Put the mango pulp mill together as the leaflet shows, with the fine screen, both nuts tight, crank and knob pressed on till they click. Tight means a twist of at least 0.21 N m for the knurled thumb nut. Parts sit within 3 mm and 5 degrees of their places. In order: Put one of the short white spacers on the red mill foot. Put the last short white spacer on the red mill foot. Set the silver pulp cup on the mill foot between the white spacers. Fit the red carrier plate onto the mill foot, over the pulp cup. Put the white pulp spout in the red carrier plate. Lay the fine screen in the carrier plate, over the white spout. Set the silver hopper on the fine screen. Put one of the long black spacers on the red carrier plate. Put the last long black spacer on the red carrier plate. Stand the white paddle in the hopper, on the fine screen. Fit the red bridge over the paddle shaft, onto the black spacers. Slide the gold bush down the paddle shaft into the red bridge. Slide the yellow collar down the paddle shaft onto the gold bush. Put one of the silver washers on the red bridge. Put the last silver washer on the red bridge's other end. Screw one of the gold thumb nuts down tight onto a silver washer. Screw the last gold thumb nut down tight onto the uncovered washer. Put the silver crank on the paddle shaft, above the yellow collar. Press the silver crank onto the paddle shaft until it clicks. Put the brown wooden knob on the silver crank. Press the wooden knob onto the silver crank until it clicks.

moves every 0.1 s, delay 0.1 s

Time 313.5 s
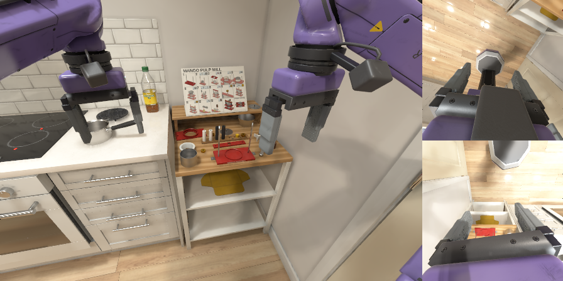C533 R534548314500600500407500462094e599537285 L446551328500600500593500537094e436523249 E478533

hold
R500498500 L500498500
R500493500e500493500 L500493500e500493500
R500485500e500485500 L500485500e500484500
R500477500e500477500 L500477500e500477500
R500471499e499472498 L500471499e500476502
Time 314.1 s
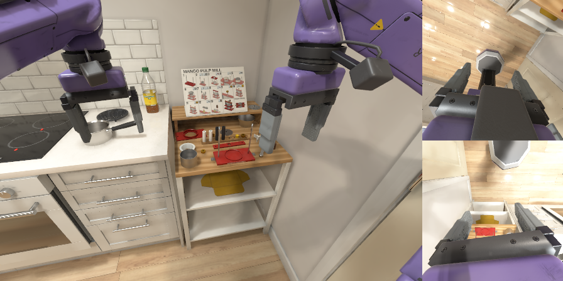C533 R534547314500600500407500462094e599535284 L446551328500600500593500537094e437522249 E478533

R500469499e498471497 L500469499e501477503
R500472500e499473498 L500472500e501477502
R500475500e500475500 L500475500e500476501
R500475500e500475500 L500476500e500476500
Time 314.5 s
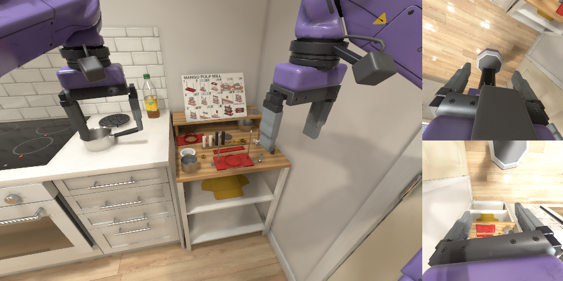C533 R534546314500600500407500462094e599534284 L446549328500600500593500537094e437523250 E478533

R500476500e500476500 L500476500e500476500
R500477500e500476500 L500476500e500476500
R500477499e500476500 L500477500e500476500
R500476499e500476500 L500477500e500476500
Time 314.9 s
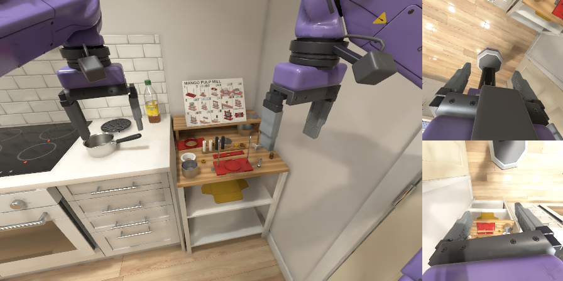C533 R534546314500600500407500462094e599535284 L446549328500600500593500537094e437523250 E478533

R500476500e500476500 L499477500e500476499
R499479500e501478501 L500478500e500475498
R499484500e502482504 L500483500e499475497
hold
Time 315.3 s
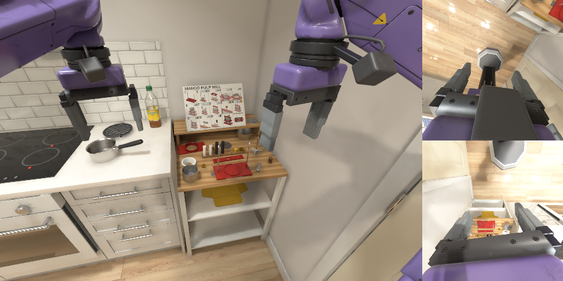C533 R534547314500600500407500462094e599535284 L446550328500600500593500537094e437523250 E478533

hold
hold
R500499500
hold
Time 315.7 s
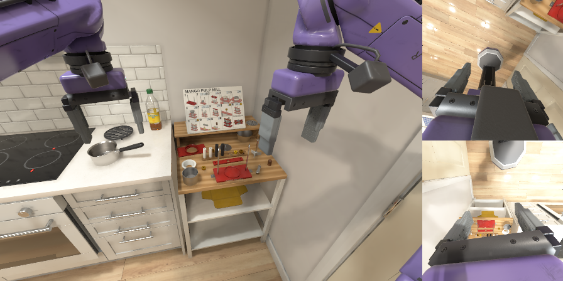C533 R534548314500600500407500462094e599537285 L446551328500600500593500537094e436523249 E478533

hold
hold
B506500498
B519500494
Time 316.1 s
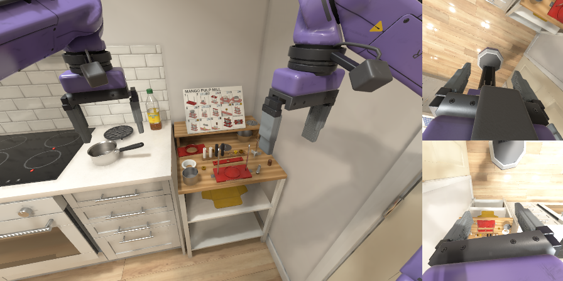C533 R534548314500600500407500462094e599537285 L446551328500600500593500537094e436524251 E478533

B533500489
B544499485
B553499481
B559499480
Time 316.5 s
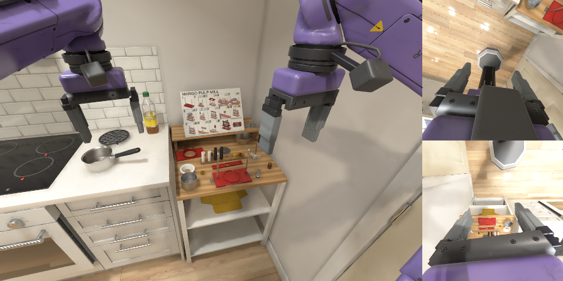C533 R534548314500600501407500462094e599537287 L446551329500600500593500537094e436524254 E478533

B561499480
R501499499 B559499480
B553499482
B545499485
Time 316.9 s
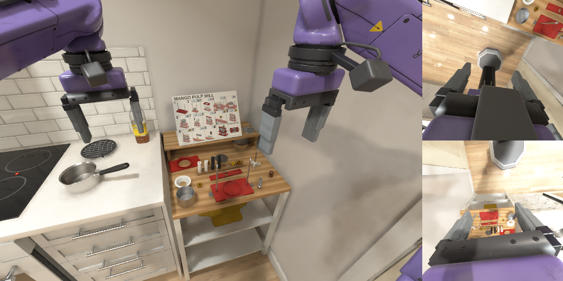C533 R534548314500600500407500462094e599537286 L446551328500600500593500537094e436523252 E478533

B533499489
R501499496 B520500494
B509500498
B511500498
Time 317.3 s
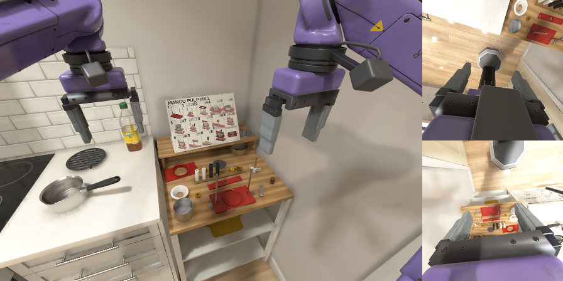C533 R534548314500600500407500462094e599537283 L446552328500600499593500537094e437523248 E478533

B523500496
B537500493
B548499491
B556499489
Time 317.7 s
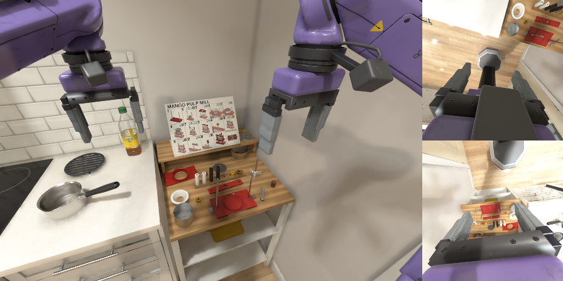C533 R534547314499600501407500462094e598537289 L446550329500600501593500537094e435524255 E477533

B561499490
B561499490
B558499489
B551499491
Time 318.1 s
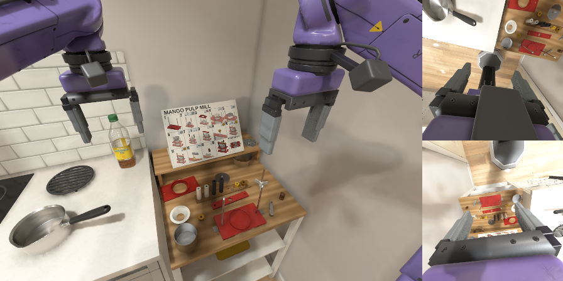C533 R534548314500600500407500462094e599537287 L446551328500600500593500537094e436523252 E478533

B541500493
L501499498 B529500496
B516500497
hold
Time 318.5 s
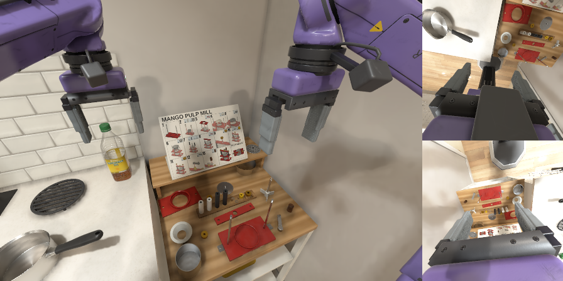C533 R534548314500600500407500462094e600537283 L446552328500600499593500537094e437523248 E478533

hold
hold
hold
hold
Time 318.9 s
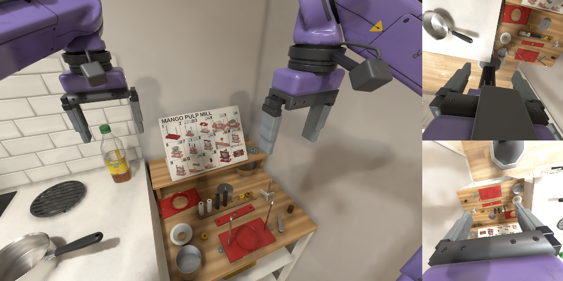C533 R534547314500600501407500462094e599537285 L446551328500600500593500537094e436524250 E478533

hold
hold
hold
L488501499500497500500
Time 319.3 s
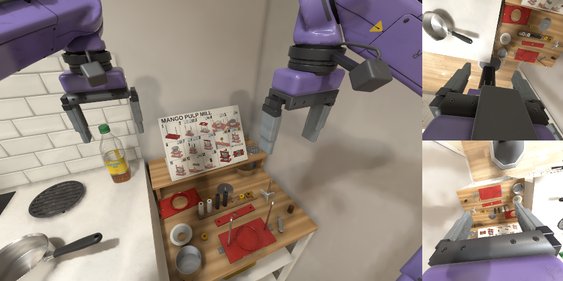C533 R534548314500600500407500462094e599537284 L446551328500600500593500537094e437523249 E478533

L473504501500494500500
L456506502500490500500
L445507501500488500500
L440508499500487500500
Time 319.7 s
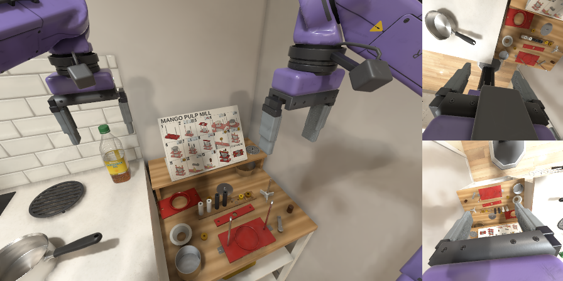C533 R534548314500600500407500462094e599537284 L435552329500600500589500545094e431523249 E478533

L439508498500486500500
L439508497500486500500
L438508496500485500500
L438509493500486501500
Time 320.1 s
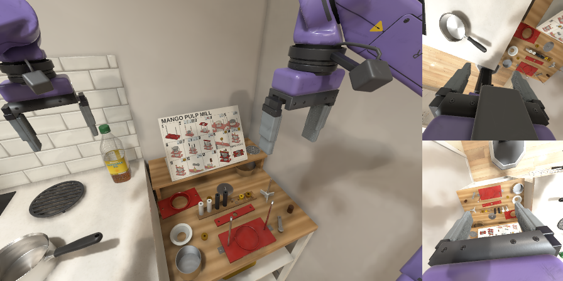C533 R534548314500600500407500462094e599537285 L412555328501600500580500560094e422525249 E478533

L438508490500486501500
L440508486500486501500
L440507484500486500500
L441507481500487501500
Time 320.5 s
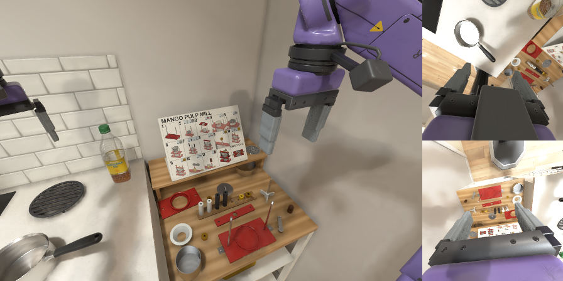C533 R534548314500600500407500462094e599537284 L390559325500600500567500574094e413528248 E478533

L442508479500487501500
L443508477500487501500
L444507474500486500500
L445507471500486500500
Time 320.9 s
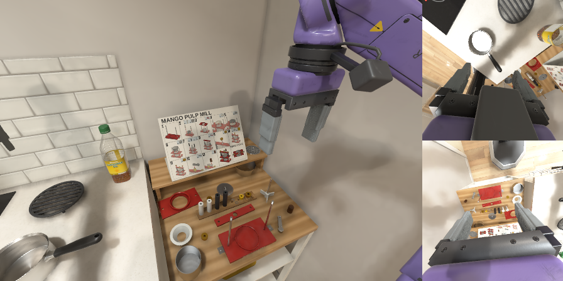C533 R534548314500600500407500462094e599537284 L368561317500600500554500584094e404531245 E478533

L446508469500487500500
L448508466500487501500
L449507464500487501500
L451507462500487501500
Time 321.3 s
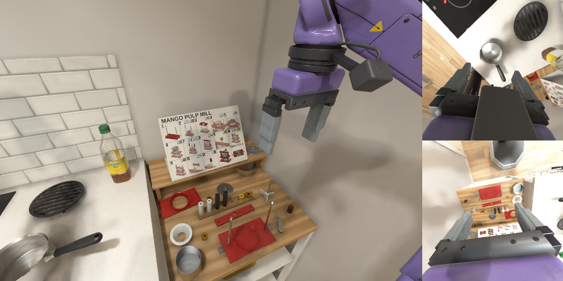C533 R534548314500600500407500462094e599537284 L348564305500600500538500592094e396534241 E478533

L452507462500487500500
L454507462500487500500
L456507464500488500500
L464506470499490501500
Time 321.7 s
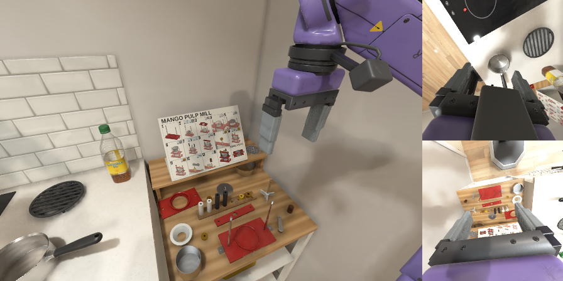C533 R534548314500600500407500462094e599537285 L330567291501600500522499598094e388539238 E478533

L474505478499493501500
L486502488
hold
hold
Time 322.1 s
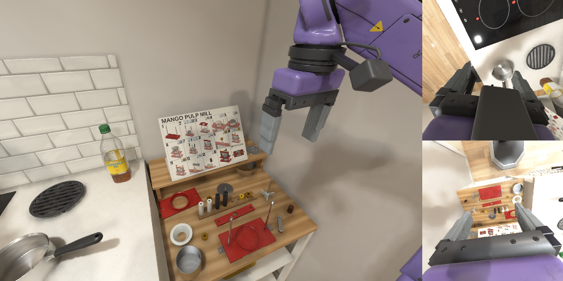C533 R534548314500600500407500462094e600537285 L321569284500600500514500599094e385545239 E478533

hold
hold
hold
R499501501
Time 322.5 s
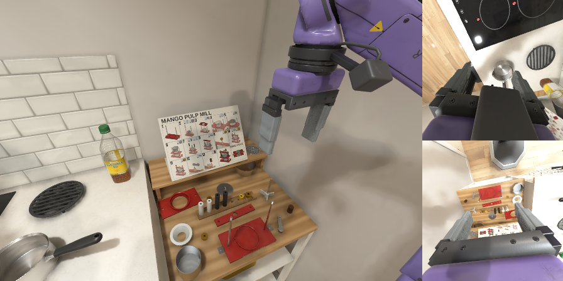C533 R534548314500600500407500462094e599537285 L321569284500600500514500599094e385545239 E478533

R498505503498498499500
R496511506497496499500e497500504
R492518509495493499500e495500506
R489524513494491499500e494500509
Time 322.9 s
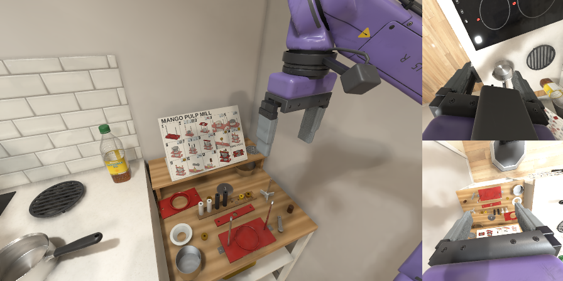C533 R533551316501600497409499458094e598537286 L321568284500600500514500599094e385545239 E478533

R486531516494489499500e492501512
R483538520494487500500e491502514
R481544523495484501500e490504515
R480550527496482503500e489505517
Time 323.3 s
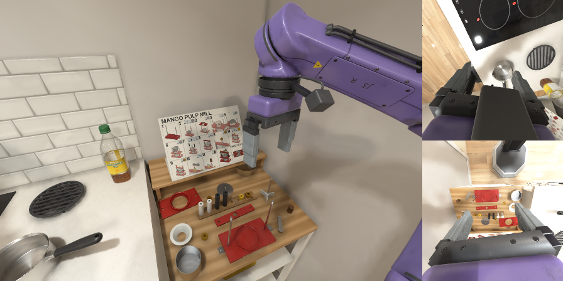C533 R527564323503599489417496444094e595537291 L321569284500600500514500599094e385545239 E478533

R480555529498479504500e489506517
R481559531500477504500e489507518
R483561531502475504500e489508518
R485561531504474505500e489509517
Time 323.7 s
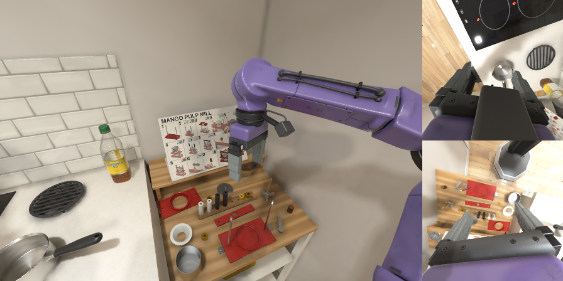C533 R520586334502599487436492423094e590540298 L321569284500600500514500599094e385544239 E478533

R488559529505474505500e491510515
R490555527506474504500e492510513
R493549523507475503500e493509512
R494542519506478502500e494507510
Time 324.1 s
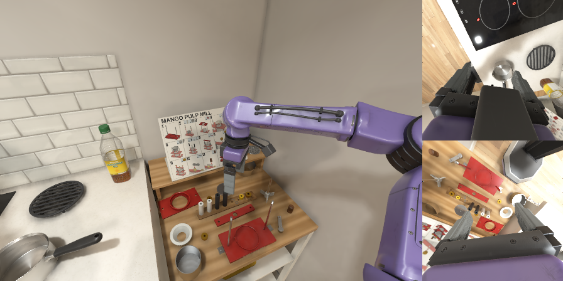C533 R516606344501600494465495406094e586543303 L321568284500600500514500599094e385545239 E478533

R496534514505482502500e496506507
R497525510504486502500e497505505
R499515506503491501500
hold
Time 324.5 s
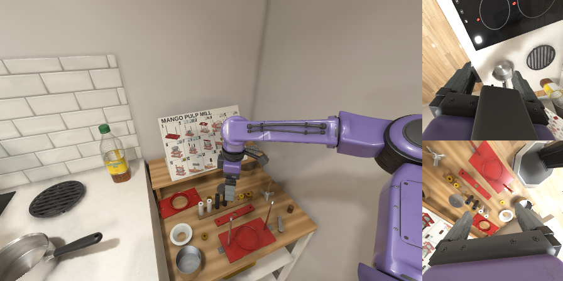C533 R515617349500600499484499401094e584544306 L321568284500600500514500599094e385545239 E478533

hold
hold
E498502
E484518
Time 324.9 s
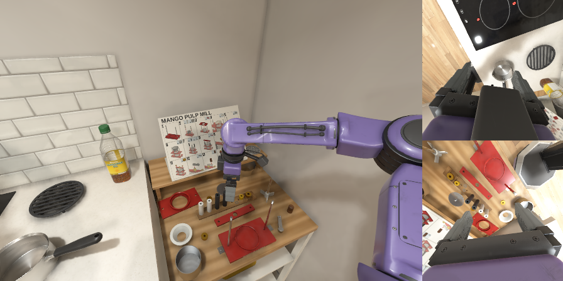C533 R515617349500600500485500401094e584545306 L321568284500600500514500599094e385545239 E477533

E462544
E443566
R500500500 E440570
E457551
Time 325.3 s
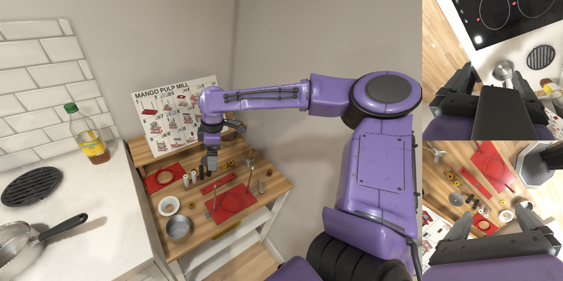C546 R490611352500600500505500400094e567539323 L313563250500600500495500600094e384539219 E466546

hold
hold
hold
hold
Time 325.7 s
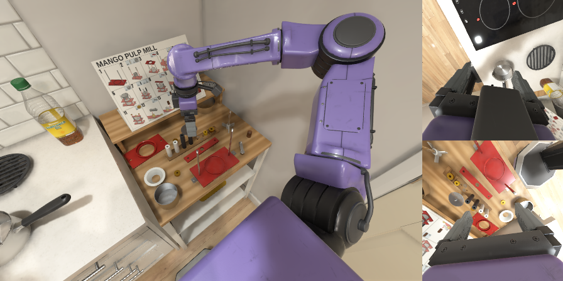C551 R480609352500600500513500401094e559537330 L312561237500600500487500599094e385537211 E462552

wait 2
R494509504499496504460
R487519508497493509460
R480531513494488514460
R475538517492485518482
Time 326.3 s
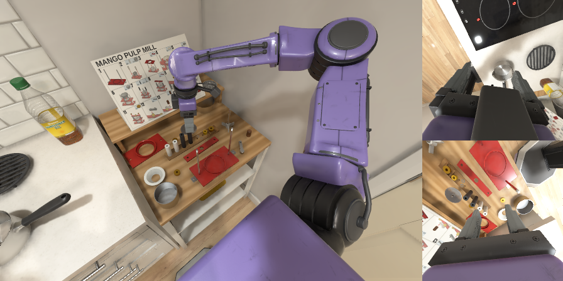C551 R476615354491600496521498402043e559542333 L312561237500600500487500599094e385537211 E462552

R472543519492483520500
R470545520492483522500
R470545519492483522500
R471544519492483522500
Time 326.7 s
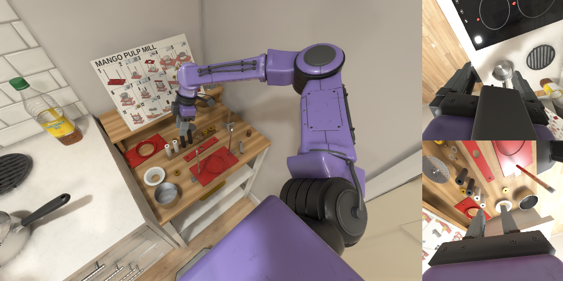C551 R465631361469593480543495410036e556557339 L312561237500600500487500599094e385537211 E462552

R472542517492483522500
R474539513492484521500
R479534508495489515500
R483527503498495508500
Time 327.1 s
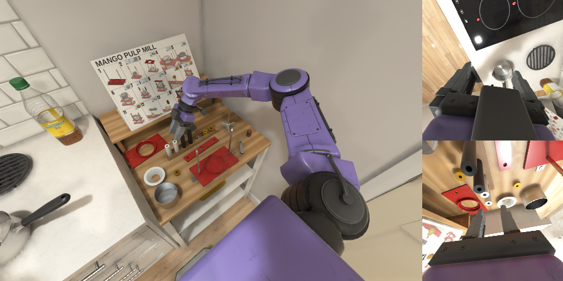C551 R456646366454581464560499420036e547572342 L312561237500600500487500599094e385537210 E462552

R488518499
R493511497
R497506498
R499503499
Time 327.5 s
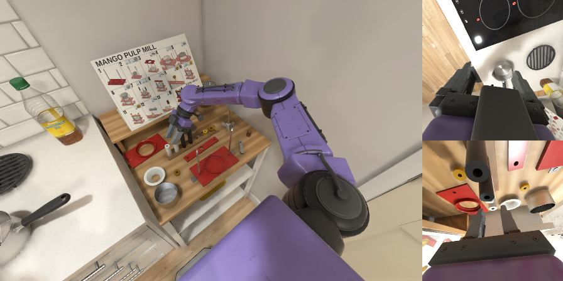C551 R453651366452580463561500421036e543576342 L312561237500600500487500599094e385537211 E462552

hold
hold
hold
R496505497
R493511495499500500500
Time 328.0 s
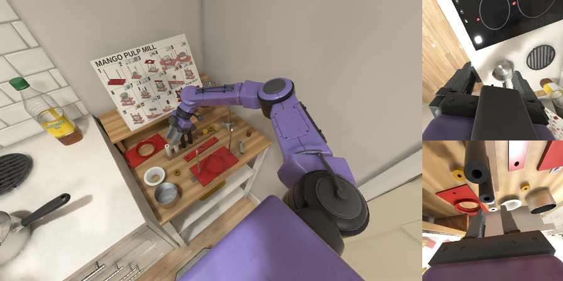C551 R453651366452580463561500421036e543576342 L312561237500600500487500599094e385537211 E462552

R490518492e490512499
R488520491e489513499
R489519490e490512499
R491515492
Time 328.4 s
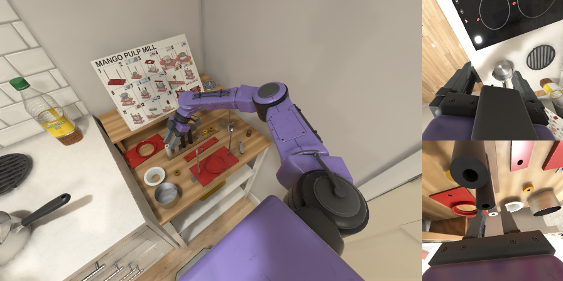C551 R449658363452579462561499421036e539580342 L312561237500600500487500599094e385537210 E462552

R494509495
R497505497
hold
hold
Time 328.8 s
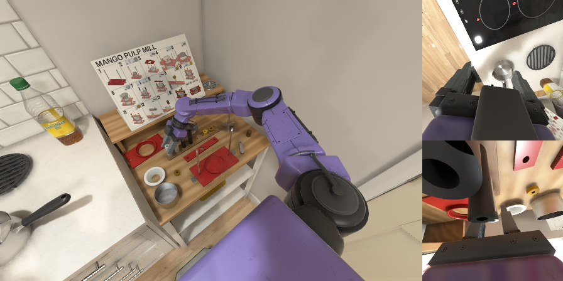C551 R447661361452580463561500421036e537582342 L312561237500600500487500599094e385537210 E462552

hold
R500500501500500500464
hold
R500500500
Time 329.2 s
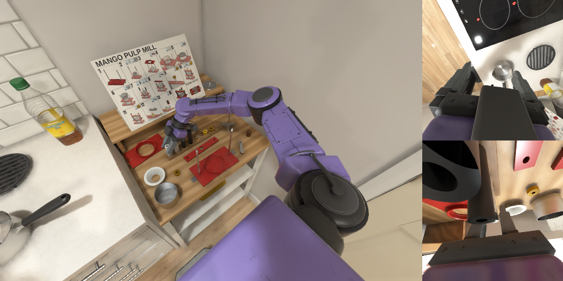C551 R447662361452580463561500421021e537582342 L312561237500600500487500599094e385537210 E462552

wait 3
R500487500
R501473499500499500500
R507460494500496500500
R516456488500491500500
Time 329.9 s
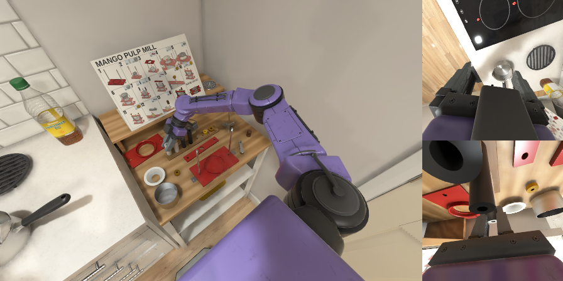C551 R447656361452580463562500421021e540577342 L312561237500600500487500599094e385537210 E462552

R524454482500485500500
R530454478500480500500
R533454475499478500500
R535454474499477499500e525485496
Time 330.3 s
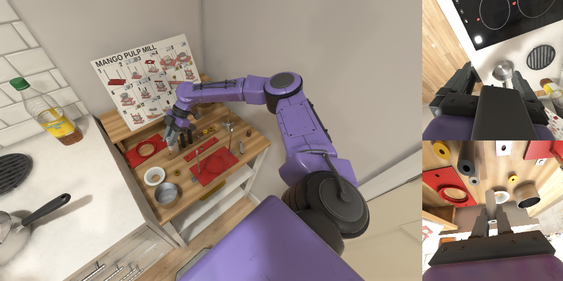C551 R456639354460580455575501434021e550568342 L312561237500600500487500599094e385537210 E462552

R535455474499477499500
R534457476499477499500
R533460477499477500500
R533462477499478500500
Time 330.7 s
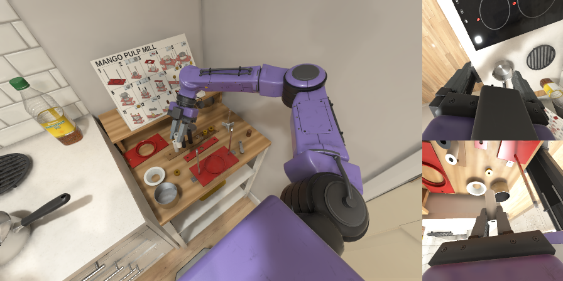C551 R468622345474580446590500457021e558563340 L312561237500600500487500599094e385537211 E462552

R535463476499479499500
R536466475499481499500
R530481480499485499500
R521496486499490499500
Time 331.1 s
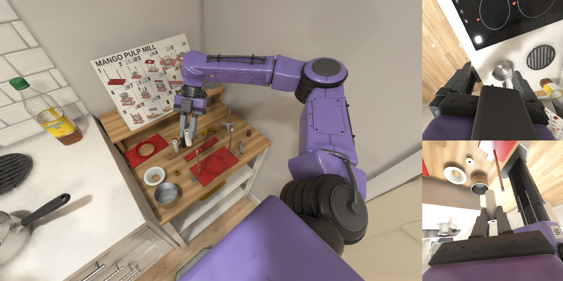C551 R481609336488580441598501481021e565559337 L312561237500600500487500599094e385537211 E462552

R511507493
R504509497500498500500
R501507500
R500504500
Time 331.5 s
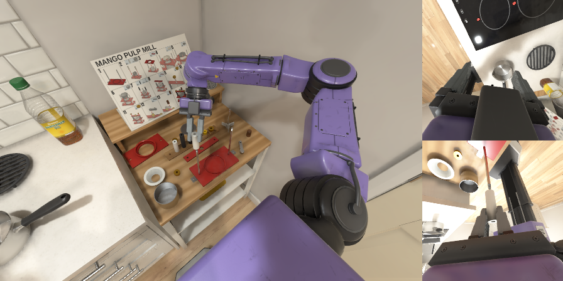C551 R485611334492580440599500487021e567560337 L312561237500600500487500599094e385537211 E462552

hold
hold
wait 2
R500501499
R501503498
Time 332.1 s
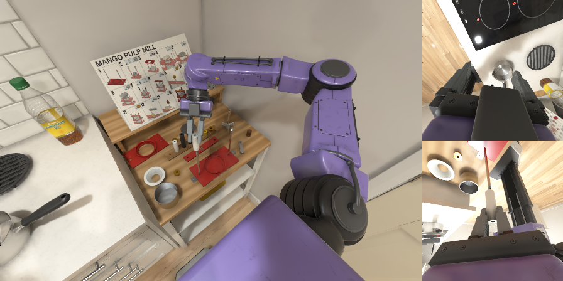C551 R484612334492580440599500487021e567560337 L312561237500600500487500599094e385537211 E462552

R501505498
R501506499
R500506500
R500506500
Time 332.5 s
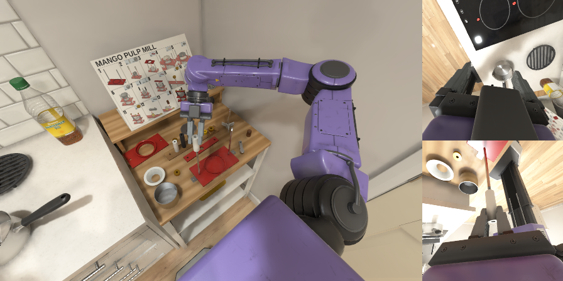C551 R485614333492580440599500487021e567561337 L312561237500600500487500599094e385537211 E462552

R500506500
R500506500
R500506500
R500506500
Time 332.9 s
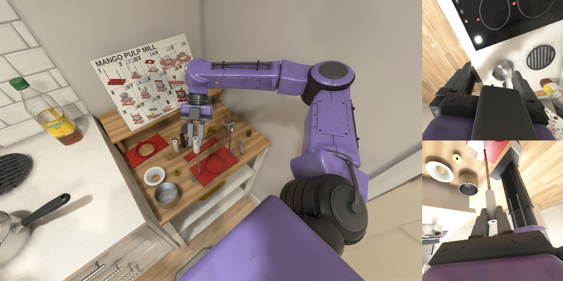C551 R485616333492580440599500487021e567562337 L312561237500600500487500599094e385537211 E462552

R501506500
R500505500
R500504500
hold
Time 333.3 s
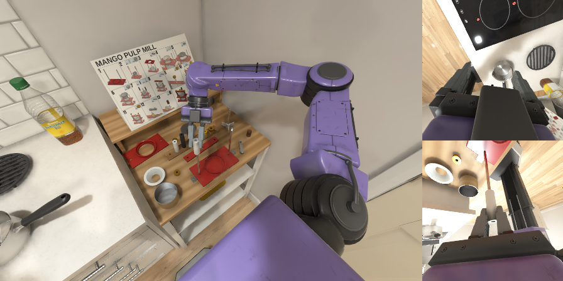C551 R485618333492580440599500487021e567562337 L312561237500600500487500599094e385537211 E462552

hold
hold
R500510499
R500521499e499510502
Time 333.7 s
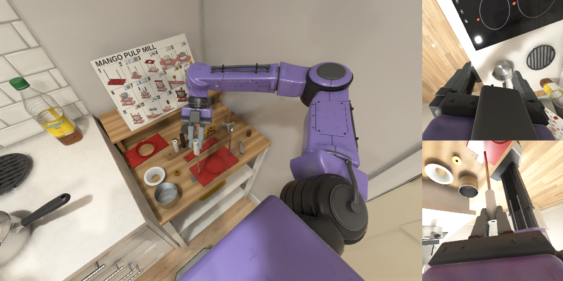C551 R485619333492580440599500487021e567563337 L312561237500600500487500599094e385537211 E462552

R501535500e498515503
R500543500
R500549500
R500551500
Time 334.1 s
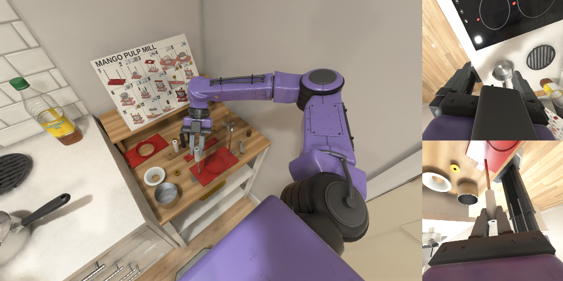C551 R485634333493579440599500488021e565568339 L312561237500600500487500599094e385537211 E462552

R500551500
R501550500
R500544500
R500537500
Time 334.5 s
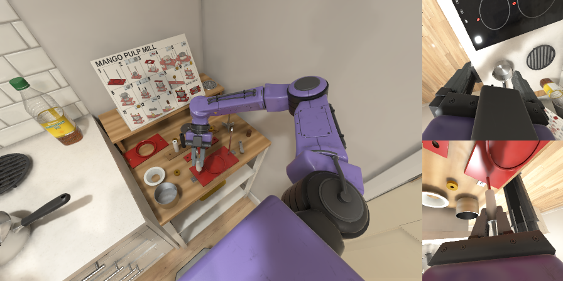C551 R485653333493579440599500487021e560574340 L312561237500600500487500599094e385537211 E462552

R500526500e494513501
R501517500
R500508500
hold
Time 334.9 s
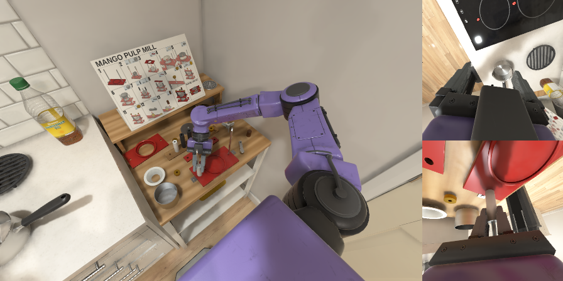C551 R485660333492580440599500487021e559578340 L312561237500600500487500599094e385537211 E462552

hold
hold
R500500500500500500515
hold
hold
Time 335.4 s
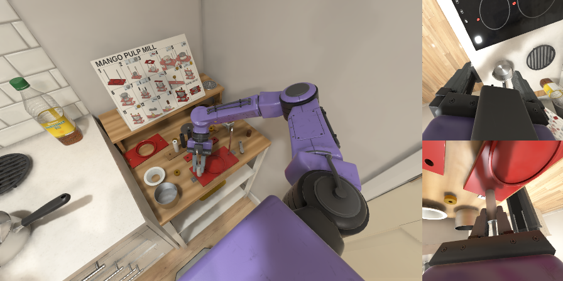C551 R485660333492580440599500487036e559578340 L312561237500600500487500599094e385537211 E462552

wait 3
R501490507
R502480514500499500500
R500469523500498500500
R497465525500494500500
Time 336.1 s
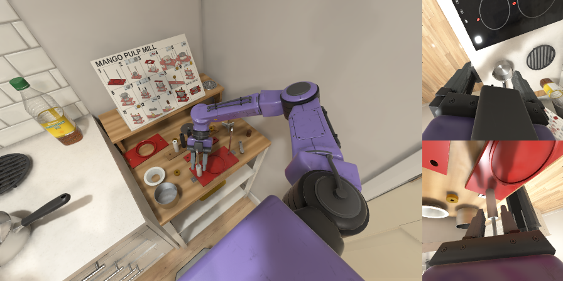C551 R485656336493580440599500488036e559575340 L312561237500600500487500599094e385537211 E462552

R493470521500484500500
R489478515500473499500
R484485511500467499500
R480487511500465499500e446500501
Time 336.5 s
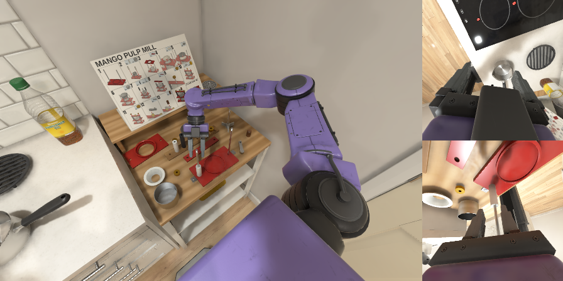C551 R482646344507580440599500511036e546572342 L312561237500600500487500599094e385537211 E462552

R479490511500465500500
R480493511500465500500
R481496511500465500500
R480497512500465500500
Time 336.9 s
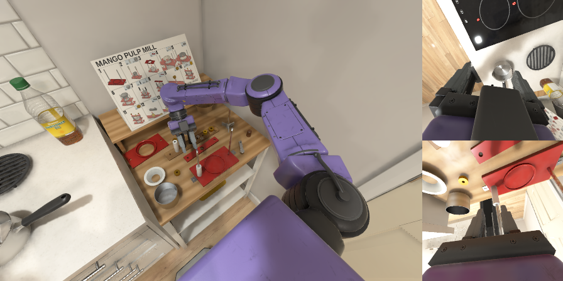C551 R475642348532580449585500553036e527573340 L312561237500600500487500599094e385537210 E462552

R479499512500465500500
R478500513501465500500
R478501513501464500500
R478501514501464500500
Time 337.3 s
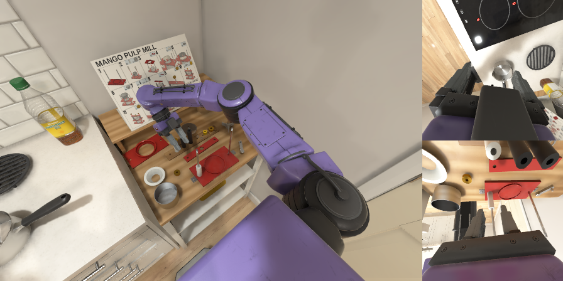C551 R467641353551580467554500584036e510575334 L312561237500600500487500599094e385537210 E462552

R478503514500465500500
R477504514500465500500
R475507515501465500500
R473508516501464500500
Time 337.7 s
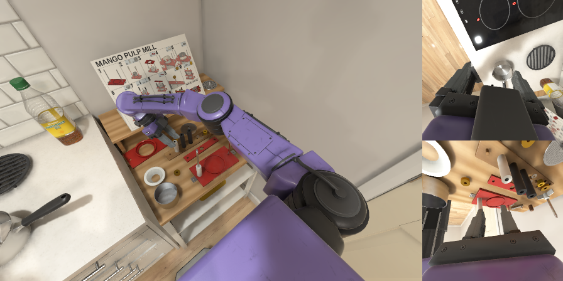C551 R459642358560580493512501599036e499580327 L312561237500600500487500599094e385537211 E462552

R475510515501465500500
R480512513500467501500
R488515512500476501500
R495518510501485501500
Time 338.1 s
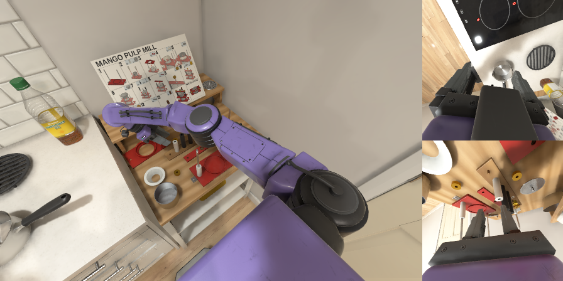C551 R451646364558580518469501595036e495583324 L312561237500600500487500599094e386537211 E462552

R501516507
R503511504
R503506503
R502503502
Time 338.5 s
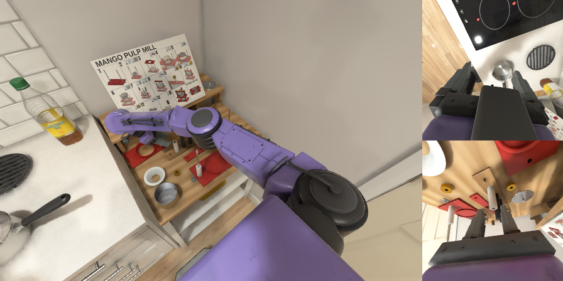C551 R450651366556580524461500592036e496585324 L312561237500600500487500599094e385537210 E462552

hold
R501501500
hold
hold
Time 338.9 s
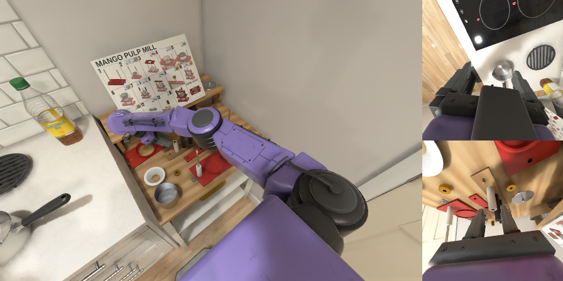C551 R451651366556580524461499592036e496585324 L312561237500600500487500599094e385537210 E462552

hold
R504505501499500500500
R507511502
R512517505e509510505
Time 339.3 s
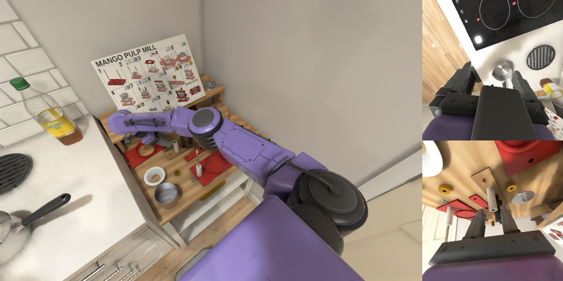C551 R452653367556580523461500592036e497586325 L312561237500600500487500599094e385537211 E462552

R514520506e512513507
R514519506e512513506
R511515504e510511505
R507509503e506508502
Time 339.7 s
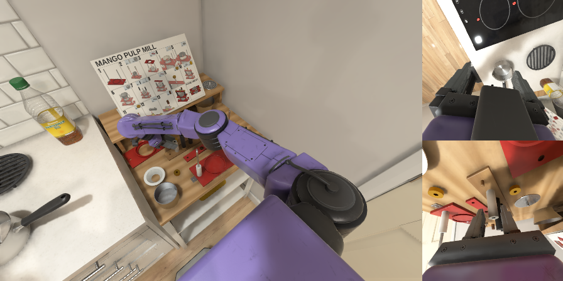C551 R457660368556580523461500592036e501591327 L312561236500600500487500599094e385537210 E462552

R504505501e504506501
hold
hold
hold
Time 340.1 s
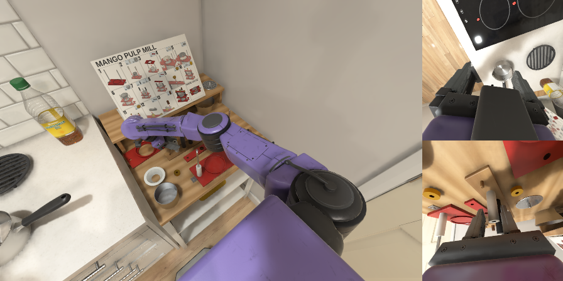C551 R458661369556580523461500592036e502592327 L312561237500600500487500599094e385537210 E462552

R500500501500500500464
hold
hold
hold
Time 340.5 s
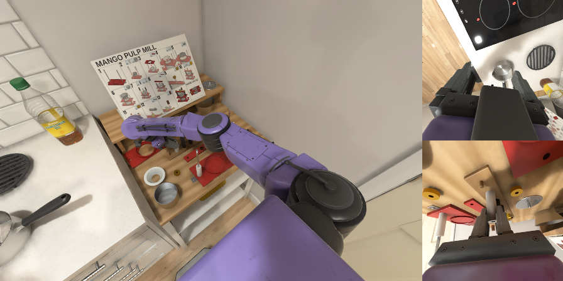C551 R458661369556580523461500592020e501592327 L312561237500600500487500599094e385537210 E462552

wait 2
R500487500
R501474498
R507463493500503500500
R515460486500508500500
R524460479499514499500
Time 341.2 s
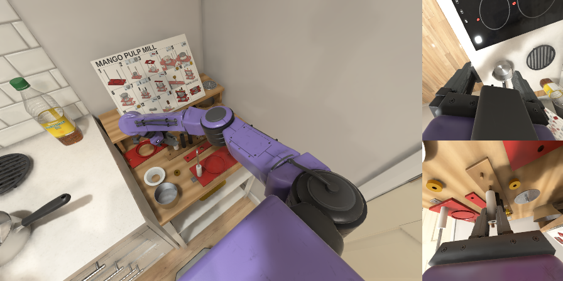C551 R459652367555580523463500593020e507585332 L312561237500600500487500599094e385537210 E462552

R530461474499519499500
R537462475499522499500
R542462479499522499500
R544465485499523499500
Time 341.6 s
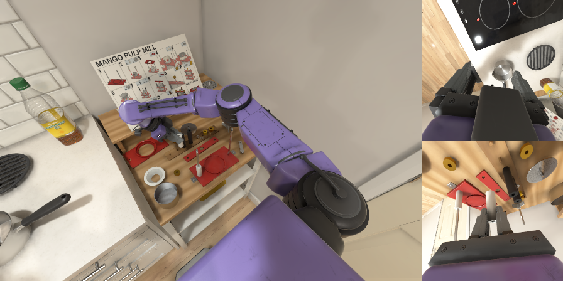C551 R470638359559580510484499599020e519570338 L312561237500600500487500599094e385537210 E462552

R543468491499523499500e536470507
R544471497499523499500
R546471502499522499500
R548471505499522499500
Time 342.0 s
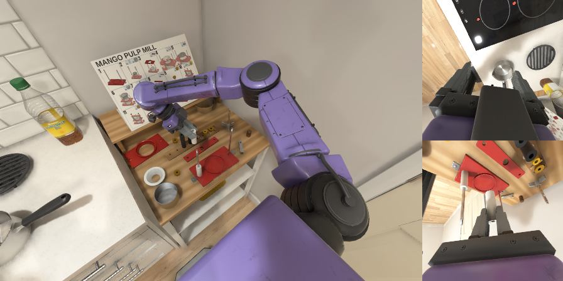C551 R486626356559580493512500599020e534559340 L312561237500600500487500599094e385537210 E462552

R549470506499522499500
R550470506499522499500e541472491
R549471506499522500500
R544475506500522500500
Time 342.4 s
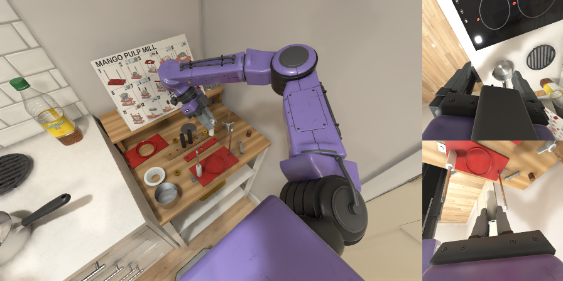C551 R504615358555580477539500592020e550550338 L312561236500600500487500599094e385537211 E462552

R539480505500520499500
R531490505500515499500e520488491
R523500504499509499500
R513506503
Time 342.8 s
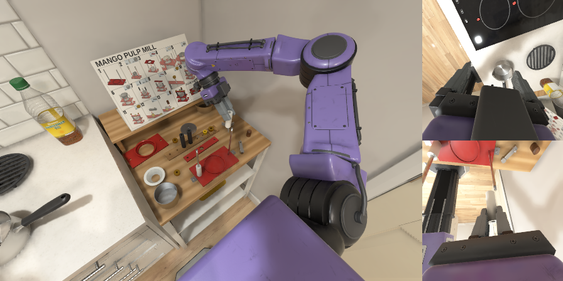C551 R517609360548580465559500581020e559546334 L312561237500600500487500599094e385537211 E462552

R505507501
R501506501
R500504500
hold
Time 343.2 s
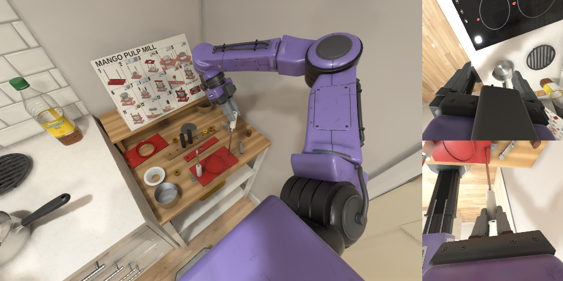C551 R520611360548580463560501580020e560547334 L312561237500600500487500599094e385537211 E462552

hold
hold
R500501500
R500503500501500500500
R500505501
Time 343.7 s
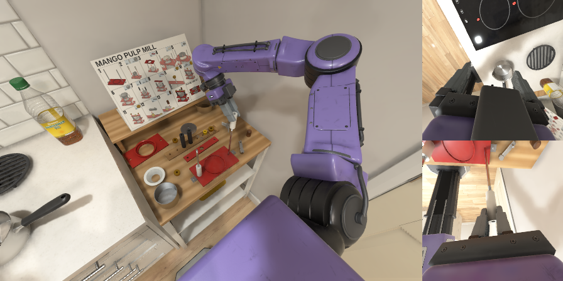C551 R520612360548580463560500580020e561547335 L312561237500600500487500599094e385537211 E462552

R500505501
R500506500
R500506500
R500506500
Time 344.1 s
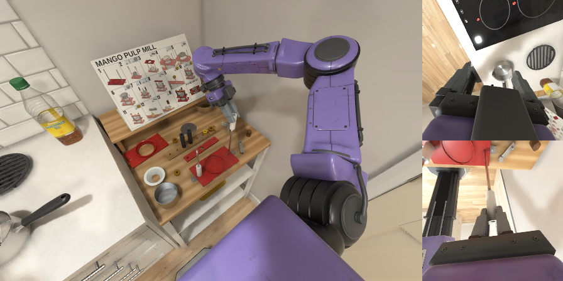C551 R520614360548580464560500580020e561549335 L312561237500600500487500599094e385537211 E462552

R500506500
R500506500
R500506499
R500506500
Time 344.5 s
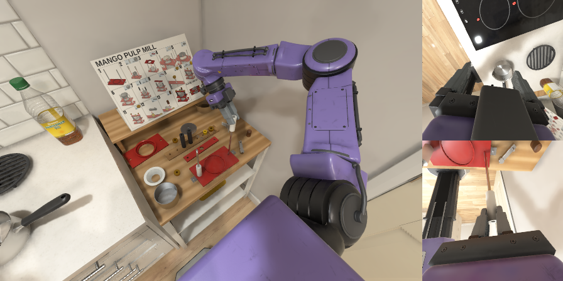C551 R520616361548580464560500580020e561550336 L312561237500600500487500599094e385537211 E462552

R500506500
R500505500
hold
hold
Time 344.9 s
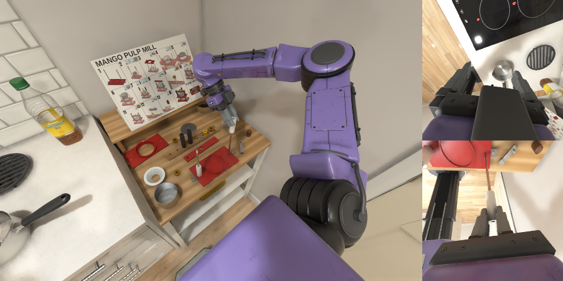C551 R520618360548580464560500580020e560551336 L312561237500600500487500599094e385537211 E462552

hold
R501510500
R501521500
R501535500
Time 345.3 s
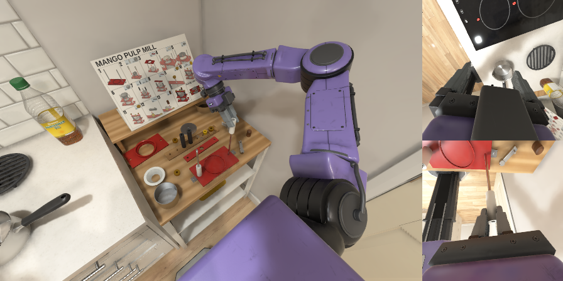C551 R520622361548580464560500580020e560553337 L312561237500600500487500599094e385537211 E462552

R500543500
R500549500
R500551500
R500551499
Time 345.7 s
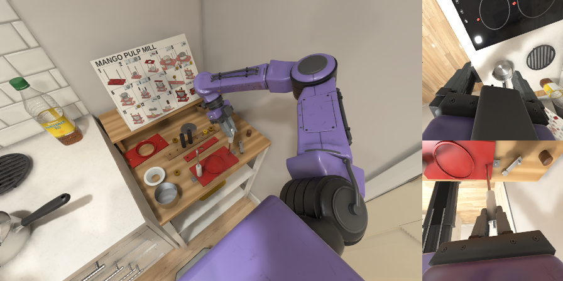C551 R520639360548580463560500580020e558561339 L312561237500600500487500599094e385537211 E462552

R500550500e491527506
R500544500e493525504
R500537500
R500526500
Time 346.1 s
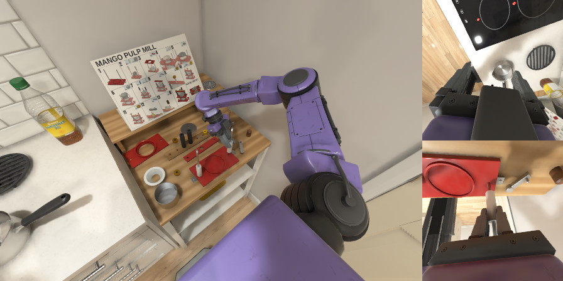C551 R520655360548580463560500580020e554570341 L312561237500600500487500599094e385537211 E462552

R500517500
R500509500
hold
hold
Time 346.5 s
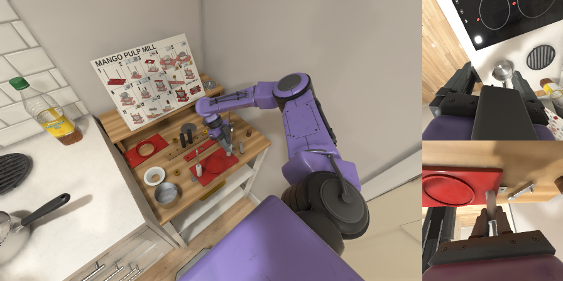C551 R520660361548580464560500580020e553572342 L312561237500600500487500599094e385537211 E462552

hold
R500500500500500500516
hold
hold
hold
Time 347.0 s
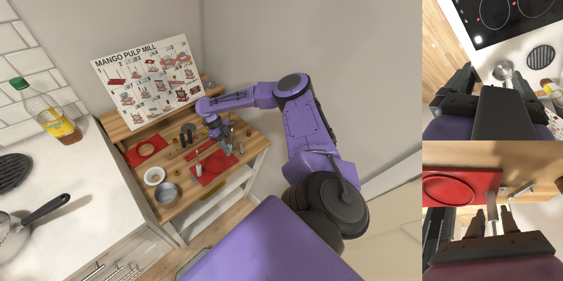C551 R520660361548580464560500580036e553572341 L312561237500600500487500599094e385537211 E462552

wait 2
R494490504
R487481508
R476472509
R468470505501501501500
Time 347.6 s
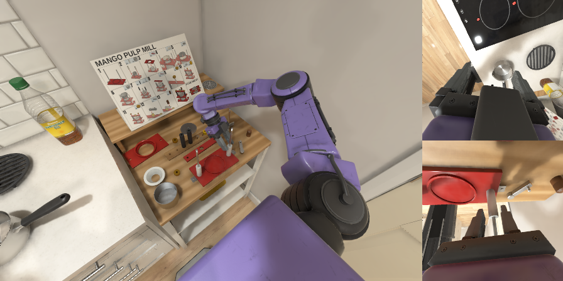C551 R515654363548580464560500580036e550569342 L312561237500600500487500599094e385537211 E462552

R457477494504503505500
R450489483508505509512
R447498475509505511500e492496500
R447500472509505511500e492498500
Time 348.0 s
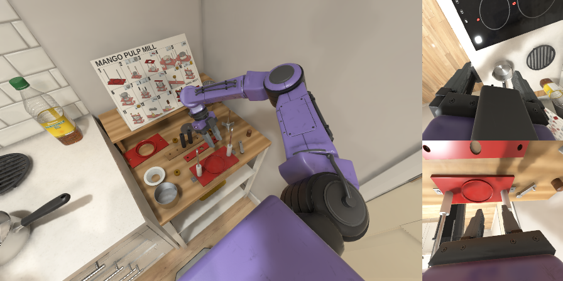C551 R498649358539587469564499577048e545565342 L312561237500600500487500599094e385537211 E462552

R448501469508505510500
R449502466509506511500
R452503462509506511500
R455502459509506511500
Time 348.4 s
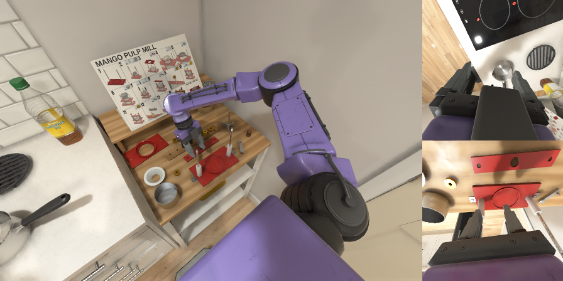C551 R479650346526594477569499572048e540564341 L312561237500600500487500599094e385537211 E462552

R460502456509506510500e489497499
R464503453510505510500
R468504451510505510500
R471504449510505510500
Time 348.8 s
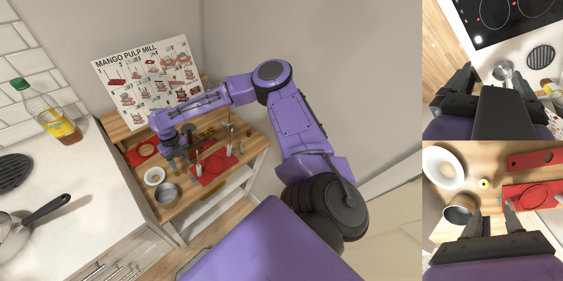C551 R465651330513598488574499567048e534562341 L312561237500600500487500599094e385537210 E462552

R473505450510506510500
R475507453509506510500e474493493
R480511463506504507500e475500494
R487514475503502504500e481505496
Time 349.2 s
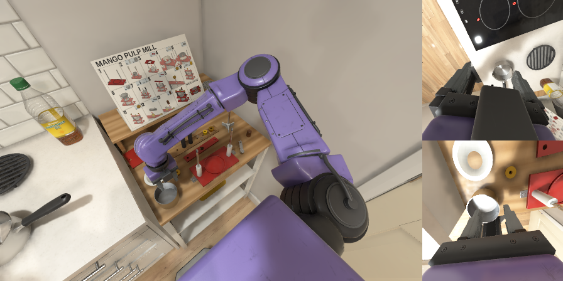C551 R456653313502600499579499562048e525559339 L312561237500600500487500599094e385537211 E462552

R494514488
R498512496
R500507500
R500504500
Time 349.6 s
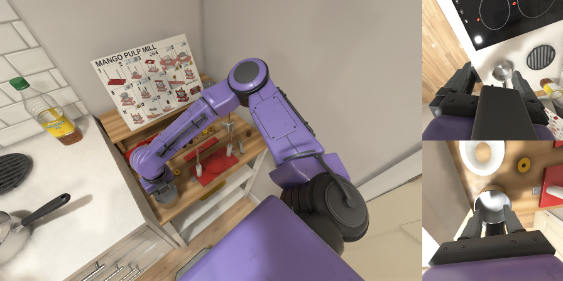C551 R454658310500600500579500561048e521561338 L312561237500600500487500599094e385537211 E462552

hold
hold
hold
R501507500
R501515500501500501500
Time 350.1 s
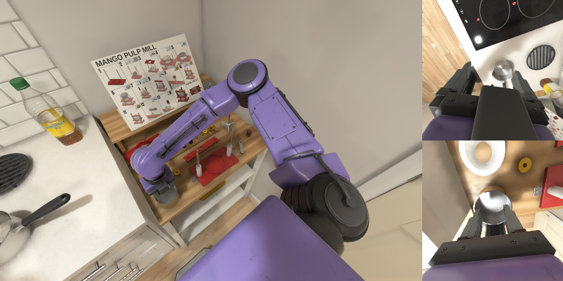C551 R454658310500600500579500561048e521562338 L312561237500600500487500599094e385537211 E462552

R501520500
R500518500
R500512500500500500500
R500506500500500500522
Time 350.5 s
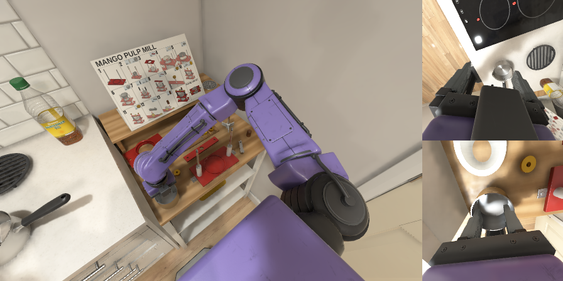C551 R454665310500600501579500561048e519565338 L312561237500600500487500599094e385537211 E462552

hold
R500501500
hold
hold
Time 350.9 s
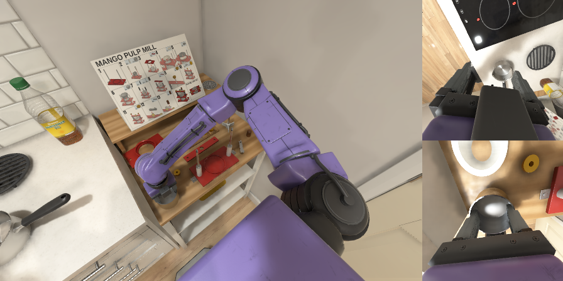C551 R454666310499600500579500561060e519565338 L312561237500600500487500599094e385537211 E462552

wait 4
R503491506e507498502
R506482513
R511478529
R517482543
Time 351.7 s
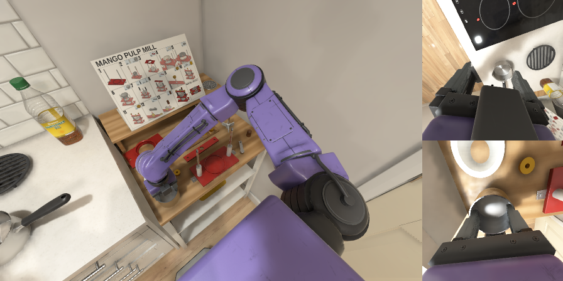C551 R456662313500600501579500561060e524563339 L312561237500600500487500599094e385537211 E462552

R522487553e541499508
R524490557
R524492558
R525493557
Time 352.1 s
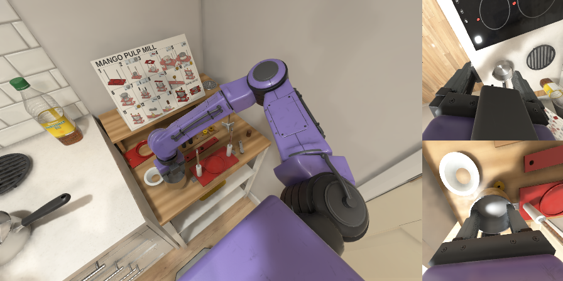C551 R463657332499600500579500561060e539563341 L312561237500600500487500599094e385537210 E462552

R530493553e535502500
R537493547e539505499
R547494532e548503495
R555495516e554504491
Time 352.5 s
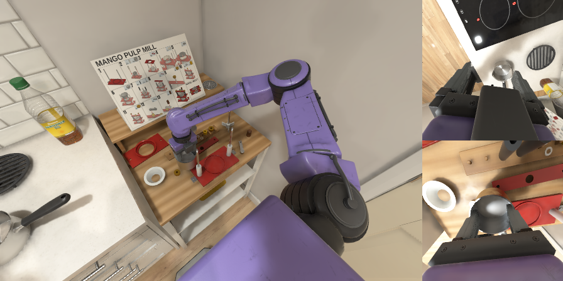C551 R476654351499600500579500561061e554564341 L312561236500600500487500599094e385537211 E462552

R558499498e558506486
R556502488e558510482
R544508485
R530513488
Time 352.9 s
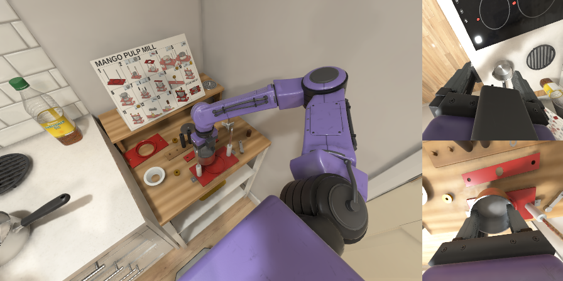C551 R496654351499600501579500561061e574567335 L312561237500600500487500599094e385537211 E462552

R515514493
R506511497
R501507499
R500504499
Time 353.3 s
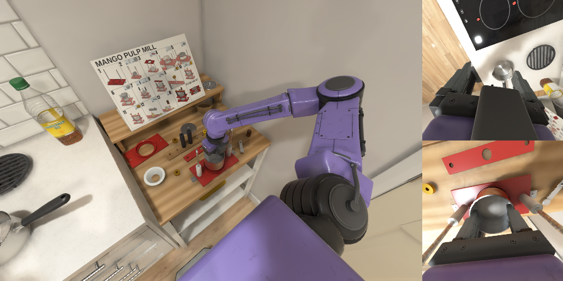C551 R502659348499600501579500561061e577569333 L312561236500600500487500599094e385537211 E462552

hold
R500500500
hold
hold
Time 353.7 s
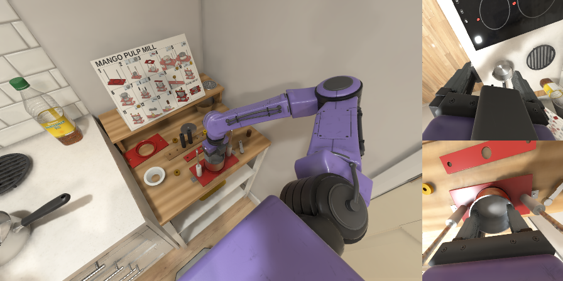C551 R502660348500600501579500561061e576569334 L312561237500600500487500599094e385537211 E462552

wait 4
R501500499
R501502499499500500500
R501505499
R500508500
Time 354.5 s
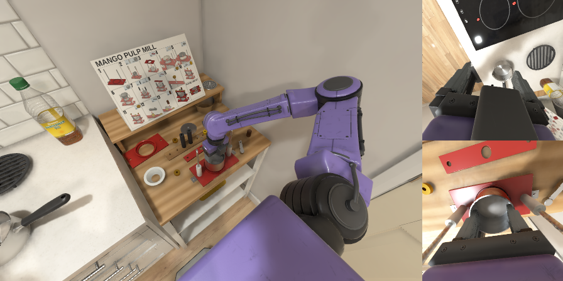C551 R502661348500600500579500561061e576569334 L312561237500600500487500599094e385537211 E462552

R500506500
R500503500
hold
hold
R500500499500500500490
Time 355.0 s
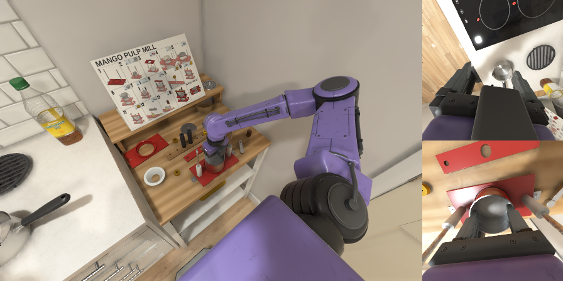C551 R502662348500600500579500561061e576569334 L312561237500600500487500599094e385537211 E462552

R500500500500500500490
hold
R500499500500500500497
hold
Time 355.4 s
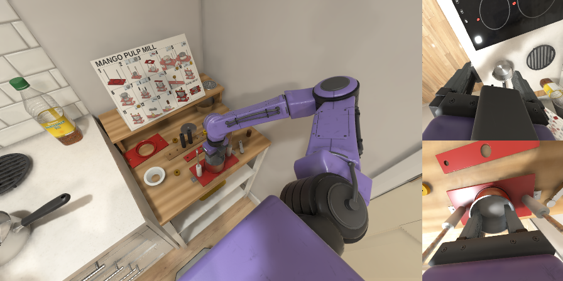C551 R502663348500600500579500561048e576569334 L312561237500600500487500599094e385537211 E462552

hold
hold
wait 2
R500487500
R498474501500501500500
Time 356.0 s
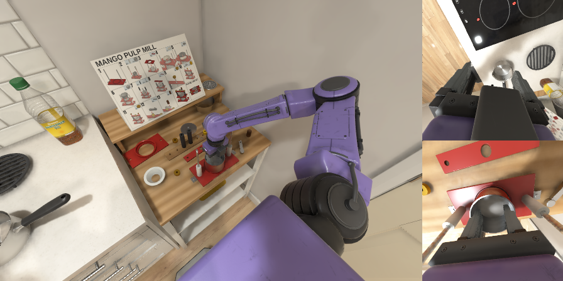C551 R502662348500600500579500561048e576569334 L312561237500600500487500599094e385537211 E462552

R486469504500505500500
R471474507500510500476
R455486512500515500500e455486517
R445496514500518500500e443489518
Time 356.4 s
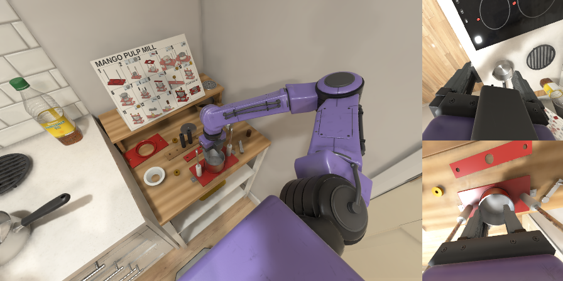C551 R495652350499600500584501554024e569564337 L312561237500600500487500599094e385537211 E462552

R443504514500520500500e440493515
R445507513500521500500e440498511
R446508513500522500500
R444509514501522501500
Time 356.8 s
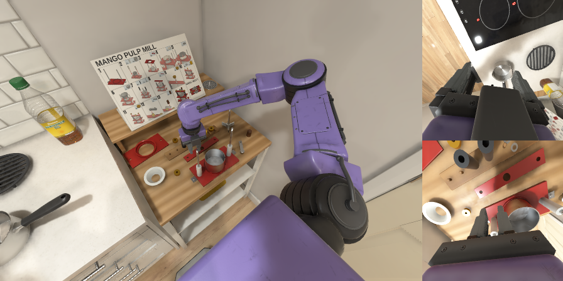C551 R475653355500600500595500531024e547563341 L312561237500600500487500599094e385537210 E462552

R442511515501522501500
R440512515501522501500
R439513516501523501500
R440513516501523501500e438527483
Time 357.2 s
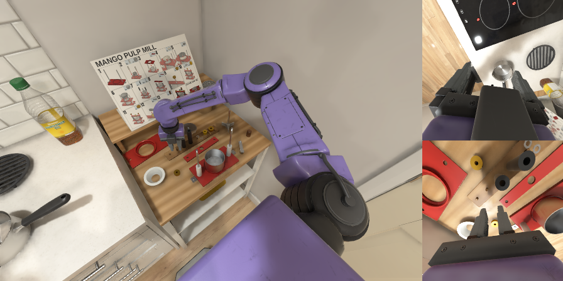C551 R454657361500600500600500504024e523567339 L312561237500600500487500599094e385537210 E462552

R445513514501523501500
R452513512501521500500
R463516510501515500500
R474519507
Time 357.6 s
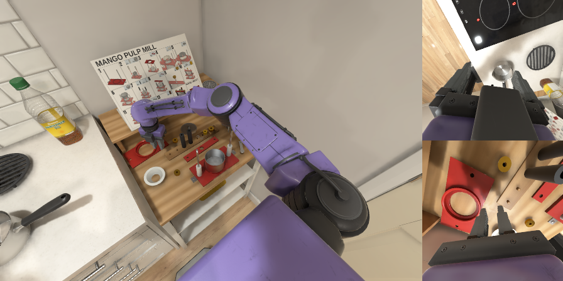C551 R434662366501600499597499476024e502579330 L312561237500600500487500599094e385537211 E462552

R487517504501503501500
R495513502
R500508502
R501505501
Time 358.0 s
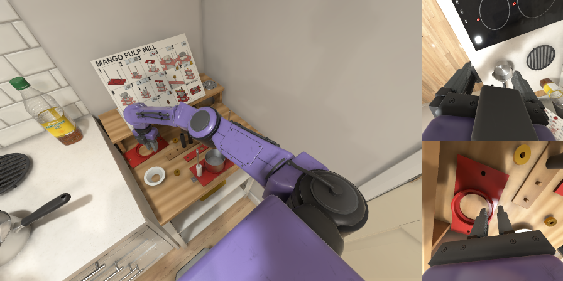C551 R429667367500600500596500471024e496586324 L312561237500600500487500599094e385537211 E462552

hold
hold
hold
R501505500
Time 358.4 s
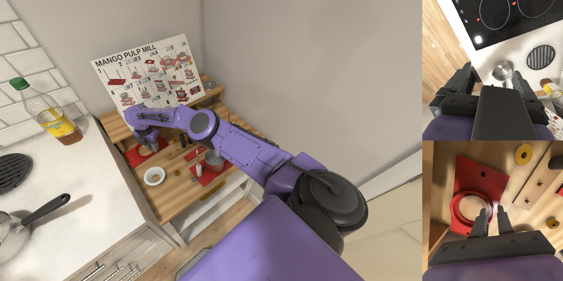C551 R429668367500600500596500471024e496586324 L312561237500600500487500599094e385537211 E462552

R502510500
R502513499
R501512499
R500508500
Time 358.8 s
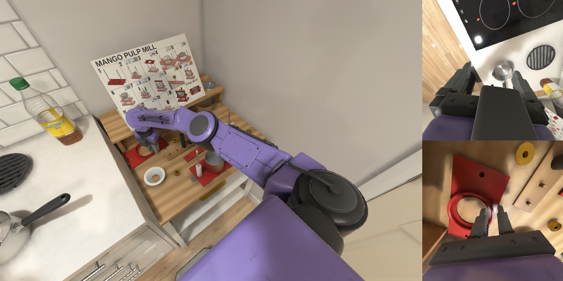C551 R429672367500600500596500471024e495589323 L312561237500600500487500599094e385537211 E462552

R500505500
hold
R500501500
hold
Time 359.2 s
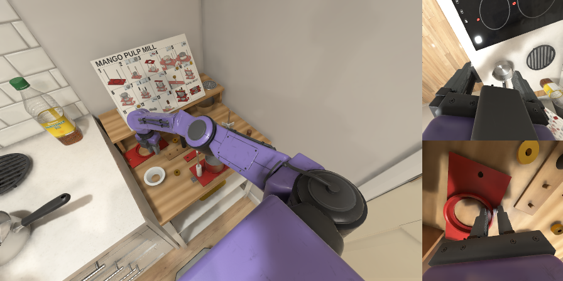C551 R430673367500600500596500471024e494590322 L312561237500600500487500599094e385537211 E462552

R500500500500500500476
hold
hold
hold
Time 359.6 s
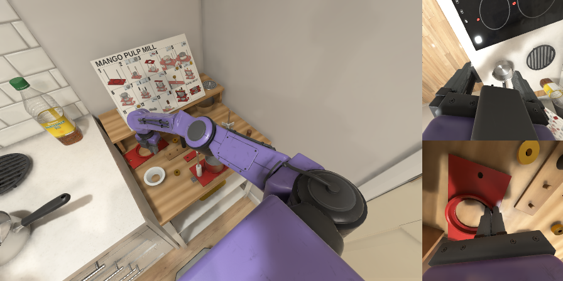C551 R429674367500600500596500471006e494591321 L312561237500600500487500599094e385537211 E462552

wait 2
R504490495
R509479490
R515470483
R521467478e537455529
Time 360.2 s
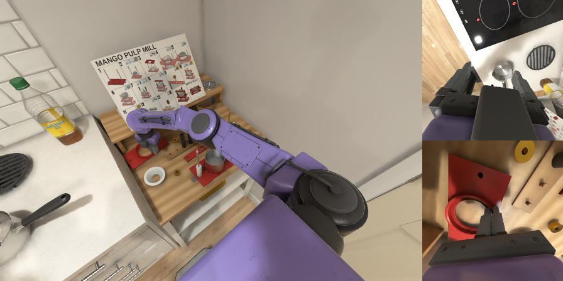C551 R431669365500600501596500471006e502580329 L312561237500600500487500599094e386537210 E462552

R526465479
R529463483499501500500
R534459487499502500500
R538454489499502500500
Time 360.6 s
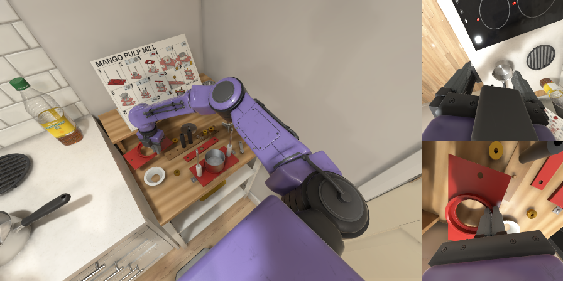C551 R440657358500600501596500471006e516565336 L312561237500600500487500599094e385537210 E462552

R541450491499502500500e549462507
R543449491499502500500e550465503
R543449492499502499500e551471500
R543449492500502499500
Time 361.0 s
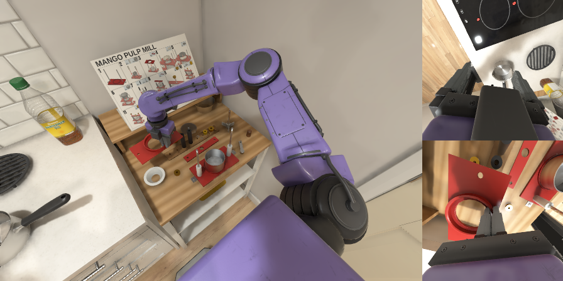C551 R455639354499600500595501469006e534551338 L312561236500600500487500599094e385537211 E462552

R546452492500502499500
R549457491499502500500
R555464491499502500500
R559472490499502499500
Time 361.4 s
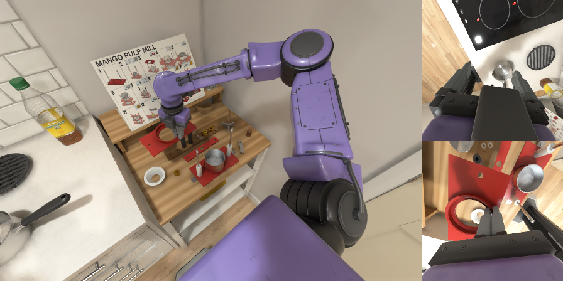C551 R473622351499600501594501466006e555544335 L312561237500600500487500599094e385537211 E462552

R562481489500502499500e566512484
R564489489500502499500
R564496489
R561501489499502499500
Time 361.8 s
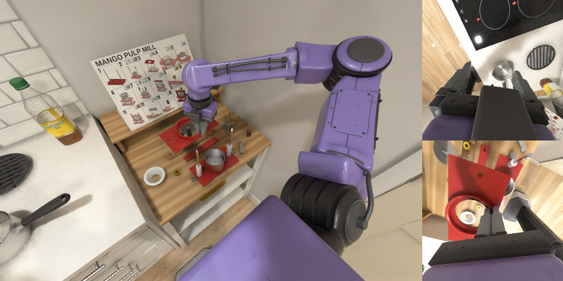C551 R496616347500600501593501464006e580552328 L312561237500600500487500599094e385537211 E462552

R548508490
R533514493
R517514496
R507511498500500500500
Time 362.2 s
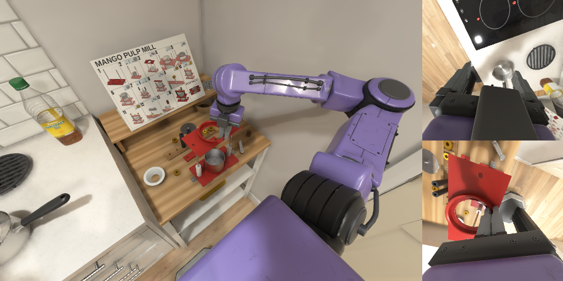C551 R512619344500600500593500462006e593568322 L312560237500600500487500599094e385537211 E462552

R501506499
R500504499
hold
hold
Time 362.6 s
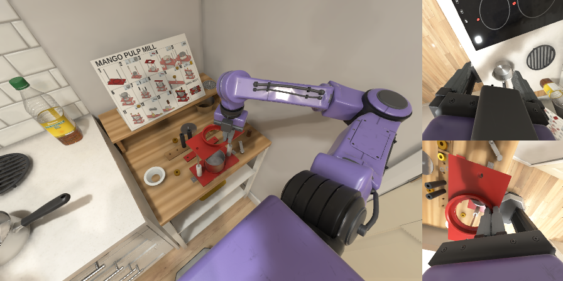C551 R513622344500600500593500462006e594570321 L312561237500600500487500599094e385537211 E462552

R500499500
hold
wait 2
R499501500501503501500
R498502499501505502500
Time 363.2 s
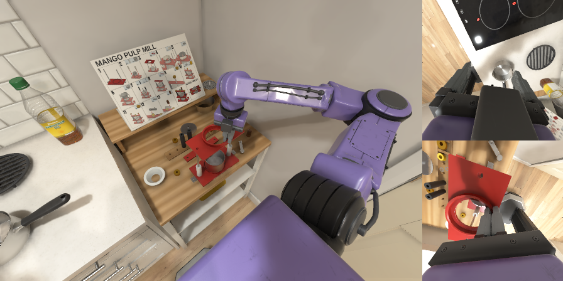C551 R513622344500600500593500462006e594570321 L312561237500600500487500599094e385537211 E462552

R499504499
R500505500
R500505500
R500505500
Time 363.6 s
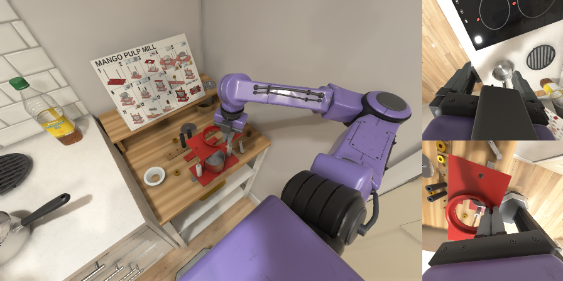C551 R513624344499600501591501458006e594571321 L312561237500600500487500599094e385537211 E462552

R500505500
R500505500
R500505499
R500505499
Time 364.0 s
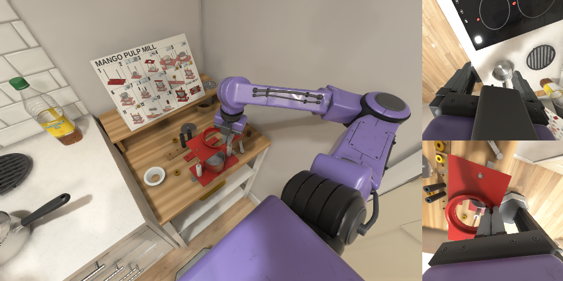C551 R513626344499600501591502458006e594572321 L312561237500600500487500599094e385537211 E462552

R500506500
R500505500
R500503500
hold
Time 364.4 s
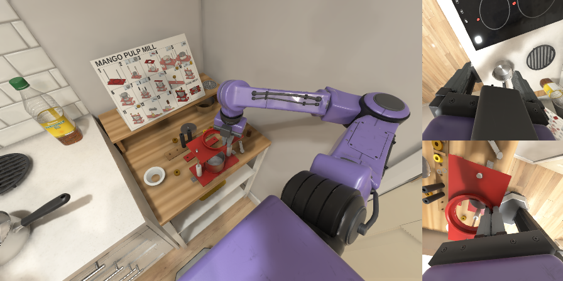C551 R513628344499600501591501458006e594572321 L312561237500600500487500599094e385537211 E462552

hold
hold
R500510500
R500523500
R500537500
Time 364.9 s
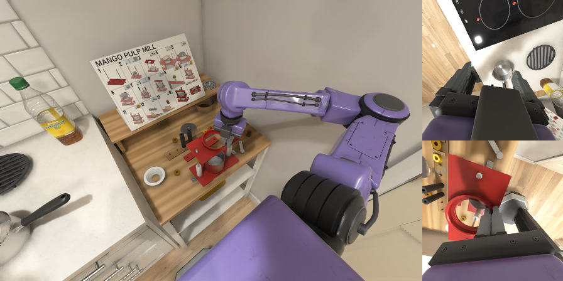C551 R513631344499600501591502458006e594572321 L312561237500600500487500599094e385537211 E462552

R500544500
R500544500
R500539499
R500528499
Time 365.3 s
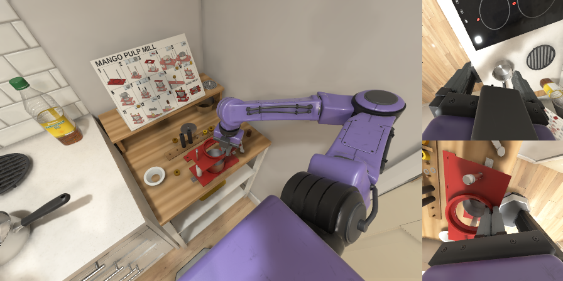C551 R513646344499600501591501458006e591569323 L312561237500600500487500599094e385537211 E462552

R500518499
R500508499
R500503500
hold
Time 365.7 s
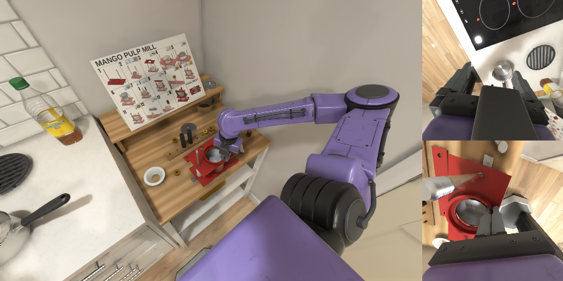C551 R513653343499600501591501458006e590569324 L312561237500600500487500599094e385537211 E462552

hold
hold
R500500500500500500518
hold
hold
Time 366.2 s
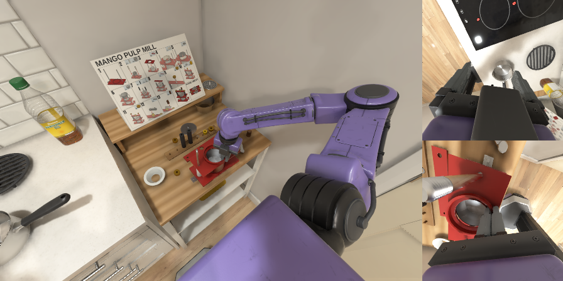C551 R513653344499600501591501458022e590568325 L312561237500600500487500599094e385537211 E462552

hold
hold
hold
R498488500
R494476501500499500500
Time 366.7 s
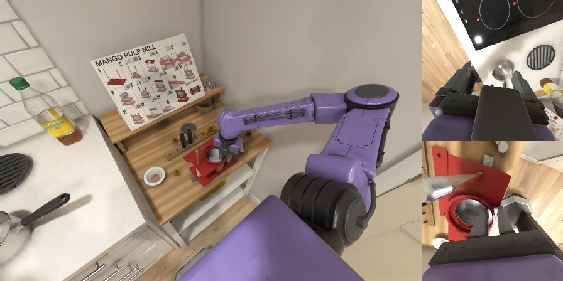C551 R513653344499600501591502458024e590569324 L312561237500600500487500599094e385537211 E462552

R482473503500494500500
R469478505500488500483e466467519
R456485507500483499500e450461525
R447490508499480500500
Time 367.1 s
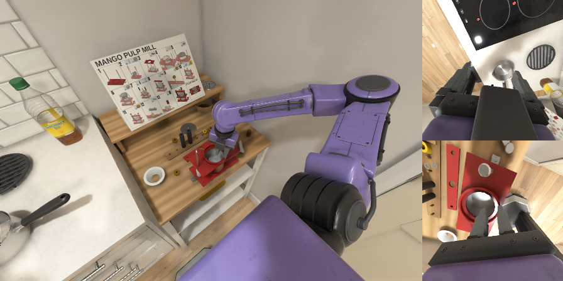C551 R505644345499600501594501467004e580559330 L312561237500600500487500599094e385537211 E462552

R442494508499479500500
R441496506499478500500
R442500502500478501500
R444504498500478501500
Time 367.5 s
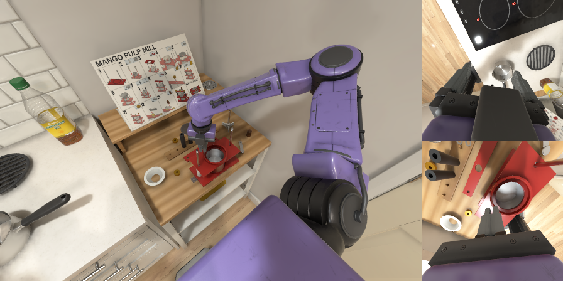C551 R484642348500600500600500494004e557551337 L312561237500600500487500599094e385537211 E462552

R446510493500478501500e448508508
R447514489500478501500e450514506
R449520485500478501500
R450524481500478501500
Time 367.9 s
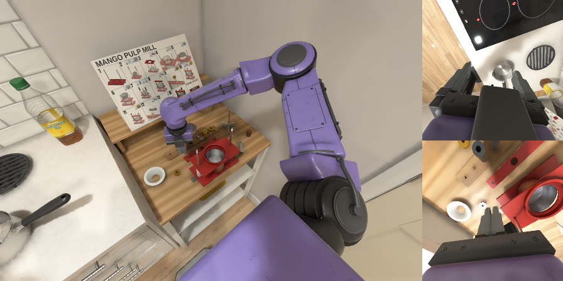C551 R464646345500600500598500522004e537555339 L312561237500600500487500599094e385537210 E462552

R451527478500478501500
R453527477500478501500
R458527479500479501500
R464526482501480501500e464526491
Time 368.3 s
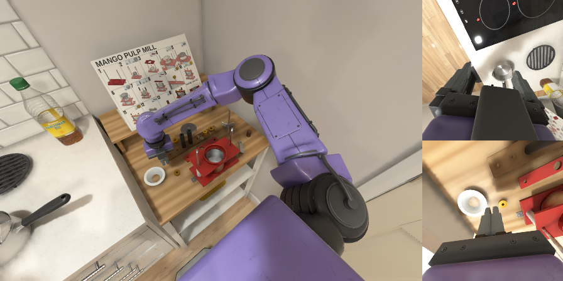C551 R447655337501600499588500548004e519562337 L312561237500600500487500599094e385537210 E462552

R473527487501486501500
R481525491
R490520496
R496513499
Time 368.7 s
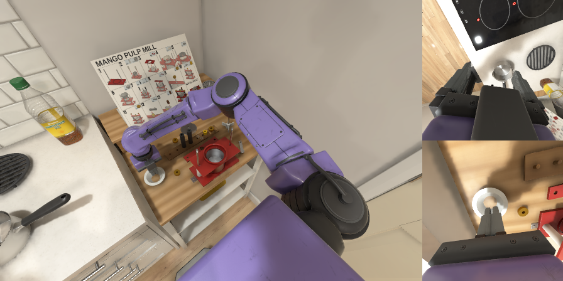C551 R437664332501600500579500561004e510570334 L312561237500600500487500599094e385537211 E462552

R500508500
R500504501
R501502501500500500500
hold
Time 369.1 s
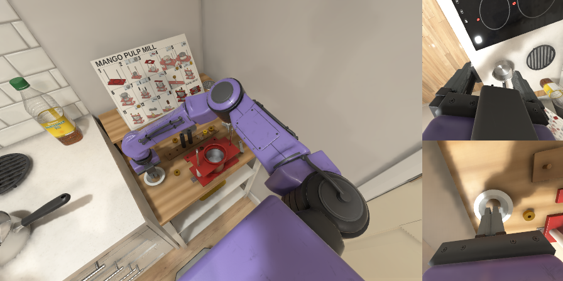C551 R436667332500600500579500561004e509571334 L312561237500600500487500599094e385537211 E462552

hold
hold
R501507500
R502514500
R502519500
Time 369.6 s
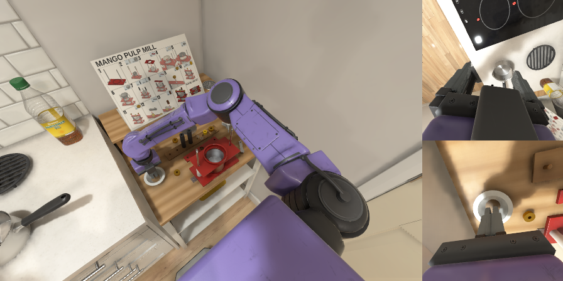C551 R437670333500600500579500561004e509572334 L312561237500600500487500599094e385537211 E462552

R500518500
R499512500
R500506500500500501519
R500502500
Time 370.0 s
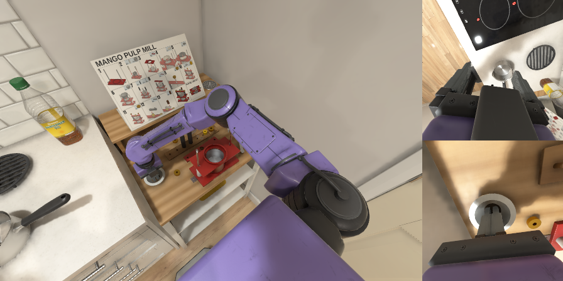C551 R437675333500600500579500561008e508575333 L312561237500600500487500599094e385537211 E462552

hold
hold
R501503500
hold
hold
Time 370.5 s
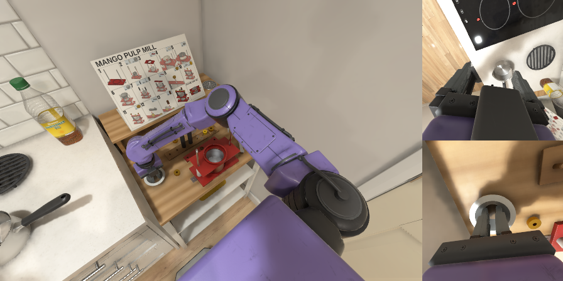C551 R436674333500600500579500561017e508575334 L312561237500600500487500599094e385537211 E462552

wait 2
R504492501e506497503
R509481504e513489507
R520470511e526480512
R532467517e535476514
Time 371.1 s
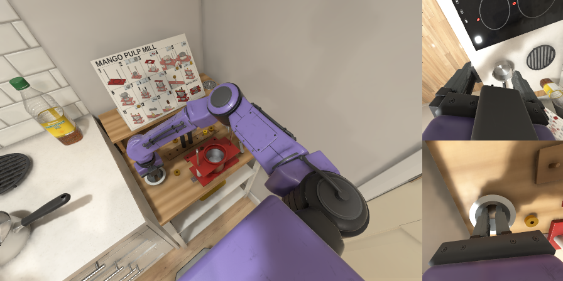C551 R439670333500600500579500561017e513571336 L312561237500600500487500599094e386537210 E462552

R541467521e543476514
R544469523e548479512
R546470524
R546471524
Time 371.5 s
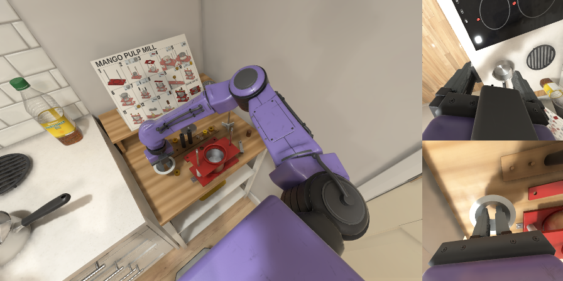C551 R453658341499600500579501561017e530563340 L312561236500600500487500599094e385537211 E462552

R547471524
R548471523
R549473521e553492496
R551476517e554497493
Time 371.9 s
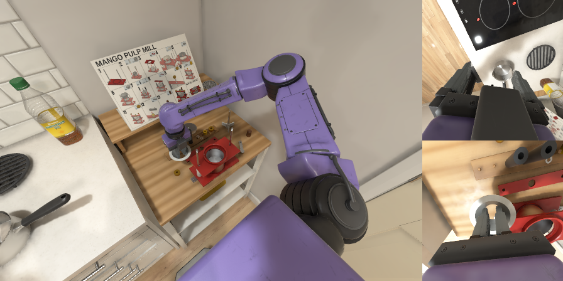C551 R470648350499600500579501561017e549558340 L312561237500600500487500599094e385537211 E462552

R555483510e556503490
R557492501e557508486
R555505491e554514484
R549515485e547519483
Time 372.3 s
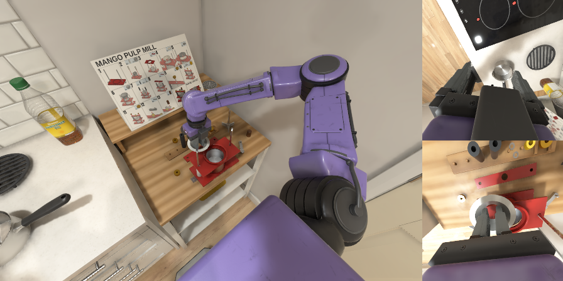C551 R490642353499600500579501561017e571560335 L312561237500600500487500599094e385537211 E462552

R534523487e528517489
R519525492e513513495
R507521496
R502514499
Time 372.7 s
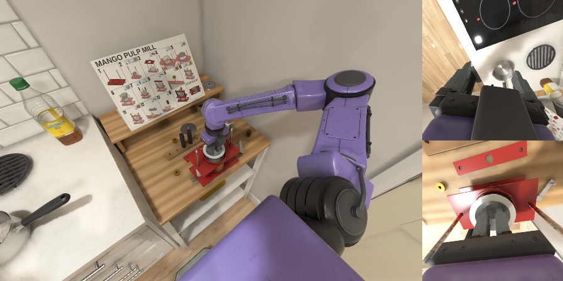C551 R501650349499600500579501561017e578565332 L312561237500600500487500599094e385537211 E462552

R501508500
R501504500
hold
hold
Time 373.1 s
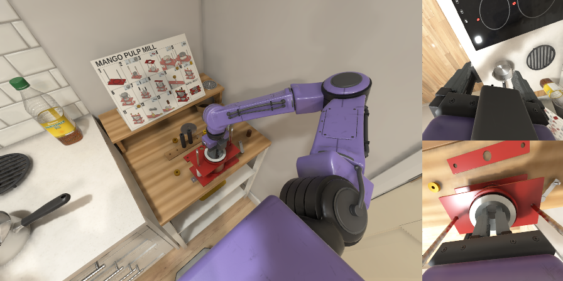C551 R502653348500600500579500561017e578566333 L312561237500600500487500599094e385537211 E462552

hold
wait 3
R500500500
R499501501501500500500
R499504501
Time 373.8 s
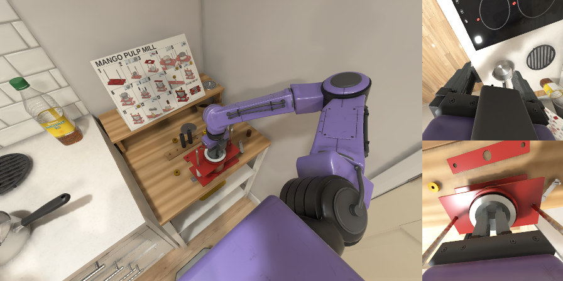C551 R502653349500600500579500561017e578566333 L312561237500600500487500599094e385537211 E462552

R499508500
R500511500
R501511500
R500507500
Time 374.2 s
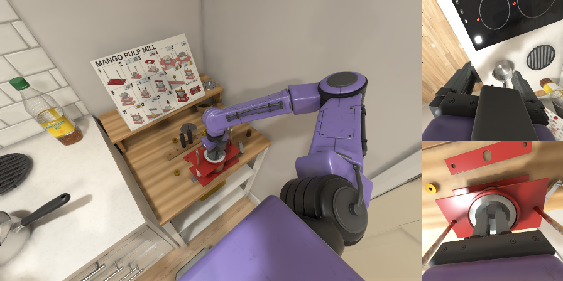C551 R502657349500600501579500561017e576566333 L312561237500600500487500599094e385537211 E462552

hold
hold
hold
R500500500500500500491
hold
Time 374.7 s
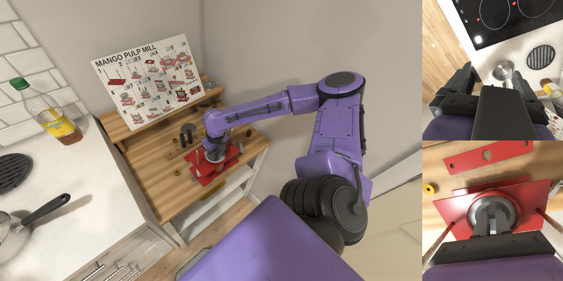C551 R502657349500600501579500561017e576566334 L312561237500600500487500599094e385537211 E462552

hold
hold
hold
hold
R500487499
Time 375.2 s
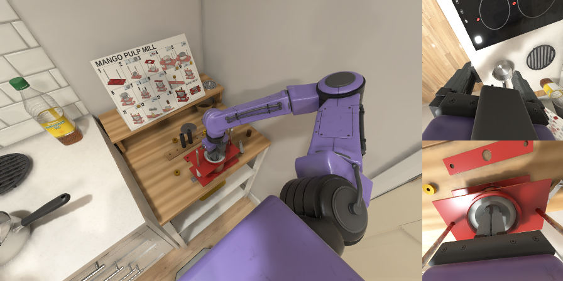C551 R502657349500600501579500561006e576566334 L312561237500600500487500599094e385537211 E462552

R500475500
R497464505500505500500
R494463511499511499500
R490470518498520499500
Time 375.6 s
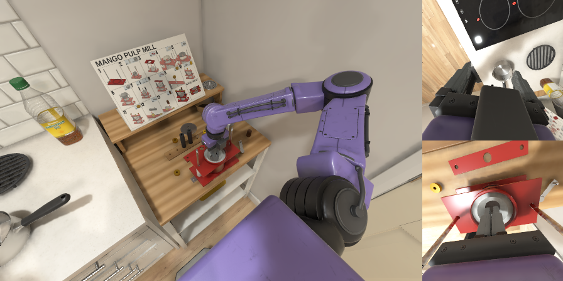C551 R501648350499600501581500558006e578563332 L312561237500600500487500599094e385537211 E462552

R487480523497528498515e482488507
R484488529497534498500
R482491532497536499500
R482494532497536500500
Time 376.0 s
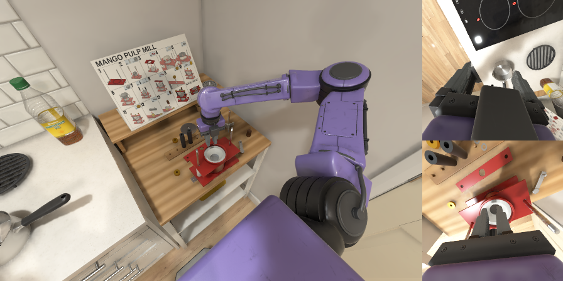C551 R496641359501600497597500526021e570559335 L312561237500600500487500599094e385537211 E462552

R483496529497536501500
R484497528497536501500
R484498528497536502500
R483499529497535502500
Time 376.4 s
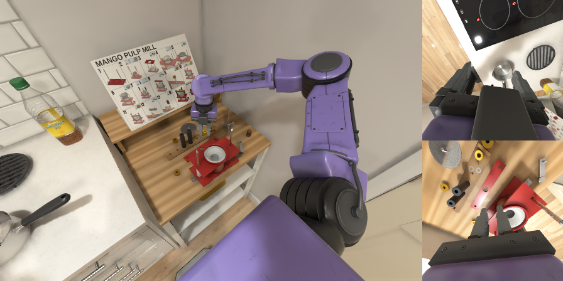C551 R490639370498600493598500479021e560556338 L312561237500600500487500599094e385537211 E462552

R483500529497535502500e477502505
R483502529498535501500e477504505
R483504528498536502500
R484507527498536502500
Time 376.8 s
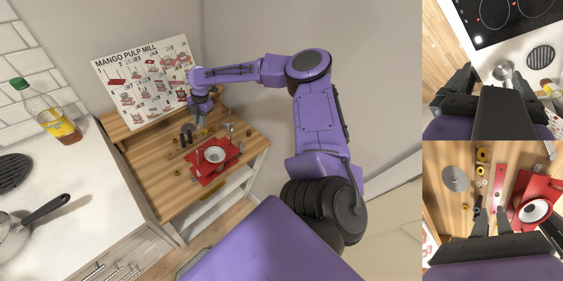C551 R484640380493599491578500438021e551557340 L312561237500600500487500599094e385537210 E462552

R485510526498536502500
R485513526499535503500
R485517526500535504500
R487521524500535504500
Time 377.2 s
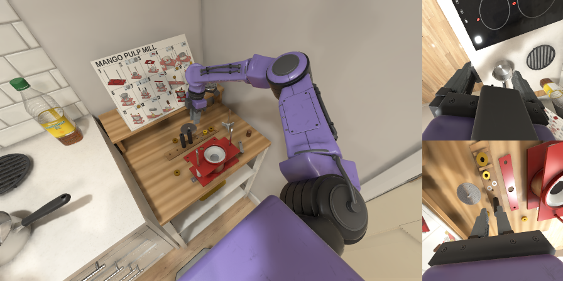C551 R478644390485599493542500409021e542560341 L312561237500600500487500599094e385537210 E462552

R488524522500536504500
R489526521500536504500
R490527519501536504500
R492526517501535503500e486515500
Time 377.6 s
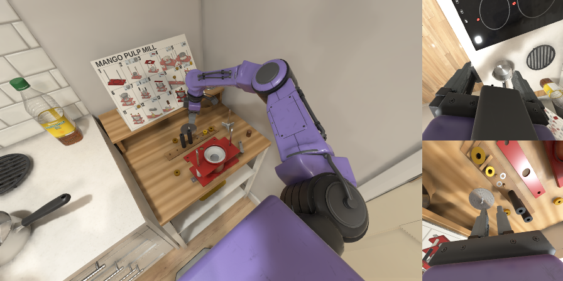C551 R473652398479598500497500400021e535565341 L312561237500600500487500599094e385537210 E462552

R493524514501532503500
R493525512501521502500
R493526510
R494522506500502501500
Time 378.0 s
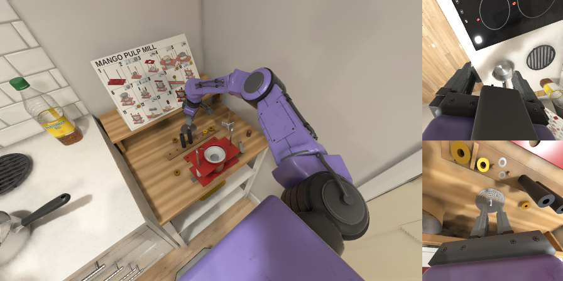C551 R470661404478597509463500407021e529572341 L312561237500600500487500599094e385537211 E462552

R497514503
R499507501
R499504500
hold
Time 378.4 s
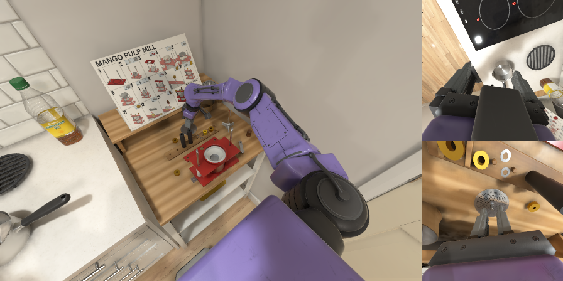C551 R469667405477597508462499407021e527576340 L312561237500600500487500599094e385537211 E462552

hold
R500500500
hold
hold
R500506501500500499500
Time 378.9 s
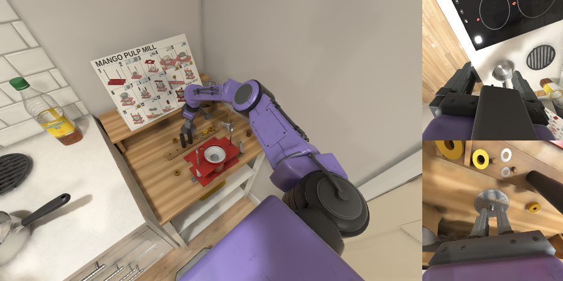C551 R469667405477597509462499407021e527576340 L312561237500600500487500599094e385537211 E462552

R498512502501500499500
R497516503
R497515503
R497510501
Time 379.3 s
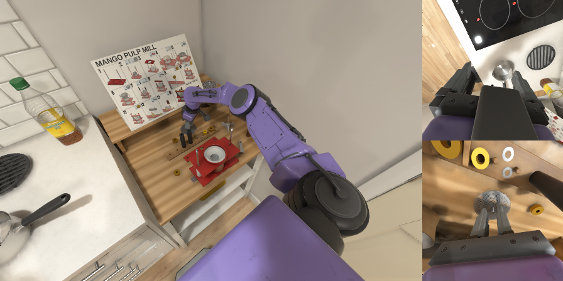C551 R468671406478597509462500407021e523581339 L312561237500600500487500599094e385537211 E462552

R498505500
hold
hold
R500500500
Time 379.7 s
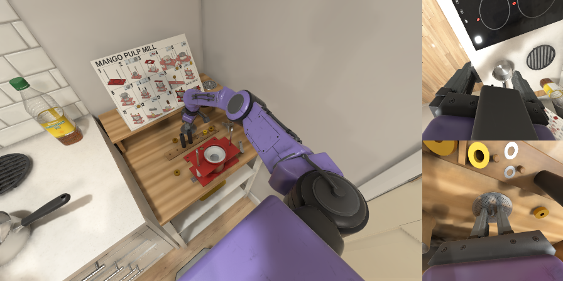C551 R467673406478597509462500407021e522583339 L312561237500600500487500599094e385537211 E462552

R500500500500501500478
hold
hold
R500500500
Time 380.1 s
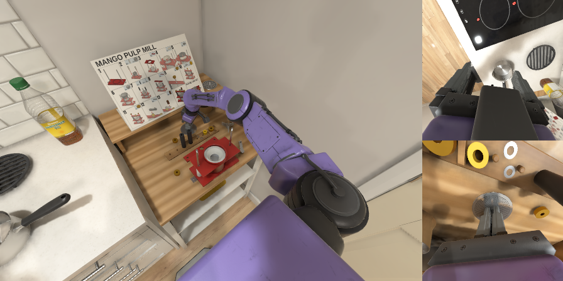C551 R467673406478597510462500408007e522583339 L312561237500600500487500599094e385537211 E462552

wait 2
R501488499
R502476498
R505465495
R509463490499499500500
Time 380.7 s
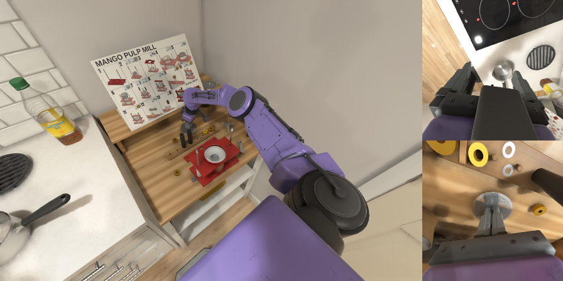C551 R468668405478597510461501408007e526575340 L312561237500600500487500599094e385537210 E462552

R514464488499497500500
R520466487499494500500
R528466486499485500500
R534465483499476500500e549477498
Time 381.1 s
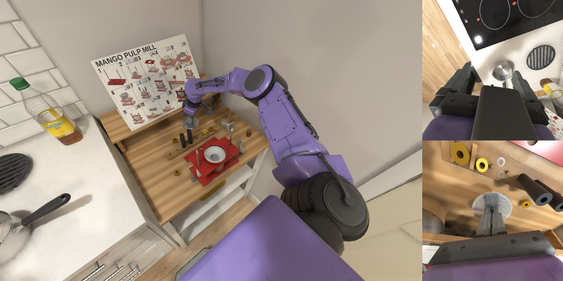C551 R473655401477597509466501406007e537562341 L312561237500600500487500599094e385537211 E462552

R538467476500470499500e556482495
R538470468500468499500e556486492
R533478460499467500500
R528485455499466500500
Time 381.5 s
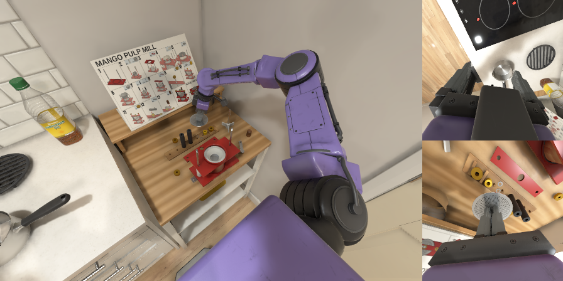C551 R486643392476597501503501400007e558556338 L312561236500600500487500599094e385537211 E462552

R523492449499466499500
R520496444499466499500
R519499441499466499500
R518500441499467500500
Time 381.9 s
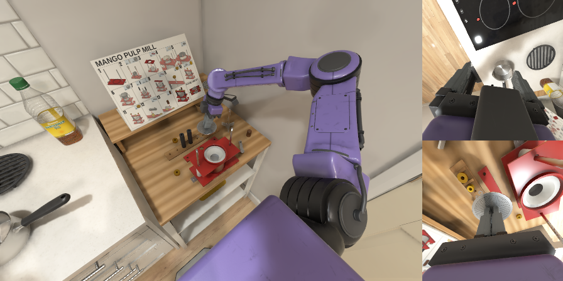C551 R495640373478597491544501410007e572556333 L312561237500600500487500599094e385537211 E462552

R517501445499467500500e528514489
R515504450499469499500
R512509462499478499500
R508514474499488500500
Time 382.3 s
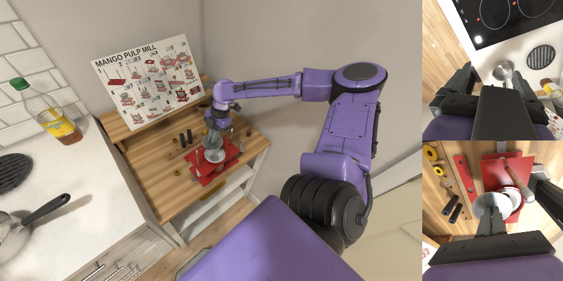C551 R500641353484597483575501434007e581561329 L312561237500600500487500599094e385537211 E462552

R505514486
R503511494
R501507499
R500504500
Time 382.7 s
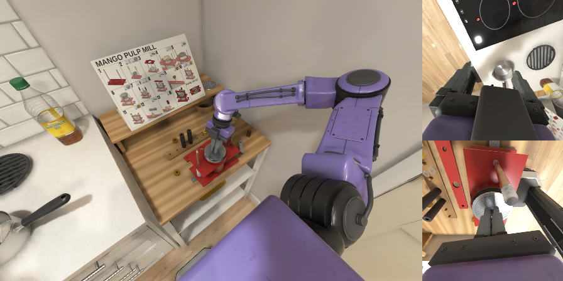C551 R502646348485597481579500439007e583562329 L312561237500600500487500599094e385537211 E462552

hold
hold
hold
R500501500501500499500
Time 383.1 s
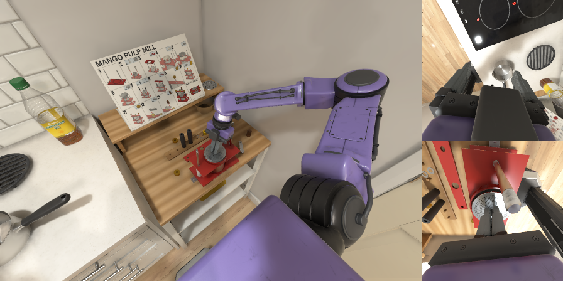C551 R502647348485597481579500439007e582562329 L312561237500600500487500599094e385537211 E462552

R499504500
R499506499
R500508499
R500508500
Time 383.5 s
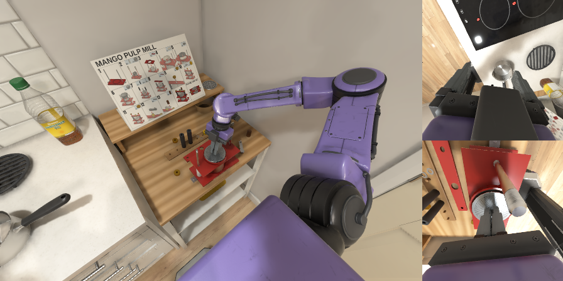C551 R502649348486597482579500439007e581562330 L312561237500600500487500599094e385537211 E462552

R501508500
R500505500
hold
hold
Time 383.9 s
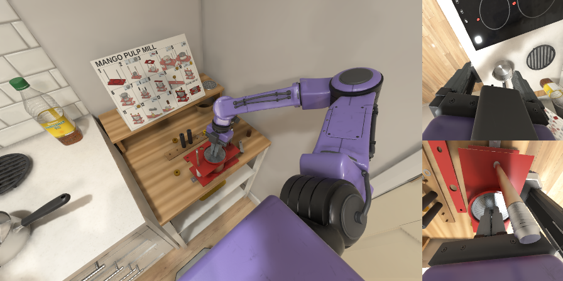C551 R502651348486597482579500439007e580562330 L312561237500600500487500599094e385537211 E462552

R500500500
hold
R500500500500500500515
hold
hold
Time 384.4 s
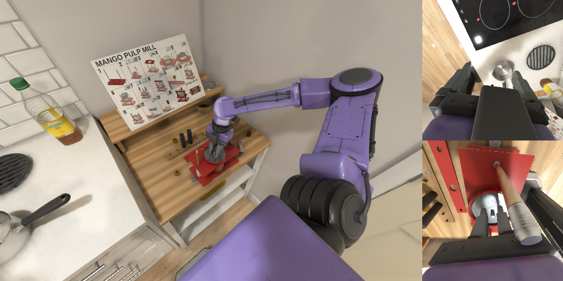C551 R502651348486597482579500439022e580562330 L312561237500600500487500599094e385537211 E462552

hold
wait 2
R502489502
R503477507501500500500
R503470521507500497500
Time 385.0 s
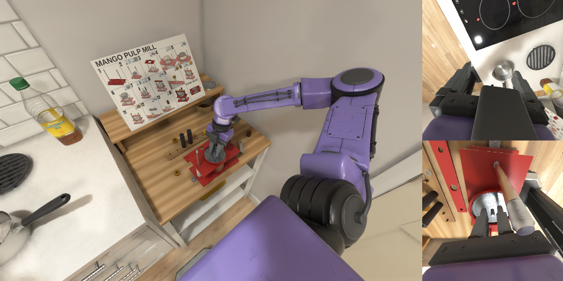C551 R502647349486597482579501439022e582562329 L312561237500600500487500599094e385537210 E462552

R502471536513500494500e494488501
R500480551519499492500
R498490560523499491500
R497500563527500491500
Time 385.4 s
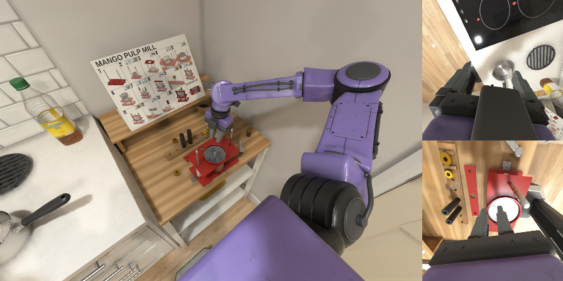C551 R503639366494600503580506441022e577557331 L312561237500600500487500599094e385537211 E462552

R497506563530500492500
R497511563532499492500e470494511
R497514564532499492500e466500513
R497517564532500493500
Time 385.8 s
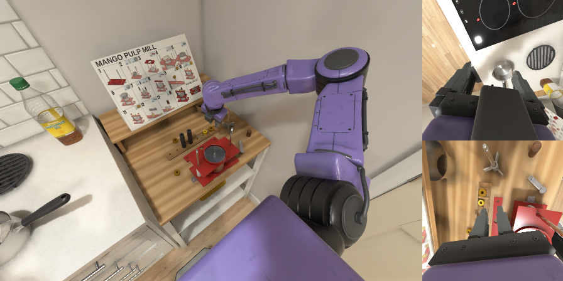C551 R502642389505592540582519445022e566553335 L312561237500600500487500599094e385537211 E462552

R496517563531500493500
R496517562531499493500
R495516561531499493500e456523511
R496515558531498493500
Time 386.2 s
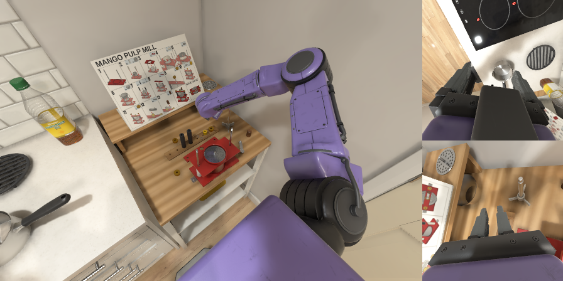C551 R501649413514569571584530455022e549558340 L312561237500600500487500599094e385537211 E462552

R496514552529498494500
R497513542520498496500
R499512532
R501509521
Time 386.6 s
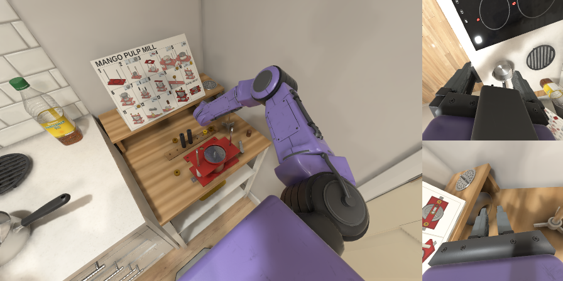C551 R500653430516547587586536464022e536569342 L312561237500600500487500599094e385537210 E462552

R502507512
R502504506
R501503503500500500500
R500501502
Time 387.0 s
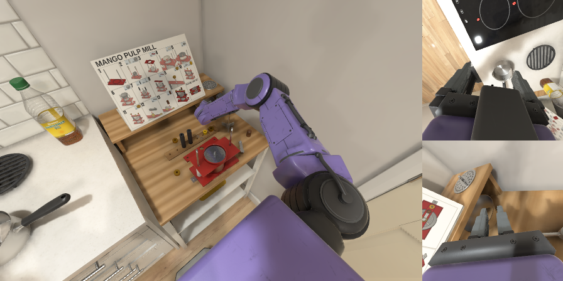C551 R500655433516547587587536465022e534572342 L312561237500600500487500599094e385537211 E462552

hold
hold
hold
R502503505
R504506510
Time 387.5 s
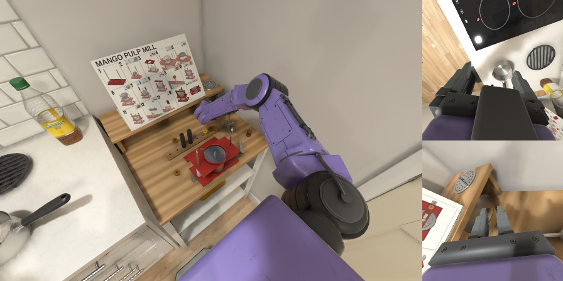C551 R500655434516547587586536465022e534573342 L312561237500600500487500599094e385537211 E462552

R505510517
R505511520
R504511519
R502508515
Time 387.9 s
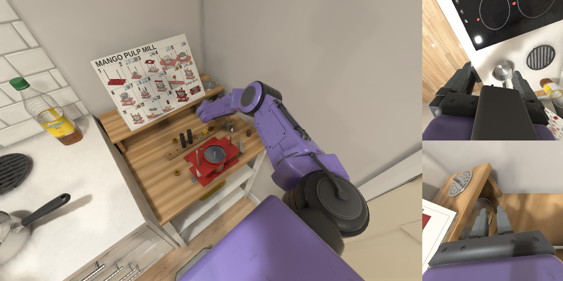C551 R502659441516547587587536465022e531579341 L312561237500600500487500599094e385537211 E462552

R502505510
R501502505
R501501502
hold
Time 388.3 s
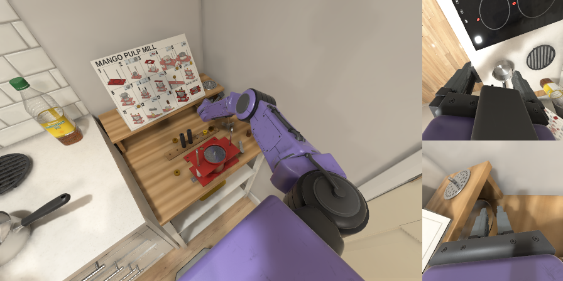C551 R503661443516547587586536465022e529582341 L312561237500600500487500599094e385537211 E462552

R500500500
R500500500500500500478
hold
hold
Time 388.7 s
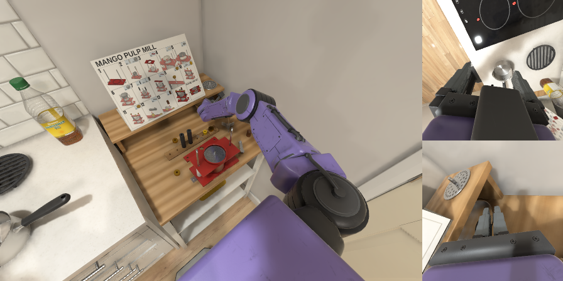C551 R503661443516547587586536465004e529582341 L312561237500600500487500599094e385537211 E462552

hold
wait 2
R500496491
R500492482e514481504
R501490476
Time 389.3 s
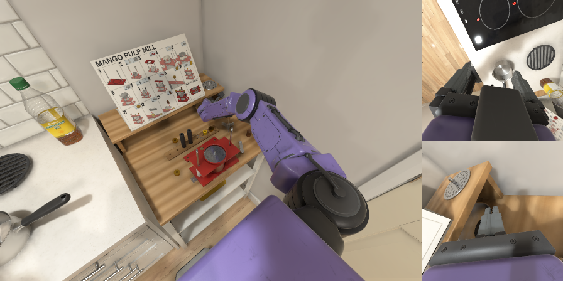C551 R503660441516547587587535465004e531579341 L312561237500600500487500599094e385537210 E462552

R502491476
R504493477
R505493478
R505494478
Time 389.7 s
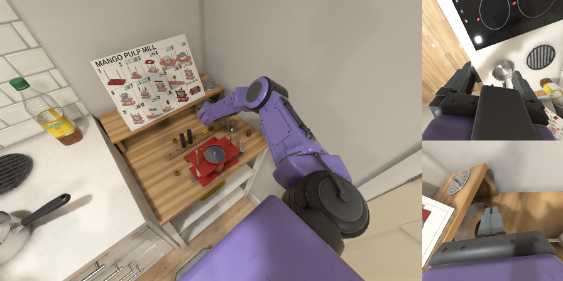C551 R504658433516547587587535465004e537572342 L312561237500600500487500599094e385537210 E462552

R505494478
R506494478e516490500
R506494478
R505494478
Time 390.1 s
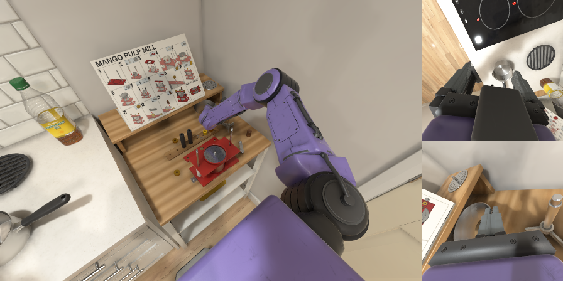C551 R506656424516547587587535465004e543568342 L312561236500600500487500599094e385537210 E462552

R505494478
R505493479
R505492479
R505491479
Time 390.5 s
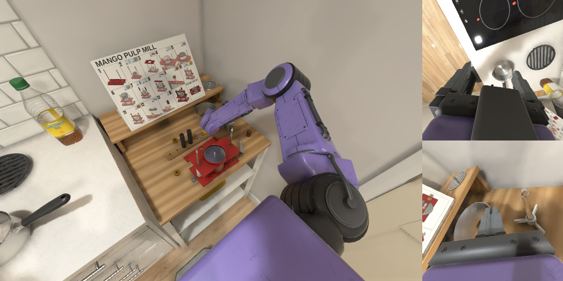C551 R507654416516547587587535465004e547564341 L312561237500600500487500599094e385537210 E462552

R505488480
R504485483e516492497
R502483484
R502481485
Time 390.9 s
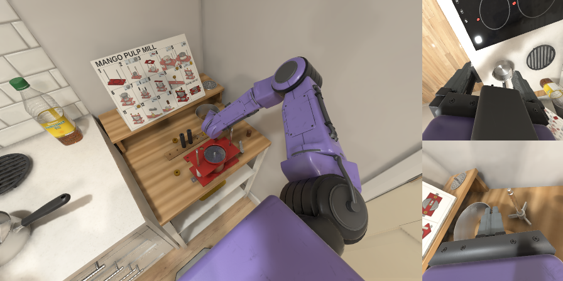C551 R509649409516547587587535465004e553560340 L312561237500600500487500599094e385537211 E462552

R501479483
R501472477
R501465469
R501463459e526485489
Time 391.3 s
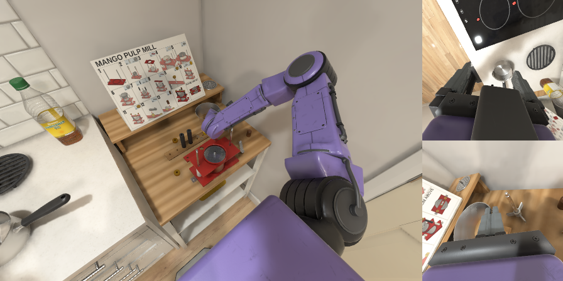C551 R509641401516547587587535465004e559555337 L312561236500600500487500599094e385537210 E462552

R501466451501502500500e522488490
R502474445501509500500e504490496
R503482442500516500500e481487501
R504490439500519500500
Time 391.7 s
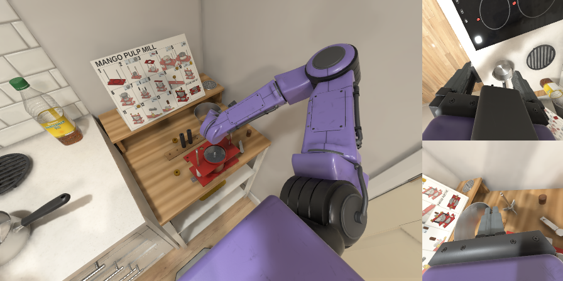C551 R509629383521547586584536460004e562550335 L312561237500600500487500599094e385537211 E462552

R504495436500520499500
R504498434500520499500
R504499434501520499500
R504501437501520500500e434478485
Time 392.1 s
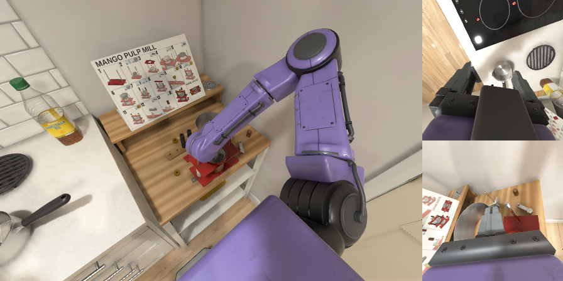C551 R511628359541547578572536441004e542541334 L312561237500600500487500599094e385537210 E462552

R504504442500520500500e441485483
R503510454500515500500e454496488
R502515469
R501516484500503500500
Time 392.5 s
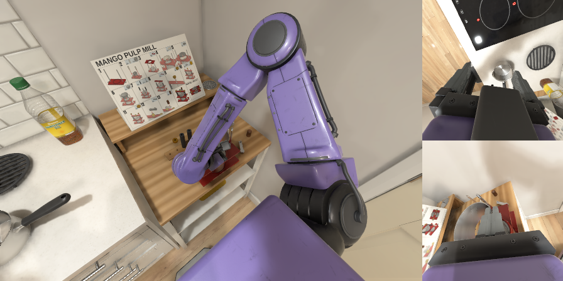C551 R512629340557546568559536427004e524538330 L312561237500600500487500599094e385537211 E462552

R501512494
R500508498
hold
hold
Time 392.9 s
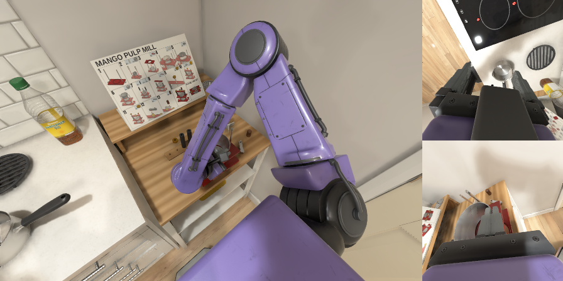C551 R512634337558546567557536426004e520541330 L312561237500600500487500599094e385537211 E462552

R500500500
hold
hold
R502499502500500501500
R504499504500500502500
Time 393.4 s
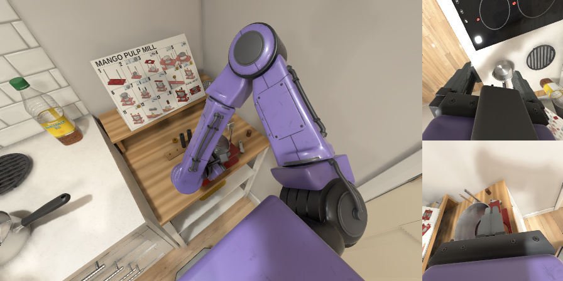C551 R512634337558547567557536426004e521541330 L312561237500600500487500599094e385537211 E462552

R504499503
hold
hold
hold
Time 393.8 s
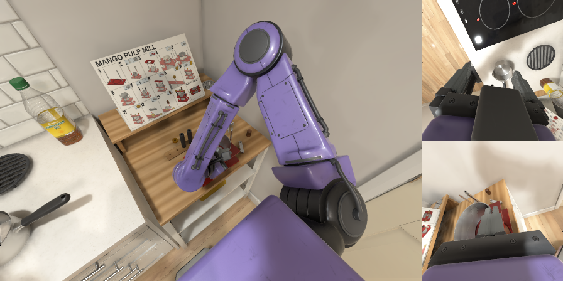C551 R513634338557548567557536426004e523540331 L312561237500600500487500599094e385537211 E462552

R500500500
hold
hold
R500502500499500500500
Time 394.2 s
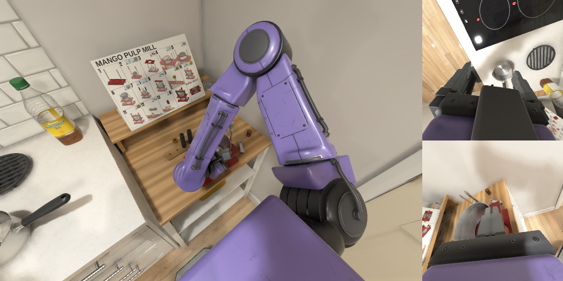C551 R513634338557548567557536426004e523541331 L312561237500600500487500599094e385537211 E462552

R500504500
R500505501
R500506501
R500507500
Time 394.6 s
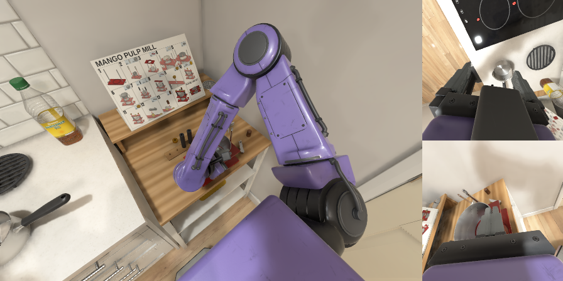C551 R513636339557548567557535426004e523542331 L312561237500600500487500599094e385537211 E462552

R500506500
R500504500
hold
hold
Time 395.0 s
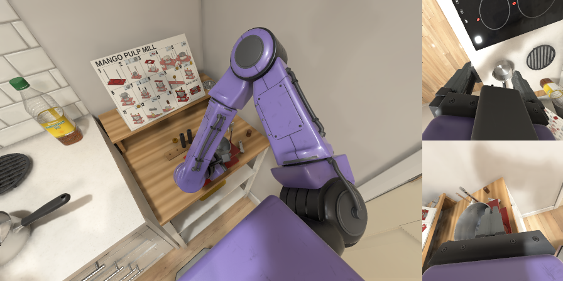C551 R513638339557548567557535426004e522543332 L312561237500600500487500599094e385537211 E462552

R501500500500500500518
hold
hold
hold
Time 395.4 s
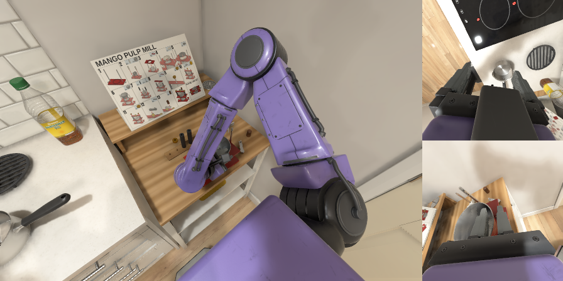C551 R513638339557548567557535426022e522543332 L312561237500600500487500599094e385537211 E462552

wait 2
R492494491e493497496
R485487484499500500500e489491491
R478478488496499502500e501485492
R476475499493499505514e521485499
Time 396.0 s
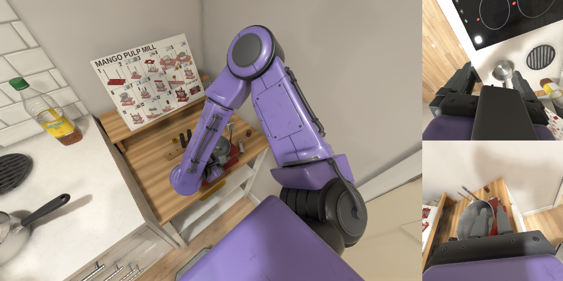C551 R509634335556550566557534425022e520540330 L312561237500600500487500599094e385537211 E462552

R477482511488498508500e542496510
R480493521484497510500e553511518
R480501528482496512500e557523520
R478504533482496513500e552528517
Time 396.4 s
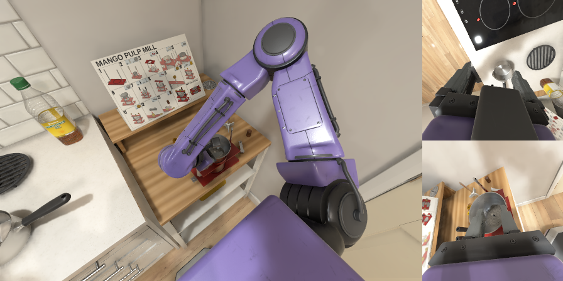C551 R500629341547567557556527422036e537542335 L312561237500600500487500599094e385537210 E462552

R474504536483496513500e544530513
R472504538483496512500e534530510
R472504538483496512500
R473505537482496513500
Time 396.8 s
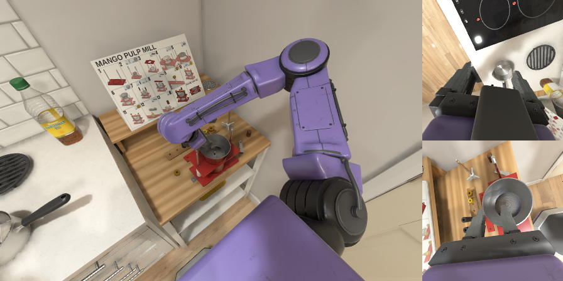C551 R491630355533585541556518419036e550553339 L312561237500600500487500599094e385537211 E462552

R475506535482495513500
R476508533482495514500
R473513535482496513500e497522505
R471518538483496513500e487524506
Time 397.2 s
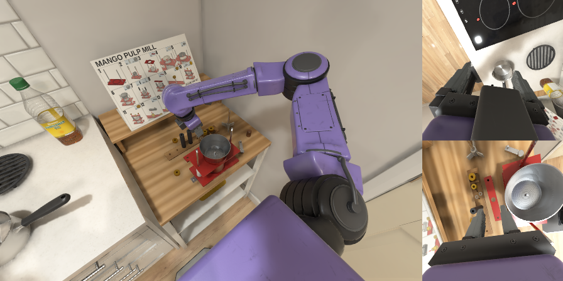C551 R482633368517596521558508419036e552560340 L312561237500600500487500599094e385537211 E462552

R472524535483496513500e482525506
R477526529484496513500e483526505
R484528520489497509500
R490527513494498505500
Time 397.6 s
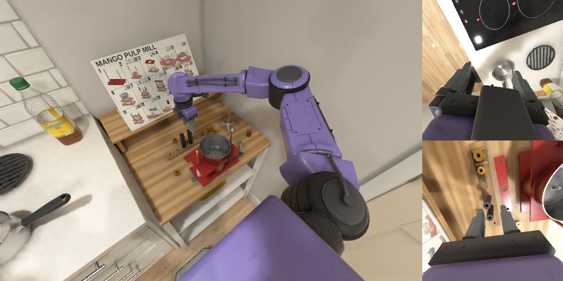C551 R473642379502600501561500421036e546569342 L312561237500600500487500599094e385537210 E462552

R494521506
R496514502500500501500
R498508500
R500505499
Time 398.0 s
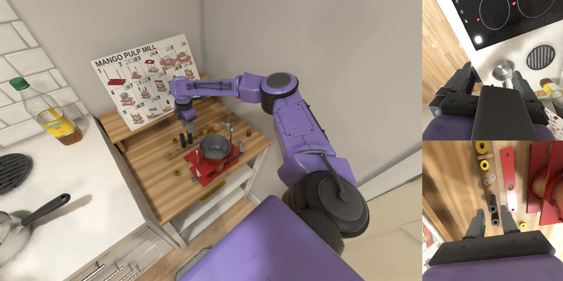C551 R472648381501600500561499421036e543572342 L312561237500600500487500599094e385537211 E462552

hold
hold
hold
R500507500
R500514500500501501500
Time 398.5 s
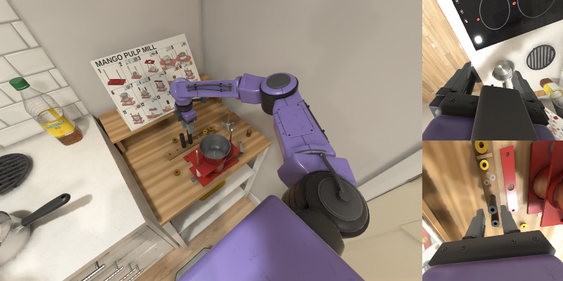C551 R472649381500600500561500421036e543572342 L312561237500600500487500599094e385537211 E462552

R501519499
R501518499
R501514500
R500507500
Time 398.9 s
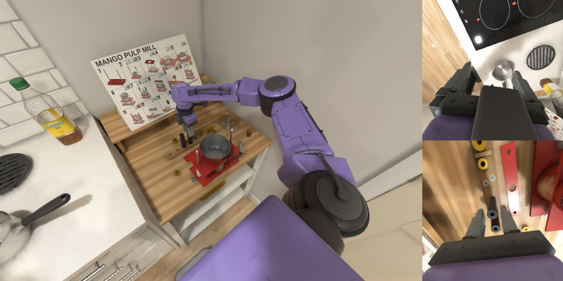C551 R472655380500600500561500421036e542575342 L312561237500600500487500599094e385537211 E462552

hold
R500501500
R500500500500500500464
R500500500
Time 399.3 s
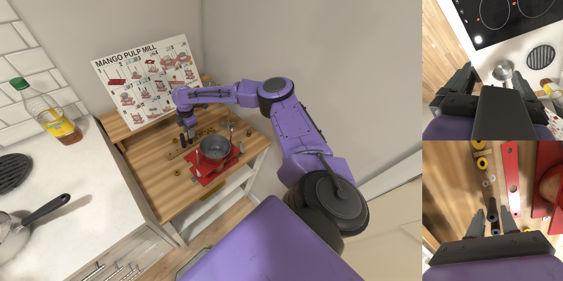C551 R472656381500600500561500421034e542575342 L312561237500600500487500599094e385537211 E462552

hold
hold
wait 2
R500488500
R501476498
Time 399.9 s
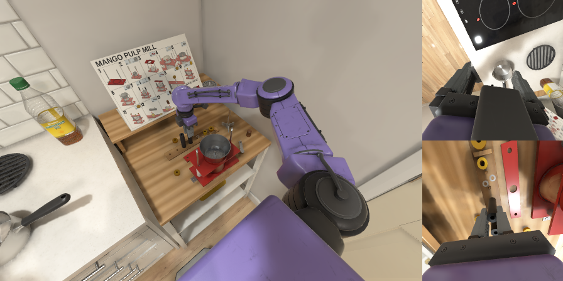C551 R472656380500600500561500421021e542574342 L312561237500600500487500599094e385537211 E462552

R503462491e513485500
R505456482e521482498
R508453472e525480497
R510454466e527478495
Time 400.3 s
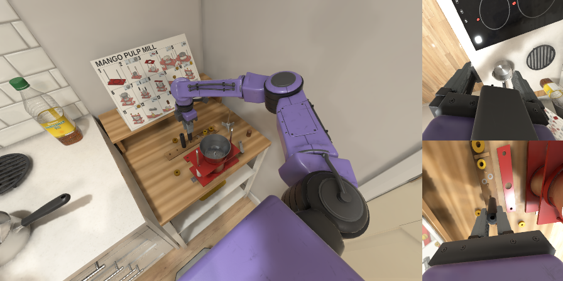C551 R473643376499600501561501421021e549568342 L312561237500600500487500599094e385537210 E462552

R512455462e526480494
R512456461
R512457460
R512457460
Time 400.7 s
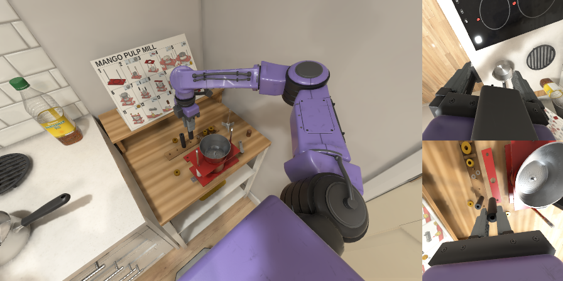C551 R477626363499600501561501421021e559560339 L312561237500600500487500599094e385537211 E462552

R512458460
R512459459
R513462458e516488492
R512466459
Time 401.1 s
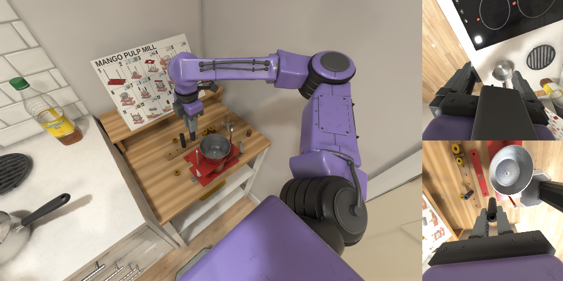C551 R481610348499600501561501421021e566554336 L312561237500600500487500599094e385537211 E462552

R510481465
R508496474
R504506485
R502508494
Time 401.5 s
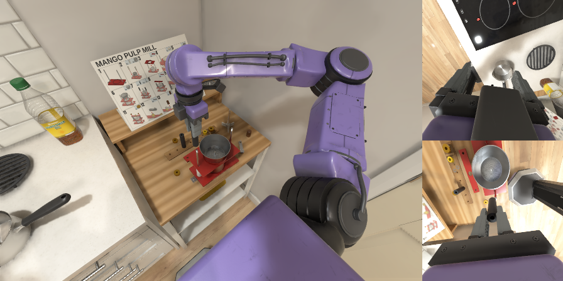C551 R485605336499600501561501421021e569553334 L312561237500600500487500599094e385537211 E462552

R500506499
R500504500
R500502500
hold
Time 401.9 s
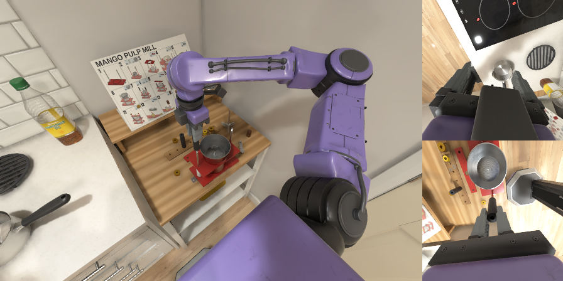C551 R485607335500600500561500421021e569554334 L312561237500600500487500599094e385537210 E462552

hold
hold
R500501500
R500502500
R500504500
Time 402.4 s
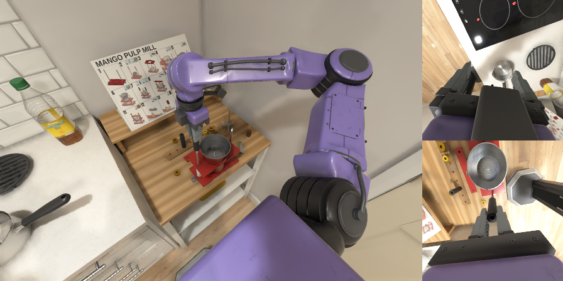C551 R485607335500600500561500421021e569554334 L312561237500600500487500599094e385537210 E462552

R500505500499500500500
R500506500
R500506500
R500506500
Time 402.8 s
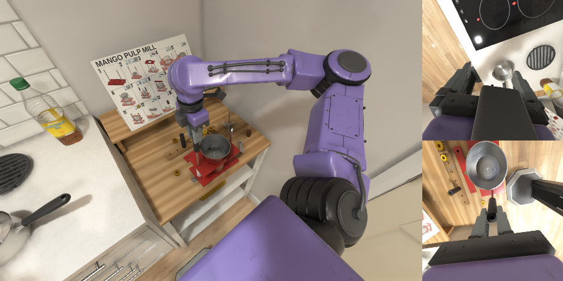C551 R485610335500600499561499421021e569555334 L312561237500600500487500599094e385537210 E462552

R500506500
R500506500
R500506500
R501506500
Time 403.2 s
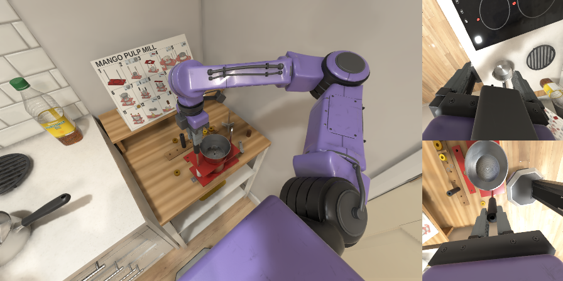C551 R485612335500600499561499421021e569555335 L312561237500600500487500599094e385537210 E462552

R501506500
R500504500
R500502500
hold
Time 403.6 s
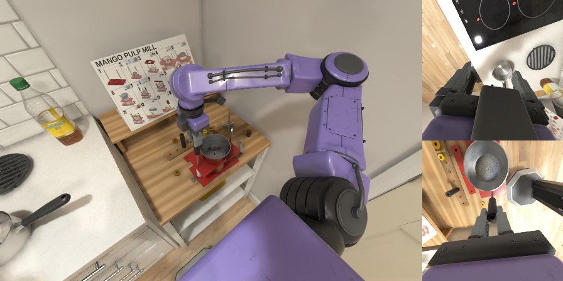C551 R485614335500600499561500421021e569556335 L312561237500600500487500599094e385537210 E462552

hold
R500510499
R500522499
R500536500e498514504
R500542500e497518505
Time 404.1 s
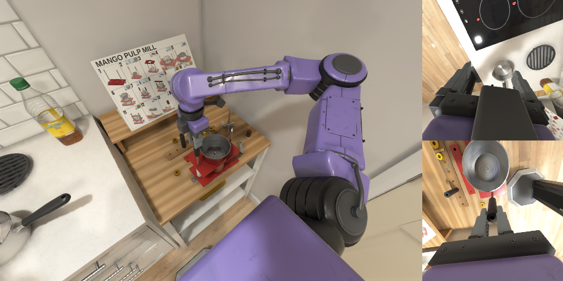C551 R485619335500600499561499421021e568558336 L312561237500600500487500599094e385537211 E462552

R500542500
R501536500
R501526499
R501517499
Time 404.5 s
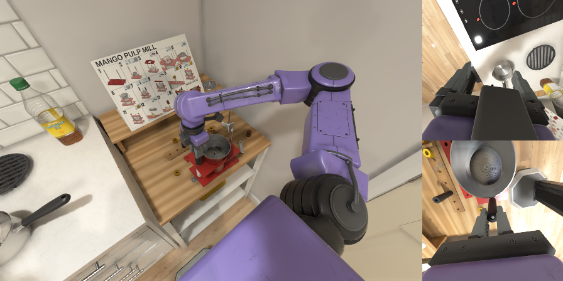C551 R485634335500600499561499421021e567564337 L312561237500600500487500599094e385537210 E462552

R500508500
R500503500
hold
hold
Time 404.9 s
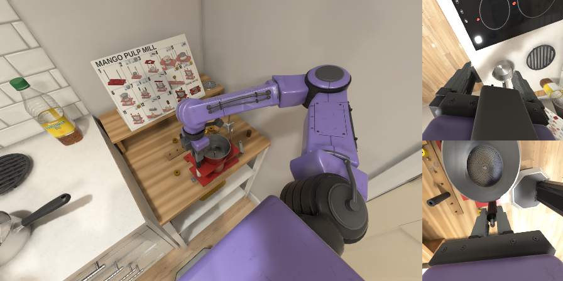C551 R485637335500600499561500421021e567564337 L312561237500600500487500599094e385537210 E462552

R500500500500500500515
hold
hold
hold
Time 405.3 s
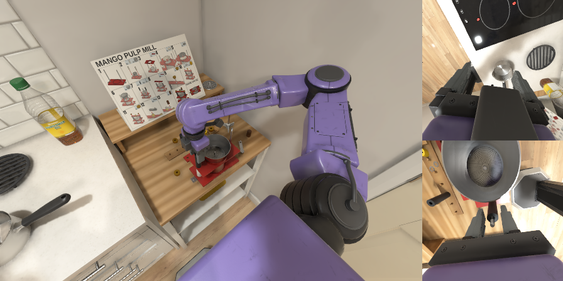C551 R485637335500600499561500421036e567564337 L312561237500600500487500599094e385537210 E462552

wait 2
R500488500
R500475501
R497461506
R493458513e497486498
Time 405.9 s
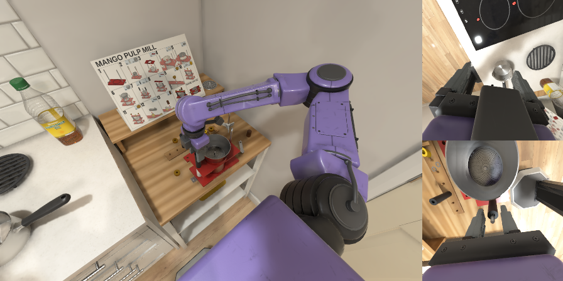C551 R485631335500600499561500421036e568561336 L312561237500600500487500599094e385537210 E462552

R485473527e486492503
R478496540e476499507
R474516547e469506510
R474526549501500500500
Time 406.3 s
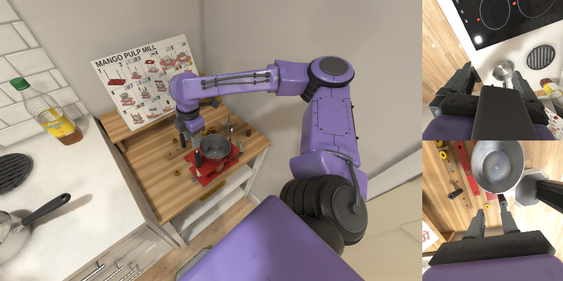C551 R479623346500600499561499421036e560560339 L312561237500600500487500599094e385537211 E462552

R475531547
R476533546502499500500
R477535543
R479536541e466521504
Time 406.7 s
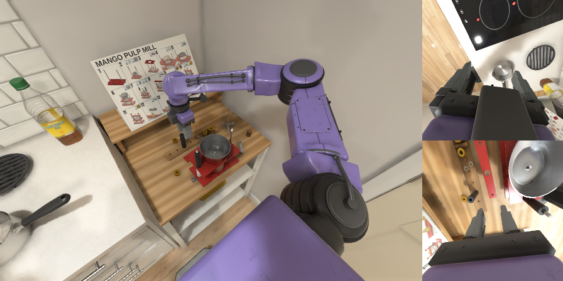C551 R470634363501600499561499421036e547564341 L312561237500600500487500599094e385537211 E462552

R484534531e474521502
R490530521e481518501
R495521510e489512501
R498514504
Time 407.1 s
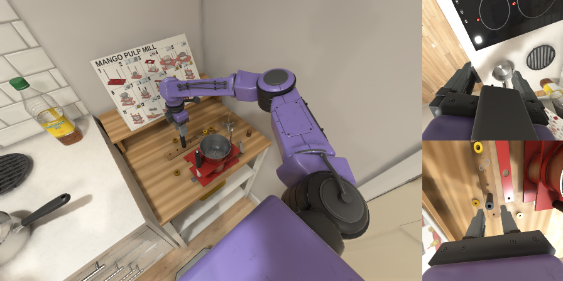C551 R464646374501600499562499421036e538571342 L312561236500600500487500599094e385537210 E462552

R499507500
R500505500
hold
hold
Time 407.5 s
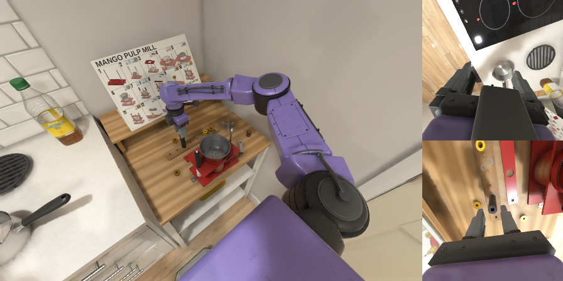C551 R464649375500600500562500421036e538572342 L312561237500600500487500599094e385537211 E462552

hold
hold
R501507500
R501514500500501500500
R500519500
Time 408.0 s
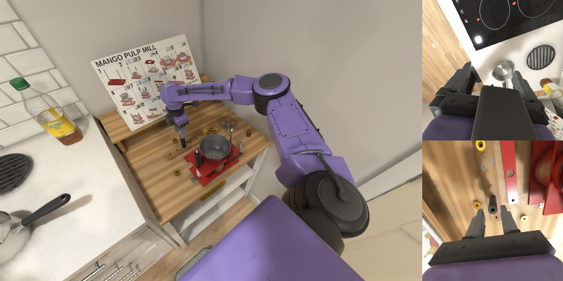C551 R464650375500600500562500421036e538573342 L312561237500600500487500599094e385537211 E462552

R500518500
R500513500
R501507499
hold
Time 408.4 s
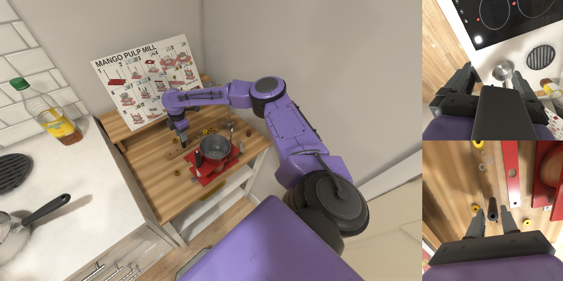C551 R464656375500600500561500421036e536575342 L312561237500600500487500599094e385537210 E462552

R501501500
hold
R500500500500500500464
hold
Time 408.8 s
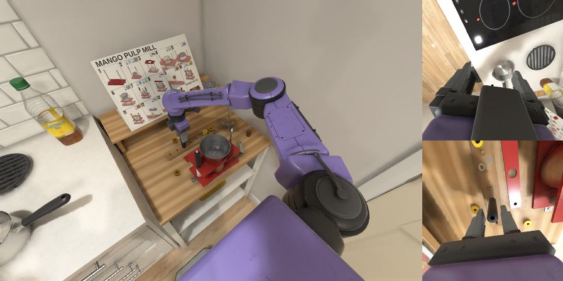C551 R464657375500600500561500421028e537575342 L312561237500600500487500599094e385537210 E462552

hold
hold
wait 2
R500487500
R502473500
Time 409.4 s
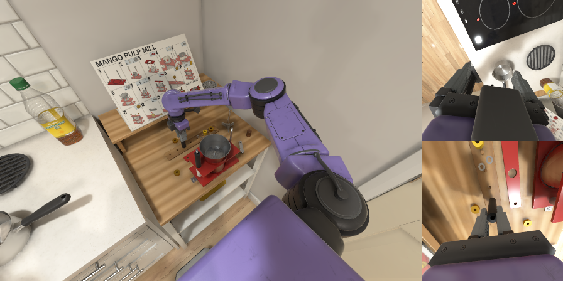C551 R464656374500600500561500421021e537574342 L312561237500600500487500599094e385537210 E462552

R511459498e521483500
R523453494e531482500
R534452492
R540453490
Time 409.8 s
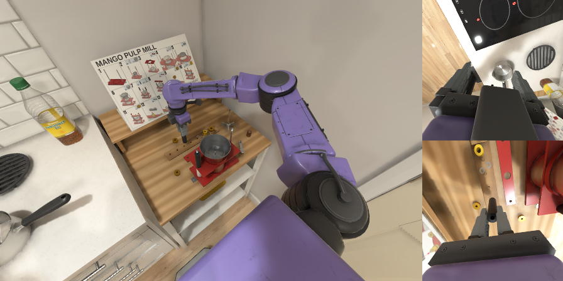C551 R469642373500600501561501421021e548567342 L312561237500600500487500599094e386537210 E462552

R544455490
R545456489
R547458489
R548460489
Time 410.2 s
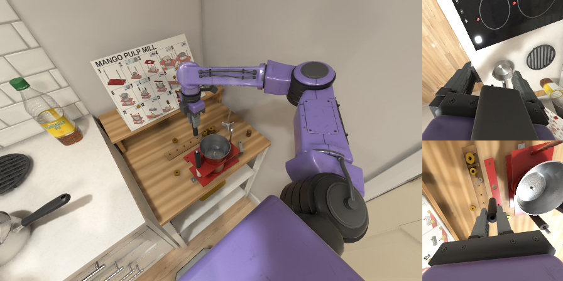C551 R485625370499600501561501421021e565562337 L312561237500600500487500599094e385537210 E462552

R549461488e544503482
R550463488
R551466488
R550470489
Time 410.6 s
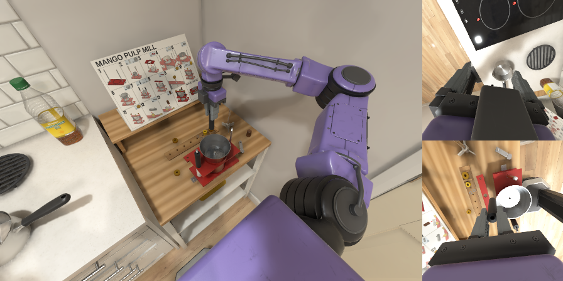C551 R503611365499600501561501421021e582563330 L312561236500600500487500599094e385537210 E462552

R542482490
R531494493
R518504496
R508507499
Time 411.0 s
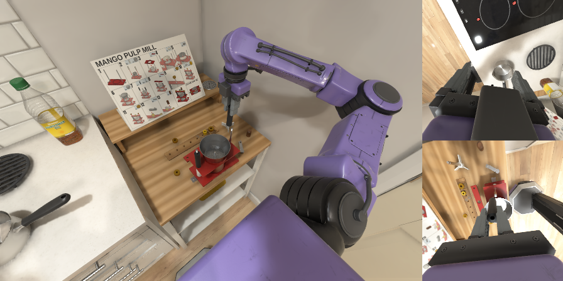C551 R517605362500600501561501421021e590568324 L312561237500600500487500599094e385537211 E462552

R502506500
R500504500
hold
hold
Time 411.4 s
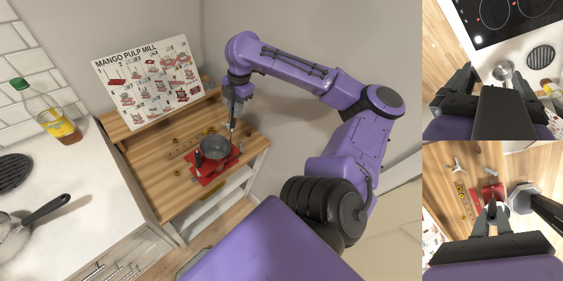C551 R519607362500600500561500421021e591569323 L312561237500600500487500599094e385537210 E462552

hold
hold
R500501499
R500503499
R500504498
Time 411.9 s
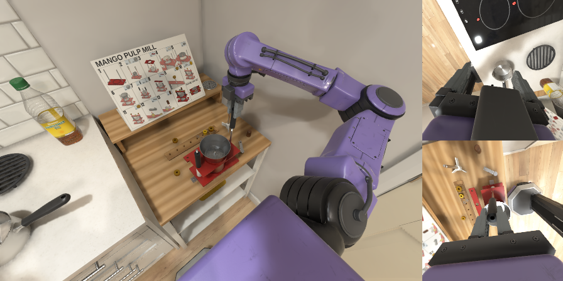C551 R518607361500600500561500421021e591569323 L312561237500600500487500599094e385537210 E462552

R500505499
R500506500
R500506500
R500506500
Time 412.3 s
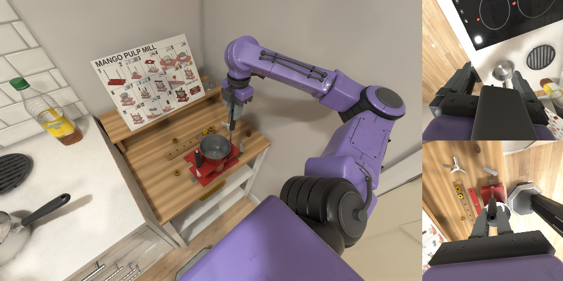C551 R518610361500600500561500421021e592569323 L312561237500600500487500599094e385537210 E462552

R500506499
R500506500
R500506500
R500506500
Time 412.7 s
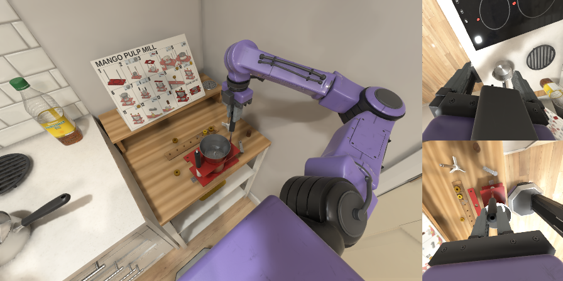C551 R518612361500600500561500421021e592570323 L312561237500600500487500599094e385537211 E462552

R501506499
R501506499
R500500500
hold
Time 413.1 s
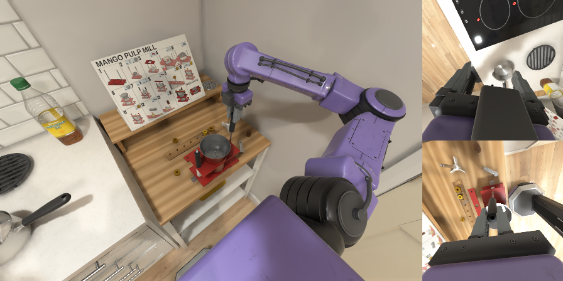C551 R518612361500600501561501421021e592570323 L312561237500600500487500599094e385537211 E462552

hold
hold
hold
hold
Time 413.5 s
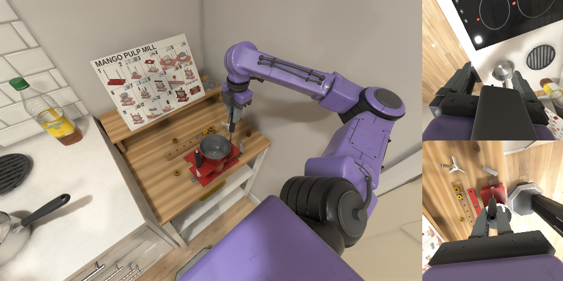C551 R518612361500600500561500421021e592570323 L312561237500600500487500599094e385537211 E462552

hold
R501500499499500501500
R502500498
R501500499
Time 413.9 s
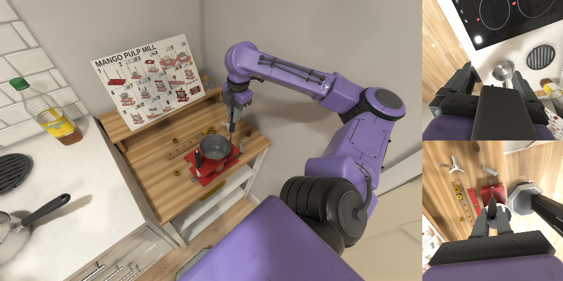C551 R519612361500600500561500421021e592570322 L312561237500600500487500599094e385537210 E462552

R499500500
R498500501
hold
hold
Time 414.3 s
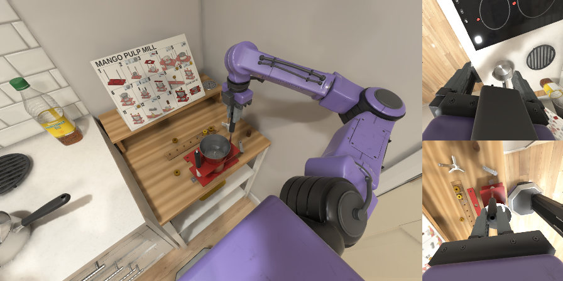C551 R518612361500600500561500421021e592570323 L312561237500600500487500599094e385537211 E462552

R500501499
R501502499
R501504499
R500503499
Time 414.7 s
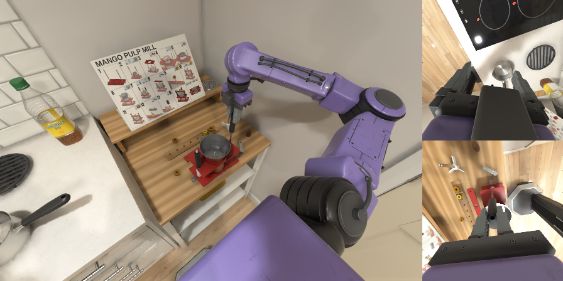C551 R519613361500600500561500421021e592570323 L312561237500600500487500599094e385537211 E462552

hold
hold
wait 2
R500510500
R500522499
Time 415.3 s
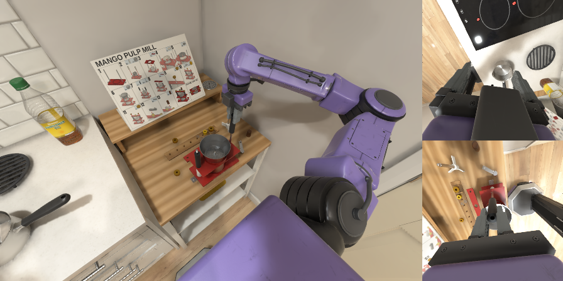C551 R518614361500600500561500421021e592570323 L312561237500600500487500599094e385537210 E462552

R500535499
R500542499
R500542500
R500537499
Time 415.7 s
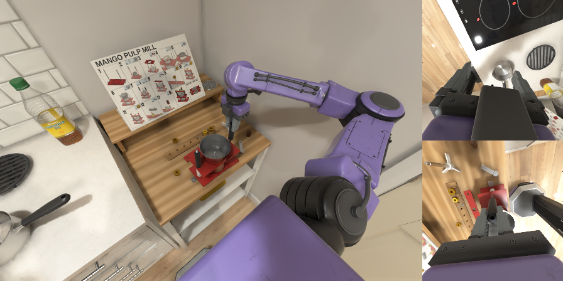C551 R518628361500600500561500421021e593572322 L312561237500600500487500599094e385537210 E462552

R500527499
R500517499
R500509499
hold
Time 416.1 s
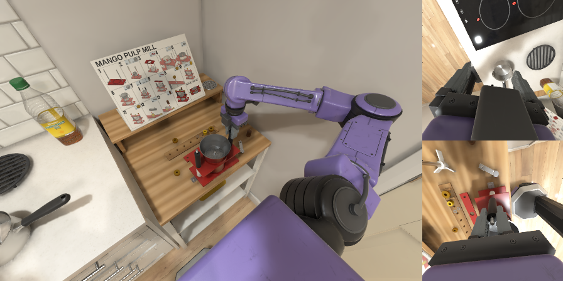C551 R518636361500600500561500421021e593573322 L312561237500600500487500599094e385537210 E462552

hold
hold
R500500499500500500515
hold
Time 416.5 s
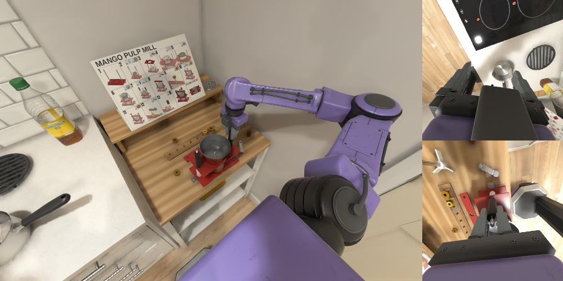C551 R518636361500600500561500421035e593573322 L312561237500600500487500599094e385537210 E462552

hold
hold
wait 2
R500487500
R500474501
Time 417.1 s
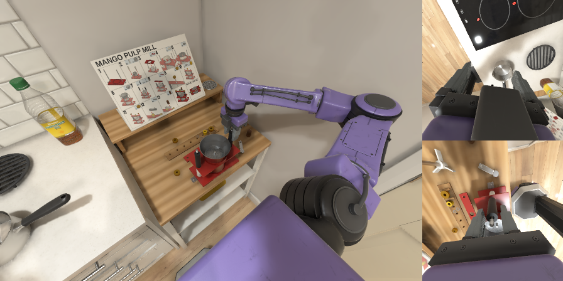C551 R519635361500600500561500421036e593573322 L312561237500600500487500599094e385537210 E462552

R500461506
R501458514
R502471532
R502491547500499500488
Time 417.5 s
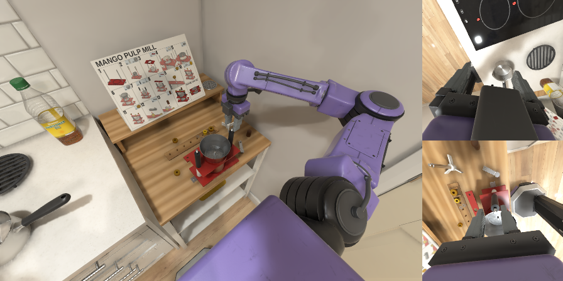C551 R519622366499600500561500421036e591571324 L312561237500600500487500599094e385537211 E462552

R502508557
R502517559500500500500
R503521558
R504522557e466499521
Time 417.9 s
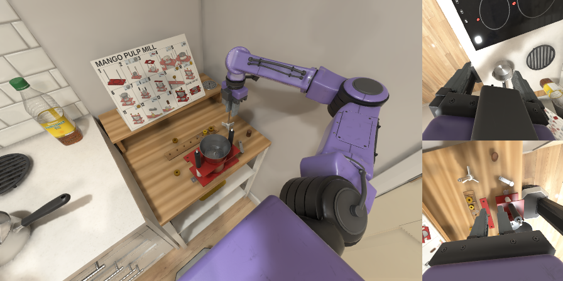C551 R520626387500600499561499421024e581566330 L312561237500600500487500599094e385537210 E462552

R503524555
R503526552
R502526540
R501525527
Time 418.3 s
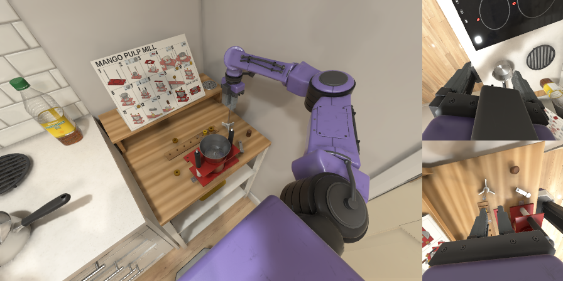C551 R521635405499600498561499421024e567568337 L312561237500600500487500599094e385537210 E462552

R501519514
R501513505
R501508501
R501505500
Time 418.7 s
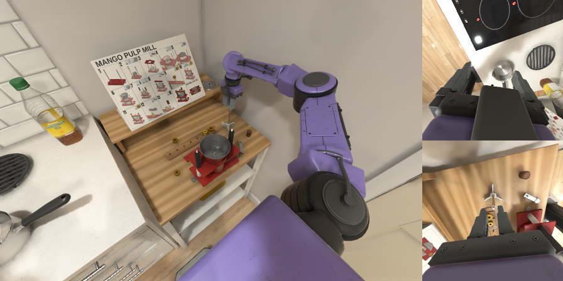C551 R521640409499600499561500421024e564569339 L312561237500600500487500599094e385537211 E462552

hold
hold
hold
hold
R500507499500499499500
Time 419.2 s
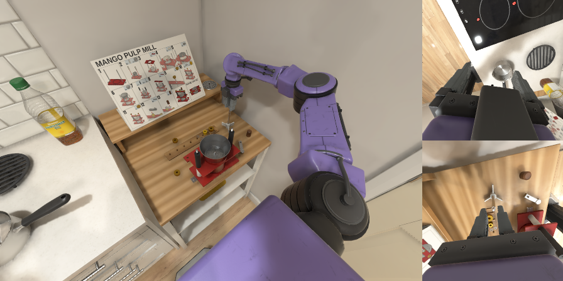C551 R521641409500600500561500421024e564570339 L312561237500600500487500599094e385537210 E462552

R500515498
R500523498
R501527499
R500525500
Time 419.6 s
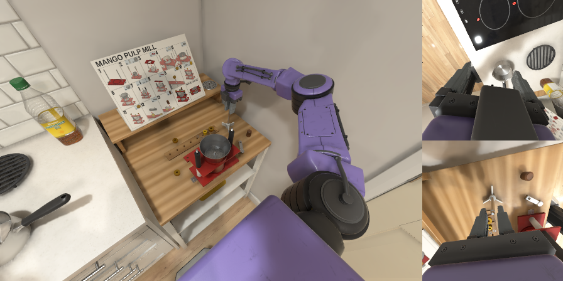C551 R521648408501600499562499421024e563572339 L312561237500600500487500599094e385537210 E462552

R500521500
R500513500
R501507499
hold
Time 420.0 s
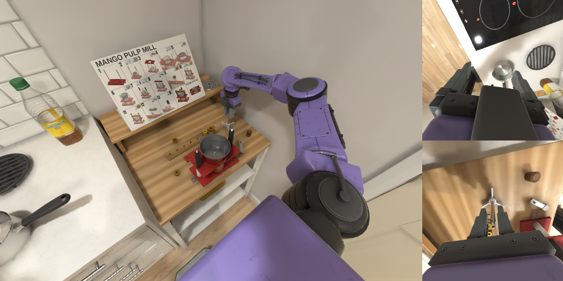C551 R521654408500600500562499421024e562574340 L312561237500600500487500599094e385537210 E462552

hold
R500500500
R500500500500500500476
hold
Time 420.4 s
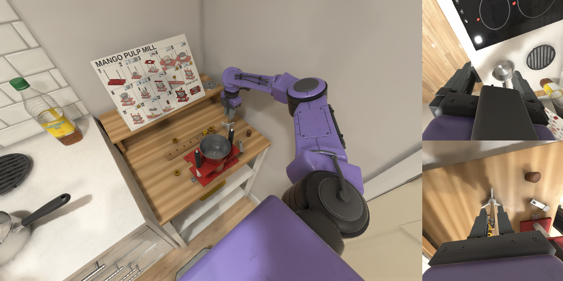C551 R521654408500600500562500421010e562574340 L312561237500600500487500599094e385537210 E462552

hold
R500500500
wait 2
R499488497
R498475493e513492496
R494461484501499500500
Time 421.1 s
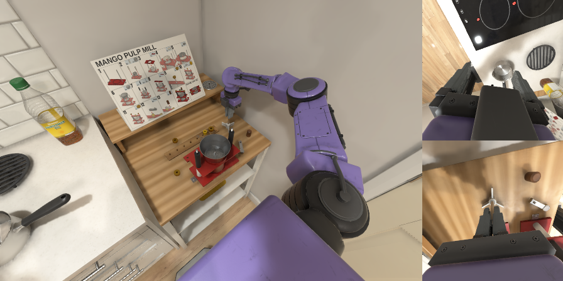C551 R521652408501600500562499421009e564572339 L312561236500600500487500599094e385537210 E462552

R492454474500498500500
R489451466500497500500
R488451462499497500500
R487452461499496500500
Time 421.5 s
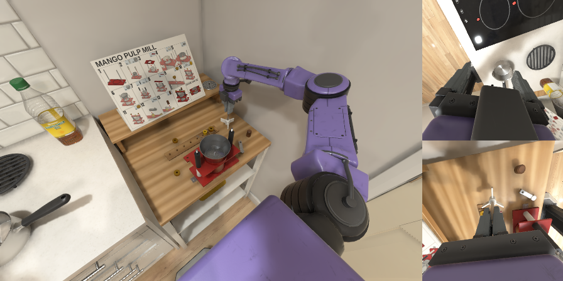C551 R518636398500600501564501423009e573567335 L312561237500600500487500599094e385537210 E462552

R487454460499496500500
R486457457499496500500
R485461453499496500500e513496492
R484469448499496500500
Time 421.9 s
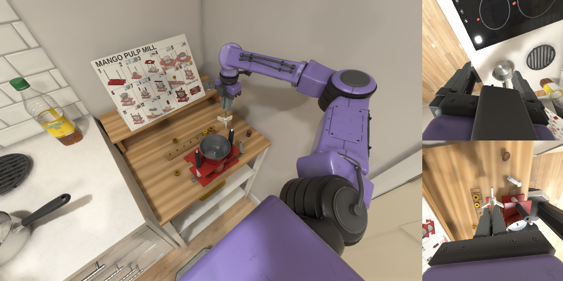C551 R513619383500600501568501426009e580564331 L312561237500600500487500599094e385537210 E462552

R483477445499497500500
R482487442499497499500
R482495442499497499500
R483509446499497500500
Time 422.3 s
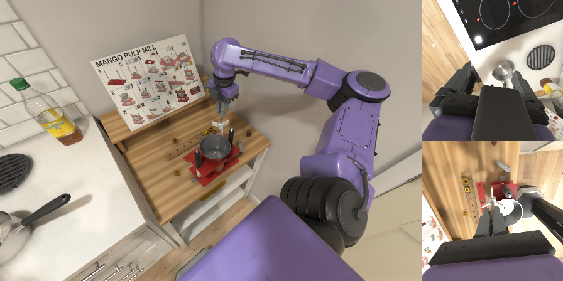C551 R506612363500600501571501429009e583563329 L312561237500600500487500599094e385537210 E462552

R486521455499497500500
R491529471
R496530487
R499524497
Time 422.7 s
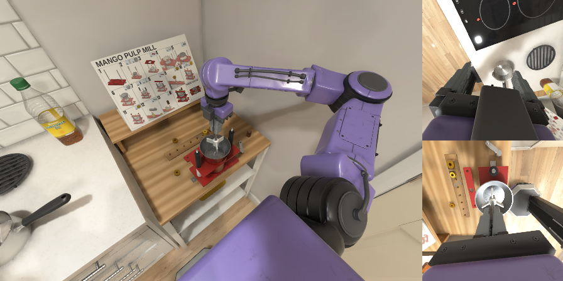C551 R502619349501600501573500431009e583564329 L312561237500600500487500599094e385537210 E462552

R500515500
R500507500
R500503499
hold
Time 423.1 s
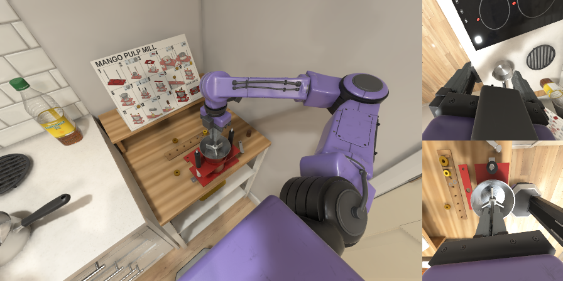C551 R502625348501600500573500431009e583565329 L312561237500600500487500599094e385537210 E462552

hold
R500500500
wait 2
R500501500500499500500
R500503500500498500500
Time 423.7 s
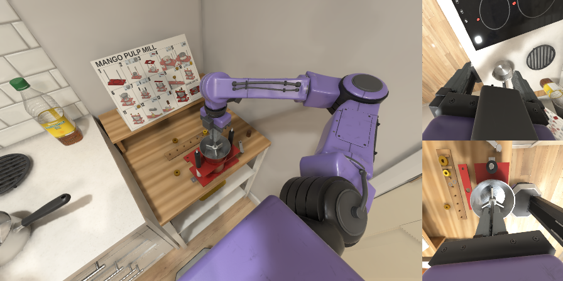C551 R502625348501600500573500432009e583565329 L312561237500600500487500599094e385537210 E462552

R501505500
R501507499
R501509499
R500511499
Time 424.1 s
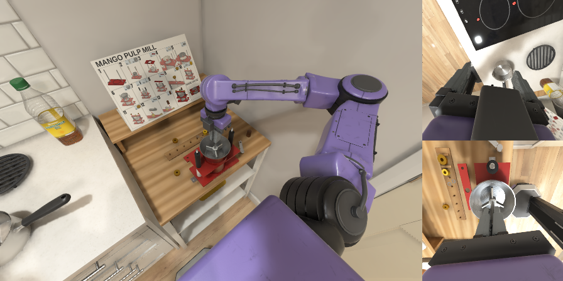C551 R502628348501600500574500433009e583566329 L312561237500600500487500599094e385537210 E462552

R500510500
R500508500
R500505500
hold
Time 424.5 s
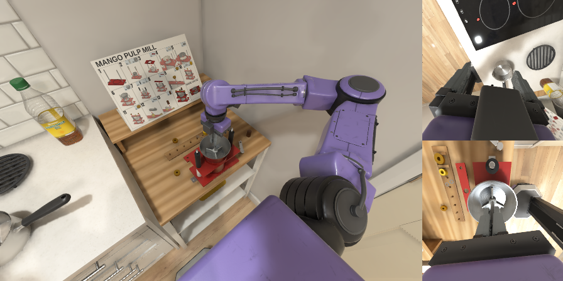C551 R502631348501600500574500433009e583566330 L312561237500600500487500599094e385537210 E462552

hold
hold
R500500500500500500515
hold
hold
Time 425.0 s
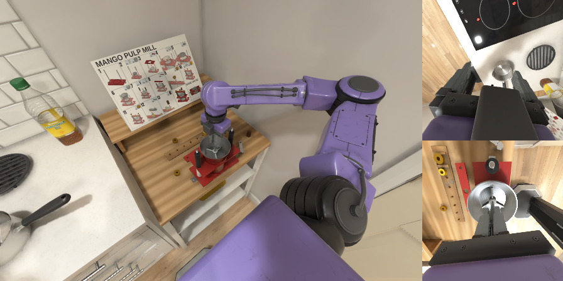C551 R502631348500600500574500433024e583566330 L312561237500600500487500599094e385537210 E462552

hold
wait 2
R500488500
R499476501
R496463505e497494501
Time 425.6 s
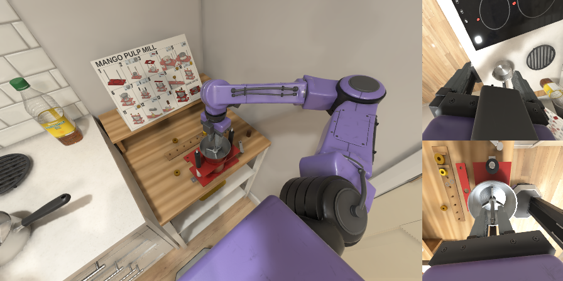C551 R502628348500600500574500433024e583565329 L312561237500600500487500599094e385537210 E462552

R491459512
R482470525499501500500
R474488537498503499520
R471511542498503499500
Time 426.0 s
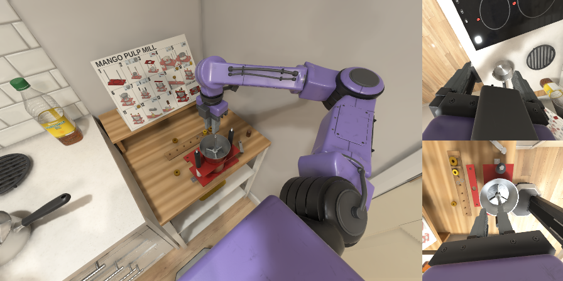C551 R496616357501600499573499432035e576561333 L312561237500600500487500599094e385537211 E462552

R473528540499503499500
R478541533499503499500
R483549526500504499500e470514512
R486554521500503499500e474519510
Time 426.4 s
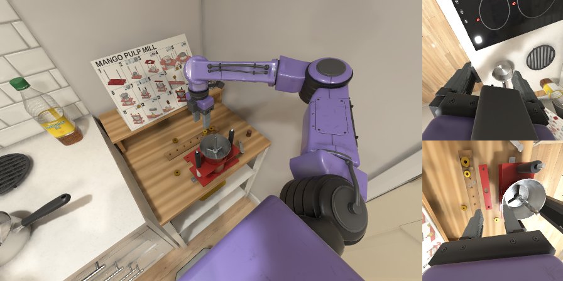C551 R487629369503600497570495429044e562561338 L312561237500600500487500599094e385537210 E462552

R488556518500503500500
R490557514500503500500
R494558509500503500500
R501558501500503500500
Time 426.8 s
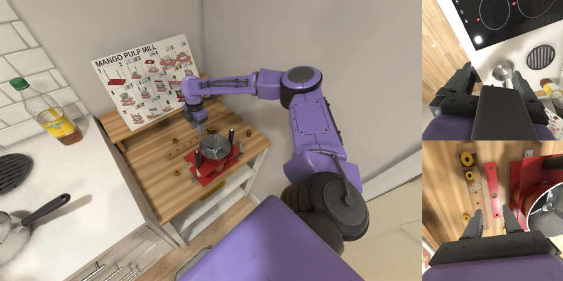C551 R483649375504600495567494426044e552569341 L312561237500600500487500599094e385537210 E462552

R507555494499503500500e496523502
R509546491e500520500
R507536492500501500500e500516500
R504523496
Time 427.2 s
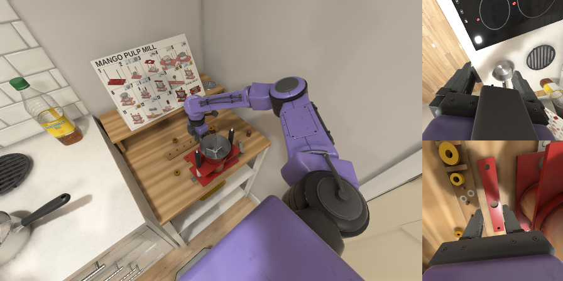C551 R485667372504600494565493424044e550576342 L312561237500600500487500599094e385537211 E462552

R502514498
R501507499
R500504499
hold
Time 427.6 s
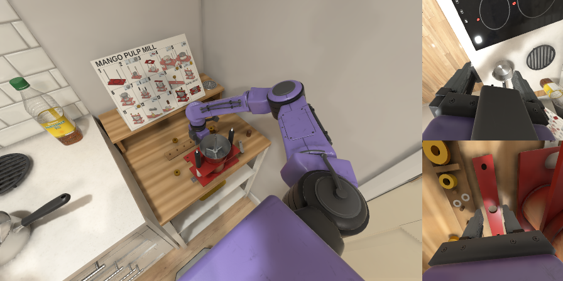C551 R486671372504600494565493424044e550577342 L312561237500600500487500599094e385537211 E462552

hold
hold
R501506500
R501511500501500499500
R501511499
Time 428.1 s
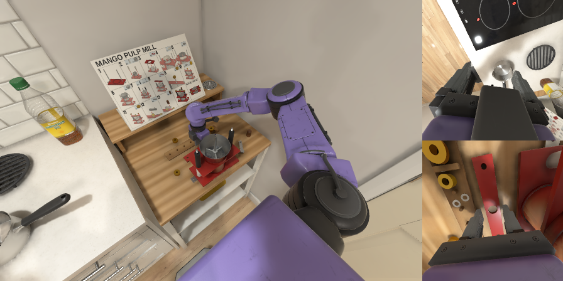C551 R486672372504600494565493424044e550578342 L312561237500600500487500599094e385537211 E462552

R500507499
hold
hold
R501500500500500500460
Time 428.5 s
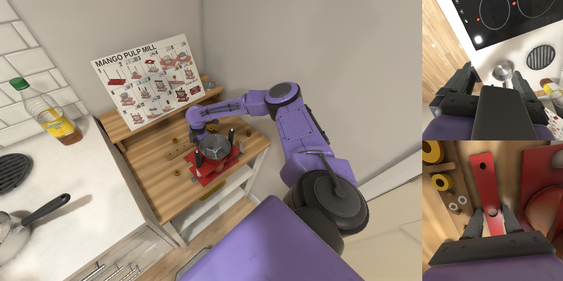C551 R486675372505600495565493424044e549579342 L312561237500600500487500599094e385537211 E462552

R501500500500500500460
R501500500500500500460
R500500500500500500490
R500500500500500500490
R500500500500500500490
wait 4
R499488501
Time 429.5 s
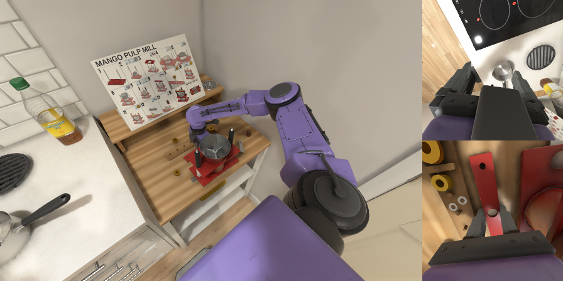C551 R486675372505600495565493424034e549579342 L312561237500600500487500599094e385537211 E462552

R498475503
R494459507e505485500
R492449509499501500500e504483500
R495443505
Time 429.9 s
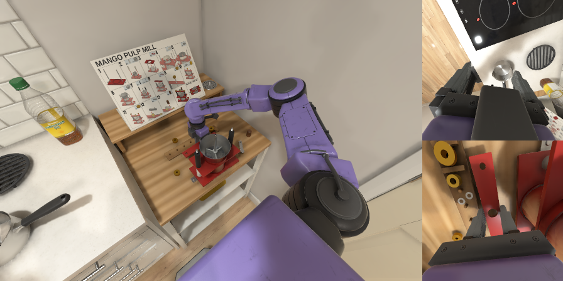C551 R484662374504600495565493424034e551574342 L312561237500600500487500599094e385537210 E462552

R502441498500502500500
R508441489
R512441484e525478493
R514443479499501499500e527482491
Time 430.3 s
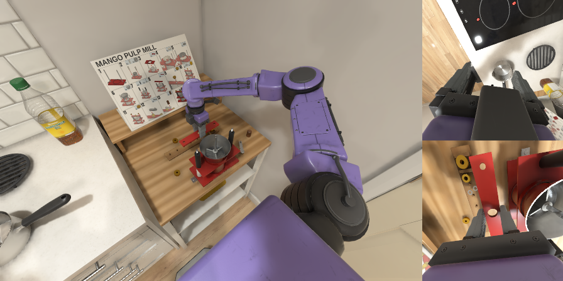C551 R486641371504600496564494423034e558565340 L312561237500600500487500599094e385537210 E462552

R516446476
R520450471499502499500
R523456467
R528467460
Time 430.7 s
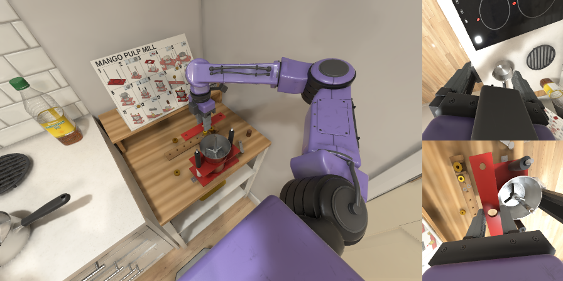C551 R493621361504600496562494422034e570559335 L312561236500600500487500599094e385537210 E462552

R529481458499501500500
R522500467
R513514480
R505518492
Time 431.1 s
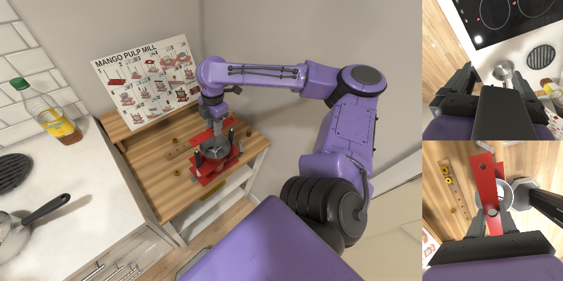C551 R501619349504600495561494421034e580561331 L312561237500600500487500599094e385537211 E462552

R501513498
R500507500
R501504499
hold
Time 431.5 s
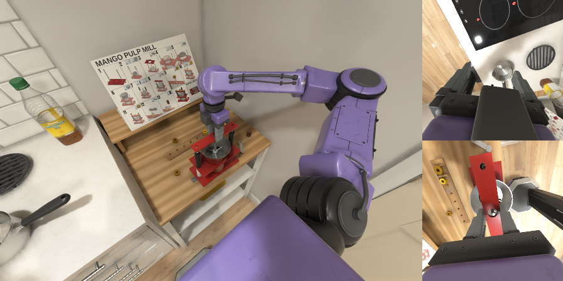C551 R502623348504600495561493421034e581562330 L312561237500600500487500599094e385537211 E462552

hold
hold
hold
R499500500
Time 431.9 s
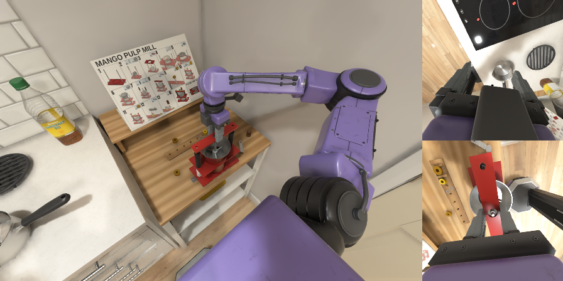C551 R502623348504600495561493421034e581563330 L312561237500600500487500599094e385537210 E462552

R499501499500500499500
R499503499
R500505499
R500506500
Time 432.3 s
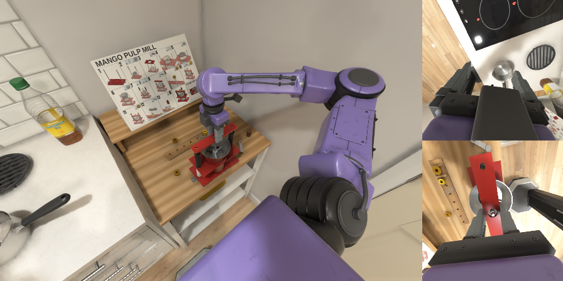C551 R501624348505600495561493421034e580562331 L312561237500600500487500599094e385537211 E462552

R500506500
R500506500
R500506499
R500506499
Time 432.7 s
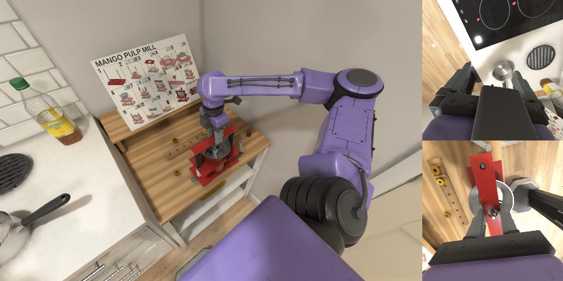C551 R501627348505600495561493421034e580563331 L312561237500600500487500599094e385537211 E462552

R500506500
R500506500
R500506500
R500505500
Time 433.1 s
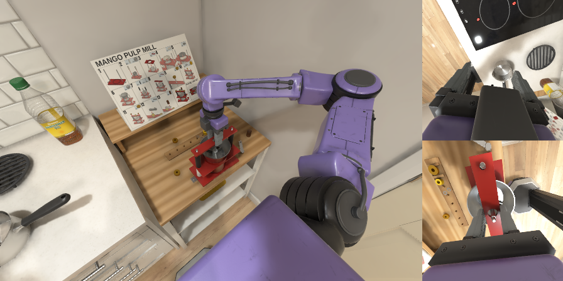C551 R501629348505600495561493421034e579563331 L312561237500600500487500599094e385537211 E462552

hold
hold
hold
R500500499500500500510
hold
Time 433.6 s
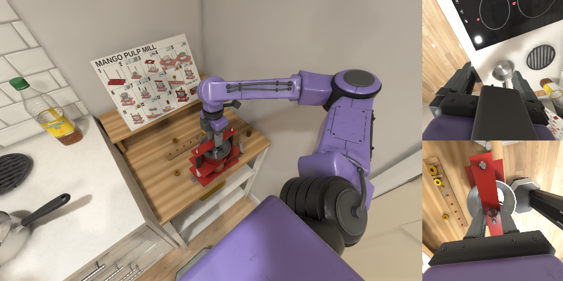C551 R501630348505600495561493421034e579564331 L312561237500600500487500599094e385537211 E462552

hold
hold
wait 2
R500488501e500501500
R499475503
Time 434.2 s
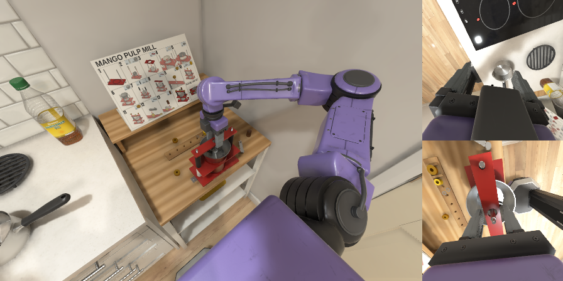C551 R501630348505600495561493421044e579564331 L312561237500600500487500599094e385537211 E462552

R498462509
R497460517
R497476532500500501500
R496498545501500501497
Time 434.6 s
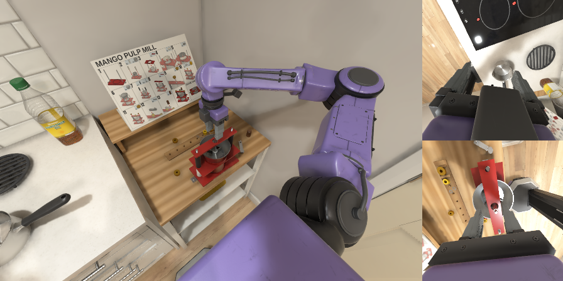C551 R501617352505600495561493421044e578560332 L312561237500600500487500599094e385537211 E462552

R497521551501500501497
R497534549502500501500
R498542545
R498545541502500502500e483516510
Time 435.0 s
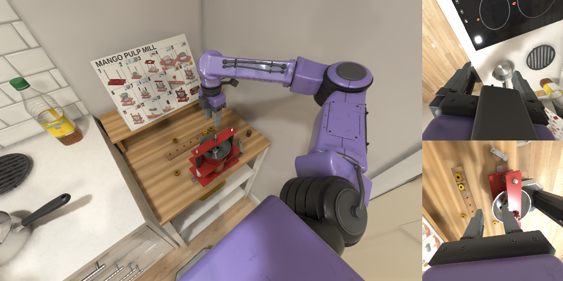C551 R499624370503600495561494421041e571562335 L312561237500600500487500599094e385537210 E462552

R498546540502500502500
R498547540503500502500
R498547541
R498547540503500502500
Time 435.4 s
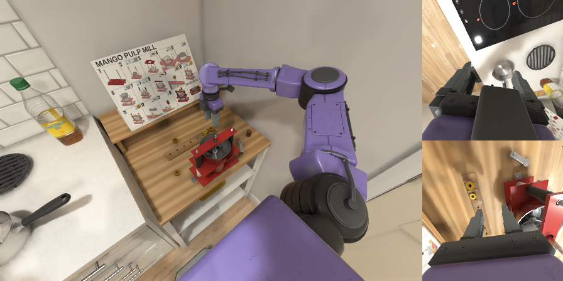C551 R499641385502600497561496421041e562568339 L312561237500600500487500599094e385537210 E462552

R498547538
R498546534503500502500
R499541526
R500534517
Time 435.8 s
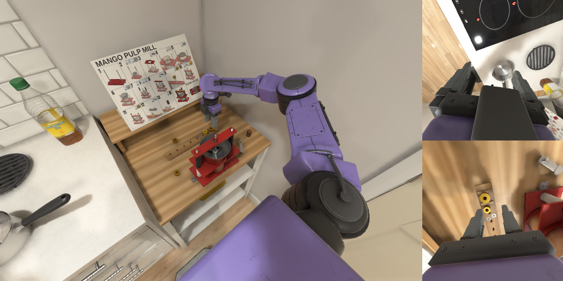C551 R498658398500600498561498421041e551575342 L312561237500600500487500599094e385537210 E462552

R500523508e489516501
R500514503
R500508501
R500505500
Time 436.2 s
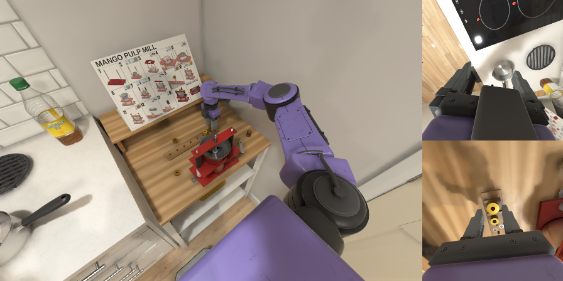C551 R498666401500600499561500421041e548580342 L312561237500600500487500599094e385537210 E462552

hold
hold
hold
hold
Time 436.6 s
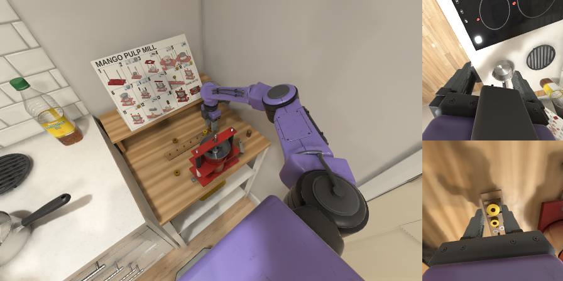C551 R498667401500600500561500421041e548580342 L312561237500600500487500599094e385537210 E462552

R501506500
R501512499
R501513499
R500508499
hold
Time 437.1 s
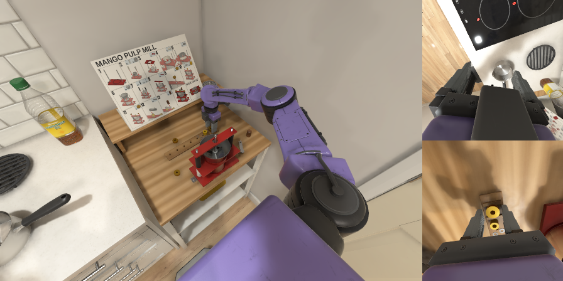C551 R498671401500600500561500421041e547582342 L312561237500600500487500599094e385537210 E462552

hold
R500500500500500500460
hold
hold
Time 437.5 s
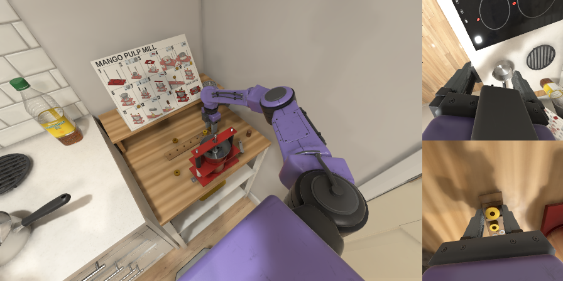C551 R498671401500600500561500421027e546582342 L312561237500600500487500599094e385537210 E462552

hold
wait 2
R500488498
R501474495
R502459486
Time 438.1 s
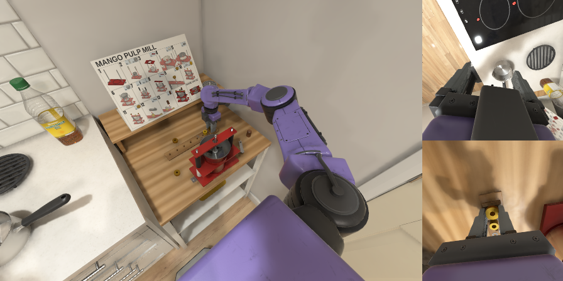C551 R498667400500600500561500421027e549579342 L312561236500600500487500599094e385537210 E462552

R503452474e534474496
R503450465e538476493
R503451460e538479490
R503453458499500499500e534482489
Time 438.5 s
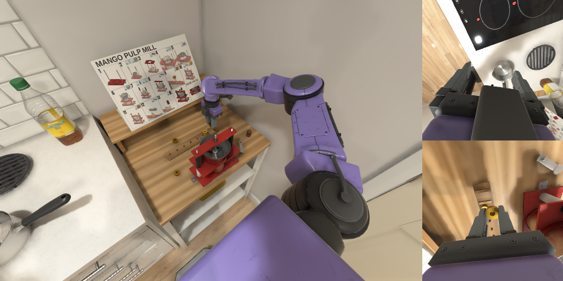C551 R499649390499600501561501421027e562570340 L312561237500600500487500599094e385537211 E462552

R503454456
R504455454
R504456453
R504457453
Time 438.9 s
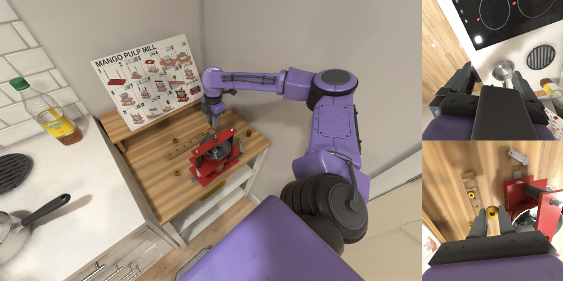C551 R500633373500600501561501421027e574565334 L312561237500600500487500599094e385537210 E462552

R504458453
R504458453
R504461455
R503474462
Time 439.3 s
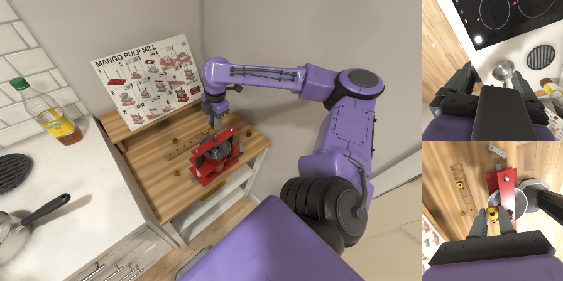C551 R501617356500600501561501421027e581562330 L312561237500600500487500599094e385537210 E462552

R503488471
R502500483
R501505492
R500506498
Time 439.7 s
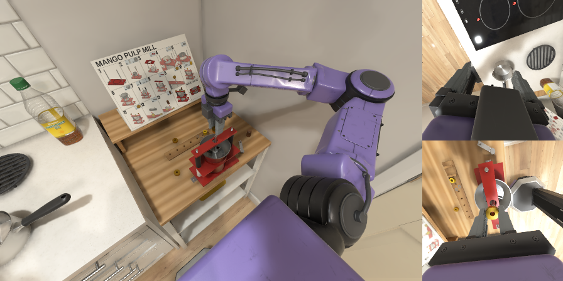C551 R502615349500600500561500421027e583562329 L312561237500600500487500599094e385537211 E462552

R500504500
hold
hold
hold
R499502499
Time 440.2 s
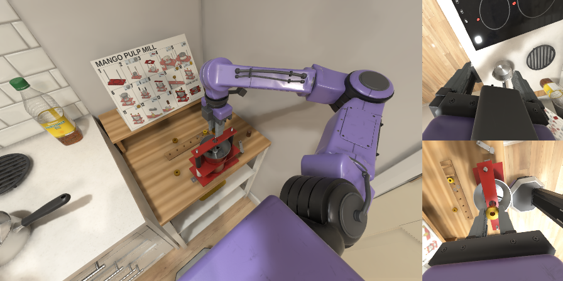C551 R502616349500600500561500421027e583563329 L312561237500600500487500599094e385537211 E462552

R499504499500500501500
R499506499
R500508500
R500512500
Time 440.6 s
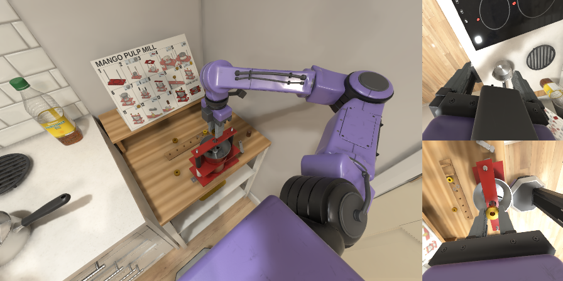C551 R502618348499600500561500421027e584563329 L312561237500600500487500599094e385537211 E462552

R500516500
R499518499
R499517499
R500514499
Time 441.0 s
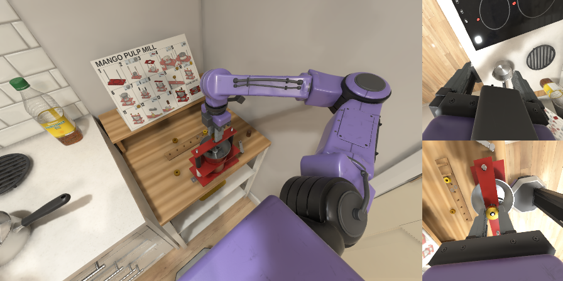C551 R501625348500600500561500421027e583564329 L312561237500600500487500599094e385537210 E462552

R500510500
R500508500e500506501
R500507500
hold
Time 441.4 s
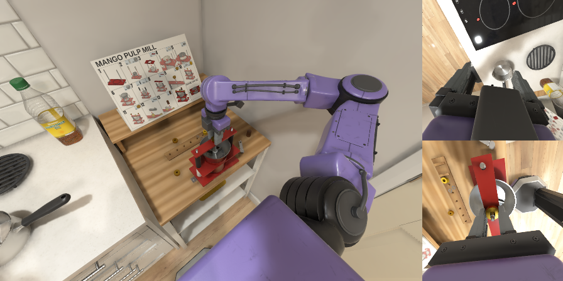C551 R501628348500600500561500421027e583566329 L312561237500600500487500599094e385537210 E462552

hold
hold
R500501500500500500515
hold
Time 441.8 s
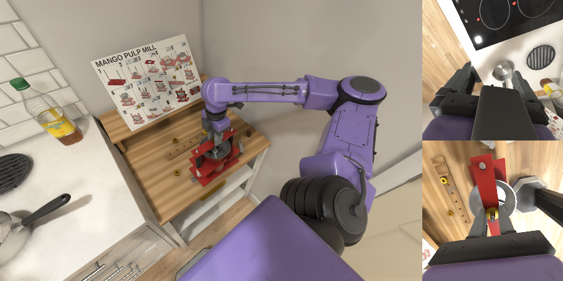C551 R501629348499600500561500421043e583566329 L312561237500600500487500599094e385537210 E462552

hold
hold
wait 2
R500486500
R499473502
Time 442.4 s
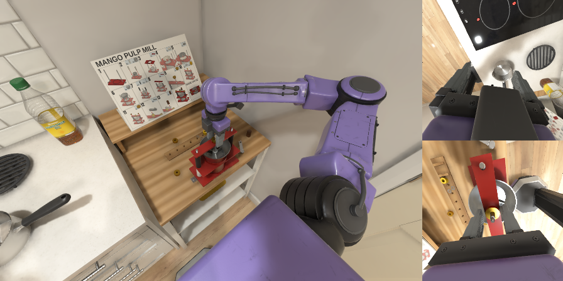C551 R501628348500600500561500421042e583566329 L312561237500600500487500599094e385537210 E462552

R496465513501500499500
R492468525502500498500
R488490538502500497500
R486515545503500496492
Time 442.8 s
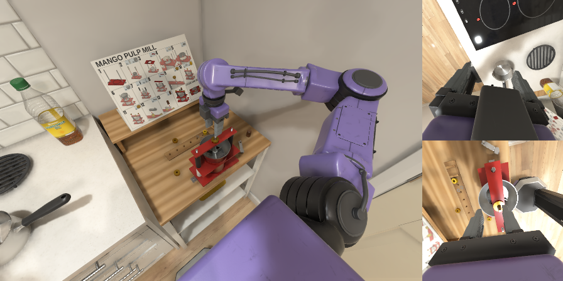C551 R499617356501600502561500421042e578561332 L312561237500600500487500599094e385537211 E462552

R486536547503500495500
R487545544504500495500
R489549541505500496500e466512515
R489550539505500496500e467516513
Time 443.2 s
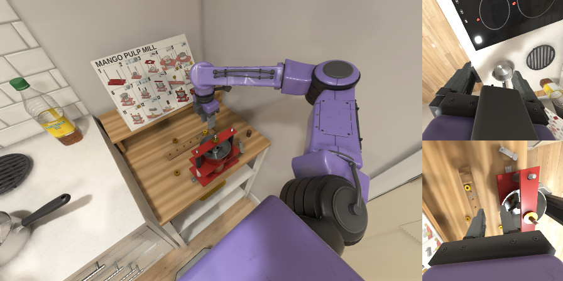C551 R494632372508600505561499421034e566562337 L312561237500600500487500599094e385537210 E462552

R489551538505500496500e465520512
R489551538505500496500e461521511
R490552538505500496500
R491550535505500496500
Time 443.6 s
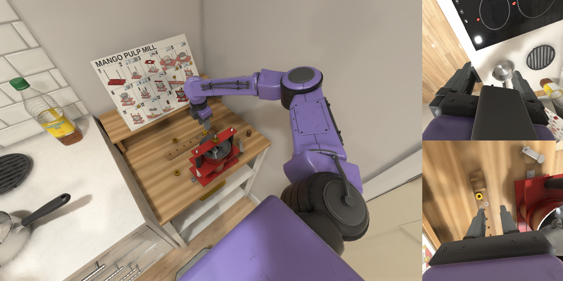C551 R490650387514599509561499421034e551569342 L312561237500600500487500599094e385537210 E462552

R494544527
R497536519
R500525510
R502515504
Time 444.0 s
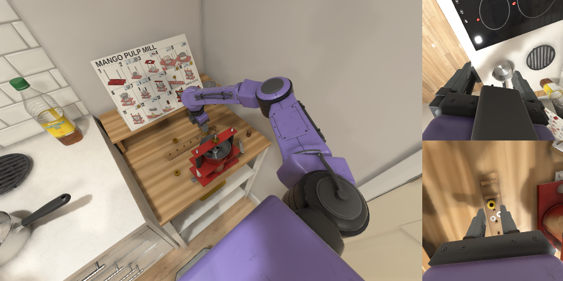C551 R489664395516598512561499421034e541576342 L312561237500600500487500599094e385537210 E462552

R502508501
R501504501
hold
R500501500
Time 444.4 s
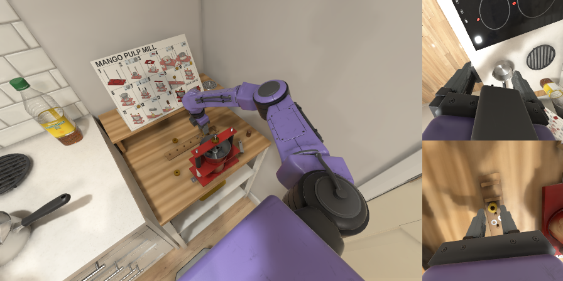C551 R489666395516598512561500421034e541577342 L312561237500600500487500599094e385537210 E462552

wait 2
R500500500
R500501500
R501505500500499499500
R502509500
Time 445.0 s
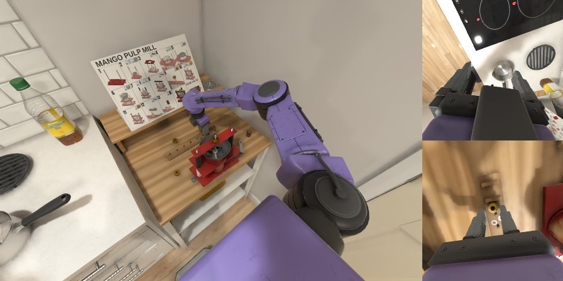C551 R489667395516598513561500421034e540578342 L312561237500600500487500599094e385537210 E462552

R503512501
R503512501
R502509501
R501505501
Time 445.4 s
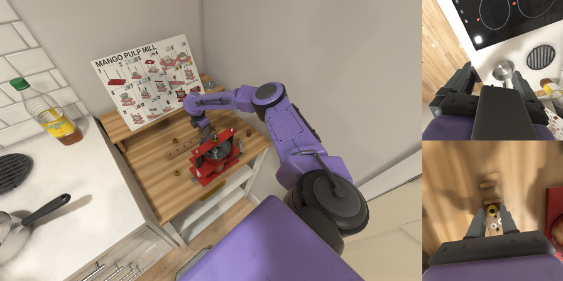C551 R490671395517598513561500421034e539579342 L312561237500600500487500599094e385537210 E462552

hold
R500501500
hold
R500500500500500500466
hold
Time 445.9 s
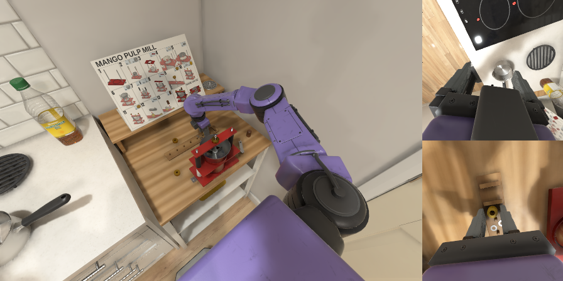C551 R490672396517598513561500421034e539580342 L312561237500600500487500599094e385537210 E462552

hold
hold
hold
hold
R501488499e506496501
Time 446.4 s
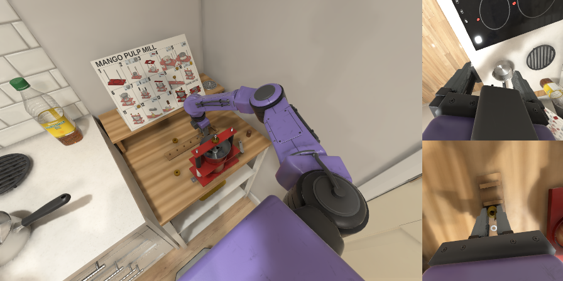C551 R490672396517598513561500421020e539580342 L312561237500600500487500599094e385537210 E462552

R501475497e513489501
R503460490500504500500
R505452480500508500500
R508449471500510500500
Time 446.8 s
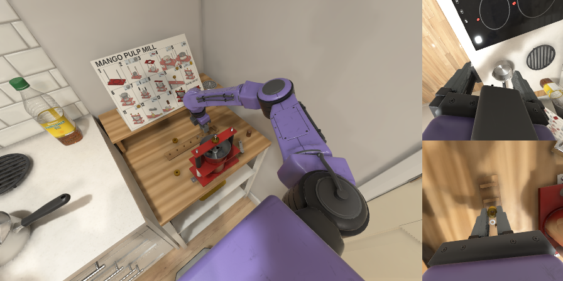C551 R491659392517598513558501419020e546573342 L312561236500600500487500599094e385537210 E462552

R509450465499511500500e529473496
R510453462499513499500e528477494
R511454460499514499500
R512455458499514499500
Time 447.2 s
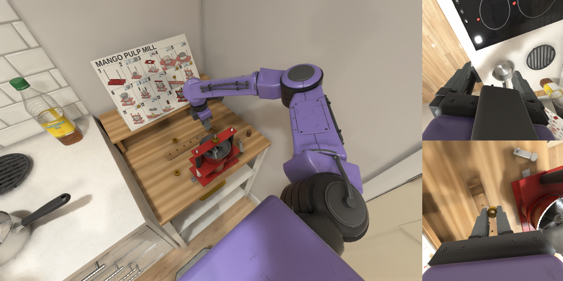C551 R494641379518598511545501411020e557563340 L312561237500600500487500599094e385537210 E462552

R512456457498514499500
R512457456498514499500
R512457456499514499500
R511458456499514499500e520486489
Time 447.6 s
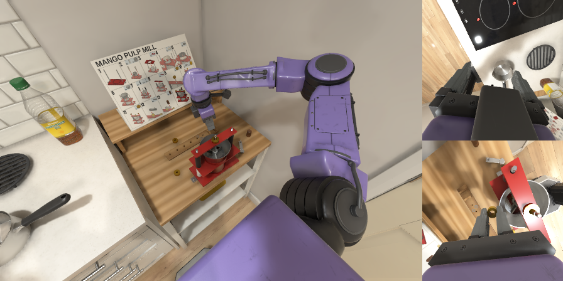C551 R498625363519598507529501404020e566556336 L312561237500600500487500599094e385537211 E462552

R511462458499514499500e518487489
R509475465499511499500
R507489474499507499500
R504501485499504499500
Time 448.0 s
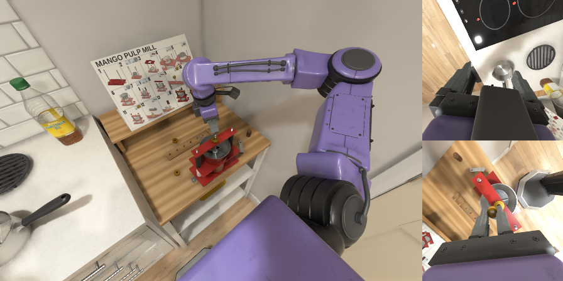C551 R501615350520598504516501401020e572552332 L312561237500600500487500599094e385537211 E462552

R502506494
R500506499
R500504500
hold
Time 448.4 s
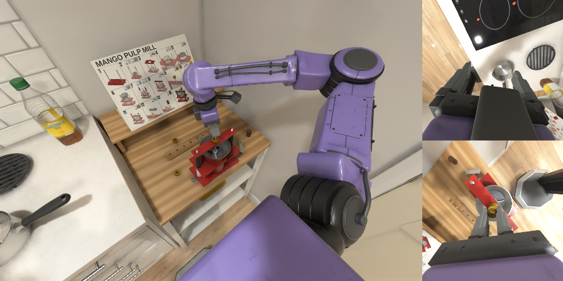C551 R502617348521598503514500401020e572552332 L312561237500600500487500599094e385537210 E462552

hold
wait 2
R499502499499500500500
R499504499
R499506499
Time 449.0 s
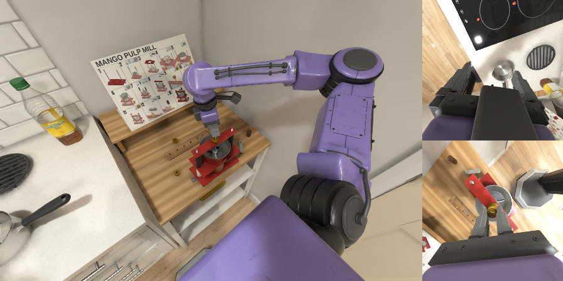C551 R502617348521598503514500401020e572553332 L312561237500600500487500599094e385537210 E462552

R500508499
R500512500
R500515500500500501500
R500515500
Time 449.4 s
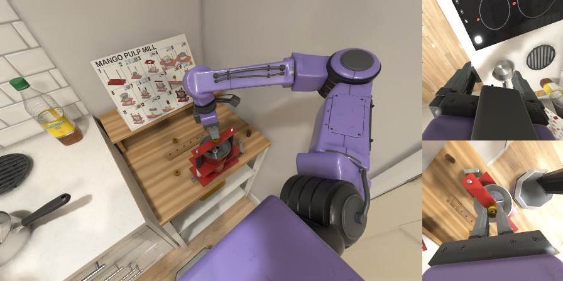C551 R501621348521598502514499401020e571554333 L312561237500600500487500599094e385537210 E462552

R500513500
R500507500
R500503500
hold
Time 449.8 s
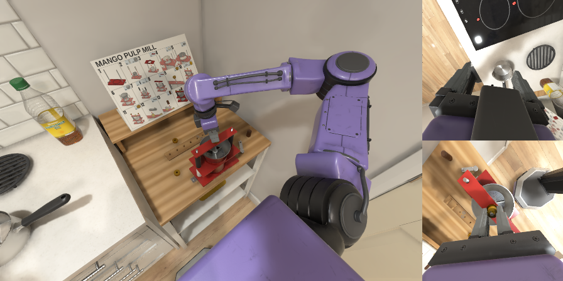C551 R501625348520598502514499401020e571555333 L312561237500600500487500599094e385537210 E462552

hold
R500500500500500500514
hold
hold
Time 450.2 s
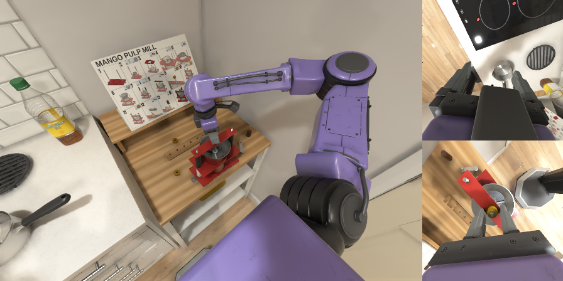C551 R501625348520598502514499401034e571555333 L312561237500600500487500599094e385537210 E462552

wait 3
R498487500
R495476501500498500500
R491477510499490501500e494495501
R489489519499481501493e493503504
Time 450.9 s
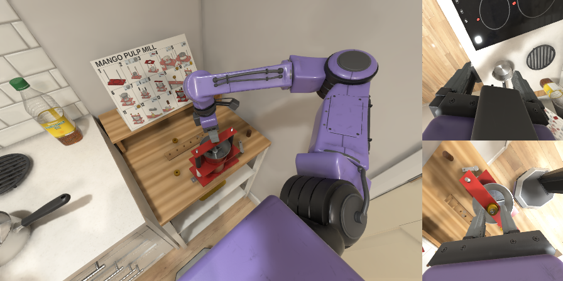C551 R500620349520598503516500401034e570553333 L312561237500600500487500599094e385537210 E462552

R488503527498472502500
R488512531498466503500
R489520533498463504500
R489526533499462504500
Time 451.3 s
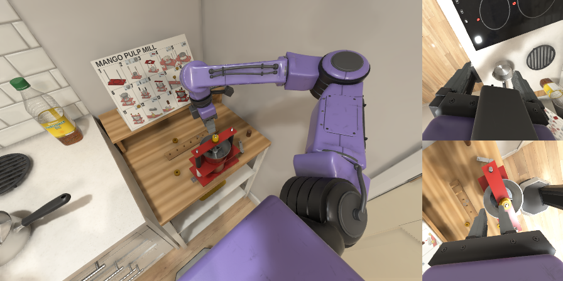C551 R496621358516599506550498413027e568557335 L312561237500600500487500599094e385537210 E462552

R491529530499463503500
R491529526498463503500
R492529522497462502500e495519505
R493530520497462501500e494519505
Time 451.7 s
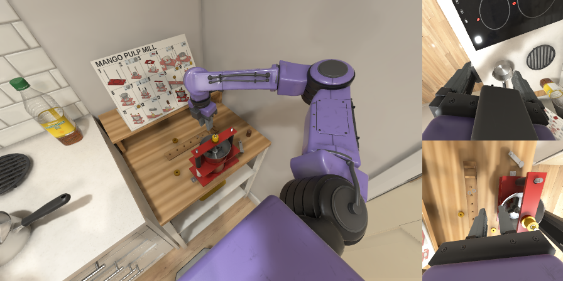C551 R492631369508599509584498446027e566563338 L312561237500600500487500599094e385537211 E462552

R494531519497462501500e492518505
R494532518497463501500e490517505
R494534517496463501500e490517504
R494535517496463501500e488519505
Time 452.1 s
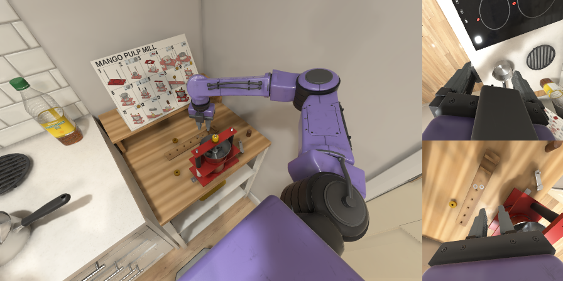C551 R490642376504600507600496491027e562569340 L312561237500600500487500599094e385537211 E462552

R494535517496462501500
R495534516497462501500
R495532514497463501500
R496530512497466501500
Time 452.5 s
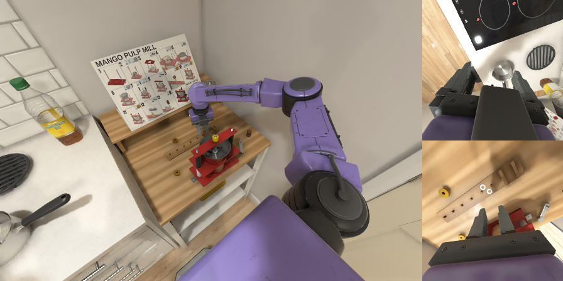C551 R488655382502600502592498539027e556576341 L312561237500600500487500599094e385537210 E462552

R497529510498477501500
R498529508499489501500
R499523505
R499515502
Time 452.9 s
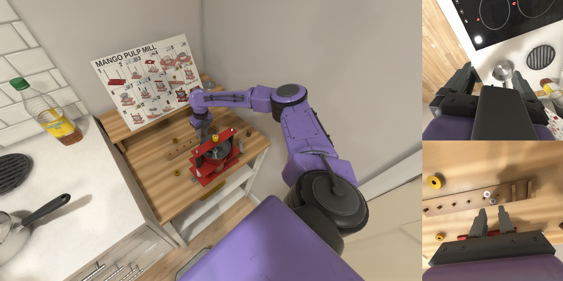C551 R487666386501600500579500561027e551581342 L312561237500600500487500599094e385537210 E462552

R500507500
R500504499
hold
R500501500
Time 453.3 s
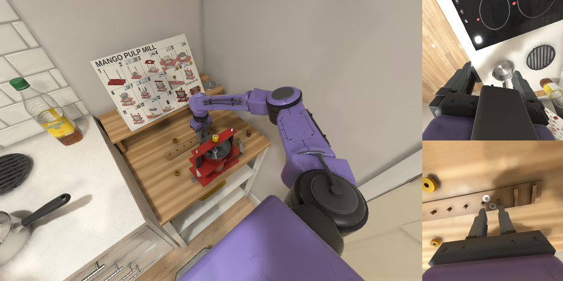C551 R487669386500600500579500561027e550582342 L312561237500600500487500599094e385537211 E462552

hold
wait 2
R500501500
R501503501500499500500
R501505501
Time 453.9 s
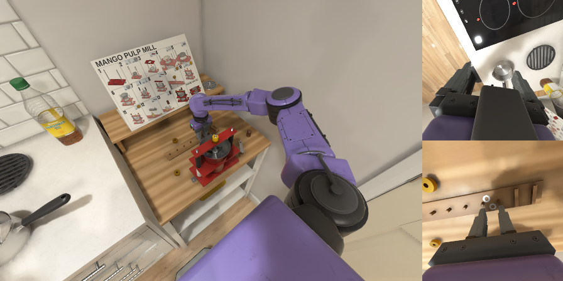C551 R487670386500600500579500561027e550582342 L312561237500600500487500599094e385537210 E462552

R501506501
R501507500
R500507500e500506499
R500506500
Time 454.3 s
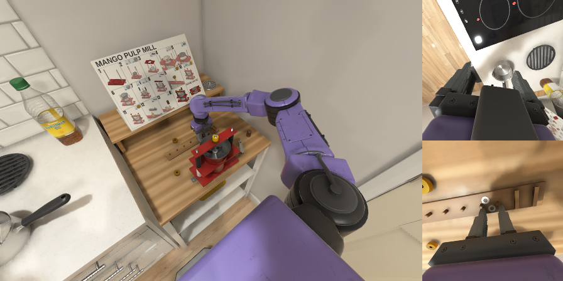C551 R487672386500600500579500562027e549583341 L312561237500600500487500599094e385537211 E462552

R500504500
R500503500
R500502500
R500503500
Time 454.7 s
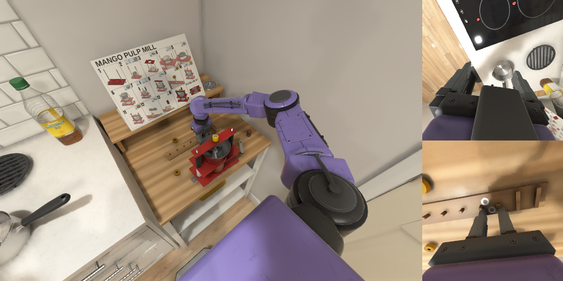C551 R487673386500600500579500562027e549584341 L312561237500600500487500599094e385537211 E462552

R500504500
R500500500
hold
hold
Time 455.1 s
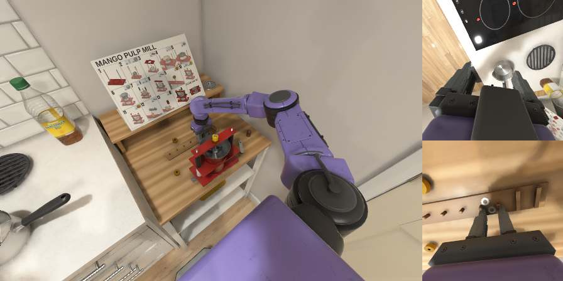C551 R487673386500600500579500562027e549584341 L312561237500600500487500599094e385537211 E462552

hold
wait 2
R500500500500500500484
hold
hold
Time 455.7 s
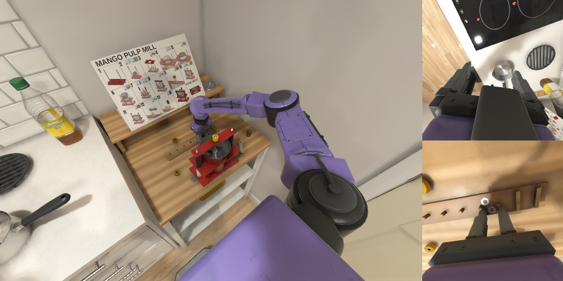C551 R487673386500600500579500562015e549584341 L312561237500600500487500599094e385537211 E462552

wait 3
R500487500
R500473499
R500457492
R501449483
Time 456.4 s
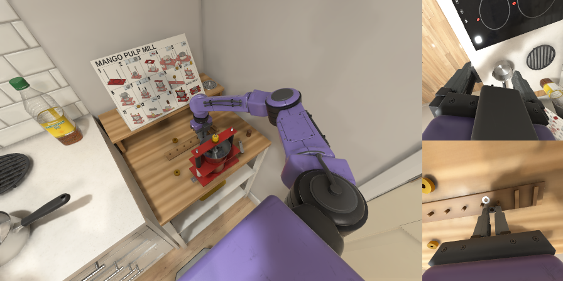C551 R487667386500600500579500562015e552580341 L312561237500600500487500599094e385537211 E462552

R500445473e525478497
R500446467
R500447464
R500448462
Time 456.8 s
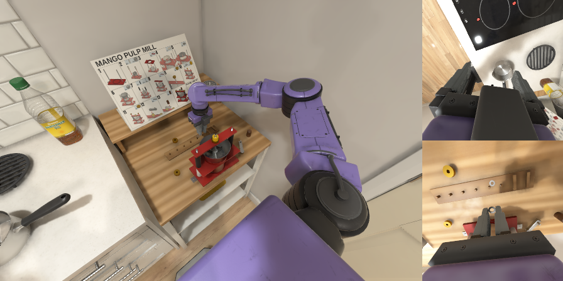C551 R487647376499600501579500562015e561572340 L312561237500600500487500599094e385537211 E462552

R500450459
R499453456
R499458451e513487494
R500464447e510491495
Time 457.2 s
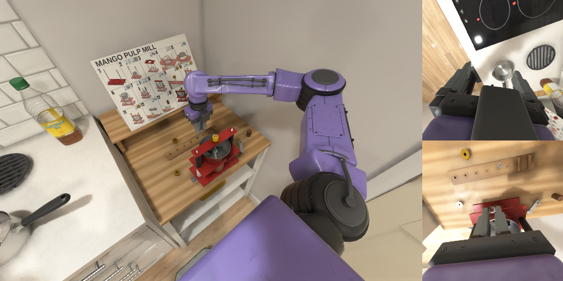C551 R487629361499600501579500562015e568565337 L312561237500600500487500599094e385537211 E462552

R500473443e509490495
R500483443e504492497
R500495452e501493498
R500505465e499499500
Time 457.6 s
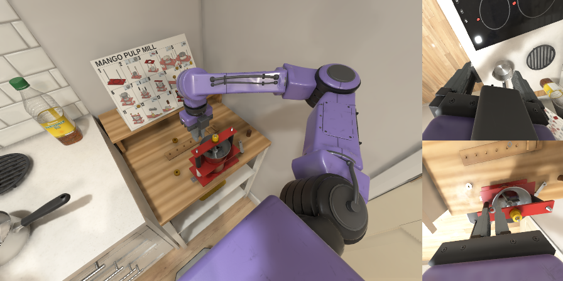C551 R486620341500600501579500562015e570562336 L312561237500600500487500599094e385537211 E462552

R500510481
R500510492
R500507498
R500504499
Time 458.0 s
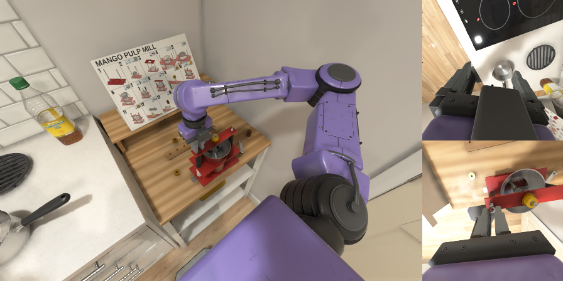C551 R486623334500600500579500562015e570563336 L312561237500600500487500599094e385538211 E462552

R500502500
hold
hold
R500500500
hold
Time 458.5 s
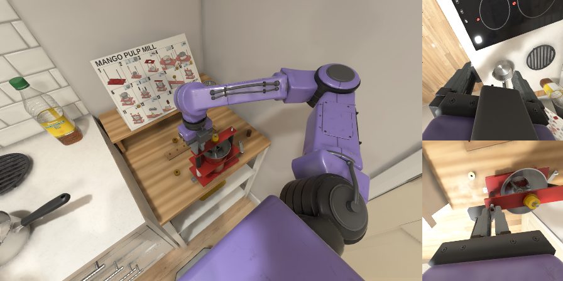C551 R486623334500600500579500562015e570563336 L312561237500600500487500599094e385538211 E462552

hold
R500501500
R499503500
R499507501
R500509500
R500511500
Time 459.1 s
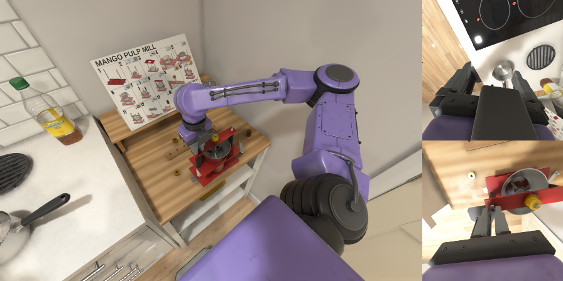C551 R486625334500600500579500562015e569563336 L312561237500600500487500599094e385538211 E462552

R500510500
R500507500
hold
hold
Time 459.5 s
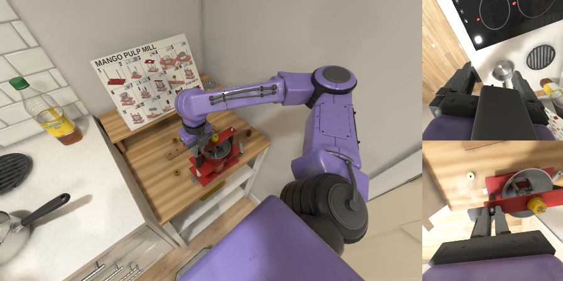C551 R486628334500600500579500562015e569564336 L312561237500600500487500599094e385538211 E462552

hold
hold
R501500500500500500512
hold
hold
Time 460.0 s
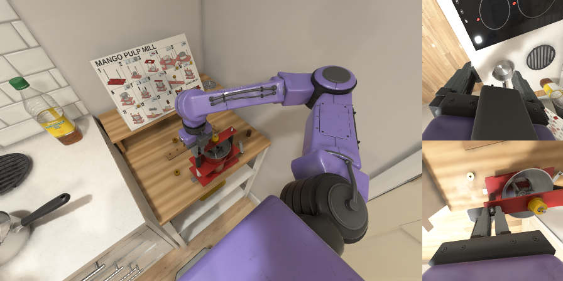C551 R486628334500600500579500562027e569564336 L312561237500600500487500599094e385538211 E462552

R500500500
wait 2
R500488502
R499477507500502500500
R497479524501510500500
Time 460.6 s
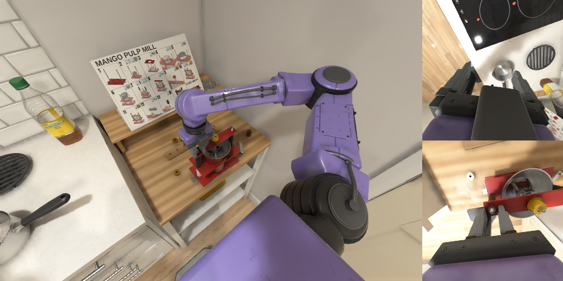C551 R486626335500600500579500562027e570563336 L312561237500600500487500599094e385538211 E462552

R495491542500518500500
R493505555500524500500
R492516559500526500500e483506507
R493526557501527500500
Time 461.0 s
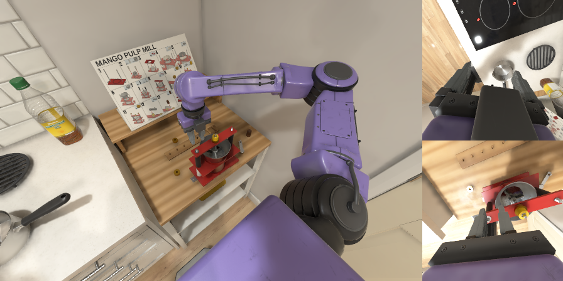C551 R484623350500600500591500542027e566562338 L312561237500600500487500599094e385537211 E462552

R494534552501527500500
R495541547501527500500
R495546543501527500500
R496550541501527500500
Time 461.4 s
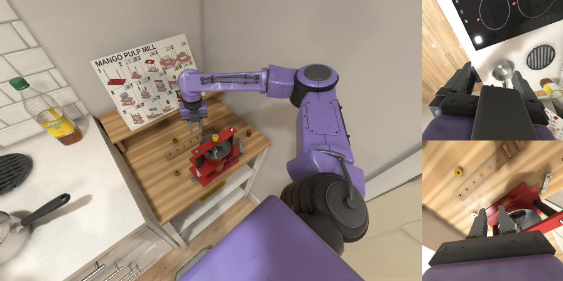C551 R482636369501600499600499509027e557566340 L312561237500600500487500599094e385537211 E462552

R495552539501527501500e474522506
R496552537502528501500e472525504
R496551533502527501500
R497544525501519500500
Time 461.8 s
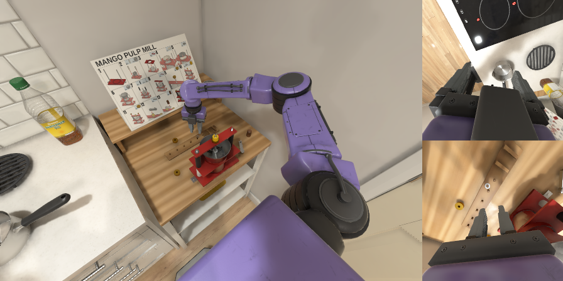C551 R480655383501600499597499474027e547574342 L312561237500600500487500599094e385538211 E462552

R498536516501509500500
R499525508
R500516502
R500508500
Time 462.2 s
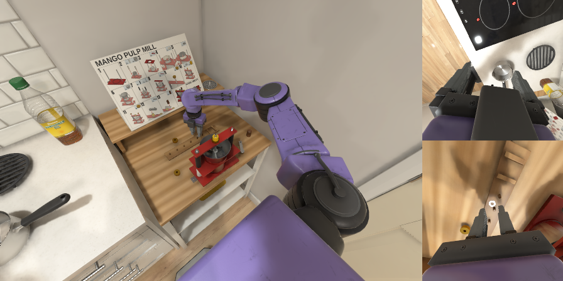C551 R480667389501600499592499462027e541580342 L312561237500600500487500599094e385537211 E462552

R500504499
R499502500
hold
hold
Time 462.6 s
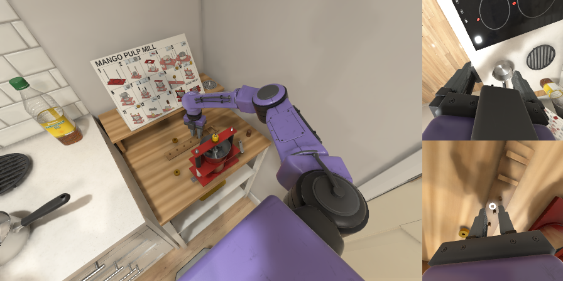C551 R480669389501600500593499462027e540580342 L312561237500600500487500599094e385538211 E462552

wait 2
R501502500500500501500
R501505500
R501506500
R501506500
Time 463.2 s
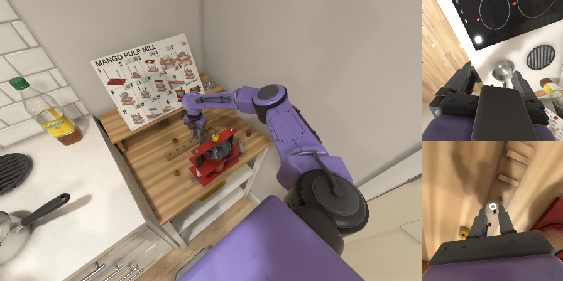C551 R480670389500600500593500462027e540581342 L312561237500600500487500599094e385538211 E462552

R501506500
R501507499
R500506500
R500504500
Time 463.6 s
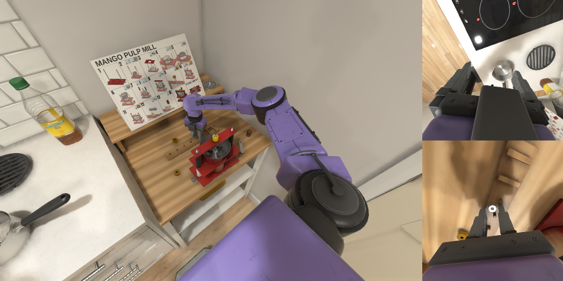C551 R480672389500600500593500462027e540582342 L312561237500600500487500599094e385538211 E462552

R500502500
R500502500
R500503500
R500500500
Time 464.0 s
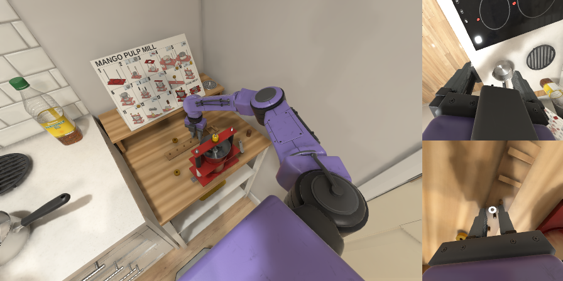C551 R480673389500600500593500462027e539582342 L312561237500600500487500599094e385538211 E462552

hold
hold
hold
hold
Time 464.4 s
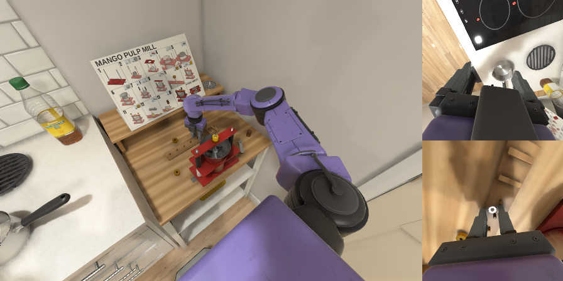C551 R480673389500600500593500462027e540582342 L312561237500600500487500599094e385538211 E462552

hold
hold
R500501500500500500484
hold
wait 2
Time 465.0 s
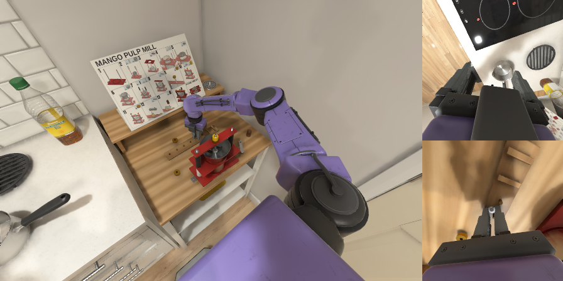C551 R480673389500600500593500462014e539582342 L312561237500600500487500599094e385538211 E462552

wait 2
R500489500
R502477499
R507462496
R514454489
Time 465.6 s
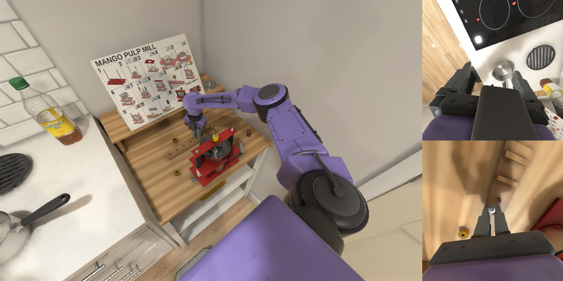C551 R481666388500600500593500462014e543578342 L312561237500600500487500599094e385537211 E462552

R523451483e541475497
R529453478e548478493
R532456476e548483490
R533457475
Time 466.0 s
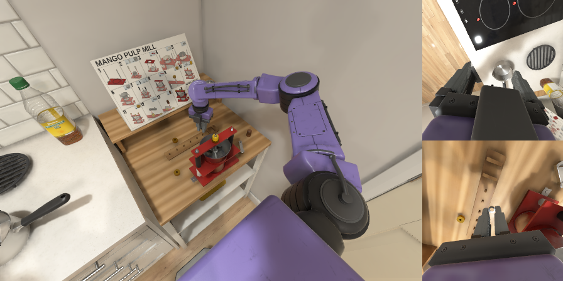C551 R490648381499600501593501462014e560569340 L312561237500600500487500599094e385537211 E462552

R533457475
R534457475
R534458474
R535459474
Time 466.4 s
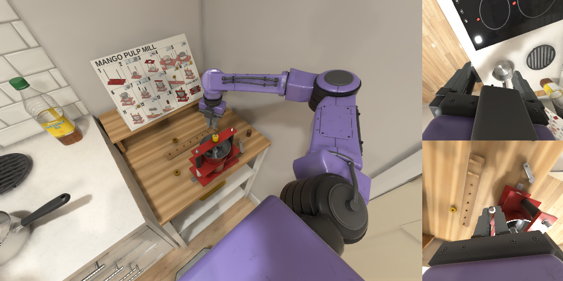C551 R502632372499600501593501462014e577566333 L312561237500600500487500599094e385537211 E462552

R536462473
R536468473
R530483477
R522498483
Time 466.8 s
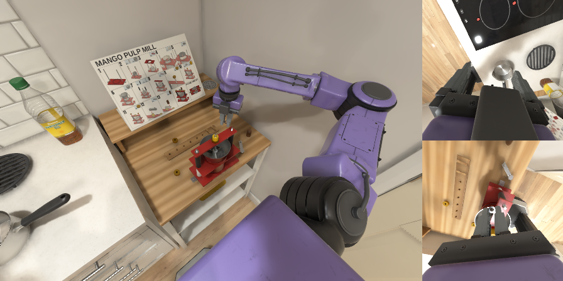C551 R515621362499600501593501462014e590570324 L312561237500600500487500599094e385537211 E462552

R513507491
R505509497
R501507500
R500504500
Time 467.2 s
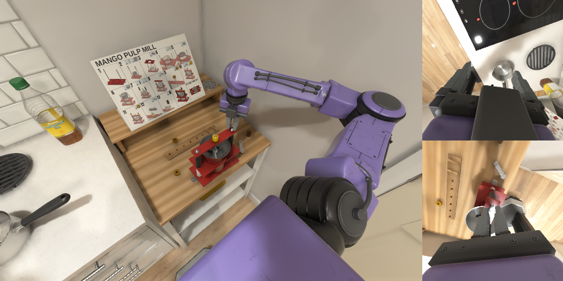C551 R518623360500600500593500462014e593572322 L312561237500600500487500599094e385537211 E462552

hold
hold
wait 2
R500502499500500501500
R500504498
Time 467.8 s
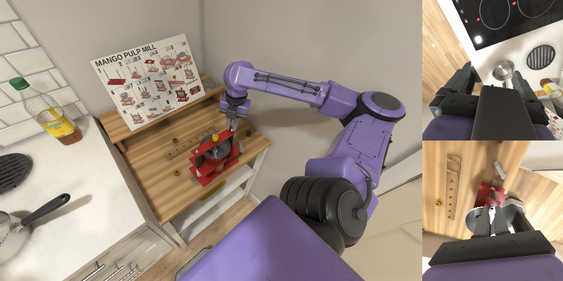C551 R518624360500600500593500462014e593572322 L312561237500600500487500599094e385537211 E462552

R501507498
R501509500
R500510500
R500510500
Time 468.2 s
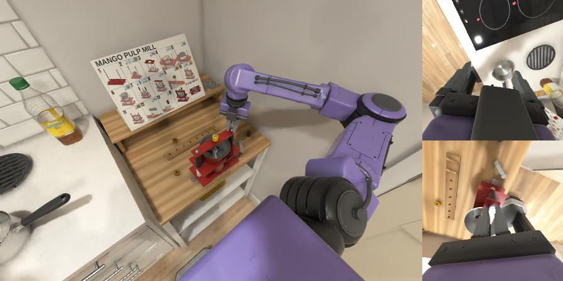C551 R518626360499600500593501462014e593573322 L312561237500600500487500599094e385537211 E462552

R500507500
hold
hold
R500500500500500501513
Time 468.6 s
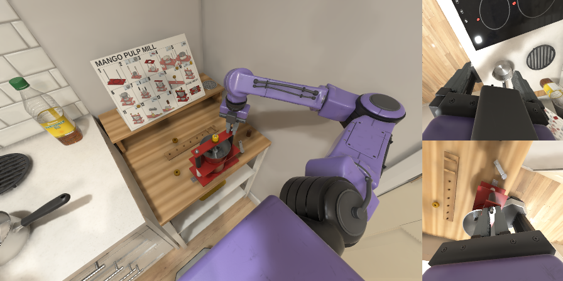C551 R518629360499600500593501462014e593573322 L312561237500600500487500599094e385537211 E462552

hold
hold
hold
hold
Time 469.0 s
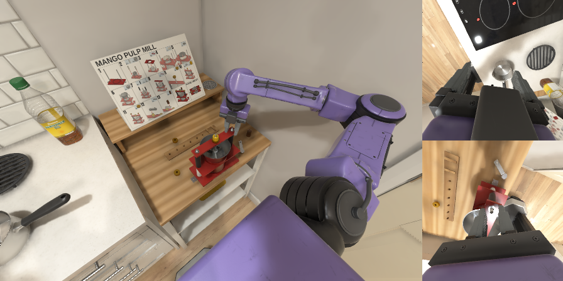C551 R518628360498600500593502462027e594573321 L312561237500600500487500599094e385537211 E462552

hold
R499489500
R495478499500499500500
R479475498500492500500
R461481495500485499513
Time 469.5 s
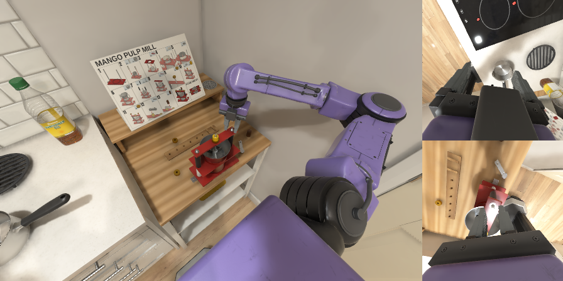C551 R515623359498600500594502465027e592571323 L312560237500600500487500599094e385537211 E462552

R447490494500479499500e460475528
R441496494500477500500e453478528
R439500494500476500500e451481525
R440502493500475500500e448485522
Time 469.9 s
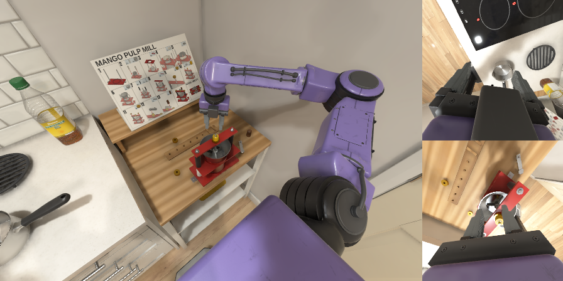C551 R495620357500600500600500492040e576562333 L312561237500600500487500599094e385537211 E462552

R442508490500474501500
R444516487500473501500
R450527484500472501500
R458536482500471501500
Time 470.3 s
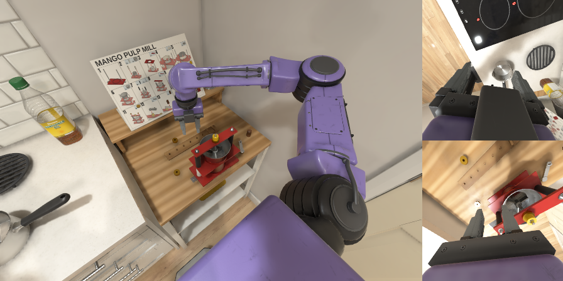C551 R474625353501600500596500526040e556560339 L312560237500600500487500599094e385538211 E462552

R469545480500472501500e469521508
R478551479500474501500e476525506
R484555478501475501500e480527504
R487556478501476501500e481528503
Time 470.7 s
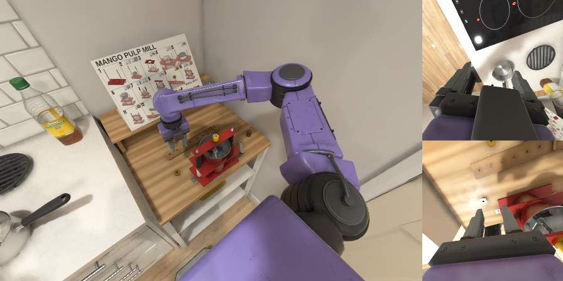C551 R464643346501600500582500557040e545568342 L312561237500600500487500599094e385538211 E462552

R488555479500475501500e482529501
R489553481500476501500e482528499
R493546485500483501500e486524499
R496537490e490518499
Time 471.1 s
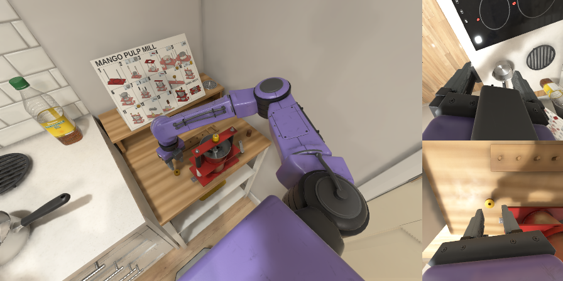C551 R460662339501600500562500578040e538577342 L312561237500600500487500599094e385537211 E462552

R499525496e495513499 Le500501500
R500515499
R500507500
R501504500
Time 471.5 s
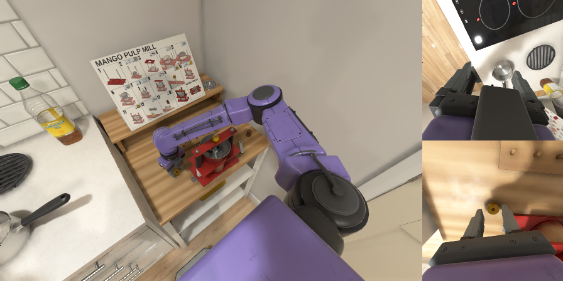C551 R460669338500600500561500579040e537581342 L312561237500600500487500599094e385537211 E462552

hold
hold
R500500500
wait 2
R500505500
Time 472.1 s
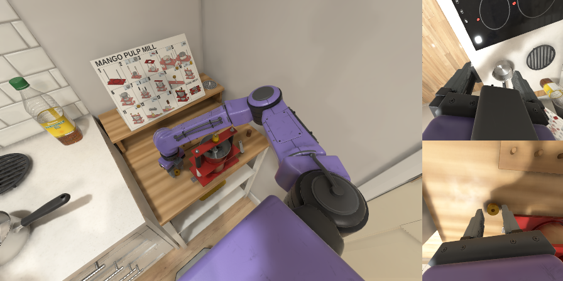C551 R460669338500600500561500579040e537581342 L312561237500600500487500599094e385537211 E462552

R501509500500499500500
R501512500
R501511501
R500508501
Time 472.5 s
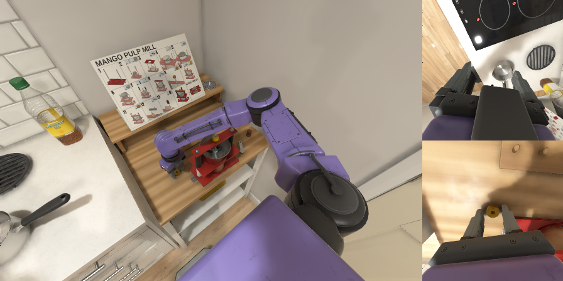C551 R460673338500600500560500580040e536583341 L312561237500600500487500599094e385537211 E462552

R500505500
hold
hold
hold
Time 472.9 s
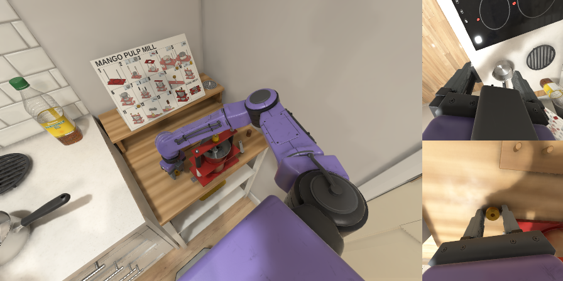C551 R460674338500600500560500580040e536583341 L312561237500600500487500599094e385538211 E462552

R500500500501500500460
hold
R500500500500500500500
hold
hold
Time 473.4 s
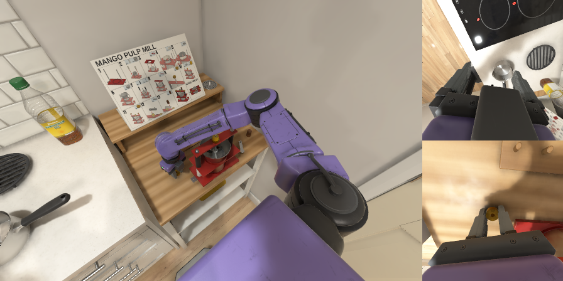C551 R460674338500600500560500580027e536583341 L312561237500600500487500599094e385537211 E462552

hold
R500487500
R500473500e507488502
R500456500e510481502
R501446500e511477503
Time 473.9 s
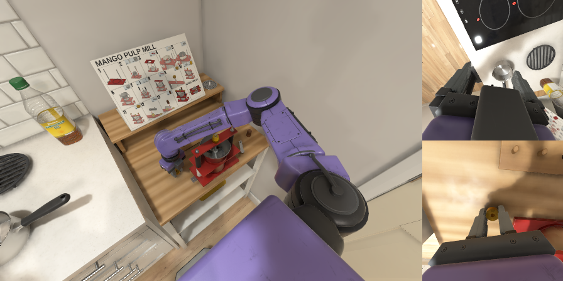C551 R460668338500600500560500580027e538579342 L312561237500600500487500599094e385537211 E462552

R501439500
R502438500
R506438499
R512440499e518472497
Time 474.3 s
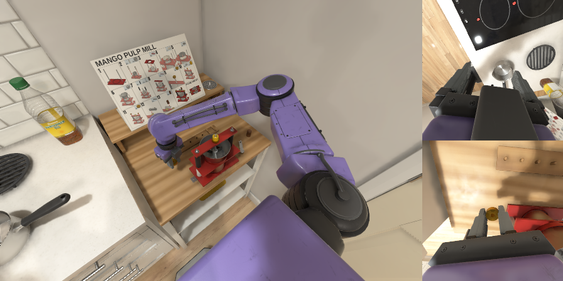C551 R460646338499600501560500580027e542568342 L312561237500600500487500599094e385537211 E462552

R524444498e528477496 Le500501500
R534449497e537482494
R544458496
R548468495
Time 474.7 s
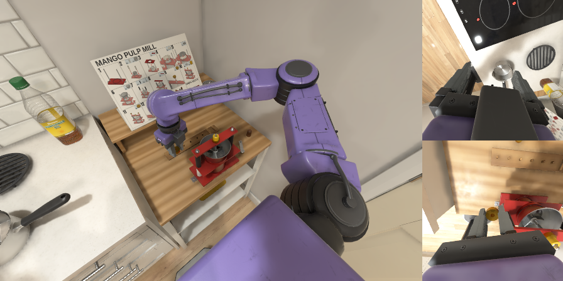C551 R470626337499600501560500580027e556561340 L312561237500600500487500599094e385538211 E462552

R543483496
R532496497
R518505498
R507508500
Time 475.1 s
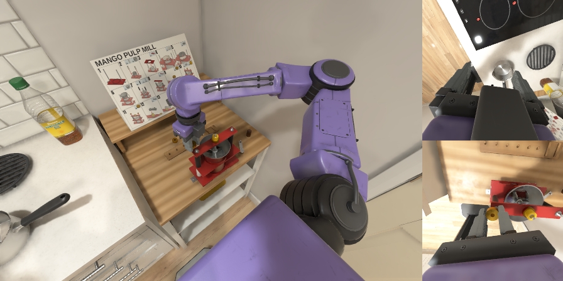C551 R484620335499600500560500580027e568562336 L312560237500600500487500599094e385538211 E462552

R501506500
R500504500
hold
hold
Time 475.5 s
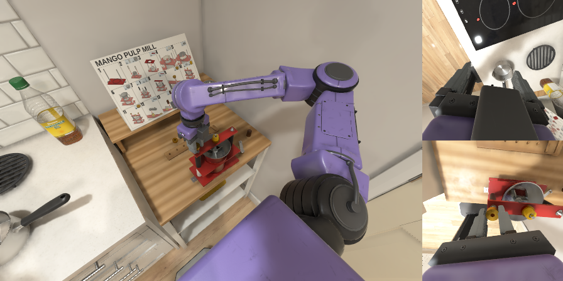C551 R485623335500600500560500580027e569562336 L312561237500600500487500599094e385538211 E462552

hold
hold
R500500500
R500501500501500501500
R501503500
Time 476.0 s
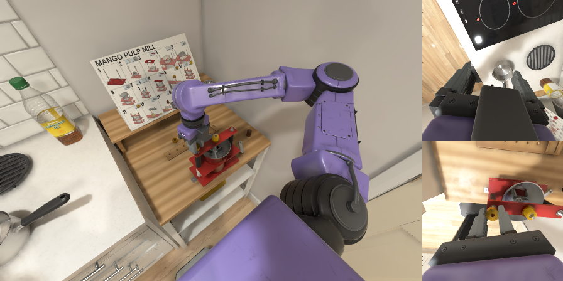C551 R485623335500600500560500580027e569562336 L312561237500600500487500599094e385538211 E462552

R501505500501500501500
R501506500
R500506500
R500505500
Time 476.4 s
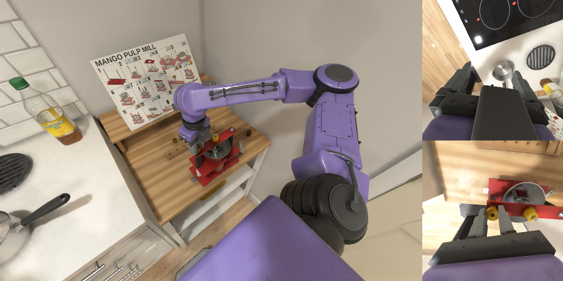C551 R485625335499600501560500580027e569563336 L312560237500600500487500599094e385538211 E462552

R500505500
R500505499
R500504500
hold
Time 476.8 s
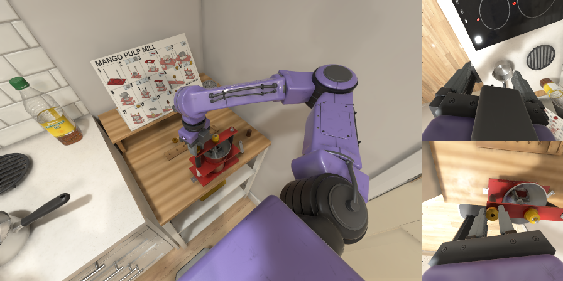C551 R485626335499600501560500580027e569563337 L312560237500600500487500599094e385538211 E462552

R500500500
hold
hold
hold
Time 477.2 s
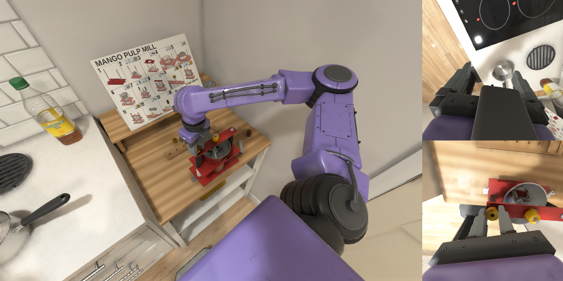C551 R485626335499600501560500580027e569563336 L312560237500600500487500599094e385538211 E462552

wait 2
R500500500500523501500
R500500500500546501500
R500500500500561501500
R500500500499563501500e499493499
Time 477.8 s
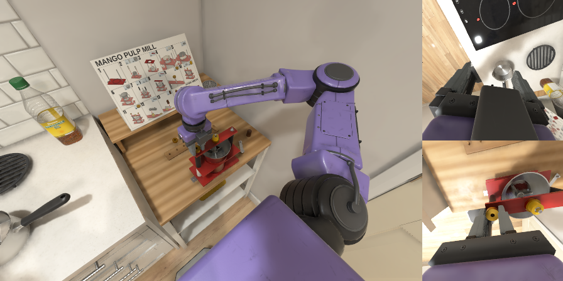C551 R485626335499600502589500545027e569561336 L312561237500600500487500599094e385538211 E462552

R500500500499563501500
R500500500499563502500
R500500500499564502500e499492498
R500500500499564501500
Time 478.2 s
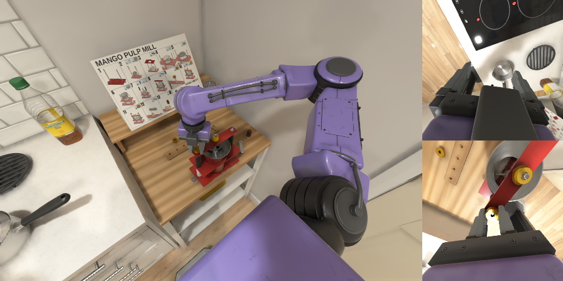C551 R485626335499600501594501466027e568558336 L312561237500600500487500599094e385538211 E462552

R500500500499564501500
R500500500500564501500e498491498
R500500500500564501500
R501500500500564501500
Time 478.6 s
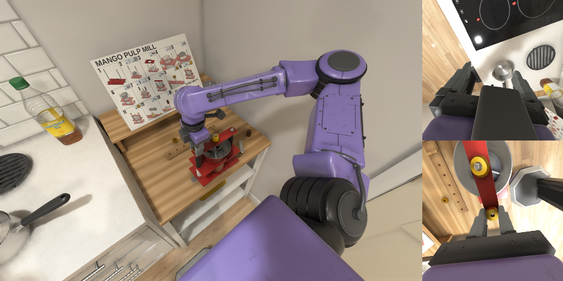C551 R485626335499600501539501408027e567554335 L312560237500600500487500599094e385538211 E462552

R501500500499564501500e498489497
R501500500499564501500
R501500500499563501500e497487496
R501500500499563501500e497487496
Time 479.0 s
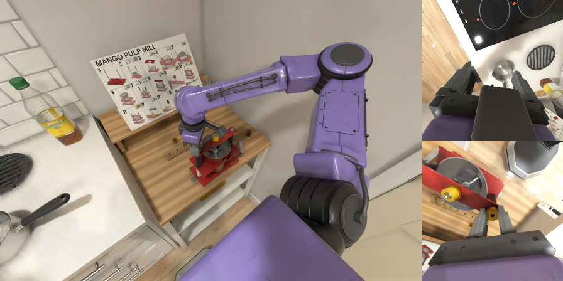C551 R485626336499600501459501409027e566549334 L312561237500600500487500599094e385538211 E462552

R501500500499564501500
R501500500499564501500e496486495
R501500500499564501500
R501500500499564501500e495485494
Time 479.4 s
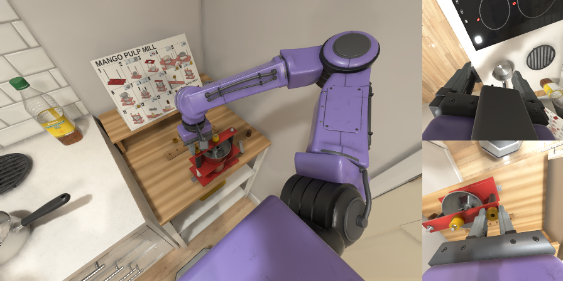C551 R485626336499600501405500468027e565544332 L312561237500600500487500599094e385538211 E462552

R501500500499564502500
R501500500499564502500e494482491
R501500500499564502500e492481490
R501500500500560501500e491480490
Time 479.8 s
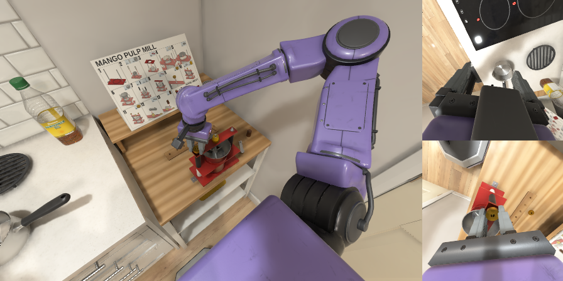C551 R485627336499600501412498547027e562536329 L312561237500600500487500599094e385538211 E462552

R501500500500541501500
hold
hold
hold
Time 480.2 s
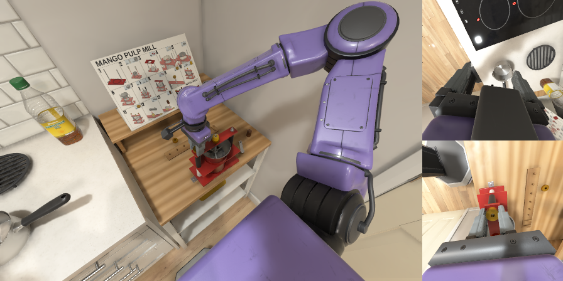C551 R485627335498600501434498575027e560533327 L312561237500600500487500599094e385537211 E462552

R500500500501500500510
R500500500501500500509
hold
R500499500500500500500
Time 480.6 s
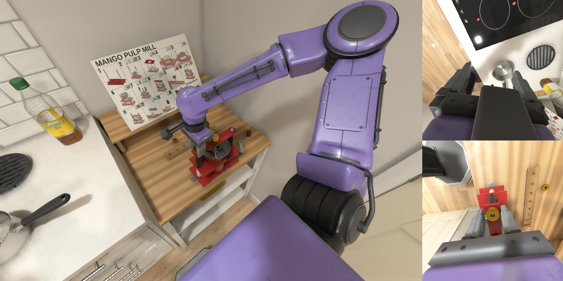C551 R485627335499600502435498576036e560533327 L312561237500600500487500599094e385537211 E462552

R500500500500497500500
R500500500500479500500e506510505
R500500500500458500500
R500500500501444500500e511522510
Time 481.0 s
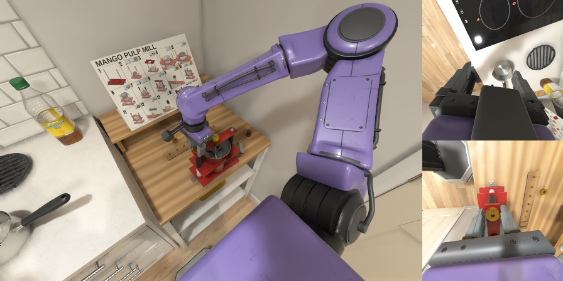C551 R485627336498600501418498558036e561535328 L312561237500600500487500599094e385538211 E462552

R500500500501440499500
R500500500501440499500e509521509
R500500499501440499500
R500500500501440500500
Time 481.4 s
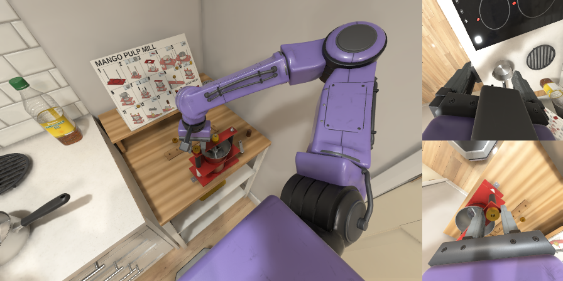C551 R485626335498600501401499485036e565543331 L312561237500600500487500599094e385538211 E462552

R500500500501439500500e506516505
R500500500501439499500e505518506
R500500500501440499500
R500500500501440499500
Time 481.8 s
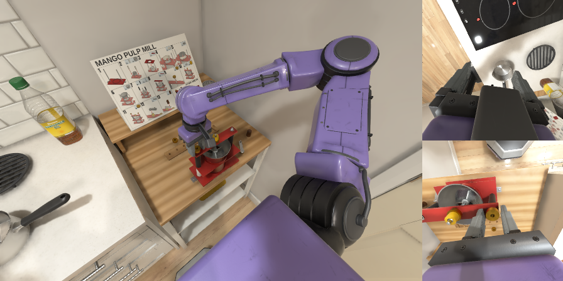C551 R485626335498600501441500419036e567549333 L312560237500600500487500599094e385538211 E462552

R500500499501440499500e503513504
R500501499501440499500
R500501500500440499500
R500500500500440499500
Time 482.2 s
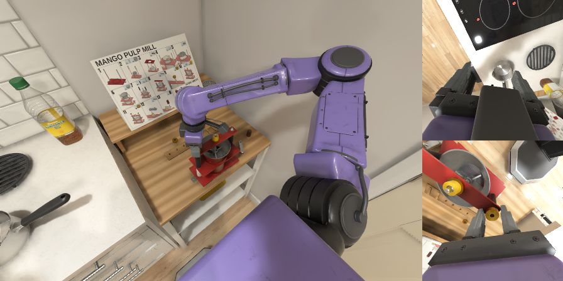C551 R485627335498600501514501401036e568553334 L312561237500600500487500599094e385538211 E462552

R500500500501439500500e503511502
R500500499501439500500
R501500500501440500500e503512502
R500500500501440499500
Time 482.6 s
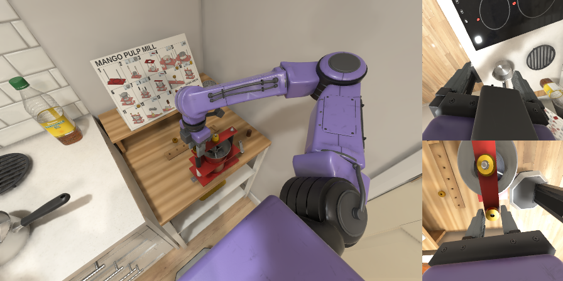C551 R485626335498600500580502439036e568557335 L312560237500600500487500599094e385538211 E462552

R500500500501440499500
R500500500501440500500e500511502
R500500500501440500500
R500500500501439500500
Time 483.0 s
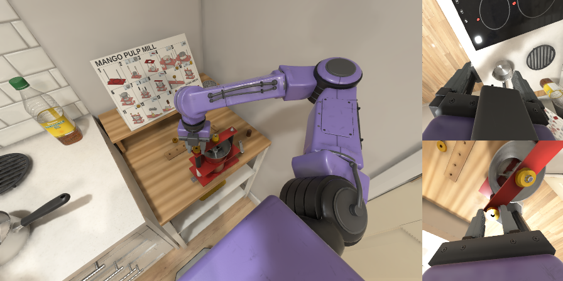C551 R485627335499600501599501512036e569560336 L312561237500600500487500599094e385538211 E462552

R500500500501439500500
R500500500501440500500e501509501
R500500500501440499500
R500500500501440499500
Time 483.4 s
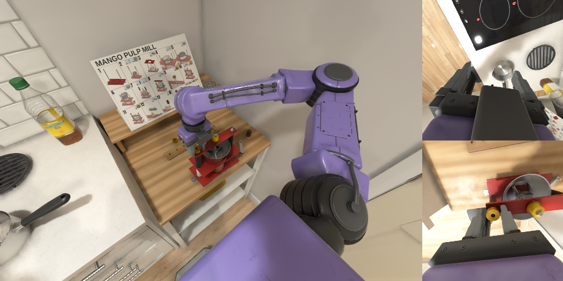C551 R485627335499600501562500578036e569563336 L312561237500600500487500599094e385538211 E462552

R500500500501443499500
R500500499500461500500
R500499499500481500500
hold
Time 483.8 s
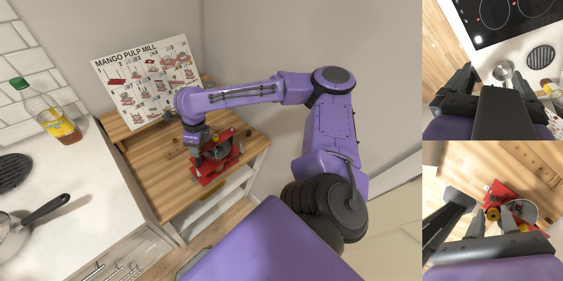C551 R485627335499600501513499599036e569564337 L312561237500600500487500599094e385538211 E462552

hold
hold
R500500500500501500464
hold
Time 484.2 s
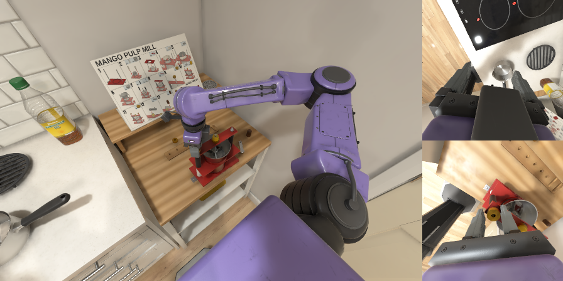C551 R485626335499600502513499599027e569564337 L312561237500600500487500599094e385538211 E462552

hold
hold
R500500499499512501500e500504500
R500500499499533501500
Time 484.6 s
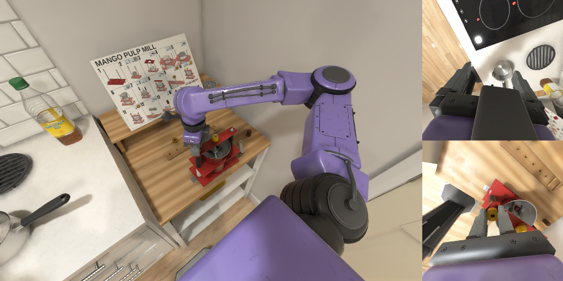C551 R485626335499600501517499599026e569565336 L312561237500600500487500599094e385538211 E462552

R500500499499551501500
R500500499499559501500
R500500499499561501500
R500500499499562501500e500494499
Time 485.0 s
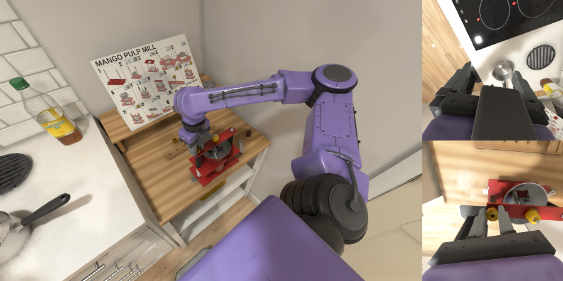C551 R485627335499600502576500565026e569562336 L312561237500600500487500599094e385537211 E462552

R500500498499562501500
R500500498499562501500
R500500498499562501500
R500500498500562502500e500493498
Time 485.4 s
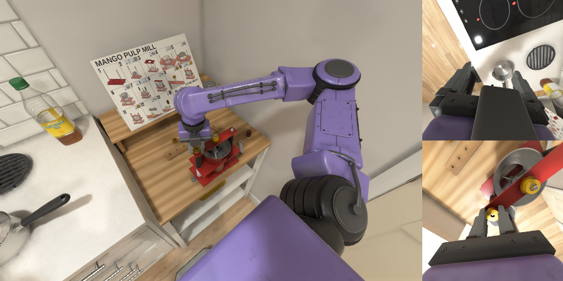C551 R485627335500600502600501491026e568559336 L312561237500600500487500599094e385537210 E462552

R500500498500562502500
R500500499500562502500
R500500499499562501500e498491498
R500500499499562501500
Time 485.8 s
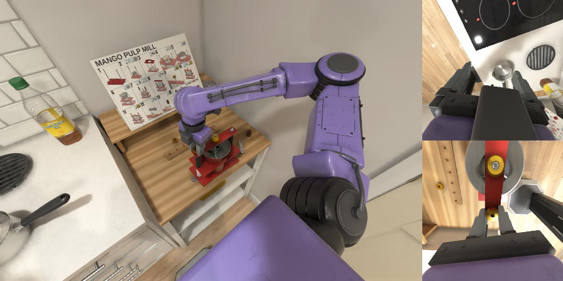C551 R485626335500600502564502423026e567555335 L312560237500600500487500599094e385538211 E462552

R500500499500561501500
R499500499500562501500e498490498
R500500499500562501500
R500500499500562501500
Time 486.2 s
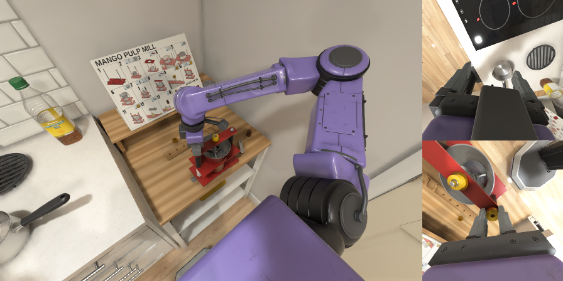C551 R485626335500600502489502401026e566551334 L312560237500600500487500599094e385538211 E462552

R500500499500561501500e497487496
R500500499499561501500
R500500499499562502500e497487495
R500500499500562502500
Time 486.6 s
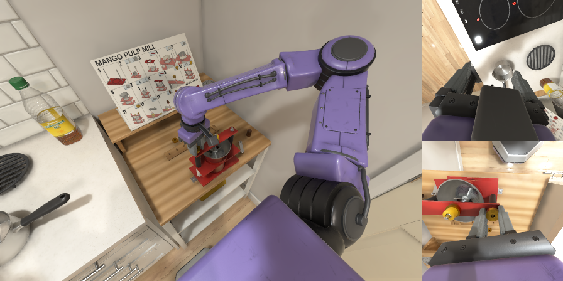C551 R485626335500600501422501437026e565546333 L312560237500600500487500599094e385538211 E462552

R500500499500562501500e495485495
R500500499499561501500
R500500499499562501500e494484493
R500500500499562502500
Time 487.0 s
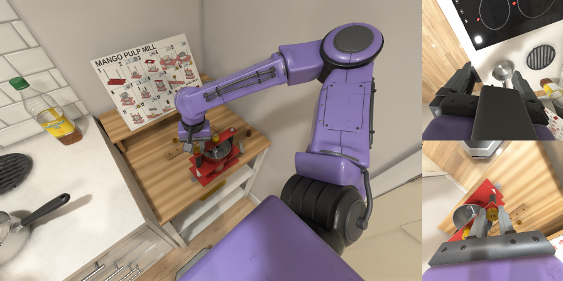C551 R485627335500600501401500512026e562540330 L312561237500600500487500599094e385538211 E462552

R500500500500562502500e492481490
R500500500500561501500
R500500500500550501500e491483491
R500500500500529501500
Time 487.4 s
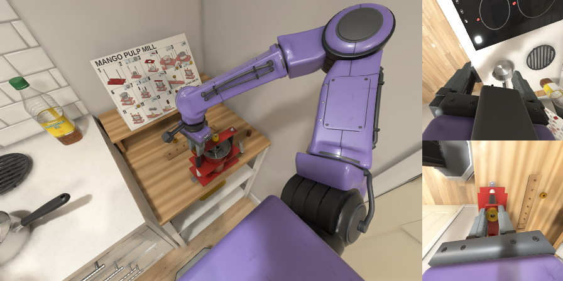C551 R485627335499600501436499577026e559532327 L312561237500600500487500599094e385538211 E462552

hold
hold
hold
hold
R501500500501500500510
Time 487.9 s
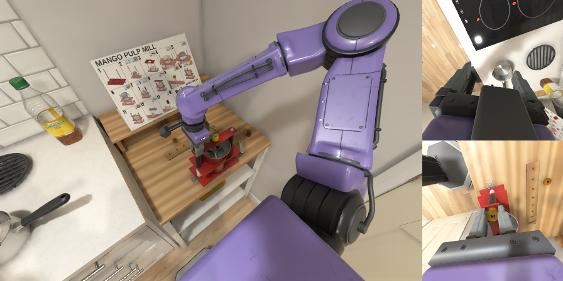C551 R485627335499600501443499582026e558532326 L312561237500600500487500599094e385538211 E462552

hold
hold
hold
R500500499500487500500
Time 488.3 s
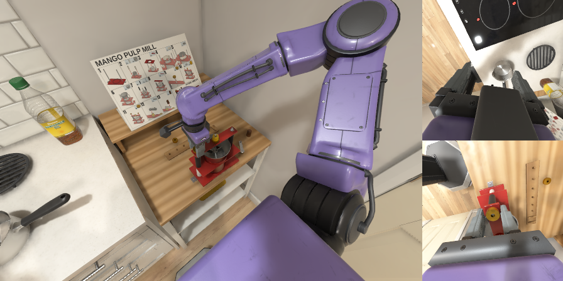C551 R485627335499600501443498582036e558531326 L312561237500600500487500599094e385538211 E462552

R499500499500465500500e508515508
R499500499500447500500
R500500501500438500500e513525512
R501500501500436500500
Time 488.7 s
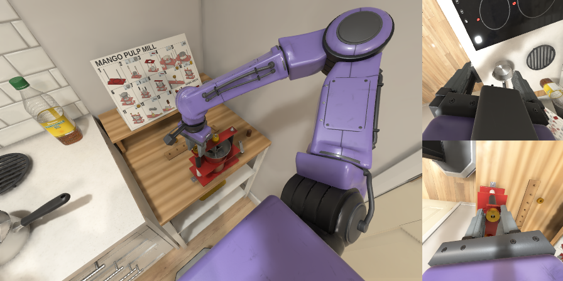C551 R485627335499600501408498539036e562537329 L312560237500600500487500599094e385538211 E462552

R501501500500436500500e510523510
R500500499500436500500
R500500499500436499500e506518507
R500500500501436500500
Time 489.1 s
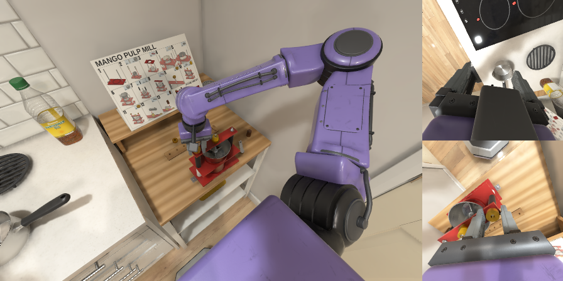C551 R485627335499600500409499459036e565545332 L312561237500600500487500599094e385538211 E462552

R500501500501436500500e505519506
R500500500500436500500
R500500500500436499500
R500500500501436500500e503514504
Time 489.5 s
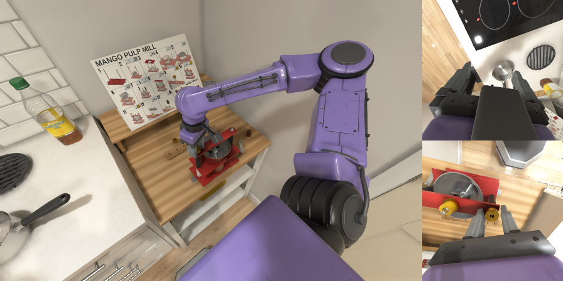C551 R485627335499600500468499405036e567551334 L312561237500600500487500599094e385538211 E462552

R500500500501436500500
R500500500500436500500
R500500500500436499500
R500500500501436500500e502513503
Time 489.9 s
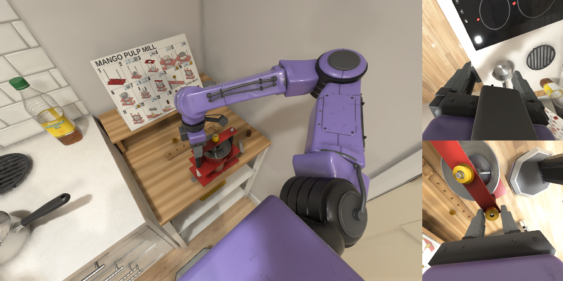C551 R485627335500600500548500412036e567555335 L312561237500600500487500599094e385538211 E462552

R500500500501436500500
R501500500500436500500
R501500500500436500500
R500500500500436500500e501512502
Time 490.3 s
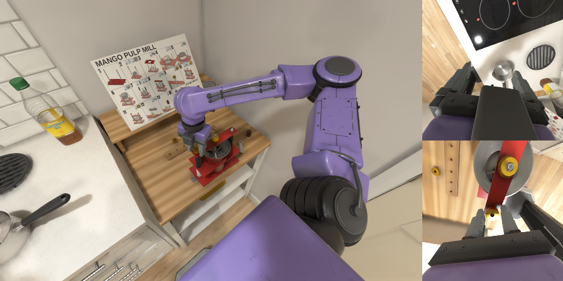C551 R485627335500600500597500476036e568559336 L312561237500600500487500599094e385537211 E462552

R500500500501436500500
R500500500501436500500
R500500500501436500500
R500500500500436500500
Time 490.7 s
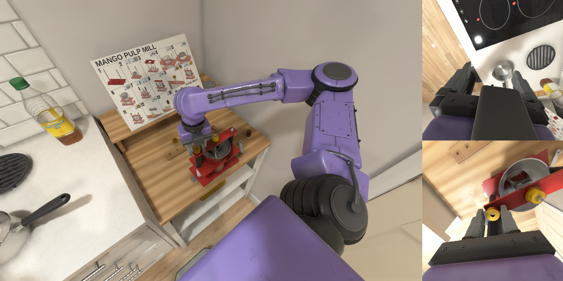C551 R485627335500600501584500555036e568562336 L312561237500600500487500599094e385537211 E462552

R500500500500436500500e501510501
R500500500500448500500
R500500500500470500500
hold
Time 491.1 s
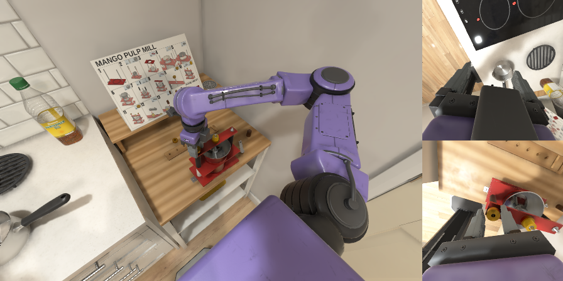C551 R485627335500600501532499595036e569565337 L312561237500600500487500599094e385537211 E462552

R500500500500498500500
hold
hold
R500500500500500500464
hold
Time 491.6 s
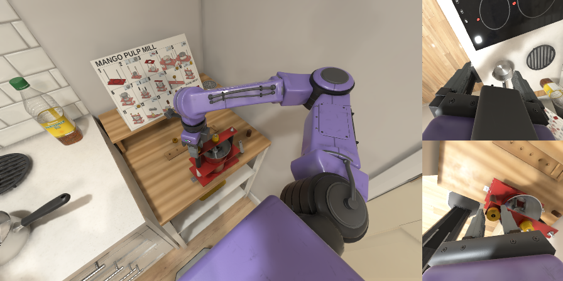C551 R485627335500600501531499595034e569565337 L312561237500600500487500599094e385537211 E462552

hold
hold
R500500499500512500500
R500500499500534500500
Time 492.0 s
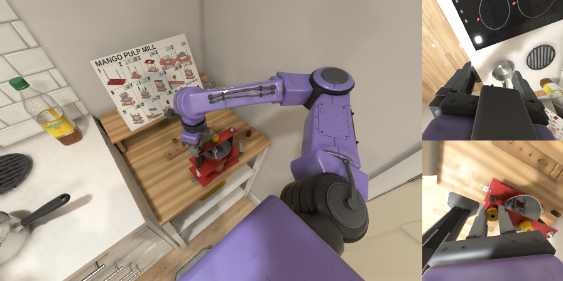C551 R485627335500600501531499595027e569565337 L312561237500600500487500599094e385537211 E462552

R500500499500553501500
R500500499500562501500e500494499
R500500499500564501500
R500500498499564500500
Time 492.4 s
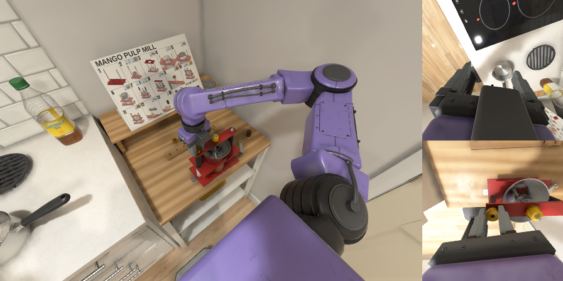C551 R485627335499600502582500557027e568562336 L312561237500600500487500599094e385537211 E462552

R500500498499564500500
R500500498499564500500e499492499
R500500499500564501500
R500500499500564501500
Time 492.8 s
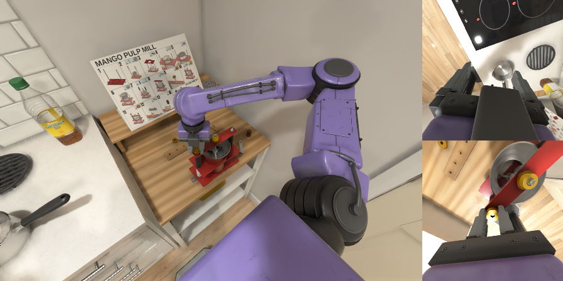C551 R485627335500600501598500478026e568559336 L312561237500600500487500599094e385538211 E462552

R500500499500564501500e499491498
R500500499499564501500
R500500499499564501500
R500500499500564501500e499489497
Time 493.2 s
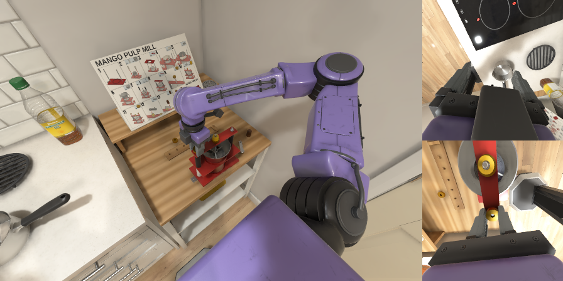C551 R485627335500600501551501414026e567555335 L312561237500600500487500599094e385538211 E462552

R500500499500564501500
R500500499500564500500e498489497
R500500499500564501500
R500500499500564501500e497487496
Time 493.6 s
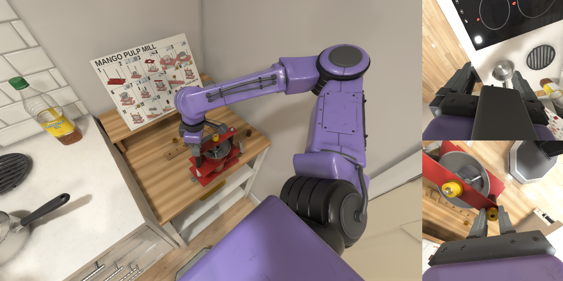C551 R485627335500600501471500404026e566550334 L312560237500600500487500599094e385538211 E462552

R500500499500564500500
R500500499499564500500e495485496
R500500499499564500500
R500500499499564501500e495484494
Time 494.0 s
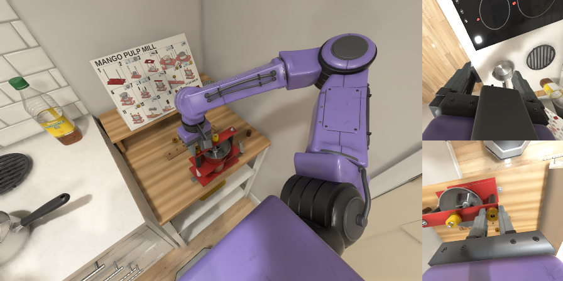C551 R485627335500600501410500456026e564544332 L312561237500600500487500599094e385537211 E462552

R500500499500564501500e494483493
R500500499500564501500
R500500499500564501500e491480490
R500500499500564501500
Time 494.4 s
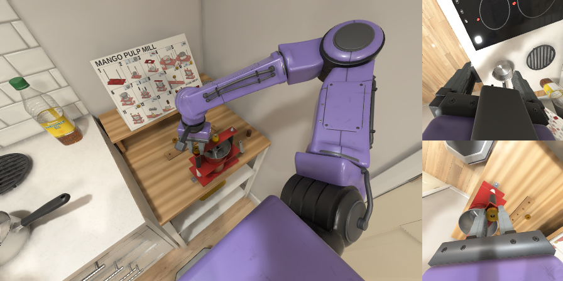C551 R485627335500600501407499536026e561537329 L312561237500600500487500599094e385538211 E462552

R500500499500552501500e492483491
R500500499500530501500
hold
hold
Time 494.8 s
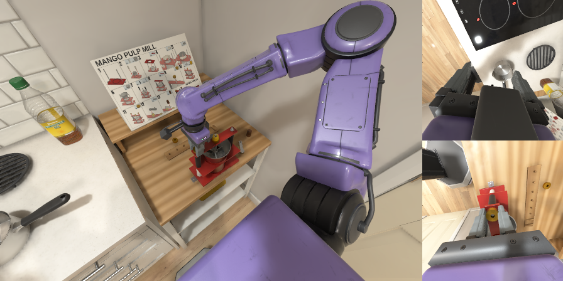C551 R485627335499600501441499581026e559533327 L312561237500600500487500599094e385538211 E462552

hold
R500500499500500500510
hold
R500499500
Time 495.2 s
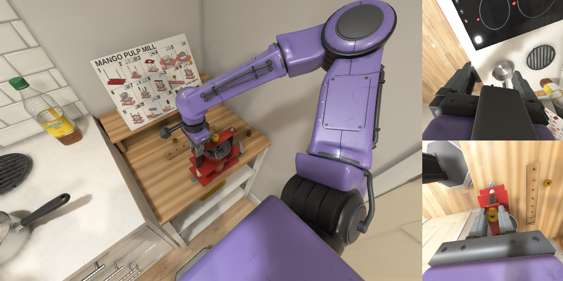C551 R485627335500600501441499581036e558532327 L312561237500600500487500599094e385538211 E462552

hold
R500500501500496500500
R500500500500477500500
R500500500500455500500e510517509
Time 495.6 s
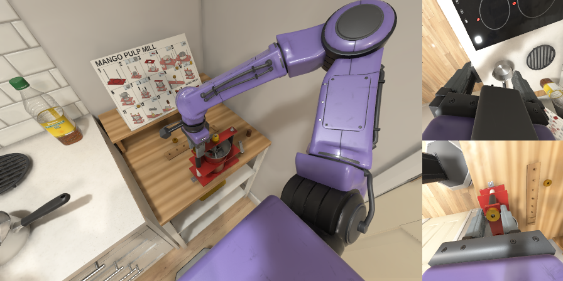C551 R485627335500600501438499579036e559533327 L312561237500600500487500599094e385538211 E462552

R500500499500441500500
R501500500500437500500e512524511
R501500500500436500500
R500500500500436500500e509522508
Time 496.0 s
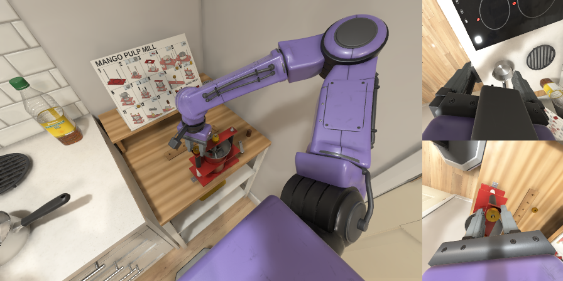C551 R485627335499600500402499518036e563541331 L312561237500600500487500599094e385537211 E462552

R500500500501437500500
R500501500501437500500e506519506
R500500500500436499500
R500500500500436499500e503516506
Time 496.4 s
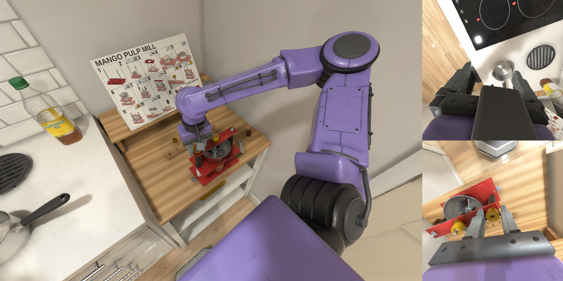C551 R485627335499600501420499440036e566548333 L312560237500600500487500599094e385538211 E462552

R500500500500436500500
R500500500500437500500
R500500500500437500500e503513503
R500500500501437500500
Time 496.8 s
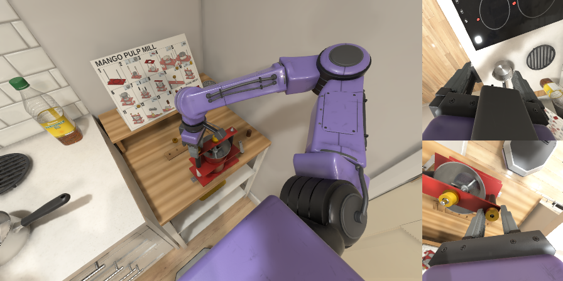C551 R485627335499600500489500401036e567553335 L312561237500600500487500599094e385538211 E462552

R500500500501436500500
R500500500501436500500e501512503
R500500499500436499500
R500500500500436499500
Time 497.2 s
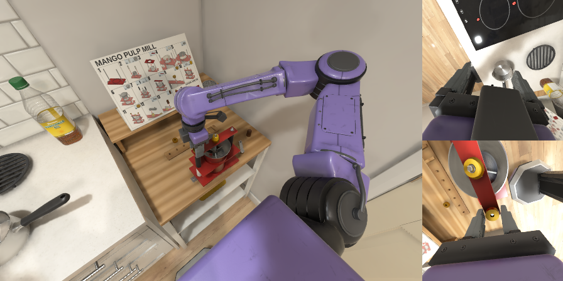C551 R485627335499600500565501424036e568557336 L312561237500600500487500599094e385537211 E462552

R500500500500436500500e501511502
R500500500500437500500
R500500500500437500500
R500500500501436500500
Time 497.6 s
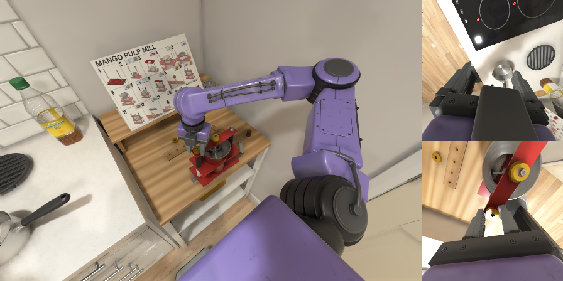C551 R485627335500600500600500496036e568561336 L312561237500600500487500599094e385537211 E462552

R500500500500436500500e502510501
R500500500500436500500
R501500500500437500500
R500500500500440500500
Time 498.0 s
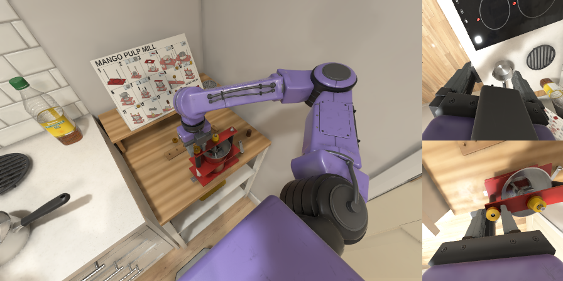C551 R485627335500600500571500570036e568563337 L312560237500600500487500599094e385538211 E462552

R500500500500459500500
hold
R500500500500495500500
hold
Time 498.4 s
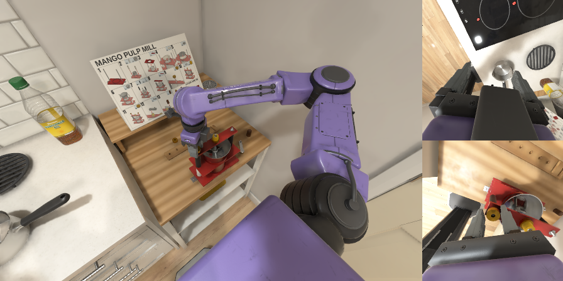C551 R485627335500600501532500595036e568564337 L312560237500600500487500599094e385538211 E462552

hold
R500500500500500500464
hold
hold
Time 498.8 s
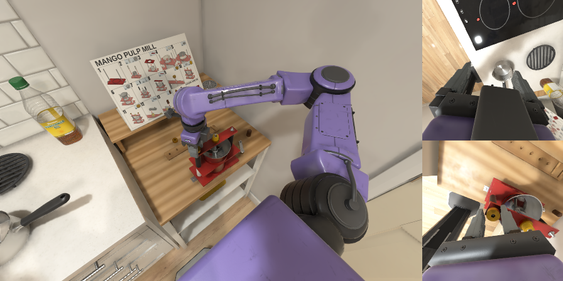C551 R485627335500600501531499595027e568564337 L312560237500600500487500599094e385538211 E462552

hold
R500500499500504500500
R500500499500523500500e501500500
R500500499500545501500
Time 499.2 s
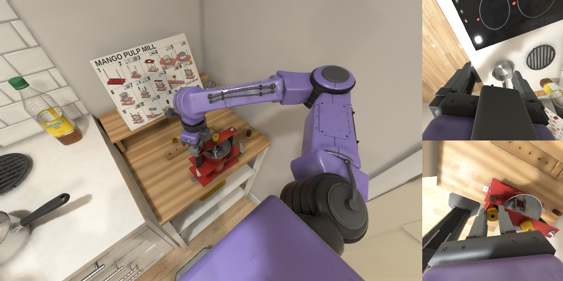C551 R485627335500600501540499592027e568564337 L312560237500600500487500599094e385538211 E462552

R500500499500559501500
R500500499500563500500e499494500
R500500499500564500500
R500500499500564500500
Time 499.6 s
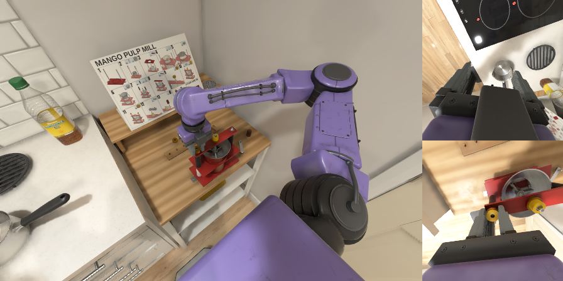C551 R485627335500600501593500537027e568562336 L312561237500600500487500599094e385537211 E462552

R500500498500564500500
R500500498500564500500e498492499
R500500498500564500500
R500500498500564500500
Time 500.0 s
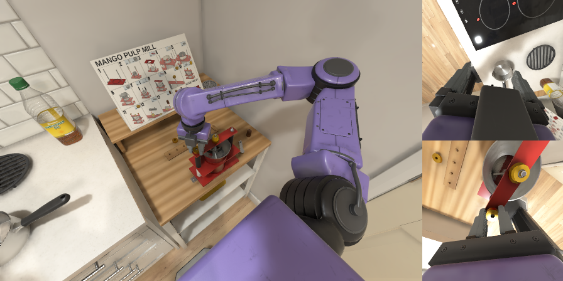C551 R485627335501600501591500458027e567559336 L312561236500600500487500599094e385537210 E462552

R500500498500564501500
R500500498500564501500e499489497
R500500499499564501500
R500500499499564500500e498491498
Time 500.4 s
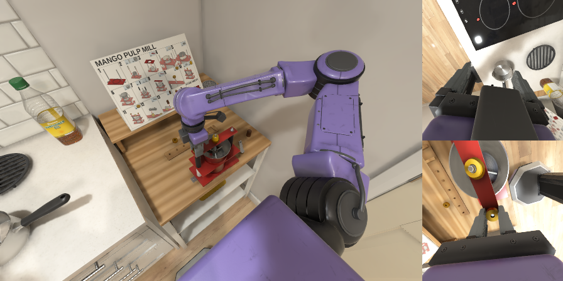C551 R485627335500600501531500405027e567554335 L312561237500600500487500599094e385538211 E462552

R500500499499564500500
R500500499500564500500
R500500499500564500500e497487496
R500500499500564500500
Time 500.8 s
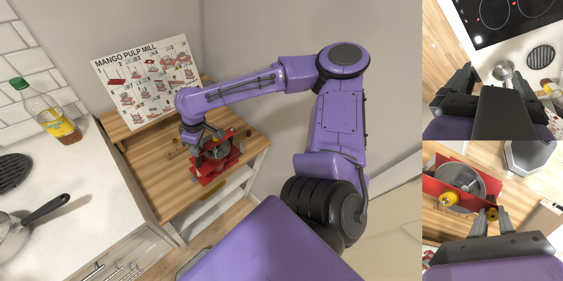C551 R485627335500600500451500413027e565549334 L312560237500600500487500599094e385538211 E462552

R500500499500564500500e497487496
R500500499500564500500
R500500499500564501500
R500500499500564501500e495482493
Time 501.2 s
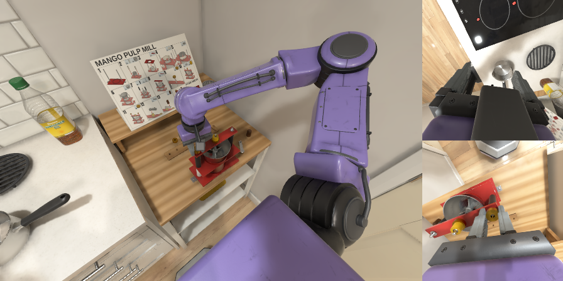C551 R485628335500600500403500476027e563543332 L312561237500600500487500599094e385538211 E462552

R500500499500564501500
R500500499500564500500e492481492
R500500499500564500500
R500500499500560500500e490480490
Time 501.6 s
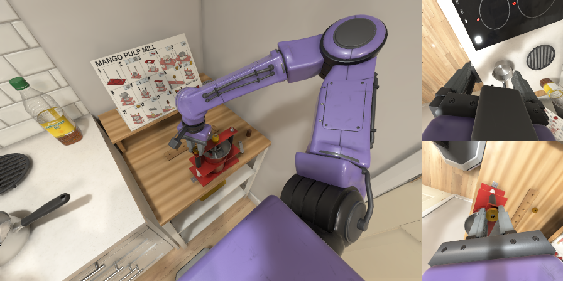C551 R485628335499600500417499555027e560536329 L312561237500600500487500599094e385538211 E462552

R500500499500542500500
hold
hold
hold
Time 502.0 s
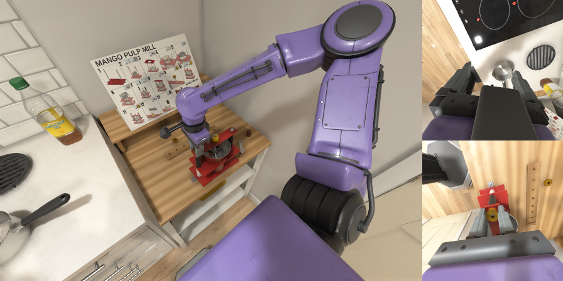C551 R485628335500600501442499582027e558532327 L312561237500600500487500599094e385538211 E462552

hold
R500500499500500500510
hold
hold
hold
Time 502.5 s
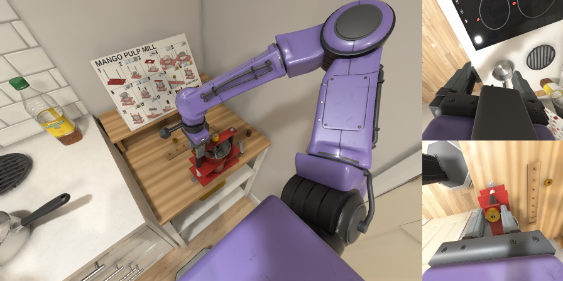C551 R485628335500600501442499582037e558532327 L312561237500600500487500599094e385538211 E462552

R500500500500488500500
R500500500500466500500e509513507
R501500500500448500500
R501500500500440500500e512523510
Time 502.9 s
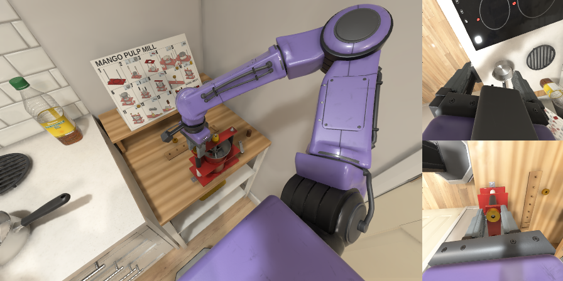C551 R485628335499600501418499557037e561536329 L312561237500600500487500599094e385538211 E462552

R500500500500438500500
R500500500500438500500e508521509
R500499500500438500500
R500500500500438499500e506518507
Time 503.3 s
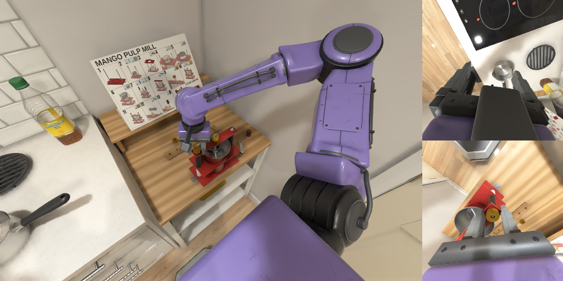C551 R485628335499600500402499481037e564544332 L312561237500600500487500599094e385537211 E462552

R500500500500438499500
R500500500500438500500
R500500501500438500500e505515505
R500500500500438500500
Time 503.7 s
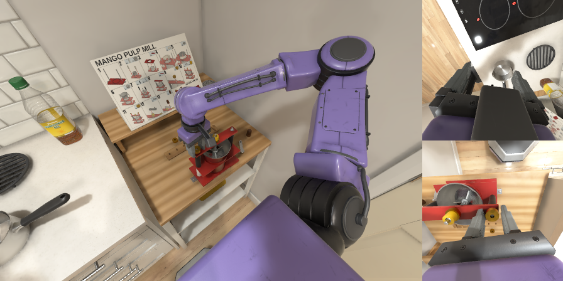C551 R485627335500600500445500416037e566549334 L312560237500600500487500599094e385538211 E462552

R500500500500438500500e503514504
R500500500501438500500
R500500500501438500500e503513503
R500500500501438499500
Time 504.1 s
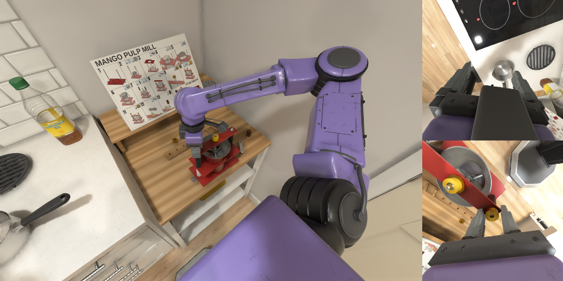C551 R485627335500600501522501402037e567554335 L312561237500600500487500599094e385538211 E462552

R500500500500438499500
R500500500500438500500e502512502
R500500500500438500500
R500500500500437500500
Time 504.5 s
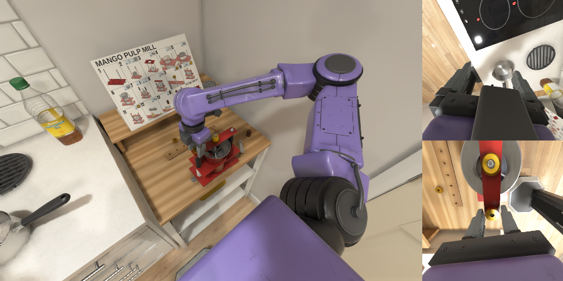C551 R485627335500600501585501448037e568558336 L312561237500600500487500599094e385538211 E462552

R500500500500437500500e502509501
R500500500500438500500
R500500500500438500500e501512502
R500500500501438500500
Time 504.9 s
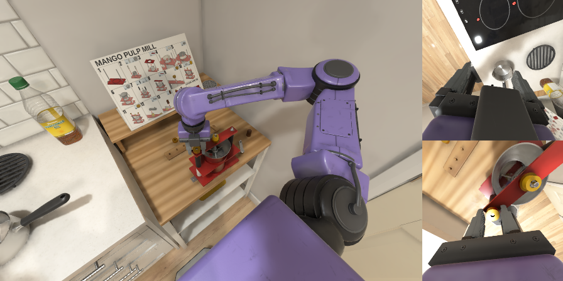C551 R485627335500600501597500525037e568561336 L312560237500600500487500599094e385538211 E462552

R500500500501438500500
R500500499500438500500
R500500499500450500500
R500500500500471500500
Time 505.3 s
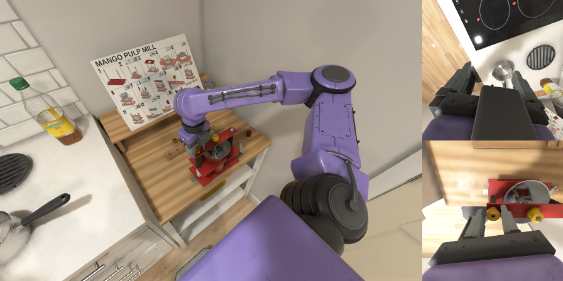C551 R485628335499600501553500585037e569564337 L312561237500600500487500599094e385537211 E462552

hold
R500500500500498500500
hold
hold
R500500500500500500463
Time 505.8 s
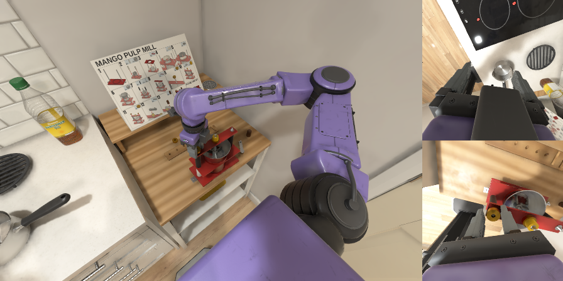C551 R485628335499600501544500590037e569564337 L312561237500600500487500599094e385537211 E462552

hold
hold
hold
R500500498500512500500e500502500
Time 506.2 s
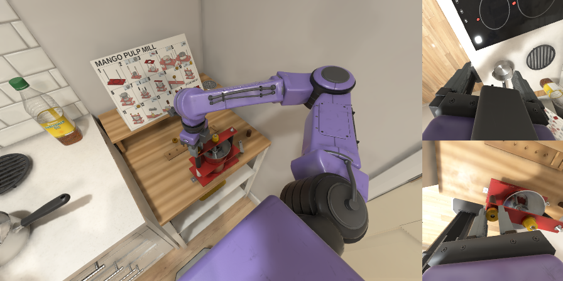C551 R485628335499600501544499590026e569564337 L312561237500600500487500599094e385537210 E462552

R500500498499533500500
R500500498499551500500
R500500498499559501500
R500500498499561501500e500494499
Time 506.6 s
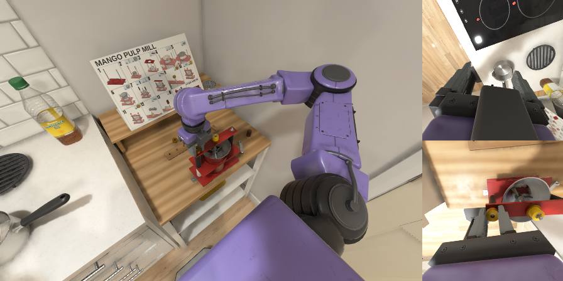C551 R485628335499600501584500555026e568562336 L312560237500600500487500599094e385538211 E462552

R500500498499562501500
R500500498499562501500
R500500498499562501500e499491498
R500500498499561501500 Le500501500
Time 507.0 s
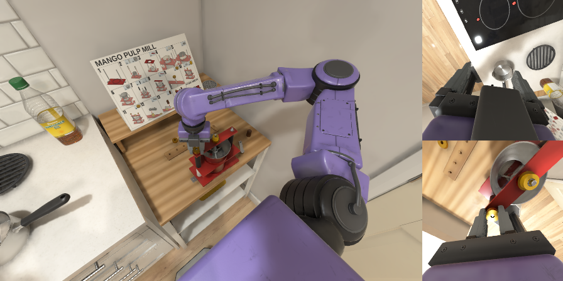C551 R485628335500600501598501480026e568559336 L312560237500600500487500599094e385538211 E462552

R500500498499562501500
R500500498499562501500e499494499
R500500498499562501500
R500500499499562501500
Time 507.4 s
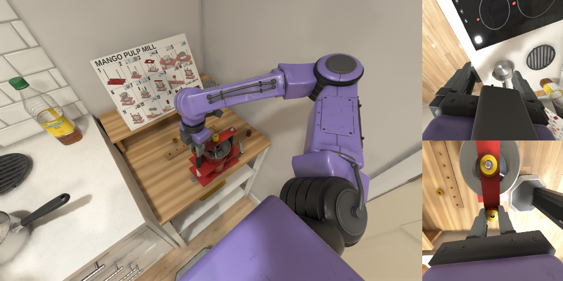C551 R485628335500600501555501417026e568557335 L312561237500600500487500599094e385538211 E462552

R500500499499562501500
R500500499500562501500e498490497
R500500499500561501500
R500500499500561501500
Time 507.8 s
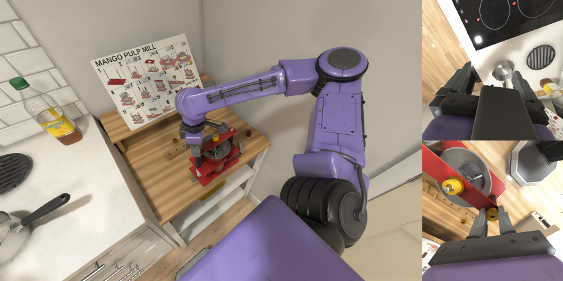C551 R485628335499600501480501402026e567552334 L312560236500600500487500599094e385538211 E462552

R500500499500561501500e497488497
R500500499499554501500
R500500499499543500500
R500500499499533500500
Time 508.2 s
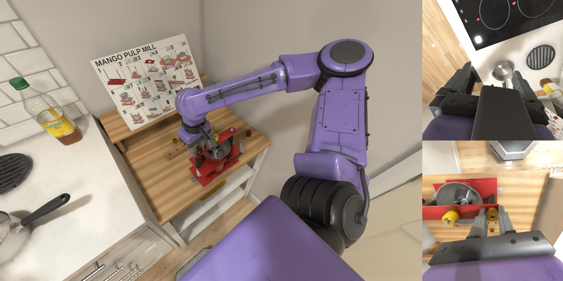C551 R485628335499600501422500438026e565548333 L312561237500600500487500599094e385538211 E462552

R500500499499529500500e498495498
R500500499500524501500
R500499500500518501500
R500500500500494500500
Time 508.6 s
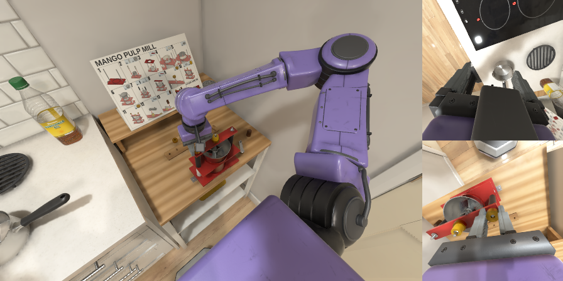C551 R485628335499600501407499464027e565546333 L312560236500600500487500599094e385538211 E462552

hold
hold
hold
R500500500500498500500
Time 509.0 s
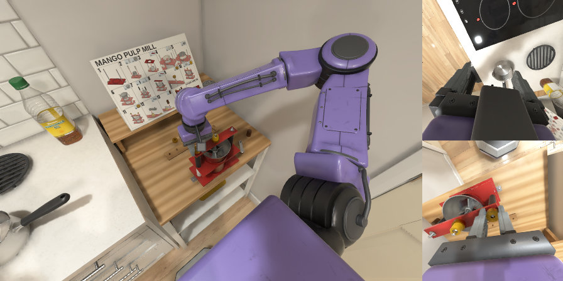C551 R485628335499600501410499456026e565546333 L312560237500600500487500599094e385538211 E462552

R500500500500498500514
hold
hold
hold
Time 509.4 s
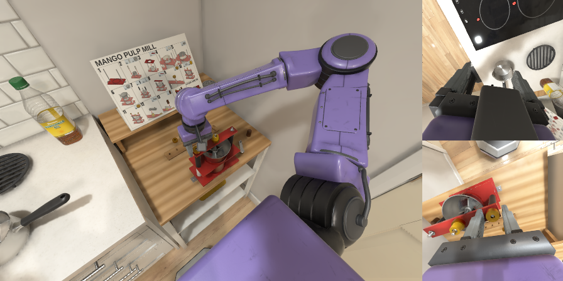C551 R485628335499600501411500454040e565546333 L312560237500600500487500599094e385538211 E462552

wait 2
R499488501
R496478505
R487484519500496500500
R477502534500492499500e474502509
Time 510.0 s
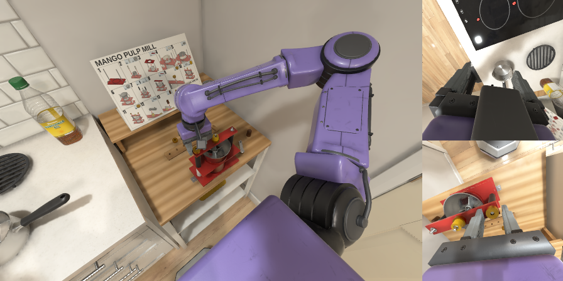C551 R484623336499600501411499454040e564544332 L312560237500600500487500599094e385538211 E462552

R470521543500490499500e464511515
R469531545500489500500e461517515
R470537543500489500500e461522514
R472539540500488501500
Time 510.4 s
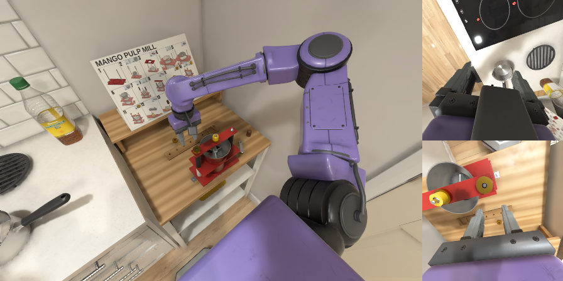C551 R474630351500600500418500443040e550549337 L312561237500600500487500599094e385538211 E462552

R473540539501488501500
R473541540501488501500
R472542540501489500500
R472542540501489501500e456540502
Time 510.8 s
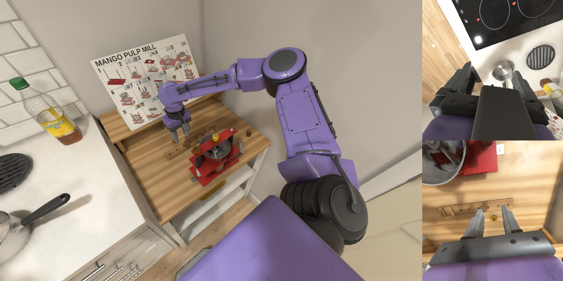C551 R464645366500600499427500431040e534560341 L312560237500600500487500599094e385538211 E462552

R473542539501488501500e457544497
R475542536501488501500e457547491
R481538526
R488533517502496501500
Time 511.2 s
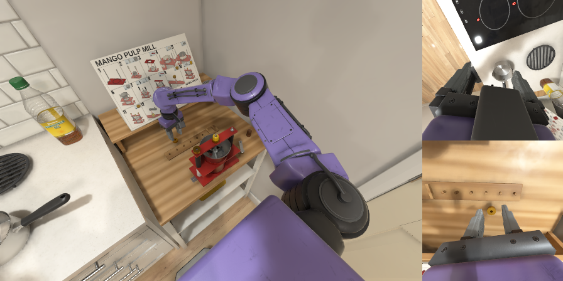C551 R454660380501600499438499421040e518577338 L312560236500600500487500599094e385538211 E462552

R494523509
R498514504
R500507501501500500500
R500504500
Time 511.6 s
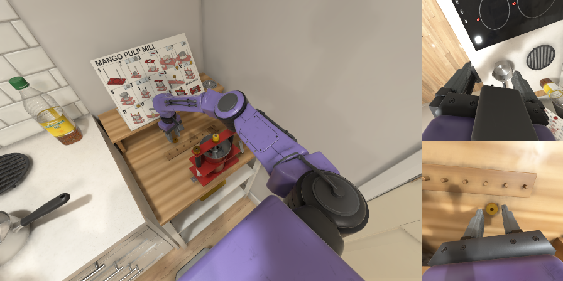C551 R452668383500600500440500420040e514582336 L312560237500600500487500599094e385538211 E462552

hold
hold
hold
hold
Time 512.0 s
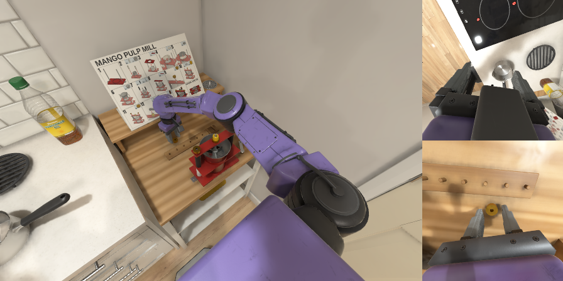C551 R452669383500600500440500420040e513582336 L312560237500600500487500599094e385538211 E462552

R501505501
R501510501
R501513501
R500512500500500501500
R500509500
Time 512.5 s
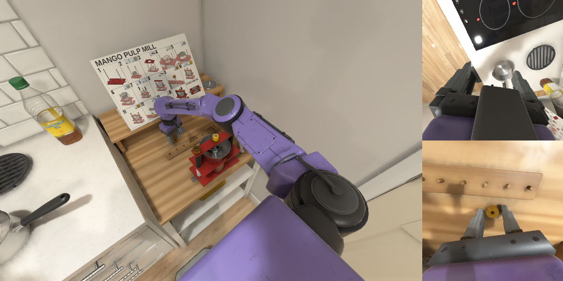C551 R452672384500600500439500420040e512585335 L312560237500600500487500599094e385538211 E462552

R500505500
hold
hold
R500500500
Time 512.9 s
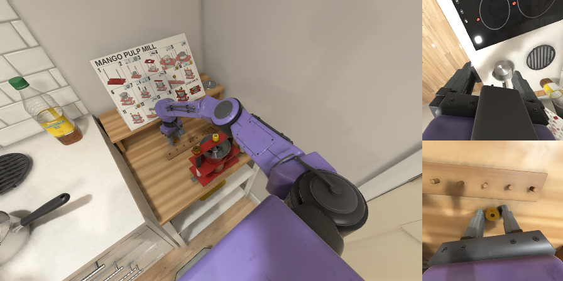C551 R452674384500600500440500420040e512586334 L312560237500600500487500599094e385538211 E462552

R500500500500500500460
hold
hold
hold
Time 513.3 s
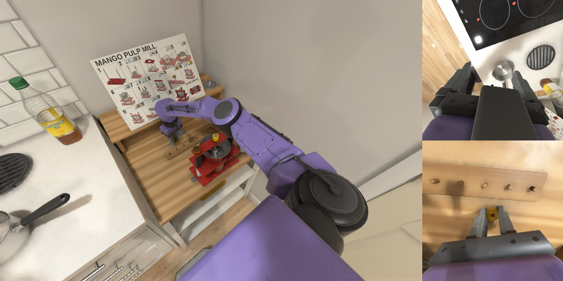C551 R452674384500600500440500420027e512586334 L312560237500600500487500599094e385538211 E462552

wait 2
R504487499
R508475497500499500500
R516467495500493500500
R523467492499486500500e537472514
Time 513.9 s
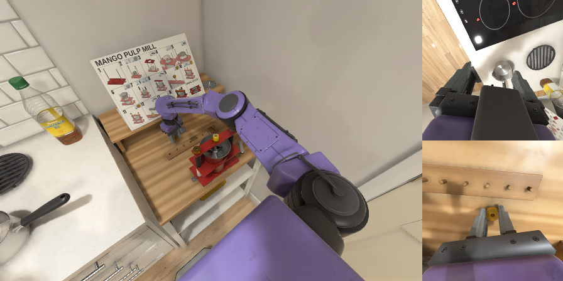C551 R455667383499600501442500419027e518579338 L312560237500600500487500599094e385538211 E462552

R530466490499480499500e545473513
R534465489499478499500
R537465488499477499500
R538465487499477500500
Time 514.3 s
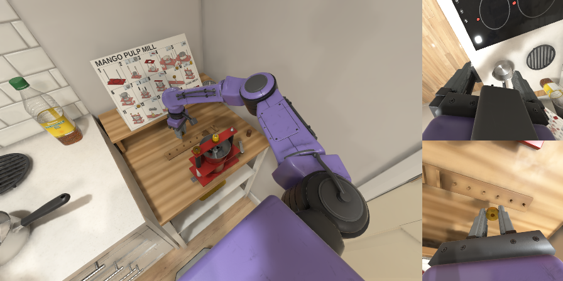C551 R466655379499600501465500406027e535569342 L312561237500600500487500599094e385538211 E462552

R538464487499477499500
R538464487499477499500
R538464487499477499500e549490493
R539465487499477499500
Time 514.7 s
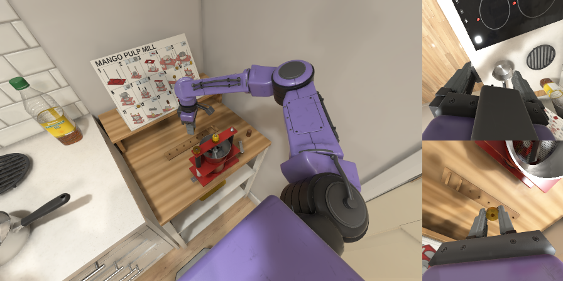C551 R480641374499600500493500400027e553563340 L312561237500600500487500599094e385538211 E462552

R538465488499478499500
R537466488500478499500
R535469488500477499500
R535471488499477499500
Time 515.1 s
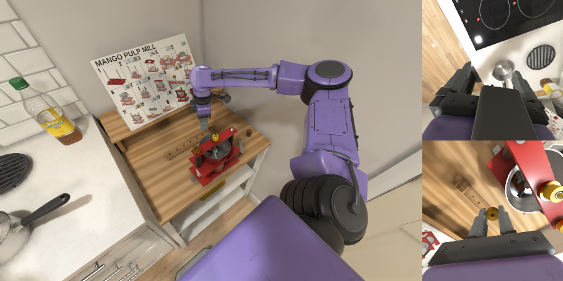C551 R493629370499600501522501402027e570561336 L312561237500600500487500599094e385538211 E462552

R539472487499477499500
R544473486499478499500
R545479485499478499500
R543487486499479499500
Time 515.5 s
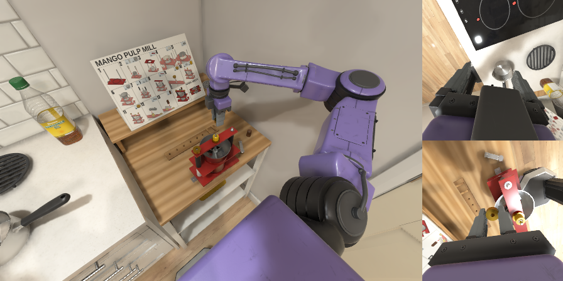C551 R508619365499600500548501412027e584565328 L312561237500600500487500599094e385538211 E462552

R534499489499484499500
R524508492500490499500
R512512495
R505510498
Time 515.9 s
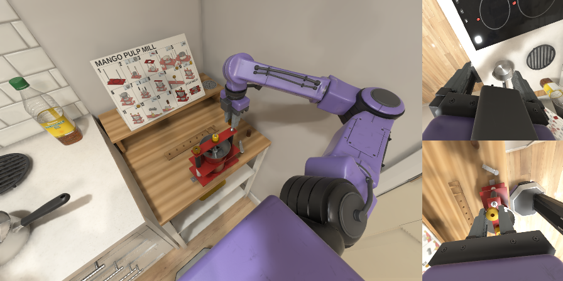C551 R518621361500600500561500421027e592571322 L312560237500600500487500599094e385538211 E462552

R501507500
hold
R500502500
hold
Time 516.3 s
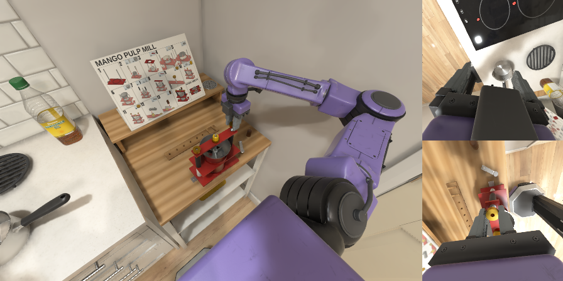C551 R519623361500600500561500421027e593571322 L312561237500600500487500599094e385538211 E462552

hold
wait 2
R500501499
R501503499500500499500
R501504499
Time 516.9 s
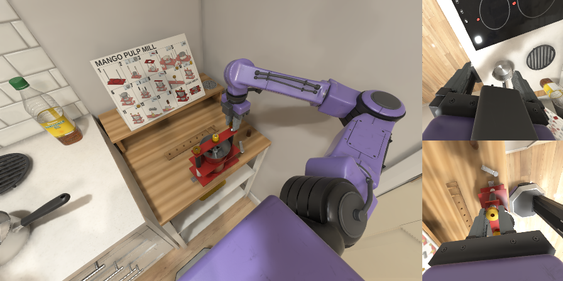C551 R519623361501600500561500421027e593571322 L312560237500600500487500599094e385538211 E462552

R500505500
R500506500
R500506500
R500506500
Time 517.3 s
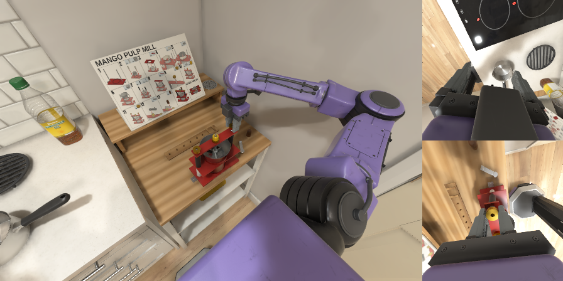C551 R519625361501600500561499421027e592572322 L312561237500600500487500599094e385538211 E462552

R500505500
hold
R500500500
hold
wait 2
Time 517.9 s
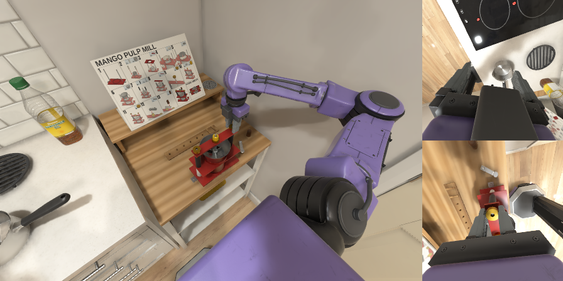C551 R519626361501600500561499421027e592572323 L312561237500600500487500599094e385538211 E462552

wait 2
R500500500500523500500
R500500500500545500500
R500500500500560500500
R500500500501562500500
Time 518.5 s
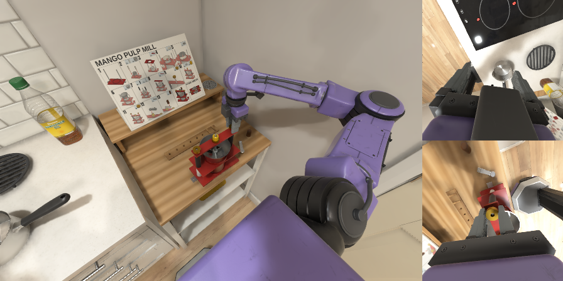C551 R519626361501600500530500405027e592571322 L312561237500600500487500599094e385538211 E462552

R500500500501563500500
R500500500501563500500
R500500500501563500500
R500500500501563500500
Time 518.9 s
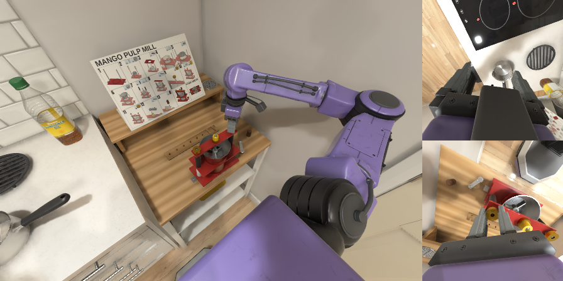C551 R519626361501600499452500412027e592571322 L312560237500600500487500599094e385538211 E462552

R500500500501563500500
R500500500501563500500
R501500500501563500500
R501500500501563499500
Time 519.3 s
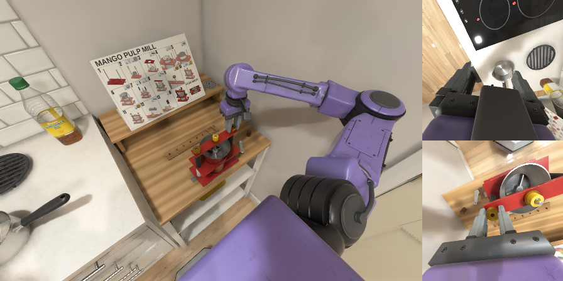C551 R519626361500600500403500474027e593571322 L312560237500600500487500599094e385538211 E462552

R501500500501563499500
R501500500501563499500
R500500499501563499500
R500500499501560499500
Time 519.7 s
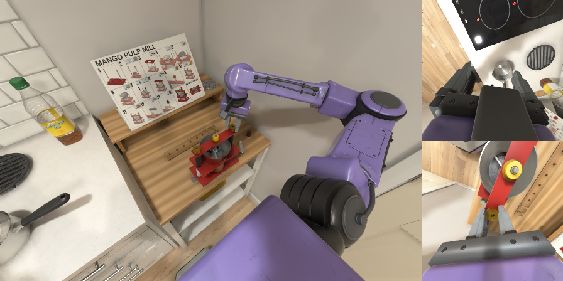C551 R519626362500600500415500552027e593571322 L312561237500600500487500599094e385538211 E462552

R500500500501541499500
hold
R500500500500505500500
hold
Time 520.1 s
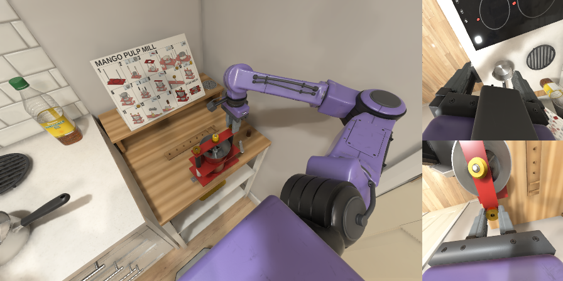C551 R519626361501600501447500585027e592571322 L312560237500600500487500599094e385538211 E462552

hold
R500500500500500500510
R500500500500500500509
hold
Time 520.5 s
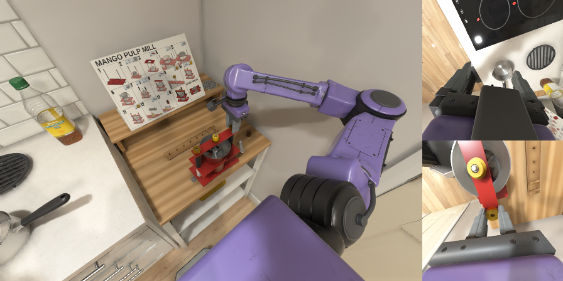C551 R519626361501600501447500585036e592571322 L312560237500600500487500599094e385538211 E462552

hold
R500500500500489500500
R500500499500468500500
R500500499499450500500
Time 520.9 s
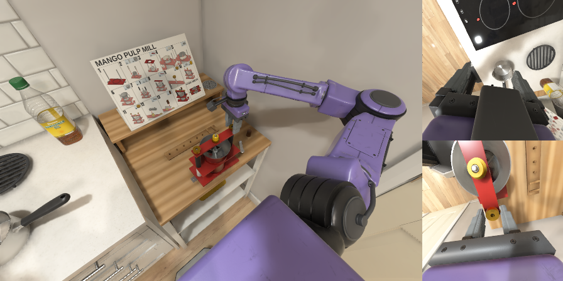C551 R519626361501600501440500580036e593571322 L312561237500600500487500599094e385538211 E462552

R500500500499441500500
R500500500499439500500
R500500500499439500500
R500500500499439500500
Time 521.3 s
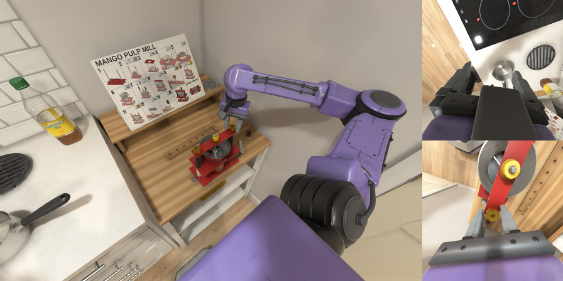C551 R519626361501600500402501519036e593571322 L312561237500600500487500599094e385538211 E462552

R500500500499439500500
R500499500499439500500
R500499500499439499500
R501500500500439499500
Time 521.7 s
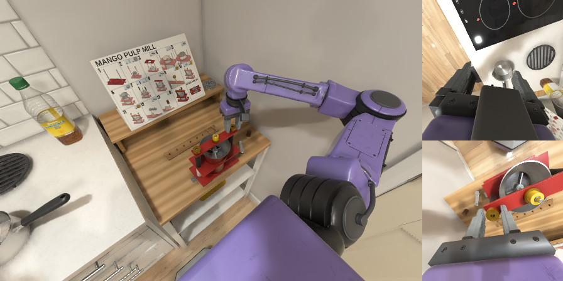C551 R519626361501600500417501444036e592571322 L312560237500600500487500599094e385538211 E462552

R500500500499439500500
R500500500499439500500
R500500500499439500500
R500500500499439500500
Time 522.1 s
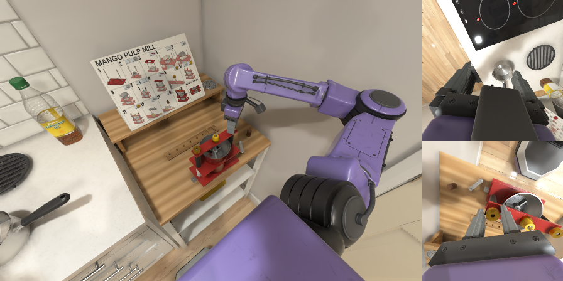C551 R519626361501600500481500402036e592571322 L312560237500600500487500599094e385538211 E462552

R500500500499439500500
R500500500500439500500
R501500500500439500500
R501500500499439500500
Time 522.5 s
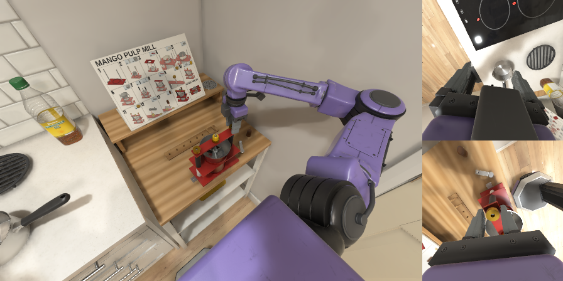C551 R519626361501600500556500417036e593571322 L312561237500600500487500599094e385538211 E462552

R500500500499439499500
R500500500499439500500
R500500500500439500500
R500500500499439500500
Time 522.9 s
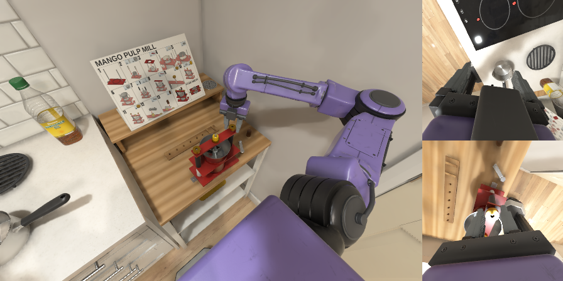C551 R519626361502600500598499481036e593571322 L312561237500600500487500599094e385538211 E462552

R500500500499439500500
R500500500499451500500
R500500500500472500500
hold
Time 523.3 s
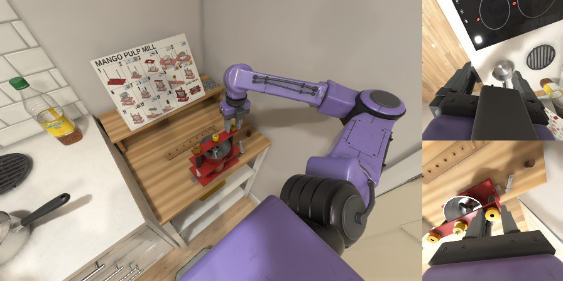C551 R519626361501600500588499548036e592571322 L312561237500600500487500599094e385538211 E462552

R500499500500498500500
hold
hold
R500500500500500500464
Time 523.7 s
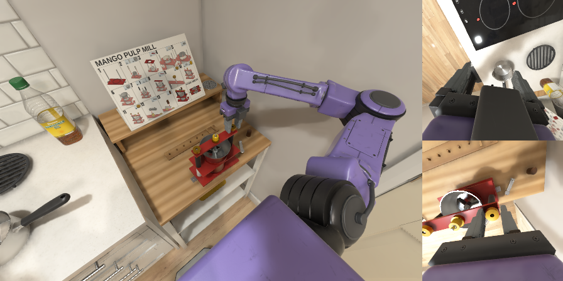C551 R519626362502600501585498552036e592571322 L312560237500600500487500599094e385538211 E462552

hold
hold
hold
R501500500500512500500
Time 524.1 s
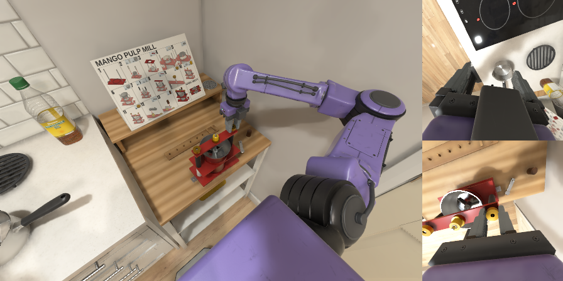C551 R519626361501600500585499552027e593571322 L312561237500600500487500599094e385538211 E462552

R501500500501533500500
R501500500501551500500
R501500500501559500500
R501500500501560500500
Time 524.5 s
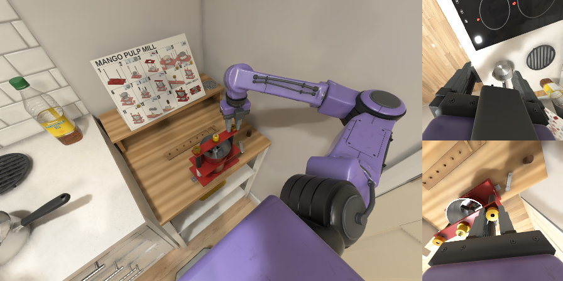C551 R519626361501600500599499511027e593571322 L312561237500600500487500599094e385538211 E462552

R501500500502561500500
R501500500502561500500
R501500500501561500500
R501500500501561500500
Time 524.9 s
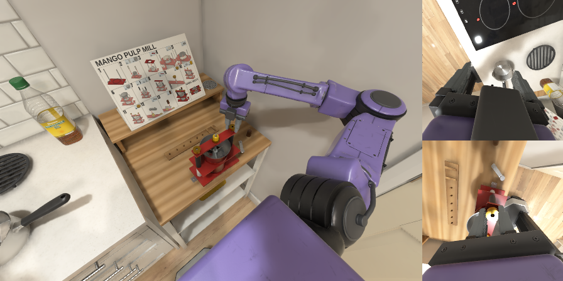C551 R519626361501600501578499438027e593571322 L312561237500600500487500599094e385538211 E462552

R501500500501561500500
R501500500502561500500
R501500500502561500500
R501500500502561501500
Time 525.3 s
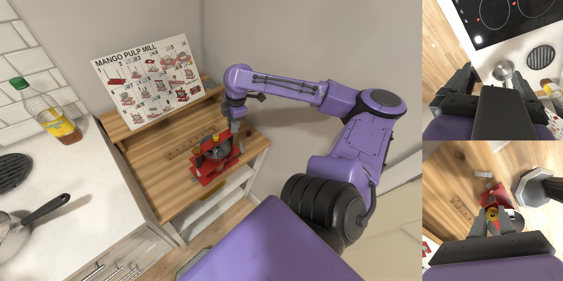C551 R519626361502600500512500401027e593570322 L312561237500600500487500599094e385538211 E462552

R501500500502561501500
R501500500502561500500
R501501500501561500500
R501501500501562500500
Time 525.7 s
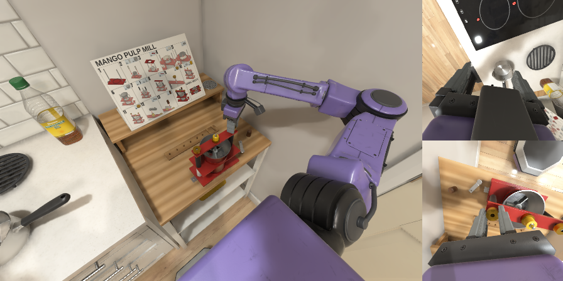C551 R519626361501600500438501421027e593570322 L312561237500600500487500599094e385538211 E462552

R501501500502562500500
R501501500502561500500
R501501500501561500500
R501501500501561500500
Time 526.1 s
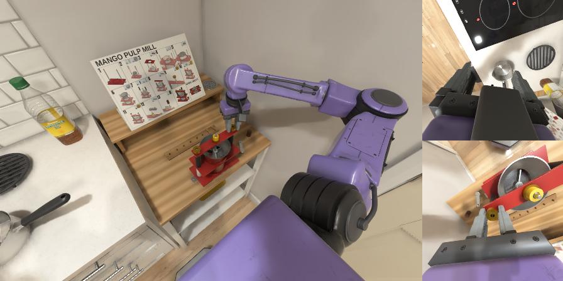C551 R519626361501600501401501489027e593570322 L312561237500600500487500599094e385538211 E462552

R501501500501561500500
R501501500501561500500
R501501500501561500500
R501501500501550500500
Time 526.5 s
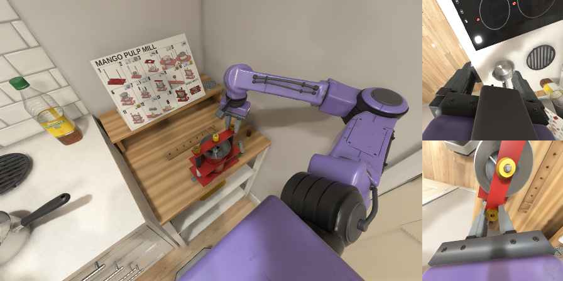C551 R519626361501600500422501562027e593569322 L312561237500600500487500599094e385538211 E462552

R501501500501529500500
hold
hold
hold
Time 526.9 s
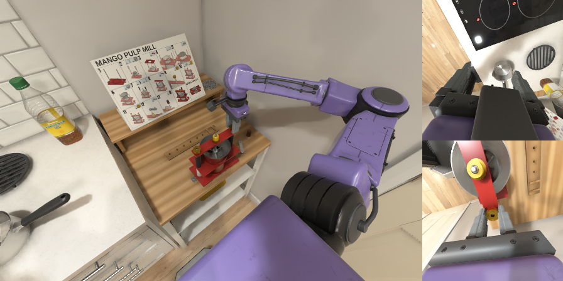C551 R519626361501600500448500586027e593569322 L312561237500600500487500599094e385538211 E462552

R501500500500500500500
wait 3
R501500500500499500510
R501500500500499500509
hold
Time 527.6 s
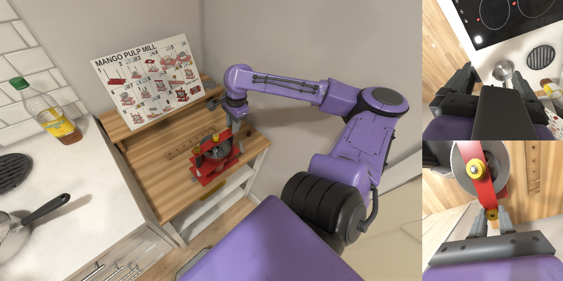C551 R519627361501600500448501586037e593569322 L312561237500600500487500599094e385538211 E462552

hold
R499500500500499500500
R499500500500482500500
R500500500500461500500
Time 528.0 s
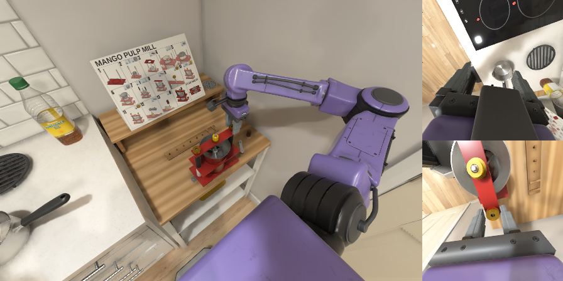C551 R519627361501600500443501582036e592569322 L312561237500600500487500599094e385538211 E462552

R501500500500445500500
R501500500499440500500
R500500500499440500500
R500500500499440500500
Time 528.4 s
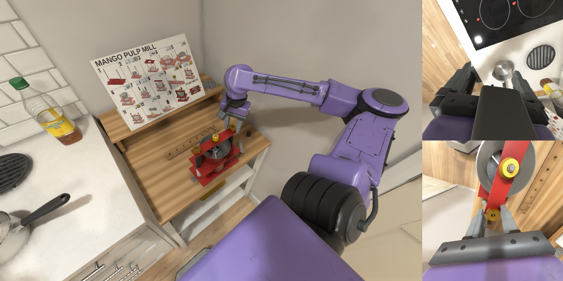C551 R519627361501600501403501523036e593570322 L312560237500600500487500599094e385538211 E462552

R500500500499440500500
R500500500499439500500
R500500500499439500500
R500500500499439500500
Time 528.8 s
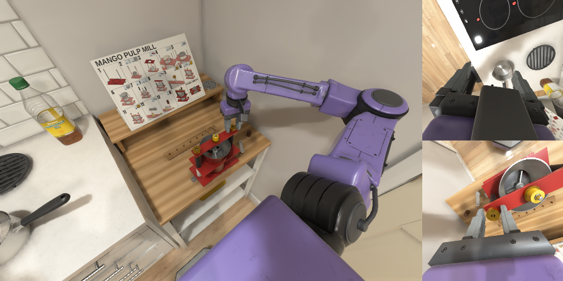C551 R519627361501600500414501448036e593570322 L312560237500600500487500599094e385538211 E462552

R500500500499439499500
R500500500499439499500
R500500499499440500500
R500500499499440500500
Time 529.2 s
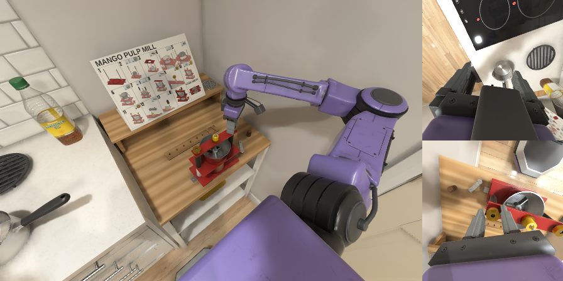C551 R519627361501600500476500403036e592570322 L312561237500600500487500599094e385538211 E462552

R500500500499440500500
R500500500499439500500
R500500500499439500500
R500500500499439500500
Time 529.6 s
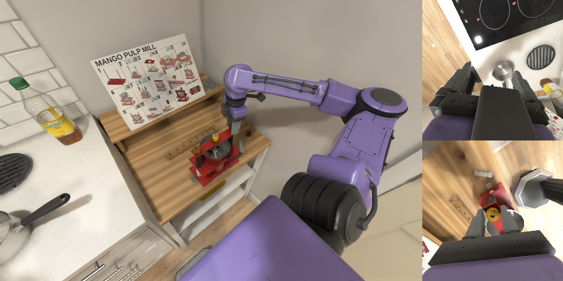C551 R519627361502600500551499414036e592570322 L312560237500600500487500599094e385538211 E462552

R500500500499439500500
R500500500499440500500
R500499500499440500500
R500499500499439500500
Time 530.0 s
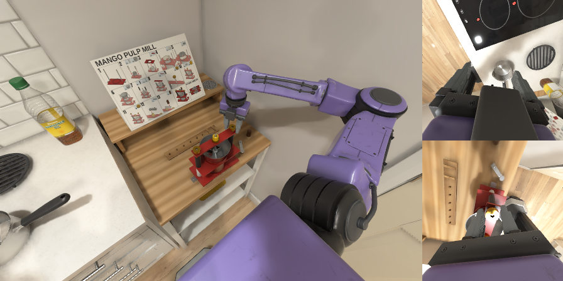C551 R519627361502600500597498474036e592569323 L312560237500600500487500599094e385538211 E462552

R500500500499439500500
R500500500499441500500
R500500500499457501500
R501500500500478501500
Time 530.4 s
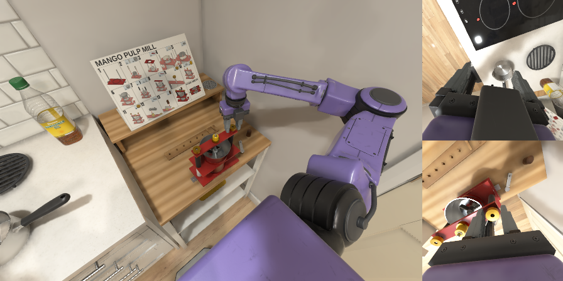C551 R519627361502600500590498544036e592570323 L312561237500600500487500599094e385538211 E462552

hold
R500500500500499500500
hold
hold
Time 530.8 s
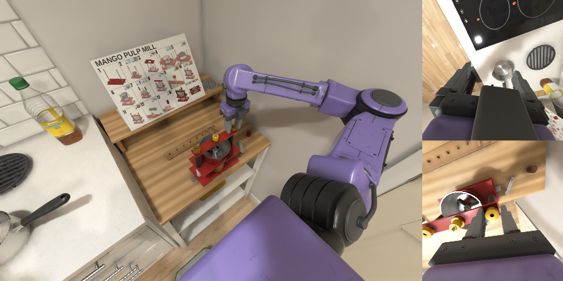C551 R519627361502600500587498550036e592570323 L312560237500600500487500599094e385538211 E462552

R500500500500500500464
hold
hold
hold
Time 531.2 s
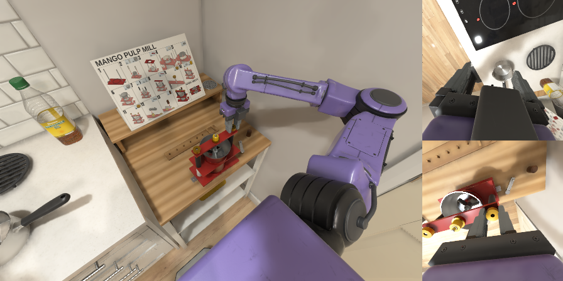C551 R519627361502600500587499550027e592570323 L312561237500600500487500599094e385538211 E462552

R501500500500502500500
R501500500501518500500
R501500500501539500500
R501500500501554500500
R501500500501560500500
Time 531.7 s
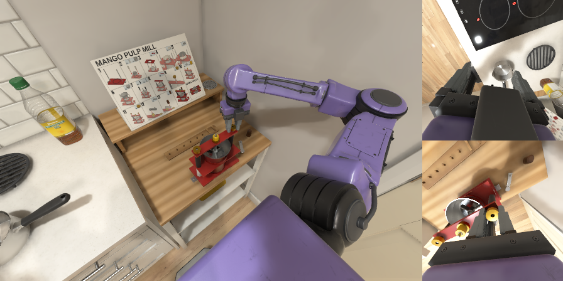C551 R519627361501600500599499512027e593570322 L312561237500600500487500599094e385538211 E462552

R501500500501561499500
R501500500501561499500
R501500500501561499500
R501500500502561499500
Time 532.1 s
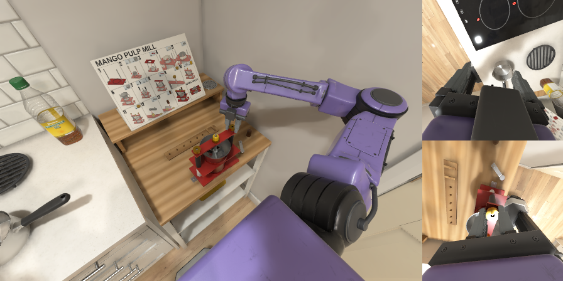C551 R519627361501600500579499438027e593569322 L312561237500600500487500599094e385538211 E462552

R501500500502561499500
R501500500501561499500
R501500500501561500500e500502501
R501500500501561500500
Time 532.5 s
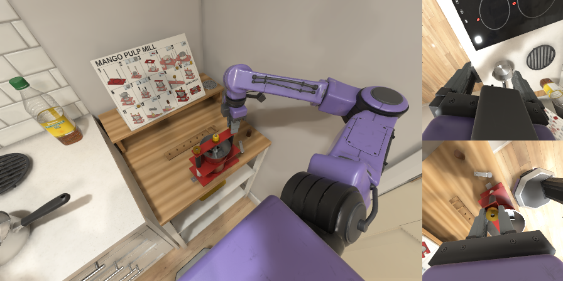C551 R519627361502600500512499401027e592569323 L312561237500600500487500599094e385538211 E462552

R501500500502561500500
R501500500502561500500
R501500500502561500500
R501500500501562500500
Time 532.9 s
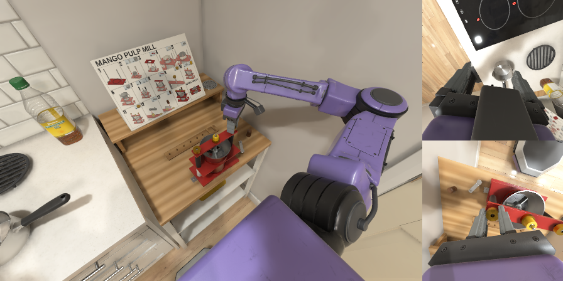C551 R519627361501600500439500421027e593569322 L312561237500600500487500599094e385538211 E462552

R501500500501562499500
R501500500502561499500
R501500500502561499500
R501500500502561499500
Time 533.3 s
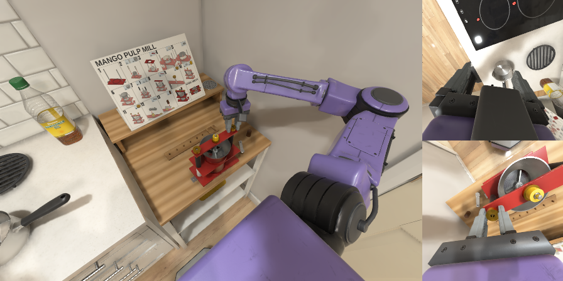C551 R519627361501600500401501488027e593569322 L312561237500600500487500599094e385538211 E462552

R501500500501561499500
R501500500501561499500
R501500500501561499500
R501500500501560499500e500502501
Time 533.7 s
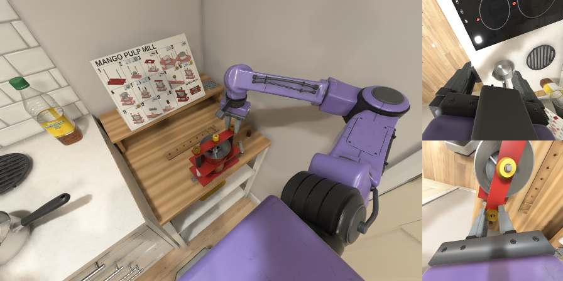C551 R519627361501600500421501562027e592568322 L312561237500600500487500599094e385538211 E462552

R501500500501544500500
hold
R501500500501506500500
hold
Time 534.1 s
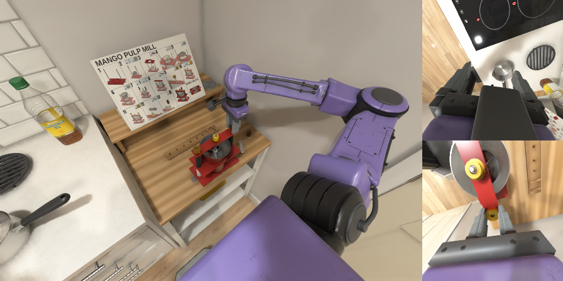C551 R519627361501600500450501587027e593569322 L312561237500600500487500599094e385538211 E462552

hold
R501500500500500500510
R501500500500500500509
hold
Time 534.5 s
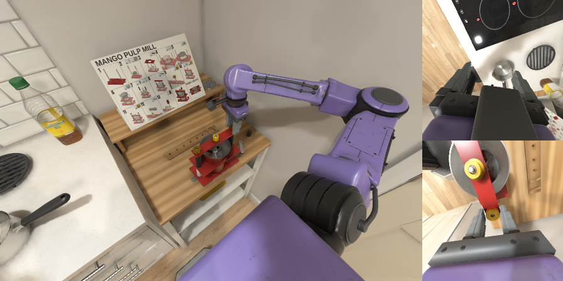C551 R519627361501600500451501587037e592569322 L312560237500600500487500599094e385538211 E462552

hold
R500500500500498500500
R499500500500482500500
R500500500500462500500
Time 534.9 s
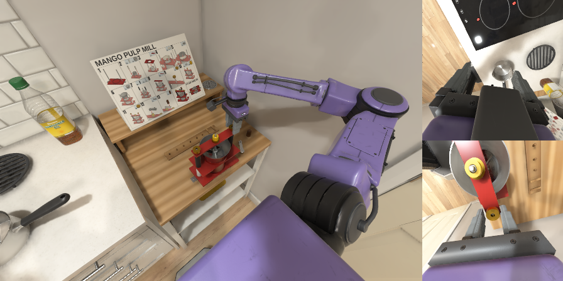C551 R519627361501600500445501584036e592569322 L312560237500600500487500599094e385538211 E462552

R500500500500447500500
R500500500499441500500
R500500500499440500500
R500500500499440500500
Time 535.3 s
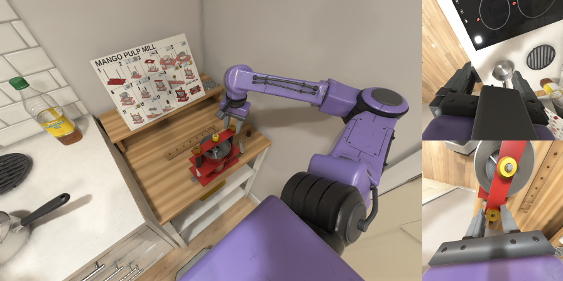C551 R519627361501600500404501527036e592569322 L312560237500600500487500599094e385538211 E462552

R500500500499440500500
R500499500499440500500
R500499500499440500500
R500500499499440500500
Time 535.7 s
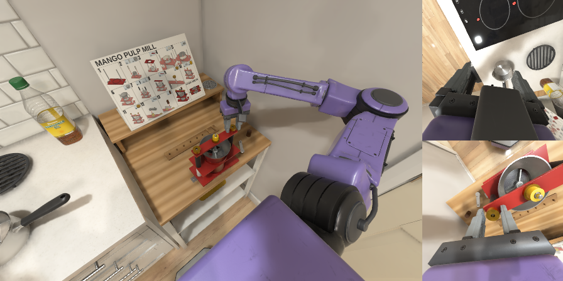C551 R519627361501600500412501452036e593570322 L312560237500600500487500599094e385538211 E462552

R500501499499440500500
R500500500499440500500
R500500500499440500500
R500499500499440500500
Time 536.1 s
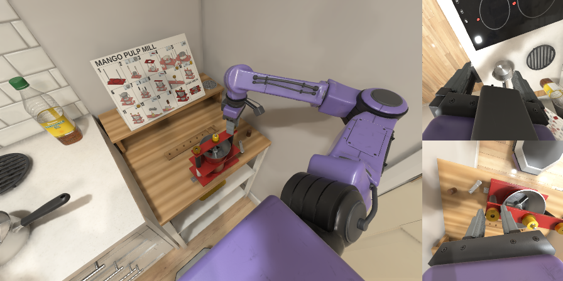C551 R519627361501600500470500405036e592570322 L312560237500600500487500599094e385538211 E462552

R500500500499440500500
R500500500499440500500
R500500500499440500500
R500500500499440500500
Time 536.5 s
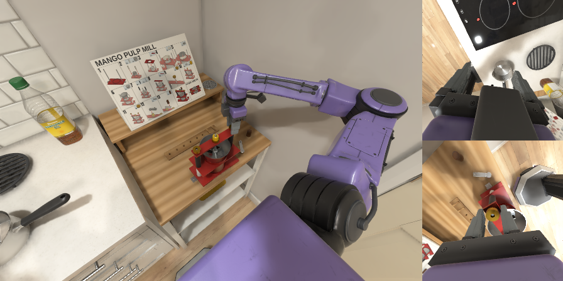C551 R519627361501600499545499411036e592570322 L312560237500600500487500599094e385538211 E462552

R500500500499440500500
R500500500500440500500
R500500500500440501500
R500500500499440501500
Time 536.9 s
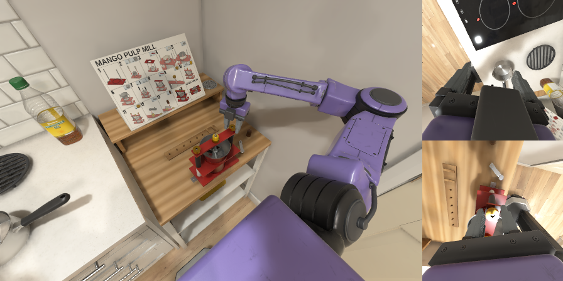C551 R519627361502600500595499468036e592570322 L312560237500600500487500599094e385538211 E462552

R501500500499440500500
R501500500499441500500
R500500500499457500500
hold
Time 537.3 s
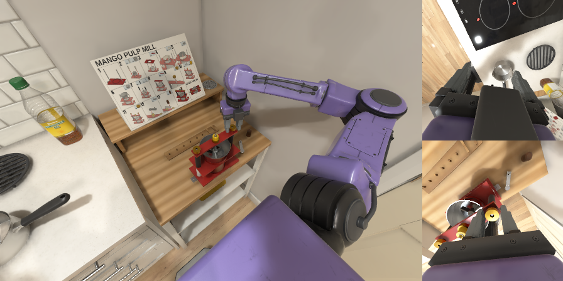C551 R519627361502600500593499538036e592570322 L312560237500600500487500599094e385538211 E462552

R500499500500494500500
hold
hold
R500500500500500500464
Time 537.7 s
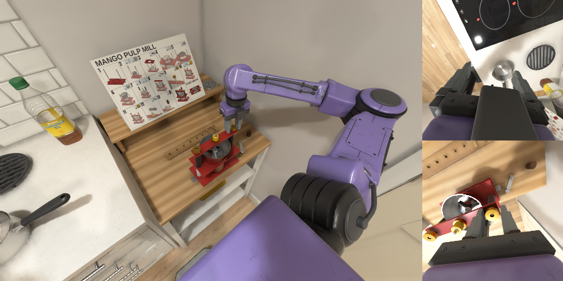C551 R519627361502600500590499543036e592570322 L312560237500600500487500599094e385538211 E462552

hold
hold
hold
R501500500500502500500
R501500500501518500500
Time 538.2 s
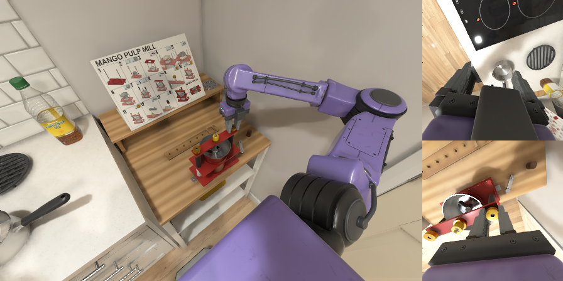C551 R519627361502600500590499543027e592570323 L312560237500600500487500599094e385538211 E462552

R501500500501538500500
R501500500501553499500
R501500500501558499500
R501500501501560499500
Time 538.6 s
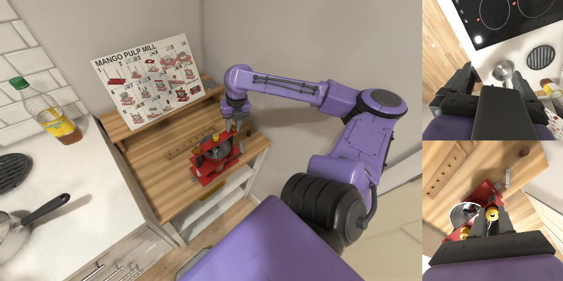C551 R519627361501600499600499496027e593570322 L312561237500600500487500599094e385538211 E462552

R501500501502560499500
R501500500502560499500
R501500500501560499500
R501500500501560499500
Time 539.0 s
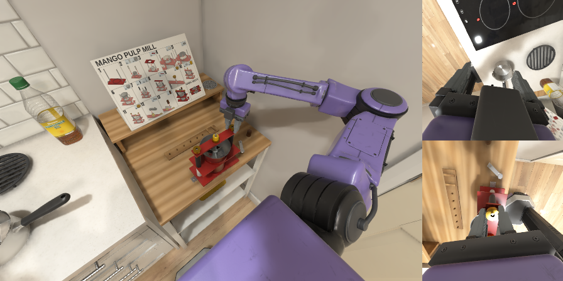C551 R519627361501600500569499427027e593570322 L312561237500600500487500599094e385538211 E462552

R501500500501559499500
R501500500501559499500
R501500500501560499500e501502501
R501500500501560500500
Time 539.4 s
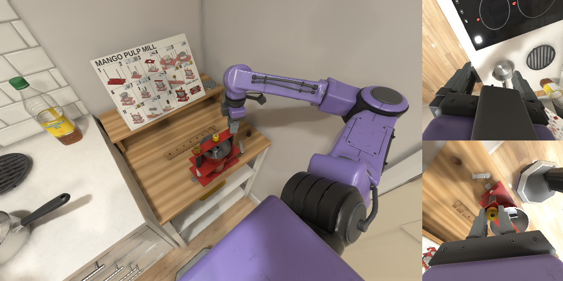C551 R519627361502600500499500400026e592569323 L312561237500600500487500599094e385538211 E462552

R501501500501560500500
R501501500501560500500
R501501500502560499500
R501501500502560499500
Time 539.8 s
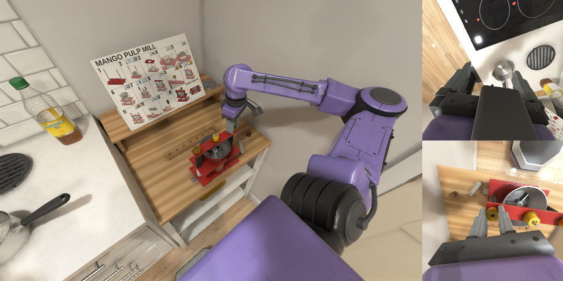C551 R519627361501600499430500429026e592569323 L312560237500600500487500599094e385538211 E462552

R501501499502559499500
R501501499501559499500
R501501499501560499500
R501501499501560499500
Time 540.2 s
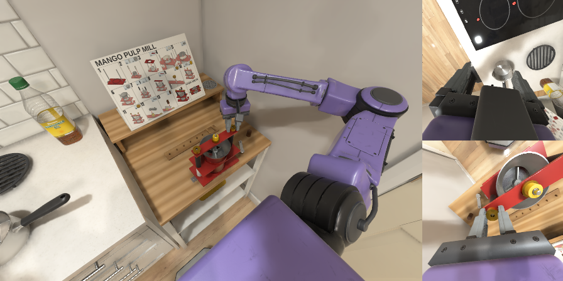C551 R519627361501600499400501497026e592569322 L312560237500600500487500599094e385538211 E462552

R501501499501560499500
R501501499501559499500
R501501499501558499500
R501501499501543499500
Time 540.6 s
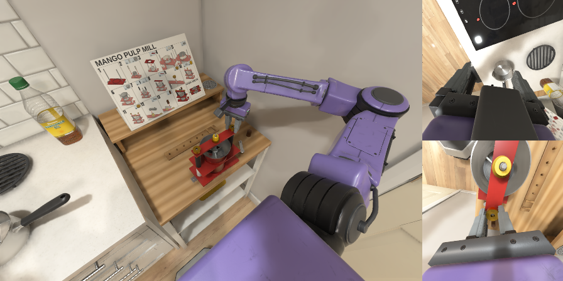C551 R519627361501600499426501567026e593569322 L312560237500600500487500599094e385538211 E462552

hold
R501500500500507499500
hold
hold
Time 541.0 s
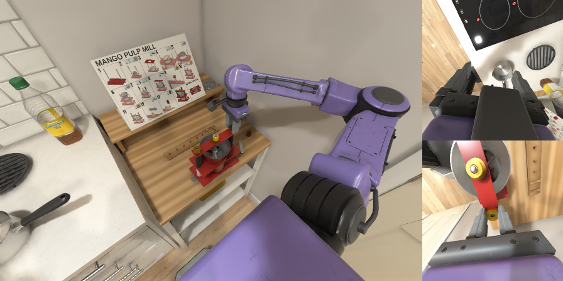C551 R519627361501600500449501586026e592568322 L312560237500600500487500599094e385538211 E462552

R501500500500499499510
hold
R500500499500498500500
R500500499499483500500
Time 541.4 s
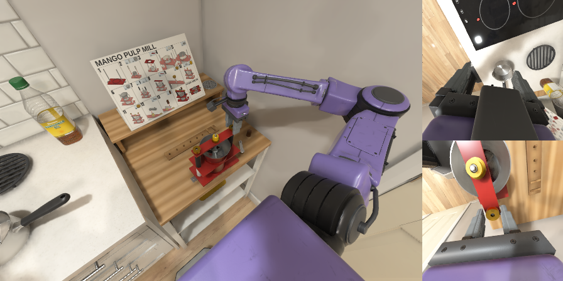C551 R519627361502600500448501585036e592568322 L312560237500600500487500599094e385538211 E462552

R500500500499463500500
R500500500499447500500
R500500500499442500500
R500500500499440500500
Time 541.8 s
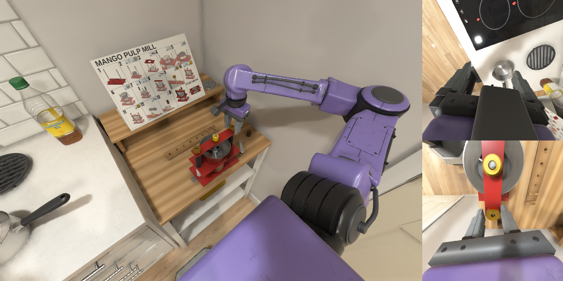C551 R519627361502600500414502552036e592568322 L312560237500600500487500599094e385538211 E462552

R500500500499440500500
R500500500499440501500
R500500500499441501500
R500500500500441500500
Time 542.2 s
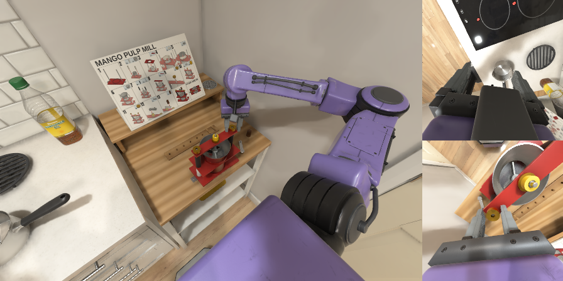C551 R519627361501600500402501478036e592569322 L312560237500600500487500599094e385538211 E462552

R500500500500441500500
R500500500500440500500
R500500500499440500500
R500500500499440500500
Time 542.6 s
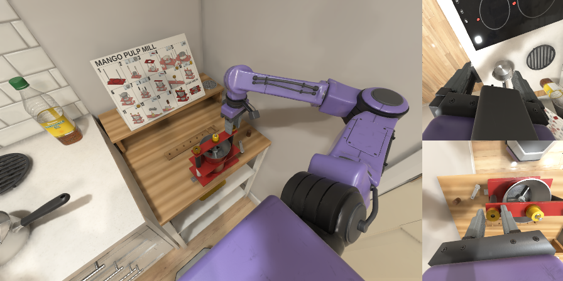C551 R519627361501600501445501417036e593570322 L312560237500600500487500599094e385538211 E462552

R500500500499441500500
R500500500499441500500
R500500500499441500500
R500500500500440501500
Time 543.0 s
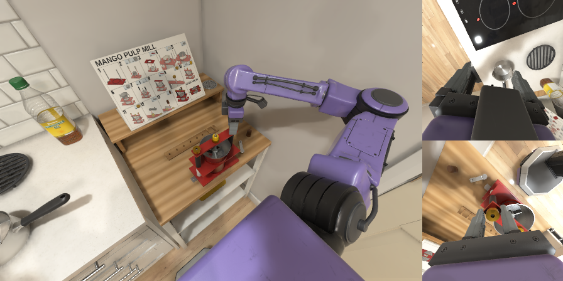C551 R519627361501600500518500402036e593570322 L312560237500600500487500599094e385538211 E462552

R500500500500440501500
R500500500500441500500
R500500500499441500500
R500500500499441500500
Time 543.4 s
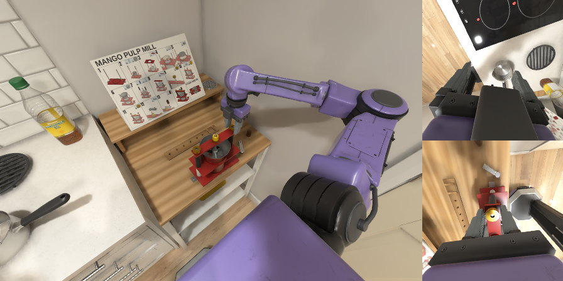C551 R519627361500600500581500441036e593570322 L312560237500600500487500599094e385538211 E462552

R500500500499440500500
R500500500500440500500
R500499499499442501500
R500499499499458501500
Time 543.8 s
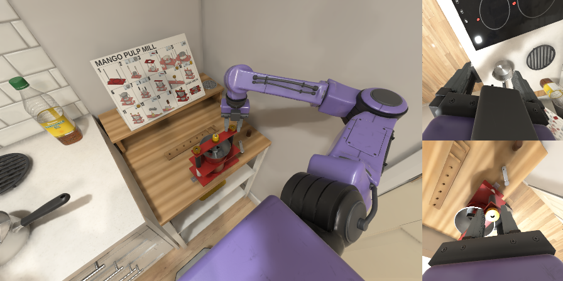C551 R519627361501600499599499514036e592570322 L312560237500600500487500599094e385538211 E462552

R500500500500478500500
hold
R500500500500499500500
hold
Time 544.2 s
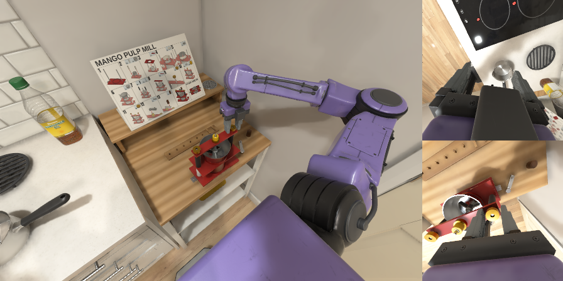C551 R519627361501600499591499542036e592570322 L312560237500600500487500599094e385538211 E462552

hold
R500500500500501500464
hold
hold
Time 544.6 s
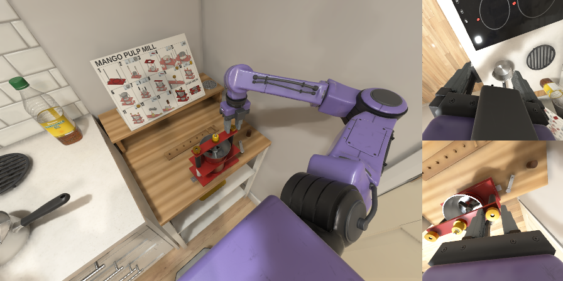C551 R519627361501600499591500541027e592570322 L312560237500600500487500599094e385538211 E462552

hold
R500500500500501500500
R500500500500517500500
R500500500500538500500
R500500500501553499500
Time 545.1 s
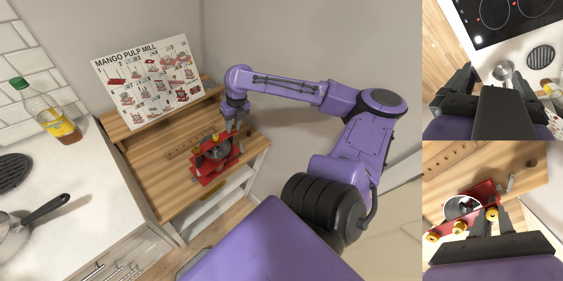C551 R519627361500600499596500529026e593570322 L312560237500600500487500599094e385538211 E462552

R501500500501558499500
R501500500501559499500
R501500500500560499500
R501500500500560499500
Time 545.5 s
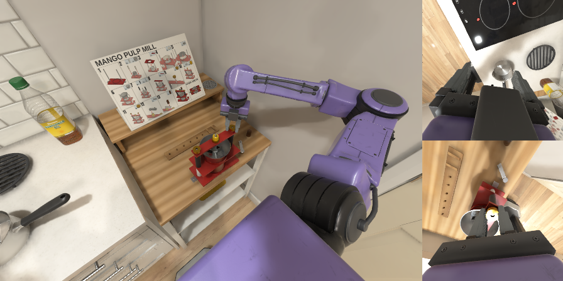C551 R519627361500600499590500457026e593570322 L312561237500600500487500599094e385538211 E462552

R501500500500560499500
R501500500500560499500
R501500500500560499500e500500501
R501500500500560499500
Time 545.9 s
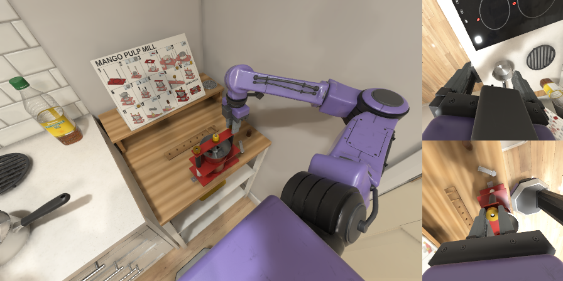C551 R519627361500600499535500406026e593570322 L312561237500600500487500599094e385538211 E462552

R501500500500560499500
R501500500500559499500
R501500500501559499500
R501500500501560499500
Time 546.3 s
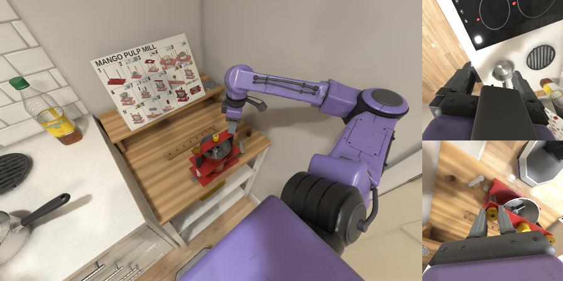C551 R519627361500600499460499408026e593570322 L312561237500600500487500599094e385538211 E462552

R501500500501560499500
R501500500500560499500
R501500500500560499500e499500501
R501500500500560498500
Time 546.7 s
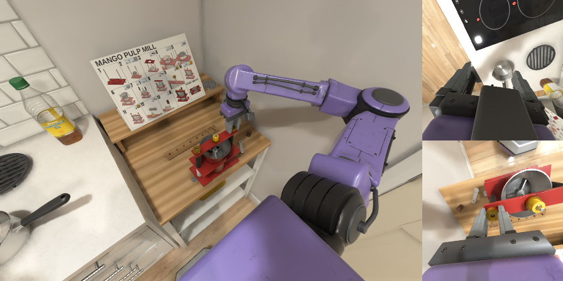C551 R519627361500600499408500462026e593569322 L312561237500600500487500599094e385538211 E462552

R501500499500560498500
R501500499501559498500
R501500499501559499500
R501500499500560499500
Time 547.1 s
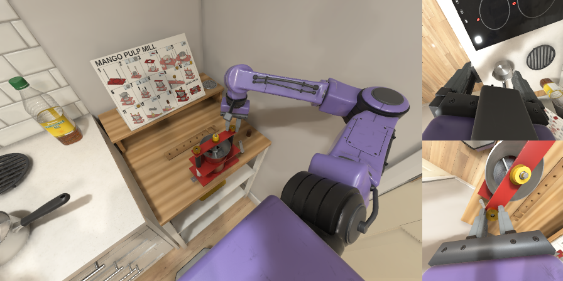C551 R519627361501600499407501536026e593569322 L312560236500600500487500599094e385538211 E462552

R501500499500559499500
R501500499500543499500
R501500500500522499500
hold
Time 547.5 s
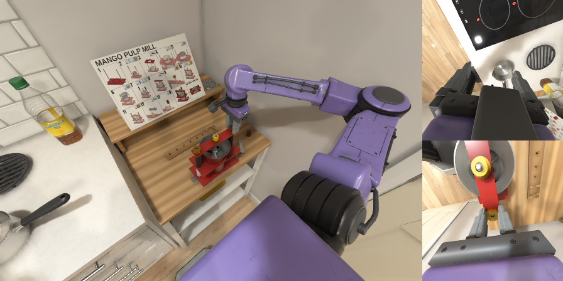C551 R519627361500600499448501585026e593568322 L312560237500600500487500599094e385538211 E462552

hold
hold
R501500500500500500510
hold
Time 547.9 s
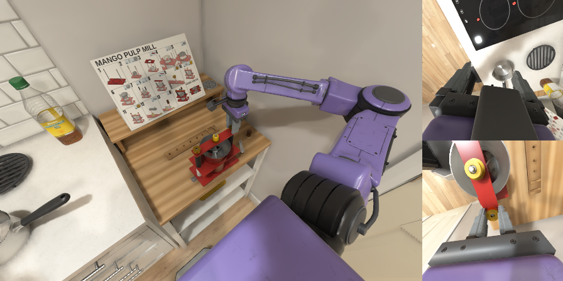C551 R519627361501600499450501586031e593568322 L312560237500600500487500599094e385538211 E462552

hold
R500500499
R499500499500491500500
R499500500500470500500
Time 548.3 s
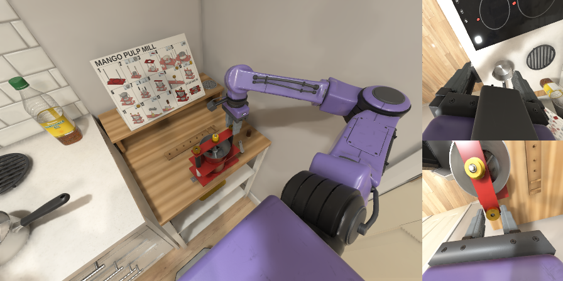C551 R519627361501600499447501585036e592568322 L312560237500600500487500599094e385538211 E462552

R500500500500451500500
R501500500499440500500
R501500500499438500500
R500500500499437500500
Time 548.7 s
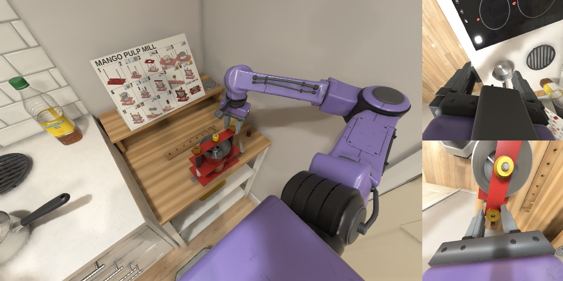C551 R519627361501600499405501532036e592568322 L312560237500600500487500599094e385538211 E462552

R499500500500437501500
R499500500500437501500
R500500500500437501500
R501500500500437500500
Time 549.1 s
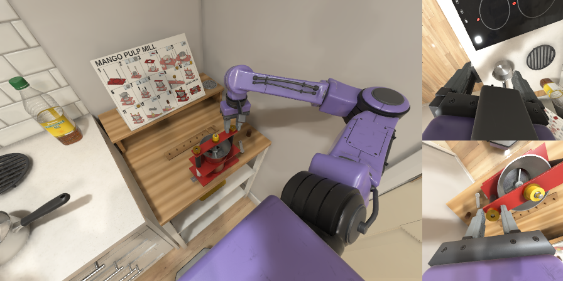C551 R519627361500600500411500454036e593569322 L312560237500600500487500599094e385538211 E462552

R500500500499437500500
R500500500499437500500
R500500500500437500500
R500500500500436501500
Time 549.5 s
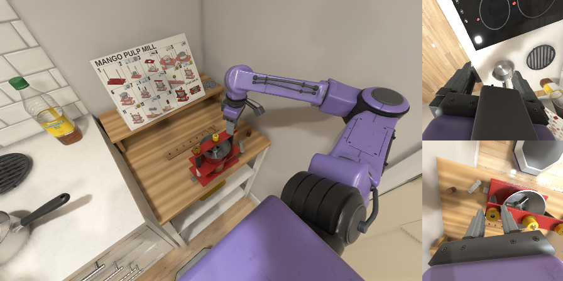C551 R519627361500600500473500404036e593569322 L312560237500600500487500599094e385538211 E462552

R500500500500436501500
R500500500499437500500
R500500500500437500500
R500499500500437500500
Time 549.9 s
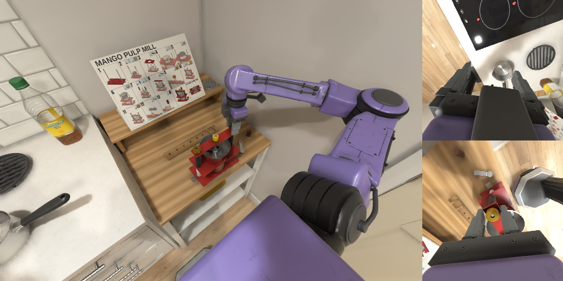C551 R519627361500600499551499414036e593570322 L312560237500600500487500599094e385538211 E462552

R500499500500437501500
R500500500499437501500
R500500499499437500500
R500500500500437500500
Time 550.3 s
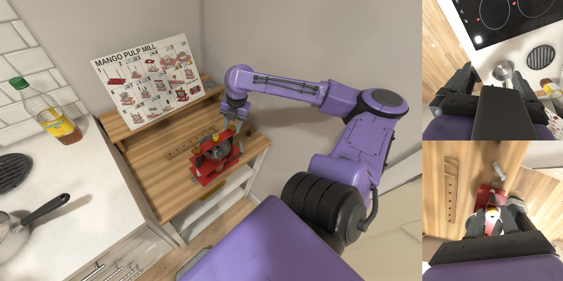C551 R519627361500600499598500478036e592570322 L312560237500600500487500599094e385538211 E462552

R500500500500445501500
R500500500500466501500
hold
R500500500500497500500
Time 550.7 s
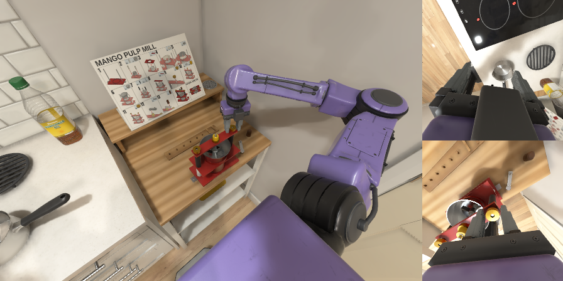C551 R519627361500600499596500528036e593570322 L312560237500600500487500599094e385538211 E462552

hold
R500500500
R500500500500500500464
hold
hold
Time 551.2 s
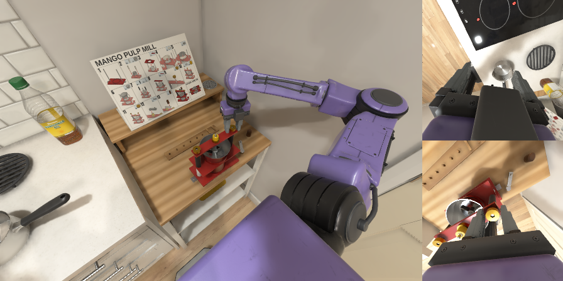C551 R519627361500600499596500528027e593570322 L312560237500600500487500599094e385538211 E462552

hold
R500500500500509500500
R500500500500529500500
R500500500500548499500
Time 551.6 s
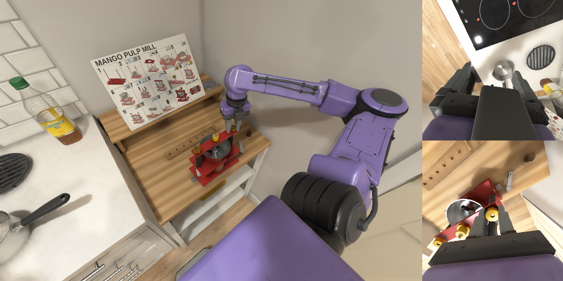C551 R519627361500600499598500522027e593570322 L312560237500600500487500599094e385538211 E462552

R501500500500559499500
R501500500500562499500
R501500500500562499500
R501500500500562499500e499501502
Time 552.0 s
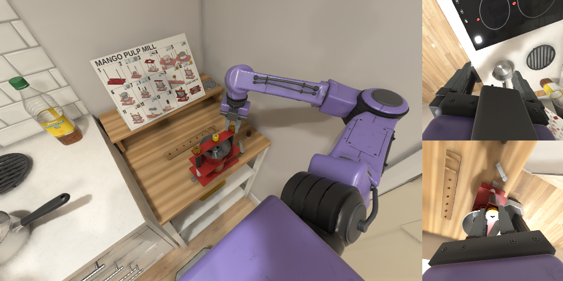C551 R519627361499600499587500450027e593570322 L312560237500600500487500599094e385538211 E462552

R501500500500562498500
R501500500500562498500
R501500500499562499500
R500500500499562499500
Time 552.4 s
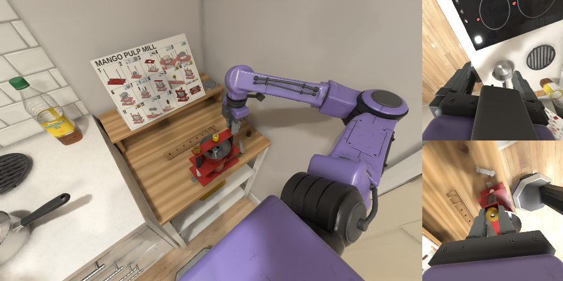C551 R519628361500600500525500403027e593570322 L312561237500600500487500599094e385538211 E462552

R500500500499562499500
R501500500500562499500
R501500500500562499500
R501500500500557499500
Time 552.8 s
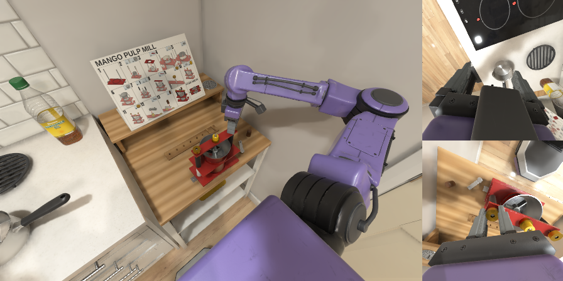C551 R519628361500600499448499414027e593570322 L312560237500600500487500599094e385538211 E462552

R501500500500546500500
R501500500500535500500
R501500500500529500500
R500500500500526499500
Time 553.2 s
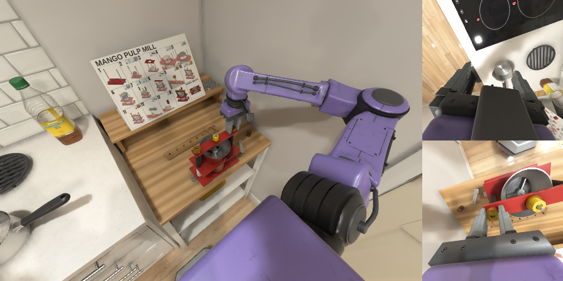C551 R519628361500600499411499455027e593569322 L312560237500600500487500599094e385538211 E462552

R500500500500519499500
R500500501500513500500
R500500500500510500500
R500500500500510500500
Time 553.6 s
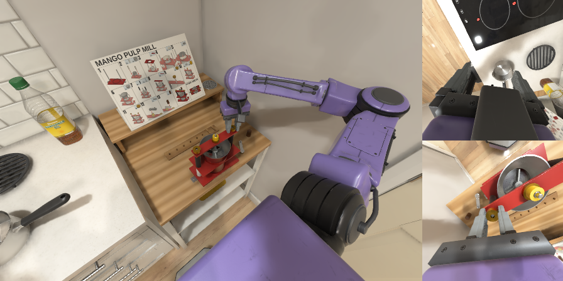C551 R519628361500600499403500476026e593569322 L312560237500600500487500599094e385538211 E462552

R500500500500499500500
hold
hold
hold
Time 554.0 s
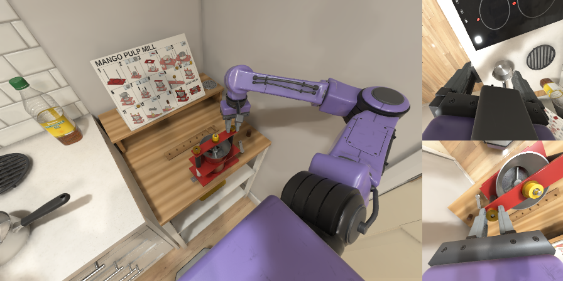C551 R519628361500600499402500478026e592569322 L312560237500600500487500599094e385538211 E462552

hold
R500500500500499500514
hold
hold
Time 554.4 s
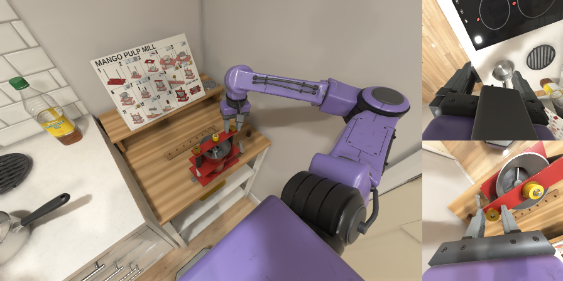C551 R519628361500600499403500477040e592569322 L312560237500600500487500599094e385538211 E462552

hold
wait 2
R501487500
R504475502499501500500
R516474508495505499500
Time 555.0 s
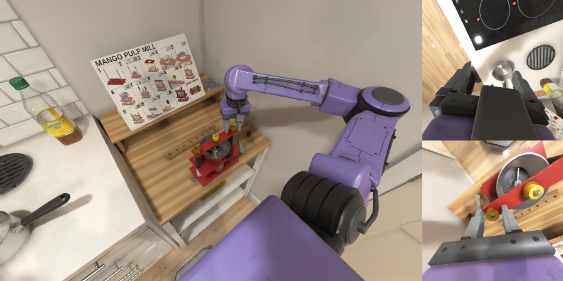C551 R519625361500600499403500477040e593569322 L312560237500600500487500599094e385538211 E462552

R530484514490509498496
R538502517486512498500
R538518517485513498500
R528539513489509498500
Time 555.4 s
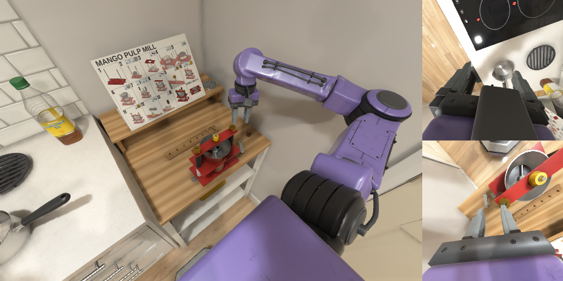C551 R529621366500599486401499488036e594571321 L312561237500600500487500599094e385538211 E462552

R517553508
R508562503
R503564501
R501565500
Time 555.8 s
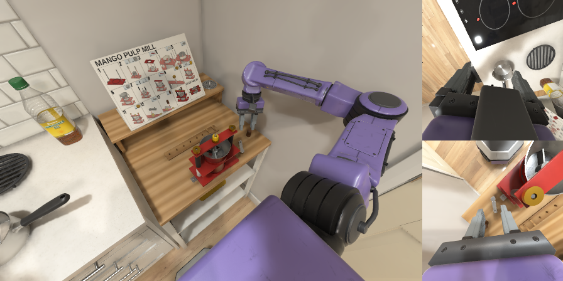C551 R535640369501598478400500494036e592571323 L312560237500600500487500599094e385538211 E462552

R500563499
R500554498
R500542497
R500527497
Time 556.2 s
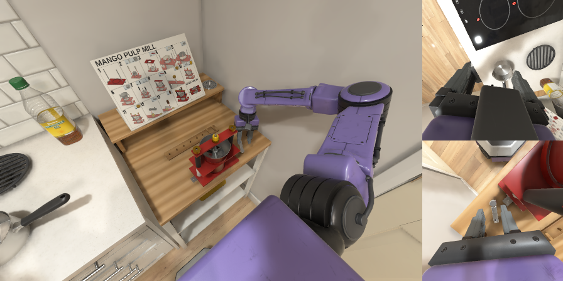C551 R536662368502598478400500494036e585567328 L312560237500600500487500599094e385538211 E462552

R500515498
R500507499
R500504499
hold
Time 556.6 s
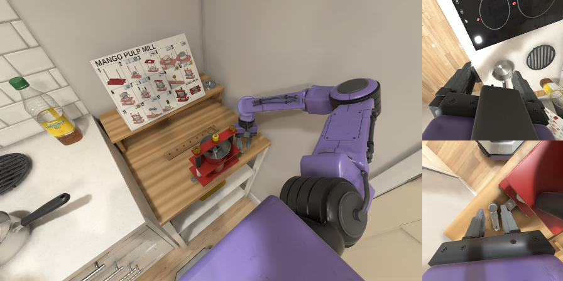C551 R536668368501598479400500494036e584568329 L312560237500600500487500599094e385538211 E462552

hold
hold
R499505499500501500500
R499510498e496502503
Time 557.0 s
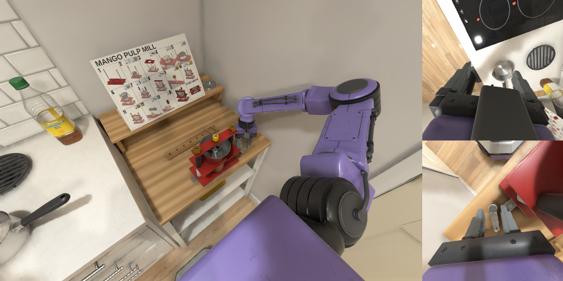C551 R535668368501598479400500495036e584568329 L312560237500600500487500599094e385538211 E462552

R499514497e496504503
R500513498
R500509498
R500505499
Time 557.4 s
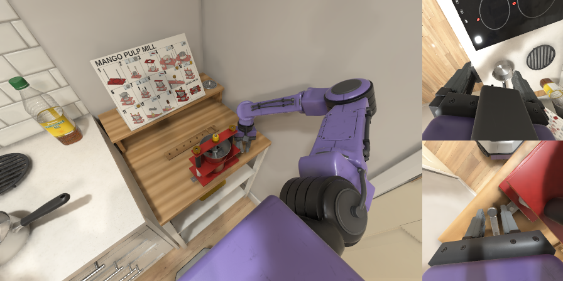C551 R535673367501598479400500495036e582569330 L312560237500600500487500599094e385538211 E462552

hold
hold
hold
R500500500500500500464
hold
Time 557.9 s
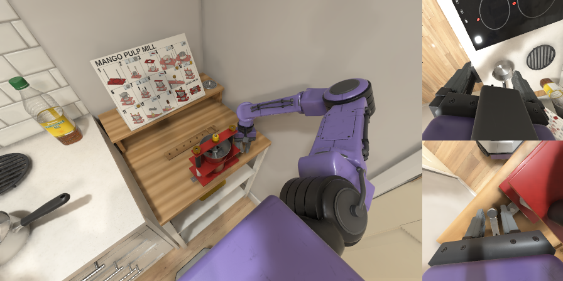C551 R535673366501598479400500495035e582569330 L312560237500600500487500599094e385538211 E462552

hold
hold
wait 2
R500487501
R499473502500502500500
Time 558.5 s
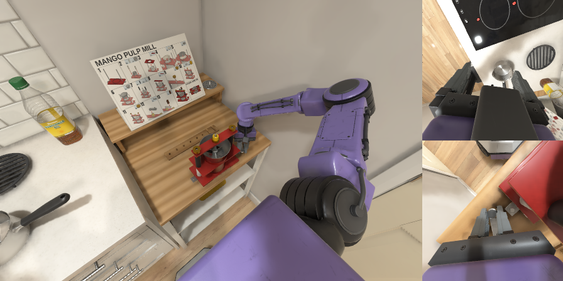C551 R535673366501598479400500495021e582569330 L312560237500600500487500599094e385538211 E462552

R496457505500507500500
R494449508500514500500
R492442512500518500500
R491439513499520500500e509499493
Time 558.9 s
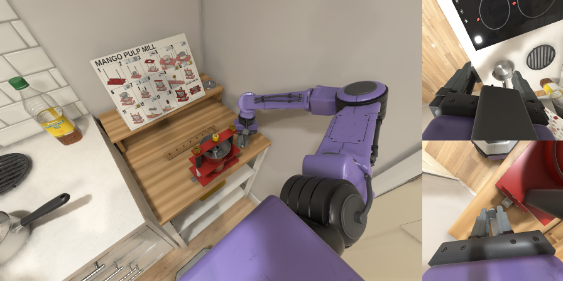C551 R534658369498598480400499506021e589568325 L312560237500600500487500599094e385538211 E462552

R490438513499520499500
R489438511499520499500
R485441505500521499500
R479445497500522500500
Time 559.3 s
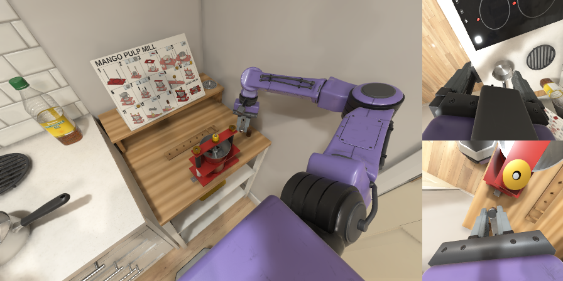C551 R530635373493598480405500531021e590566324 L312560237500600500487500599094e385538211 E462552

R473453486500522500500e501492498
R468461476499522500500e502498498
R464470466499522500500e502503499
R461478459500521500500
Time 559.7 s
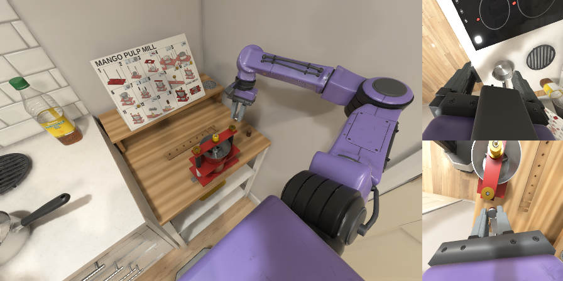C551 R520619368488598483418500557021e591564323 L312561237500600500487500599094e385538211 E462552

R461484458500521500500
R464489460500520501500
R472498467499514501500
R480507477499508501500
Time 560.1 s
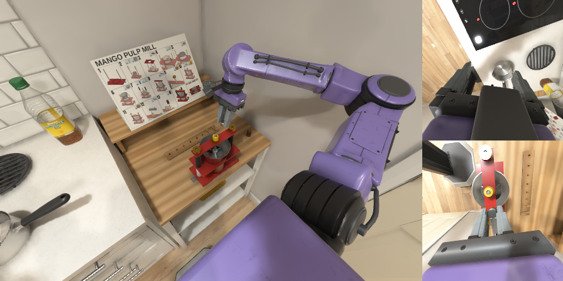C551 R506613353485598487435500576021e590561323 L312561237500600500487500599094e385538211 E462552

R490511488
R496510496
R499506499
R500504500
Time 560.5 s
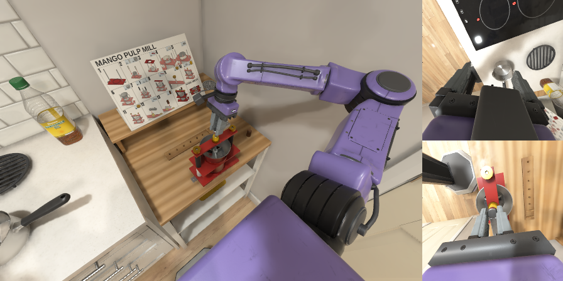C551 R502616348483598487439500579021e589560324 L312561237500600500487500599094e385538211 E462552

hold
hold
hold
R500501500500499499500
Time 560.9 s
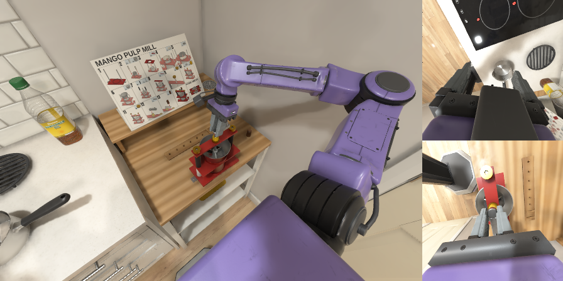C551 R502617348483598487439500579021e589560324 L312561237500600500487500599094e385538211 E462552

R500502500500498499500
R500504499
R500506499
R500507500
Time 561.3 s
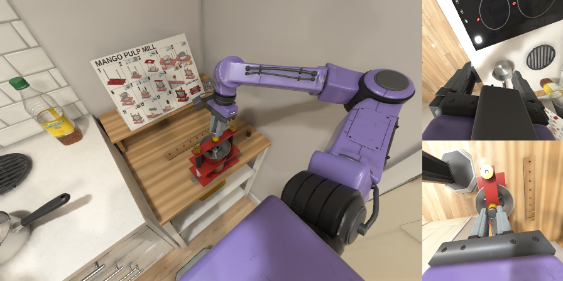C551 R502618348484598487437501578021e588560324 L312561237500600500487500599094e385538211 E462552

R500507500
hold
hold
R500500500
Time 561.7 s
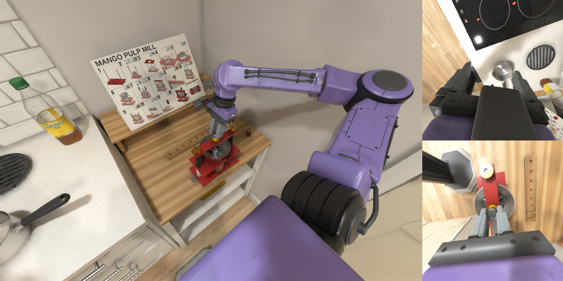C551 R502620348484598487437501578021e588560324 L312561237500600500487500599094e385538211 E462552

hold
hold
R500500500500500500515
hold
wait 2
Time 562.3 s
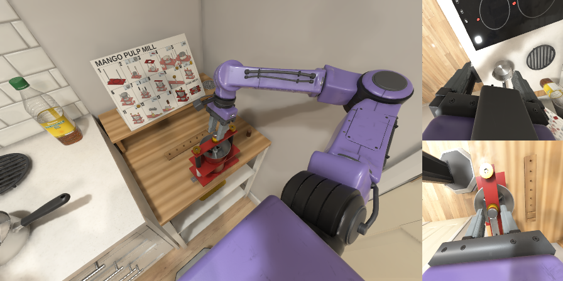C551 R502620348484598487437500578036e588560324 L312561237500600500487500599094e385538211 E462552

R500497500
R500493500
R499490499
R497489497
R496492495
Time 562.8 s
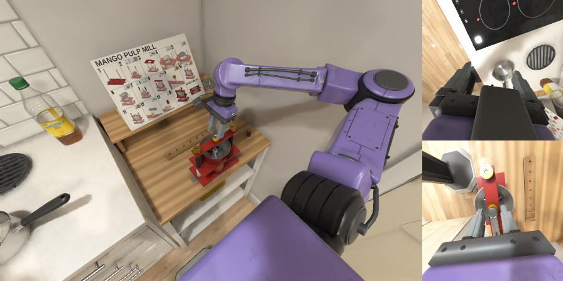C551 R502618348484598487437500578036e588559324 L312561237500600500487500599094e385538211 E462552

R495495495
R495498496
hold
hold
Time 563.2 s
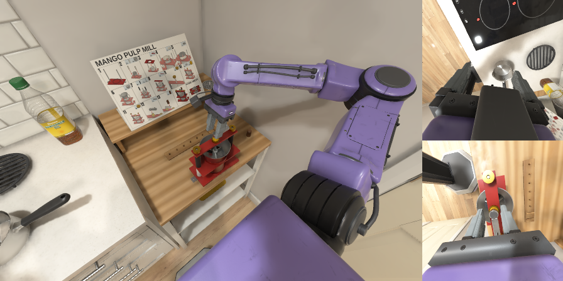C551 R500616347484598487437501578036e587557325 L312561237500600500487500599094e385538211 E462552

hold
R500500500500500500464
hold
hold
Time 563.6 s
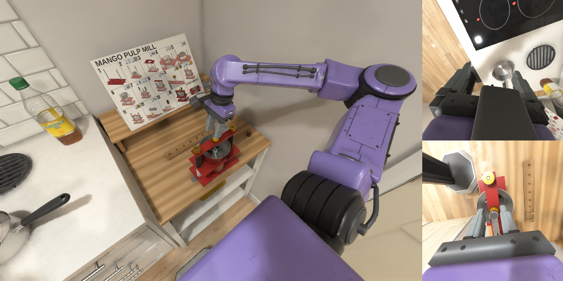C551 R500616346484598487437501578004e587557325 L312561237500600500487500599094e385538211 E462552

hold
R501501500
R501504500
R500506500
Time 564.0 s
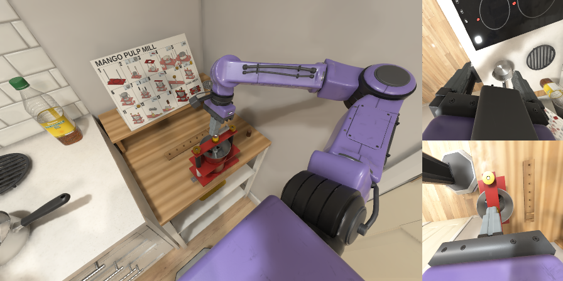C551 R500617347484598487437501578000e587557325 L312561237500600500487500599094e385538211 E462552

R500507500
R500507500
R500509500
R500511500
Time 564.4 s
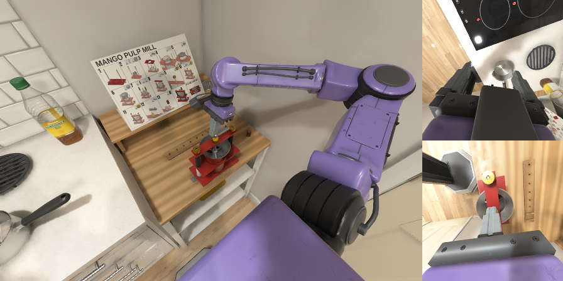C551 R500617347484598488437500578000e587557326 L312561237500600500487500599094e385538212 E462552

R500512500
hold
hold
R500509500
R500504500e501507501
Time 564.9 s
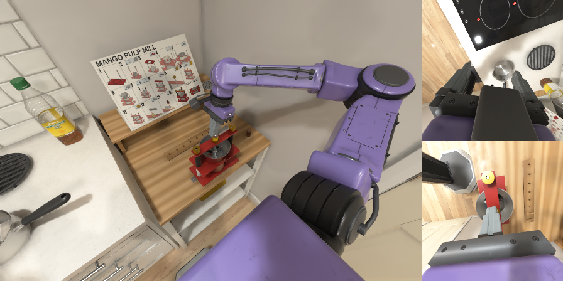C551 R500618347484598488437500578000e586557326 L312561237500600500487500599094e385538212 E462552

R500500500e502505500
R500497500
R500495499499500500536
R500495499
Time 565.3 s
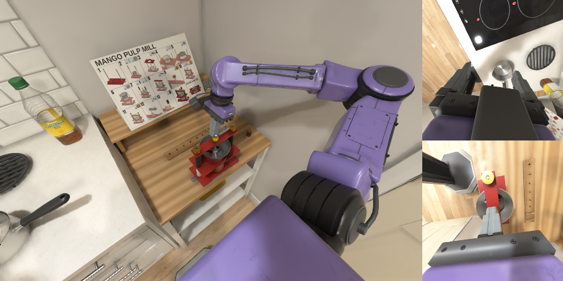C551 R500617346485598487437501578000e587558325 L312560236500600500487500599094e385538211 E462552

hold
hold
R502503502
R504507503
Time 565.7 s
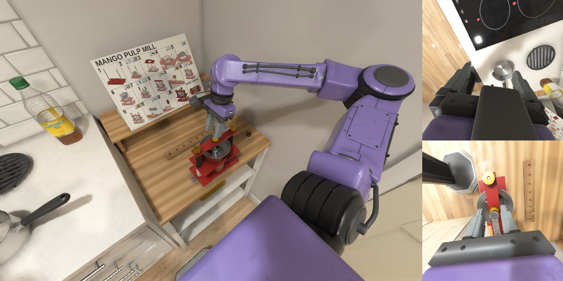C551 R500616347485598487437501578036e587558325 L312560237500600500487500599094e385538211 E462552

R505510504
R505510503
R504508503
R503506502
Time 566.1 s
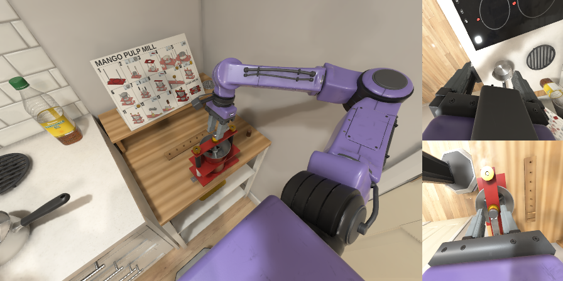C551 R502620348485598487437501578036e588560325 L312560237500600500487500599094e385538211 E462552

R502504502
hold
hold
hold
R500500500500500500464
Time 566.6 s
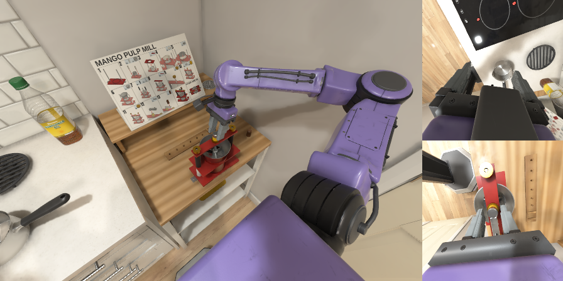C551 R502621348485598487437501578036e588560325 L312560237500600500487500599094e385538211 E462552

hold
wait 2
R500499500
R500497500
hold
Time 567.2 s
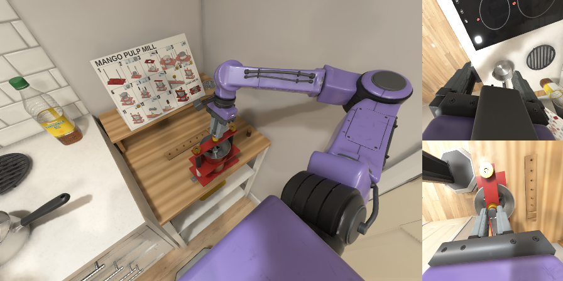C551 R502620348485598486437501578021e588560325 L312560237500600500487500599094e385538211 E462552

hold
hold
R500500499
R500502500500500500515
hold
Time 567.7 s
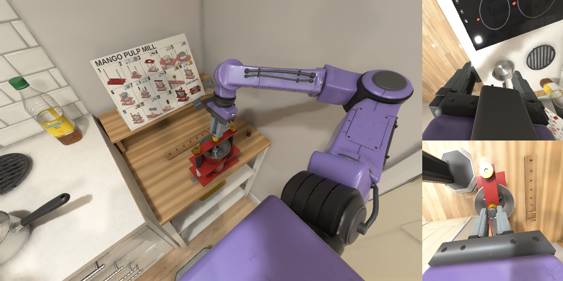C551 R502620348485598487437501578021e588560325 L312560237500600500487500599094e385538211 E462552

hold
hold
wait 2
R503488502
R507476506500499500500
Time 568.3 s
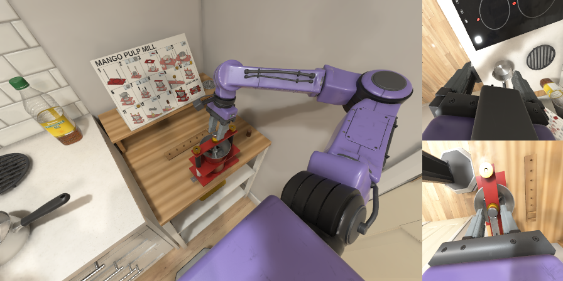C551 R502620349485598486437501578036e588560324 L312560237500600500487500599094e385538211 E462552

R518469517501495499500
R528473528502490498500
R536490536503486498500e507514497
R538509538503484497500e508521498
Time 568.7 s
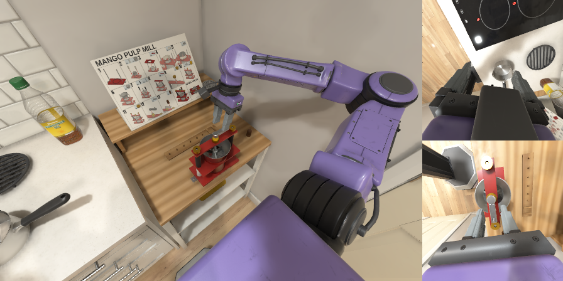C551 R509610356487598487431500573036e591562323 L312560237500600500487500599094e385538211 E462552

R538527537504483497500e506521498
R536537536505482497500
R534543534505481497500
R533546532505482498500
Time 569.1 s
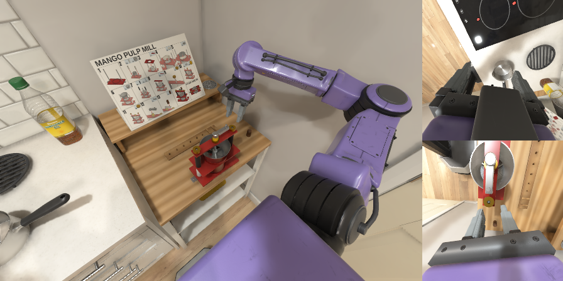C551 R523620369492599490417499556036e593569322 L312560237500600500487500599094e385538211 E462552

R532547532505483498500
R532548532505483498500
R532548532505483498500
R532547532505483498500
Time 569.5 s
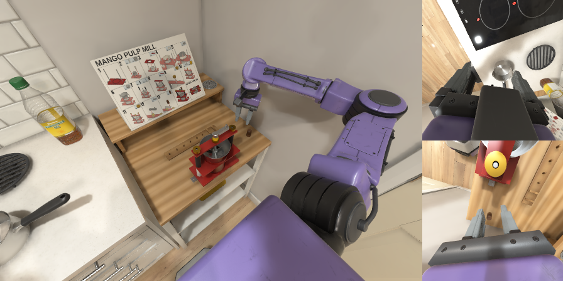C551 R534637381496600493407499536036e592570323 L312560237500600500487500599094e385538211 E462552

R530546530506482498500
R527545528506482498500
R521540521505487498500
R514534515503494499500
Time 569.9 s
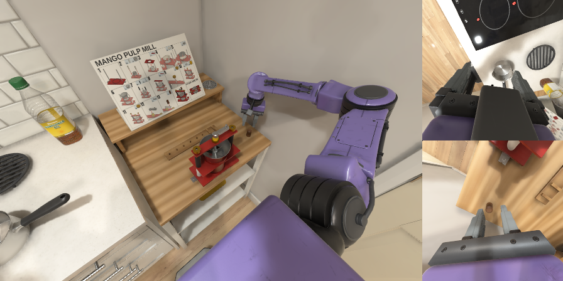C551 R545654391499600498401499515036e587569327 L312560237500600500487500599094e385538211 E462552

R507524507
R503515503
R501508501
R500504500
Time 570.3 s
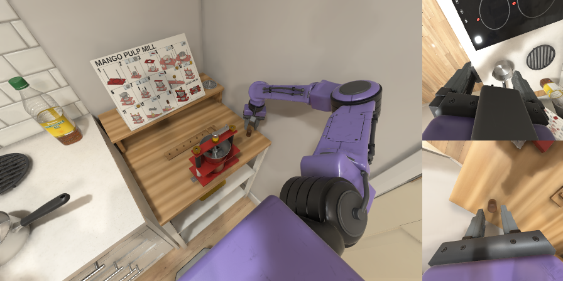C551 R547662394500600500401500512036e584569329 L312560237500600500487500599094e385538211 E462552

hold
hold
hold
R501507500
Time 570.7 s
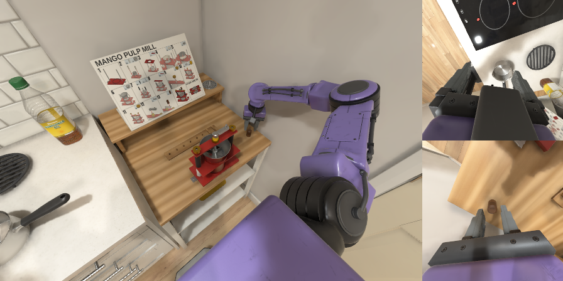C551 R547663394500600500401499513036e584569329 L312560237500600500487500599094e385538211 E462552

R501513500500500499500
R501517500
R500516500
R500511500
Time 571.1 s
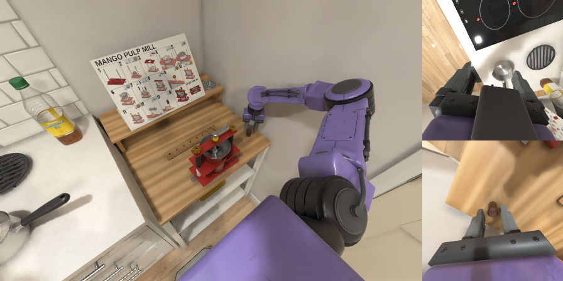C551 R548668394501600500401501513036e581569331 L312560237500600500487500599094e385538211 E462552

R500506500
hold
hold
hold
R500500500500500500464
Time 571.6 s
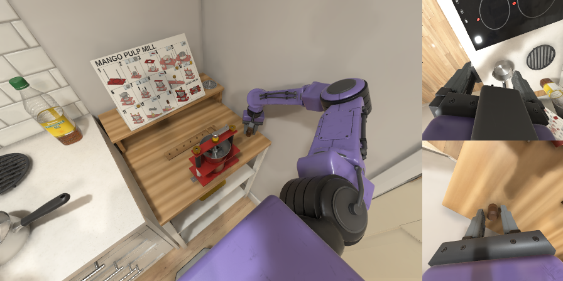C551 R548670394500600500401500513036e581569331 L312560237500600500487500599094e385538211 E462552

hold
hold
hold
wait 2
R499488499
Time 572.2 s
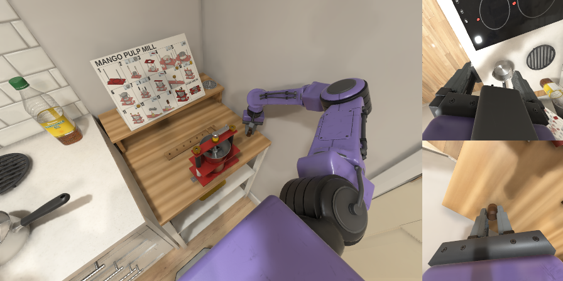C551 R548670394500600500401500513023e581569331 L312560237500600500487500599094e385538211 E462552

R497475497
R493461493
R489454487e523502484
R485449484499500500500
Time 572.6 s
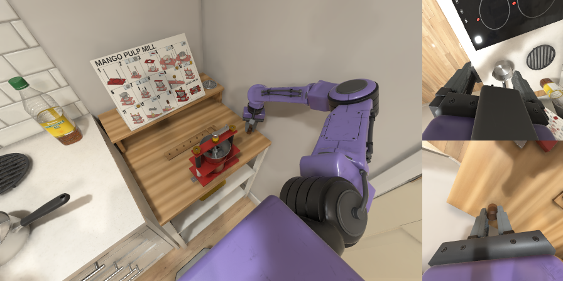C551 R546660392500600501401500513023e587568327 L312560237500600500487500599094e385538211 E462552

R483448481
R480449479
R478451476
R475453473
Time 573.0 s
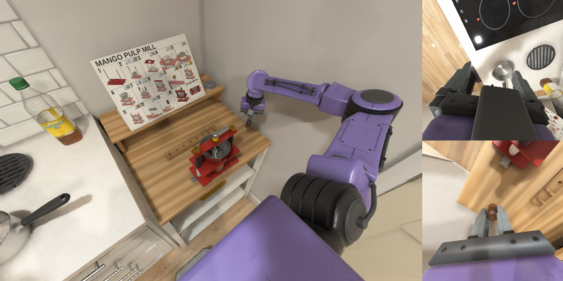C551 R539641385500600501401500513023e593572322 L312561237500600500487500599094e385538211 E462552

R474455471
R472457469
R471459468
R470460467
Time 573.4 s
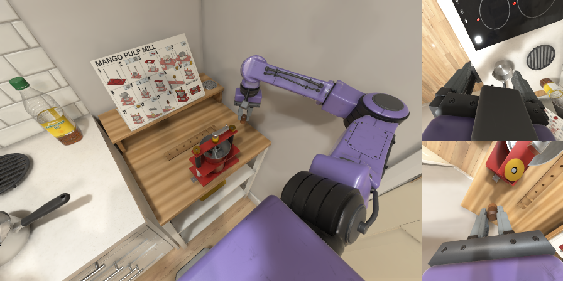C551 R529624375500600501401500513023e594571321 L312561237500600500487500599094e385538211 E462552

R469461467
R469462467
R471466468e490478505
R476478473e491486505
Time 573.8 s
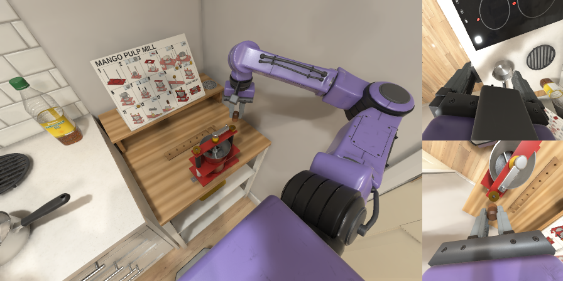C551 R518610363500600501401500513023e591563323 L312561237500600500487500599094e385538211 E462552

R481492479
R489502488
R495506495
R500506499
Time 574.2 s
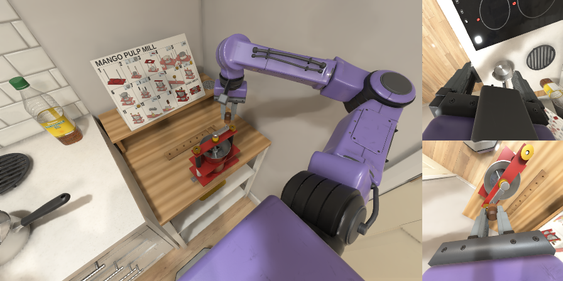C551 R512607356500600500401500513023e589560324 L312561237500600500487500599094e385538211 E462552

hold
R500502500
hold
hold
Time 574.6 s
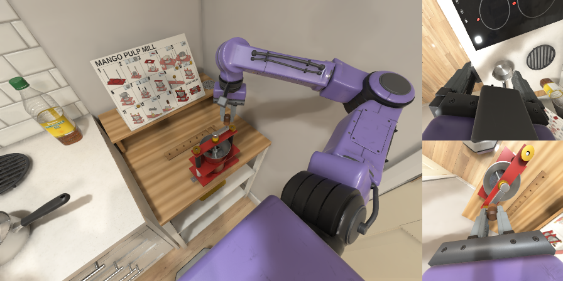C551 R512608356500600500401500513023e589561324 L312560237500600500487500599094e385538211 E462552

hold
R500501500
R500503500501500500500
R500507500
R500509500
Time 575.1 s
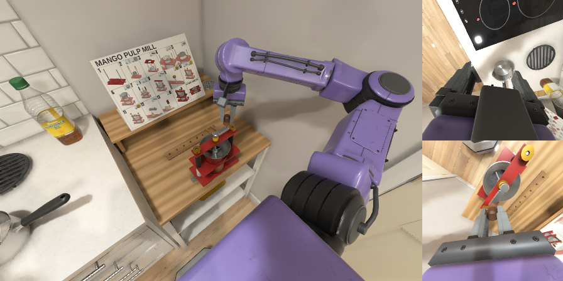C551 R512609356500600500401500513023e589561324 L312560237500600500487500599094e385538211 E462552

R500510500
R500510500
R500510499
hold
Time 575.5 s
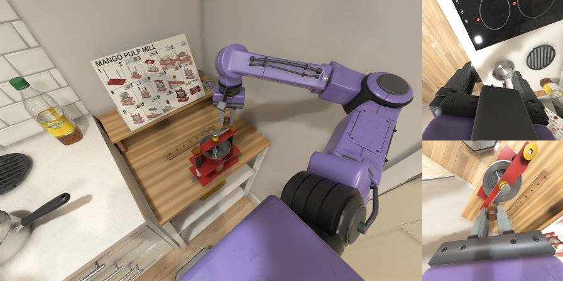C551 R512613357500600501401500512023e589562324 L312560237500600500487500599094e385538211 E462552

hold
hold
R500500500500500500515
hold
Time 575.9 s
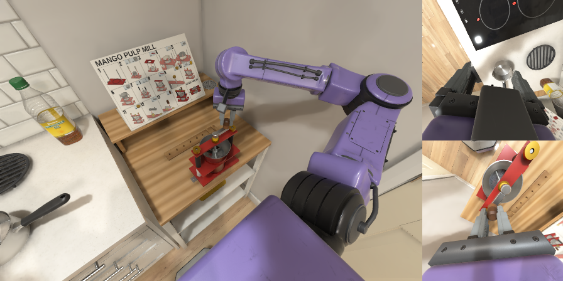C551 R512613356500600501401500513023e589562324 L312560237500600500487500599094e385538211 E462552

hold
hold
R500496500
R500490500
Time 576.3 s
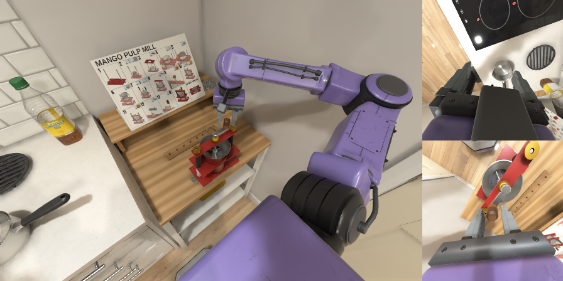C551 R512613356500600500401500512038e589562324 L312560237500600500487500599094e385538211 E462552

R500485500
R500484500
R500488500
hold
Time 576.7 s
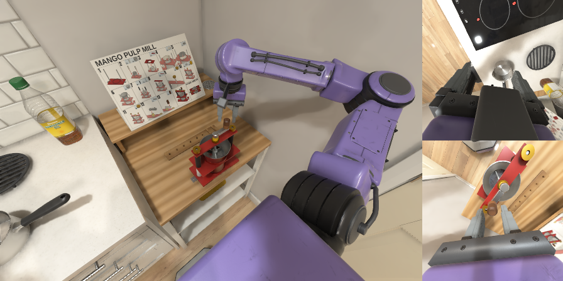C551 R512608356500600501401500512038e589560324 L312560237500600500487500599094e385538211 E462552

R500498500
hold
R500500500500500500462
hold
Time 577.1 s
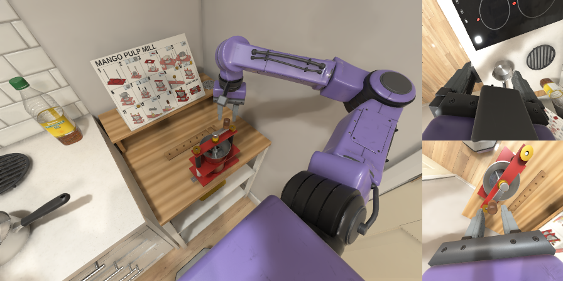C551 R512607356500600501401500512023e589560324 L312560237500600500487500599094e385538211 E462552

hold
hold
R500501500
R500503500
R500505500
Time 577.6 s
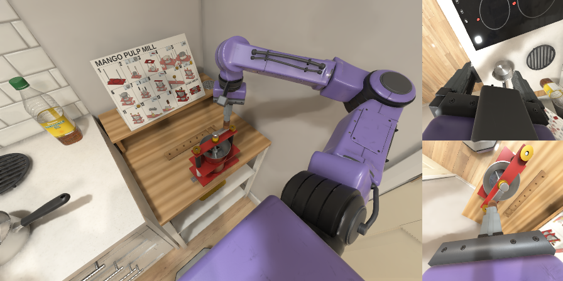C551 R512607356500600501401500512000e589560324 L312560237500600500487500599094e385538211 E462552

R500507500
R501507500
R501509499
R500510500
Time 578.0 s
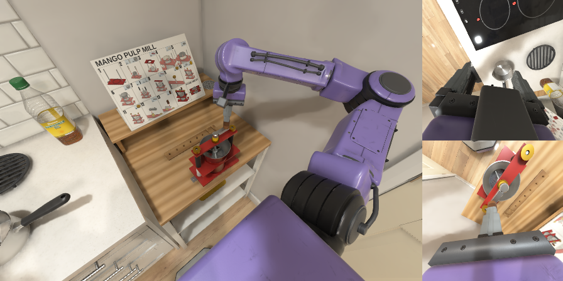C551 R512609357500600501401500513000e589561324 L312561237500600500487500599094e385538212 E462552

R500511500
R500511500
hold
R500508500
R500504500
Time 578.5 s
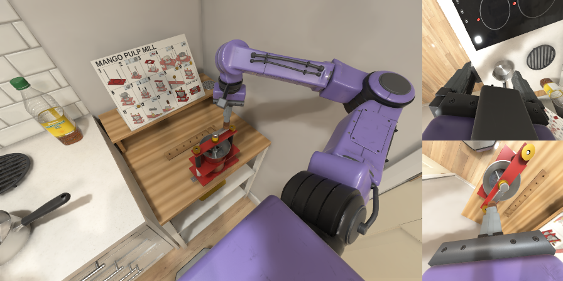C551 R512609357500600502401500513000e589561325 L312561237500600500487500599094e385538212 E462552

R500499500
R500496500
R500495500500500500538
R500495500500500500500
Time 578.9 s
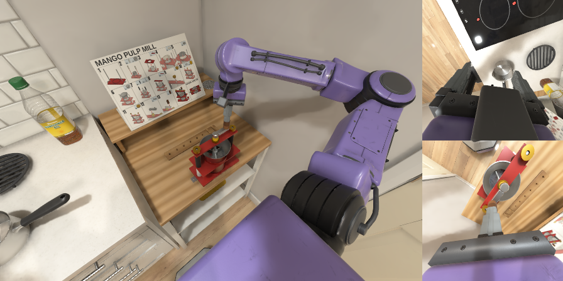C551 R512608356500600501401500512000e589560324 L312560236500600500487500599094e385538211 E462552

hold
hold
hold
hold
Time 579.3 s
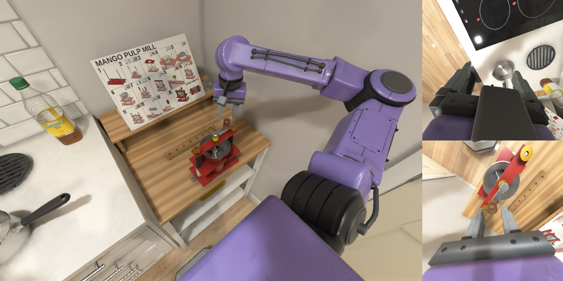C551 R512607357500600501401500512038e589560324 L312560237500600500487500599094e385538211 E462552

R500504499
R500509499
R501513499
R501513500
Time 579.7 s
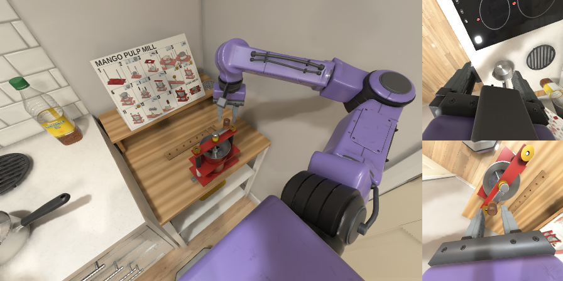C551 R512610356500600501401500513038e589561324 L312560237500600500487500599094e385538211 E462552

R500511500
R500508500
R500505500
hold
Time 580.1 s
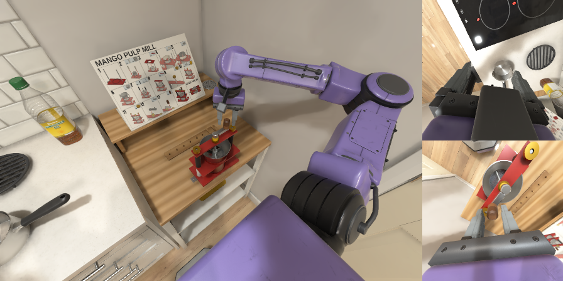C551 R512613356500600500401500512038e589562324 L312560237500600500487500599094e385538211 E462552

hold
hold
R500500500500500500462
hold
hold
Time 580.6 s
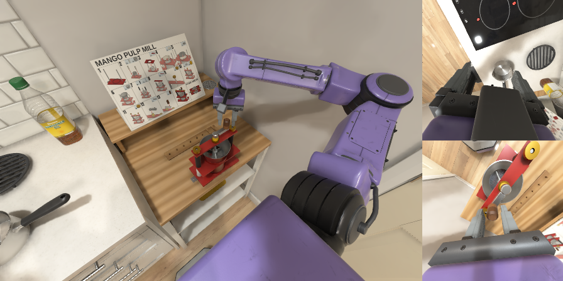C551 R512613356500600500401500512023e589562324 L312560237500600500487500599094e385538211 E462552

hold
R500499500
R500498500
R500497500
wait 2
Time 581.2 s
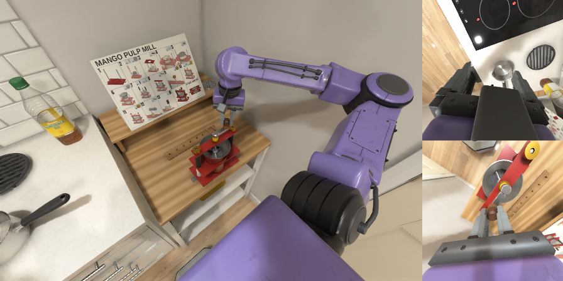C551 R512613356501600501401501512023e589561324 L312560237500600500487500599094e385538211 E462552

hold
R500501500
R500502500500500500515
hold
hold
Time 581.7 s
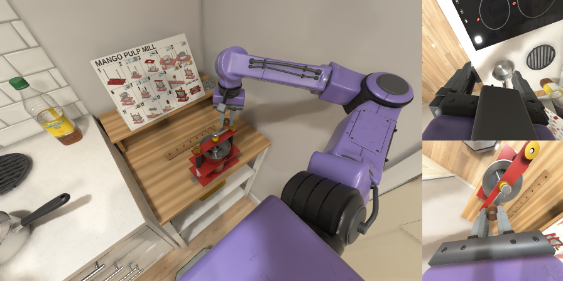C551 R512613356501600501401501512037e589562324 L312560237500600500487500599094e385538211 E462552

hold
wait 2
R500489500
R501478500
R508467501
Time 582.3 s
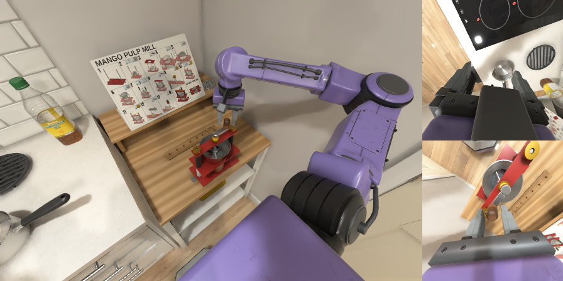C551 R512611356500600501401500512038e589560324 L312560237500600500487500599094e385538211 E462552

R517463501e508507495
R526465502e511517494
R532471504e512521493
R530479505e510518494
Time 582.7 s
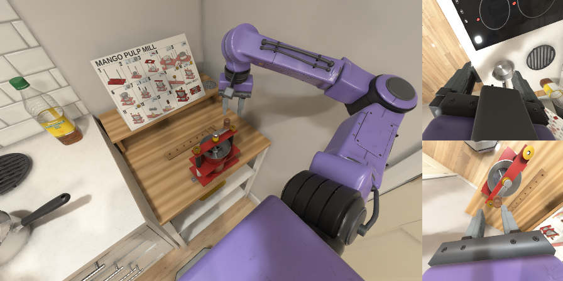C551 R519598357500600501401500512038e593565322 L312561237500600500487500599094e385538211 E462552

R523484504
R513491502
hold
hold
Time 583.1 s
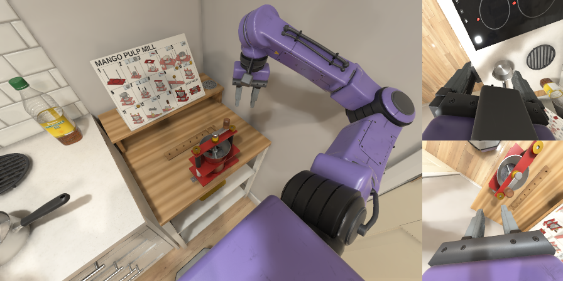C551 R526593358500600501401500512038e594569320 L312560237500600500487500599094e385538211 E462552

hold
hold
R501500500
hold
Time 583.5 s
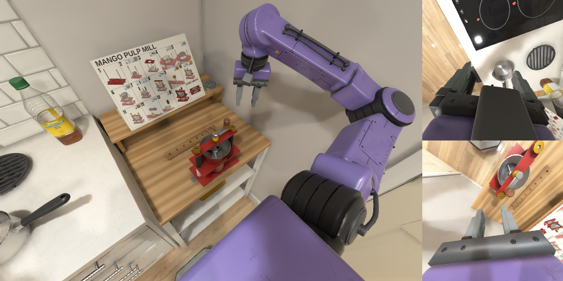C551 R526593358500600501401500512038e594568320 L312560237500600500487500599094e385538211 E462552

hold
hold
hold
hold
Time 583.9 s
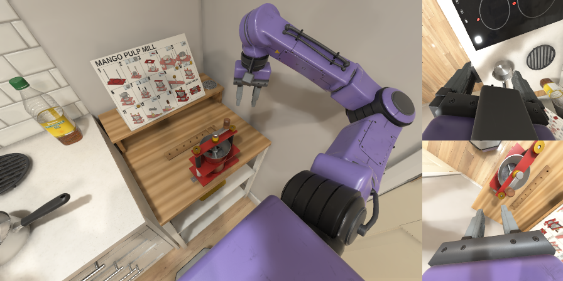C551 R526593358501600501401500512038e594568320 L312560237500600500487500599094e385538211 E462552

hold
hold
hold
hold
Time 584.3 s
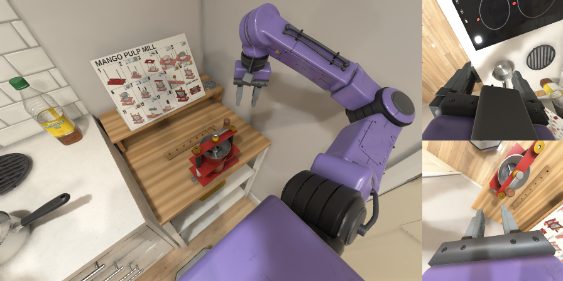C551 R526593358501600501401500512038e594568320 L312560237500600500487500599094e385538211 E462552

done
